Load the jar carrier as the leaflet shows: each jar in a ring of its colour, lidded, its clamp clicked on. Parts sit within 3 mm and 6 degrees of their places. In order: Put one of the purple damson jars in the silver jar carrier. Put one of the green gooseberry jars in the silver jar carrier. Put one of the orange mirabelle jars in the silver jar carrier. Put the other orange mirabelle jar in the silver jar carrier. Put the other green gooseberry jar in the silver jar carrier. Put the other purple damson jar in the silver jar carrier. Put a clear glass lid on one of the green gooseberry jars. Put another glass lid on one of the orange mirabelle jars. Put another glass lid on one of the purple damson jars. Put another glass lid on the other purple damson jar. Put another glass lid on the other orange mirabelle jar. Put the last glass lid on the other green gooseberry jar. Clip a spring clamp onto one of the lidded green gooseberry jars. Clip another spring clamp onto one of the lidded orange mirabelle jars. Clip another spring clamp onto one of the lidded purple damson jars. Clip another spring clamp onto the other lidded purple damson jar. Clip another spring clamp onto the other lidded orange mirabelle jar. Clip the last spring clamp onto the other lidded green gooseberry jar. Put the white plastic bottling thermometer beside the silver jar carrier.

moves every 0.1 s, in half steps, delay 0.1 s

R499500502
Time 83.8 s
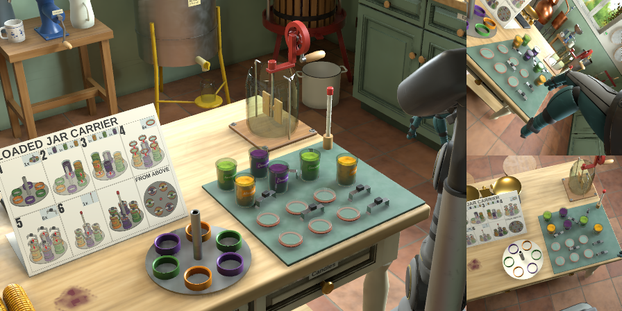C531 R602702581500600500440500580081t513490603i518589604m503590605e590662491

B504497500
B514490500
B528480500
B538472500
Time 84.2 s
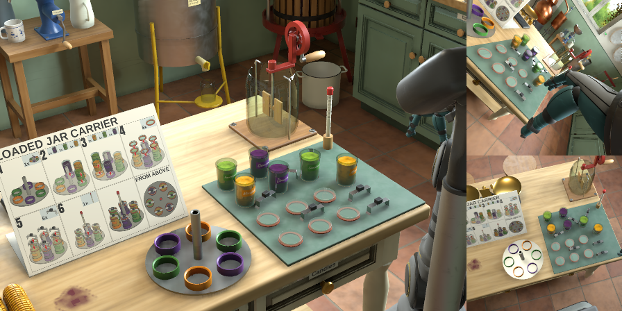C531 R602702585500600501440500580081t513490603i518589604m503590605e590662493

B543469500
B540471500
B532477500
B519486500
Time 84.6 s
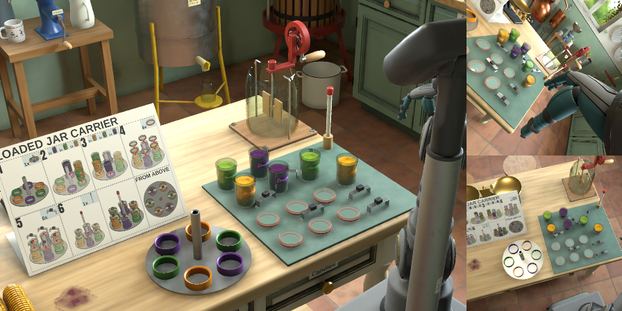C531 R601702607500600500440500580081t513490603i518589604m503590605e589662513

hold
hold
hold
hold
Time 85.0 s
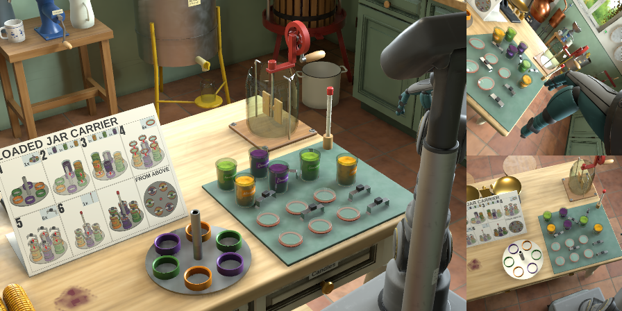C531 R601702610500600500440500580081t513490603i518589604m503590605e589662519

hold
R470510512500494500500t500505501i500495501m500495500
R440522521500488500500
R408534532500482500500t500504501i500494501m500495500
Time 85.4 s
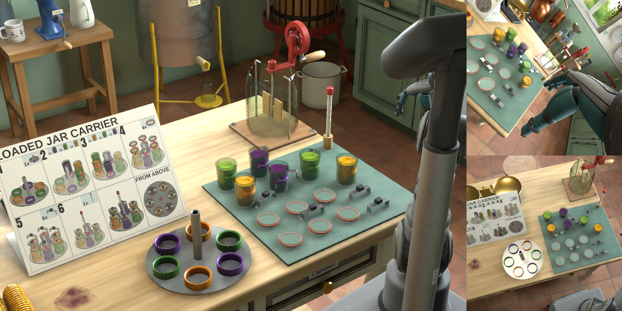C531 R597704611500600500437500578079t513493604i518585605m503586605e589662520

R392540537500480500500t500502500i500499500m500499500
R384542540500480500500t500511501i500494501m500497500
R383544542500478500500t500502500i500499500
R383544542500478500500t500508501i500495501m500496500
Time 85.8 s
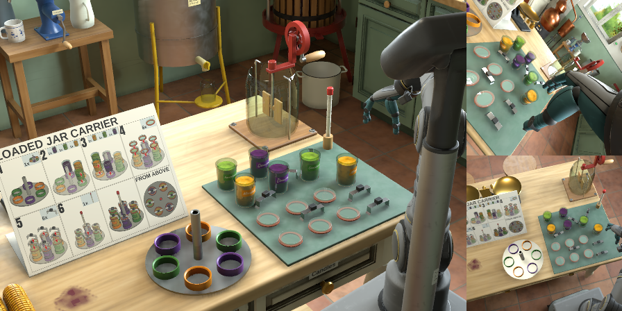C531 R580710617500600500429500571069t513500605i518580606m503583605e589661523

R383544542500478500500t500497499i500502499m500499500
R381544541502478501500
R382544539501478503500
R384546540501478503500i500501500
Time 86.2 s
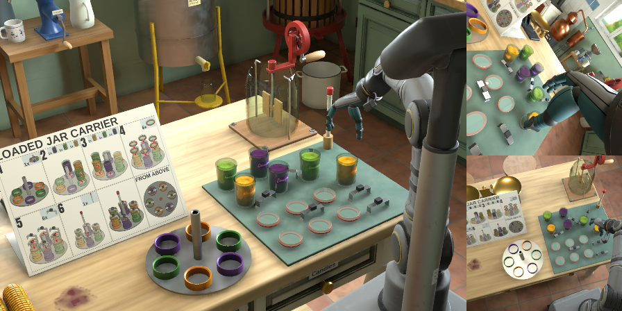C531 R557719625500600500419500559071t513498604i518581605m503581605e587662535

R385548541500478500500t500499500
R388554540500478500500
R389558538502480501500
R396568537502480501500
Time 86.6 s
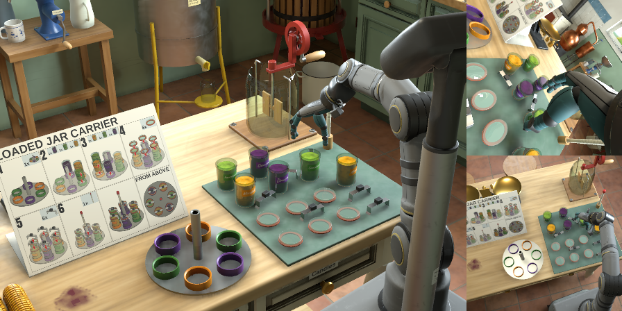C531 R539727631501600499413501549072t513497604i518582605m503581605e583665545

R404576535502482501500
R428578527502486501500
R455572518502492501500
R480548508
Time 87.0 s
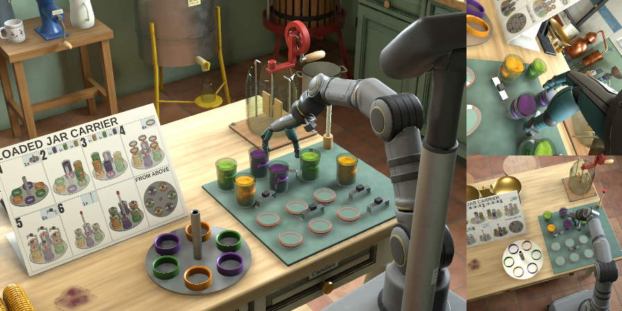C531 R523741637501600500408501539072t513497604i518582605m503581605e576673560

hold
R499504502
hold
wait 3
R502498501
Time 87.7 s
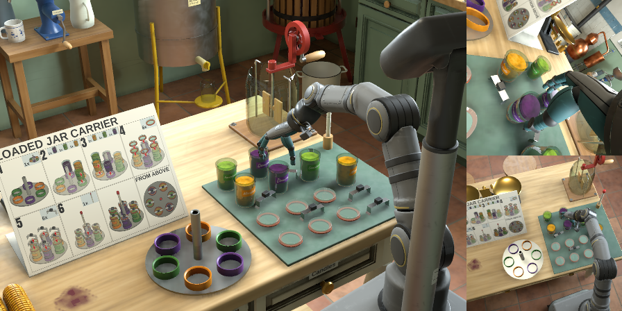C531 R522744637500600500408500539072t513497604i518582605m503581605e576674561

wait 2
R502518501
R503536499499500502500
R503548499
R500544500
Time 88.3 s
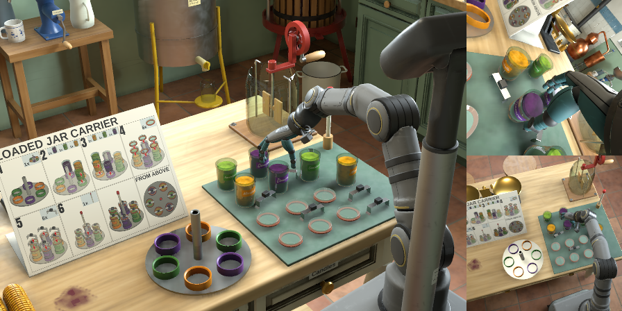C531 R522748637500600500408500539072t513497604i518582605m503581605e576675562

R500528500
hold
hold
hold
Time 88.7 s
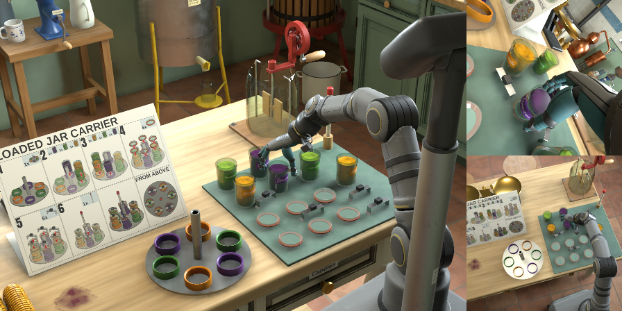C531 R522753637500600500408500539072t513497604i518582605m503581605e576676564

Rt500504500i500498500m500497500
Rt500510500i500492500m500492500
Rt500513500i500489500m500488500
Rt500513500i500489500m500488500
Rt500511500i500489500m500488500
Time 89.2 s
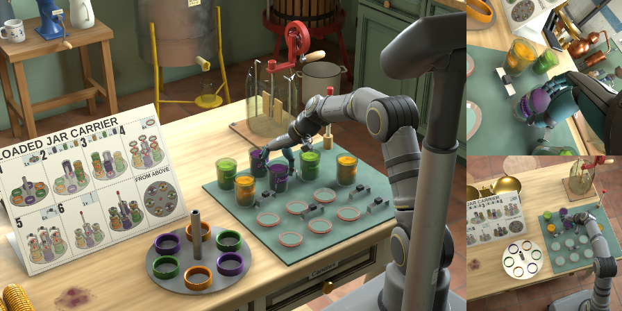C531 R522753637500600500408500539050t513508604i518571605m504570605e576676564

Rt500504500i500498500m500500499
Rt501515498i500493499m500498499
Rt502526495i499486498m500494498
R499494502t502528495i499483498m500492499
R499468502t502529494i499481497m500489498
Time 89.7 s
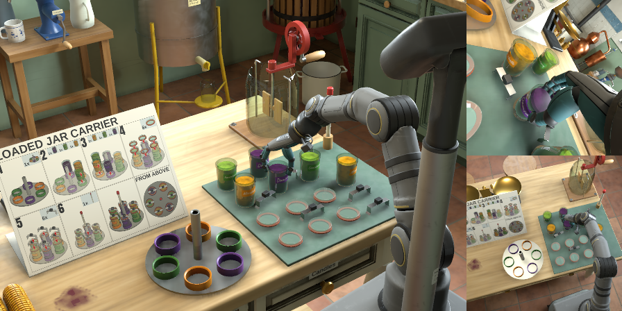C531 R522753637500600500408500539047t513510604i518570605m503570605e576676564

R498436499
R494406495500498500500
R486396488m501490498
R471408474500496500500
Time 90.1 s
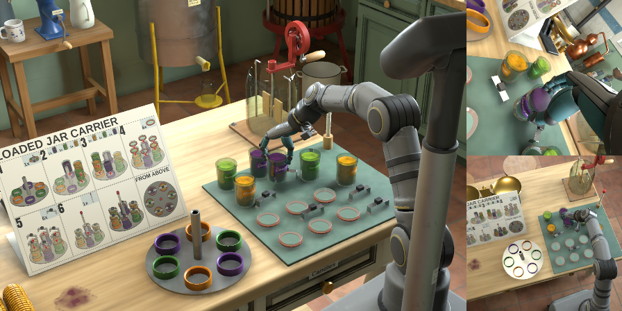C531 R521739637500600500408500538047t513510605i518570605m503569605e576673560

R454430459500494500500
R430454440500490500500
R415472428500488500500
R406484419500486500500
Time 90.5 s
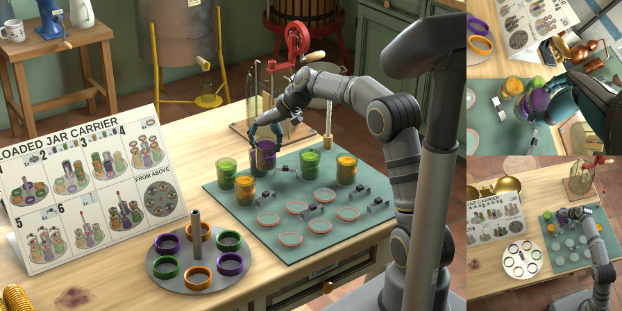C531 R510730627500600500406500534047t513510605i518570605m503569605e574671554

R403488417500486500500
R401490416500484500500
R403490417499484502500
R403490417499486502500
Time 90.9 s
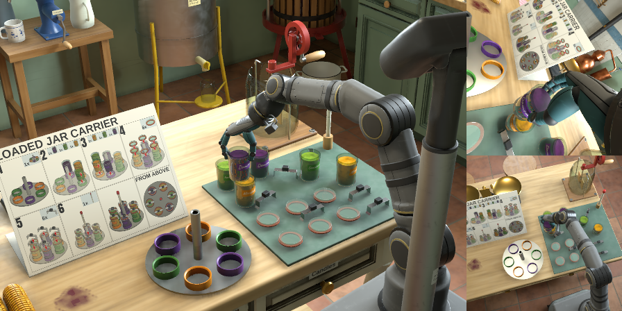C531 R493728613500600500403500525047t513510605i518570605m503569605e570670551

R404490416499486502500
R404488416500486500500
R404488416500486500500
R403488417500486500500
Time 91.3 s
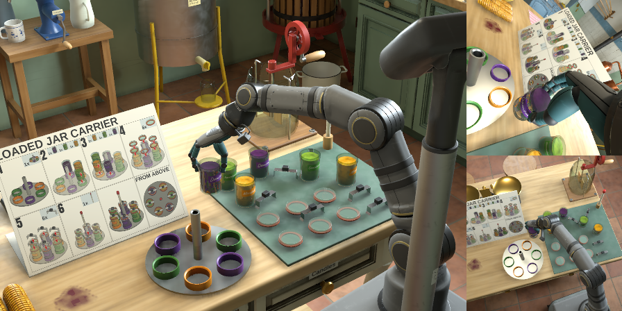C531 R475726598500600500401500516047t513510605i518570605m503569605e563672549

R403492417499486502500
R406500419499486502500
R414508425499486502500
R435522443500490500500
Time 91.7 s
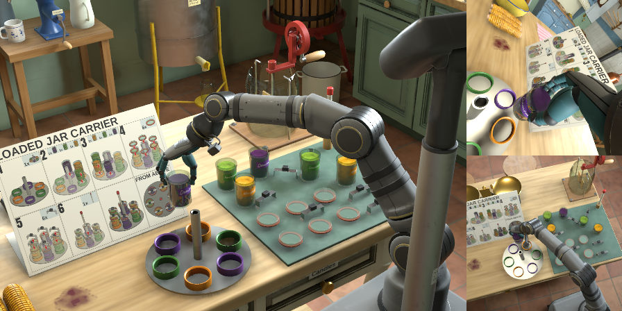C531 R458727583500600500400500508047t513510605i518570605m503569605e554676548

R458530463500494500500
R481524484
R494510495
R500500500
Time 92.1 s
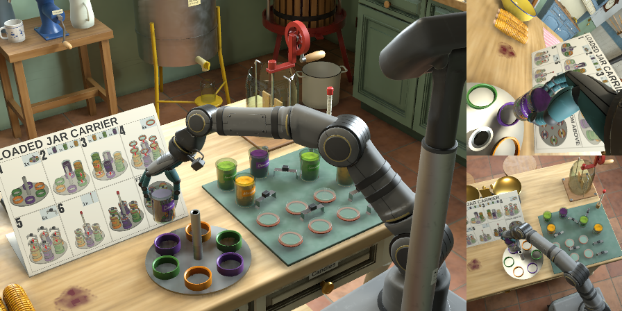C531 R452731578500600500400500505047t513510605i518570605m503569605e550679548

hold
hold
R502522501
R502548501
R503570499
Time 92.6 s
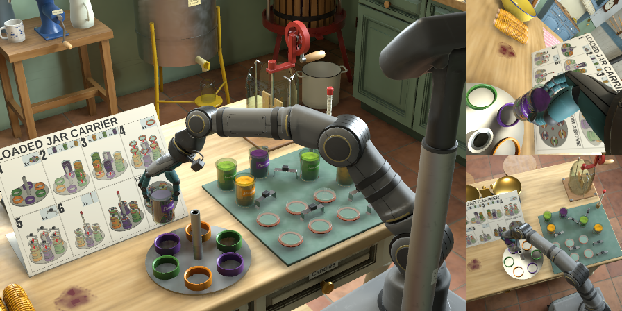C531 R452733578500600500400500505047t513510605i518570605m503569605e550680548

R500572500
R500562500t501529493m501490498
R502548501
R502532501
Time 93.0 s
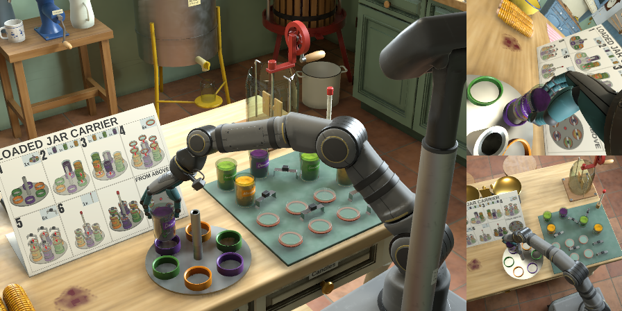C531 R452745578500600500400500505047t513510605i518570605m503569605e549681550

R502526501
R502524501
R502526501
R500516500
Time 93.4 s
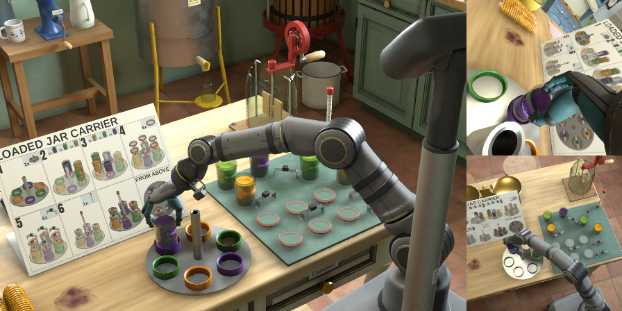C531 R452751578500600500400500505047t512510604i518570605m503569605e548682551

R500506500
hold
hold
R500500500t501515498i500491499m500495499
Rt501500500i500500501m500499500
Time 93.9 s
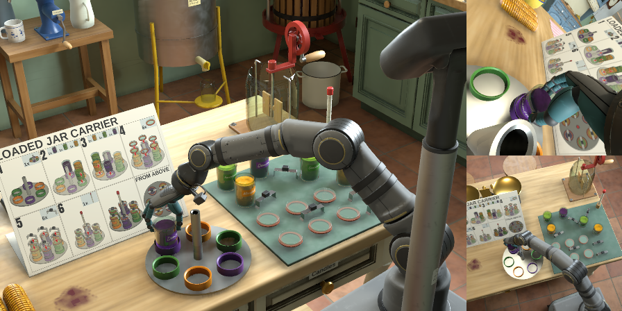C531 R452753578500600500400500505048t511509604i518570605m503569605e548683551

Rt500499500i500501500m500501500
Rt500499500i500502500m500502500
Rt500499500i500502500m500503500
Rt500499500i500503500m500503500
Rt501492500i500508500m500508500
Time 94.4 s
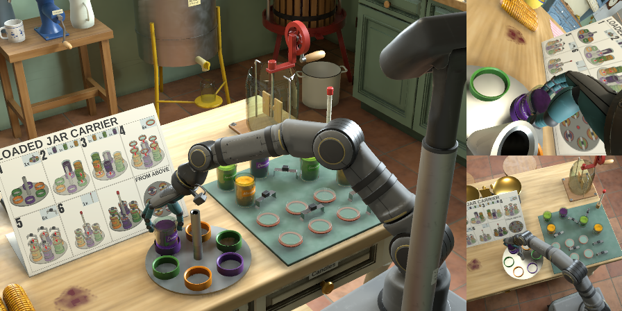C531 R452753578500600500400500505053t511506604i518572605m503571605e548683551

Rt501488499i500511500m500511500
Rt501492500i500507500m500508500
hold
R503482504t500501500i500499500
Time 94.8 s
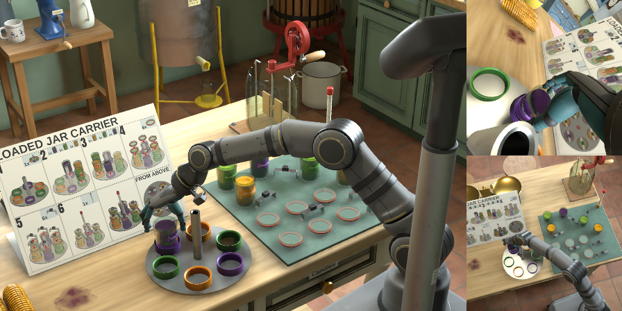C531 R452753578500600500400500505073t512496604i518582606m503581605e548683551

R504454504
R513428513502504501500t500501500
R526420524502508501500
R545430543500516500500
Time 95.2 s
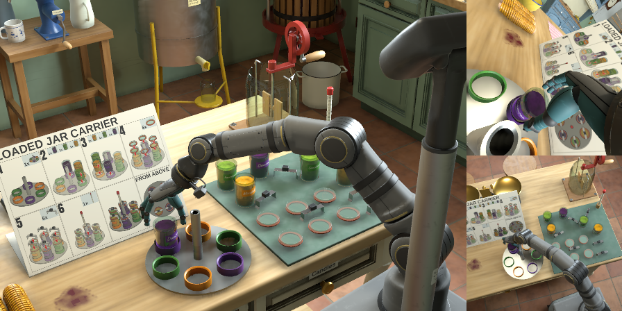C531 R453745579500600500400500506072t512497604i518581606m503582605e550679549

R562450563498522499500
R576470581498530499500
R584488592500532500500
R583498598500534500500
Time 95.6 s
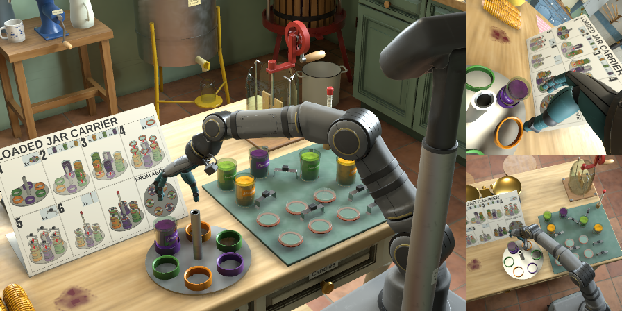C531 R464736590500600500402500520072t512497604i518581606m503582605e558674549

R577502604500534500500
R568502610500534500500
R560502616500536500500
R551504617500536500500
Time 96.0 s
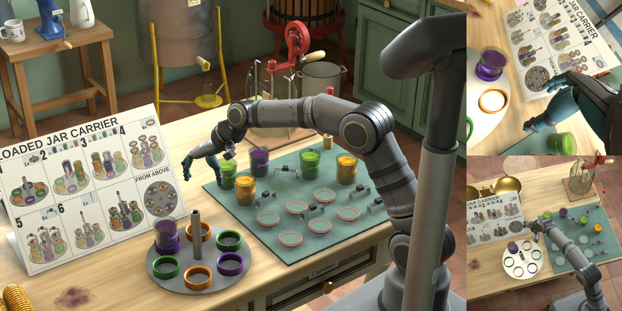C531 R477737609499600500408499540072t512497604i518581606m503582605e561674552

R543504620500534500500
R537510622501534498500
R532516619501532498500
R524526599500528500500
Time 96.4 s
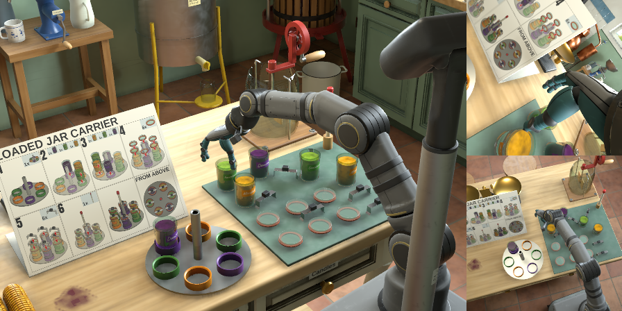C531 R485738630500600499419500559072t513497604i518581606m503582605e558681560

R516536571502520501500
R509534540
R504522518
hold
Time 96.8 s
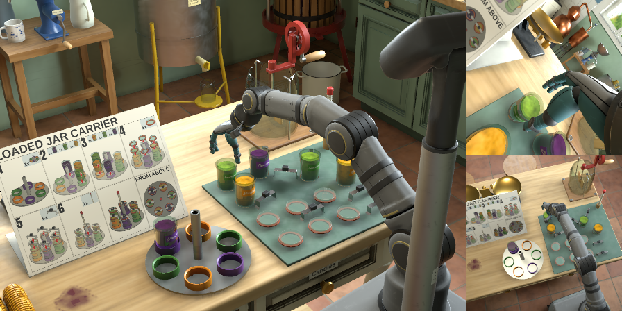C531 R488743642500600500426500568072t513497604i518581606m503582605e556687565

hold
hold
hold
R498518499
R498536499500502500500
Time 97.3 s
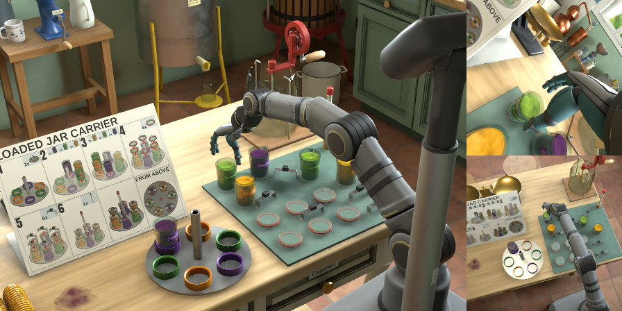C531 R488744642500600500426500568072t513497604i518581606m503582605e556687565

R498548499
R500542500
R500528500
hold
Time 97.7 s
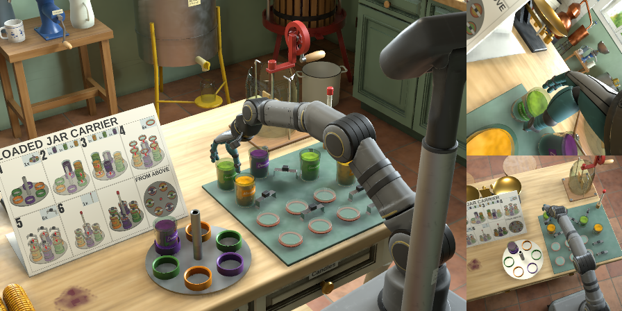C531 R488751642500600500427500568072t513497604i518581606m503582605e555688565

hold
hold
Rt500503500i500498500m501497500
Rt500509500i500493500m501492500
Rt500512500i500489500m500488500
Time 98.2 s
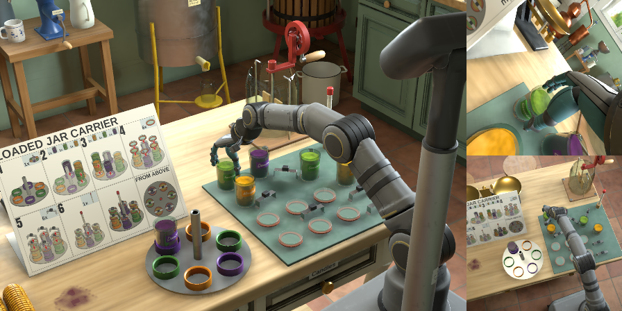C531 R488753642500600500427500568065t513501604i518578606m504579605e555688566

Rt500512500i500490500m500488500
Rt500512500i500490500m500488500
Rt500498500i500494500m500498500
Rt500510499i499496499m500498499
Rt501521497i499490498m500495498
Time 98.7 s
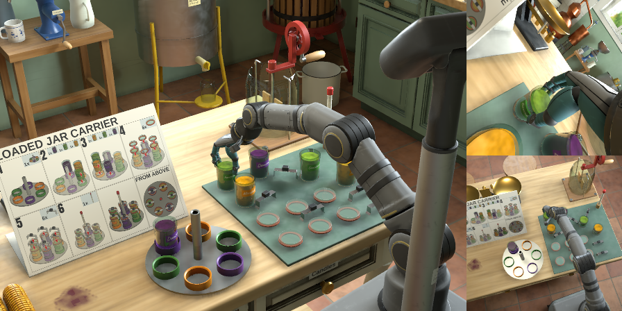C531 R487753642500600500427500568050t513506605i518569606m503569606e555688565

R501496498t502530494i499485497m500492498
R496478494t502528495
R489456481t502529494i499482497m501489498
R476442454
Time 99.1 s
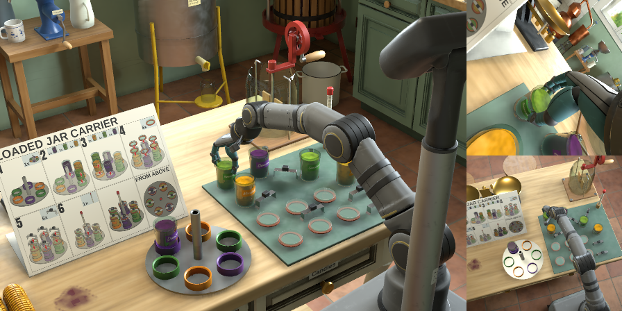C531 R487750641500600500427500568047t513510604i518569605m503569605e555687564

R466440425
R466448398
R479456382
R498466376
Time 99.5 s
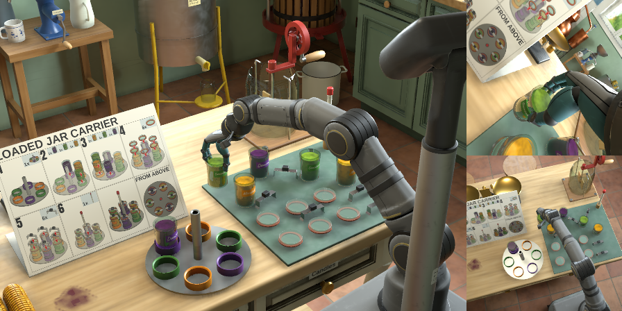C531 R481741625500600500427499568047t513510605i518569605m503569605e555678553

R515470373
R527472375
R534470374
R533470376
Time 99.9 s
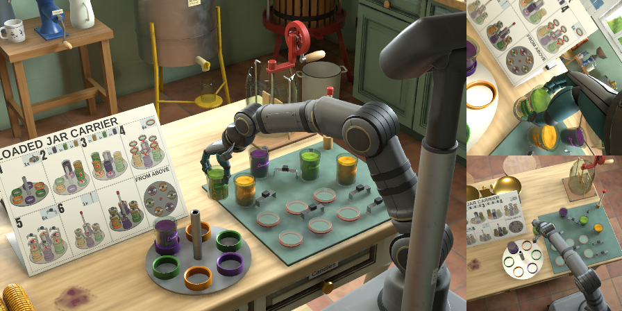C531 R484736603499600501427499568047t513510605i518569605m503569605e564668539

R531472377
R523476393
R515480412
R509486446
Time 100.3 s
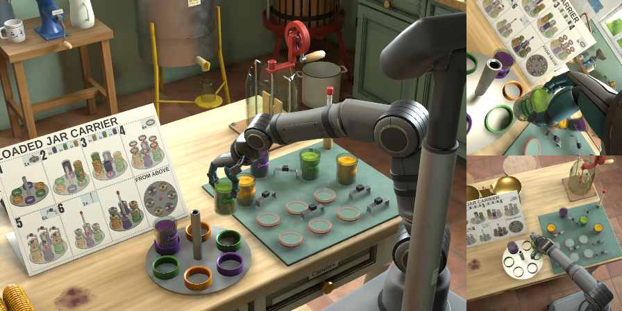C531 R489732583499600501427499568047t513510605i518569605m503569605e576663530

hold
hold
hold
R499524502
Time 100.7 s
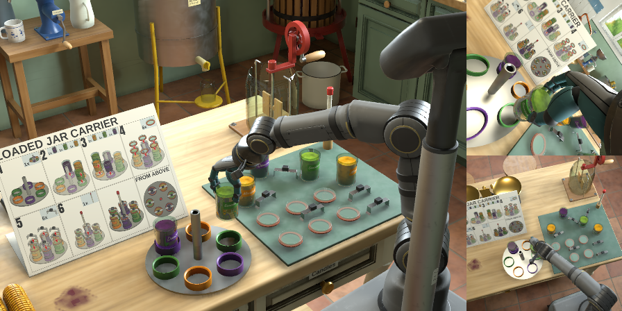C531 R489731580500600500427499568047t513510605i518569605m503569605e577662529

R499550502498500499500
R499572502
R499572502
R502562501
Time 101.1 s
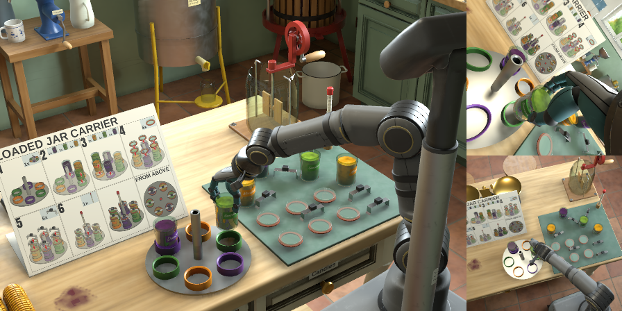C531 R489740580500600500427500568047t513510605i518569605m503569605e574663530

R502548501
R502534501
R502528501
R502524501500498500500
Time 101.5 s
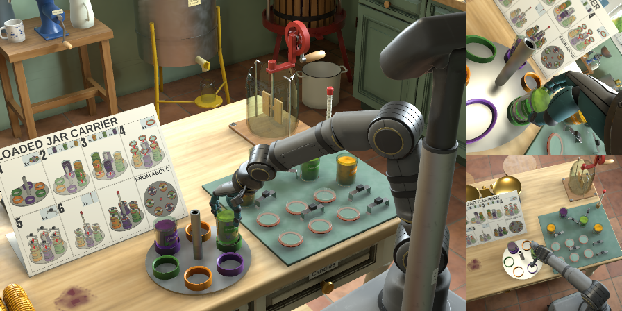C531 R489749580500600500427500568047t513510605i518569605m503569605e570664531

R499522502
R499516502
hold
R502500501
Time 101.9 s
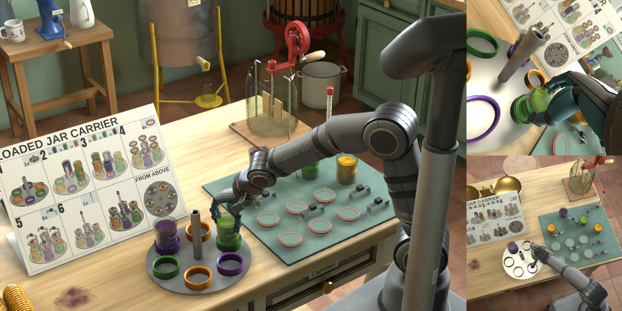C531 R489753580500600500426501568047t512509605i518569605m503569605e568665531

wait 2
R499500502t501522496i500486498m500492498
Rt500508500i500495500m500497500
Rt500499500i500501500m500501500
Rt500499500i500502500
Rt500499500i500502500m500502500
Rt500499500i500502500m500503500
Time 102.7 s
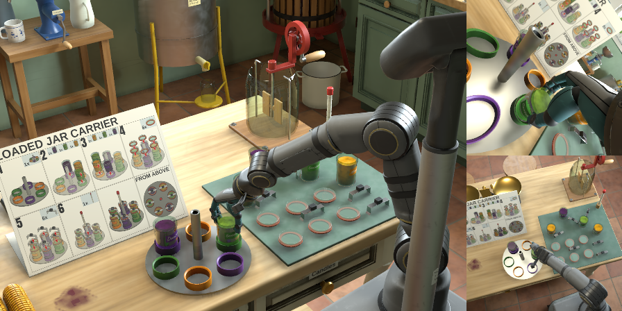C531 R489753580500600500426500568052t512506605i518571605m503570605e568665531

R502500501t501495500i500505500m500506500
Rt501489499i500510500m500510500
Rt500491500
Rt500495500
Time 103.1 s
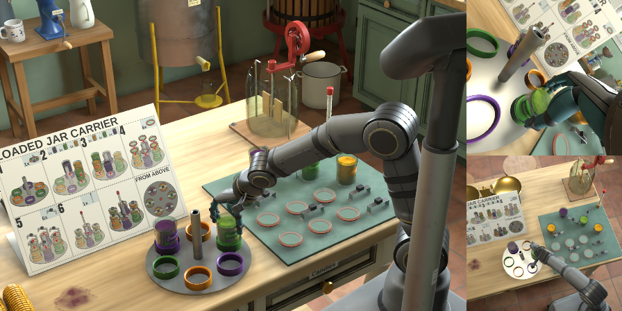C531 R489753580500600500426500568070t513497604i518580605m503580605e568665531

hold
Rt500501500
R499496502
R501474503
R502450505
R504444518500502500500
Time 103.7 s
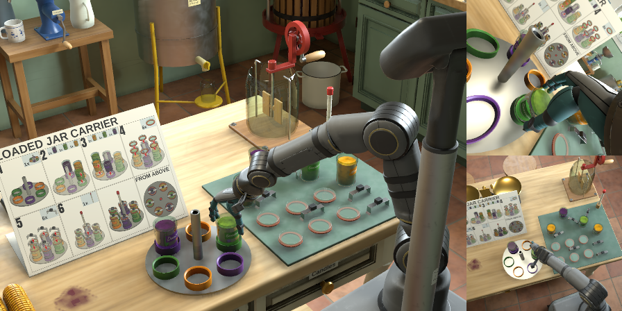C531 R489751580500600500426500568072t513497604i518581605m503581605e570664531

R509456536500504500500
R516478566500508500500
R522490594500512500500
R527500615500514500500
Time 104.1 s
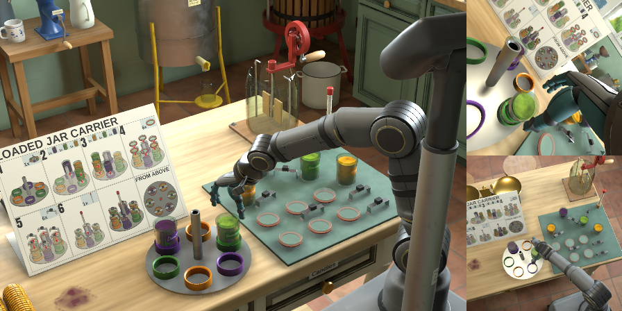C531 R490744585500600500428500569072t513497604i518581605m503581605e572664532

R531502625500514500500
R532502628500514500500
R531502625502514501500
R527502610502514501500
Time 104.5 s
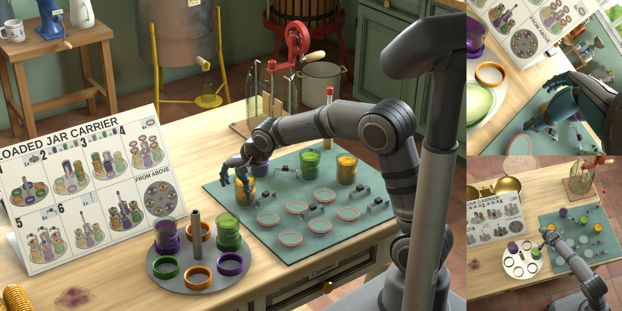C531 R496744609500600499435501576072t513497604i518581605m503581605e566668541

R522502590502510501500
R515500555
R507500526500502500500
hold
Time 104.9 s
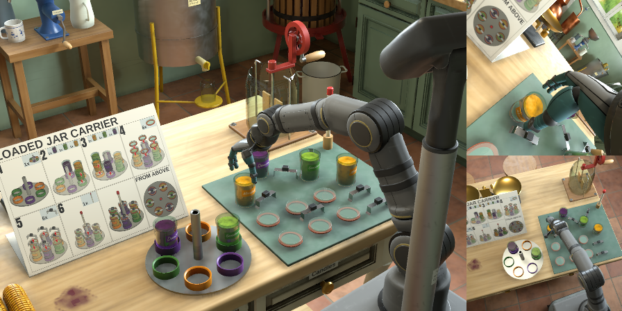C531 R500744623500600500439500579072t513497604i518581605m503581605e564670547

hold
hold
R501518498
R501536498
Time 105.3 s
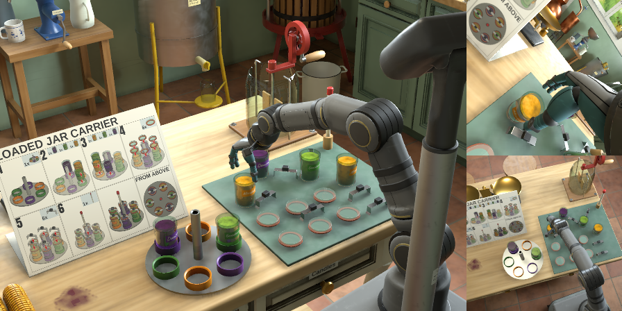C531 R500745623500600500439500579072t513497604i518581605m503581605e564671547

R501548498
R502542501
R502528501
hold
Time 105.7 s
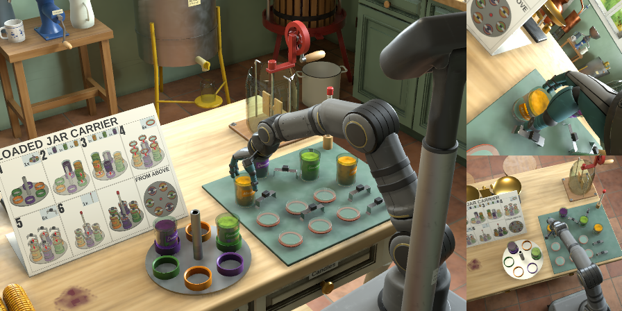C531 R500752623500600500439501579072t513497604i518581605m503581605e562672549

R502502501502502501500
hold
hold
hold
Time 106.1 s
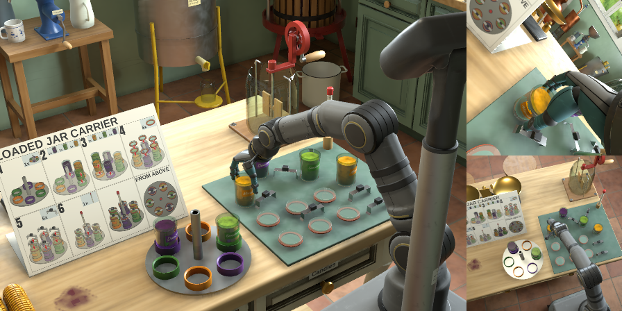C531 R500753623500600500440500580072t513497604i518581605m503581605e562672549

Rt500503500i500497500m501497500
Rt500509500i500491500m501491500
Rt500512500i500488500m500488500
Rt500512500i500488500m500488500
Rt500511500i500489500m500489500
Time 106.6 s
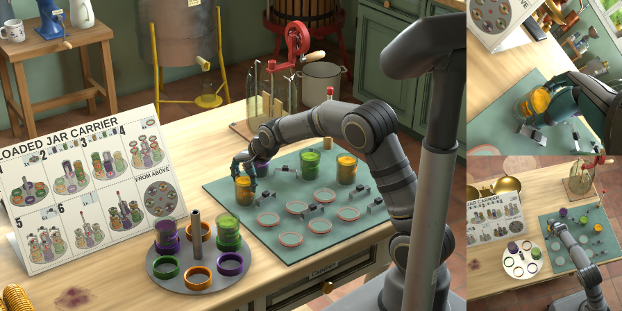C531 R500753623500600500440500580052t513507605i518571605m504571605e562672549

Rt500504500i500497500m500500499
R500500500t501515499i499491499m500498499
Rt502526496i499485498m500494499
R500496500t502527495i499483498m500492499
R496480496t502528494i500481497m500490498
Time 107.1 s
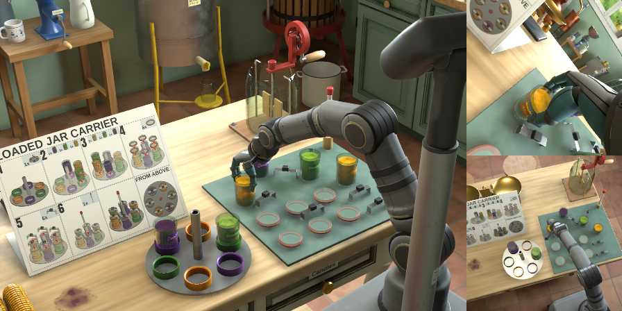C531 R500753623500600500440500580047t512509605i518569605m503569605e562672549

R489460490i500480497
R472442470i499480496
R457438452
R440442432
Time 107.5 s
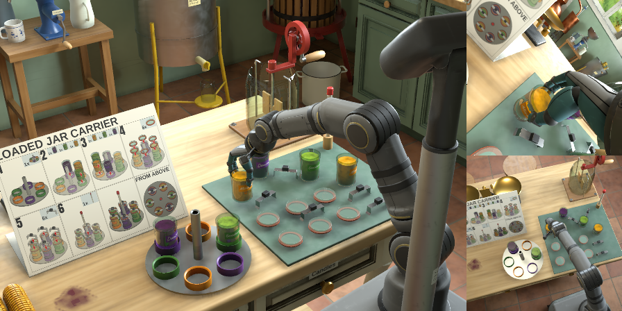C531 R497746620500600500440500580047t512510605i518569605m503569605e563671546

R434450422
R430458417
R428462417
R428464417
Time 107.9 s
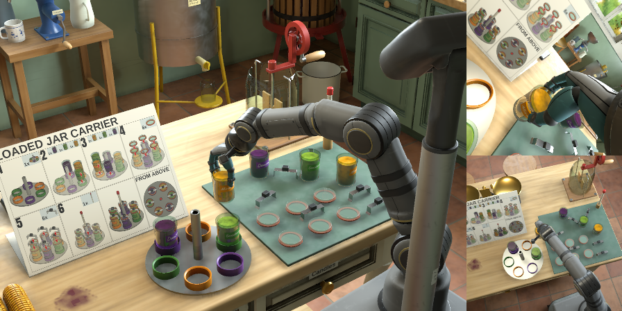C531 R483737604500600500440500580047t512509605i517569605m503569605e560669538

R430466420
R439472429
R452476444
R471484468
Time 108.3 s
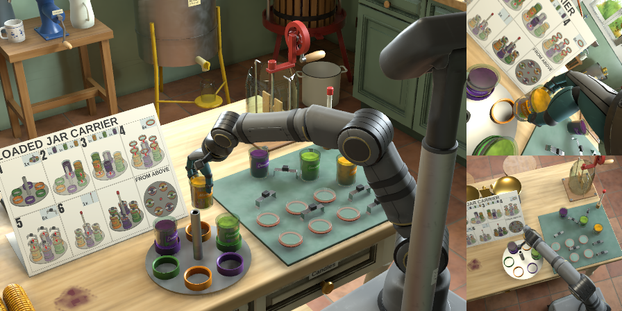C531 R472732591500600500440500580047t512509605i517569605m503569605e557670534

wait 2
R502498501
hold
R502502501
R502522501e492504494
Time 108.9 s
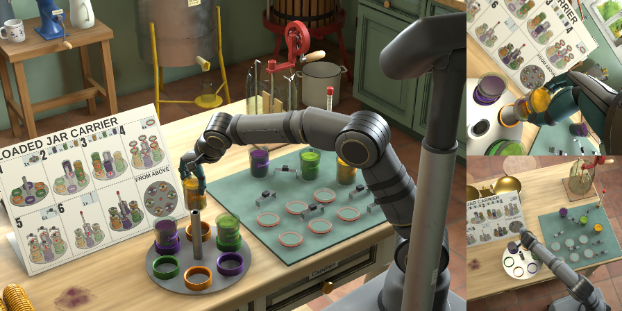C531 R470731589500600500440500580047t512509605i517569605m503569605e556670533

R503548504
R501568503
R503572504
R502562501
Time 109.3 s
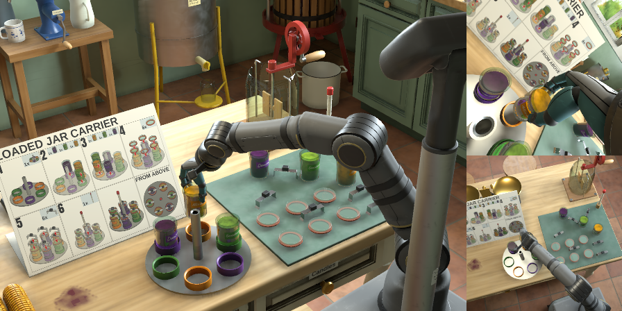C531 R470740590500600500440500580047t512509605i517569605m503569605e553672533

R502546501
R502532501
R502526501
R502526501
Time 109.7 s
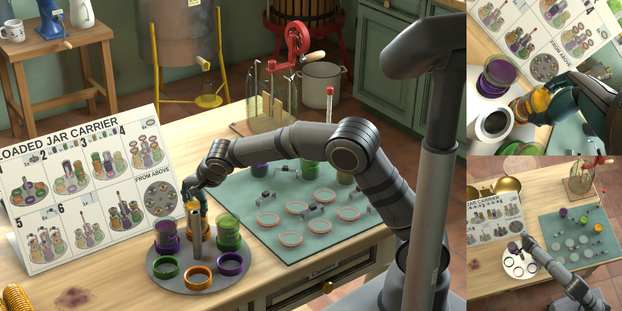C531 R470749590500600500440500580047t512509605i517569605m503569605e551673533

R502524501
R502516501
hold
hold
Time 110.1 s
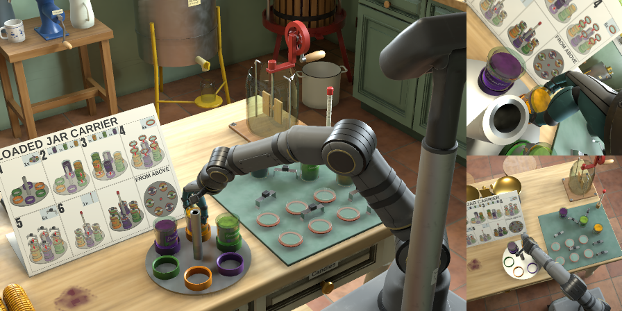C531 R470753590500600500440500580047t512509605i517569605m503569605e550674533

Rt501522497i500485498m501493499
Rt500507500i500495500m500498500
Rt500499500i500501500m500501500
Rt500499500i500501500m500501500
Rt500499500i500502500m500502500
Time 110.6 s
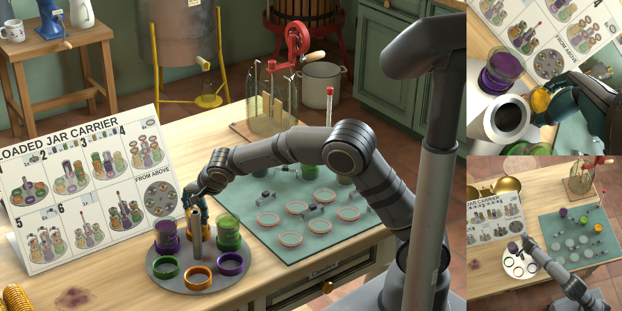C531 R470753589500600500440500580052t512506605i518571605m503570605e550674533

R501500503t500499500i500502500m500502500
Rt501495500i500505500m500505500
Rt501490500i500510500m500510500
Rm500509500
hold
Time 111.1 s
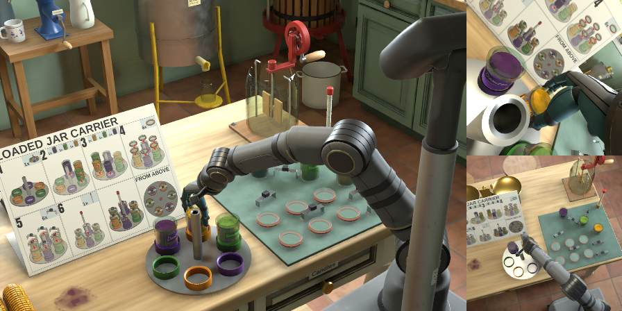C531 R470753590500600500440500580069t513498605i518580606m503579605e550674533

R502494501t500499500
R504470502
R507444504
R522428513
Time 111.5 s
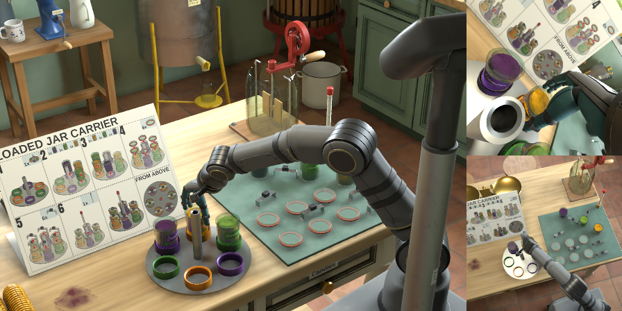C531 R470749590500600500440500580072t513497605i518582605m503581605e551673533

R540430522
R564446537
R585466549
R599486557
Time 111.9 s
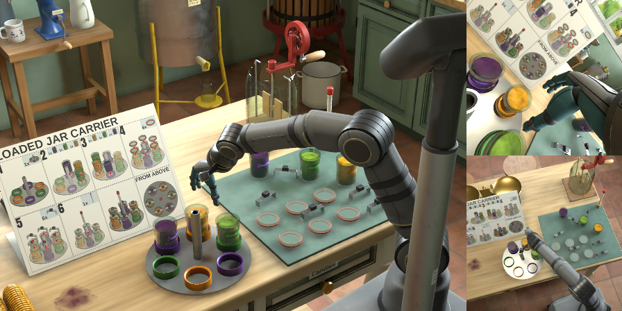C531 R480739595500600500440499580072t513497605i518582605m503581605e560668534

R608498561
R610506562
R611508565498500499500
R611508565
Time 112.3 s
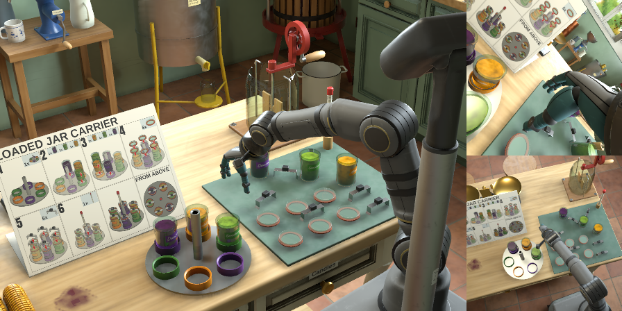C531 R499739606500600500440500580072t513497605i518582605m503581605e570665535

R611508565
R610508562
R610508562
R612508563
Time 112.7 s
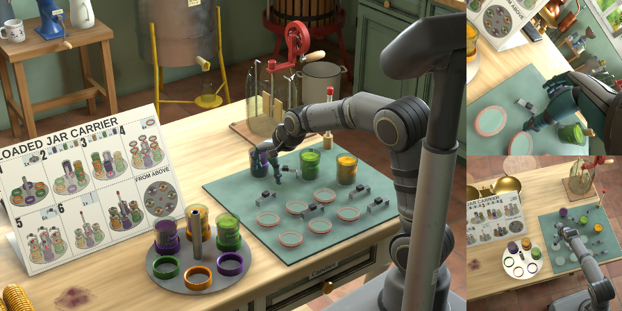C531 R519740617500600500440500580072t513497605i518582605m503581605e576664537

R612508563
R610510562
R609510564
R609508564
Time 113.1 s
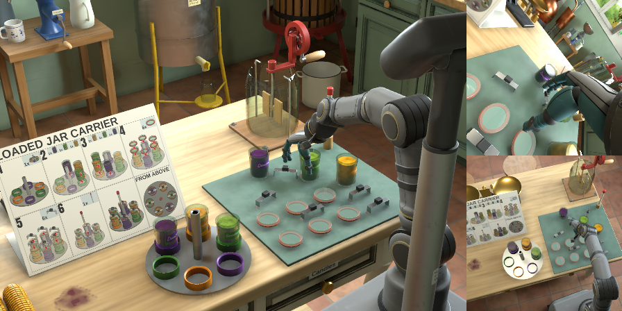C531 R536742626500600500440500580072t513497605i518582605m503581605e579664539

R611508565
R610508562
R606508560
R594506554
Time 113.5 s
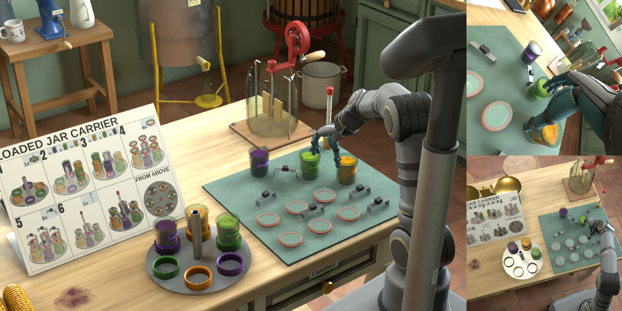C531 R558743639500600499440500580072t513497605i518582605m503581605e581666548

R577506543
R547504526
hold
hold
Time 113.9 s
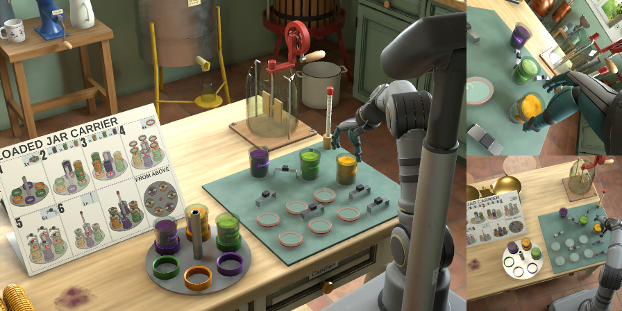C531 R568744644500600500440500580072t513497605i518582605m503581605e583668553

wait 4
R497500501
hold
hold
hold
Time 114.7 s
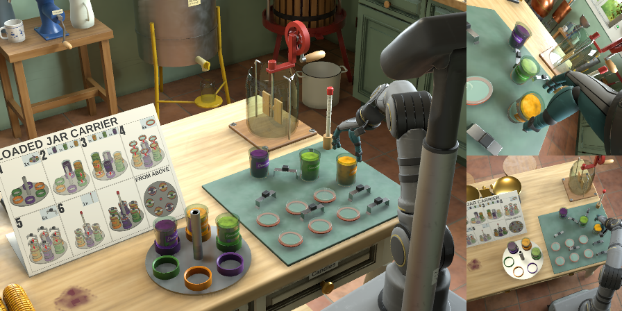C531 R568744644500600500440500580072t513497605i518582605m503581605e582668553

R500520500
R502538501
R502548501
R502542501
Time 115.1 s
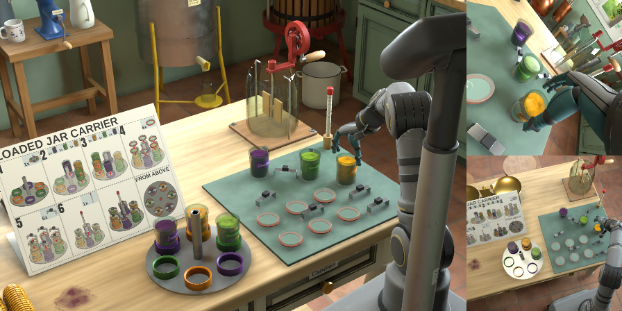C531 R568749644500600500440500580072t513497605i518582605m503581605e582669555

R500528500
hold
hold
hold
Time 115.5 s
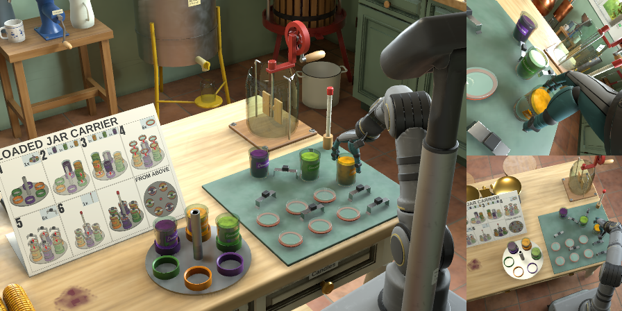C531 R568753644500600500440500580072t513497605i518582605m503581605e583670556

Rt500502500i500498500m501497500
Rt500507500i500492500m501492500
Rt500511500i500489500m500488500
Rt500510500i500489500m500488500
Rt500510500i500489500m500488500
Rt500501500i500497500m500499500
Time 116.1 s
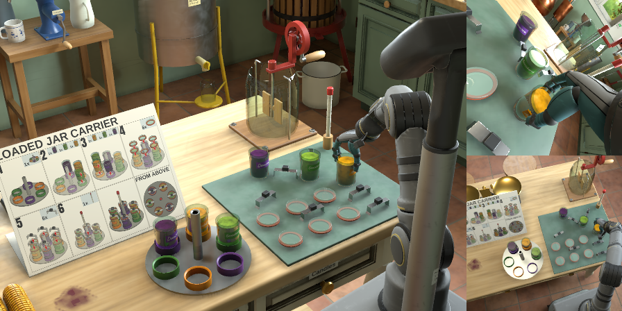C531 R568753644500600500440500580050t513507605i518570606m503569605e583670556

Rt500509499i500495499m500498499
Rt501520497i499489498m500495498
R498496499t502528495i499484497m500491498
R494478495t501526496i499483498
R486460484500498500500t501528495i500480497m501487498
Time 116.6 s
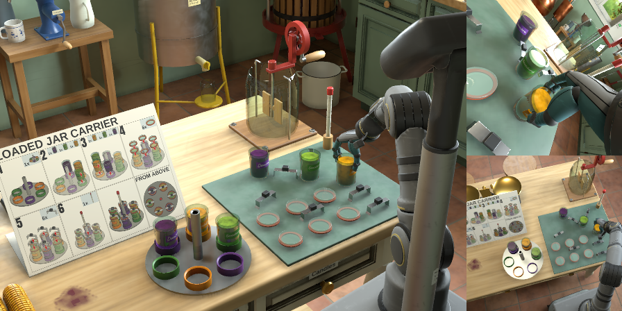C531 R568753644500600500440500580047t513509604i518569605m503569605e583670555

R464448460
R441450435500496500500t502528494
R424460415500496500500
R416472404500494500500
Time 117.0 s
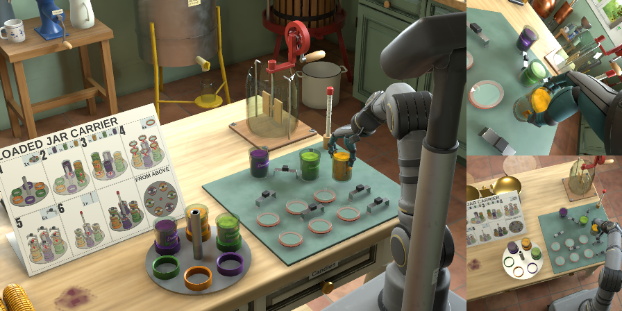C531 R561745636500600500439500579047t512509605i519568605m504568606e583665544

R415480401
R414484399499494502500
R415484397499494502500
R418486396
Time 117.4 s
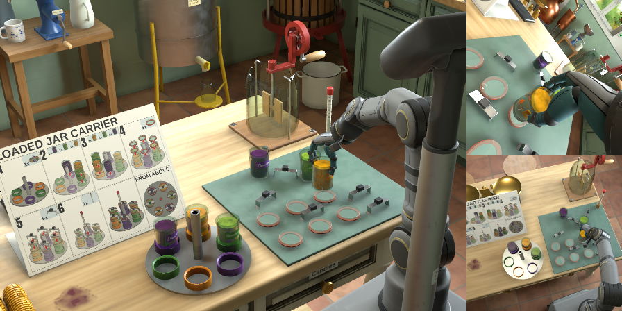C531 R546741619500600500436499577047t513509605i519568605m504568606e586662530

R418484396498494499500
R420484397
R418484396498494499500
R420486397
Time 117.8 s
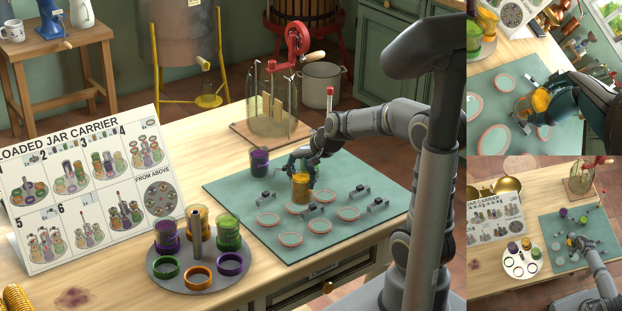C531 R533739602500600500434500575047t513509605i519568605m504568606e589662523

R417486398499496502500
R416486400499496502500t504528494i498481496m500488497
R414486400499494502500
R411484401
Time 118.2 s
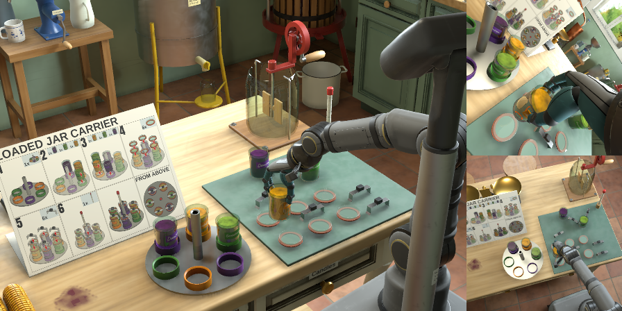C531 R518737584500600501432500574047t513509605i519568605m504568606e590662515

R406484406497494501500
R405484409
R399486416497494501500
R397486419500494500500t500528494
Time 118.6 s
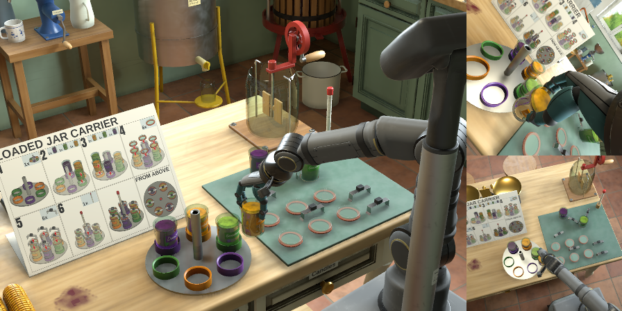C531 R500734565500600500430500571047t515509605i518568605m503568606e586662516

R392486425
R391484432499496502500
R401486443498496504500
R419488457
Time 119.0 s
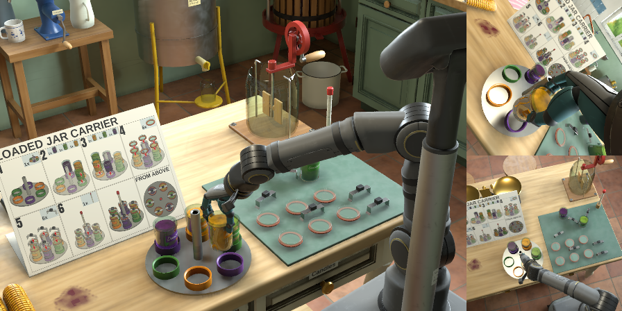C531 R483732553501600500428500569047t514509604i518568605m503568606e578662527

R451494473
hold
hold
hold
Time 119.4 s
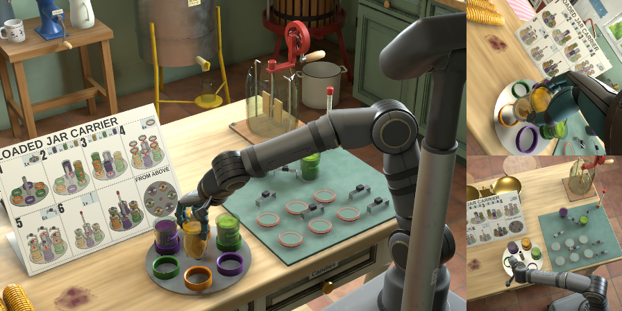C531 R472731547500600500427500568047t514509604i518568605m503568606e569665537

hold
hold
R503496504
hold
hold
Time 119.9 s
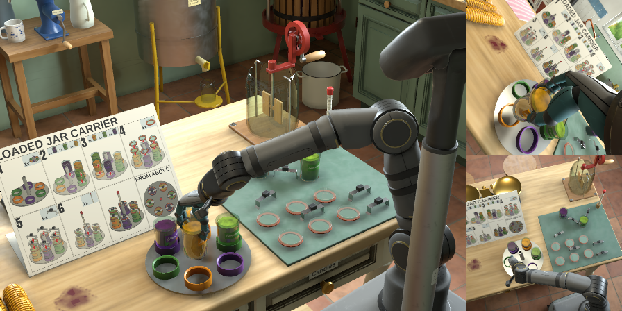C531 R472731547500600500427500568047t514509604i518568605m503568606e570665536

Rt500528494
hold
hold
R501522503
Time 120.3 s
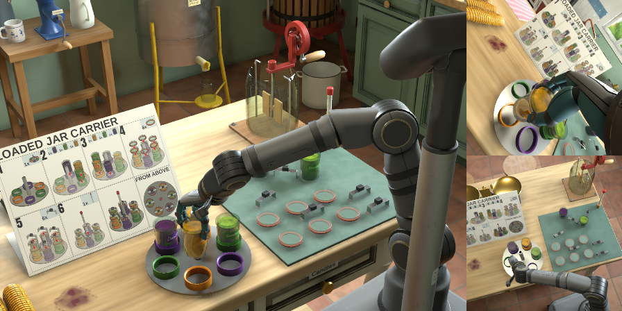C531 R472731547500600500427500568047t513509604i518568605m503568606e570665536

R500548504
R500570504
R498572504
R501562503
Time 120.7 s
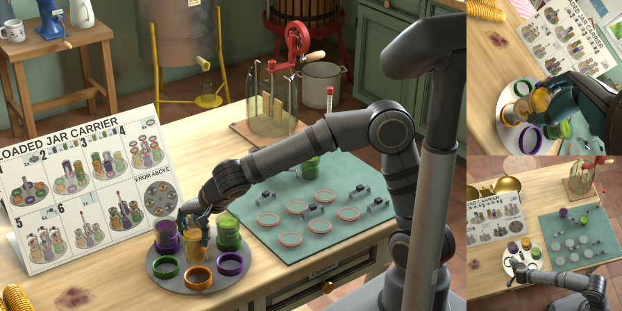C531 R472740547500600500427500568047t512508604i518568605m503568606e566667539

R501548503
R502534501
R502528501
R502526501
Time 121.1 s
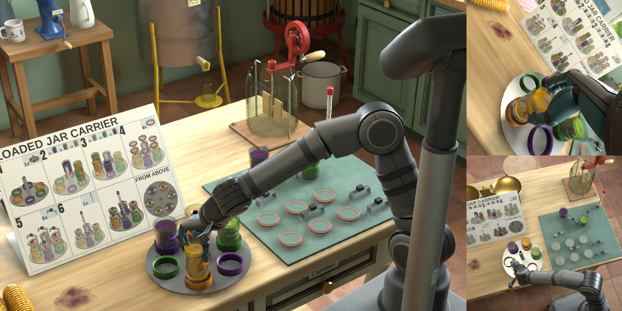C531 R472749547500600500427500568047t512508604i518568605m503568606e564668540

R501524503
hold
R502504501
hold
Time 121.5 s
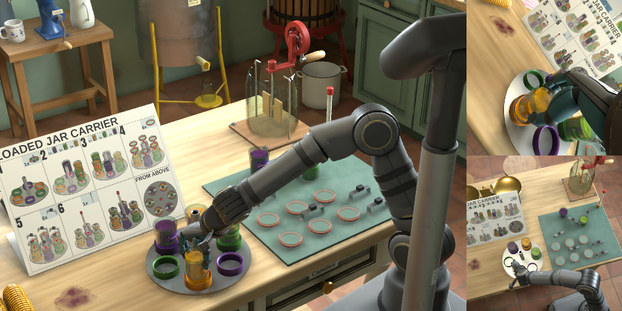C531 R472753547500600500427500568047t512508604i518568605m503568606e562669541

hold
R501498503
hold
hold
R502498501t501515499i499491499m501494499
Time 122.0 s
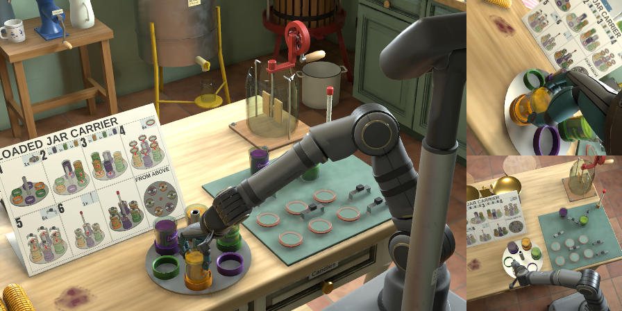C531 R472753547500600500427500568047t512508604i518568605m503568606e562669541

Rt500501500i500500501m500499500
Rt500499500i500501500m500501500
Rt500499500i500501500m500501500
Rt500499500i500502500m500502500
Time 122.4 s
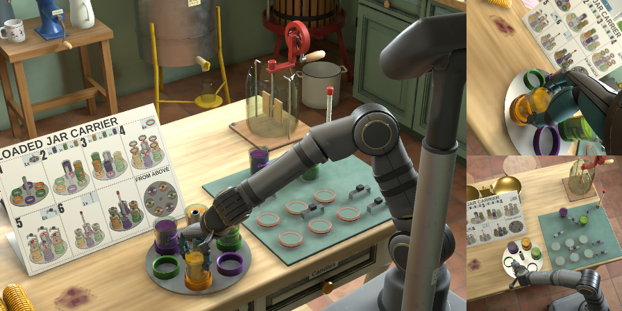C531 R472753547500600500427500568050t512506604i518570606m503569606e562669541

Rt500498500i500502500m500503500
Rt500493500i500508500m500508500
Rt500489499i500511499m500511499
Rt500493500
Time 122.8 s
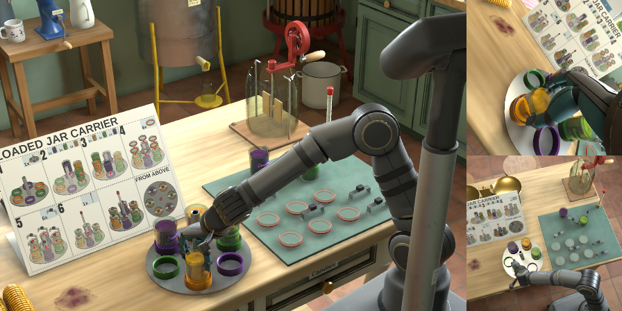C531 R472753547500600500427500568058t513503605i518573606m503573606e562669541

Rt500497500i500504500
Rt500501500
hold
R503484504
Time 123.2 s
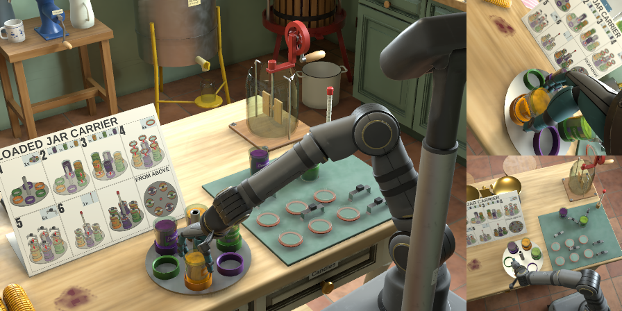C531 R472753547500600500427500568072t512497604i518582606m503582605e562669541

R505454503
R520432505500498500500
R540426509
R569444519
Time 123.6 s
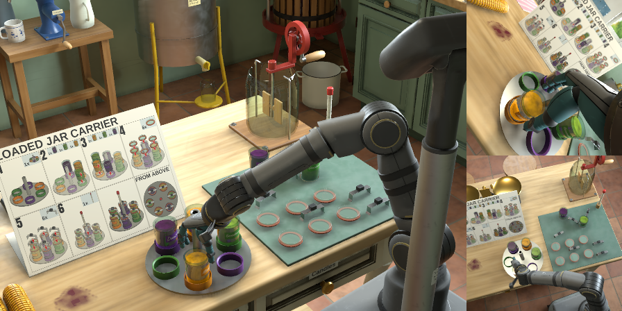C531 R474745548500600500426500568072t512497604i518582606m503582605e566667539

R596466531501496498500
R615488542
R622500555501496498500
R618502568500496500500
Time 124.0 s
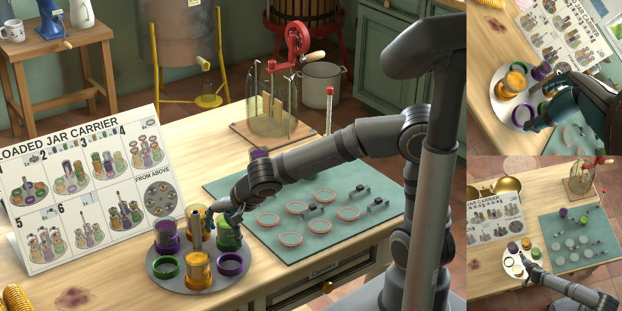C531 R493739554500600501425500566072t512497604i518582606m503582605e584662517

R609502582
R598504594498496499500
R586506606498494499500
R571506617
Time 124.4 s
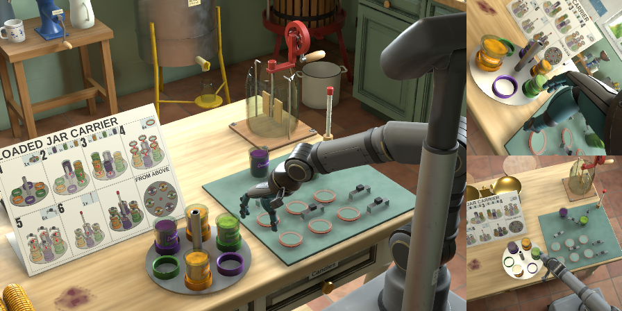C531 R511740570499600500423499564072t512497604i518582606m503582605e592662514

R561506623501494498500
R553506630501494498500
R546506631501494498500
R543506633
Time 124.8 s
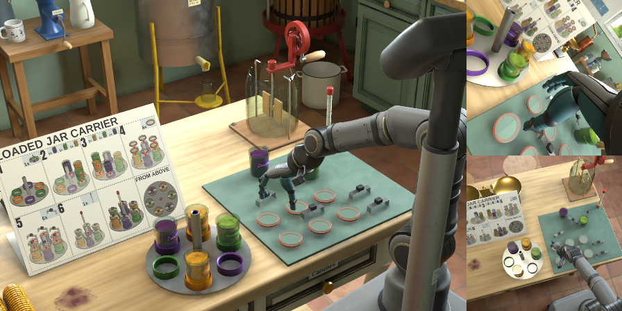C531 R520741589499600499421500561072t512497604i518582606m503582605e591662521

R541506633503496499500
R541506633503494499500
R541506633503494499500
R542506631502494501500
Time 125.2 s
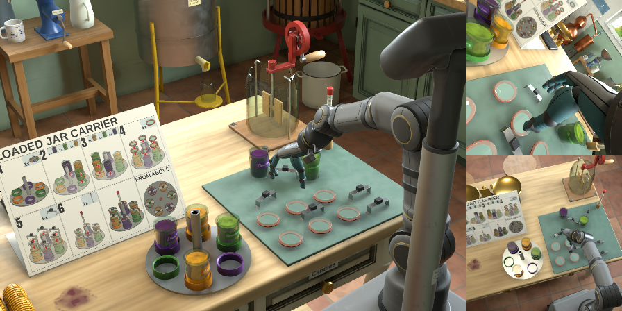C531 R528742615500600499419501559072t512497604i518582606m503582605e580663537

R545506628502494501500
R551506626
R553506625502496501500
R554506615502496501500
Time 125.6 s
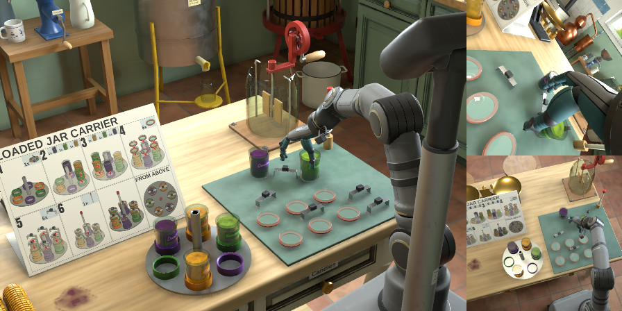C531 R536743635500600500417500556072t512497604i518582606m503582605e575668549

R549504599502496501500
R537502568
hold
R505500512
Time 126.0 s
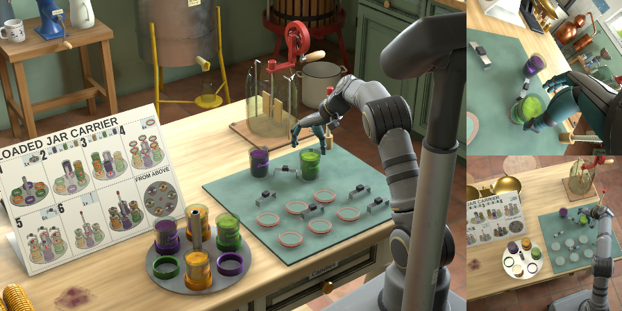C531 R544744651500600500416500554072t512497604i518582606m503582605e574677563

hold
R500500500
hold
R500510500
R500530500
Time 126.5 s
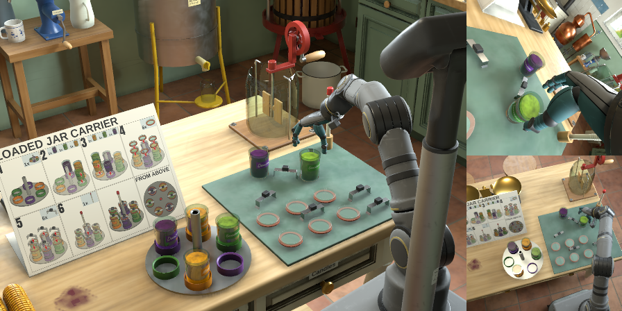C531 R544744651500600500416499555072t512497604i518582606m503582605e574677564

R500544500
R502548501
R500536500500498500500
hold
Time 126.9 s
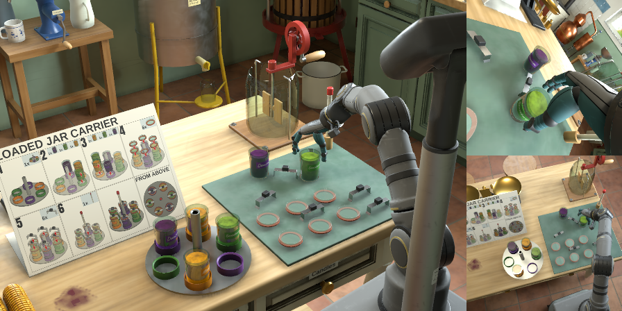C531 R544751651500600500416500555072t512497604i518582606m503582605e574679566

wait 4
R500500500
hold
hold
Rt500507500i500495499m500494500
Rt500513500i500490499m500488500
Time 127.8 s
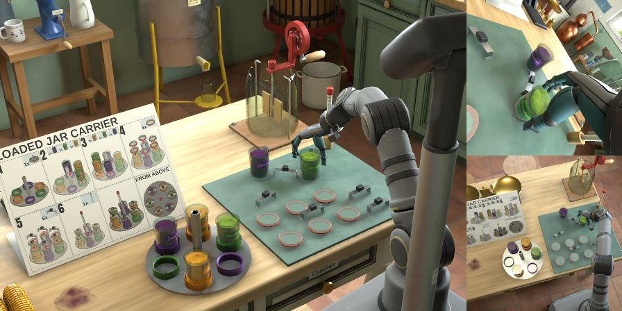C531 R544753651500600500416500554069t513499604i518580605m503580605e574679566

Rt500513500i500489500m500487500
Rt500513500i500487500m500488500
Rt500502500i500498500m500501500
Rt501512499i499494500m501500500
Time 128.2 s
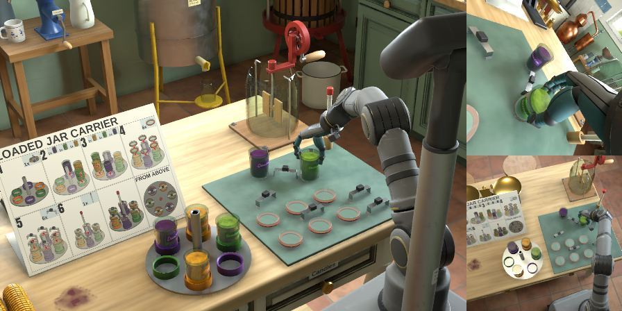C531 R544753651500600500416500554050t512507604i518570605m503569605e574679566

Rt502523497i499487499m501496499
Rt502528495i499483498m500493499
R498482499t502526495i500482498m500493499
R496452496t502528494i500480497m500490498
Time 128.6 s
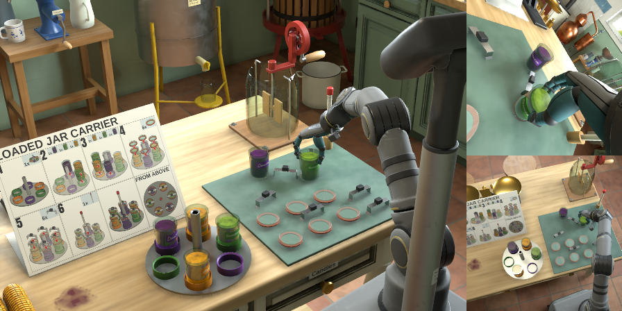C531 R544752651500600500416500554047t513510604i518570605m503570605e574679566

R487422487500498500500
R471406472500496500500
R449412454500492500500
R430428440500490500500
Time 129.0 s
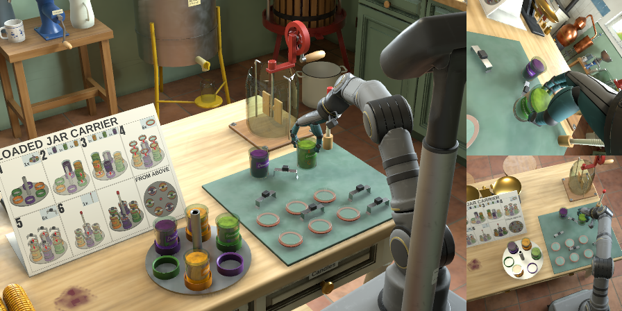C531 R539738647500600500415500552047t512510605i519570605m503569605e574674560

R415450428500488500500
R405470423498486499500
R399482420498484499500
R397488421500484500500
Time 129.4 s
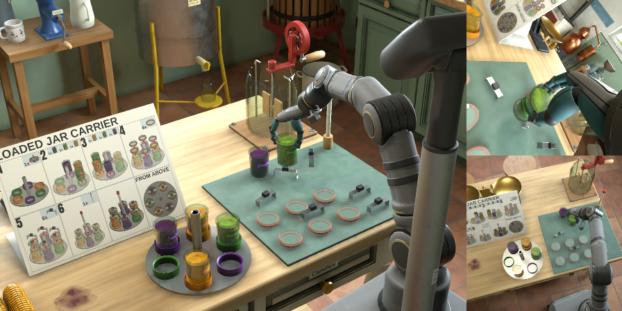C531 R526732636500600500411500546047t512510605i519570605m503569605e572671553

R395490425500486500500
R394490426499486502500
R393490428499486502500
R394488426500484500500
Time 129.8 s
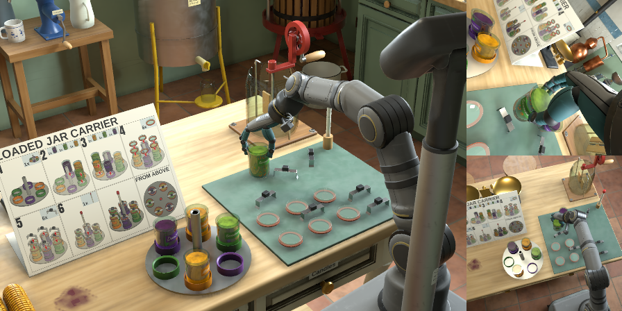C531 R504730621500600500407500537047t512510605i519570605m503569605e568669547

R394488426500484500500
R395490425500484500500e462508486
R397490424499486502500
R399490420499486502500
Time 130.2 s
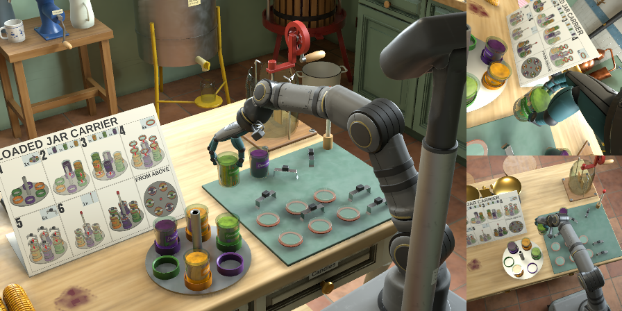C531 R485728607500600500404500528047t512510605i519570605m503569605e562670545

R404490416500486500500
R408490411500484500500
R416490404500484500500t504528493
R426488398499486502500
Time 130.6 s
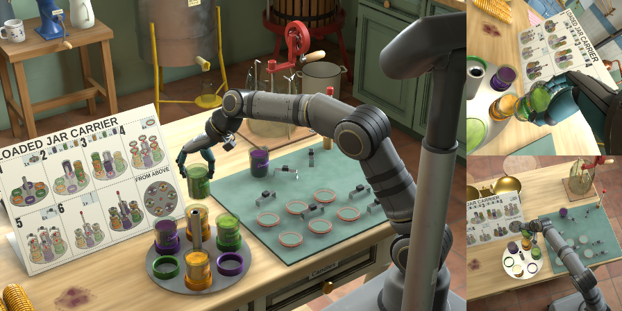C531 R470727594501600500402501520047t512510605i519570605m503569605e558672543

R434488391499486502500
R444490384499486502500
R454496383500486500500
R464504385500488500500
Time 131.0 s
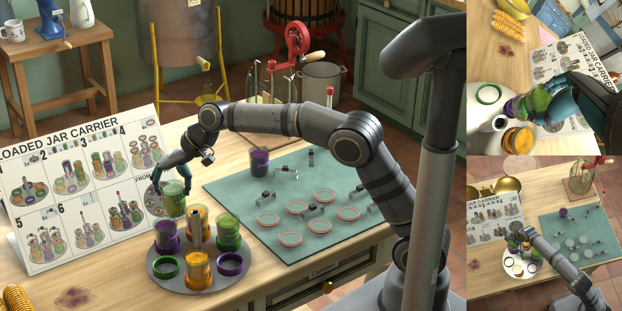C531 R457726571500600500401500510047t514511604i519570605m503569605e554672537

R473516402500490500500
R484528429499492502500
R493528461t501528494
R499518484
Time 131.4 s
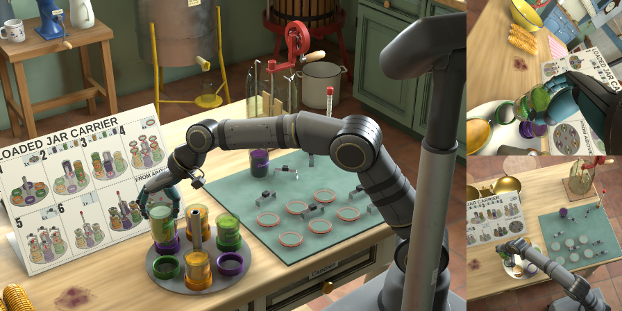C531 R453730557500600500400500505047t514510604i519570605m503569605e553672533

hold
hold
R501496503
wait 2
R501524503
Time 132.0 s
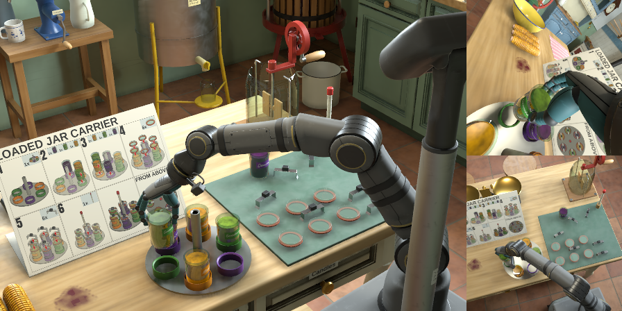C531 R453731556500600500400500505047t513510604i519570605m503569605e553672533

R500550504
R500570504501500498500
R500570504
R502558501
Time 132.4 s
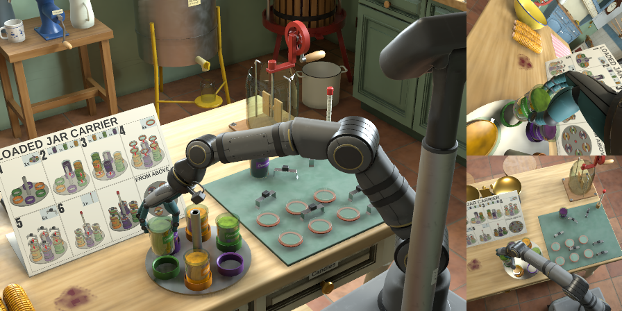C531 R453740557500600500400500505047t513510604i519570605m503569605e551674534

R504546502
R502532501
R504528502
R502526501e492506498
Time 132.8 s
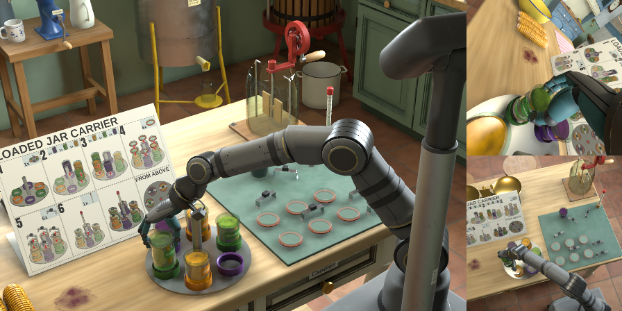C531 R453749557501600500400501505047t513510604i519570605m503569605e549675535

R501522503e492506498
R502514501e495504497
hold
R502500501
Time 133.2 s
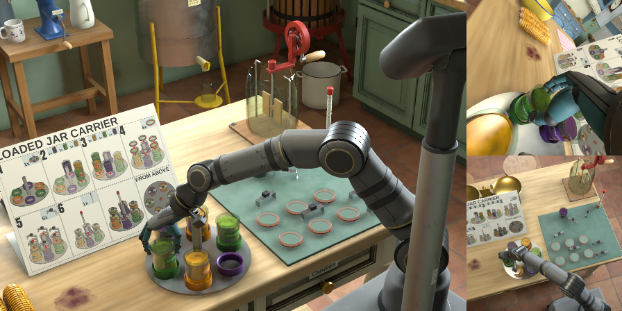C531 R453753557501600500400501505047t513510604i519570605m503569605e548676535

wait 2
Rt501515498i499490499m500495499
Rt501500500i500500501m500499500
Rt500499500i500501500m500501500
Rt500499500i500501500m500502500
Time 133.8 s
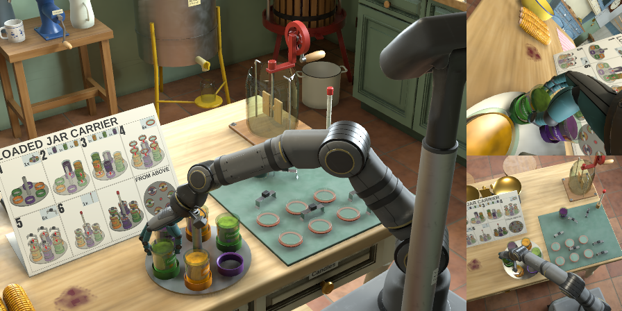C531 R453753557500600500400500505049t513509604i518571606m503570605e548676535

R501500503t500499500i500502500m500502500
Rt500498500i500503500m500503500
Rt500491500i500508500m500508500
Rt500487499i500511499m500511500
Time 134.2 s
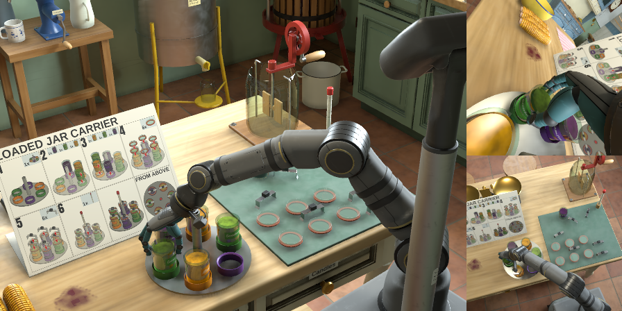C531 R453753557500600500400500505054t513506604i518573606m503572605e548676535

Rt500491499i499507499m500508500
Rt500497500i499502500m500503500
R502482501
R502452501t500501500i500499500
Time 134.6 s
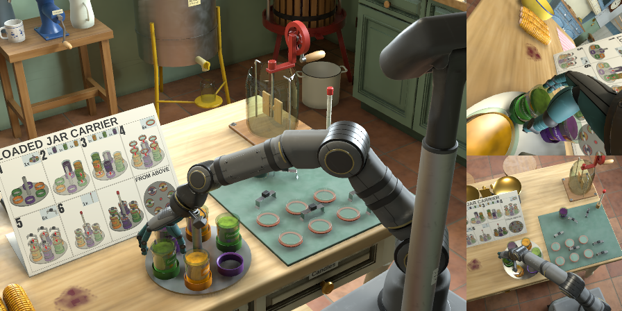C531 R453753557500600500400500505074t513496604i518582605m503582605e548676535

R501418503t500501500
R504394506
R510394516500502500500
R520408532500506500500
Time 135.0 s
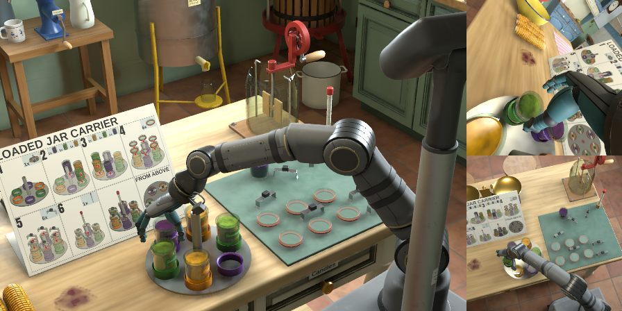C531 R453741557500600500400500505072t513497604i518581605m503582605e551674533

R532438556500512500500
R545468579500516500500
R554492597500520500500
R560508607500520500500
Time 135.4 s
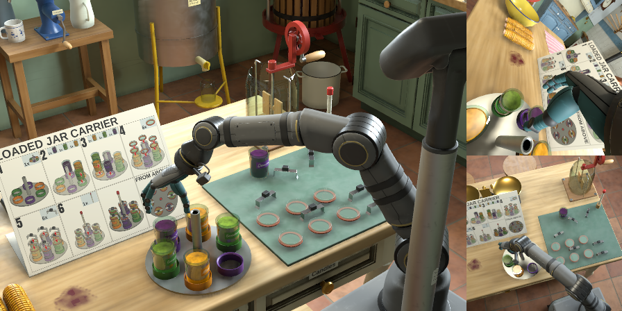C531 R458729565500600500401500511072t513497604i518582605m503582605e555671534

R563516610500522500500
R564520613500522500500
R564518613500522500500
R564518613500522500500
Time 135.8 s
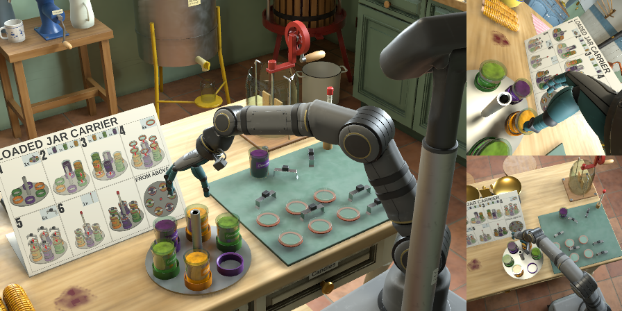C531 R470731587500600500403500525072t513497604i518582605m503582605e559670539

R564520613500522500500
R564520613500524500500
R562520612500524500500e493514532
R564518613500522500500
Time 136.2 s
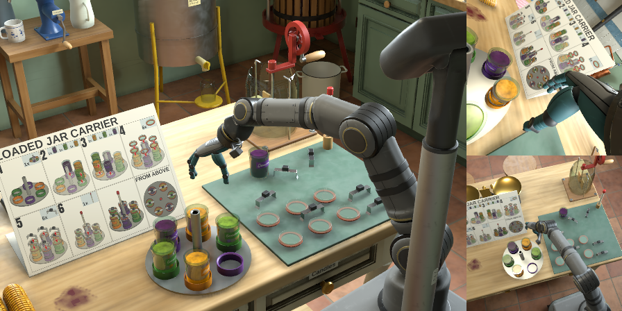C531 R480734604500600500407500537072t513497604i518582605m503582605e560671544

R562520612500522500500
R564520613500522500500
R565520611500524500500
R565520611502522501500
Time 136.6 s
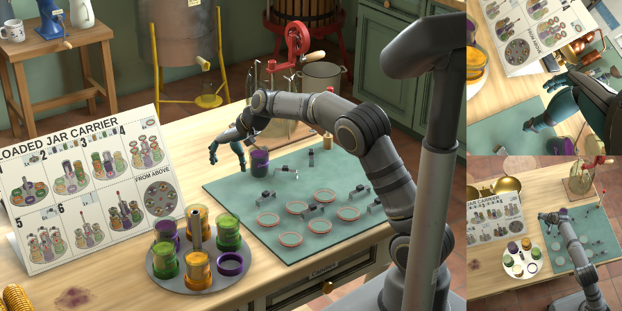C531 R491738624500600500413500549072t513497604i518582605m503582605e559675551

R565520611502522501500
R562520612503522499500
R558518603500522500500
R550514588500518500500
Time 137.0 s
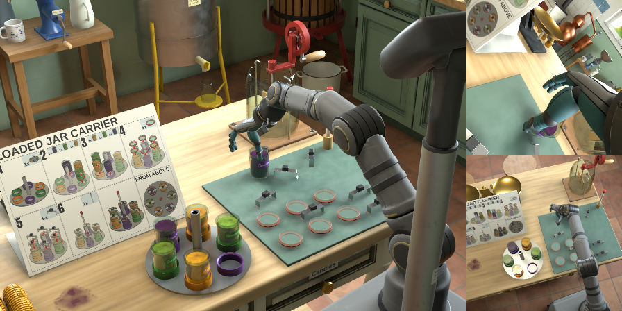C531 R504742646500600500422500562072t513497604i518582605m503582605e559684563

R536510561500512500500
R520504532
hold
R501500503502502501500
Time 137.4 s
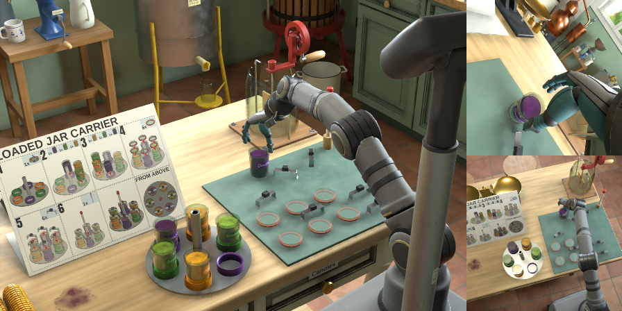C531 R510744656500600499426501567072t513497604i518582605m503582605e559688568

hold
hold
hold
R501518498
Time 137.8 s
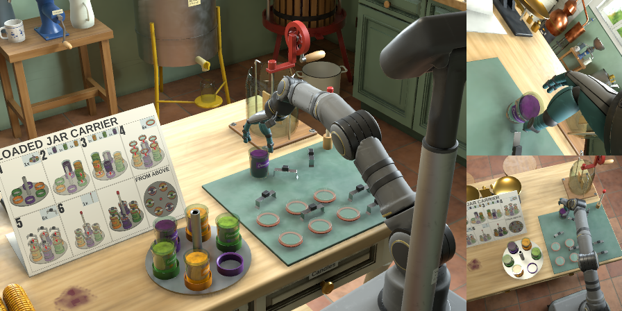C531 R510744656500600500427500568072t513497604i518582605m503582605e559688568

R501538498
R503548499
R502544501
R500528500
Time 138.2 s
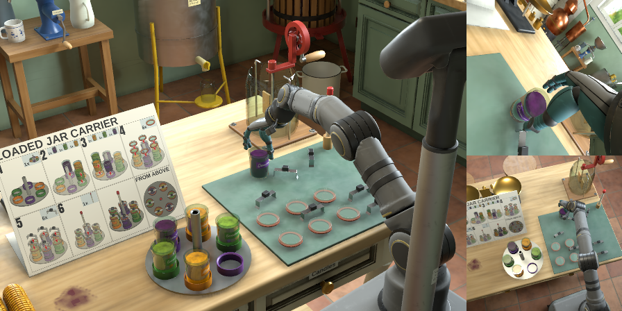C531 R510751656500600500427500568072t513497604i518582605m503582605e559689569

hold
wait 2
Rt500504500i500497500m500497500
Rt500510500i500491500m500492500
Rt500513500i500488500m500488500
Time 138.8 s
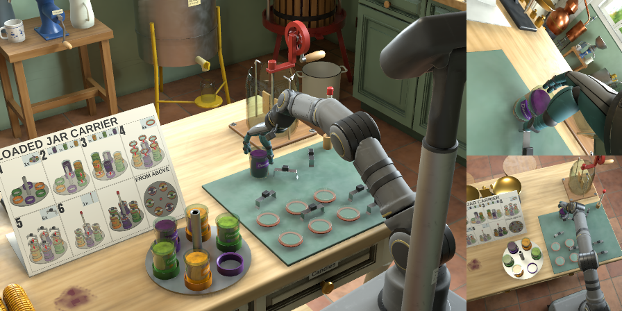C531 R510753656500600500427500568068t513499604i518579605m503580605e559689569

Rt500513500i500488500m500488500
Rt500512500i500489500m500488500
Rt500505500i500498500m500501500
Rt501516498i500492499m500499499
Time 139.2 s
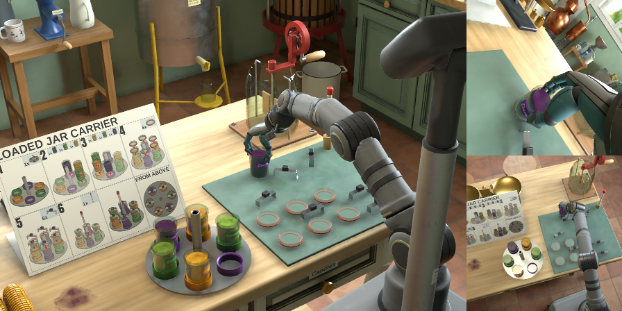C531 R510753656500600500427500568049t513508605i518569605m503569606e559689569

Rt501527495i499485498m501495498
R501496498t502527495i499483498m501492499
R499476493t502528494i499480497m500489498
R497454483500498500500m500489498
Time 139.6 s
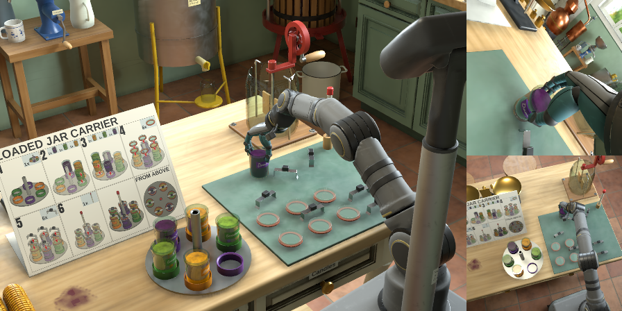C531 R510753656500600500427500568047t513510604i518570605m503570605e559689569

R493436456
R487432428500496500500
R482440403500494500500
R479450391500494500500
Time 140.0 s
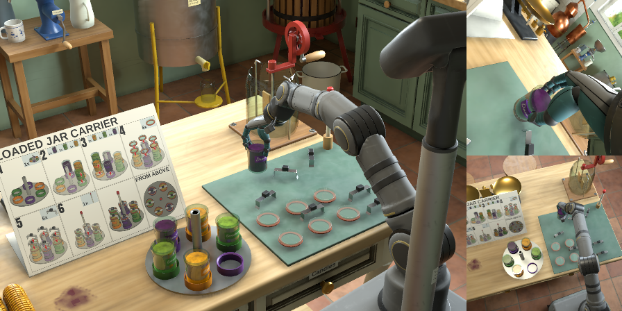C531 R507741645500600500425499566047t513510604i518569605m503569605e560679560

R479462382498494499500
R478470379498494499500
R476474378498494499500
R476476378500494500500
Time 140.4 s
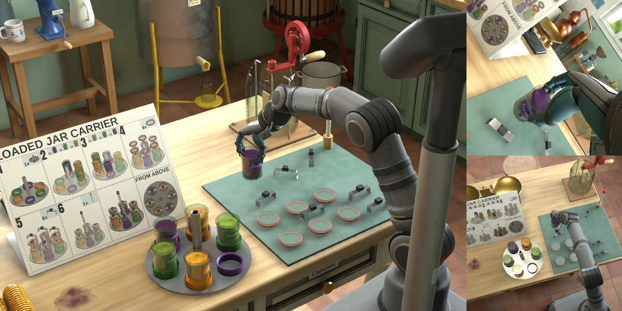C531 R504736627500600500423500564047t513510604i518569605m503569605e564671548

R476478378500494500500
R478478379498492499500
R476478378498492499500
R476478378498492499500
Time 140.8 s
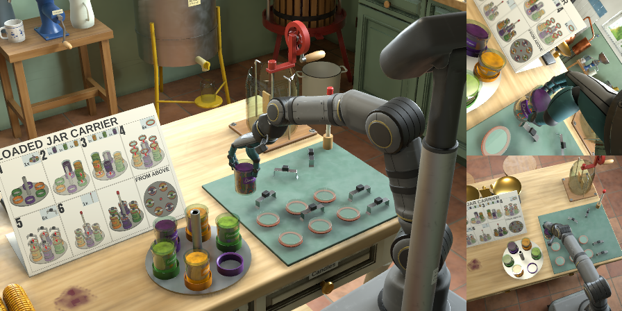C531 R499732602500600500420500561047t513510604i518569605m503569605e573664534

R476478378
R478478379498494499500
R478478379498494499500
R477480381500494500500
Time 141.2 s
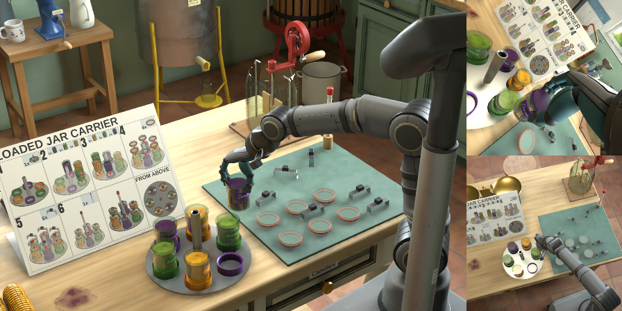C531 R495728581500600500418500557047t513510604i518569605m503569605e582662528

R477490385500494500500
R478500393500494500500
R485516419
R490524448
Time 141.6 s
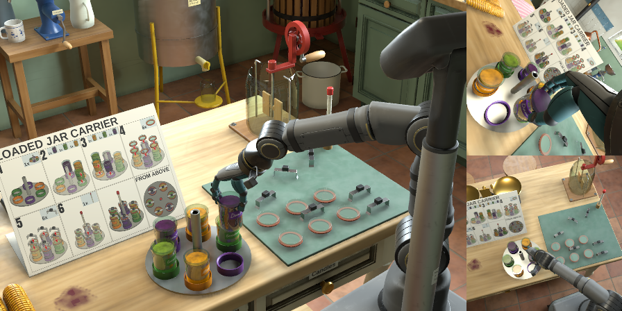C531 R491728561500600501416499555047t513510604i518569605m503569605e586661525

R497522476498498499500
hold
hold
hold
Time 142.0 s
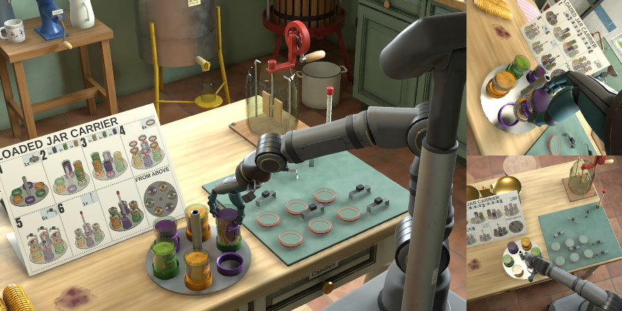C531 R490731558500600500416500554047t513510604i518569605m503569605e586661525

hold
hold
R500498504
hold
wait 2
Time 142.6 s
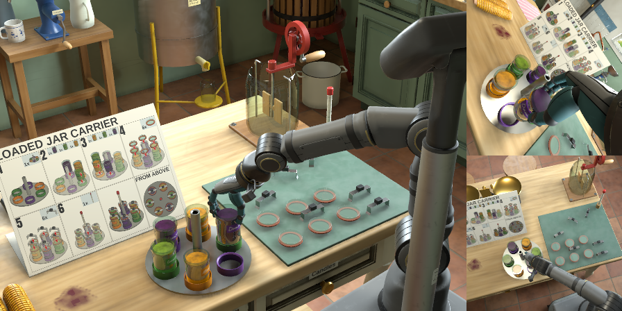C531 R490731558500600500416500554047t513510604i518569605m503569605e585661525

hold
R501522503
R501548503
R501570503
R501572503
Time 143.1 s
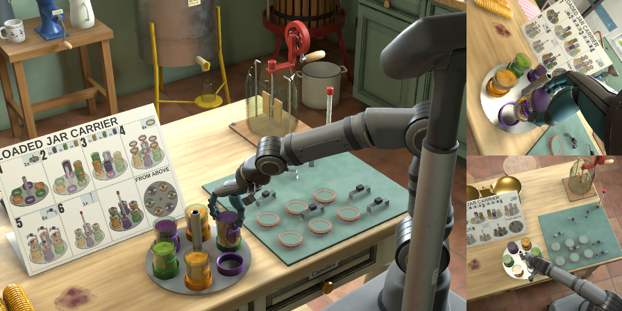C531 R490737559500600500416500554047t513510604i518569605m503569605e583662526

R502562501499500502500
R502548501
R502534501
R502528501
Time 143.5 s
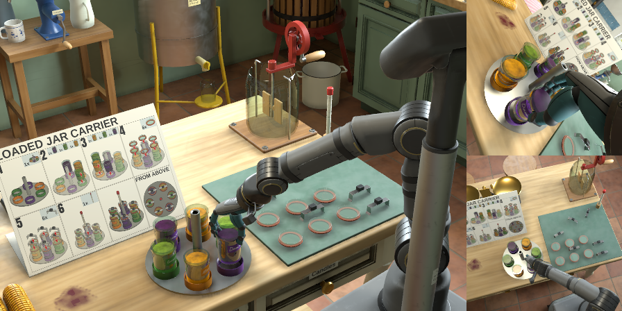C531 R490747559500600500416500554047t513510604i518569605m503569605e579662526

R502526501
R500524500
R499514502
R501506503
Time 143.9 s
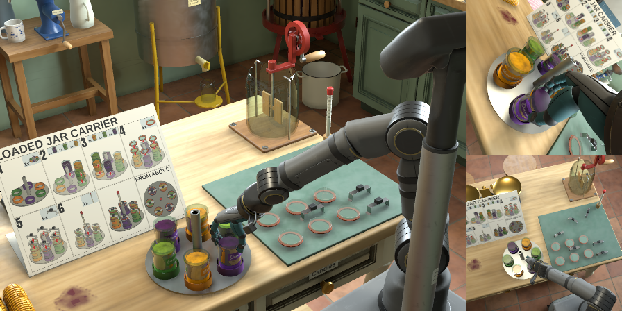C531 R490752558500600500416500554047t513510604i518569605m503569605e576662527

R501500503
Rt503529493m501490498
hold
Rt502522496i499485498m501493499
Rt500507500i500495500m500497500
Rt499500500i500501500m500501500
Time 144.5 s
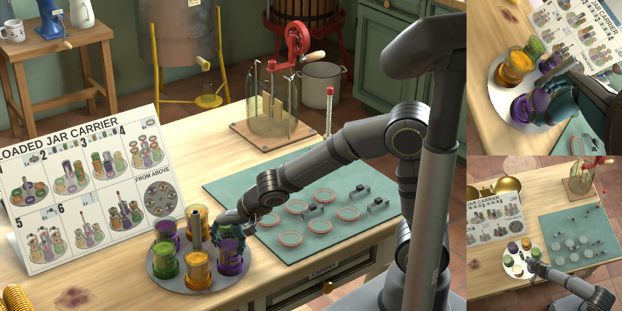C531 R490753558500600500416500554048t513509604i518569605m503569605e576662527

Rt500499500i500501500
Rt500499500i500502500m500502500
Rt500499500i500502500m500503500
Rt500494500i500506500m500506500
Rt500489500i500510500m500510500
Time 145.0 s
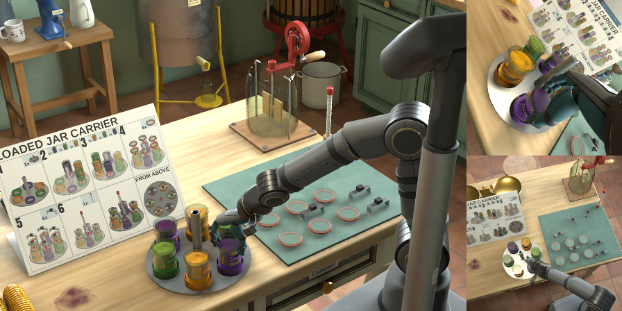C531 R490753559500600500416500554054t513506605i518572606m503572605e576662527

Rt500491500
R502500501
R502496501t500499500
R503476504
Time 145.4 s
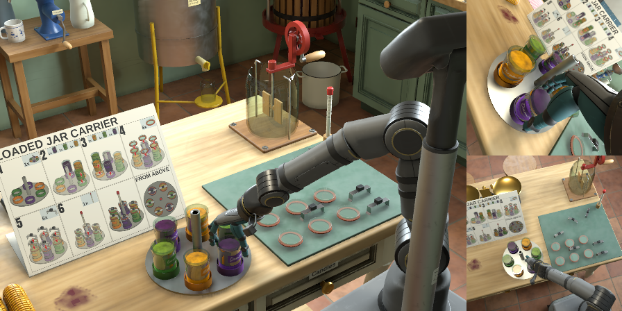C531 R490753559500600500416500554072t513496605i518581606m503581605e576662527

R504452511t500501500
R512440526500498500500
R523444543500494500500
R539462569500492500500
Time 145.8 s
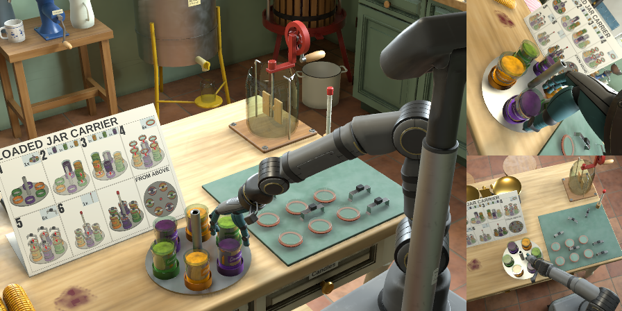C531 R491745561500600500416500554072t513497605i518582606m503581605e580662527

R551480591500490500500
R558498603500488500500
R558510608500486500500
R558520608501486498500
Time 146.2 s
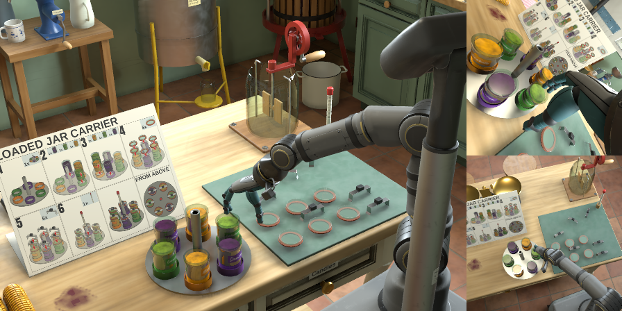C531 R501742578500600500412500547072t513497605i518582606m503581605e584662528

R558528608501488498500
R553538599500488500500
R548550587500490500500e447514534
R533556564502492501500e448516532
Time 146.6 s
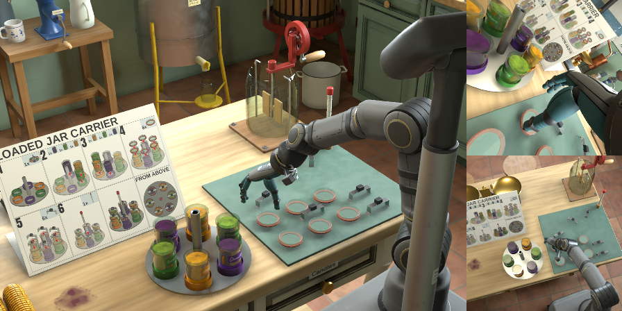C531 R511749596500600499409501541072t513497605i518582606m503581605e576663533

R520556539
R511538519
R505520507
hold
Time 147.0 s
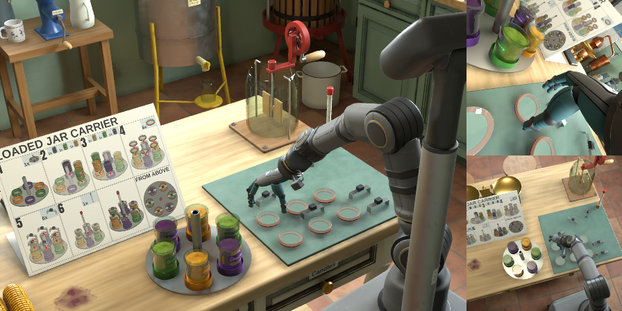C531 R514756601500600500408500539072t513497605i518582606m503581605e571665537

hold
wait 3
R498498499
hold
hold
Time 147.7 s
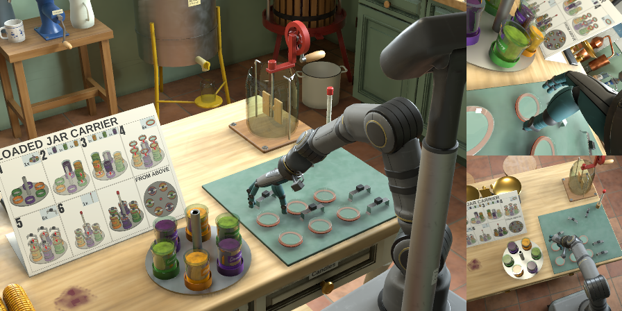C531 R514756601500600500408500539072t513497605i518582606m503581605e571665537

R500500500
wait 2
R502518501
R501536503
R501548503
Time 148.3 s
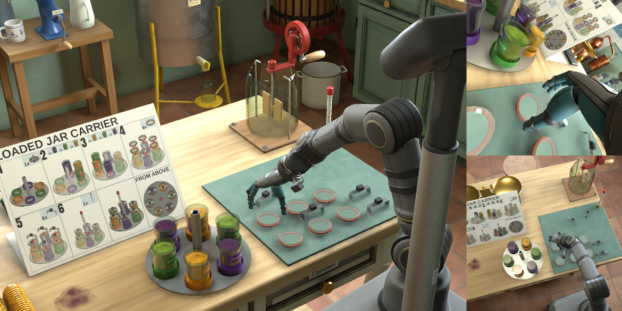C531 R514759601500600500408500539072t513497605i518582606m503581605e569666538

R500542500
R502528501
hold
hold
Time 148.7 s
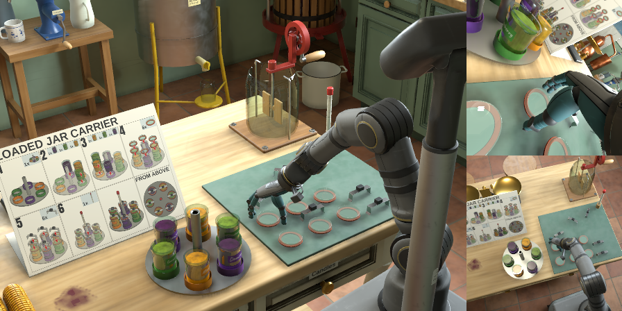C531 R514764601500600500408500539072t513497605i518582606m503581605e567667540

hold
Rt500502500i500498500m500498500
Rt500508500i500492500m500492500
Rt500511500i500489500m500488500
Rt499511500i500489500m500488500
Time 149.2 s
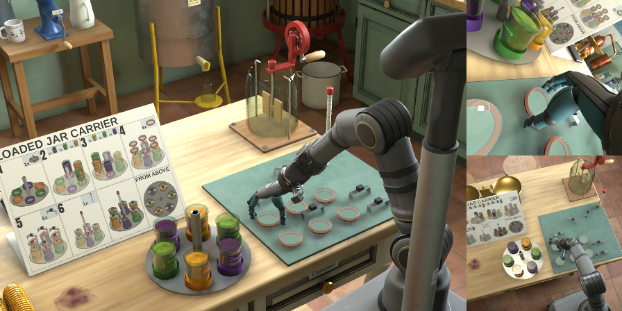C531 R514765601500600500408500539057t513504605i518574606m503574605e567667541

Rt500502500i500499500m500499500
Rt500511500i499495500m500498500
Rt501522498i499488499m501495499
Rt502527495i499483498m501491498
R500494500
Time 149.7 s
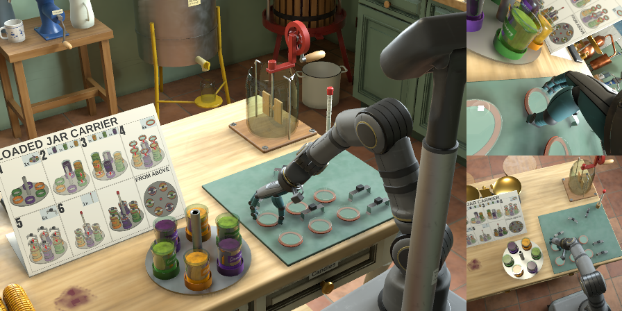C531 R514765601500600500408500539051t513508605i518571606m503571606e567667541

R498468499500498500500t502527494i499481497m500489498
R493436496
R483406489500496500500
R471392478500496500500
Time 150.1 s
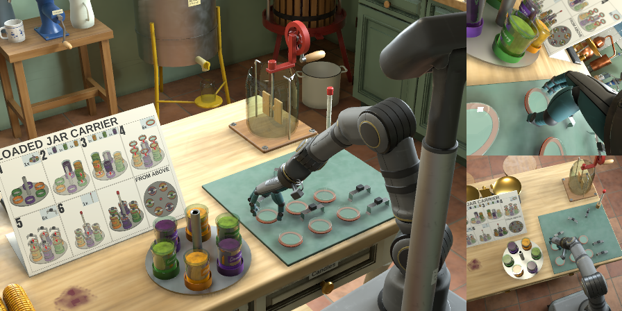C531 R513758600500600500408500538049t513509605i518571605m503570605e571665537

R454392466500492500500
R439402456498490499500
R425418444498488499500
R415432437498486499500
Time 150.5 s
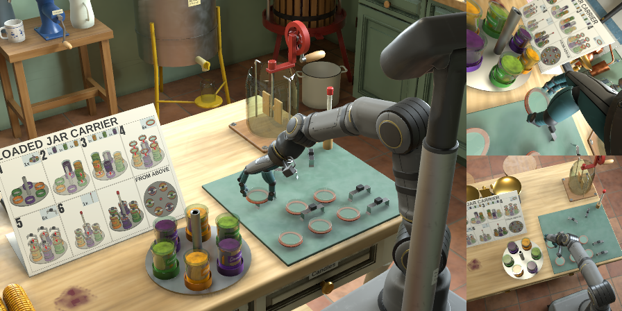C531 R506741595500600500406500534049t513509605i518571605m503570605e576663533

R407446431500484500500
R402458428499484502500
R400466427499484502500
R400472427499484502500
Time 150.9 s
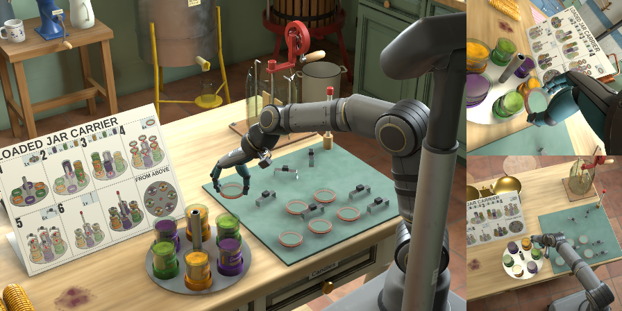C531 R488730582500600500403500525049t513509605i518571605m503570605e572664531

R398478426500482500500
R398486426500482500500
R400500427500482500500e432526488
R405514427499484502500
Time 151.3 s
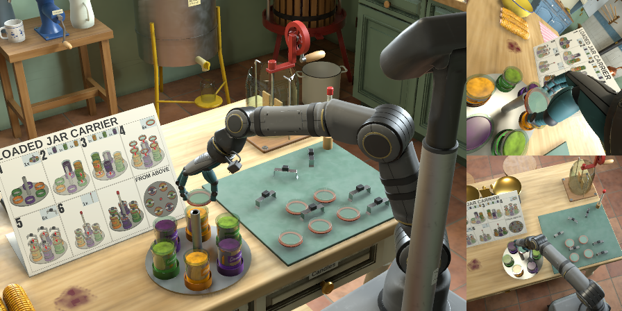C531 R470727569501600500401501514049t513509605i518571605m503570605e561667530

R417536438499486502500
R435554451499490502500
R459568470501492503500
R479568485
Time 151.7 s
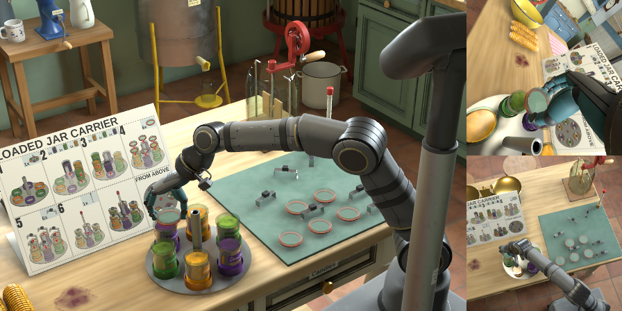C531 R456732559501600500400501507049t513509605i518571605m503570605e553672529

R493546496
R500522500
hold
R502498501t501527495m501490498
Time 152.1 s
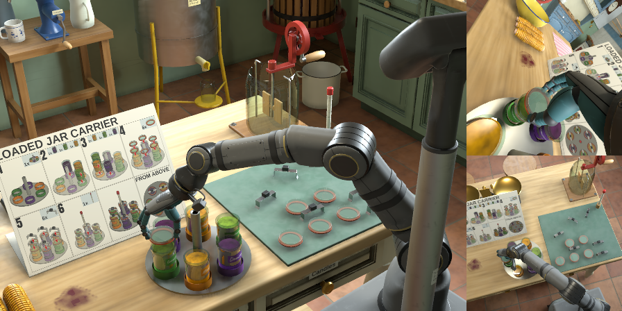C531 R453741557500600500400500505049t513509605i518571605m503570605e550674529

hold
R501500503
R501512503
R501526503
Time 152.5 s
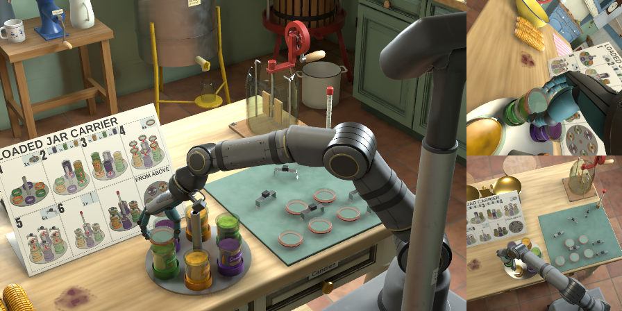C531 R453741557500600500400500505049t513509605i518570605m503570605e550674529

R501532503498500499500t501526495i500483498
R501530503
R502518501
hold
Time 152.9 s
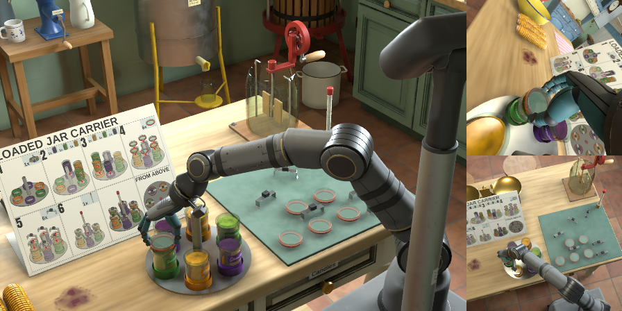C531 R453747557500600500400500505049t512509605i519570605m503570605e548675530

hold
R501498503
hold
Rt501519498i499488499m500493499
Rt500507500i500496500m500498500
Rt500499500i500501500m500501500
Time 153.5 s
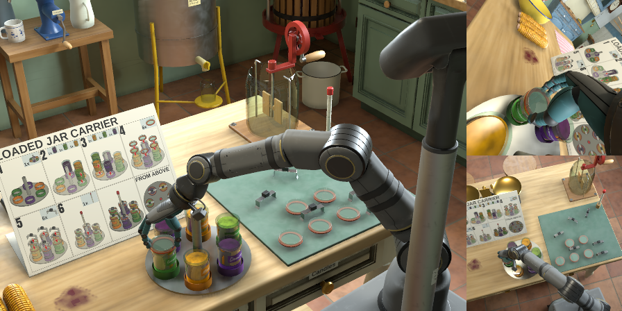C531 R453747557500600500400500505049t512508605i519570605m503570605e548675530

hold
Rt500499500i500502500m500502500
Rt500498500i500502500m500502500
Rt500494500i500506500m500505500
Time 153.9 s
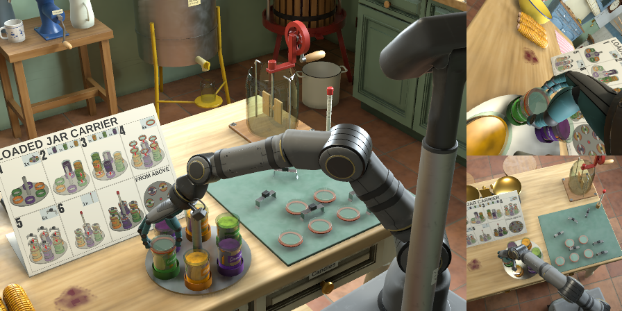C531 R453747557500600500400500505055t512505605i519573606m503573605e548675530

Rt501490500i499510500m500510500
Rt501492500i499508500m500508500
Rt500496500i499503500
R502496501
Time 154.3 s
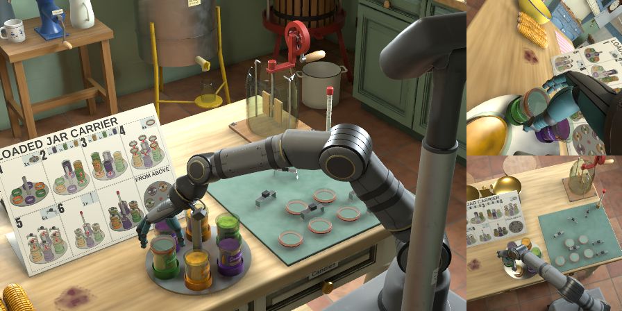C531 R453747557500600500400500505073t513496605i518582606m503582605e548675530

R507478499t500501500
R516458495500498500500
R539450484500496500500
R568458472500492500500
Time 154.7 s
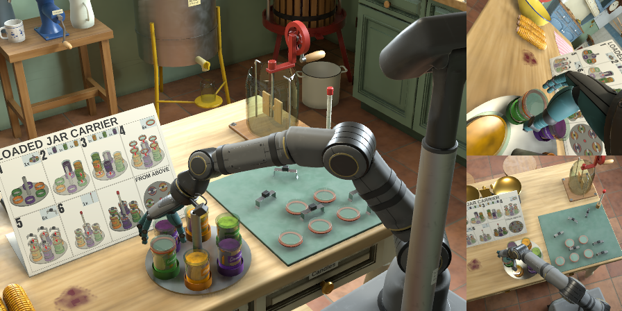C531 R455743556500600500400500504072t513497605i518582606m503582605e549674530

R598474469500490500500
R620490475500486500500
R630502496500484500500
R631510521498482499500
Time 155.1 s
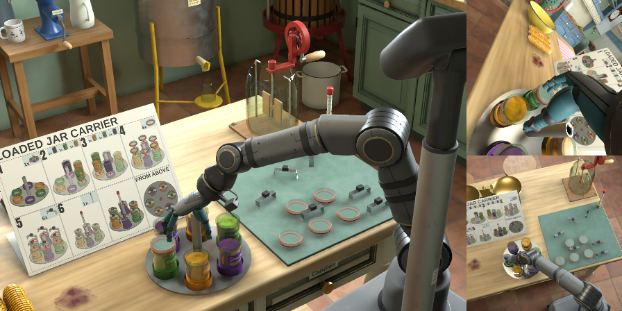C531 R475739551499600500400499496072t513497605i518582606m503582605e569664528

R626512548499482497500
R619514567499482497500
R612514579499484497500
R609516586498484499500
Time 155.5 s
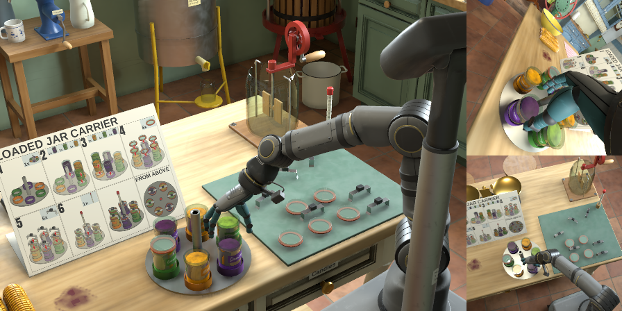C531 R496741561500600500401500486072t513497605i518582606m503582605e581662528

R609520586500484500500
R609528582501482498500
R606538574501484498500
R600550564499484497500
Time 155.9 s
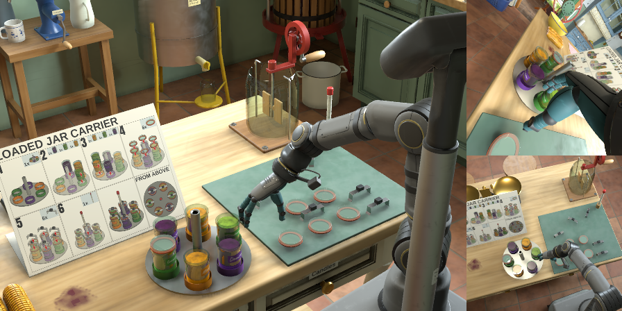C531 R513745573499600500403499477072t513497605i518582606m503582605e583662530

R579558547
R553558529501492498500
R527542514
hold
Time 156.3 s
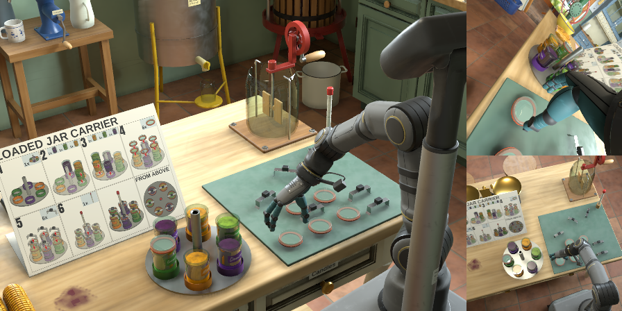C531 R526756581500600500404500470072t513497605i518582606m503582605e578663535

R503504504500500500500
hold
R499500502
R499502502
R499518502
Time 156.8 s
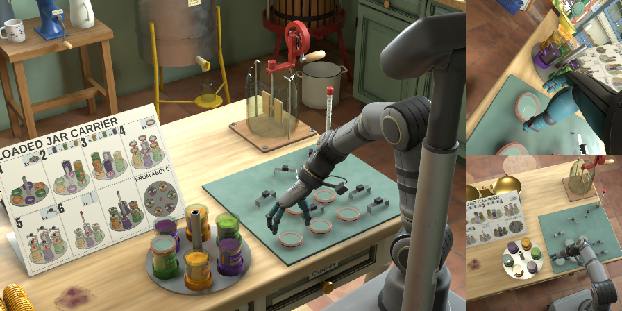C531 R526756581500600500404500470072t513497605i518582606m503582605e578663535

R499536502e468508511
R500544500
R500542500
R500526500
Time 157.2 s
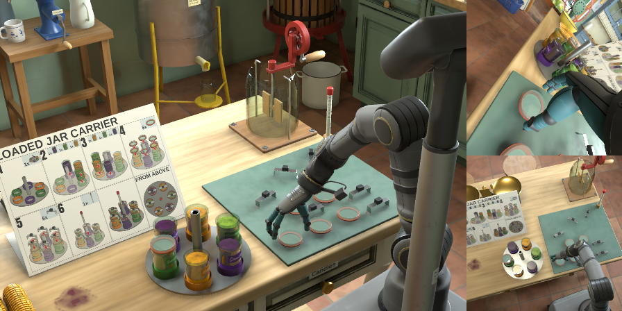C531 R526762581500600500405500470072t513497605i518582606m503582605e572665537

hold
hold
hold
Rt500502500i500499500m501498500
Rt500507500i500493500m501492500
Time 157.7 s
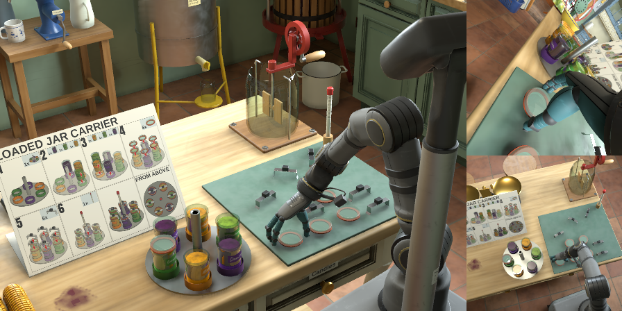C531 R526764581500600500404500470072t513497605i518582606m503582605e571665538

Rt500511500i500489500m500488500
Rt500510500i500490500m500488500
Rt500508500i500492500m500495500
Rt500499500i500501500m500500499
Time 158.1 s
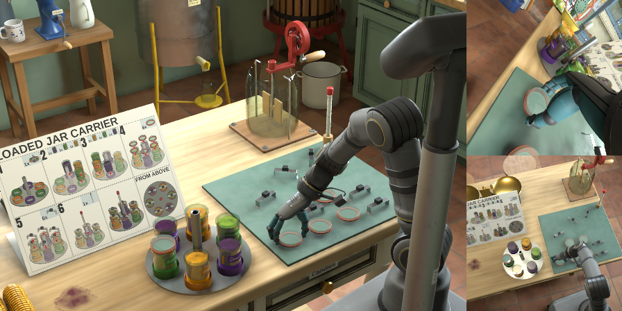C531 R526764581500600500404500470052t513506605i518572606m503570606e571665538

Rt500509499i500496499m500497499
Rt501520498i500489499m500493499
R499496502t502527495i499483498m500491498
R496472498
R487444494500502500500t502528494i499481497m500488498
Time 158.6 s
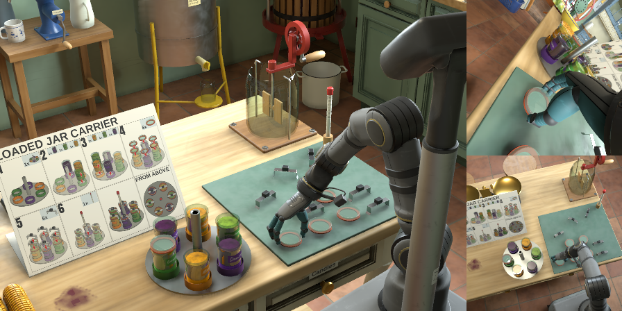C531 R526763581500600500404500470049t513509605i517571605m503570605e572665537

R469422482500504500500
R448416469m501488498
R427424454498506499500
R413434445498508499500
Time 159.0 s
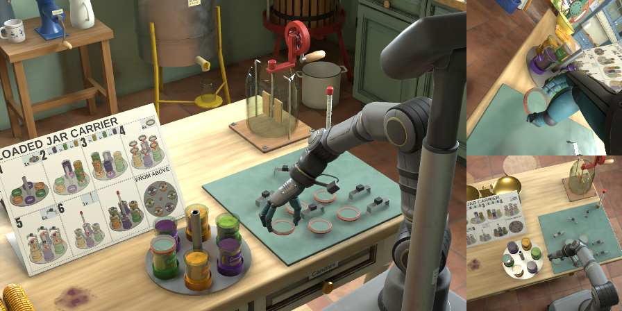C531 R520751577500600500404500472049t513509605i517570605m503569605e579663533

R403450440500510500500t501527495i500482498
R399458438499510502500
R397466437499510502500t501525495i500483498m500490498
R396468434499510502500t501524496i499484498
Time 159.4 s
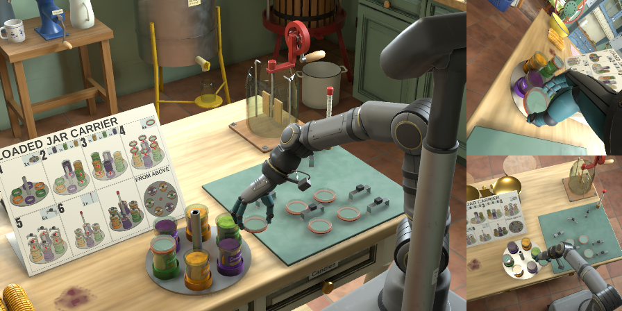C531 R500741565501600500402501479049t513508605i518570605m503569605e580662529

R396472434499510502500
R396476434499510502500i499485498
R401486439499508502500
R408498442500508500500
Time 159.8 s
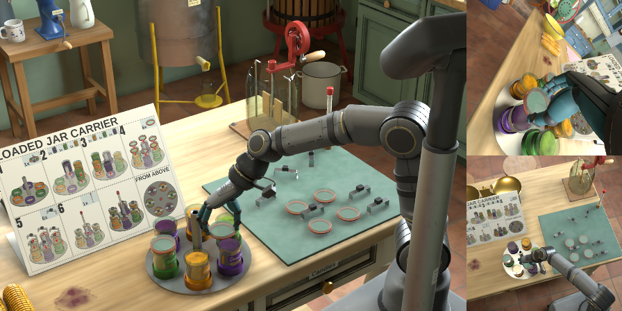C531 R484737555501600499401500484049t513508605i517570605m503569605e575663529

R432516457
R457528474501504503500t500525496i500484498
R481524488501502503500
hold
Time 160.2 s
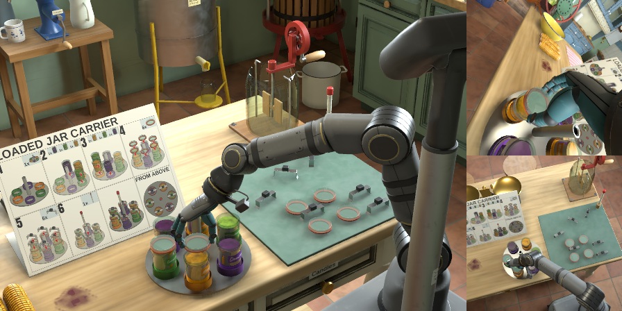C531 R472741547500600500401500487049t512508605i518570605m503569605e566665528

Rt501526495i499483498
hold
Rt502528494i499482497m501489498
hold
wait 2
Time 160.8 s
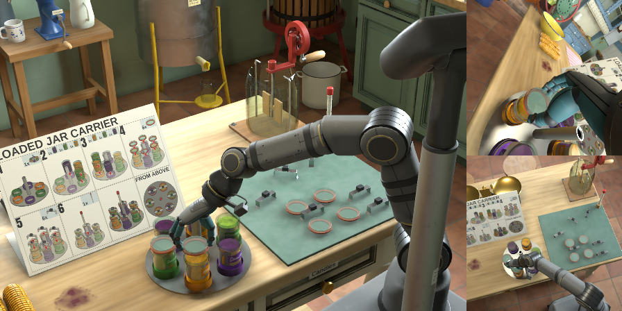C531 R472741547500600500401500487049t512508604i517570605m503569605e566665528

R503500504
Rt502526495i500484498
Rt502525496m500490499
R501498503i500485498
Rt502524496
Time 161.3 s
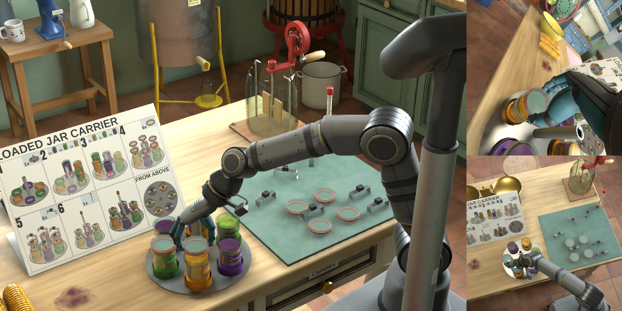C531 R472741547500600500401500487049t512508604i518570605m503569605e566665528

Rt502523496i499486498m501491498
R499506502t502522497i499487499
R496520503t501521497m501492498
R496532503t501522497
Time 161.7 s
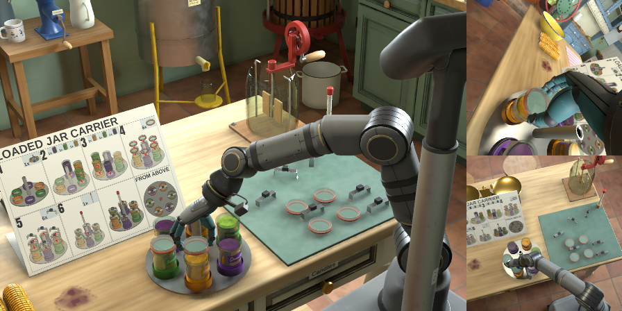C531 R472742548500600500401500487049t513508604i518570605m504569606e565666528

R499534502t501524496i499485498m500491498
R502524501t502527495i499483497m500490498
R501512503t502528495m500489498
R501504503t502529494i500482497
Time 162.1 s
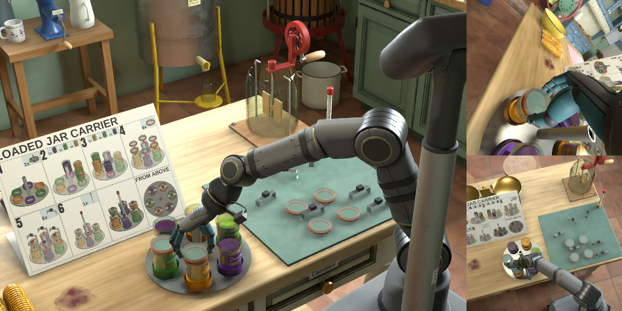C531 R472747548500600500401500487049t513508604i517570605m503569605e563666528

Ri500483498
Rt501528495m501490498
Rt501527495i499484498
Rt500514499i500492499m500495499
Rt500501500i500499500m499500500
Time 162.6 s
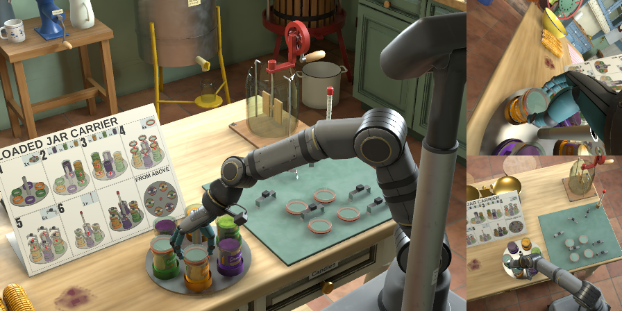C531 R472747548500600500401500487052t513506604i518571605m503570605e563666529

Rt500499500i500501500m500501500
Rt500499500i500502500m500502500
Rt500499500i500502500m500502500
Rt500498500i500503500m500503500
Rt500493500i500508500m500508500
Rt500491500i500509500m500510500
Rt500494500
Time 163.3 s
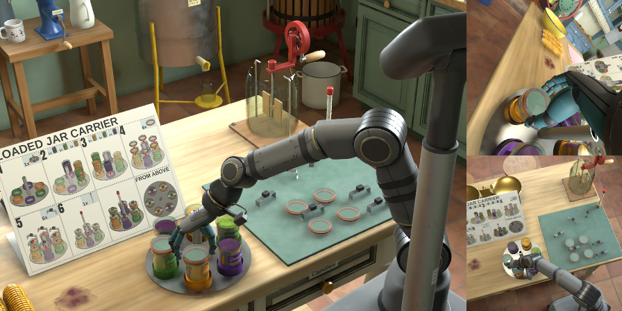C531 R472747548500600500401500487063t513501605i518577606m503576605e563666529

hold
R504488502
R506466505
R519450512
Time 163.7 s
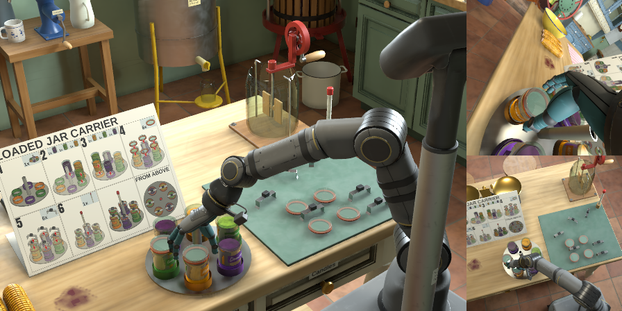C531 R472747548500600500401500487072t513496605i518582605m503581605e563666529

R540446527
R566458542
R587472558
R602488565
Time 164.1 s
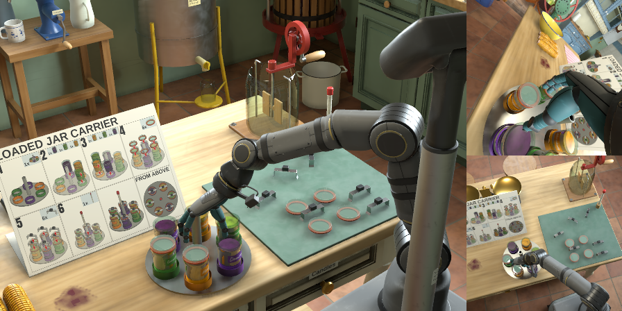C531 R482738554499600500401499488072t513496605i518582605m503582605e573663528

R607500567
R607508567
R607512567
R609514568
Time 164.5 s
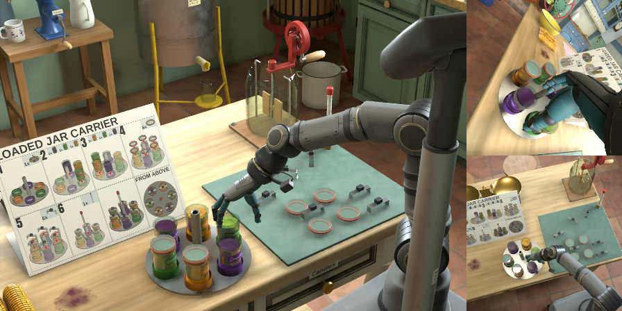C531 R501738565499600500401499487072t513496605i518582605m503582605e584662528

R609516568
R607518567
R607518567
R607522567
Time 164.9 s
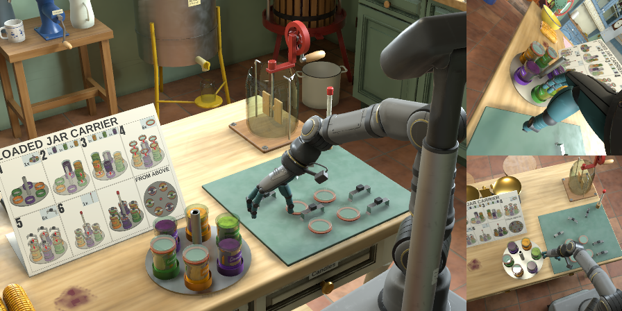C531 R520741577499600500401499487072t513496605i518582605m503582605e589662528

R605526567
R602536565
R595546561
R578554550
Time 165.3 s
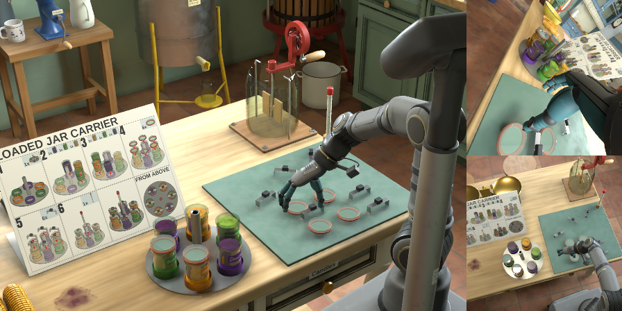C531 R538747588499600500401499487072t513496605i518582605m503582605e587662531

R554560536e444510539
R532550521e452510529
hold
R504510504
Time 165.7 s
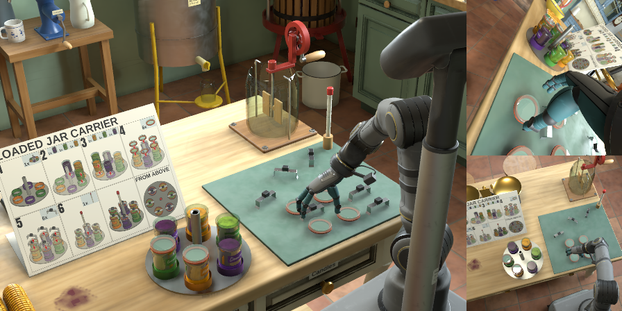C531 R545756593500600500401500487072t513496605i518582605m503582605e579663536

hold
hold
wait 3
R498500499
hold
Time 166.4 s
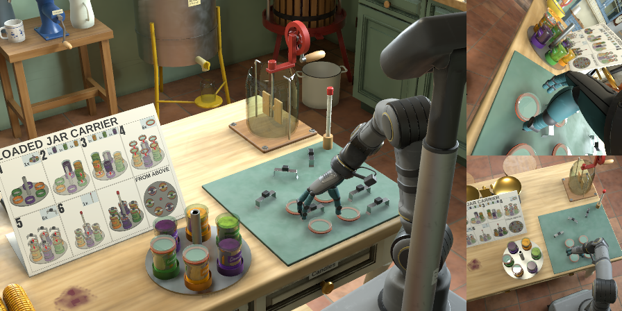C531 R546756593500600500401500487072t513496605i518582605m503582605e578663537

hold
hold
R500518500
R500536500
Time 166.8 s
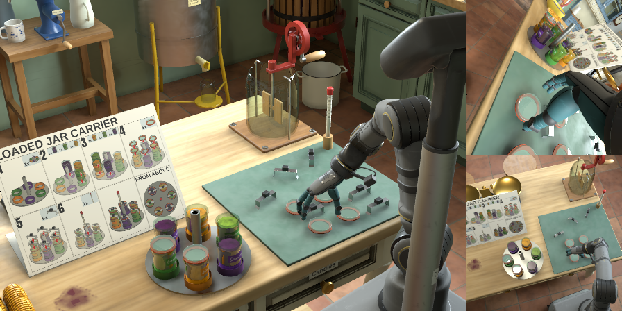C531 R545757593500600500401500487072t513496605i518582605m503582605e578664537

R499546502
R499542502
R500526500
R500512500
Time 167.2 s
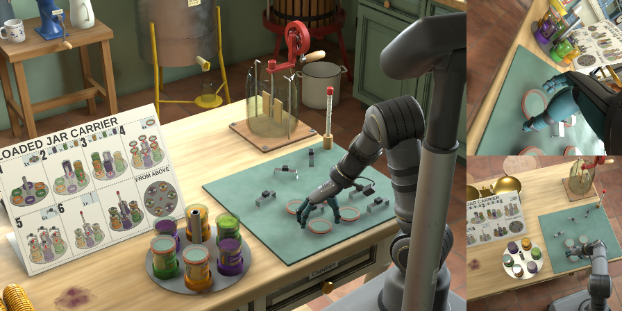C531 R545764593500600500401500487072t513496605i518582605m503582605e572666541

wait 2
Rt500503500i500497500m500497500
Rt500508500i500492500m500492500
Rt500511500i500488500m500488500
Rt500511500i500489500m500489500
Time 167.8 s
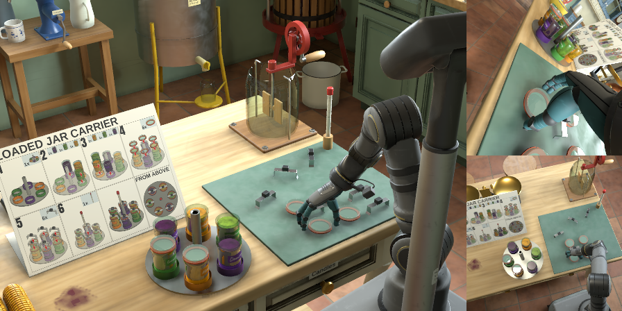C531 R545764593500600500401500487062t513502605i518576605m503576605e572666541

Rt500503500i500499500m500499500
Rt500511500i499495500m500499500
Rt501521498i499488499m500495499
Rt501526496i499483498m501492499
R499494502i499483498
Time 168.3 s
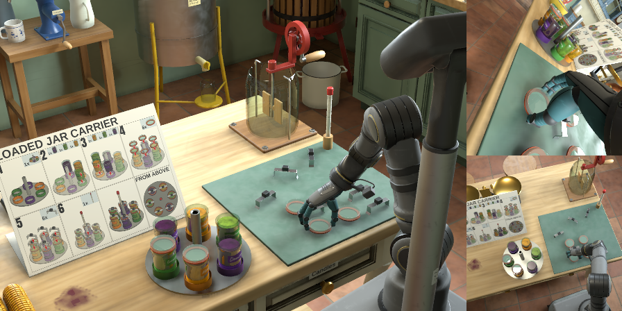C531 R545764593500600500401500487050t513509605i518571606m503571605e572666541

R497468501t502527495i499480497m501489498
R490436502
R472408502500502500500
R451402504t502527494
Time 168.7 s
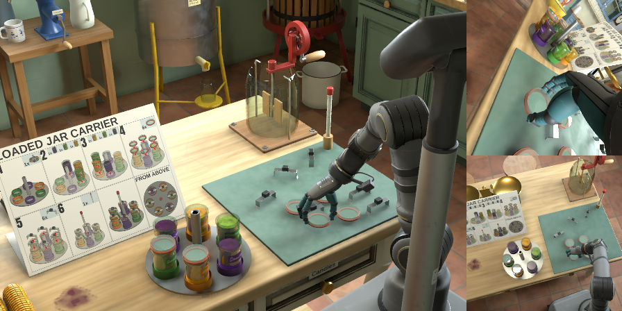C531 R543755593500600500401500488049t513509605i518570605m503570605e578663536

R422412508498504499500
R399432510498506499500
R380458507500508500500
R370478504
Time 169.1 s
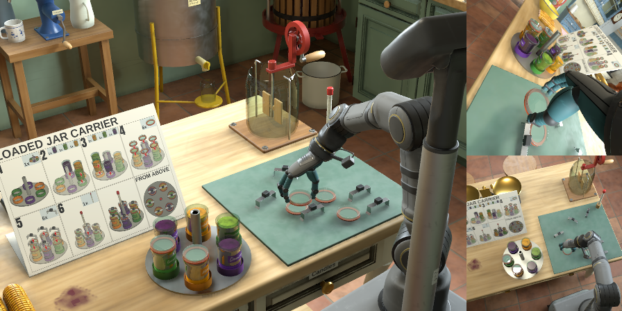C531 R527742594501600500400501491049t513509605i518570605m503570605e579663534

R366492500501506503500
R366498495499508502500
R367500489499508502500
R369500483500508500500t502526495i500482497e428526500
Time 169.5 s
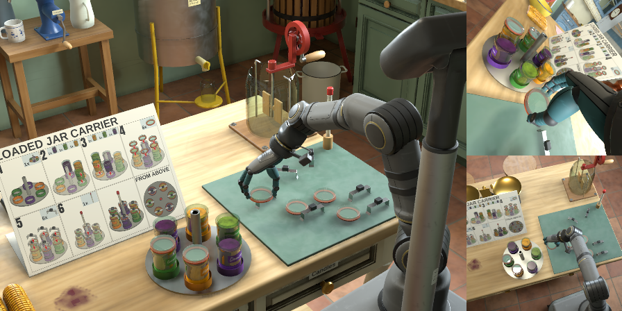C531 R504741594501600499400501495049t513509605i518570605m503570605e567666536

R369502476502508501500e428528495
R370502470502508501500t502525495m500491498e430532492
R372502465501506503500t502524496i499483498e435534492
R374500461501506503500i499484498
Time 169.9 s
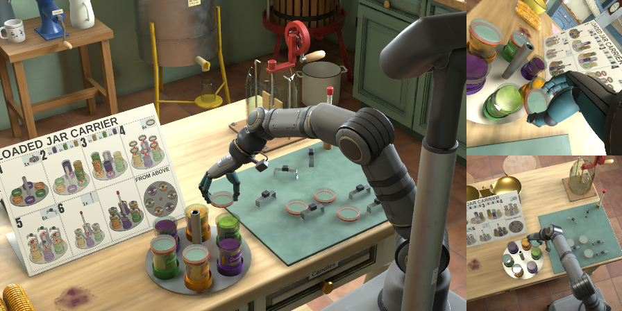C531 R480741589501600500400501500049t513508605i519570605m503570605e555671535

R376500458501506503500t502523496m500492499
R379500455501508503500
R394502458
R415502464500506500500
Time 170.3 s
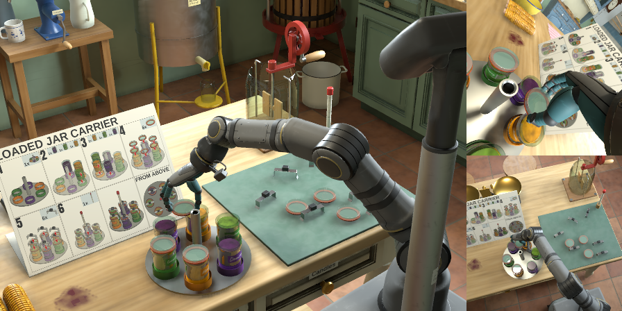C531 R459741581500600500400500504049t513508605i519570605m503570605e544679534

R448502478
hold
hold
R503498504501500503500
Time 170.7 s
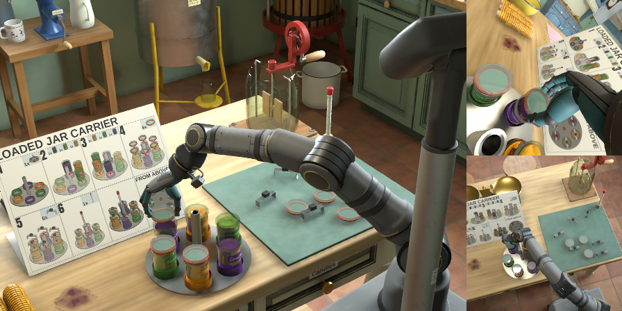C531 R452742578501600500400501505049t513508605i519570605m503570605e540683533

hold
hold
R502512501
R504524502
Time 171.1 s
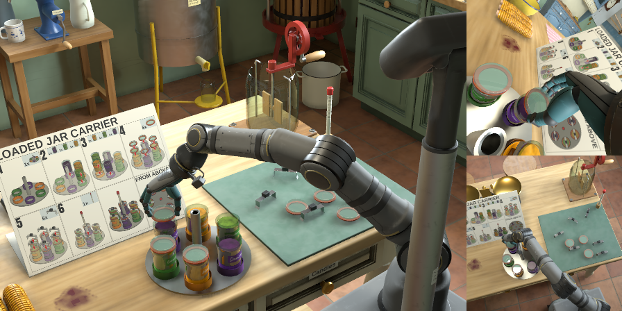C531 R452742578500600500400500505049t513508605i519570605m503569605e540683533

R504532502
R503528504
R501518503
hold
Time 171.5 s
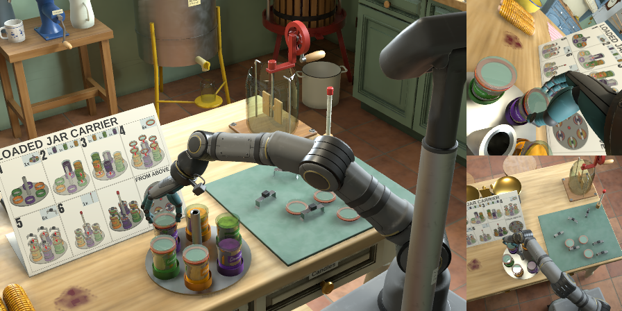C531 R452747578500600500400500505049t513508605i519570605m503569605e540683534

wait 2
Rt500512499i499492499m500496499
R502500501t499500500i500499500m500499500
Rt500499500i500501500m500501500
Rt500499500i500502500m500502500
Rt500499500i500502500m500503500
Rt500498500i500503500m500503500
Rt500492500i500508500m500508500
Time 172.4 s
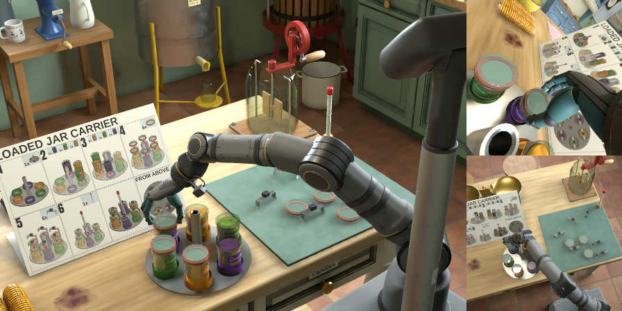C531 R452747578500600500400500505055t513505605i519573605m503572605e539684534

Rt500491500i500509500m501509500
Rt500494500i499506500
hold
R504486502
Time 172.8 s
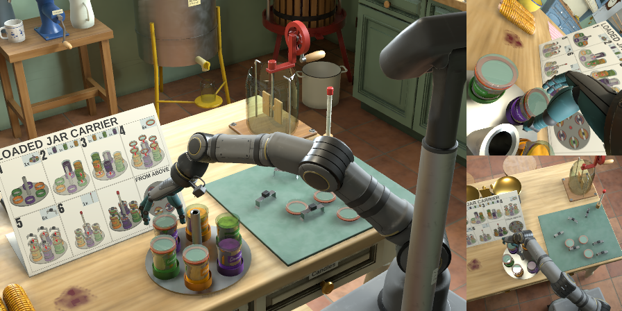C531 R452747578500600500400500505072t513497605i518582605m503581605e539684534

R507464504
R522448509500498500500e516484495
R544448520500494500500e528474498
R571462532500490500500e540464505
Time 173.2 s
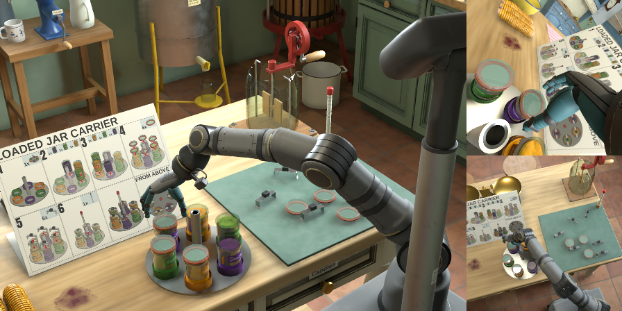C531 R454742579500600500400500505072t513497605i518582605m504582605e541682533

R595476543500488500500e552458513
R609490550500486500500e555458516
R615502551498486499500e553466520
R617510552498486499500e548472520
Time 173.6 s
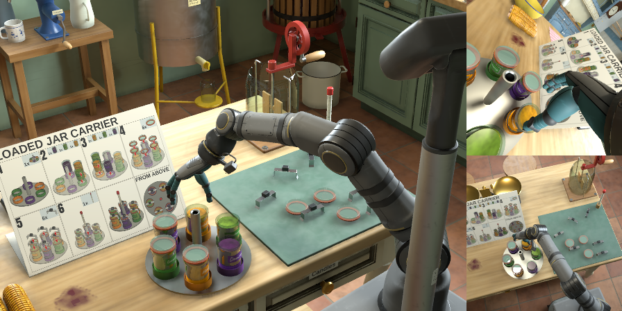C531 R471738586500600500400500497072t513497605i518582605m504582605e549675535

R617518552498486499500e543480522
R617518552500486500500e537484521
R617520552500486500500
R615518551501484498500
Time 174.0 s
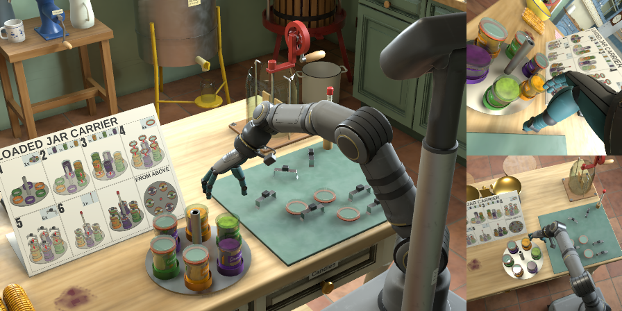C531 R494741596499600500401499487072t513497605i518582605m504582605e559670539

R615520551499484497500
R615520551499486497500
R615524551498486499500
R612530550500486500500
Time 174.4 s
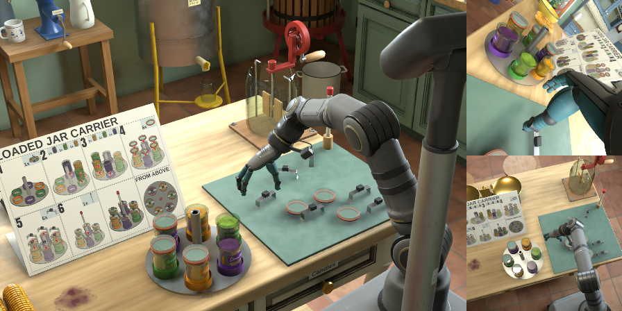C531 R514745605500600500402500478072t513497605i518582605m504582605e563670545

R606540547500486500500
R589548541500490500500e494522544
R563552530498492499500
R537544516
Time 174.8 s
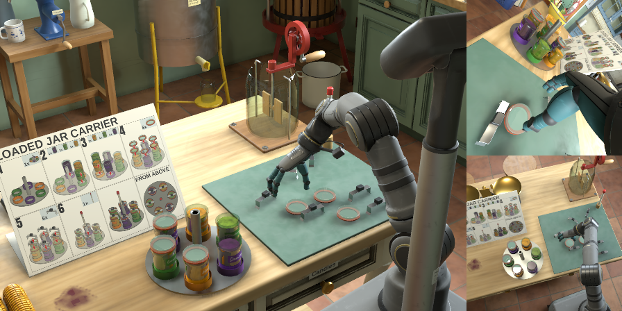C531 R531753612499600500404499471072t513497605i518582605m504582605e562673552

R517528506
R505510503501500498500
hold
hold
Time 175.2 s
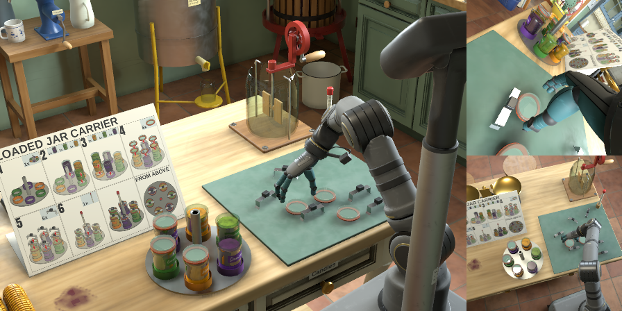C531 R533756613500600500404500470072t513497605i518582605m504582605e562675554

R497516501
R497534501
R498546499
R500542500
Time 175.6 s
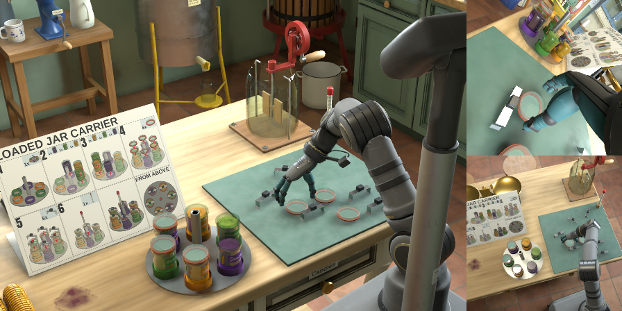C531 R532760613500600500404500470072t513497605i518582605m504582605e561676555

R500526500
hold
hold
hold
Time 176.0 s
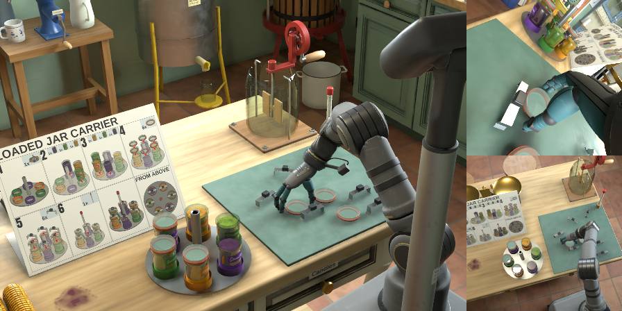C531 R532764613500600500404500470072t513497605i518582605m504582605e560678557

Rt500505500i500495500m500495500
Rt500511500i500489500m500489500
Rt500511500i500489500m500488500
Rt499510500i500490500m500493500
R500500500t500506500i500497500m500498500
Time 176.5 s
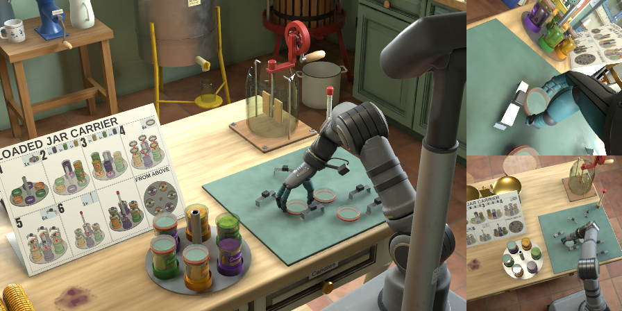C531 R532764613500600500404500470052t513506605i518571606m504571605e560678557

Rt501516499i500491499m500496499
Rt502526496i500485498m500493498
Rt502527495i499484498m500492498
R500484500t502529494i499481497m500490498
R497454496
R489426486500504500500t502528494
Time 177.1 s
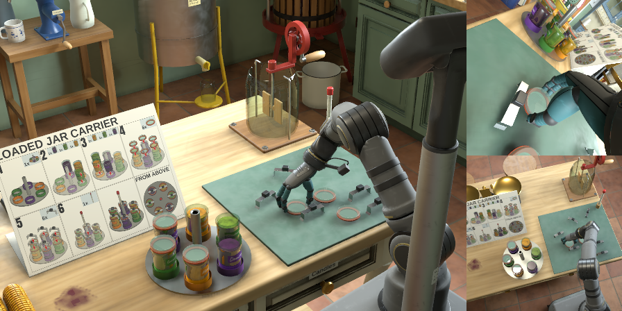C531 R532763613500600500404500470049t513509605i518570605m503570605e561676556

R477410470500506500500
R461414449500510500500
R446430430500512500500
R434450413500516500500
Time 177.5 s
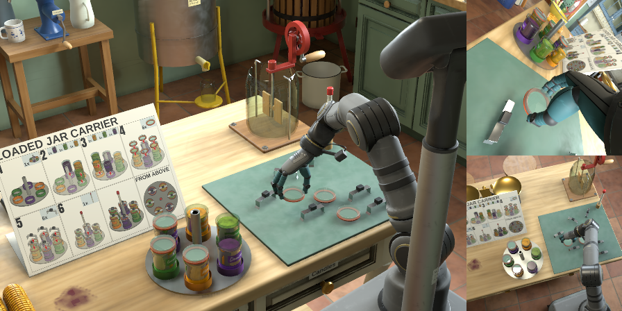C531 R528748607500600500403500475049t513509605i518570605m503570605e567668545

R427470405499516502500t502527494
R424482401499518502500
R423490400499518502500t501526495i500482497
R423492400500518500500
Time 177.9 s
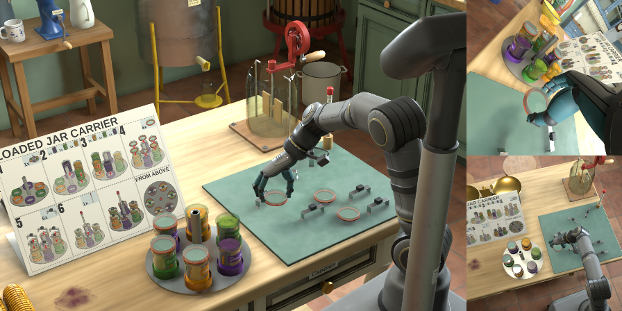C531 R516743592500600500401500484049t513509604i517570605m503570605e573664536

R423492400500518500500t501524496i499483498m500491499
R423492400500518500500i499484498
R422492398499518502500t501523496i499485498m500492499
R429492406499518502500
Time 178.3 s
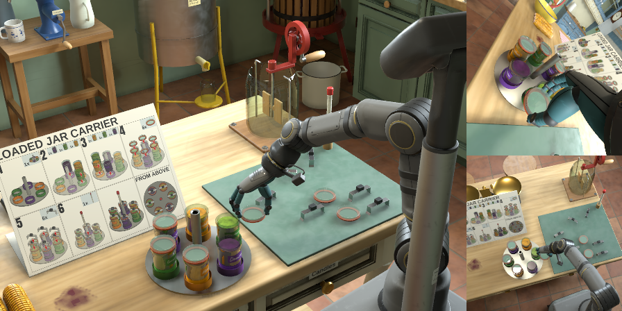C531 R501742572501600501400501496049t513508604i517570605m503569605e580662529

R439494420499516502500t501522496
R458494445
R476496472t501523496i500484498
R493498492t501525496i500483498m501491498
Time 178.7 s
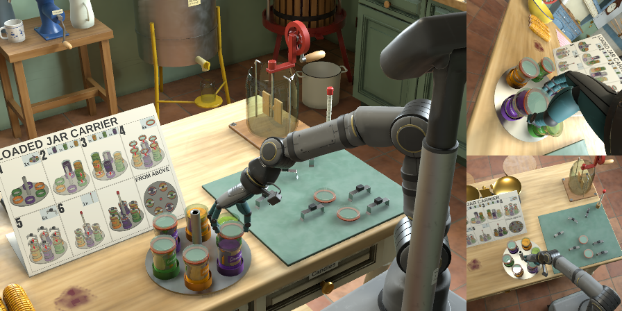C531 R491741560500600500400500504049t513508604i517570605m503569605e580662528

hold
Rt502526495
hold
hold
hold
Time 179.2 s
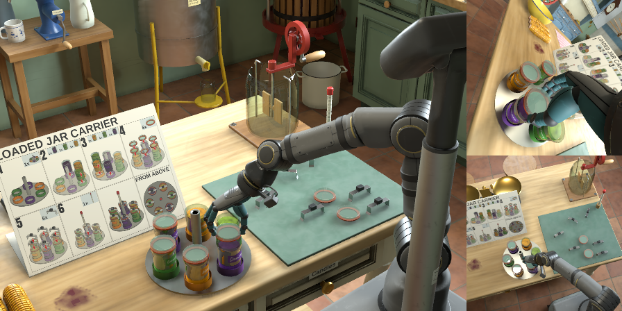C531 R490741558500600500400500505049t513508604i518570605m504569605e580662528

hold
R501500503
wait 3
R501512503498502499500
R501526503t502525496
R503534504
R501530503
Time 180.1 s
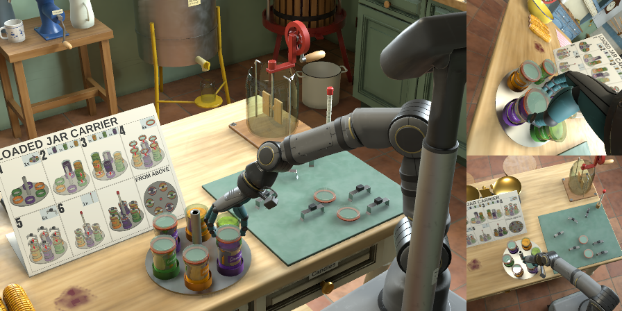C531 R490743559500600500400500505049t513508604i518570605m504569605e579662528

R501518503
hold
hold
hold
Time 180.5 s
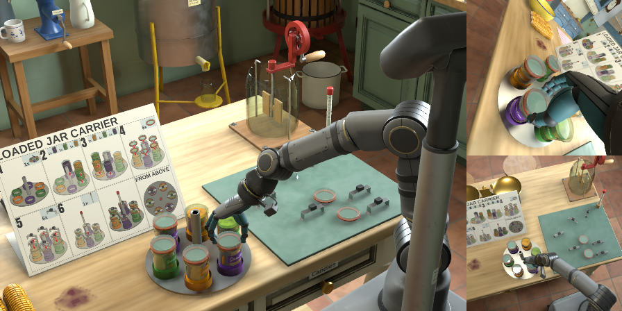C531 R490747559500600500400500505049t513508604i518570605m503569605e577662528

Rt501519498i499488499m500494499
Rt500507500i500496500m500498500
Rt500499500i500501500m500501500
Rt500499500i500501500m500501500
Rt500499500i500502500m500502500
Rt500498500i500502500m500502500
Rt500494500i500505500m500505500
Rt500491500i500510500m500510500
Ri500508500
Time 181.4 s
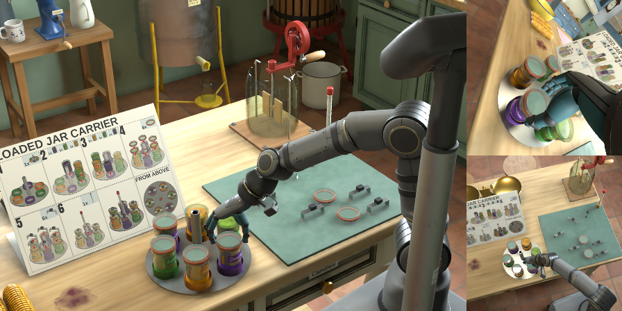C531 R490747559500600500400500505061t513502605i518575606m503574605e577662528

Rt500497500
R502496501
R503478504
R508458511500502500500
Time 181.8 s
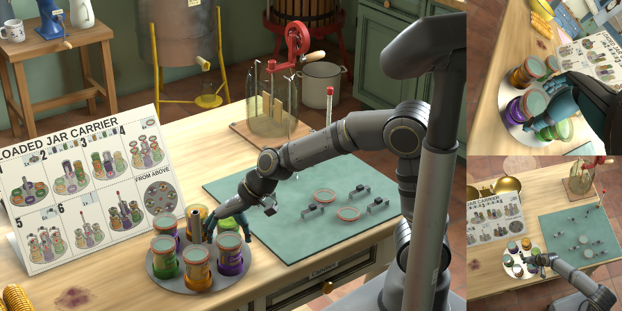C531 R490747559500600500400500505072t513497605i518582605m503581605e577662528

R526450529500506500500
R545456549500512500500
R567472572500516500500
R579488587500520500500
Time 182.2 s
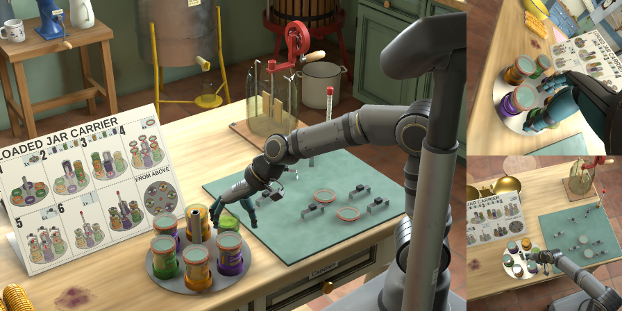C531 R495739564500600500400500510072t513497605i518582605m503581605e582662528

R587502593500520500500
R588510596501520498500e525502508
R588514596501522498500
R588518596501522498500
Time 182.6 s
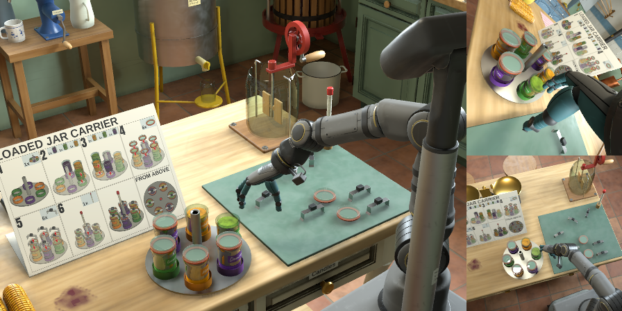C531 R512740582500600500403500523072t513497605i518582605m503581605e589662529

R588518596500522500500
R588518596500522500500
R586518597500522500500
R586518597501522498500
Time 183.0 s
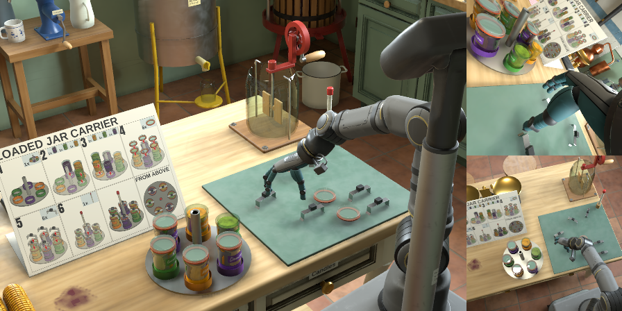C531 R526742597499600500406500535072t513497605i518582605m503581605e588662530

R586520595501522498500
R587524593501520498500
R584534592500520500500
R578542586500518500500
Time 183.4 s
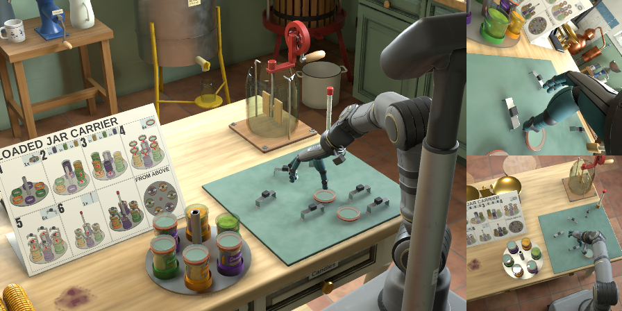C531 R544747616500600499412500548072t513497605i518582605m503581605e576664537

R559550565500516500500
R539552542
R520538519503506499500
R507518508
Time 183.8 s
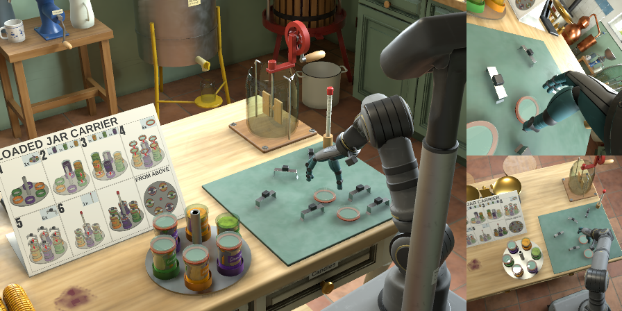C531 R552756625500600499416500554072t513497605i518582605m503581605e569669547

hold
R500500500500500500500
hold
R500500500
R499502502
R499516502
R497534501
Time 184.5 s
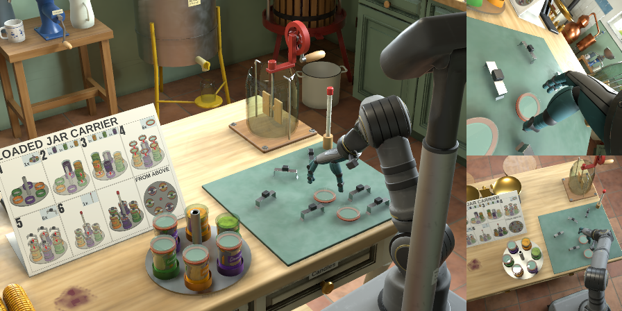C531 R552756625500600500416500555072t513497605i518582605m503581605e569669547

R497544501
R500542500e481516520
R500526500
R500512500
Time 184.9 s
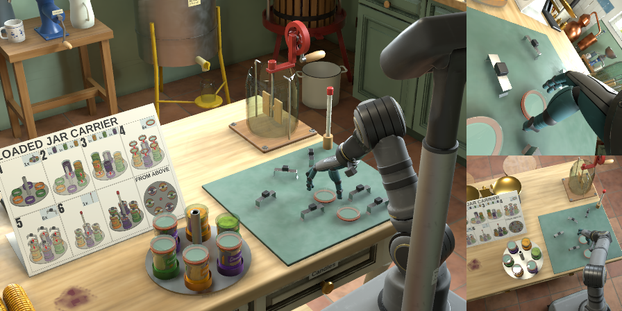C531 R552764625500600500416500555072t513497605i518582605m503581605e566671551

hold
hold
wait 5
Rt500505500i500495500m500494500
Rt500511500i500489500m500489500
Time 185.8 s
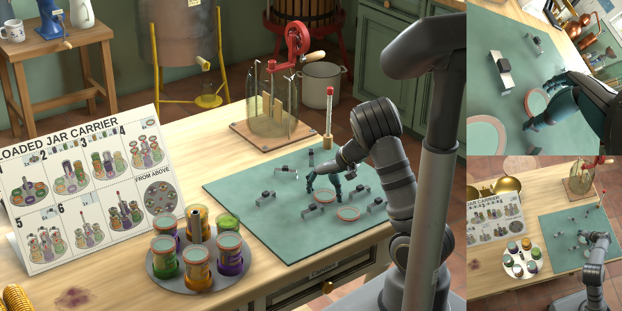C531 R552764625500600500416500555072t513497605i518582606m503581605e565672551

Rt500511500i500489500m500488500
Rt500510500i500490500m500495500
Rt500499500i500496500m500495500
Rt500508500i500495500m500497500
Rt501519498i500489499m500494499
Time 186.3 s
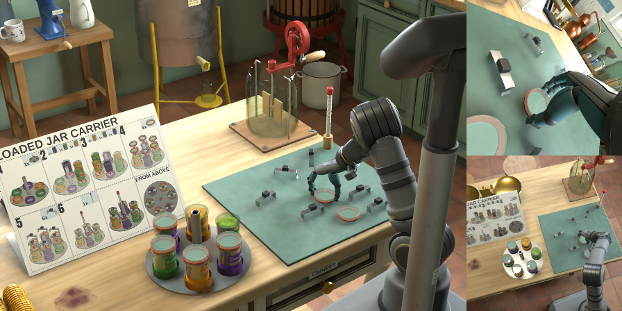C531 R552764625500600500416500555051t513506605i518570606m503569605e565672551

Rt502530495i499484498m500492498
R496484498t502528495
R489458495t502529494i499481497m500489498
R471436487500504500500
R443426476500508500500
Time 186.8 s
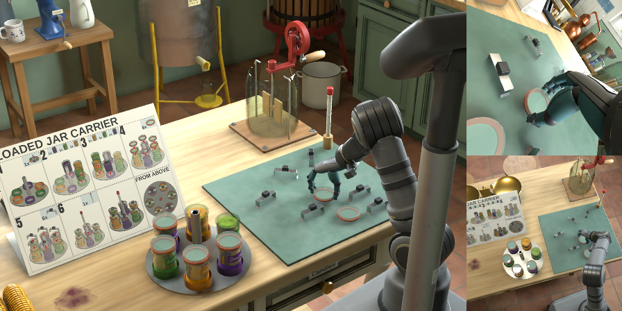C531 R551760624500600500416500555049t513508605i517570606m503569605e567669547

R415432464500510500500
R397444455500512500500
R386458451500514500500
R382470450500514500500t501527495i500482497m501490498
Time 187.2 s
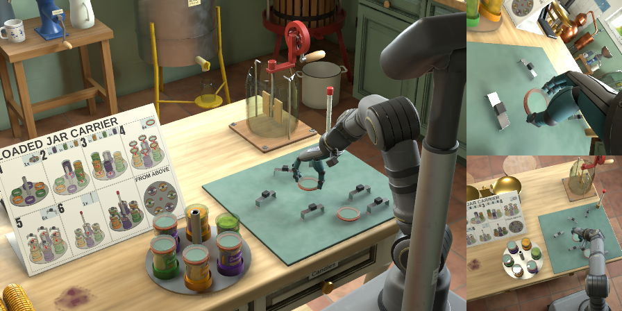C531 R536749618500600500420500560049t513508605i517570606m503569605e572665536

R379476448500514500500e484498465
R379482448499514502500e466504465
R377486447499516502500t501525495i499483497m501491498
R377488447499516502500t501525496i499484498
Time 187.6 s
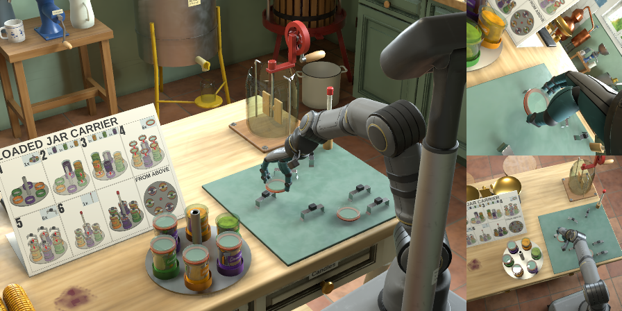C531 R517745610501600500425500566049t513508605i518570605m503569605e570664532

R378488445500516500500t501524496
R378488445500516500500
R379488448500516500500
R379490448501514503500t501527495i499483497
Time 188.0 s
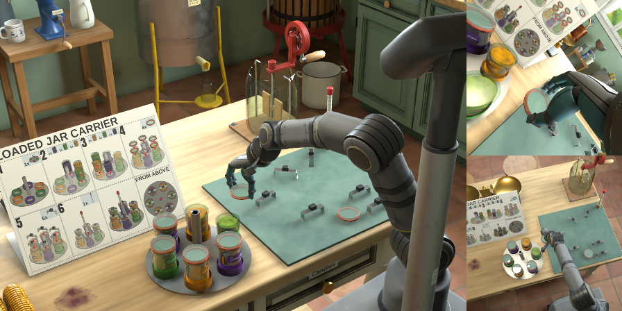C531 R492743599501600500432501574049t513508605i518570605m504569605e554671522

R387490452501514503500e427556454
R404492459501512503500
R432494470500508500500
R465496485
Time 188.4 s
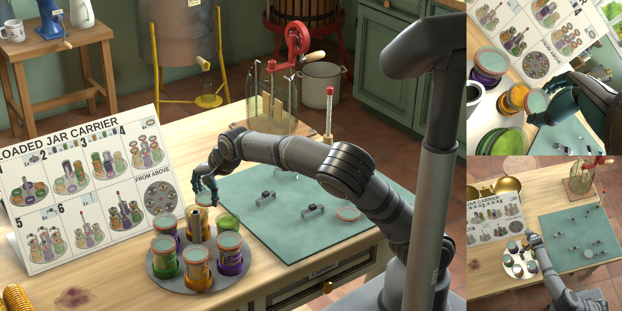C531 R475742592500600500438500579049t513508605i517569605m504569605e545678516

Rt501525496i500484498
R500498500499500502500
hold
hold
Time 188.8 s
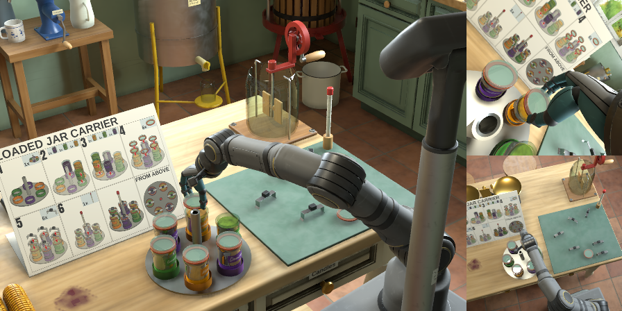C531 R470741589500600500440500580049t513508605i518569605m504569605e542681515

Rt502526495
hold
R503498504
Rt502527495i499483497m500490498
R503498504
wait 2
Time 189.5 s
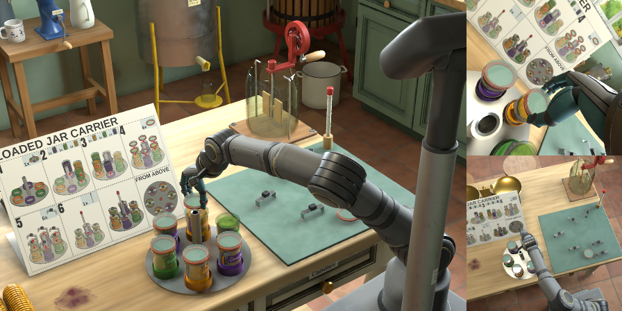C531 R470741589500600500439500580049t513508605i518569605m503569605e542681515

R501512503t502526496i499484498m500491498
R501526503
R501532503
R501528503
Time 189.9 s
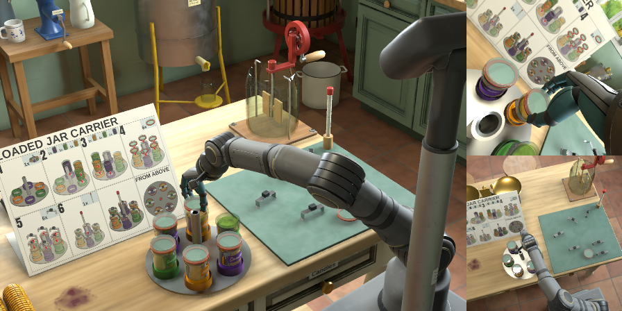C531 R470744590500600500439500580049t513508605i518570605m503569605e542681515

R502518501
Rt502528495i499483498m501490498
hold
Rt503529494i500482497
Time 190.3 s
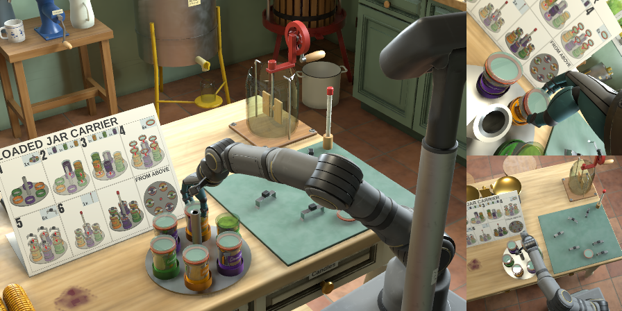C531 R470747590500600500439500580049t513508605i517570605m503569605e541682516

hold
Rt502522497i500486499m500492499
Rt500507500i499495500m500497500
Rt499499500i499500500m500501500
Rt499499500i499501500m500501500
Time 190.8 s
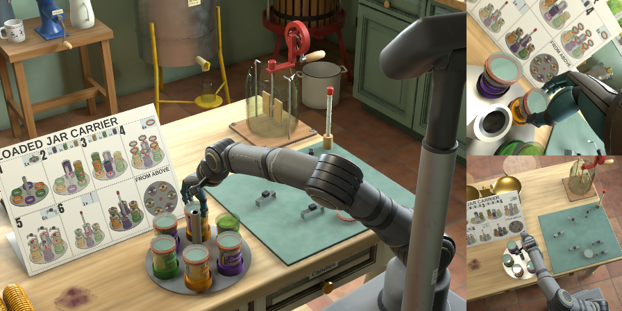C531 R470747590500600500439500580051t513506605i518570606m503570606e541682515

Rt500499500i500502500m500502500
Rt500499500i500502500m500502500
Rt500495500i500505500m500505500
Rt500491500i500511500m500510500
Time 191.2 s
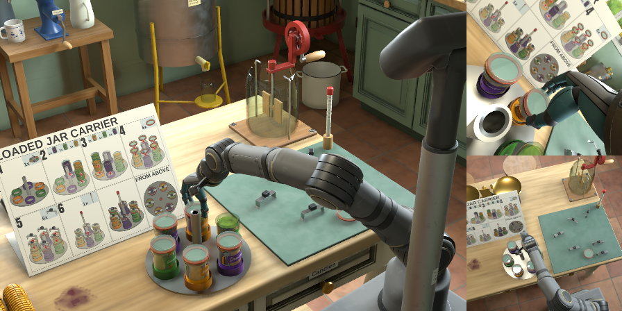C531 R470747590500600500439500580055t513504605i517573606m503572606e541682515

Rt500493500i500508500
hold
R504496502
R507478504
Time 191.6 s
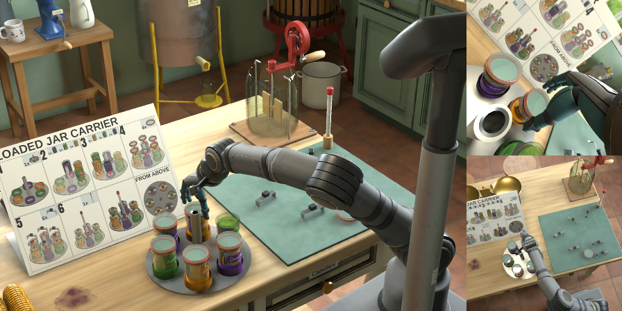C531 R470747590500600500439500580072t513497605i518581606m503581606e541682515

R515456505
R540448509500496500500
R572454514500492500500
R603472518500490500500
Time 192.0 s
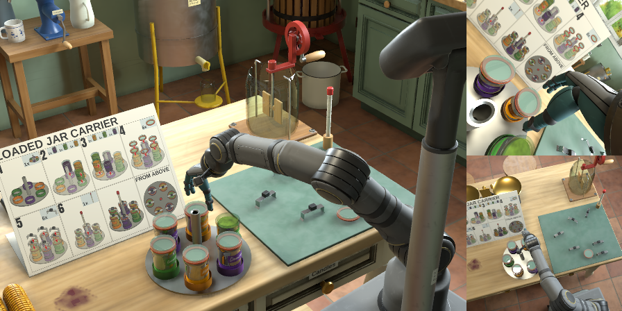C531 R476739591500600500438500578072t513496605i518582606m503581606e547676516

R623490522500488500500e593438516
R632504522500486500500e603444523
R632512522501486498500e611450533
R622514521499488497500e608462539
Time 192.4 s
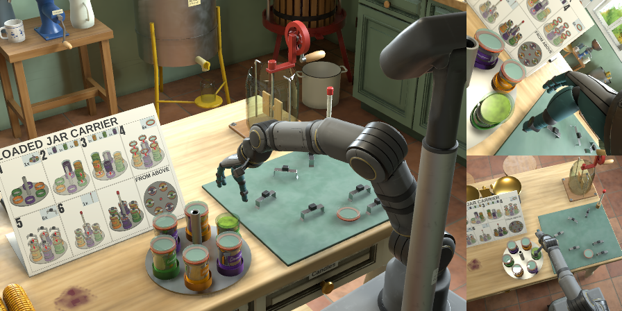C531 R498739594499600501432499573072t513496605i518582606m503581606e565666519

R607516518499488497500e589474532
R603518518498488499500e559488507
R612518518498488499500e534494486
R624516520498488499500e514498471
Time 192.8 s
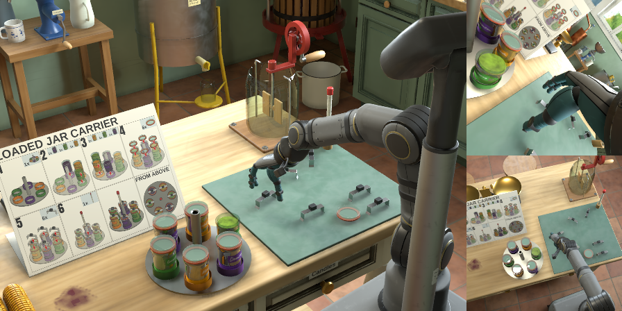C531 R517742597500600500427500568072t513496605i517582606m503581606e578662522

R632514522501488498500e502500474
R635516525501486498500e492502485
R635518525501486498500e490502502
R633522525500486500500e495500522
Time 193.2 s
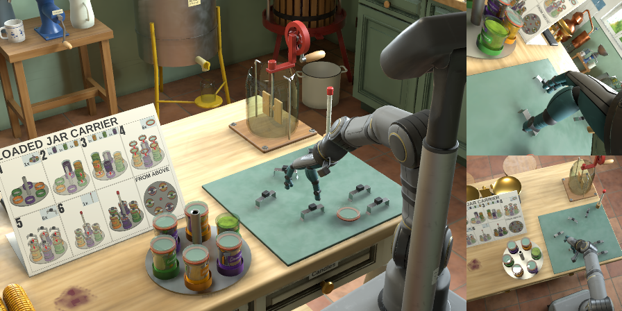C531 R538744600500600500422500563072t513496605i517582606m503581606e578662519

R628532522500486500500e509498540
R614542519498488499500e527496554
R584552515499490497500e544498556
R553548511
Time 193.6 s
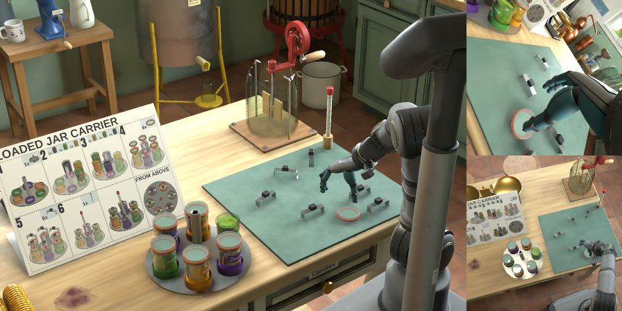C531 R561752604499600500417500556072t513496605i517582606m503581606e581662527

R524534505
hold
hold
hold
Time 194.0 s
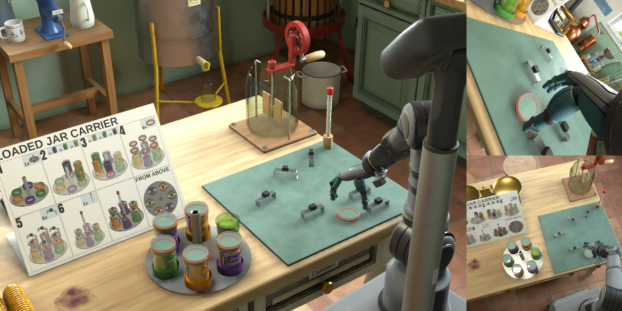C531 R564756605500600500416500555072t513496605i517582606m503581606e586662531

hold
hold
hold
R500500500
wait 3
R499518502
R499536502
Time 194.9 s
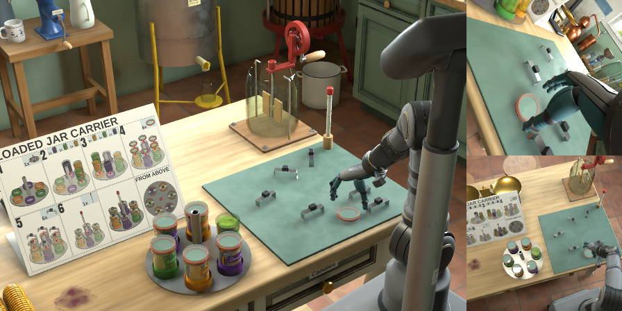C531 R564756605500600500416500555072t513496605i517582606m503581606e586662531

R499548502
R501542503
R499526502
hold
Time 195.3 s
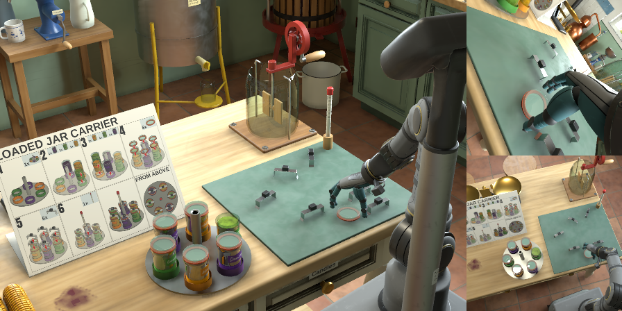C531 R564763605500600500416500555072t513496605i517582606m503581606e593663536

R500502500500498500500
R500500500
hold
Rt500502500i500499500m500498500
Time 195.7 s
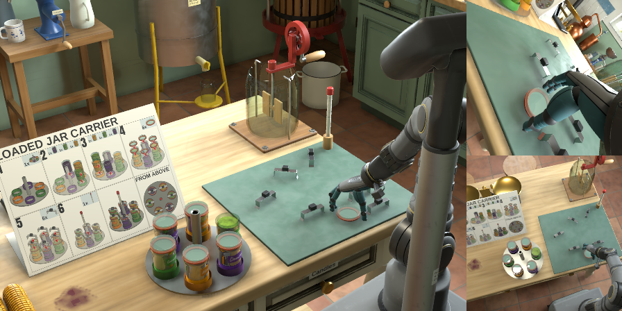C531 R564764605500600500416500554072t513496605i517582606m503581606e595663537

Rt500508500i500493500m500492500
Rt500511500i500489500m500488500
Rt500510500i500490500m500488500
Rt500509500i500492500m500495500
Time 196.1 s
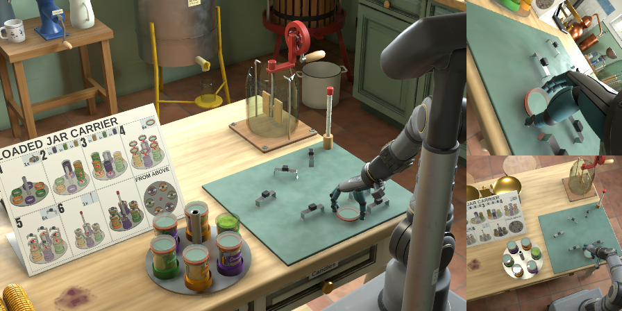C531 R564764605500600500416500554053t513506605i517572606m503570606e595663537

Rt500499500i500501500m500500499
Rt500510500i500496500m500497499
Rt501521498i500489499m500493499
R499496502t501528495i500483498m500490498
R494474499500502500500
R486450497t502527495i499482497m501488498
R465432489500506500500
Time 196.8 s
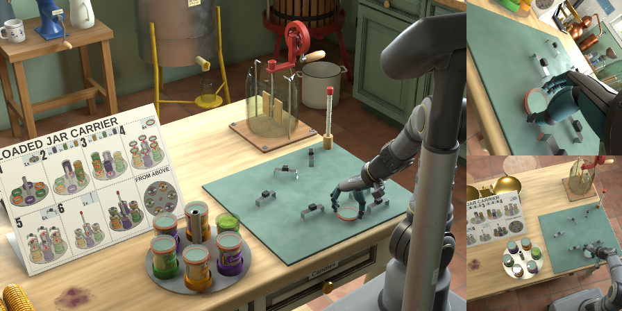C531 R564762605500600500416500554049t513509605i518571606m503570605e590662534

R440430481500508500500
R416438471500510500500m500489498
R400450467500512500500e407522413
R391464463499514502500e430528417
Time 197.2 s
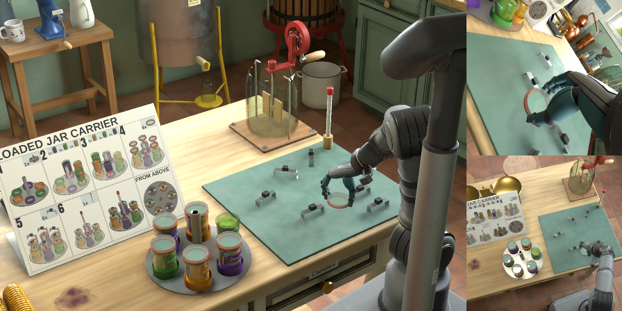C531 R553750601501600500419500559049t513508605i517570605m503569605e570664519

R387474463499516502500e447530424
R387480461499516502500
R385484462500514500500
R385486462501514503500
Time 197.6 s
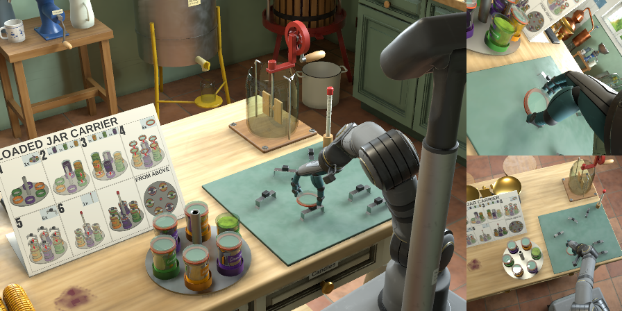C531 R533745594500600500425500566049t513508605i517570605m503569605e561670506

R385488462501514503500
R385488462499516502500
R385488462500516500500
R385490462500516500500
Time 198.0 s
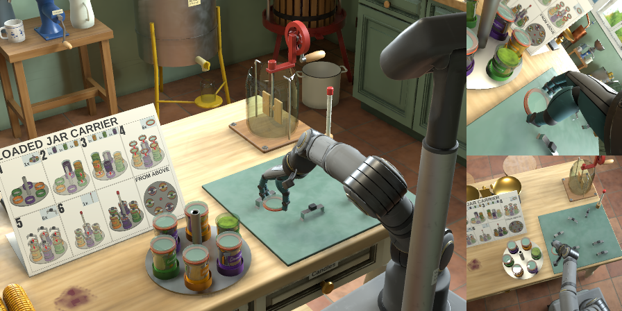C531 R512743587500600500431500573049t513508605i517570605m503569605e553678497

R391490463499514502500t500528495m501490498
R404490467499512502500
R423492475499510502500
R454494486
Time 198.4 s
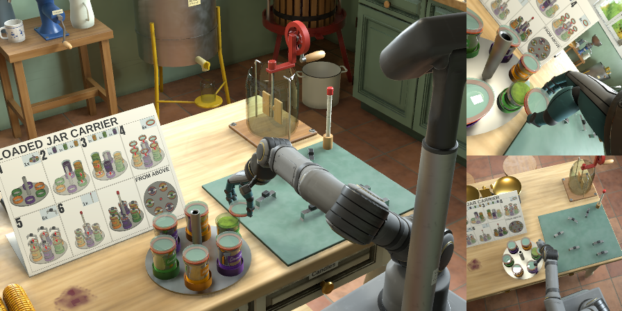C531 R493742581501600500438500578049t513508605i517570605m503569605e546687493

hold
hold
hold
R500514504e494508499
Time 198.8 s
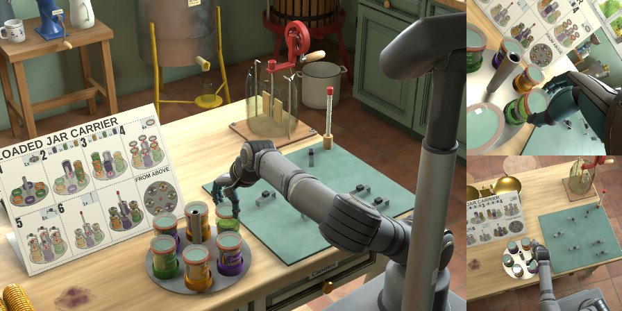C531 R489741579500600500439500580049t512508605i517570605m503569605e545688492

R499528506
R499534506
R500530504500502500500
R504518502
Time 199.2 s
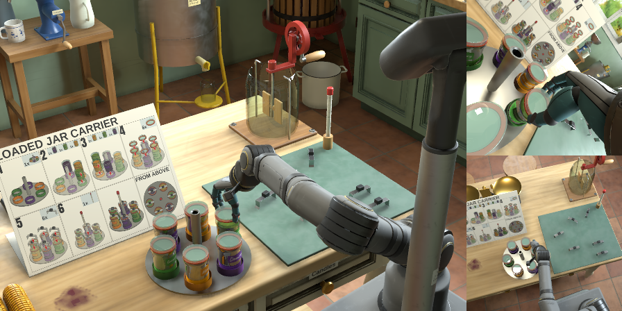C531 R489745580500600500439500579049t512508605i517570605m503569605e544689493

R504508502
Rt502528494
hold
hold
Rt501514498i500491499m500495499
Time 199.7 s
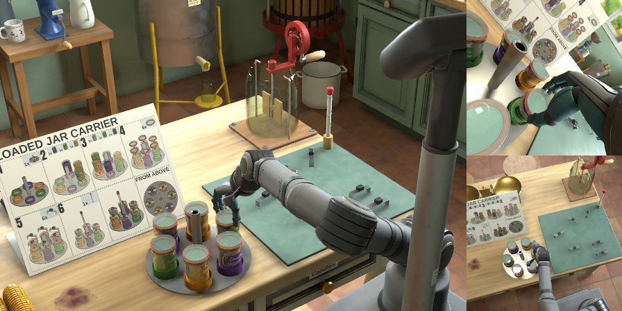C531 R489747580500600500440500580051t512506605i518570605m503569605e544690493

Rt500500501i500499500m500499500
Rt500499500i500501500m500501500
Rt500499500i500502500m500502500
Rt500499500i500502500m500503500
Rt500498500i500503500m500503500
Rt500493500i500508500m500509500
Rt500493500i500509500m500510500
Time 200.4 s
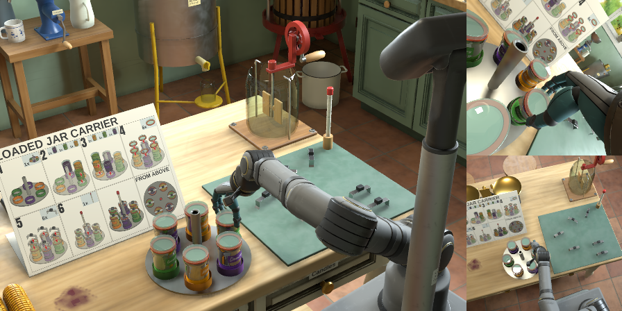C531 R489747580500600500440500580060t512502605i518575605m503575605e544690493

hold
hold
R499488502m501501500
R499466502
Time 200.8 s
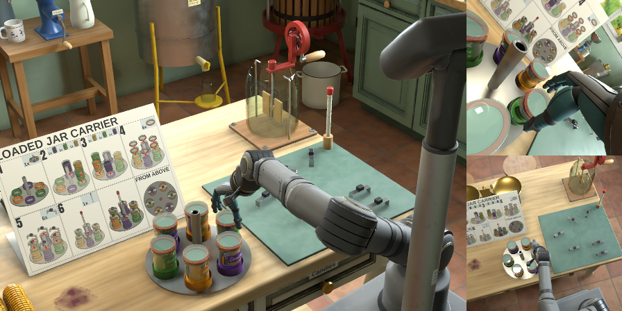C531 R489747580500600500440500580072t512497605i518581605m503582605e544690493

R501448503t501500500
R501442503
R501454503
R502474501
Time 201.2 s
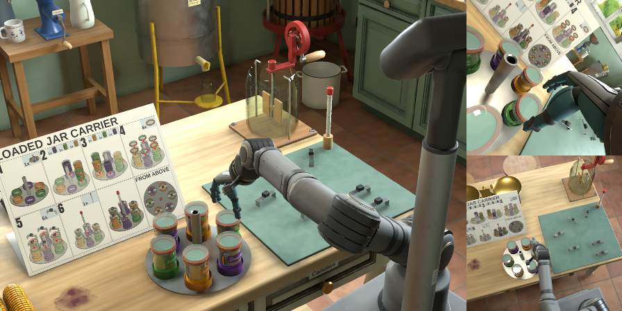C531 R489738580500600500440500580072t513497605i518582605m504582605e545688493

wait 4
Rt500499500i500501500
Rt500497500i501504500m500502500
Rt500494499i502506499m501505500
Rt500494499i502505499m501507500
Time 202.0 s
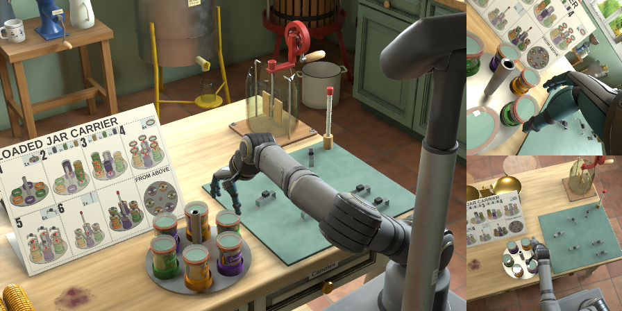C531 R489737580500600500440500580079t513493604i519586605m504584605e545688493

Rm501506500
Rm501503500
Ri500501500
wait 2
R514506530500492500500t500507501i500497501m500497500
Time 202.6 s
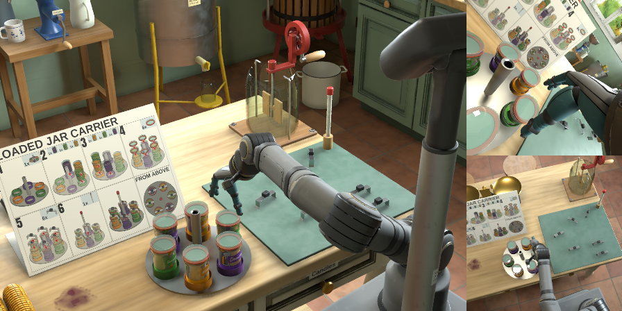C531 R489737580500600500440500580081t513490603i520589604m505590606e545688493

R531512558500484500500t500513501i500492501m500492500e498468548
R548520591500476500500t500515501i500488501m500489500e500452580
R555522604500472500500t500512500m500489500e502448602
R559524610499470502500t500512500i500495499m500489500e506452617
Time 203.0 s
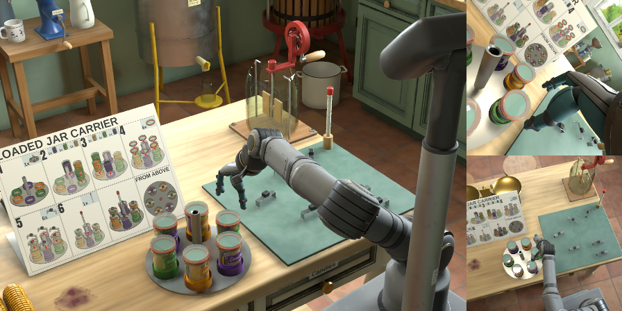C531 R493739588500600500434500575067t513501605i520580607m505582606e545683500

R560524613501470503500t500513500i501494499m500488500e506466622
R561524614502468501500t500507500i500491500m500488500e500484623
R561524614502468501500t500505500i500491500m500493500e496502623
R561522614500468500500i500491500m500494500e492518623
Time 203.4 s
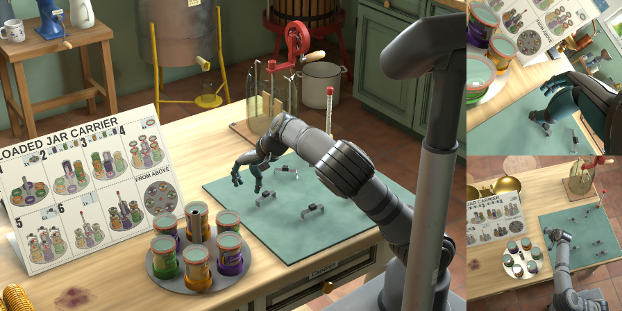C531 R505744610500600500419500559039t513515605i520569606m505566606e545677526

R561524614500470500500i500495500e493532624
R561524614500470500500t500502499i500498499m500497499e498544624
R561526614502470501500t501511498i500495499m500494498e508554627
R561526614501470503500t499500500i500498500m500499500e520562629
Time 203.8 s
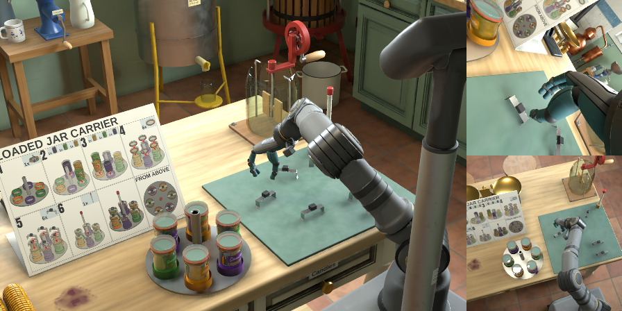C531 R515748630501600500409501542031t513518604i520562605m505561605e545684549

R560524611501470503500e534570627
R554522597500474500500t499495501i500501500
R544518576500480500500m500501500
R528510546502488501500m500501500
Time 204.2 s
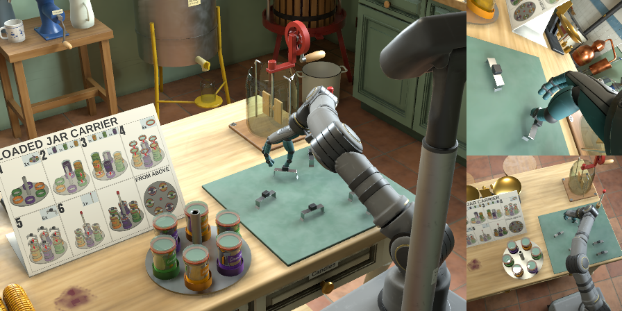C531 R525753648500600499403501526030t512518604i520561605m505560605e552696569

hold
R504500506
hold
hold
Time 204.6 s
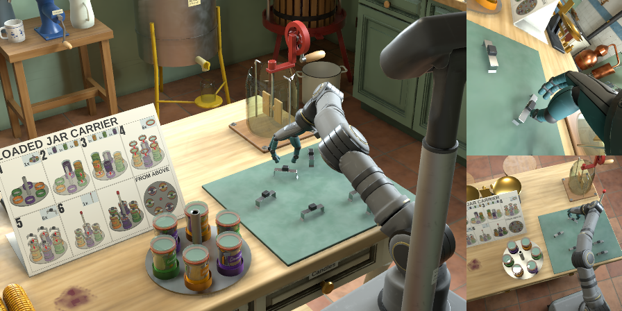C531 R528754652500600500402500522031t512518605i520561605m505561605e554698572

R498514499
R499526497
R499534497
R500530500
R500520500
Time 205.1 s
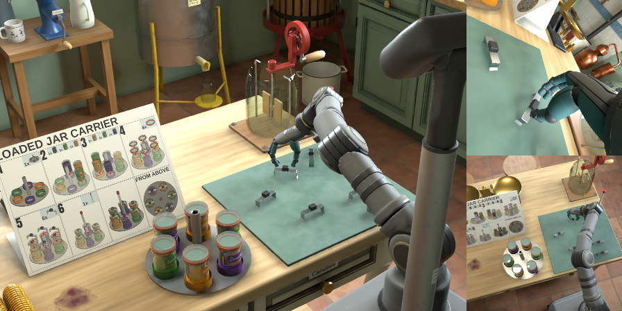C531 R528758652500600500402500522031t512518605i520561605m505561605e553699572

hold
hold
Rt501503500i500498500m500497500
Rt501506500i500495500m500495500
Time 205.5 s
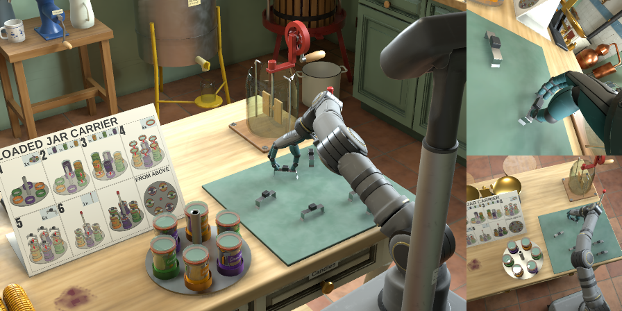C531 R527760652500600500402500522030t512518605i520561605m505560605e553700572

Rm500495500
Rt500506500i500495500m500495500
Rt500506500i500495500m500495500
Rt500506500i500495500m500495500
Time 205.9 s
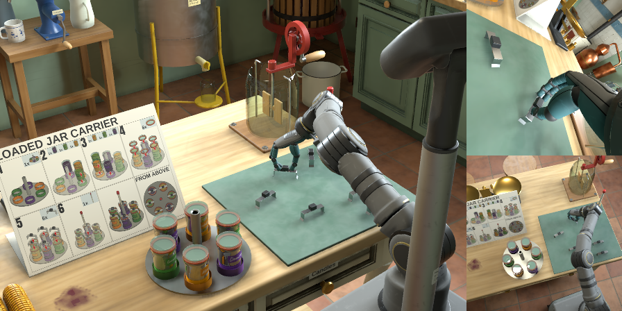C531 R528760652500600500402500522021t512522605i520555605m505555605e553700572

Rt500507499i500495500m500495500
Rt500508499i500500499m500500499
Rt500504499i500499499m500498499
Rt501507498i499497499m500496498
Rt501510497i499494499m500494498
hold
R500496500
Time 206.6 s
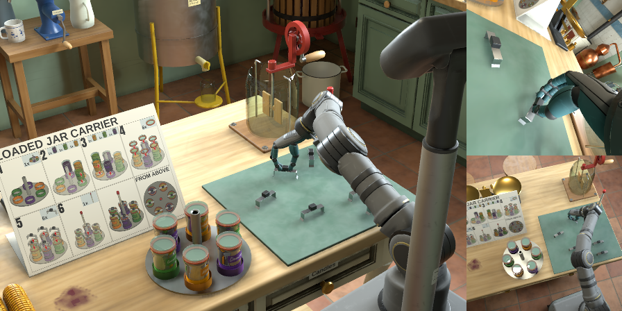C531 R528760652500600500402500522014t512525605i520552605m506552605e553700572

R496474496500498500500
R488446485500496500500
R468426461500490500500e488464467
R450422439500486500500e478456451
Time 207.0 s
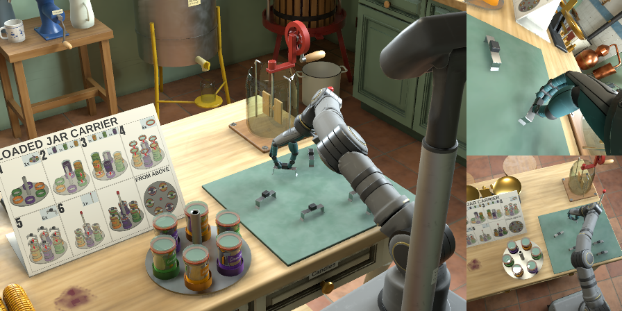C531 R527756651500600500402500521014t512525605i520552605m506552605e553698571

R429434419500480500500e472456441
R420446410498478499500e472458435
R412458404498476499500e474464436
R409466405498476499500e477470439
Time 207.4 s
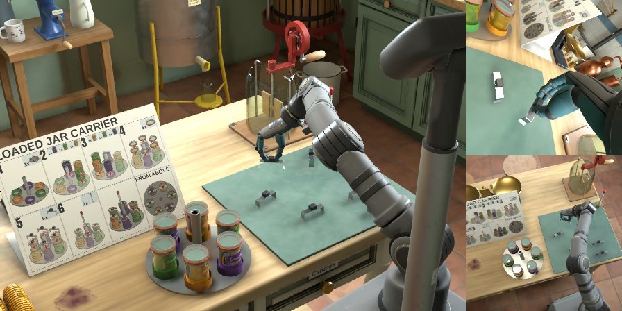C531 R516744639500600501401500511014t512525605i520552605m506552605e548690561

R407474404499474502500e480478443
R405478405499474502500e480484445
R405482405499474502500e482490451
R403482404500474500500e482494455
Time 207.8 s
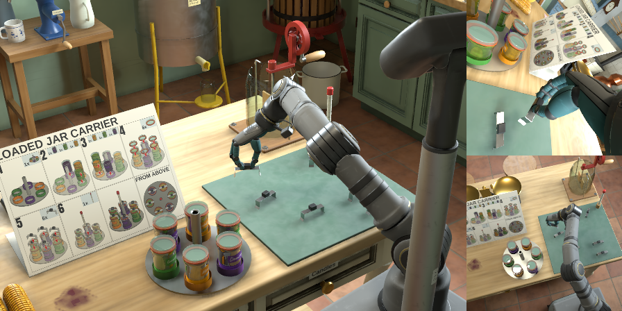C531 R497738620500600500400500493014t512525605i520552605m506552605e544685548

R406484403498474499500e482498460
R406482401498474499500e483500462
R409482400500476500500e484502465
R412484400500476500500e483506467
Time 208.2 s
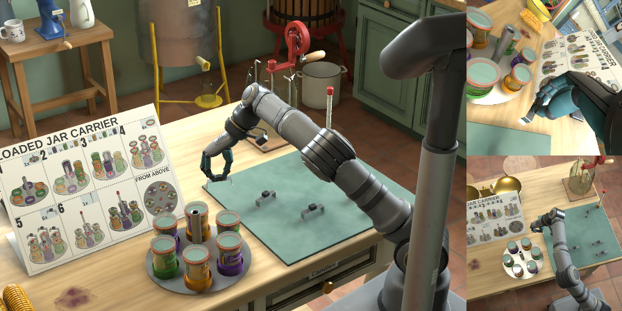C531 R480735602500600500403500478014t512525605i520552605m506552605e541685541

R416484395499474502500e483508467
R423484392499474502500
R430484386499474502500
R436484383500476500500
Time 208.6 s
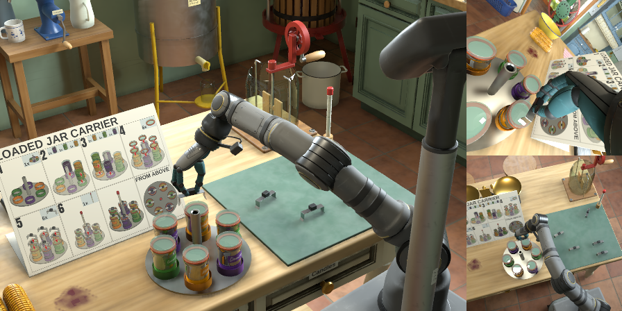C531 R466733586500600500406500465014t512525605i520552605m506552605e538686537

R443492382500476500500
R452504386499478502500
R466520411499482502500e491508464
R482530442
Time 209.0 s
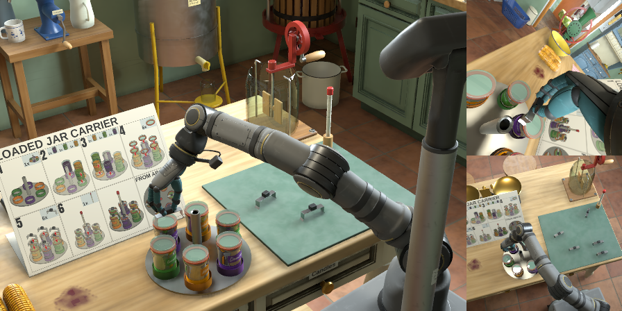C531 R455732565500600500413500451014t512525605i520552605m506552605e537686530

R493526474500494500500
R498512490
hold
hold
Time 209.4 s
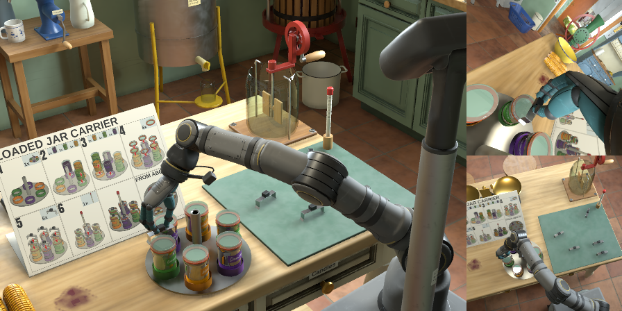C531 R453736557500600500415500447014t512525605i520552605m506552605e536687526

hold
R504516502498502499500
R504530502498504499500
R503538499
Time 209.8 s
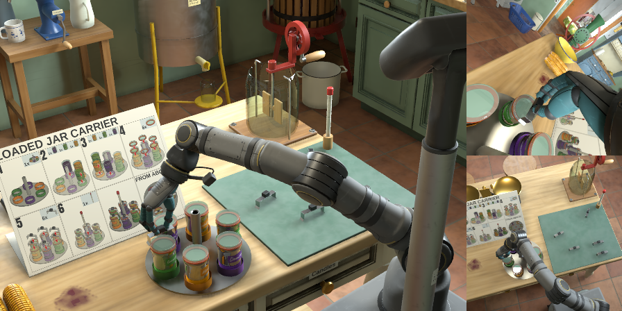C531 R453737557500600500415500447014t512525605i520552605m506552605e536687526

R502534501
R502530501
R503528504
R502526501
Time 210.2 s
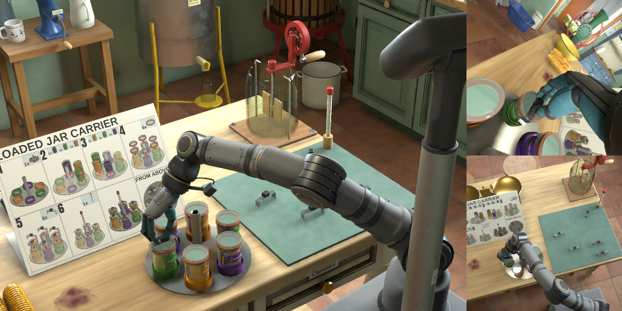C531 R453744557500600500415500448014t513525605i520552605m506552605e535688526

R502532501
R501532503
hold
hold
R499520502
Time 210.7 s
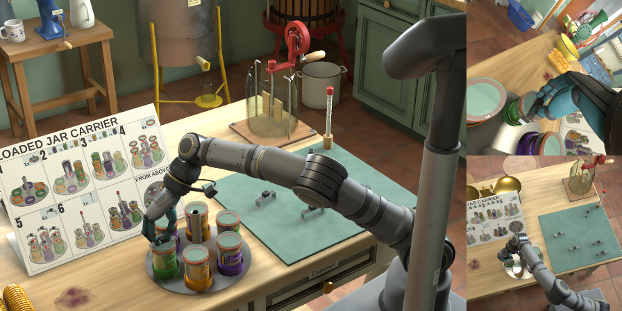C531 R453744557499600500415500448014t512525604i520551605m506552605e535688526

R499510502
R499498502
R499488502
R501486503
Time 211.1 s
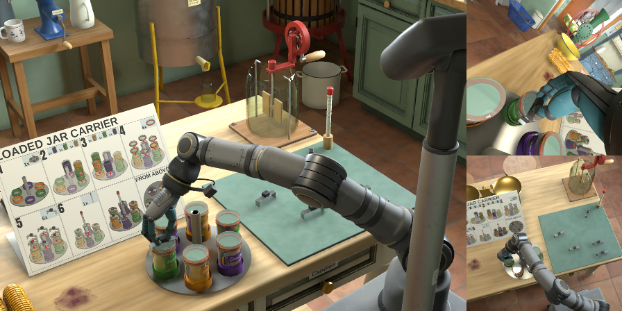C531 R453744557501600500415501448014t512525605i520551605m506552605e535688526

hold
hold
R502496501
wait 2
R502502501
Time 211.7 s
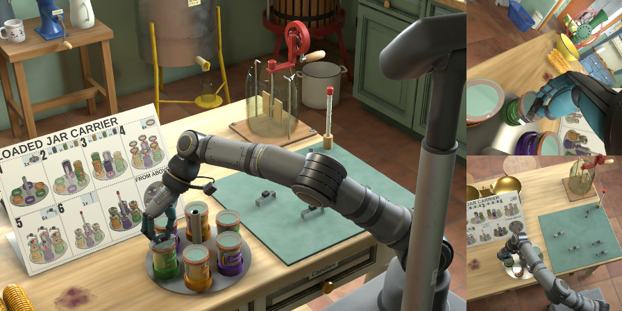C531 R453743557500600500415500448014t512525605i520552605m506552605e535688526

R502508501e495506493
hold
hold
hold
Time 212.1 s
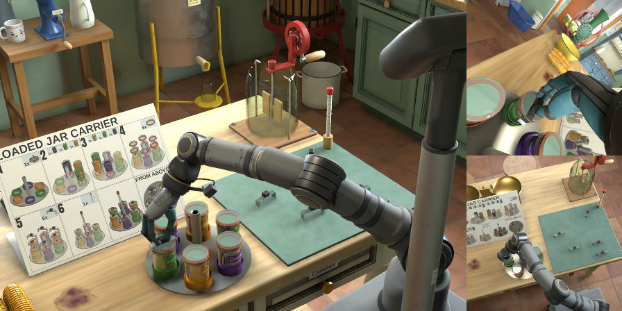C531 R453744557500600500415500448014t513525605i520552605m506552605e535688525

Rt500508498i500497499m500497499
Rt500503500i500499500m500499500
Rt500499500i500501500m500501500
Rt500499500i500501500m500501500
Rt500498500i500502500m500502500
Rt500498500i500503500m500503500
Rt500494500i500506500m500506500
Rt500492499i500507500m500507500
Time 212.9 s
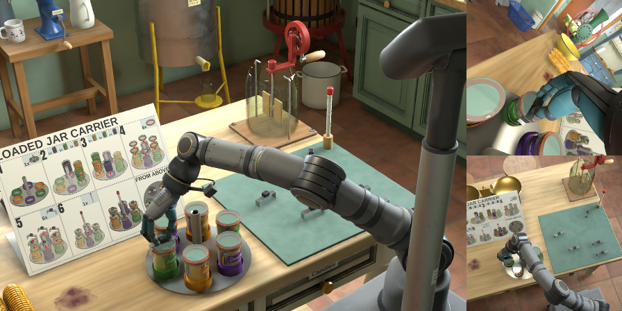C531 R453744557500600500415500448022t512522605i520556605m506556606e535688525

Rt500492499
Rt500497500
R502496501t500501500
R506478501
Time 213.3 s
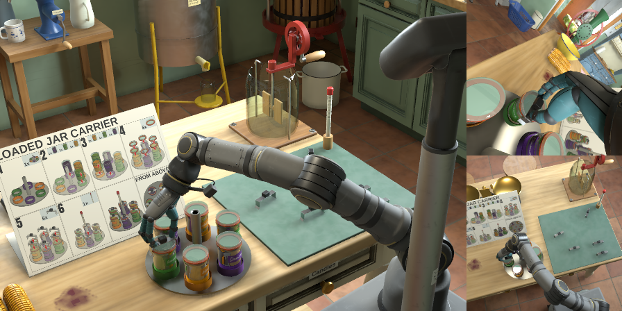C531 R453744557500600500415500448033t512516604i520561605m506561606e535688525

R515460501
R542454497t500501500
R572464494
R605480497
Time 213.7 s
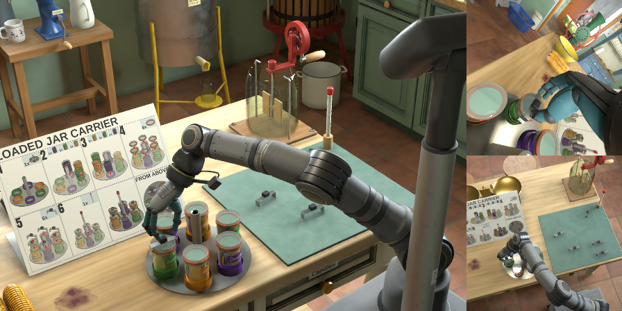C531 R459737556500600500414500448031t513517604i520561605m506561606e540682523

R624494502500500500500e584430475
R632506517e585438487
R630510530e580448502
R624512551e565460517
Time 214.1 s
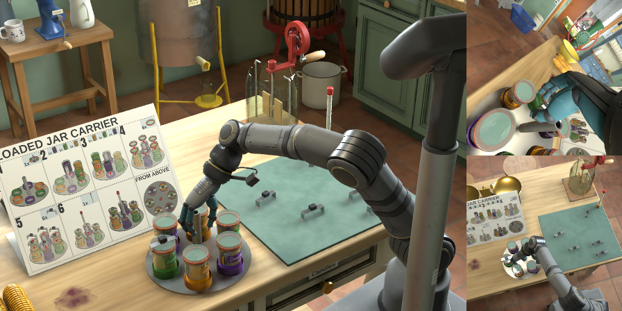C531 R481737558499600500414499449031t513517604i520561605m506561606e555670520

R617514566e550472525
R610514580e530486529
R603514588e512496530
R601512593e495504533
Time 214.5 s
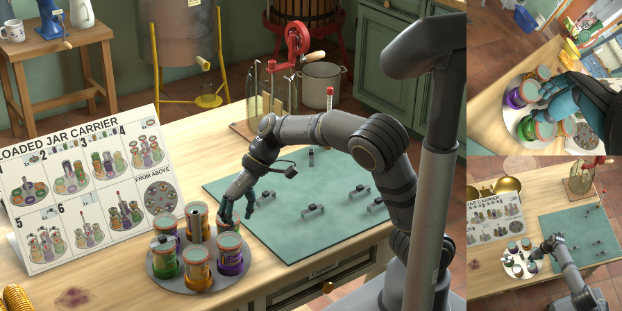C531 R501740570499600500414499448031t513517604i520561605m506561606e562667525

R597512596e483510538
R597512596e476514544
R595514595501502498500e473520549
R597516592e474524556
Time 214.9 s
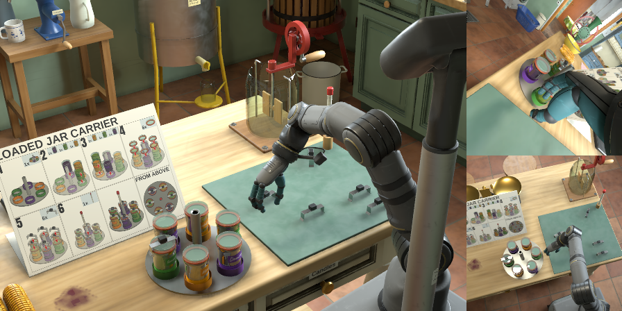C531 R518742587499600500414499448031t513517604i520561605m506561606e558669533

R599520588e477528563
R600528582e481530569
R595538575e485534571
R575548556e486532563
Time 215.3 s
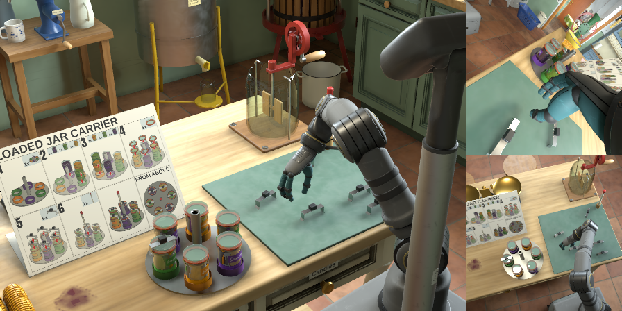C531 R535747602500600500414500449031t513517604i520561605m506561606e555674544

R549550536e487528547
R523536516
hold
R502504501
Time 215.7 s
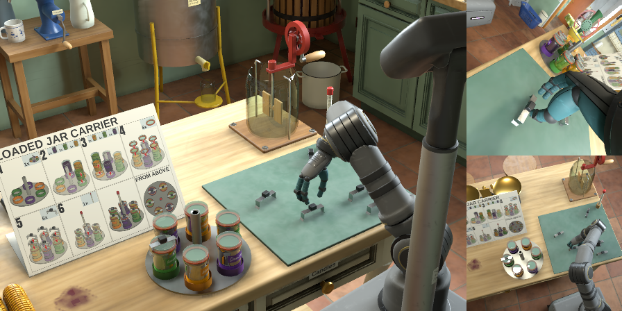C531 R542754606500600500414500449031t513517604i520561605m506561606e553678551

hold
hold
R500514500
R499526502
R499534502
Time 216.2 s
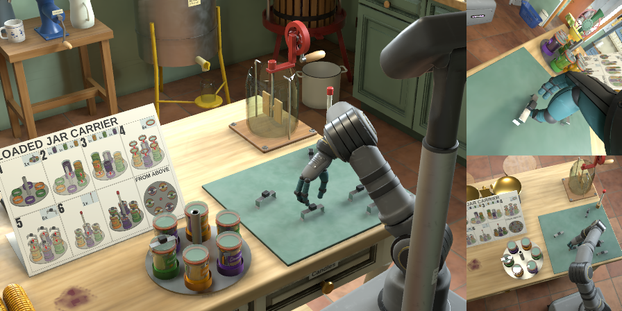C531 R542756606500600500414500449031t513517604i520561605m506561606e553678551

R500530500
R502520501
hold
hold
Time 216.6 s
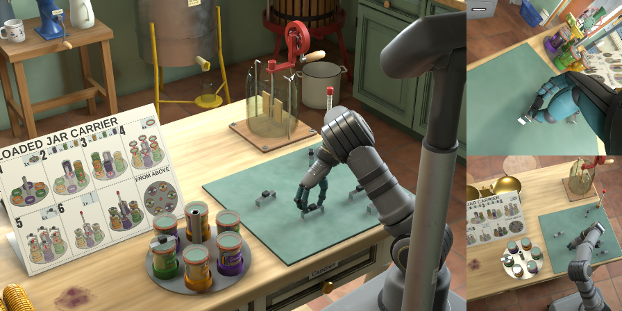C531 R542760606500600500414500449031t513517604i520561605m506561605e552680552

Rm499500500
hold
Rt500503500i500497500m500497500
Rt500505500i500494500m500495500
Rm500495500
Rt500504500i500494500m500495500
Rt500504500i500493500m500495500
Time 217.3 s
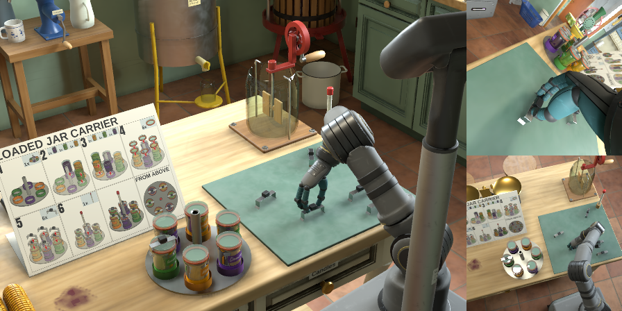C531 R542760606500600500414500449023t513521604i520558606m505557605e552680553

Rt500504500i499493500m500495500
Rt500504500i499492499m500494500
Rt500499500i499491499m500497500
Rt500501499i500496499m500498499
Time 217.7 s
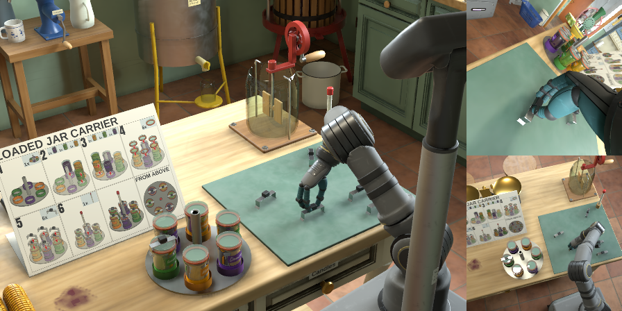C531 R542760606500600500414500449015t513524605i520551606m505551606e552680553

Rt500507498m500498498
Rt501512497i499497498m500497498
hold
R500496500i499495499
R494474495t501509498i499495499
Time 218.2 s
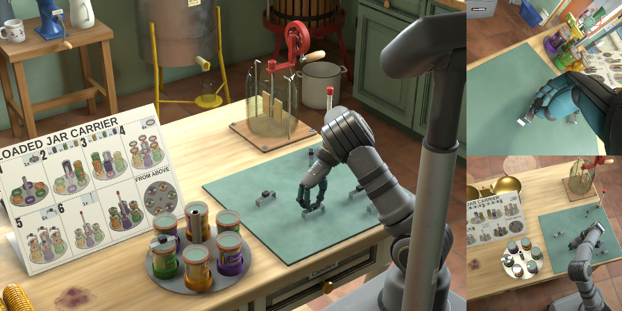C531 R542760606500600500414500449014t513524604i520551606m506551605e552680553

R486446488m499496499e510478471
R467426472e515466452
R446422455e518462437
R426432438
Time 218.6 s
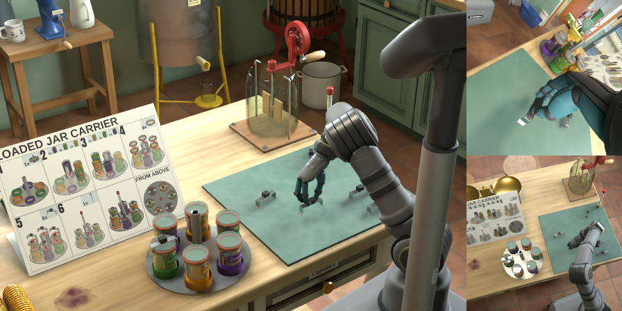C531 R538750603500600500414500449014t513524604i520551606m505551606e554675545

R413442427
R407454422
R406462419497498501500e526476444
R405470418e520484452
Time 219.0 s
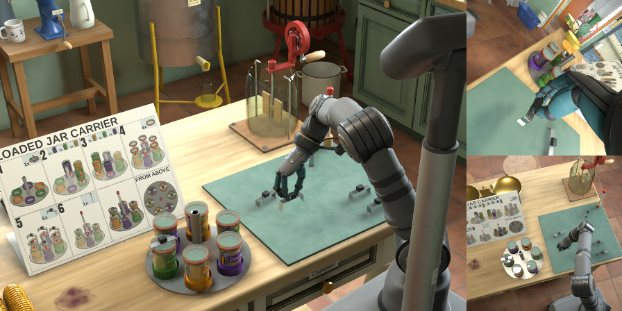C531 R523740591501600501414501449014t513524604i520551606m505551606e560668533

R402476419499498502500e514488458
R402478419e514492464
R403478417e505496467
R403478417
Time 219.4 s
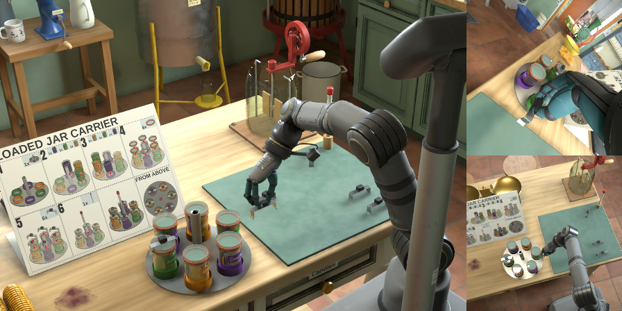C531 R505736576500600500415500448014t513524604i520551606m505551606e562667526

R403478417499498502500
R402480419
R402484419
R405492421e463520470
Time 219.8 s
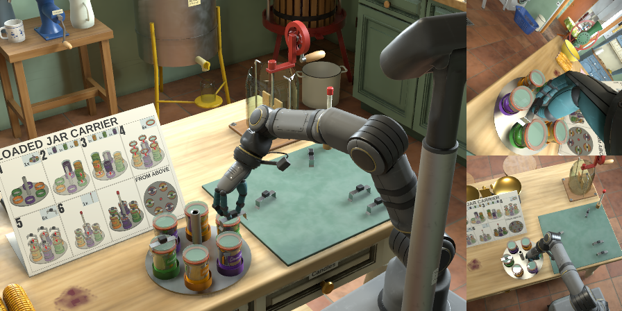C531 R490733563500600500415500447014t513524604i520551606m505551606e561667522

R413502425e459524470
R434518444500498500500
R458528463
R480524486
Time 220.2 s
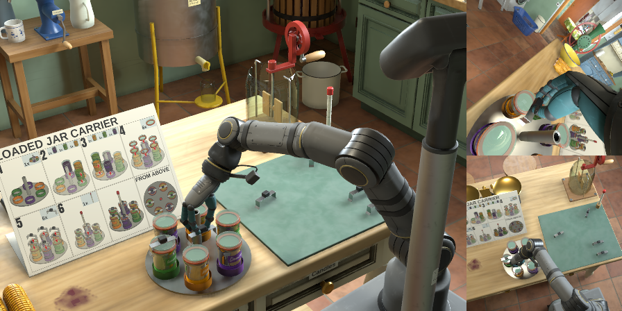C531 R473734549501600500415501447014t513524604i520551606m505551606e552672517

hold
hold
hold
hold
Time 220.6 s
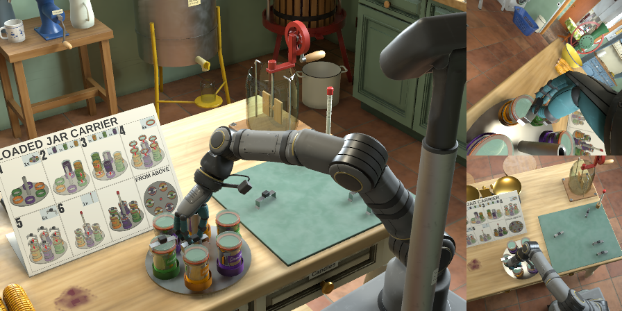C531 R471736547500600500415500447014t513524604i520551606m505551606e552673517

hold
R502514501499504502500
R503530499499506502500
R501538498500506500500
R500534500
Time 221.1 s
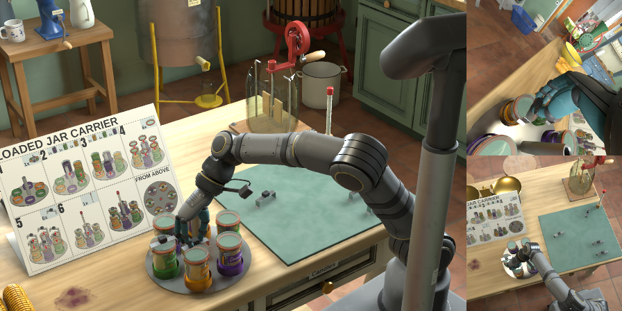C531 R472740547500600500414500449014t513524604i520551606m505551606e552673516

R501530503
R501528503
R502528501
R501532503t500509498
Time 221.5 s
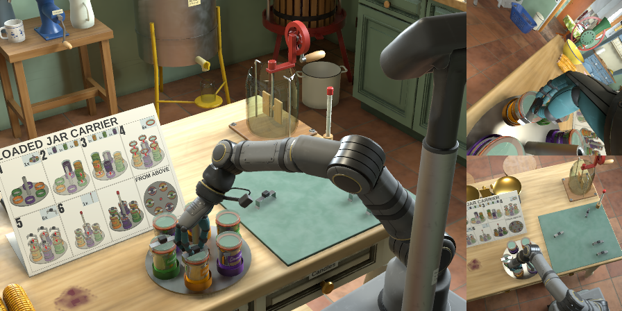C531 R471744547499600500414499449014t513524604i520550606m505550605e550673517

R501532503
R501532503
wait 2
R501520503
R501510503e498504495
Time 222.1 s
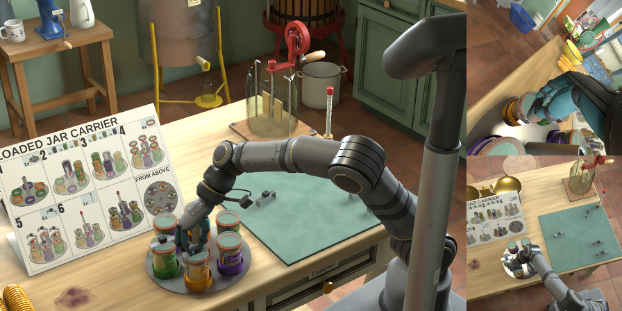C531 R471744547499600500414499449014t513524604i520550606m505550605e550674517

R501498503e501500494
R501488503
R501488503
R501488503
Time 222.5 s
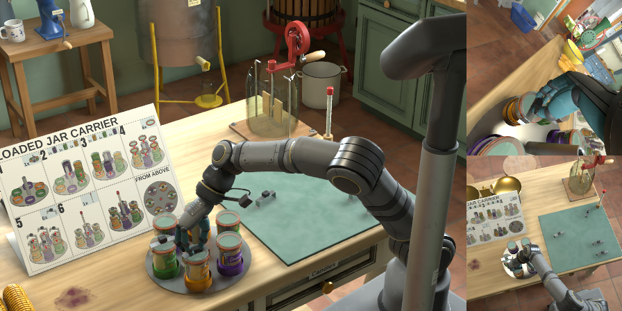C531 R471744547500600500414500449014t512524605i520550606m505550606e550674516

hold
Rt501509498i499494498
hold
hold
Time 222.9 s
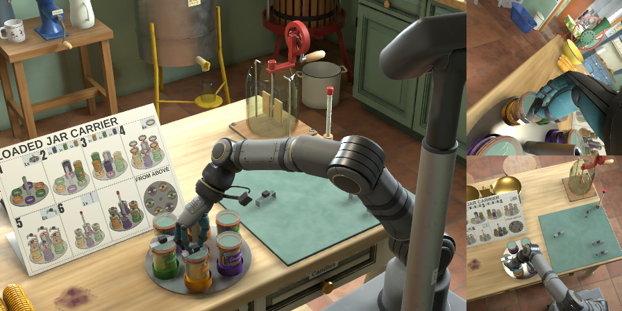C531 R471743547500600500414500449014t512524605i520550606m505551606e551673516

R502502501
R502508501
hold
R501504503
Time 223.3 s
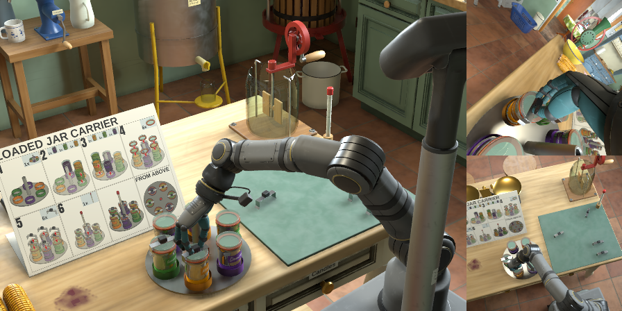C531 R471744547500600500414500449014t512524605i520550606m505551606e550674516

Rt502508498i499495498
Rt501507498i499496498
hold
Rt501505499i499497499m500498499
Rt500502500i500499500m500499500
Rt500499500i500501500m500501500
Rt500499500i500501500m500502500
Rt500498500i500502500m500502500
Rt500498500i500502500m500503500
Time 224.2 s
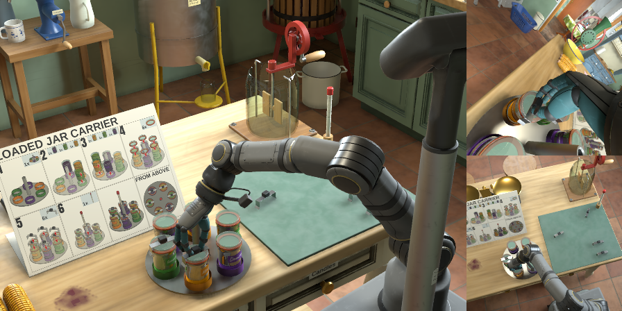C531 R471744547500600500414500449017t513522605i520552606m505552606e550674516

Rt500495500i500507500m500507500
Rt500493500i500509500m500508500
Rt500495500i500507500
hold
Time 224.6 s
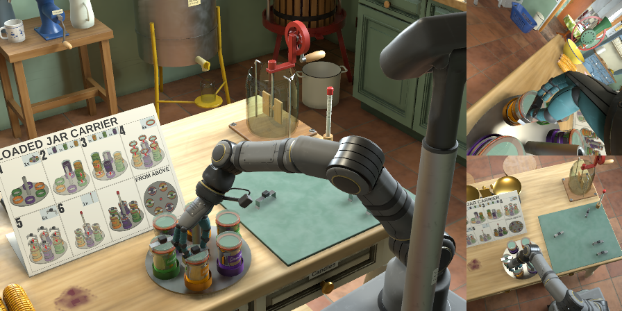C531 R471744547500600500414500449031t512516605i520560606m505560606e550674516

Rt500501500
hold
R502496501m501501500
R504478504
R509460509
R525454526500498500500
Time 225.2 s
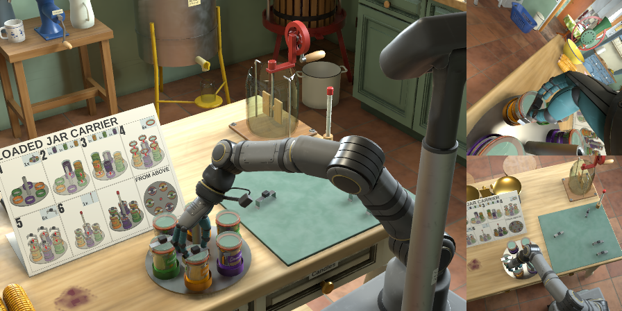C531 R472743547500600500414500449032t513517605i520561606m506561606e551673516

R544462547500494500500
R563478570500492500500e516488526
R576492585500490500500e512492530
R583504593498490499500e501498534
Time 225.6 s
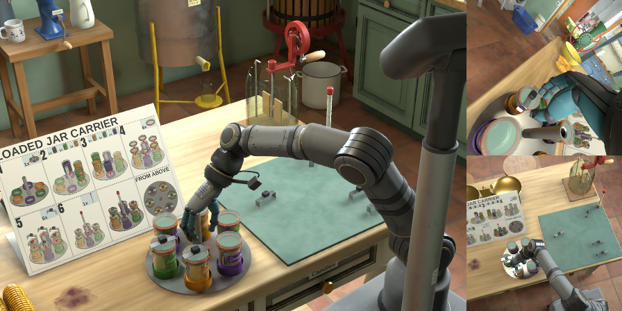C531 R480736556500600500416500446032t513517605i520561606m506561606e555670520

R580510599500490500500e491504540
R577514601500490500500e480512544
R571516603500490500500
R567518608500490500500
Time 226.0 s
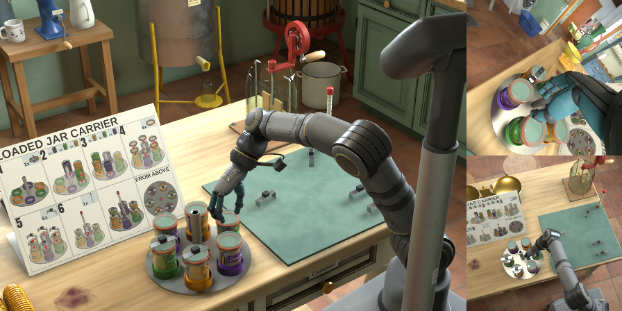C531 R492737571499600500419500442032t513517605i520561606m506561606e554671526

R560518611500490500500
R554518615501490498500
R549518616501490498500e467556588
R543520618500490500500e474564597
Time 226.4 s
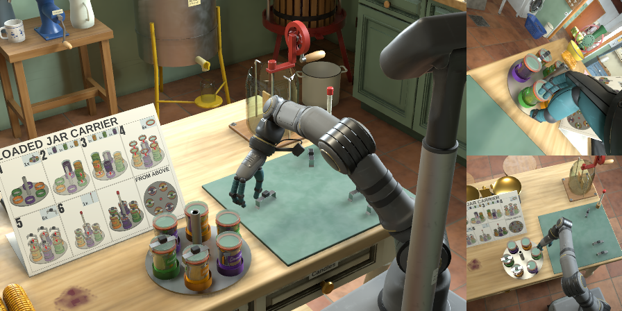C531 R504741592500600500423500436032t513517605i520561606m506561606e547679542

R537526617500490500500
R532534615500490500500
R528542604500492500500
R520550580502494501500
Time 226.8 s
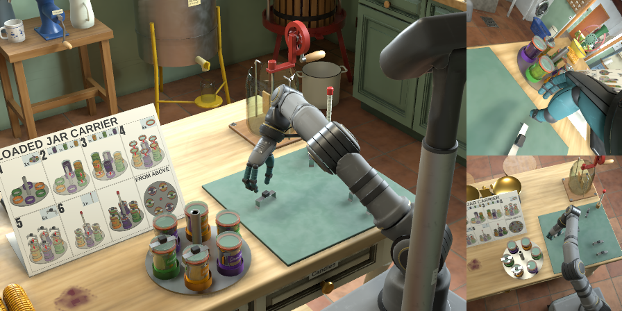C531 R511746613500600499427500431032t513517605i520561606m506561606e546692561

R514550552
R505536525502498501500
hold
hold
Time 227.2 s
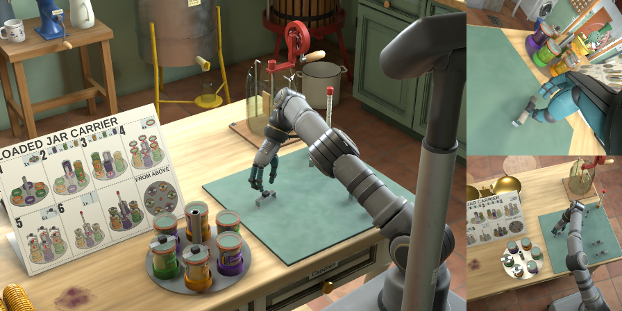C531 R513754622500600500429500430032t513517605i520561606m506561606e548699567

hold
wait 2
R500512500
R500526500
R500534500
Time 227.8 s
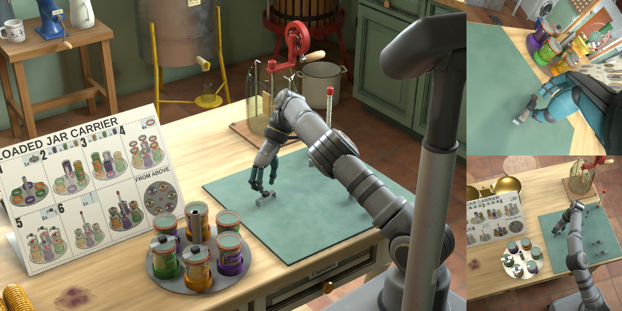C531 R513755622500600500429500430032t513517605i520561606m506561606e547699567

R500530500
hold
hold
hold
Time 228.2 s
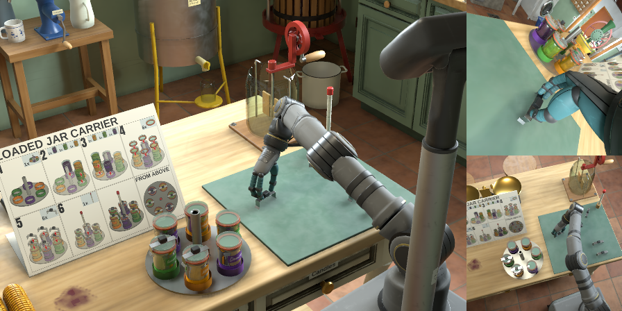C531 R513760622500600500429500430032t513517605i520561606m506561606e547700568

Rt500504500i500496500m500496500
Rt500506500i500494500m500494500
Ri500494500
Rt500506500i500494500m500494500
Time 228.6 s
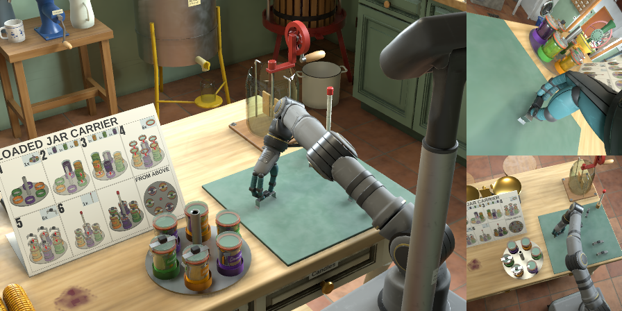C531 R513760622500600500429500430024t513521605i520557606m506557606e547700568

Rt500505500i500494500m500494500
Rt500506500i500494500m500494500
Rt500506499i500498499m500499499
R502502501i499497499m499497499
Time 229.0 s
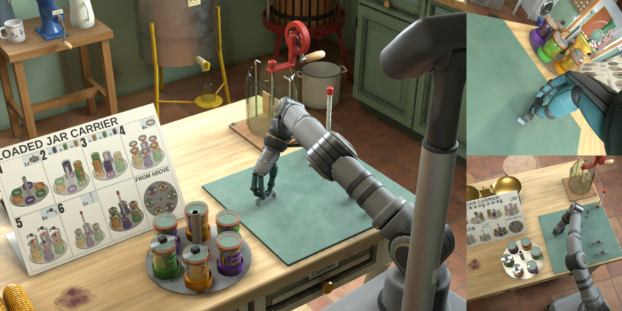C531 R513759622500600500429500430015t513525605i521552606m506553606e547700568

Rt501509497i499495498m499496498
Rt501509497i499494498m499494498
R500496500
R496470498m500495498
R492440494e501482489
R476416481500504500500e497472479
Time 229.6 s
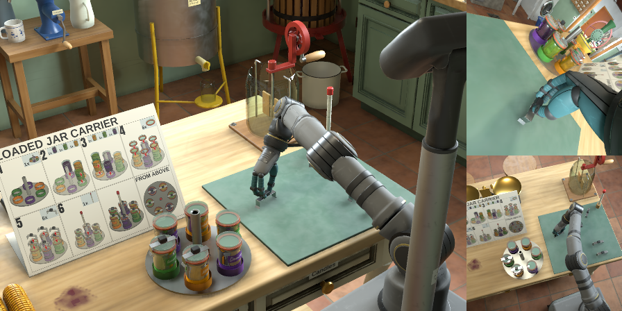C531 R513757622500600500429500430014t513525605i520551605m505551605e547699567

R456410467500506500500
R434418453500508500500
R420430442500508500500
R408446434499508502500
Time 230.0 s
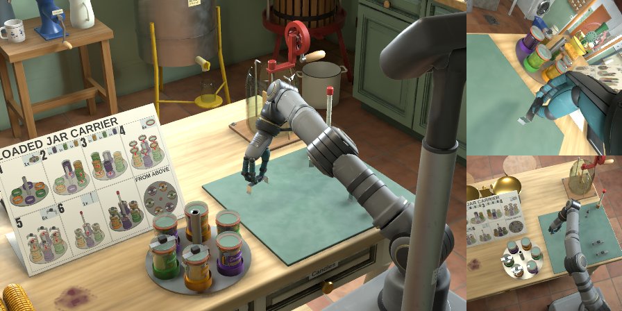C531 R506744617500600500427500432014t513525605i520551605m505551605e546694563

R404460429499510502500
R402470428499510502500e474490453
R400476427500510500500e472498457
R400480427500510500500e472504461
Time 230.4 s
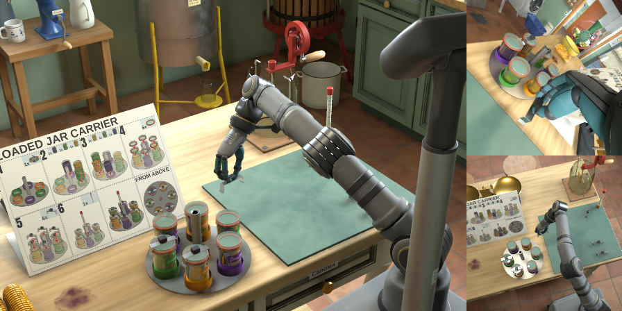C531 R489736605500600500423500436014t513525605i520551605m505551605e543690555

R400482427500512500500e476508468
R400482427499512502500e476514472
R400484427499510502500
R403494431499510502500
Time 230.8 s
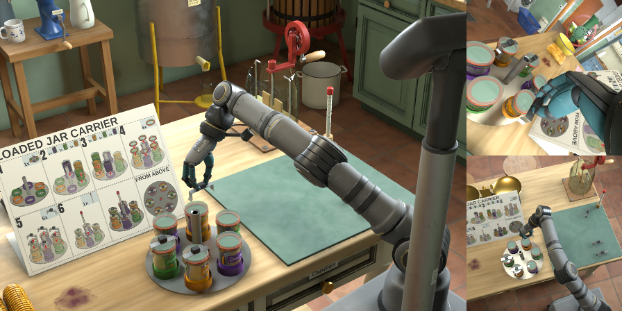C531 R469732590500600500419500442014t513525605i520551605m505551605e537693548

R411506437499510502500
R432520452
R457528469501504503500
R480524486
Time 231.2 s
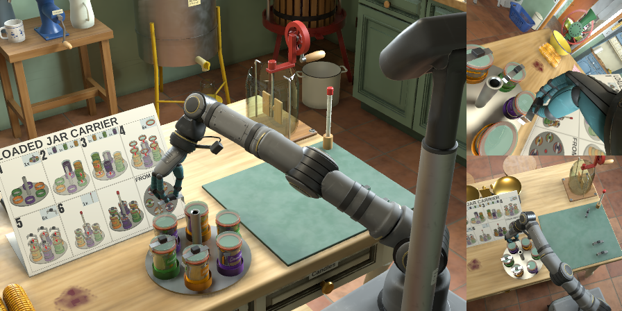C531 R454734580500600500416500446014t513525605i520551605m505551605e533698547

hold
R500502500500500500500
hold
hold
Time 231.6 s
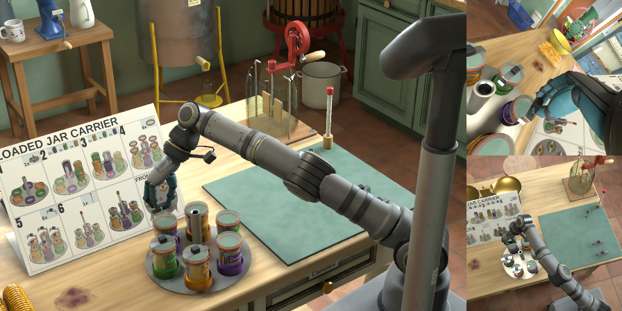C531 R452736578500600500415500447014t513525605i520551605m505551605e533699546

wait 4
R504496502
hold
hold
hold
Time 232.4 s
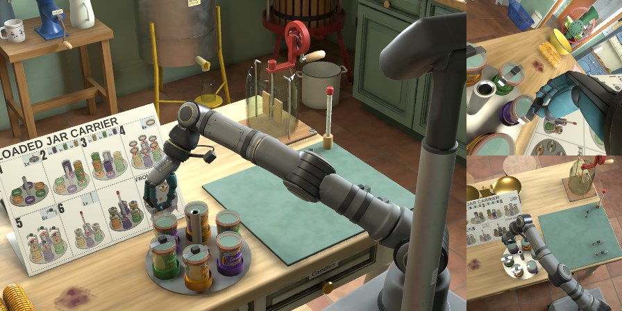C531 R452736578500600500415500447014t513525605i520551605m505551605e533698546

R500512500500502500500
R498524499
R498532499
R500530500
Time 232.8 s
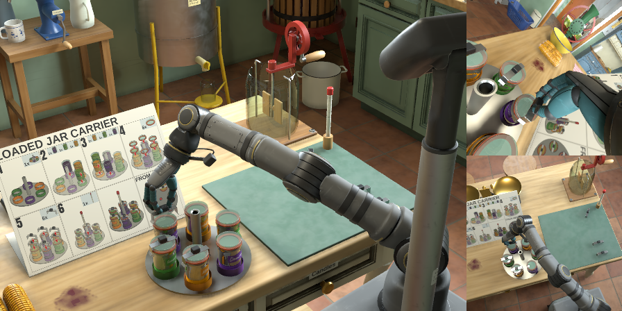C531 R452739578500600500415500447014t513525605i520551605m505551605e532698545

R501526503
R502524501
R502522501
R500520500
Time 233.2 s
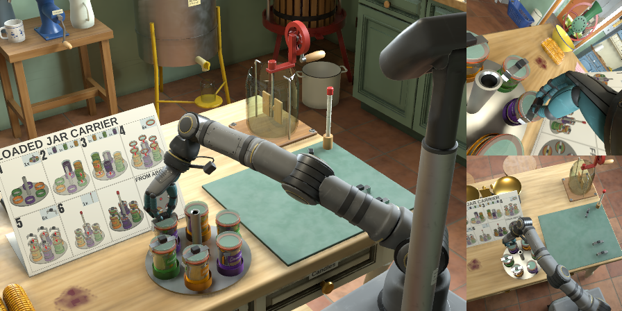C531 R452744578500600500415500447014t513525605i520551605m505551605e532699544

R502524501
R499530502
R501532503
hold
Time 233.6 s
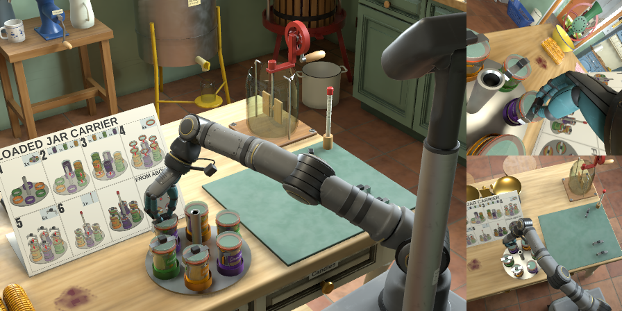C531 R452744578499600501415500447014t512525604i520551605m505551605e532699544

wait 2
R499520502
R499508502
R498498504
R501488503
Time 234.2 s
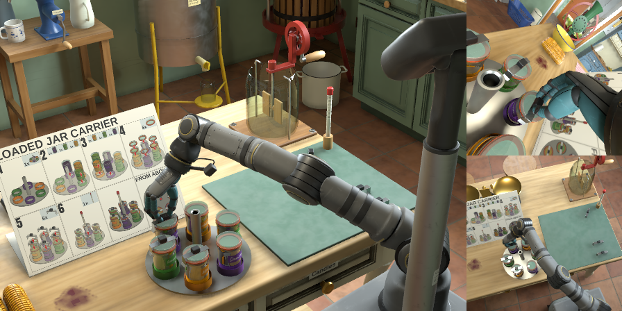C531 R452744578500600501415500447014t512525604i520551605m505551605e532699544

R501486503
hold
hold
hold
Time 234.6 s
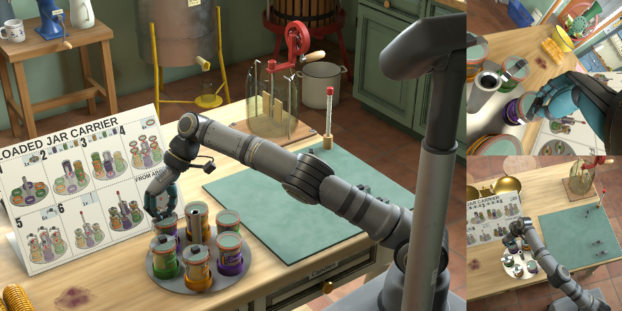C531 R452743578500600500415500447014t513525604i520551605m505551605e532699544

R502502501
R502506501
R502506501
R502502501
hold
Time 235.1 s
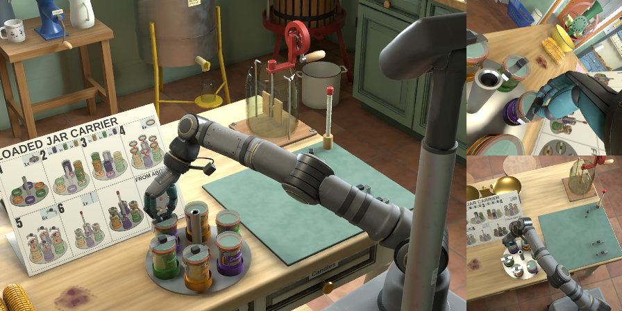C531 R452744578500600500415500447014t513525604i520551605m505551605e532699544

hold
Rt500505499i499498499m500498499
Rt499500500i500500501m500499500
Rt500499500i500501500m500501500
Rt500498500i500502500m500502500
Rt500498500m500503500
Rt500498500i500503500m500503500
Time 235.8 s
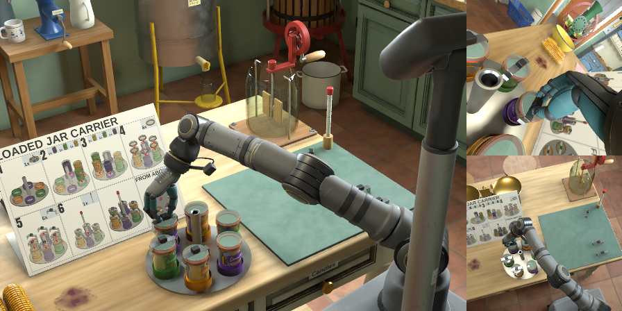C531 R452744578500600500415500447017t513523605i520553605m505553606e532699544

Rt500494500i500508500m500508500
Rt500496500i500507500
hold
hold
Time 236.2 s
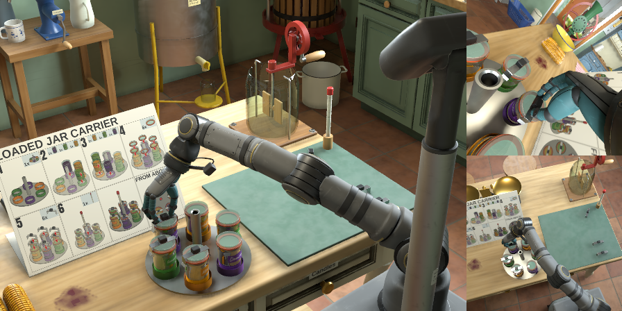C531 R452744578500600500415500447030t512518605i520560605m505560606e532699544

hold
hold
R504488502
R507466504e502496496
R524452510e508480493
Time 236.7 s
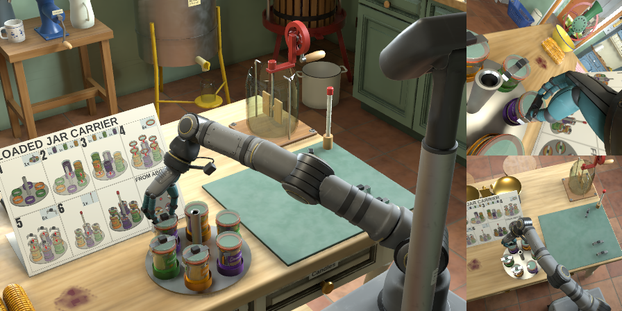C531 R452743578500600500415500447031t512518605i520561605m505561606e532699544

R549454518
R579468531
R605484541
R618498546
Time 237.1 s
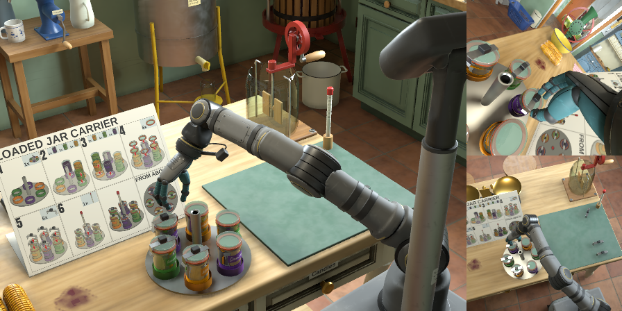C531 R464736583500600500415500447031t512518605i520561605m505561606e536690541

R623510549e536452487
R623516549
R623520549
R623520549
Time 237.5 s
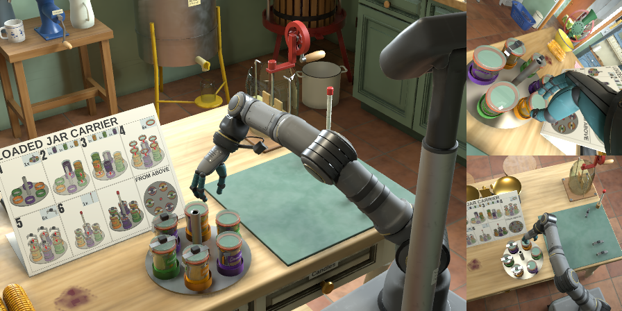C531 R482738590499600500415499447031t512518605i520561605m505561606e541683539

R623520549e528480516
R622520550e523488521
R622520550e520492523
R621520548e520496530
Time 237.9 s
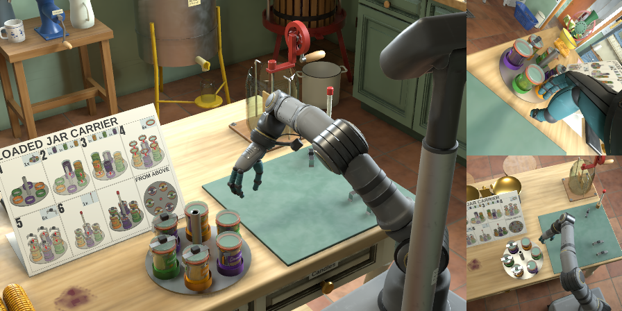C531 R507742600499600500415500447031t512518605i520561605m505561606e548678543

R621520548e519498534
R621522548e518504540
R621522548e518508545
R621522548e520514550
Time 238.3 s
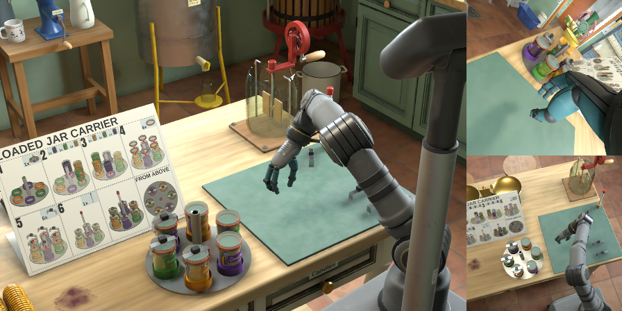C531 R529746608500600500415500447031t512518605i520561605m505561606e551679549

R621520550e521518556
R621520550e524522559
R621520548e527526563
R621522548e540524563
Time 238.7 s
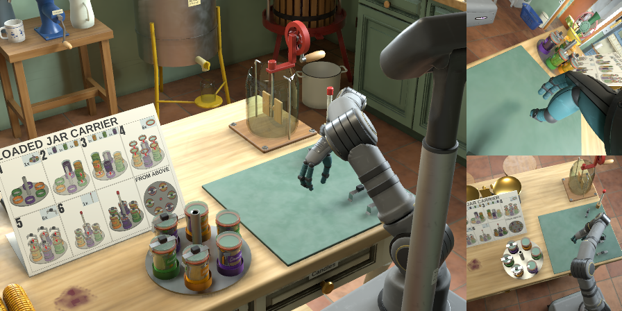C531 R547749615500600500415500447031t512518605i520561605m505561606e554681556

R621522548e560518564
R612520545e567514558
R596516537e566512547
R568510525e549510531
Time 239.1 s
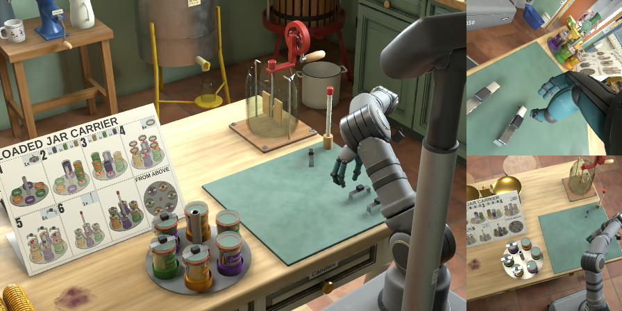C531 R568753623500600500415500447031t512518605i520561605m505561606e564685568

R536504514e530504515
hold
R500500500500498500500
R500500500
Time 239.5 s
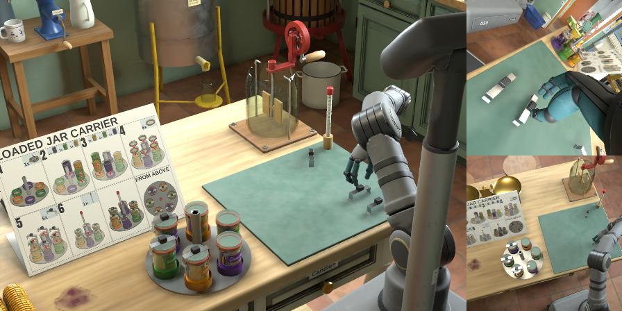C531 R575754626500600500415500447031t512518605i520561605m505561606e570686572

hold
hold
R499514502
R498528504
R498534504
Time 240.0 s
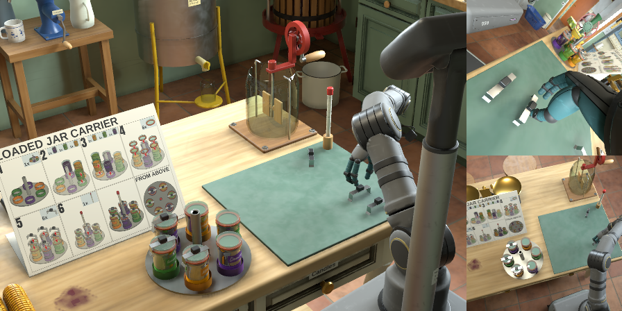C531 R575755626500600500415500447031t512518605i520561605m505561606e570687572

R499530502
R498518499
hold
R500502500
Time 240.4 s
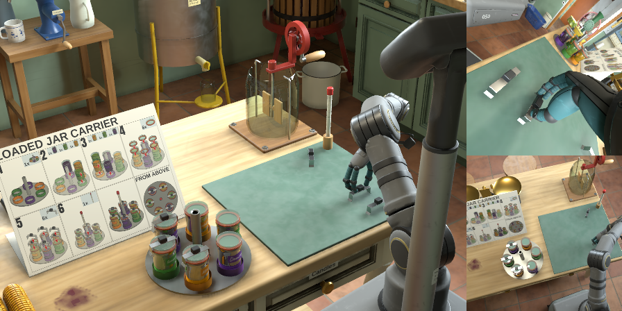C531 R575760626500600500415500447031t512518605i520561605m505561606e570688573

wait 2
Rt500507500i500495500m500494500
hold
Ri500494500m500494500
Rt501507500i500494500m500494500
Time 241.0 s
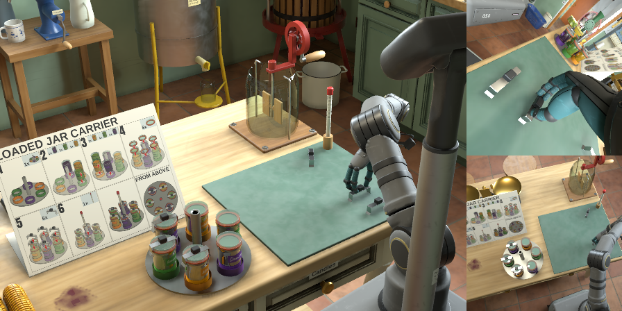C531 R575760626500600500415500447025t512520605i520557606m505557606e570688573

R498502499500500500500t501507500i500494500m500494500
Rt501507499i500498499m500499499
Rt500509499i500500499m500500499
Rt500509499
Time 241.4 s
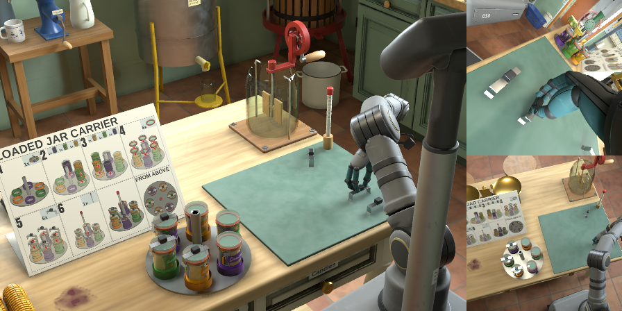C531 R575760626500600500415500447016t512524605i520553605m505553606e570688573

Rt501505498i499497499m500496499
Rt501509497i499494499m500494498
R495490497t501509497i499493499m500493498
R488468492t501510497m500495498
R471448478
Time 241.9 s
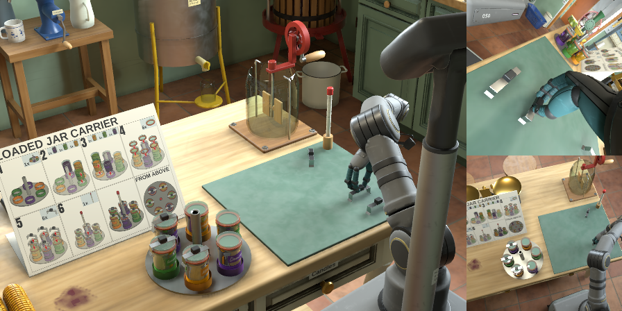C531 R574759626500600500415500447013t513526605i520552605m506552605e570687572

R446440457i499497499m499495498e477450444
R420446437e473442426
R406456424e476440414
R402466419e489444411
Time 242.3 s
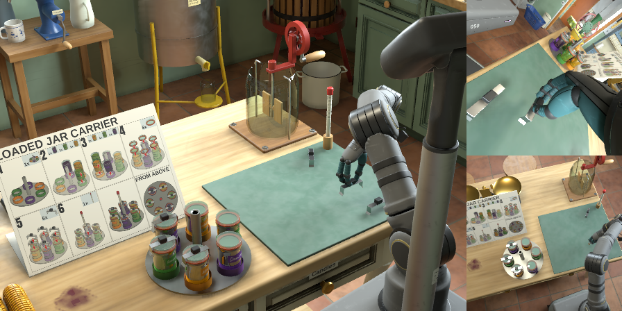C531 R564749618500600500415500447014t513526605i520553606m505552605e566677560

R400470418e498450414
R397474419
R397474419
R398474417
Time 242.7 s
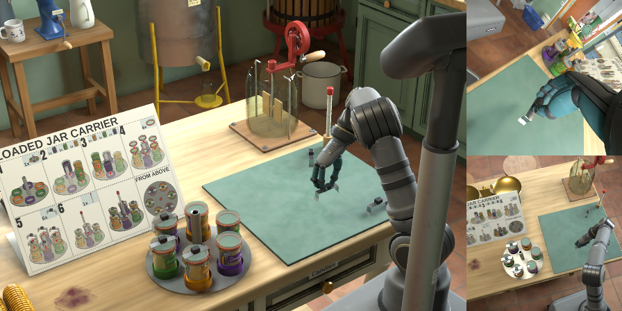C531 R546744604500600500415500447014t513526605i520553606m505552605e567669545

R398474417
R398474417
R397474419
R397474419
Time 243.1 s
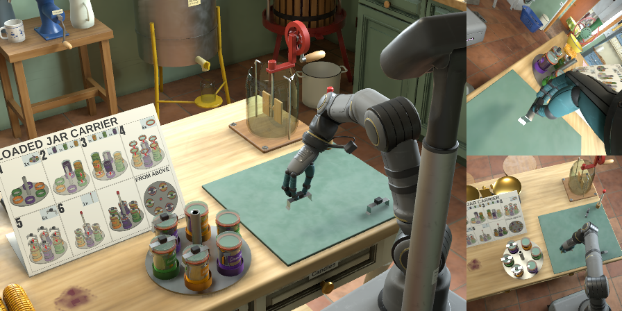C531 R528740589500600500415501447014t513526605i520553606m505552605e573664536

R399474420
R400474418
R400474418i500494498
R400478418
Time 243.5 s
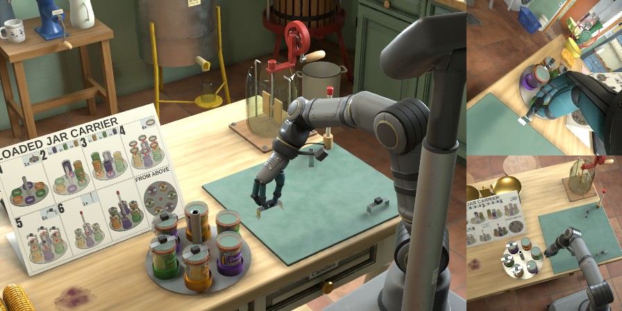C531 R509735574501600500415501447014t513526605i520553606m505552605e575663532

R403486422
R417502434
R439518452e468508488
R466524474
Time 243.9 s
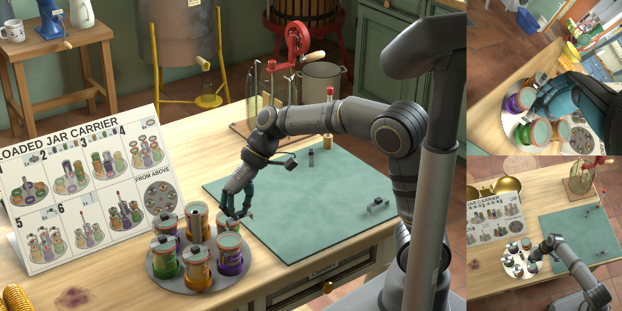C531 R493734561501600500415500447014t512526605i521552605m505552605e570664530

R485516490
hold
hold
hold
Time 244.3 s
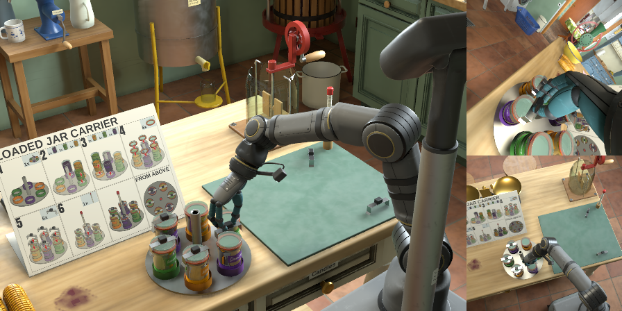C531 R490736559500600500415500447014t512526605i521552605m505552605e568665529

R502514501
R500528500
R500536500
R502534501
R501530503
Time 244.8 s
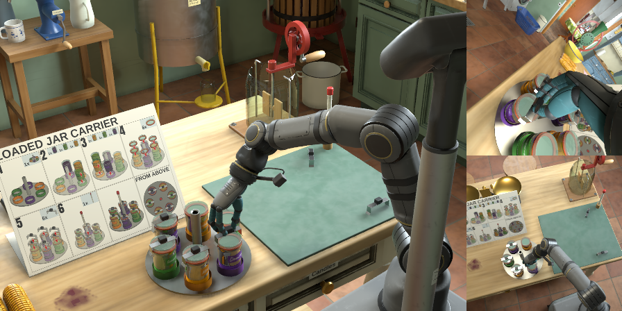C531 R490740558500600500415500447014t512526605i521552605m505552605e567665529

R501528503
R500528500
R500532500
Ri499496499m500496499
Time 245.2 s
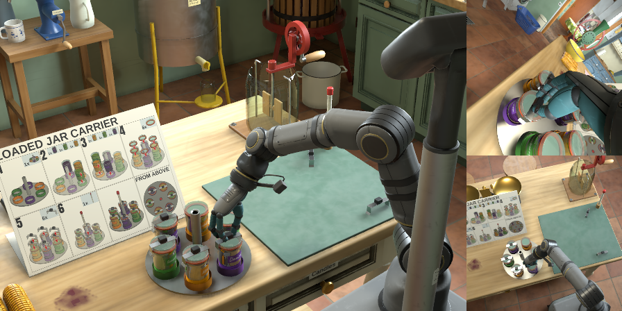C531 R490744558500600500415500447013t513526605i521552605m505552605e565666530

R499530502
hold
hold
R499520502
R501510503
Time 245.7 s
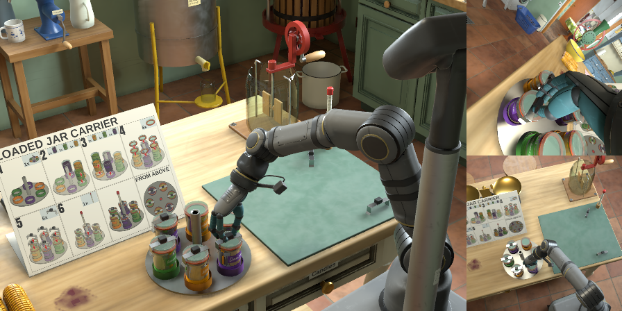C531 R490744558500600500415500447014t513526604i521552605m505552605e565666530

R499498502
R501490503
R499488502
R502488501
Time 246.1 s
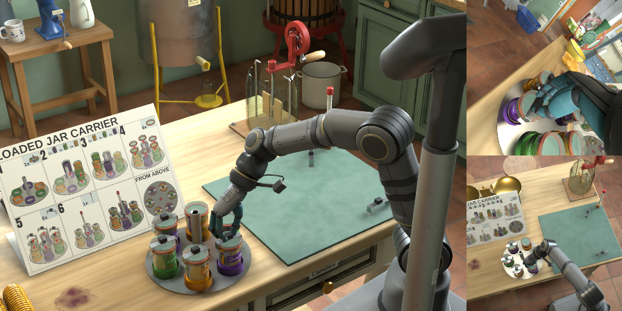C531 R490743559500600500415500447014t513526605i521552605m505552606e566666530

R502492501
hold
hold
R501504503
R500508500
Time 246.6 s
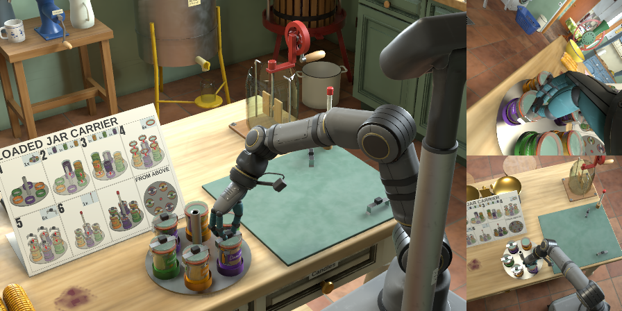C531 R490743559500600500415500447014t513526605i521552605m505552606e566665530

R500508500
hold
hold
R501500503
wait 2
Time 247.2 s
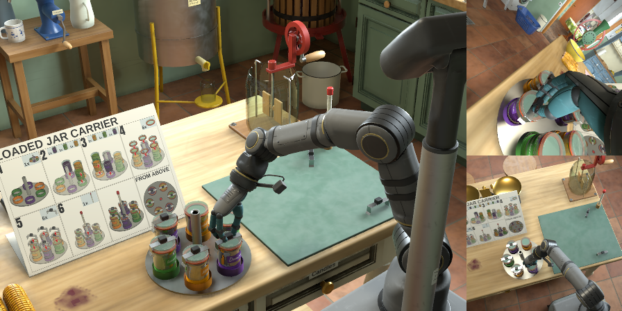C531 R490744558500600500415500447014t513526605i521552605m505552606e566666530

R499502502
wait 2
Rt500508498i499497499m500497498
Rt500503500i500499500m500499500
Rt500499500i500501500m500501500
R501502503t500499500i500501500m500501500
Rt500498500i500502500m500502500
Rt500497500i500503500m500503500
Rt500493500i500506500m500506500
Rt499491500i500506500m500507500
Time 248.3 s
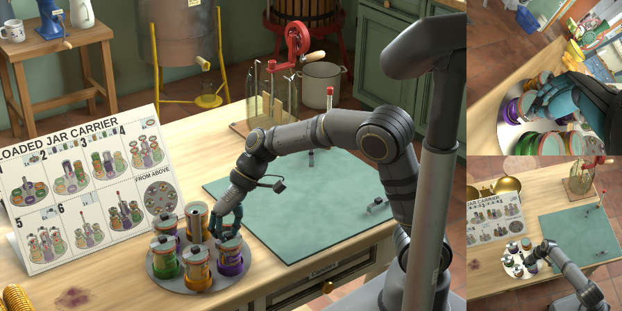C531 R490744559500600500415500447020t513523605i521556605m505556605e565666530

Rt499491500
Rt499492500i499503500
Ri499503500
hold
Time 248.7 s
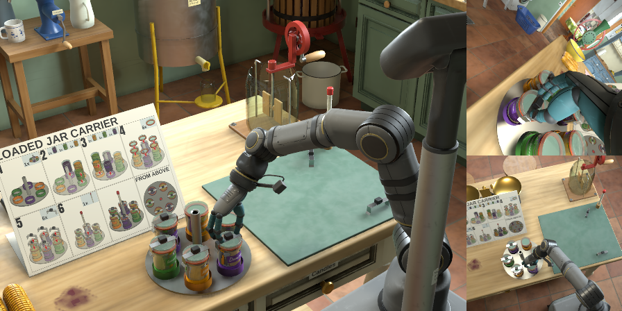C531 R490744559500600500415500447033t512515604i520561605m505561605e565666530

R501498503
R504478504t500499500m500502500
R513456509t501504500i500499500m500499500
R537448521t501509499i500496500m500496499
R564454537t501510499
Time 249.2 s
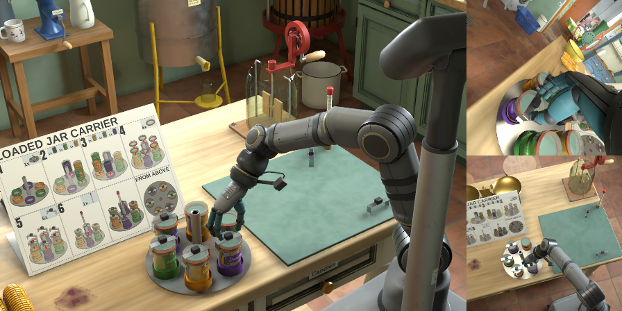C531 R491739559500600500415500447033t513516604i520562605m505561605e569664530

R592474553t500500501i501500500m500501500
R607488563t500497501i500502500
R616502567
R618510568
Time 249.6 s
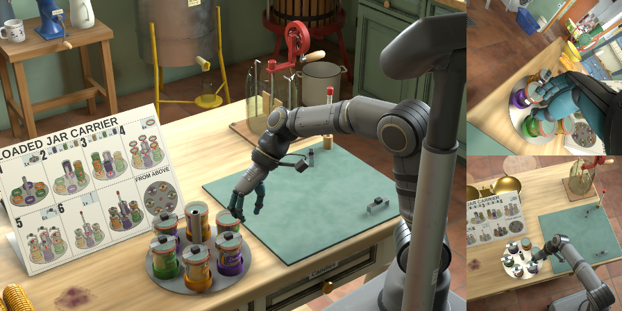C531 R507735568499600500415499447029t513519605i520561605m505560605e579662531

R620514569
R618516568
R618516568
R618518568
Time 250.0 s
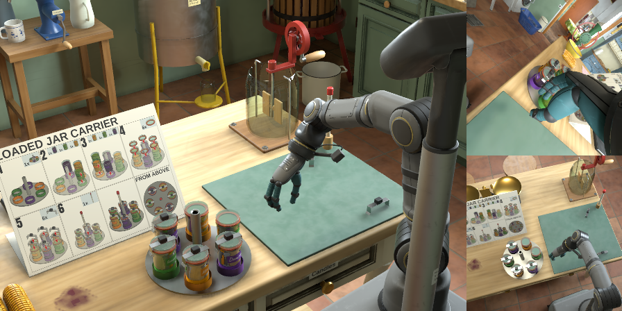C531 R525737579499600500415499447030t513518605i520561605m505561605e582662532

R620518569e470508525
R620518569
R618516568
R618516568
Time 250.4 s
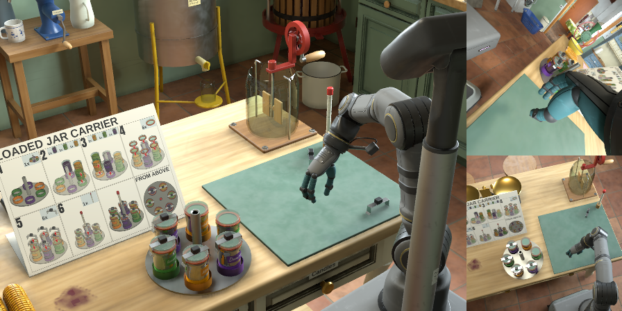C531 R546740590499600500415499447030t513518605i520561605m505561605e578663536

R618520568
R616524567
R612532566e478548592
R605542562e492554592
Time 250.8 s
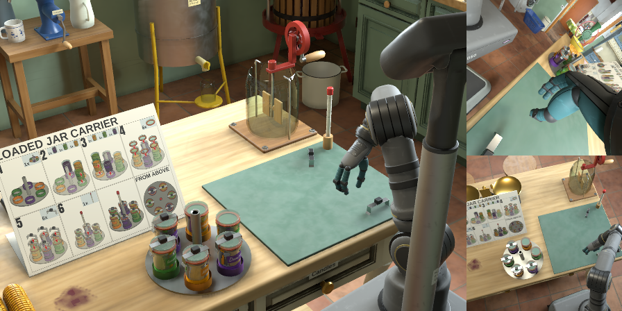C531 R567743602499600500415499447030t513518605i520561605m505561605e571668548

R581552548e499550578
R554554531e502540557
R526538515
hold
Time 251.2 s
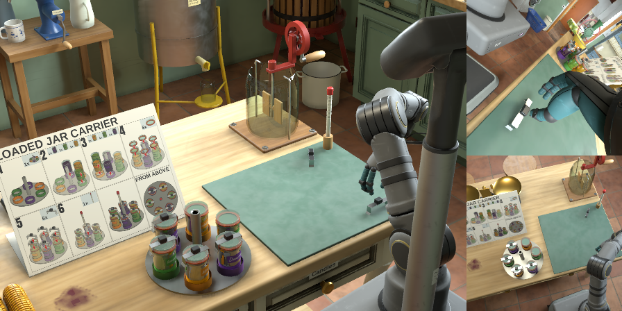C531 R583751611499600499415499447030t513518605i520561605m505561605e570677563

R502504501
hold
hold
hold
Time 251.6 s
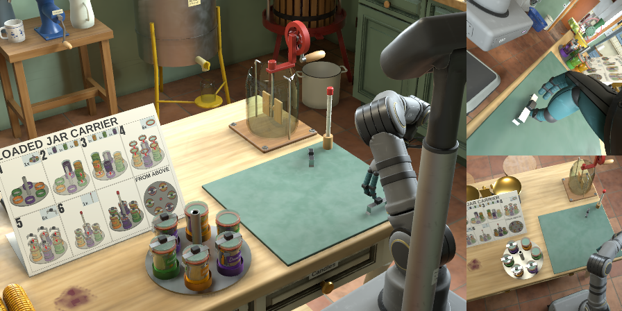C531 R584754611500600500415500447030t513518605i520561605m505561605e570678564

hold
hold
R498498499
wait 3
R499514502
R499528502
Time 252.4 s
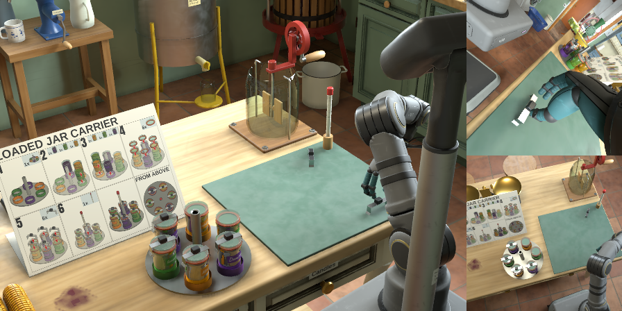C531 R584754611500600500415500447030t513518605i520561605m505561605e570678564

R500536500
R500532500
R500520500
hold
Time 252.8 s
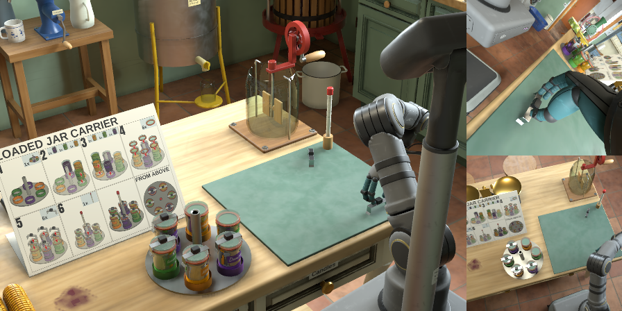C531 R584759611500600500415500447030t513518605i520561605m505561605e570680566

hold
Rt500504500i500497500m500498500
Rt500506500i500495500m500495500
Rt500506500i500495500
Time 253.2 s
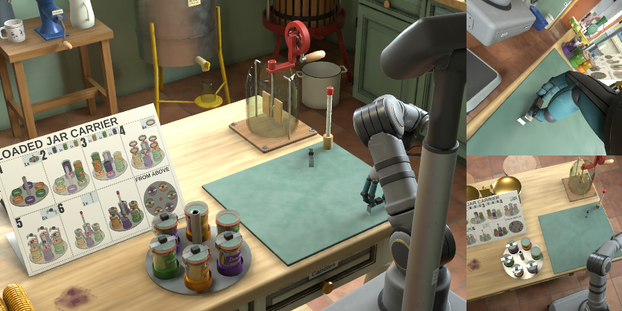C531 R584760611500600500415500447028t513519605i520560605m505560605e570680566

Rt500507499i500495500m500495500
Rt500508499i500495500m500495500
Ri500495500m500495500
Ri500494500m500495500
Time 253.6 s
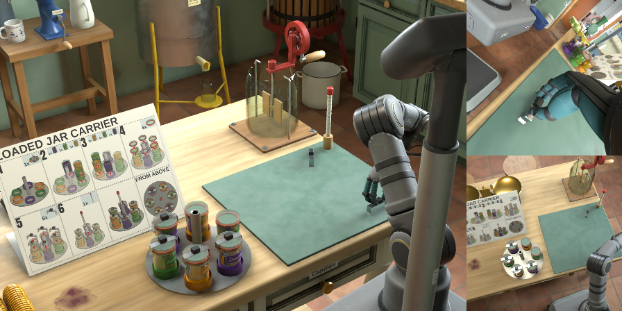C531 R584760611500600500415500447019t513522605i520554606m505554605e570680566

Rt500507500i500500499m500501500
Rt500502500i500499500m500499500
Rt500505498i500496499m500497499
Rt501508497i499493498m500494498
hold
R500498500t501509497
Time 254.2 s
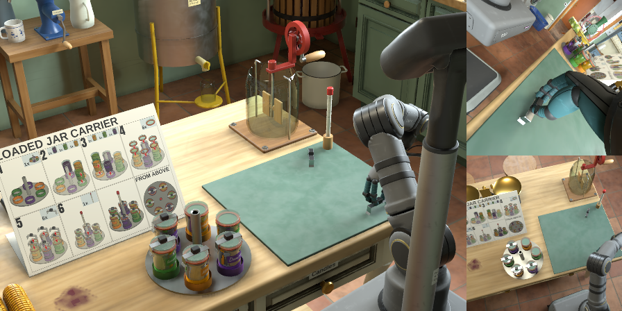C531 R584760611500600500415500447014t513524605i520551605m506551605e570680566

R494480499t501509498i499495499
R479460496
R449444490
R420444485e481468448
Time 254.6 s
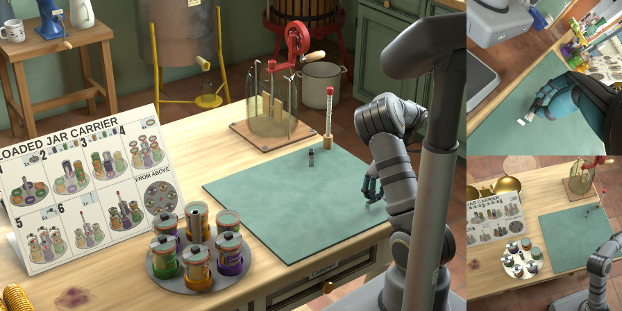C531 R582756611500600500415500447014t513525605i520551606m506551605e570679564

R394452480
R381464478
R375470477
R376474475
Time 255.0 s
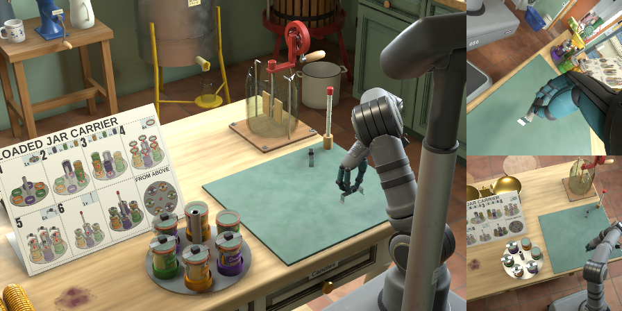C531 R563748607500600500415500447014t513525605i520551606m506551605e567673555

R376476475
R376476475e481494466
R376476475e477498470
R376476475
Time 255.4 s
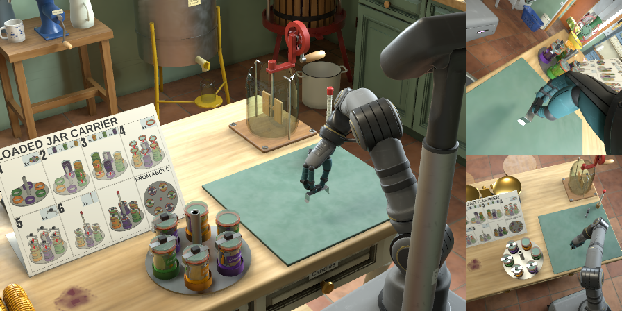C531 R538743603501600500415500447014t513525605i520551606m506551605e563670546

R375478477
R376478475
R375476477
R378476476
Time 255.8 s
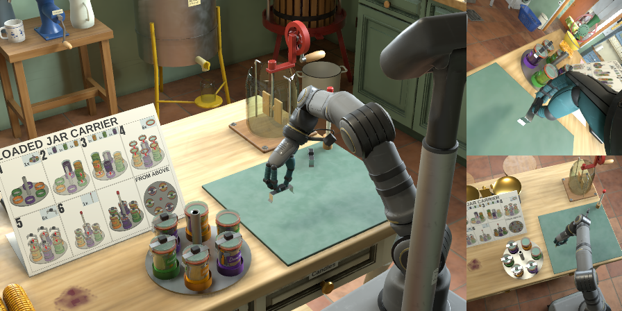C531 R516739598501600500415500447014t513525605i520551606m506551605e559672543

R376476475e458524494
R376478475e453528496
R376478475e450534502
R377480478
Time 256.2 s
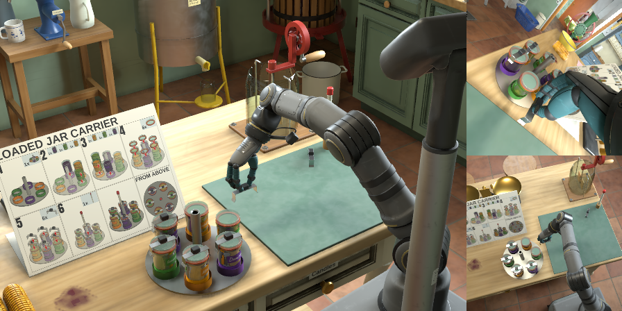C531 R496735594501600500415500447014t513525605i520551606m506551605e553675543

R381486478
R389496480
R416512485
R444524492
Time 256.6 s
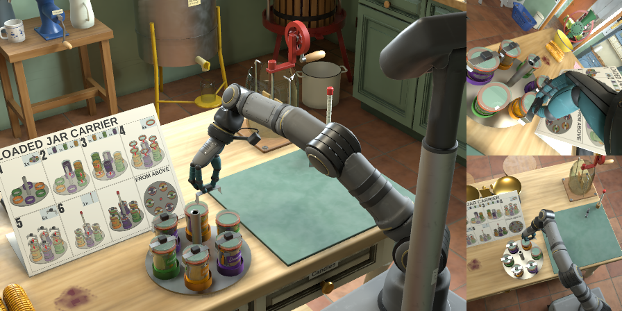C531 R473734590501600500416501446014t513525605i520551606m506551605e543685546

R474520498
R491510500
hold
hold
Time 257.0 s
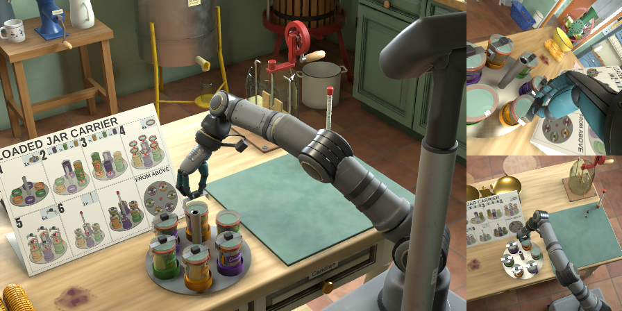C531 R470736589500600500415500447014t513525605i520551606m506551605e541687547

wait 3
R503498504
hold
hold
R502500501
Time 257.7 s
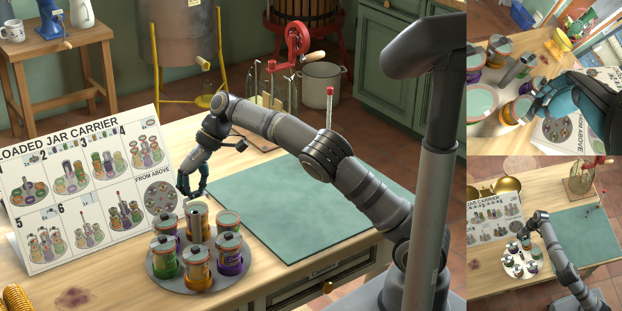C531 R470736590500600500415500447014t513525605i520551606m506551605e541687547

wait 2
R500514500500504500500
R500528500500506500500
R501536498
R500532500
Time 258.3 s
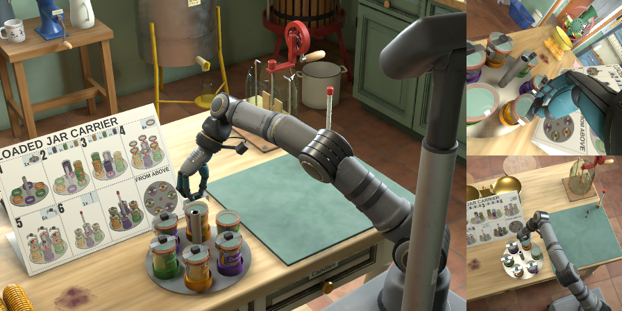C531 R470739590500600500414500448014t513525605i520551606m506551605e541687546

R500530500
R500528500
R502528501
R502532501e491510495
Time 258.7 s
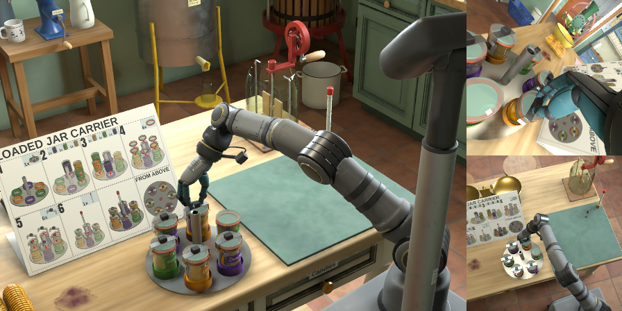C531 R470744589500600500414500449014t513524605i520551606m506551605e540687546

hold
hold
R501530503
hold
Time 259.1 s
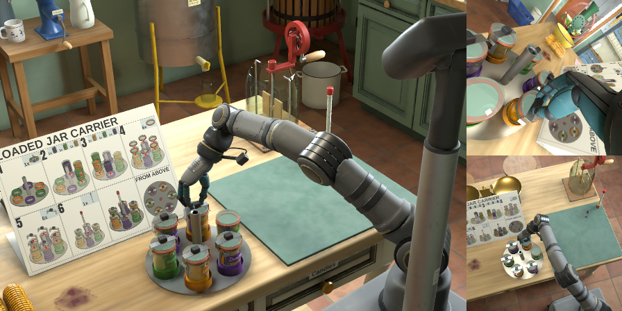C531 R470744589499600501414500449014t512524604i520551605m506551605e540688545

hold
R501520503
R501508503
R501498503
R501488503
R502486501
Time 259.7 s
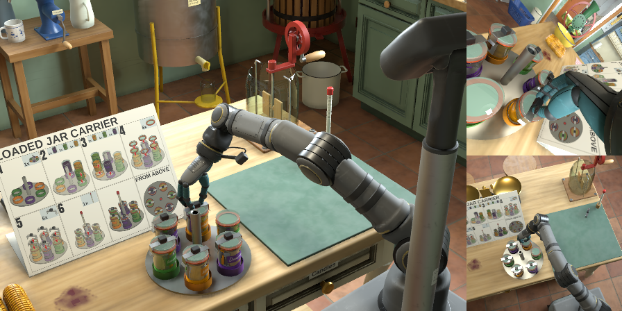C531 R470744589500600500414500449014t513524605i520551606m506551605e540688545

hold
hold
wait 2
R502502501
R502508501
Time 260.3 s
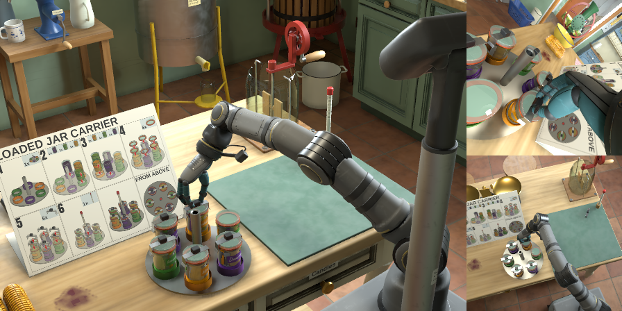C531 R470743589500600500414500449014t513524605i520551606m506551605e540687545

hold
hold
hold
Rt500507498i500496499m500497499
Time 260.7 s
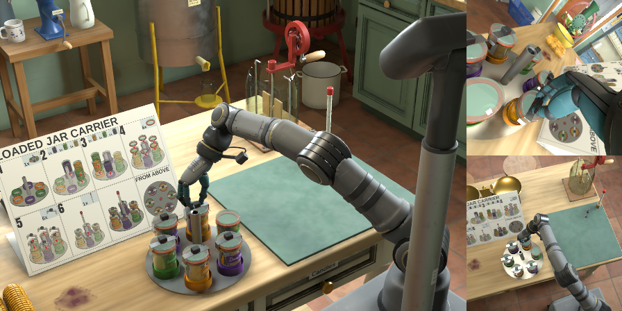C531 R470744589500600500414500449014t513524605i520551606m506551605e540688545

Rt500502500i500499500m500499500
Rt500499500i500501500m500501500
Rt500499500m500501500
Rt500498500i500502500m500502500
Rt500498500i500503500m500503500
Rt500495500i500507500m500506500
Rt500495500i500508500m500508500
hold
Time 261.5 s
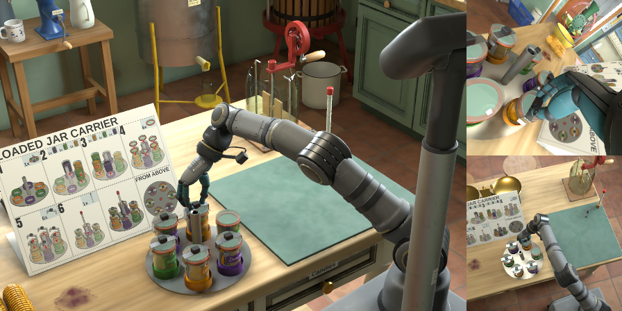C531 R470744589500600500414500449022t513521605i520555606m506555606e540688545

Rt500499500
hold
hold
R501496503
R504478504500502500500
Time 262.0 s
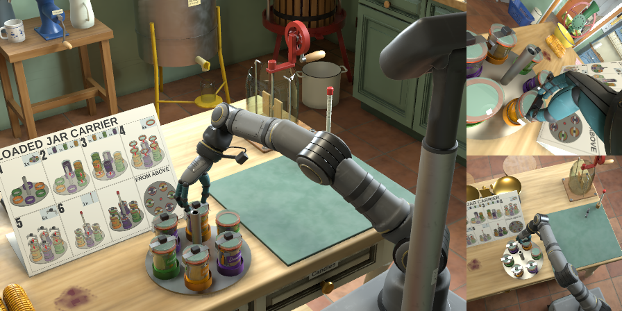C531 R470744589500600500414500449031t512517605i520561606m506562606e540688545

R511460510500506500500
R523454525500518500500
R537462541500530500500
R551476555500540500500
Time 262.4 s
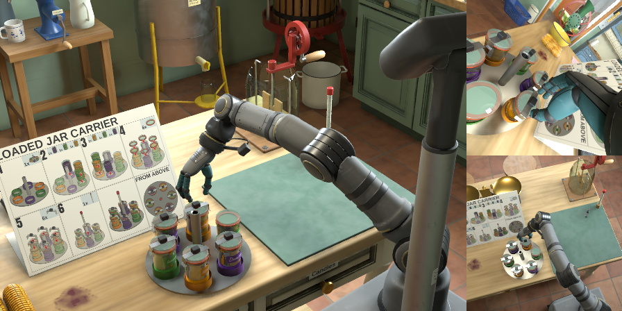C531 R472738592500600500411500454031t512518605i520561606m506562606e542686545

R556486557500544500500
R559496561500546500500e519476489
R557500560500544500500
R556504562500544500500
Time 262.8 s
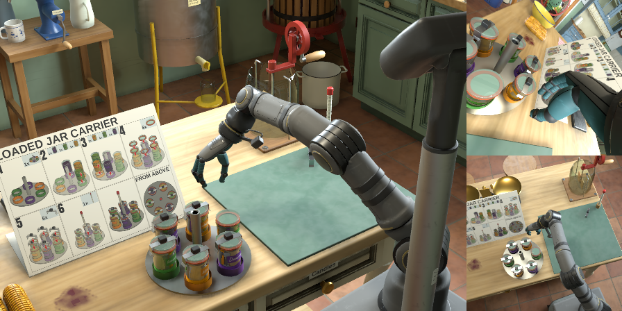C531 R483735603500600500401500483031t512518605i520561606m506562606e547680543

R556506562500544500500
R558508563500546500500
R558508563500546500500
R558508563501546498500
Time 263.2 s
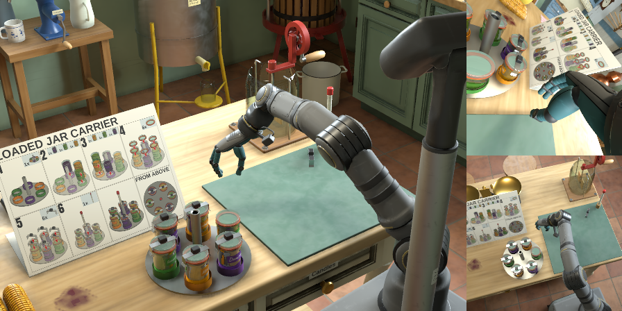C531 R493737614500600500401500511031t512518605i520561606m506562606e549677544

R557508560501544498500e502500501
R557508560501544498500e497502501
R555508559500544500500e496504503
R556508562500546500500
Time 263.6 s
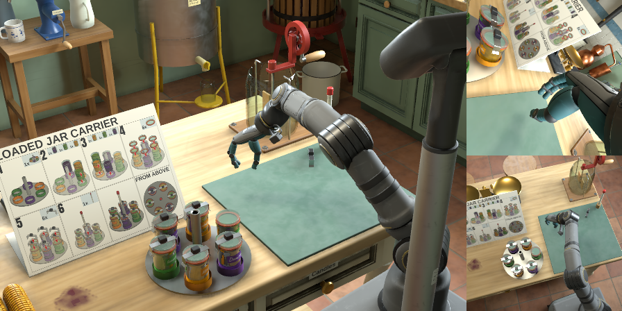C531 R503738625500600500407500537031t512518605i520561606m506562606e550678544

R556508562502546501500
R556508562502546501500
R557508560500544500500
R559508561500544500500
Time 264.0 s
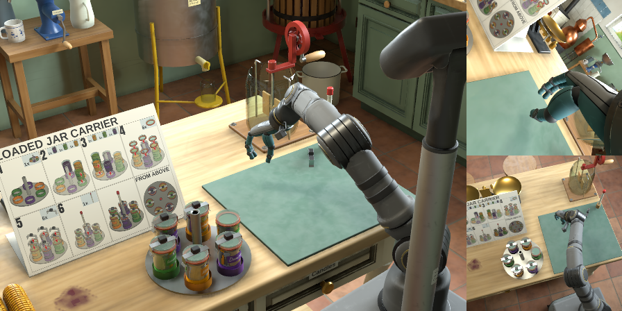C531 R513740636499600500421500562031t512518605i520561606m506562606e549679546

R556508562501544498500e485522517
R556508562501546498500
R554508561501546498500
R557510560500546500500
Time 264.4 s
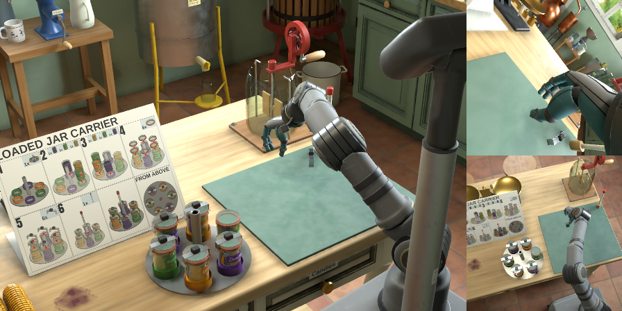C531 R523741646500600499441501581031t512518605i520561606m506562606e547683550

R559508561502546501500
R557510560500544500500
R556510562500544500500
R556514562500544500500e489546539
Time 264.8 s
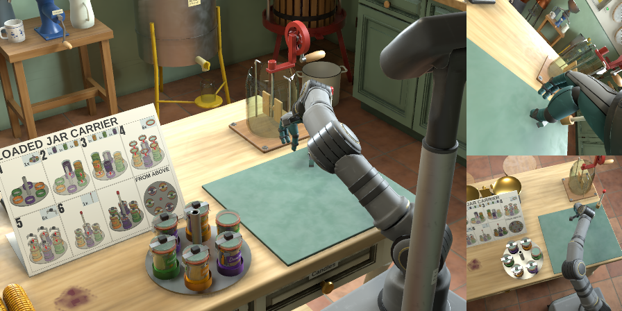C531 R532743656500600499463501593031t512518605i520561606m506562606e546687554

R556518562503546499500
R555524559503546499500
R553532558503544499500
R545542548500534500500
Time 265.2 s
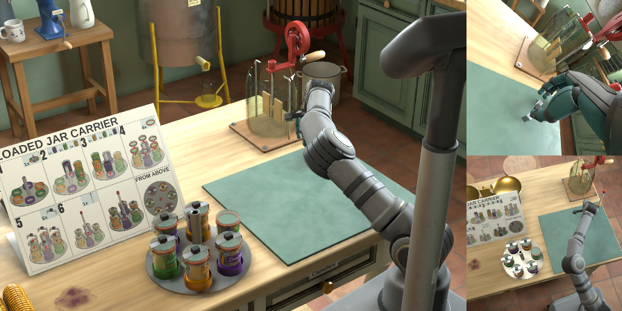C531 R543747668500600500493500600031t512518605i520561606m506562606e545697564

R534548535500524500500
R518536518500514500500
hold
hold
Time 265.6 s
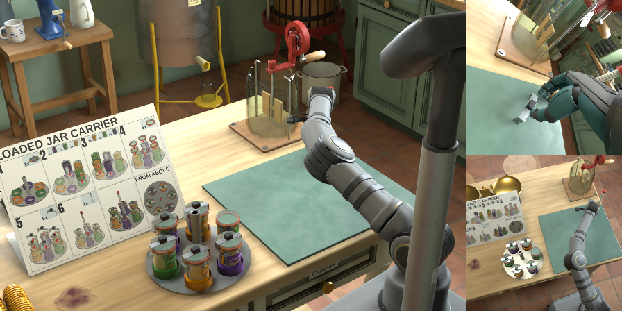C531 R547754672500600500505500600031t512518605i520561606m506562606e546703568

hold
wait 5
R498514499500498500500
R498526499
R498534499
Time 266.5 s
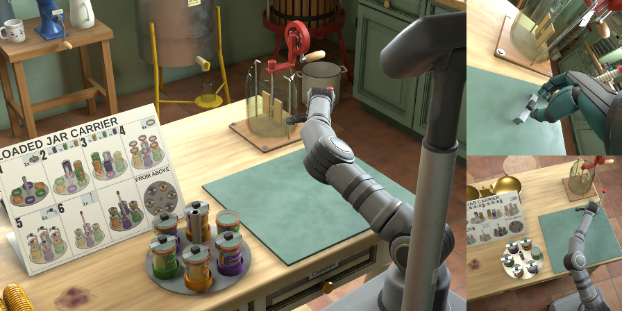C531 R547754672500600500505500600031t512518605i520561606m506562606e545703568

R500530500
R502520501
hold
hold
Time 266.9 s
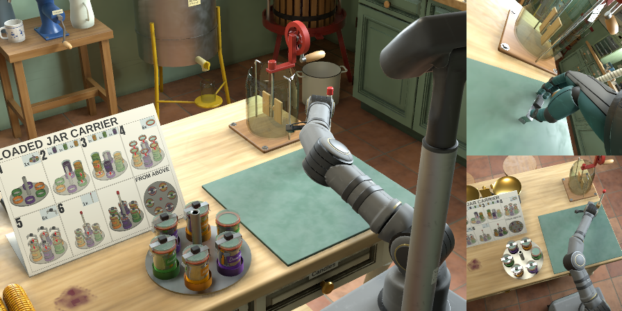C531 R547760672500600500504500600031t512518605i520561606m506562606e545704568

Rt500505500i500495500m499496500
Rt500507500i500493500m499494500
Ri500492499
Rt500506499i500491499m500494499
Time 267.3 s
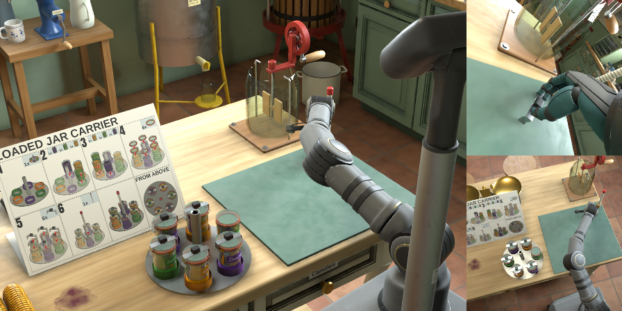C531 R547760672500600500504500600021t513523605i521557606m505556606e545704568

Rt500506499i499492499m500494499
Ri499499500m500495500
Rt500501500i499498500m501500500
Rt501505499i499496499m500499499
R498498499500498500500t501508497i499494498m500497498
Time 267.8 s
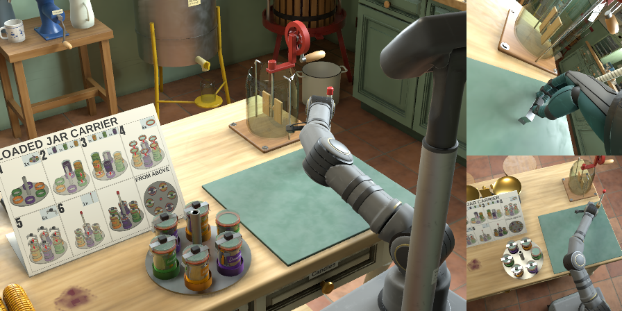C531 R547760672500600500504500600016t512525605i520553606m506553606e545704568

R495478493500494500500
R488456480500486500500t501509498m500496499e496474480
R477444461500474500500
R468450444500464500500
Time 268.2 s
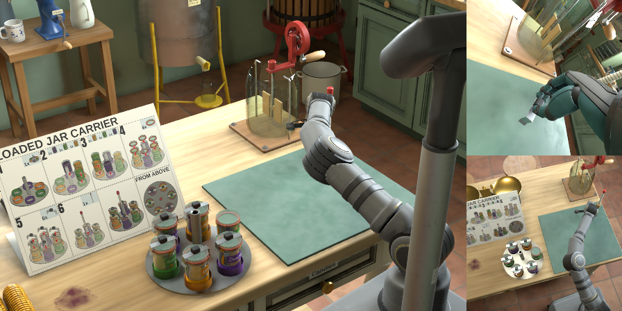C531 R545754669500600500496500600014t512526604i520552605m506552605e544700565

R460460433500456500500
R457468429500452500500
R456476431498452499500
R456480431498452499500e514450458
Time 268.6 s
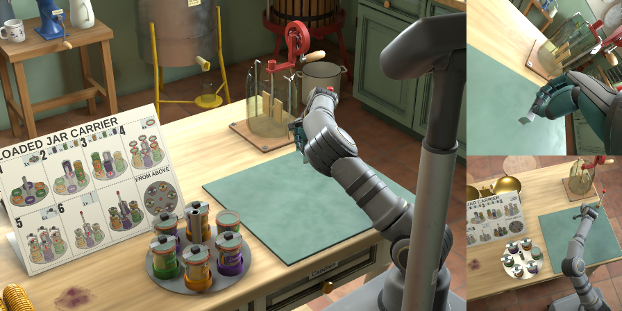C531 R538748657500600501469499595014t512526605i520552605m506552605e546688556

R456482431497454501500e515456461
R457484429499452502500e519458462
R457484429499452502500
R457484429498452499500
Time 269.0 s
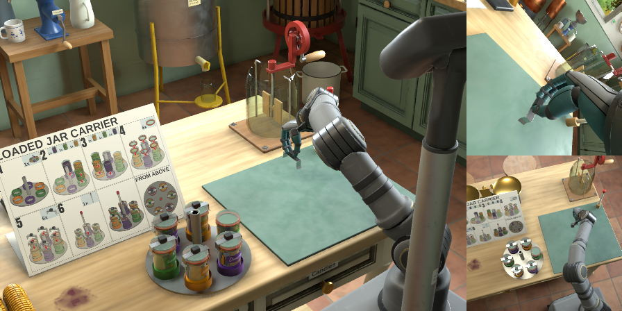C531 R531745646500600501446499584014t512526605i520552605m506552605e548682550

R456482431498454499500
R456484431498454499500
R457484429500452500500
R459484430500452500500
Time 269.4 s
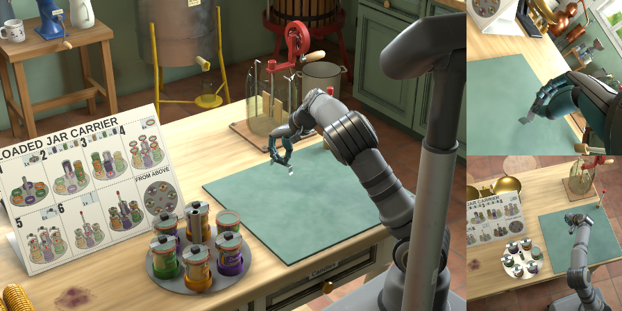C531 R522742632500600501422500562014t512526605i520552605m506552605e554675543

R457484429497452501500
R458484432497454501500e513486482
R456484431498452499500
R456482431500452500500
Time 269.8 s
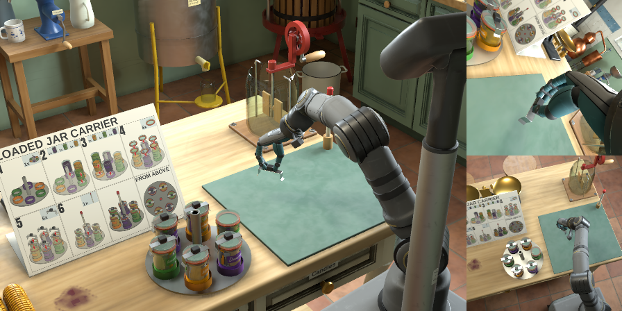C531 R515740621500600500408500540014t512526605i520552605m506552605e557672540

R456484431500452500500
R458482432499454502500
R456484431498452499500
R456484431498452499500
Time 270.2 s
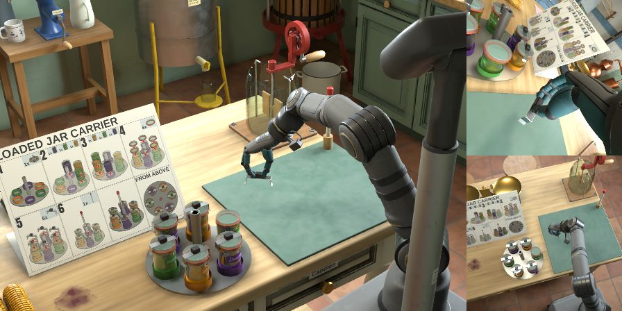C531 R506736607500600501400500508014t512526605i520552605m506552605e559669537

R457484429498452499500
R459484430499454502500e494500490
R458484432499454502500
R456488431500452500500
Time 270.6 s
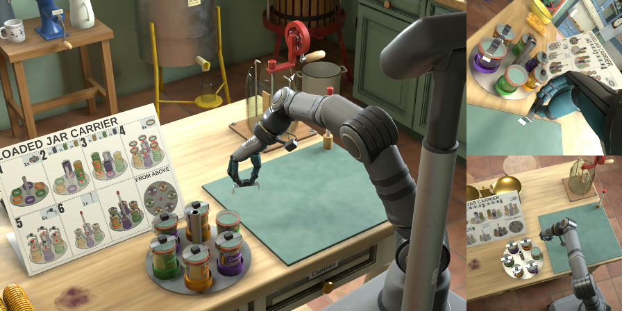C531 R499734594500600501402500479014t512526605i520552605m506552605e559669535

R456492431498452499500
R458498432498454499500
R465512444498462499500
R474524458500472500500
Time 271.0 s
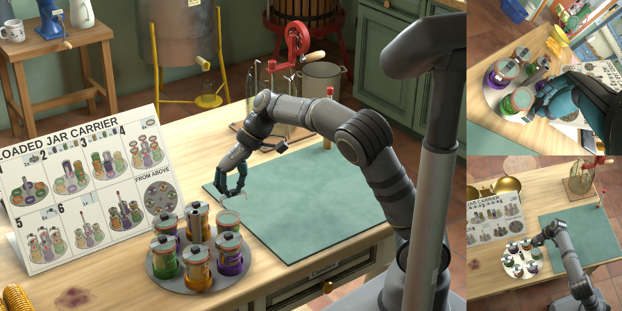C531 R491733583500600500412501453014t512526605i520552605m506552605e556671535

R487522478499484502500
hold
hold
R502500501
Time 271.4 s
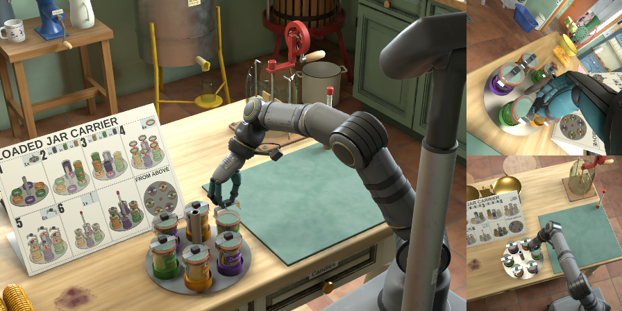C531 R489736579500600500415500447014t512526605i520552605m506552605e555671535

hold
R500502500
R499514502
R501528503500502500500
R501536503
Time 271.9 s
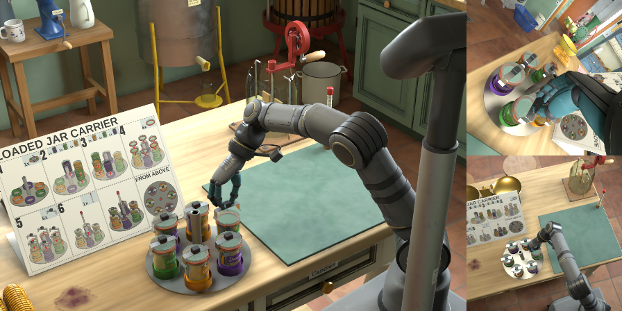C531 R489738579500600500415500447014t512526605i520552605m506552605e554672535

R502534501
R502530501
R502528501
R501528503
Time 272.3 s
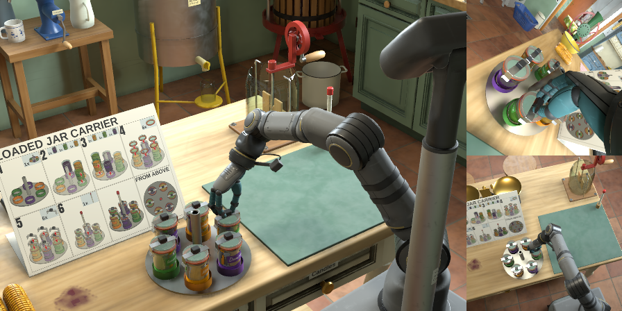C531 R489744579500600500415500448014t512526605i520552605m506552605e553672535

R502532501
R501532503e486512497
R499532502499500497500e486510497
hold
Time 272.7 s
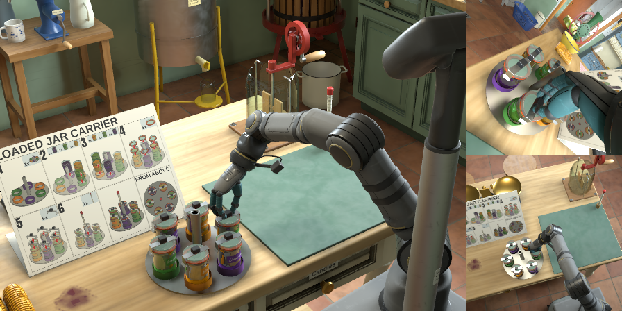C531 R489744580499600500415499448014t512526604i520552605m506552605e552673535

hold
hold
R499520502
R501510503
R499498502
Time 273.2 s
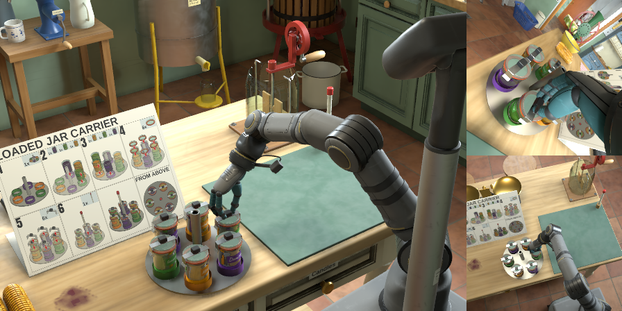C531 R489744580500600500415500448014t512526604i520552605m506552605e552673535

R500490500
R500488500
hold
hold
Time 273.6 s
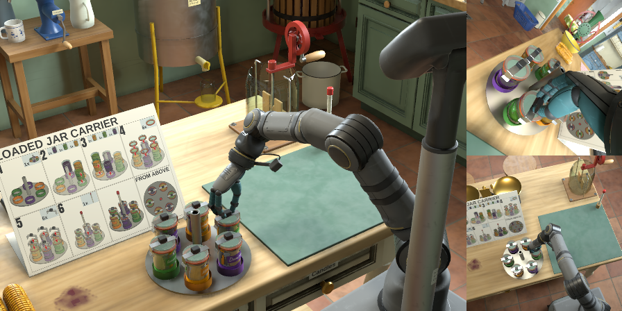C531 R489743579500600500415500448014t512526605i520552605m506553605e553673535

hold
hold
R502502501
R502508501
hold
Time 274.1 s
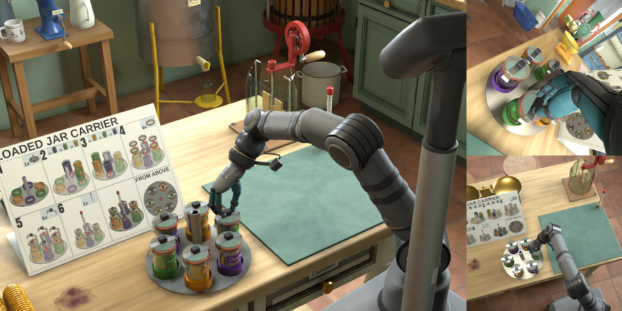C531 R489743579500600500415500448014t512526605i520552605m506553605e552673535

hold
R501500503
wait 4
R501502503
hold
hold
Rt501507498
Rt500503499i500498499m500499499
Rt500499500i500501500m500501500
Rt500499500
Rt500498500i500502500m500502500
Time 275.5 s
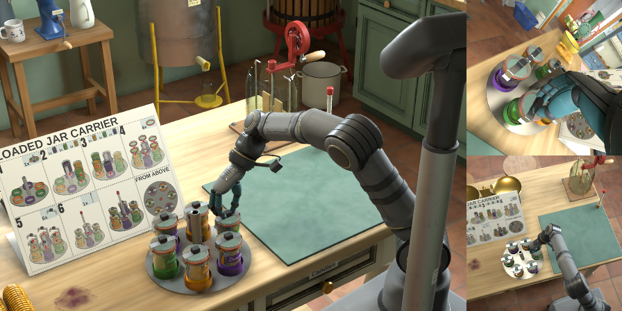C531 R489744580500600500415500448016t513525605i520553605m506554605e552673535

Rt500497500i500503500m500503500
Rt500495500i500505500m500505500
Rt500491500i500509500m500507500
Rt500491500i500509500
Rt500492500i500507500m500504500
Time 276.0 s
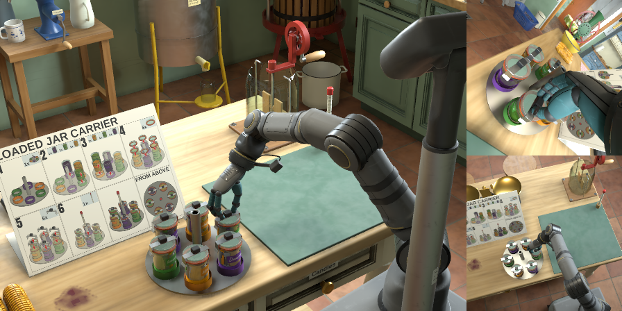C531 R489744580500600500415500448024t513521604i520558605m506558605e552673535

R502500501
R502482501m499502500
R502460501t500503500i500501500m499500500
R502444501t500509499i500497500m500497499
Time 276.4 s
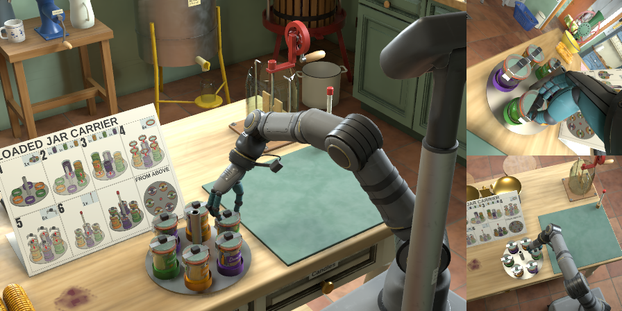C531 R489743580500600500415500448037t513514604i520565605m505562605e553672535

R500444500t501511499i500495500m500495499
R499460502t500500501i500497500m500500501
Rt500496501m500502501
R502494501
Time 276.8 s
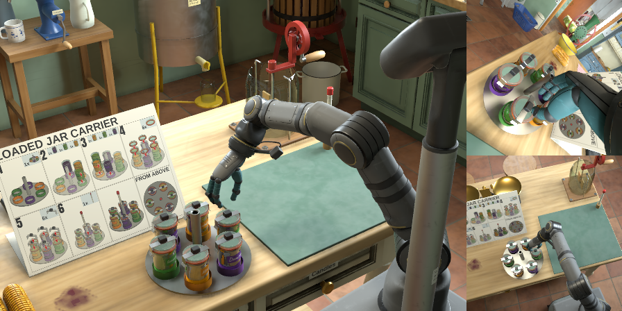C531 R489734580500600500415500448025t513522604i520561605m505559605e555671535

R502498501
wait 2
Rt500498500i500503501m500498499
Rt500491501i499510502m499487491
Rt500481501i496520501m499479478
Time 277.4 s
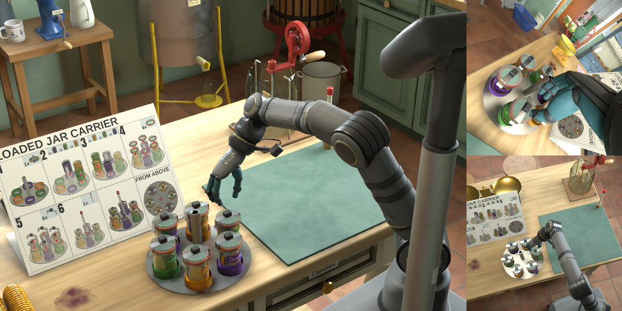C531 R489734580500600500415500448032t513516605i520563606m505560604e555671535

Rt500478499i496523498m500479466
Ri496514497m501489469
Rt500489497i496508497
Rm501500492
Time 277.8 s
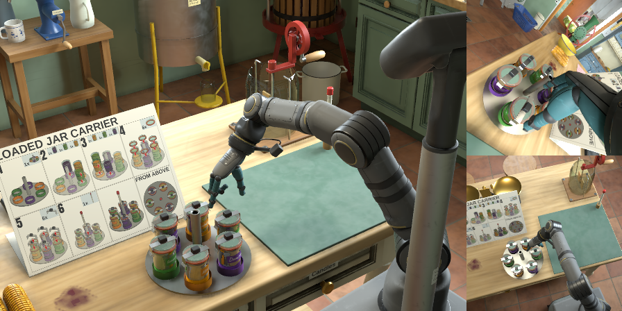C531 R489734580500600500415500448054t513494605i515585605m505537567e555671535

Rm500500497
hold
hold
R518496527505508503500t500509502i500496501
R536492554511516505500t500515502i500490501
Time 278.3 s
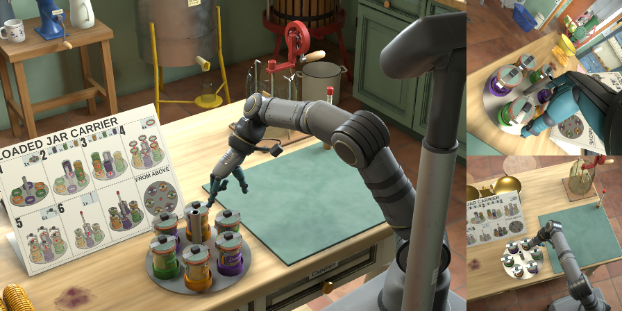C531 R489734580500600500415500448059t513489603i513586605m505537563e555671535

R554488579516524508500t500516501i500489500e526488502
R561488589518526509500t500512500e526490502
R561486591518526509500t500510500e525490504
R563486592521528508500t500506500i500495499e523490507
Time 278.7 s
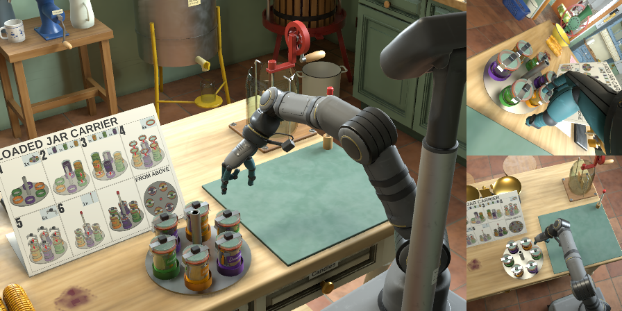C531 R498732593496599510408500460035t513507605i513573606m505537563e560669535

R563486592521528506500t500504500i500489500
R563488592521528506500t500503500i500495500
R561488593520528505500t500503500i500495500
R561486593521528504500t500503500
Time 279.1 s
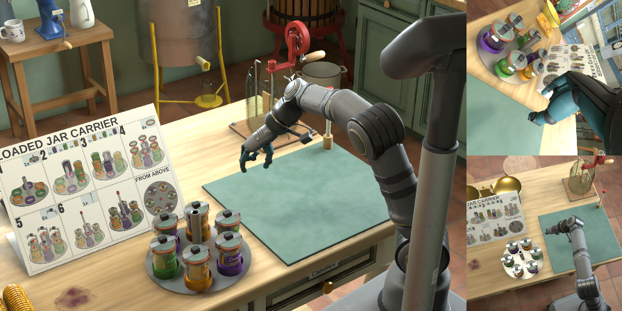C531 R508730608494598521403500474026t513512605i513565606m505537563e563668536

R561486593521528502500t500501500
R561488591521528502500t500506499i500493499m500500498
R561488593521528502500t500501500i500498500m500500499
R561488593522528500500i500501500m500500501e490510520
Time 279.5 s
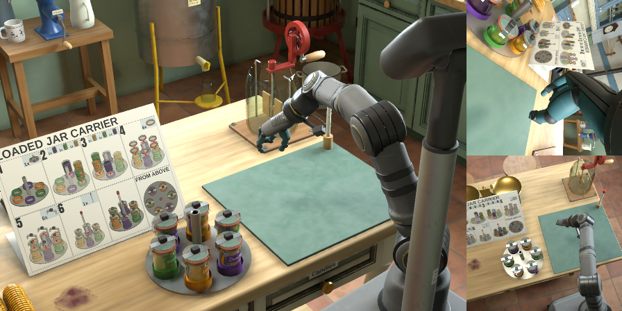C531 R520727627498594535400500493019t513517604i513560605m505537562e564668540

R561488593522528500500t500499500m500500501e485512521
R559488592523528498500e486514524
R559488592523528498500e487516529
R559488592521528497500e488520532
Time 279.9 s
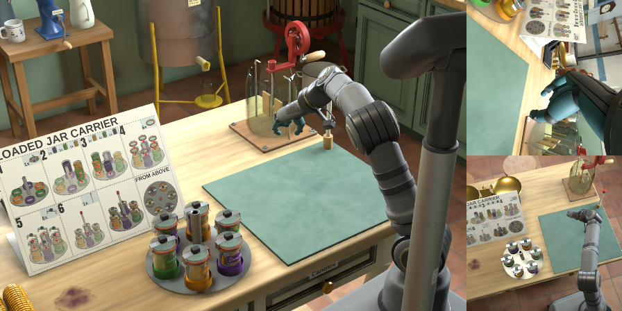C531 R531725643505588547401500510021t513516604i513563605m505537562e562671545

R559488592522528496500e486524536
R559488592522528496500e486526540
R559488592523528494500
R558488594521528493500
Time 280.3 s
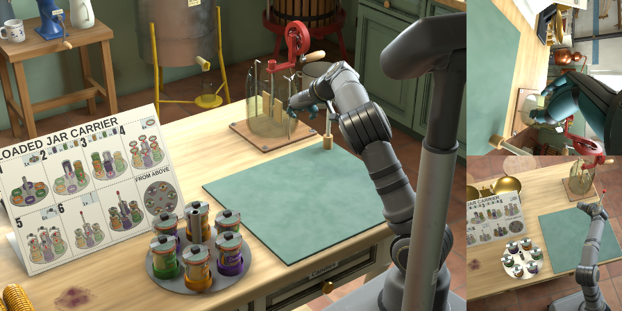C531 R542723660516581556404500527021t513516604i513563605m505537562e559675552

R558488594521528493500
R556488593520528492500
R552490584519526494500
R543492571515522492500
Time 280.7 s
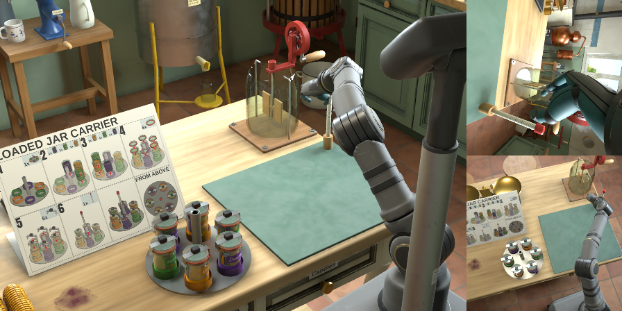C531 R551721675528574561409500541021t513516604i513563605m505537562e558680559

R527494545
R512496522505506498500
hold
hold
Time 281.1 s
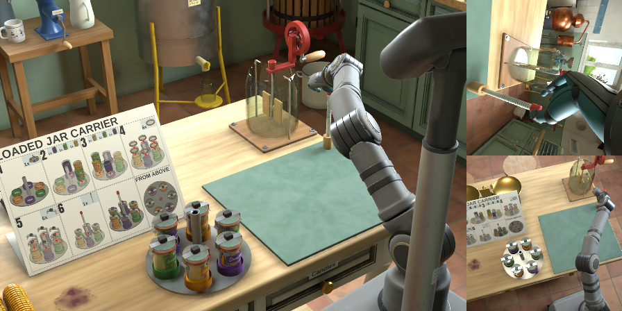C531 R558719684537569563414500550021t513516604i513563605m505537562e558686565

hold
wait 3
R501498498
hold
hold
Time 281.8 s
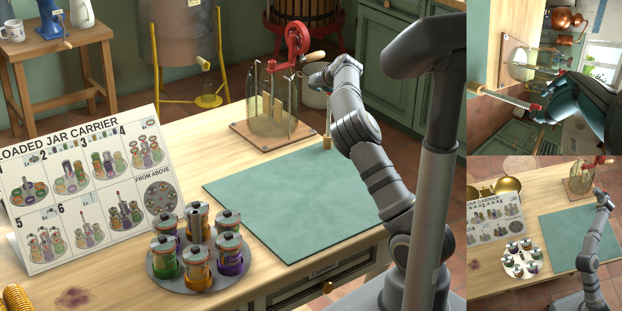C531 R558719684537568563414500550021t513516604i513563605m505537562e558685565

R500500500
hold
R501502503
R506514510
R514526521
R518532527
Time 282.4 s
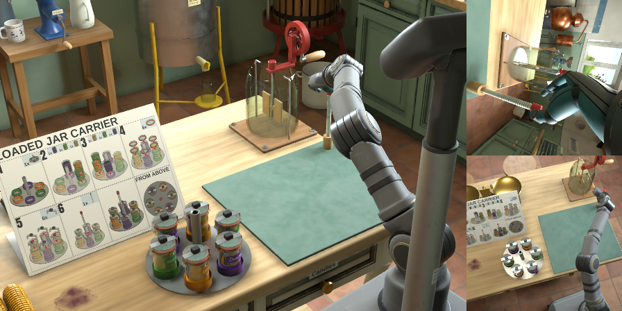C531 R558721685537568563414500550021t513516604i513563605m505537562e559687567

R515530528
R509520518
Re497512510
hold
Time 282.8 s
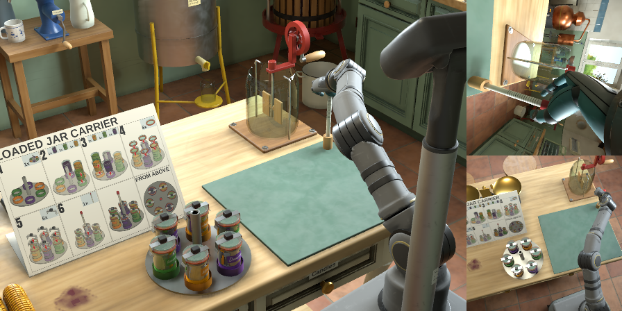C531 R560725689537568563414500550021t513516604i513563605m505537562e560689570

R500498500501500498500
hold
hold
Rt500503500i500498500
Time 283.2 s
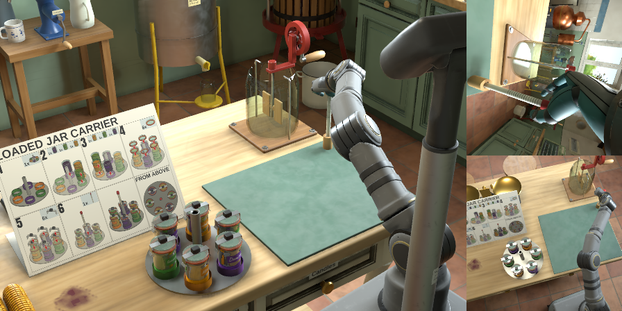C531 R560725689537568563414500550021t513516604i513563605m505537562e560690570

Rt500508500i500492500
Rt500512500i500488500
Rt500511500i500488500
Rt500503499i500496499
Rt500499500i500498500
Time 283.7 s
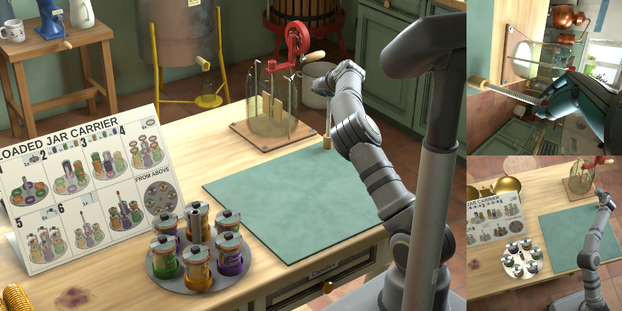C531 R560725689537568563414500550005t513527605i513552606m505537562e559690570

Rt500501499i500497499
Rt500506499i501493499m500500498
R500494500i501494498m500500497
R500466500t500504499i501496499
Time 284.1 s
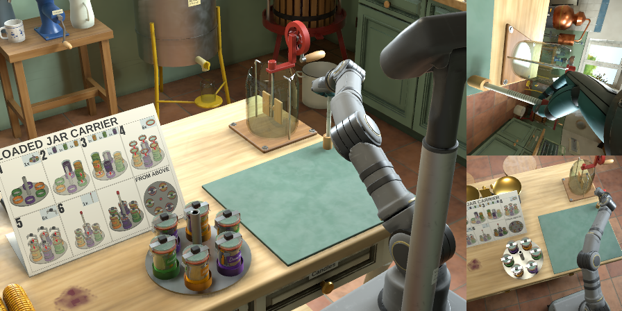C531 R560725689537568563414500550003t513528604i513549605m505537561e559690570

R500434500t500504499i501496499m500500497
R498414495
R493414487500498500500t500505499i500495498m500500497
R476424463500496500500i500494498
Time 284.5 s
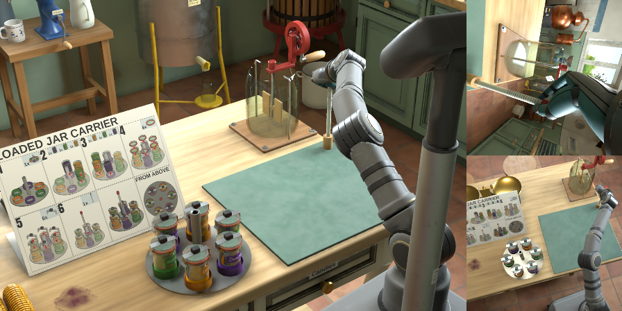C531 R560716689537568563414500550003t513528604i514549605m505537558e561689570

R457434438502492501500m500500498
R438450410502490501500e467442410
R429464397502488501500t501507498i501494498m500500498e468440394
R423476390500488500500t501508498i501493498e478444388
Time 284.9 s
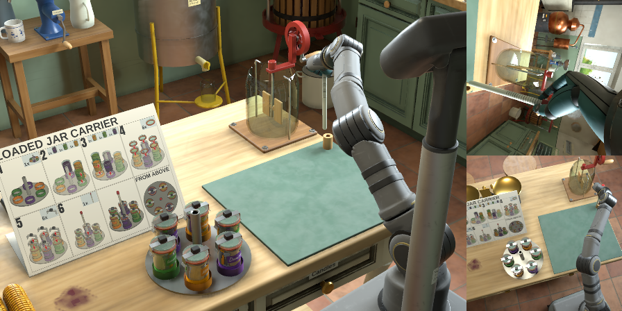C531 R554704680534567565412500547002t513528604i513548605m505537556e559682561

R423482387500488500500t501509497i501492497m500501498e493448389
R423486387500488500500t501510497i501491497e505456393
R423486387500488500500i502490497e511464398
R424486388500488500500m500500499e514474402
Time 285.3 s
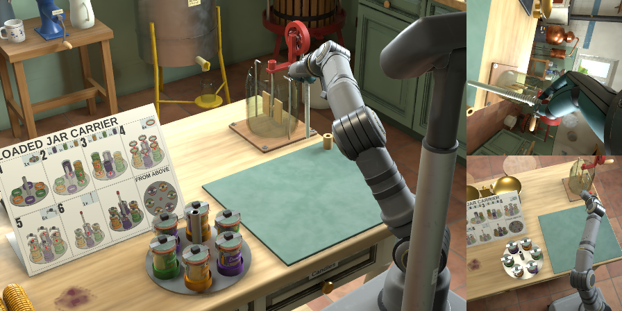C531 R538700658528567569408499539002t513529604i513548605m505538554e557671537

R423484390500488500500e510484404
R422484389500488500500e504494408
R422484389500488500500e497502409
R423484387500488500500e491512411
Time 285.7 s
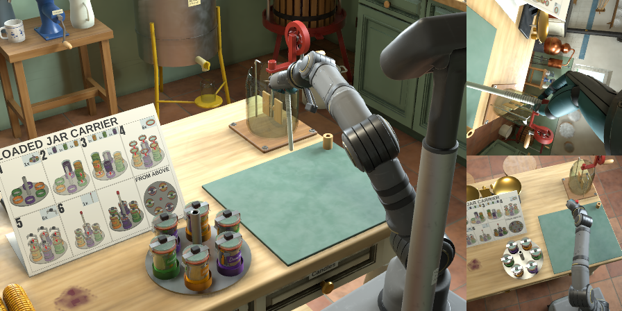C531 R524697638523566571405498532002t513529604i514548605m505538553e558668521

R423484387502488501500e489520411
R422484389502488501500
R422482389502488501500
R422482389500488500500
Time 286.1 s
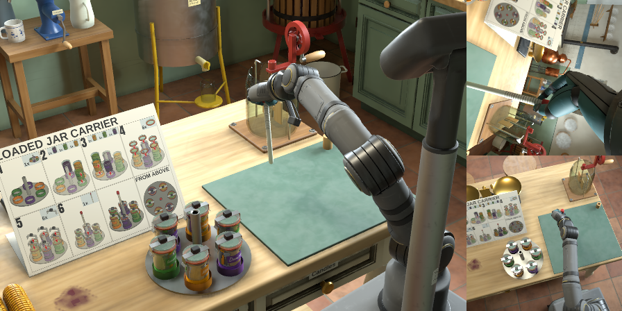C531 R510695618517566574403498525002t513529604i514548605m505538553e557672505

R422484389500488500500
R422484389500486500500
R423484390502486501500t502508498i501492497
R423484390502486501500t502509497i501491496e493538447
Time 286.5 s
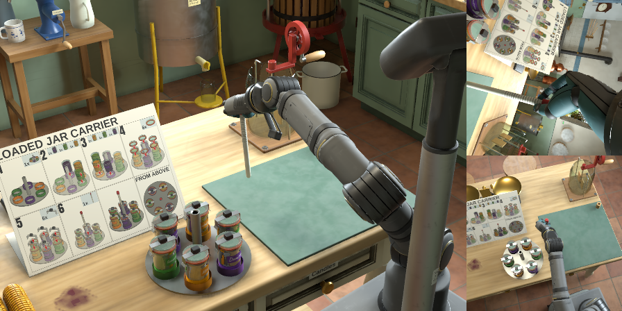C531 R495692598511565575401497517002t513529604i514548605m505538553e556678494

R423486390502488501500t502508498i501492497
R423486392499488502500t501505498i500496498
R425486395499488502500t501504499i500497499m500500501e487538469
R435486407499488502500i500496499m500499502e488534476
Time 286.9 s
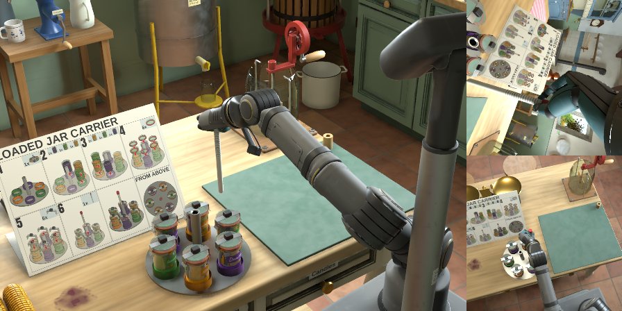C531 R483690580506564576401497510002t514528604i514548605m505538553e555683488

R447488424502490501500
R467492454m500500502
Rt500504499
Rm500500501
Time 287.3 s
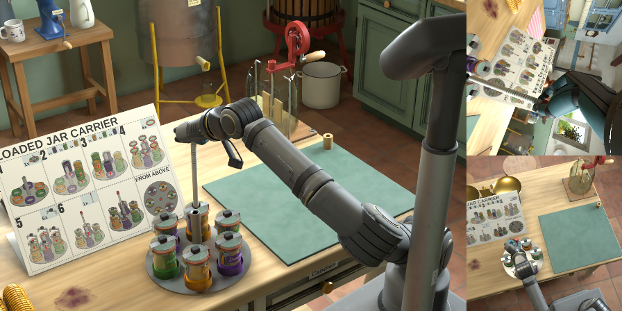C531 R472687565501564577400496504002t514528604i513549605m505537555e553689484

R501500503
hold
hold
hold
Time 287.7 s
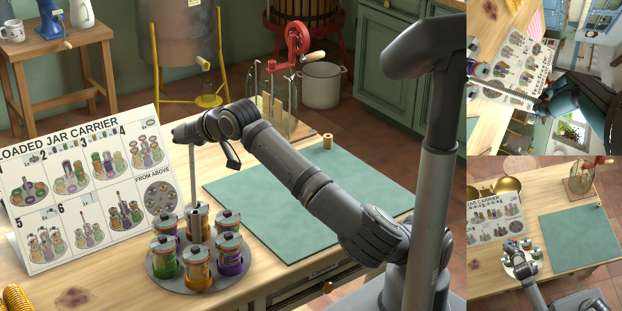C531 R472687565501564577400496504002t514528604i513549605m505537556e553689484

hold
R502500505
hold
hold
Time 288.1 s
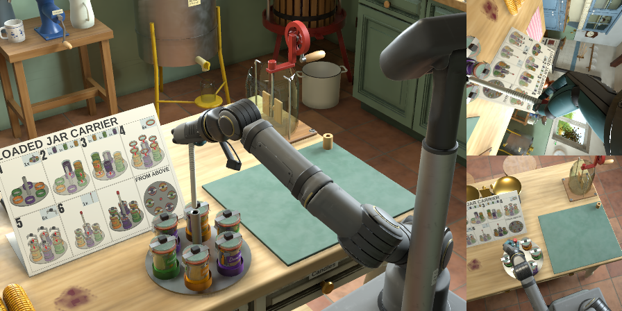C531 R472688565501564577400496504002t514528604i513549605m505537556e553689484

hold
R499510506
R499518511
R499518511
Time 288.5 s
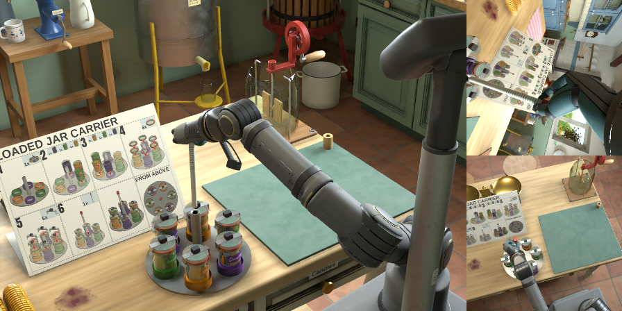C531 R472689566501564577400496504002t514528604i513549605m505537556e552689484

hold
hold
hold
R501506503
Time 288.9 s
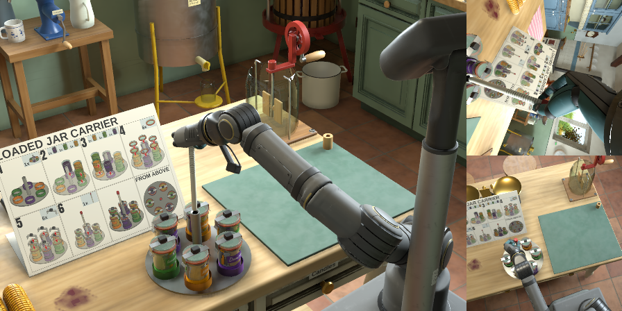C531 R472690567501564577400496504002t514528604i513549605m505537556e552689484

R501512503
R499518502
R501520503e496514491
R501534503e494520486
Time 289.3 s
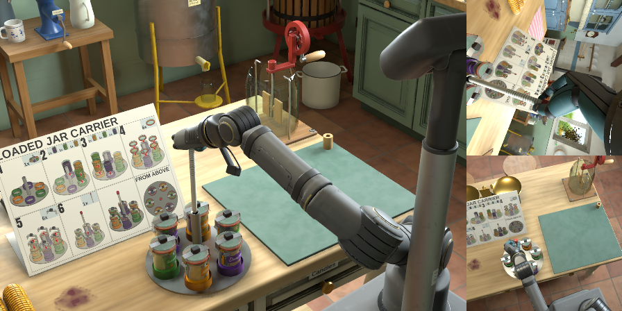C531 R472692567500564577400496504002t514528604i513549605m505537556e553689483

R501550503t499504499e494528481
R501568503e494534477
R501576503e497538476
R502572501e494540477
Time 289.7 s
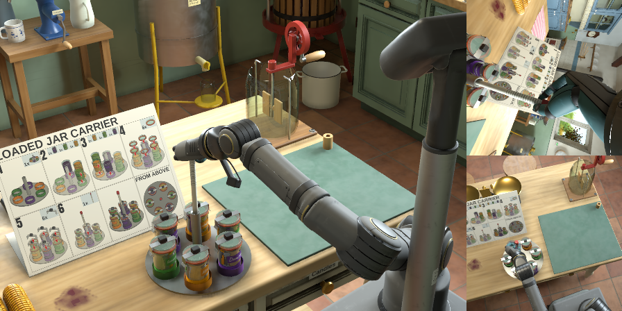C531 R472702567501564577400496504002t513528604i513549605m505537556e551695479

R502564501e492540480
R501548503e489536486
R501536503e491530491
R501520503
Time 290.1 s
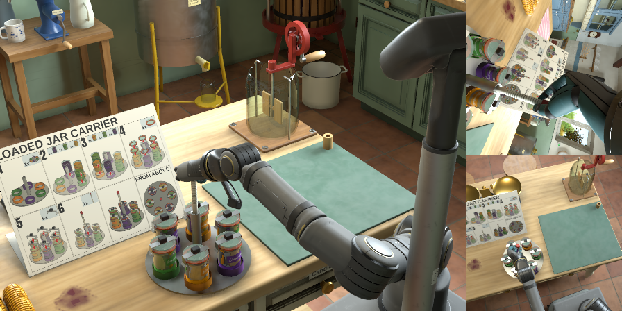C531 R472712567500564577400496504002t513528604i513549605m505537556e550700477

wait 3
Rt500502499i500497499
Rt500499500i500499500
Ri500501500
Rt500498500i500502500
Rt500498500i500502500
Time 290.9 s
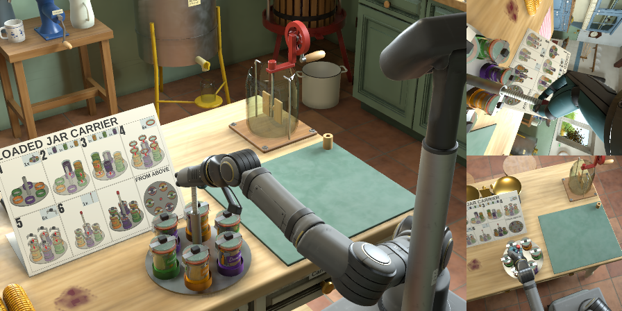C531 R472715567501564577400496504004t513527604i513550606m505537556e550703476

R501500503t500497500i500503500
Rt500492500i499509500m500500502
Rt500487500i499514499m500500504
Rt500488500i500513499m500500504
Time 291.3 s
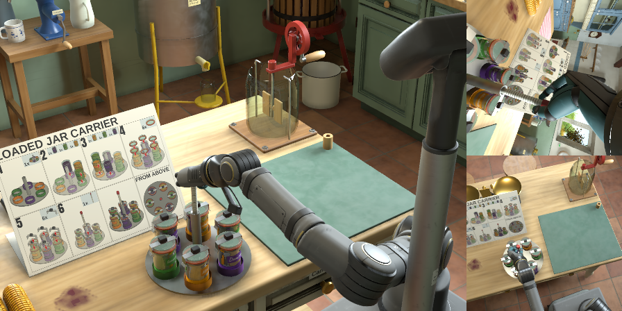C531 R472715567501564577400496504010t512523604i513554606m505537556e550703476

Ri500508500m500499503
Rm500500503
hold
hold
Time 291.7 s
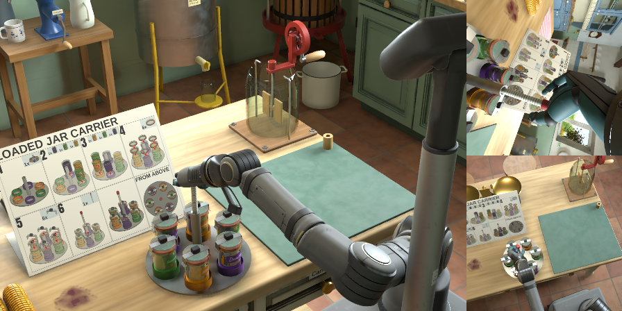C531 R472715567501564577400496504028t512512604i512567605m505537562e550703476

hold
Re496508498
Re490522497
Re483534498
R500490491e490534493
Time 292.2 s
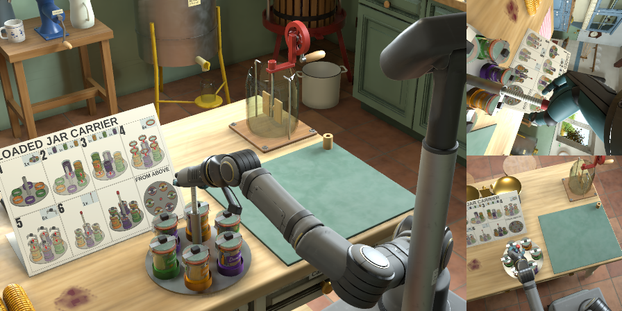C531 R472715567501564577400496504028t512511604i512567605m505537562e548706476

R502472470e498526490
R503452445e505526487
R501436427e502534487
R500434424e497532492
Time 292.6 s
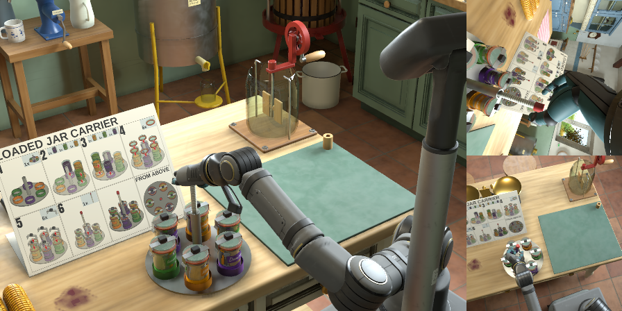C531 R472708558500564577400496504028t512511604i512567605m505537562e548711474

R500442433e498522495
R501460453e499510497
R501478476
hold
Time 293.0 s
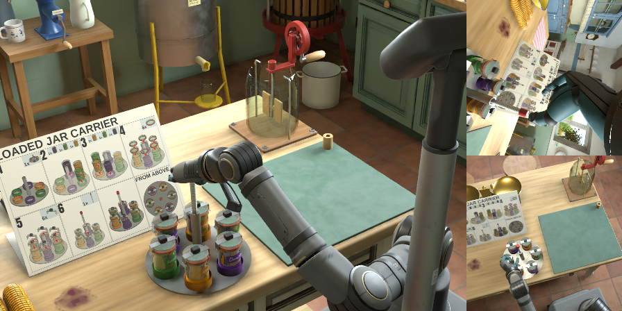C531 R472700548501564577400496504028t512511604i512567605m505537562e548714473

hold
hold
hold
hold
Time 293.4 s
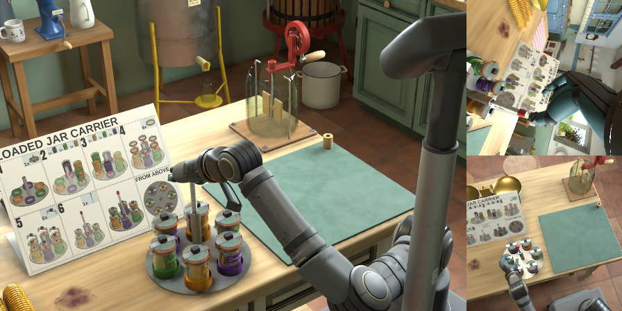C531 R472699548501564577400496504028t512511604i512567605m505537562e548713473

hold
hold
hold
hold
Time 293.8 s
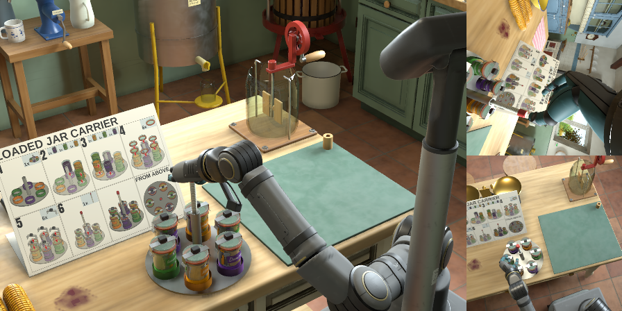C531 R472699548501564577400496504028t512511604i512567605m505537562e548713473

done
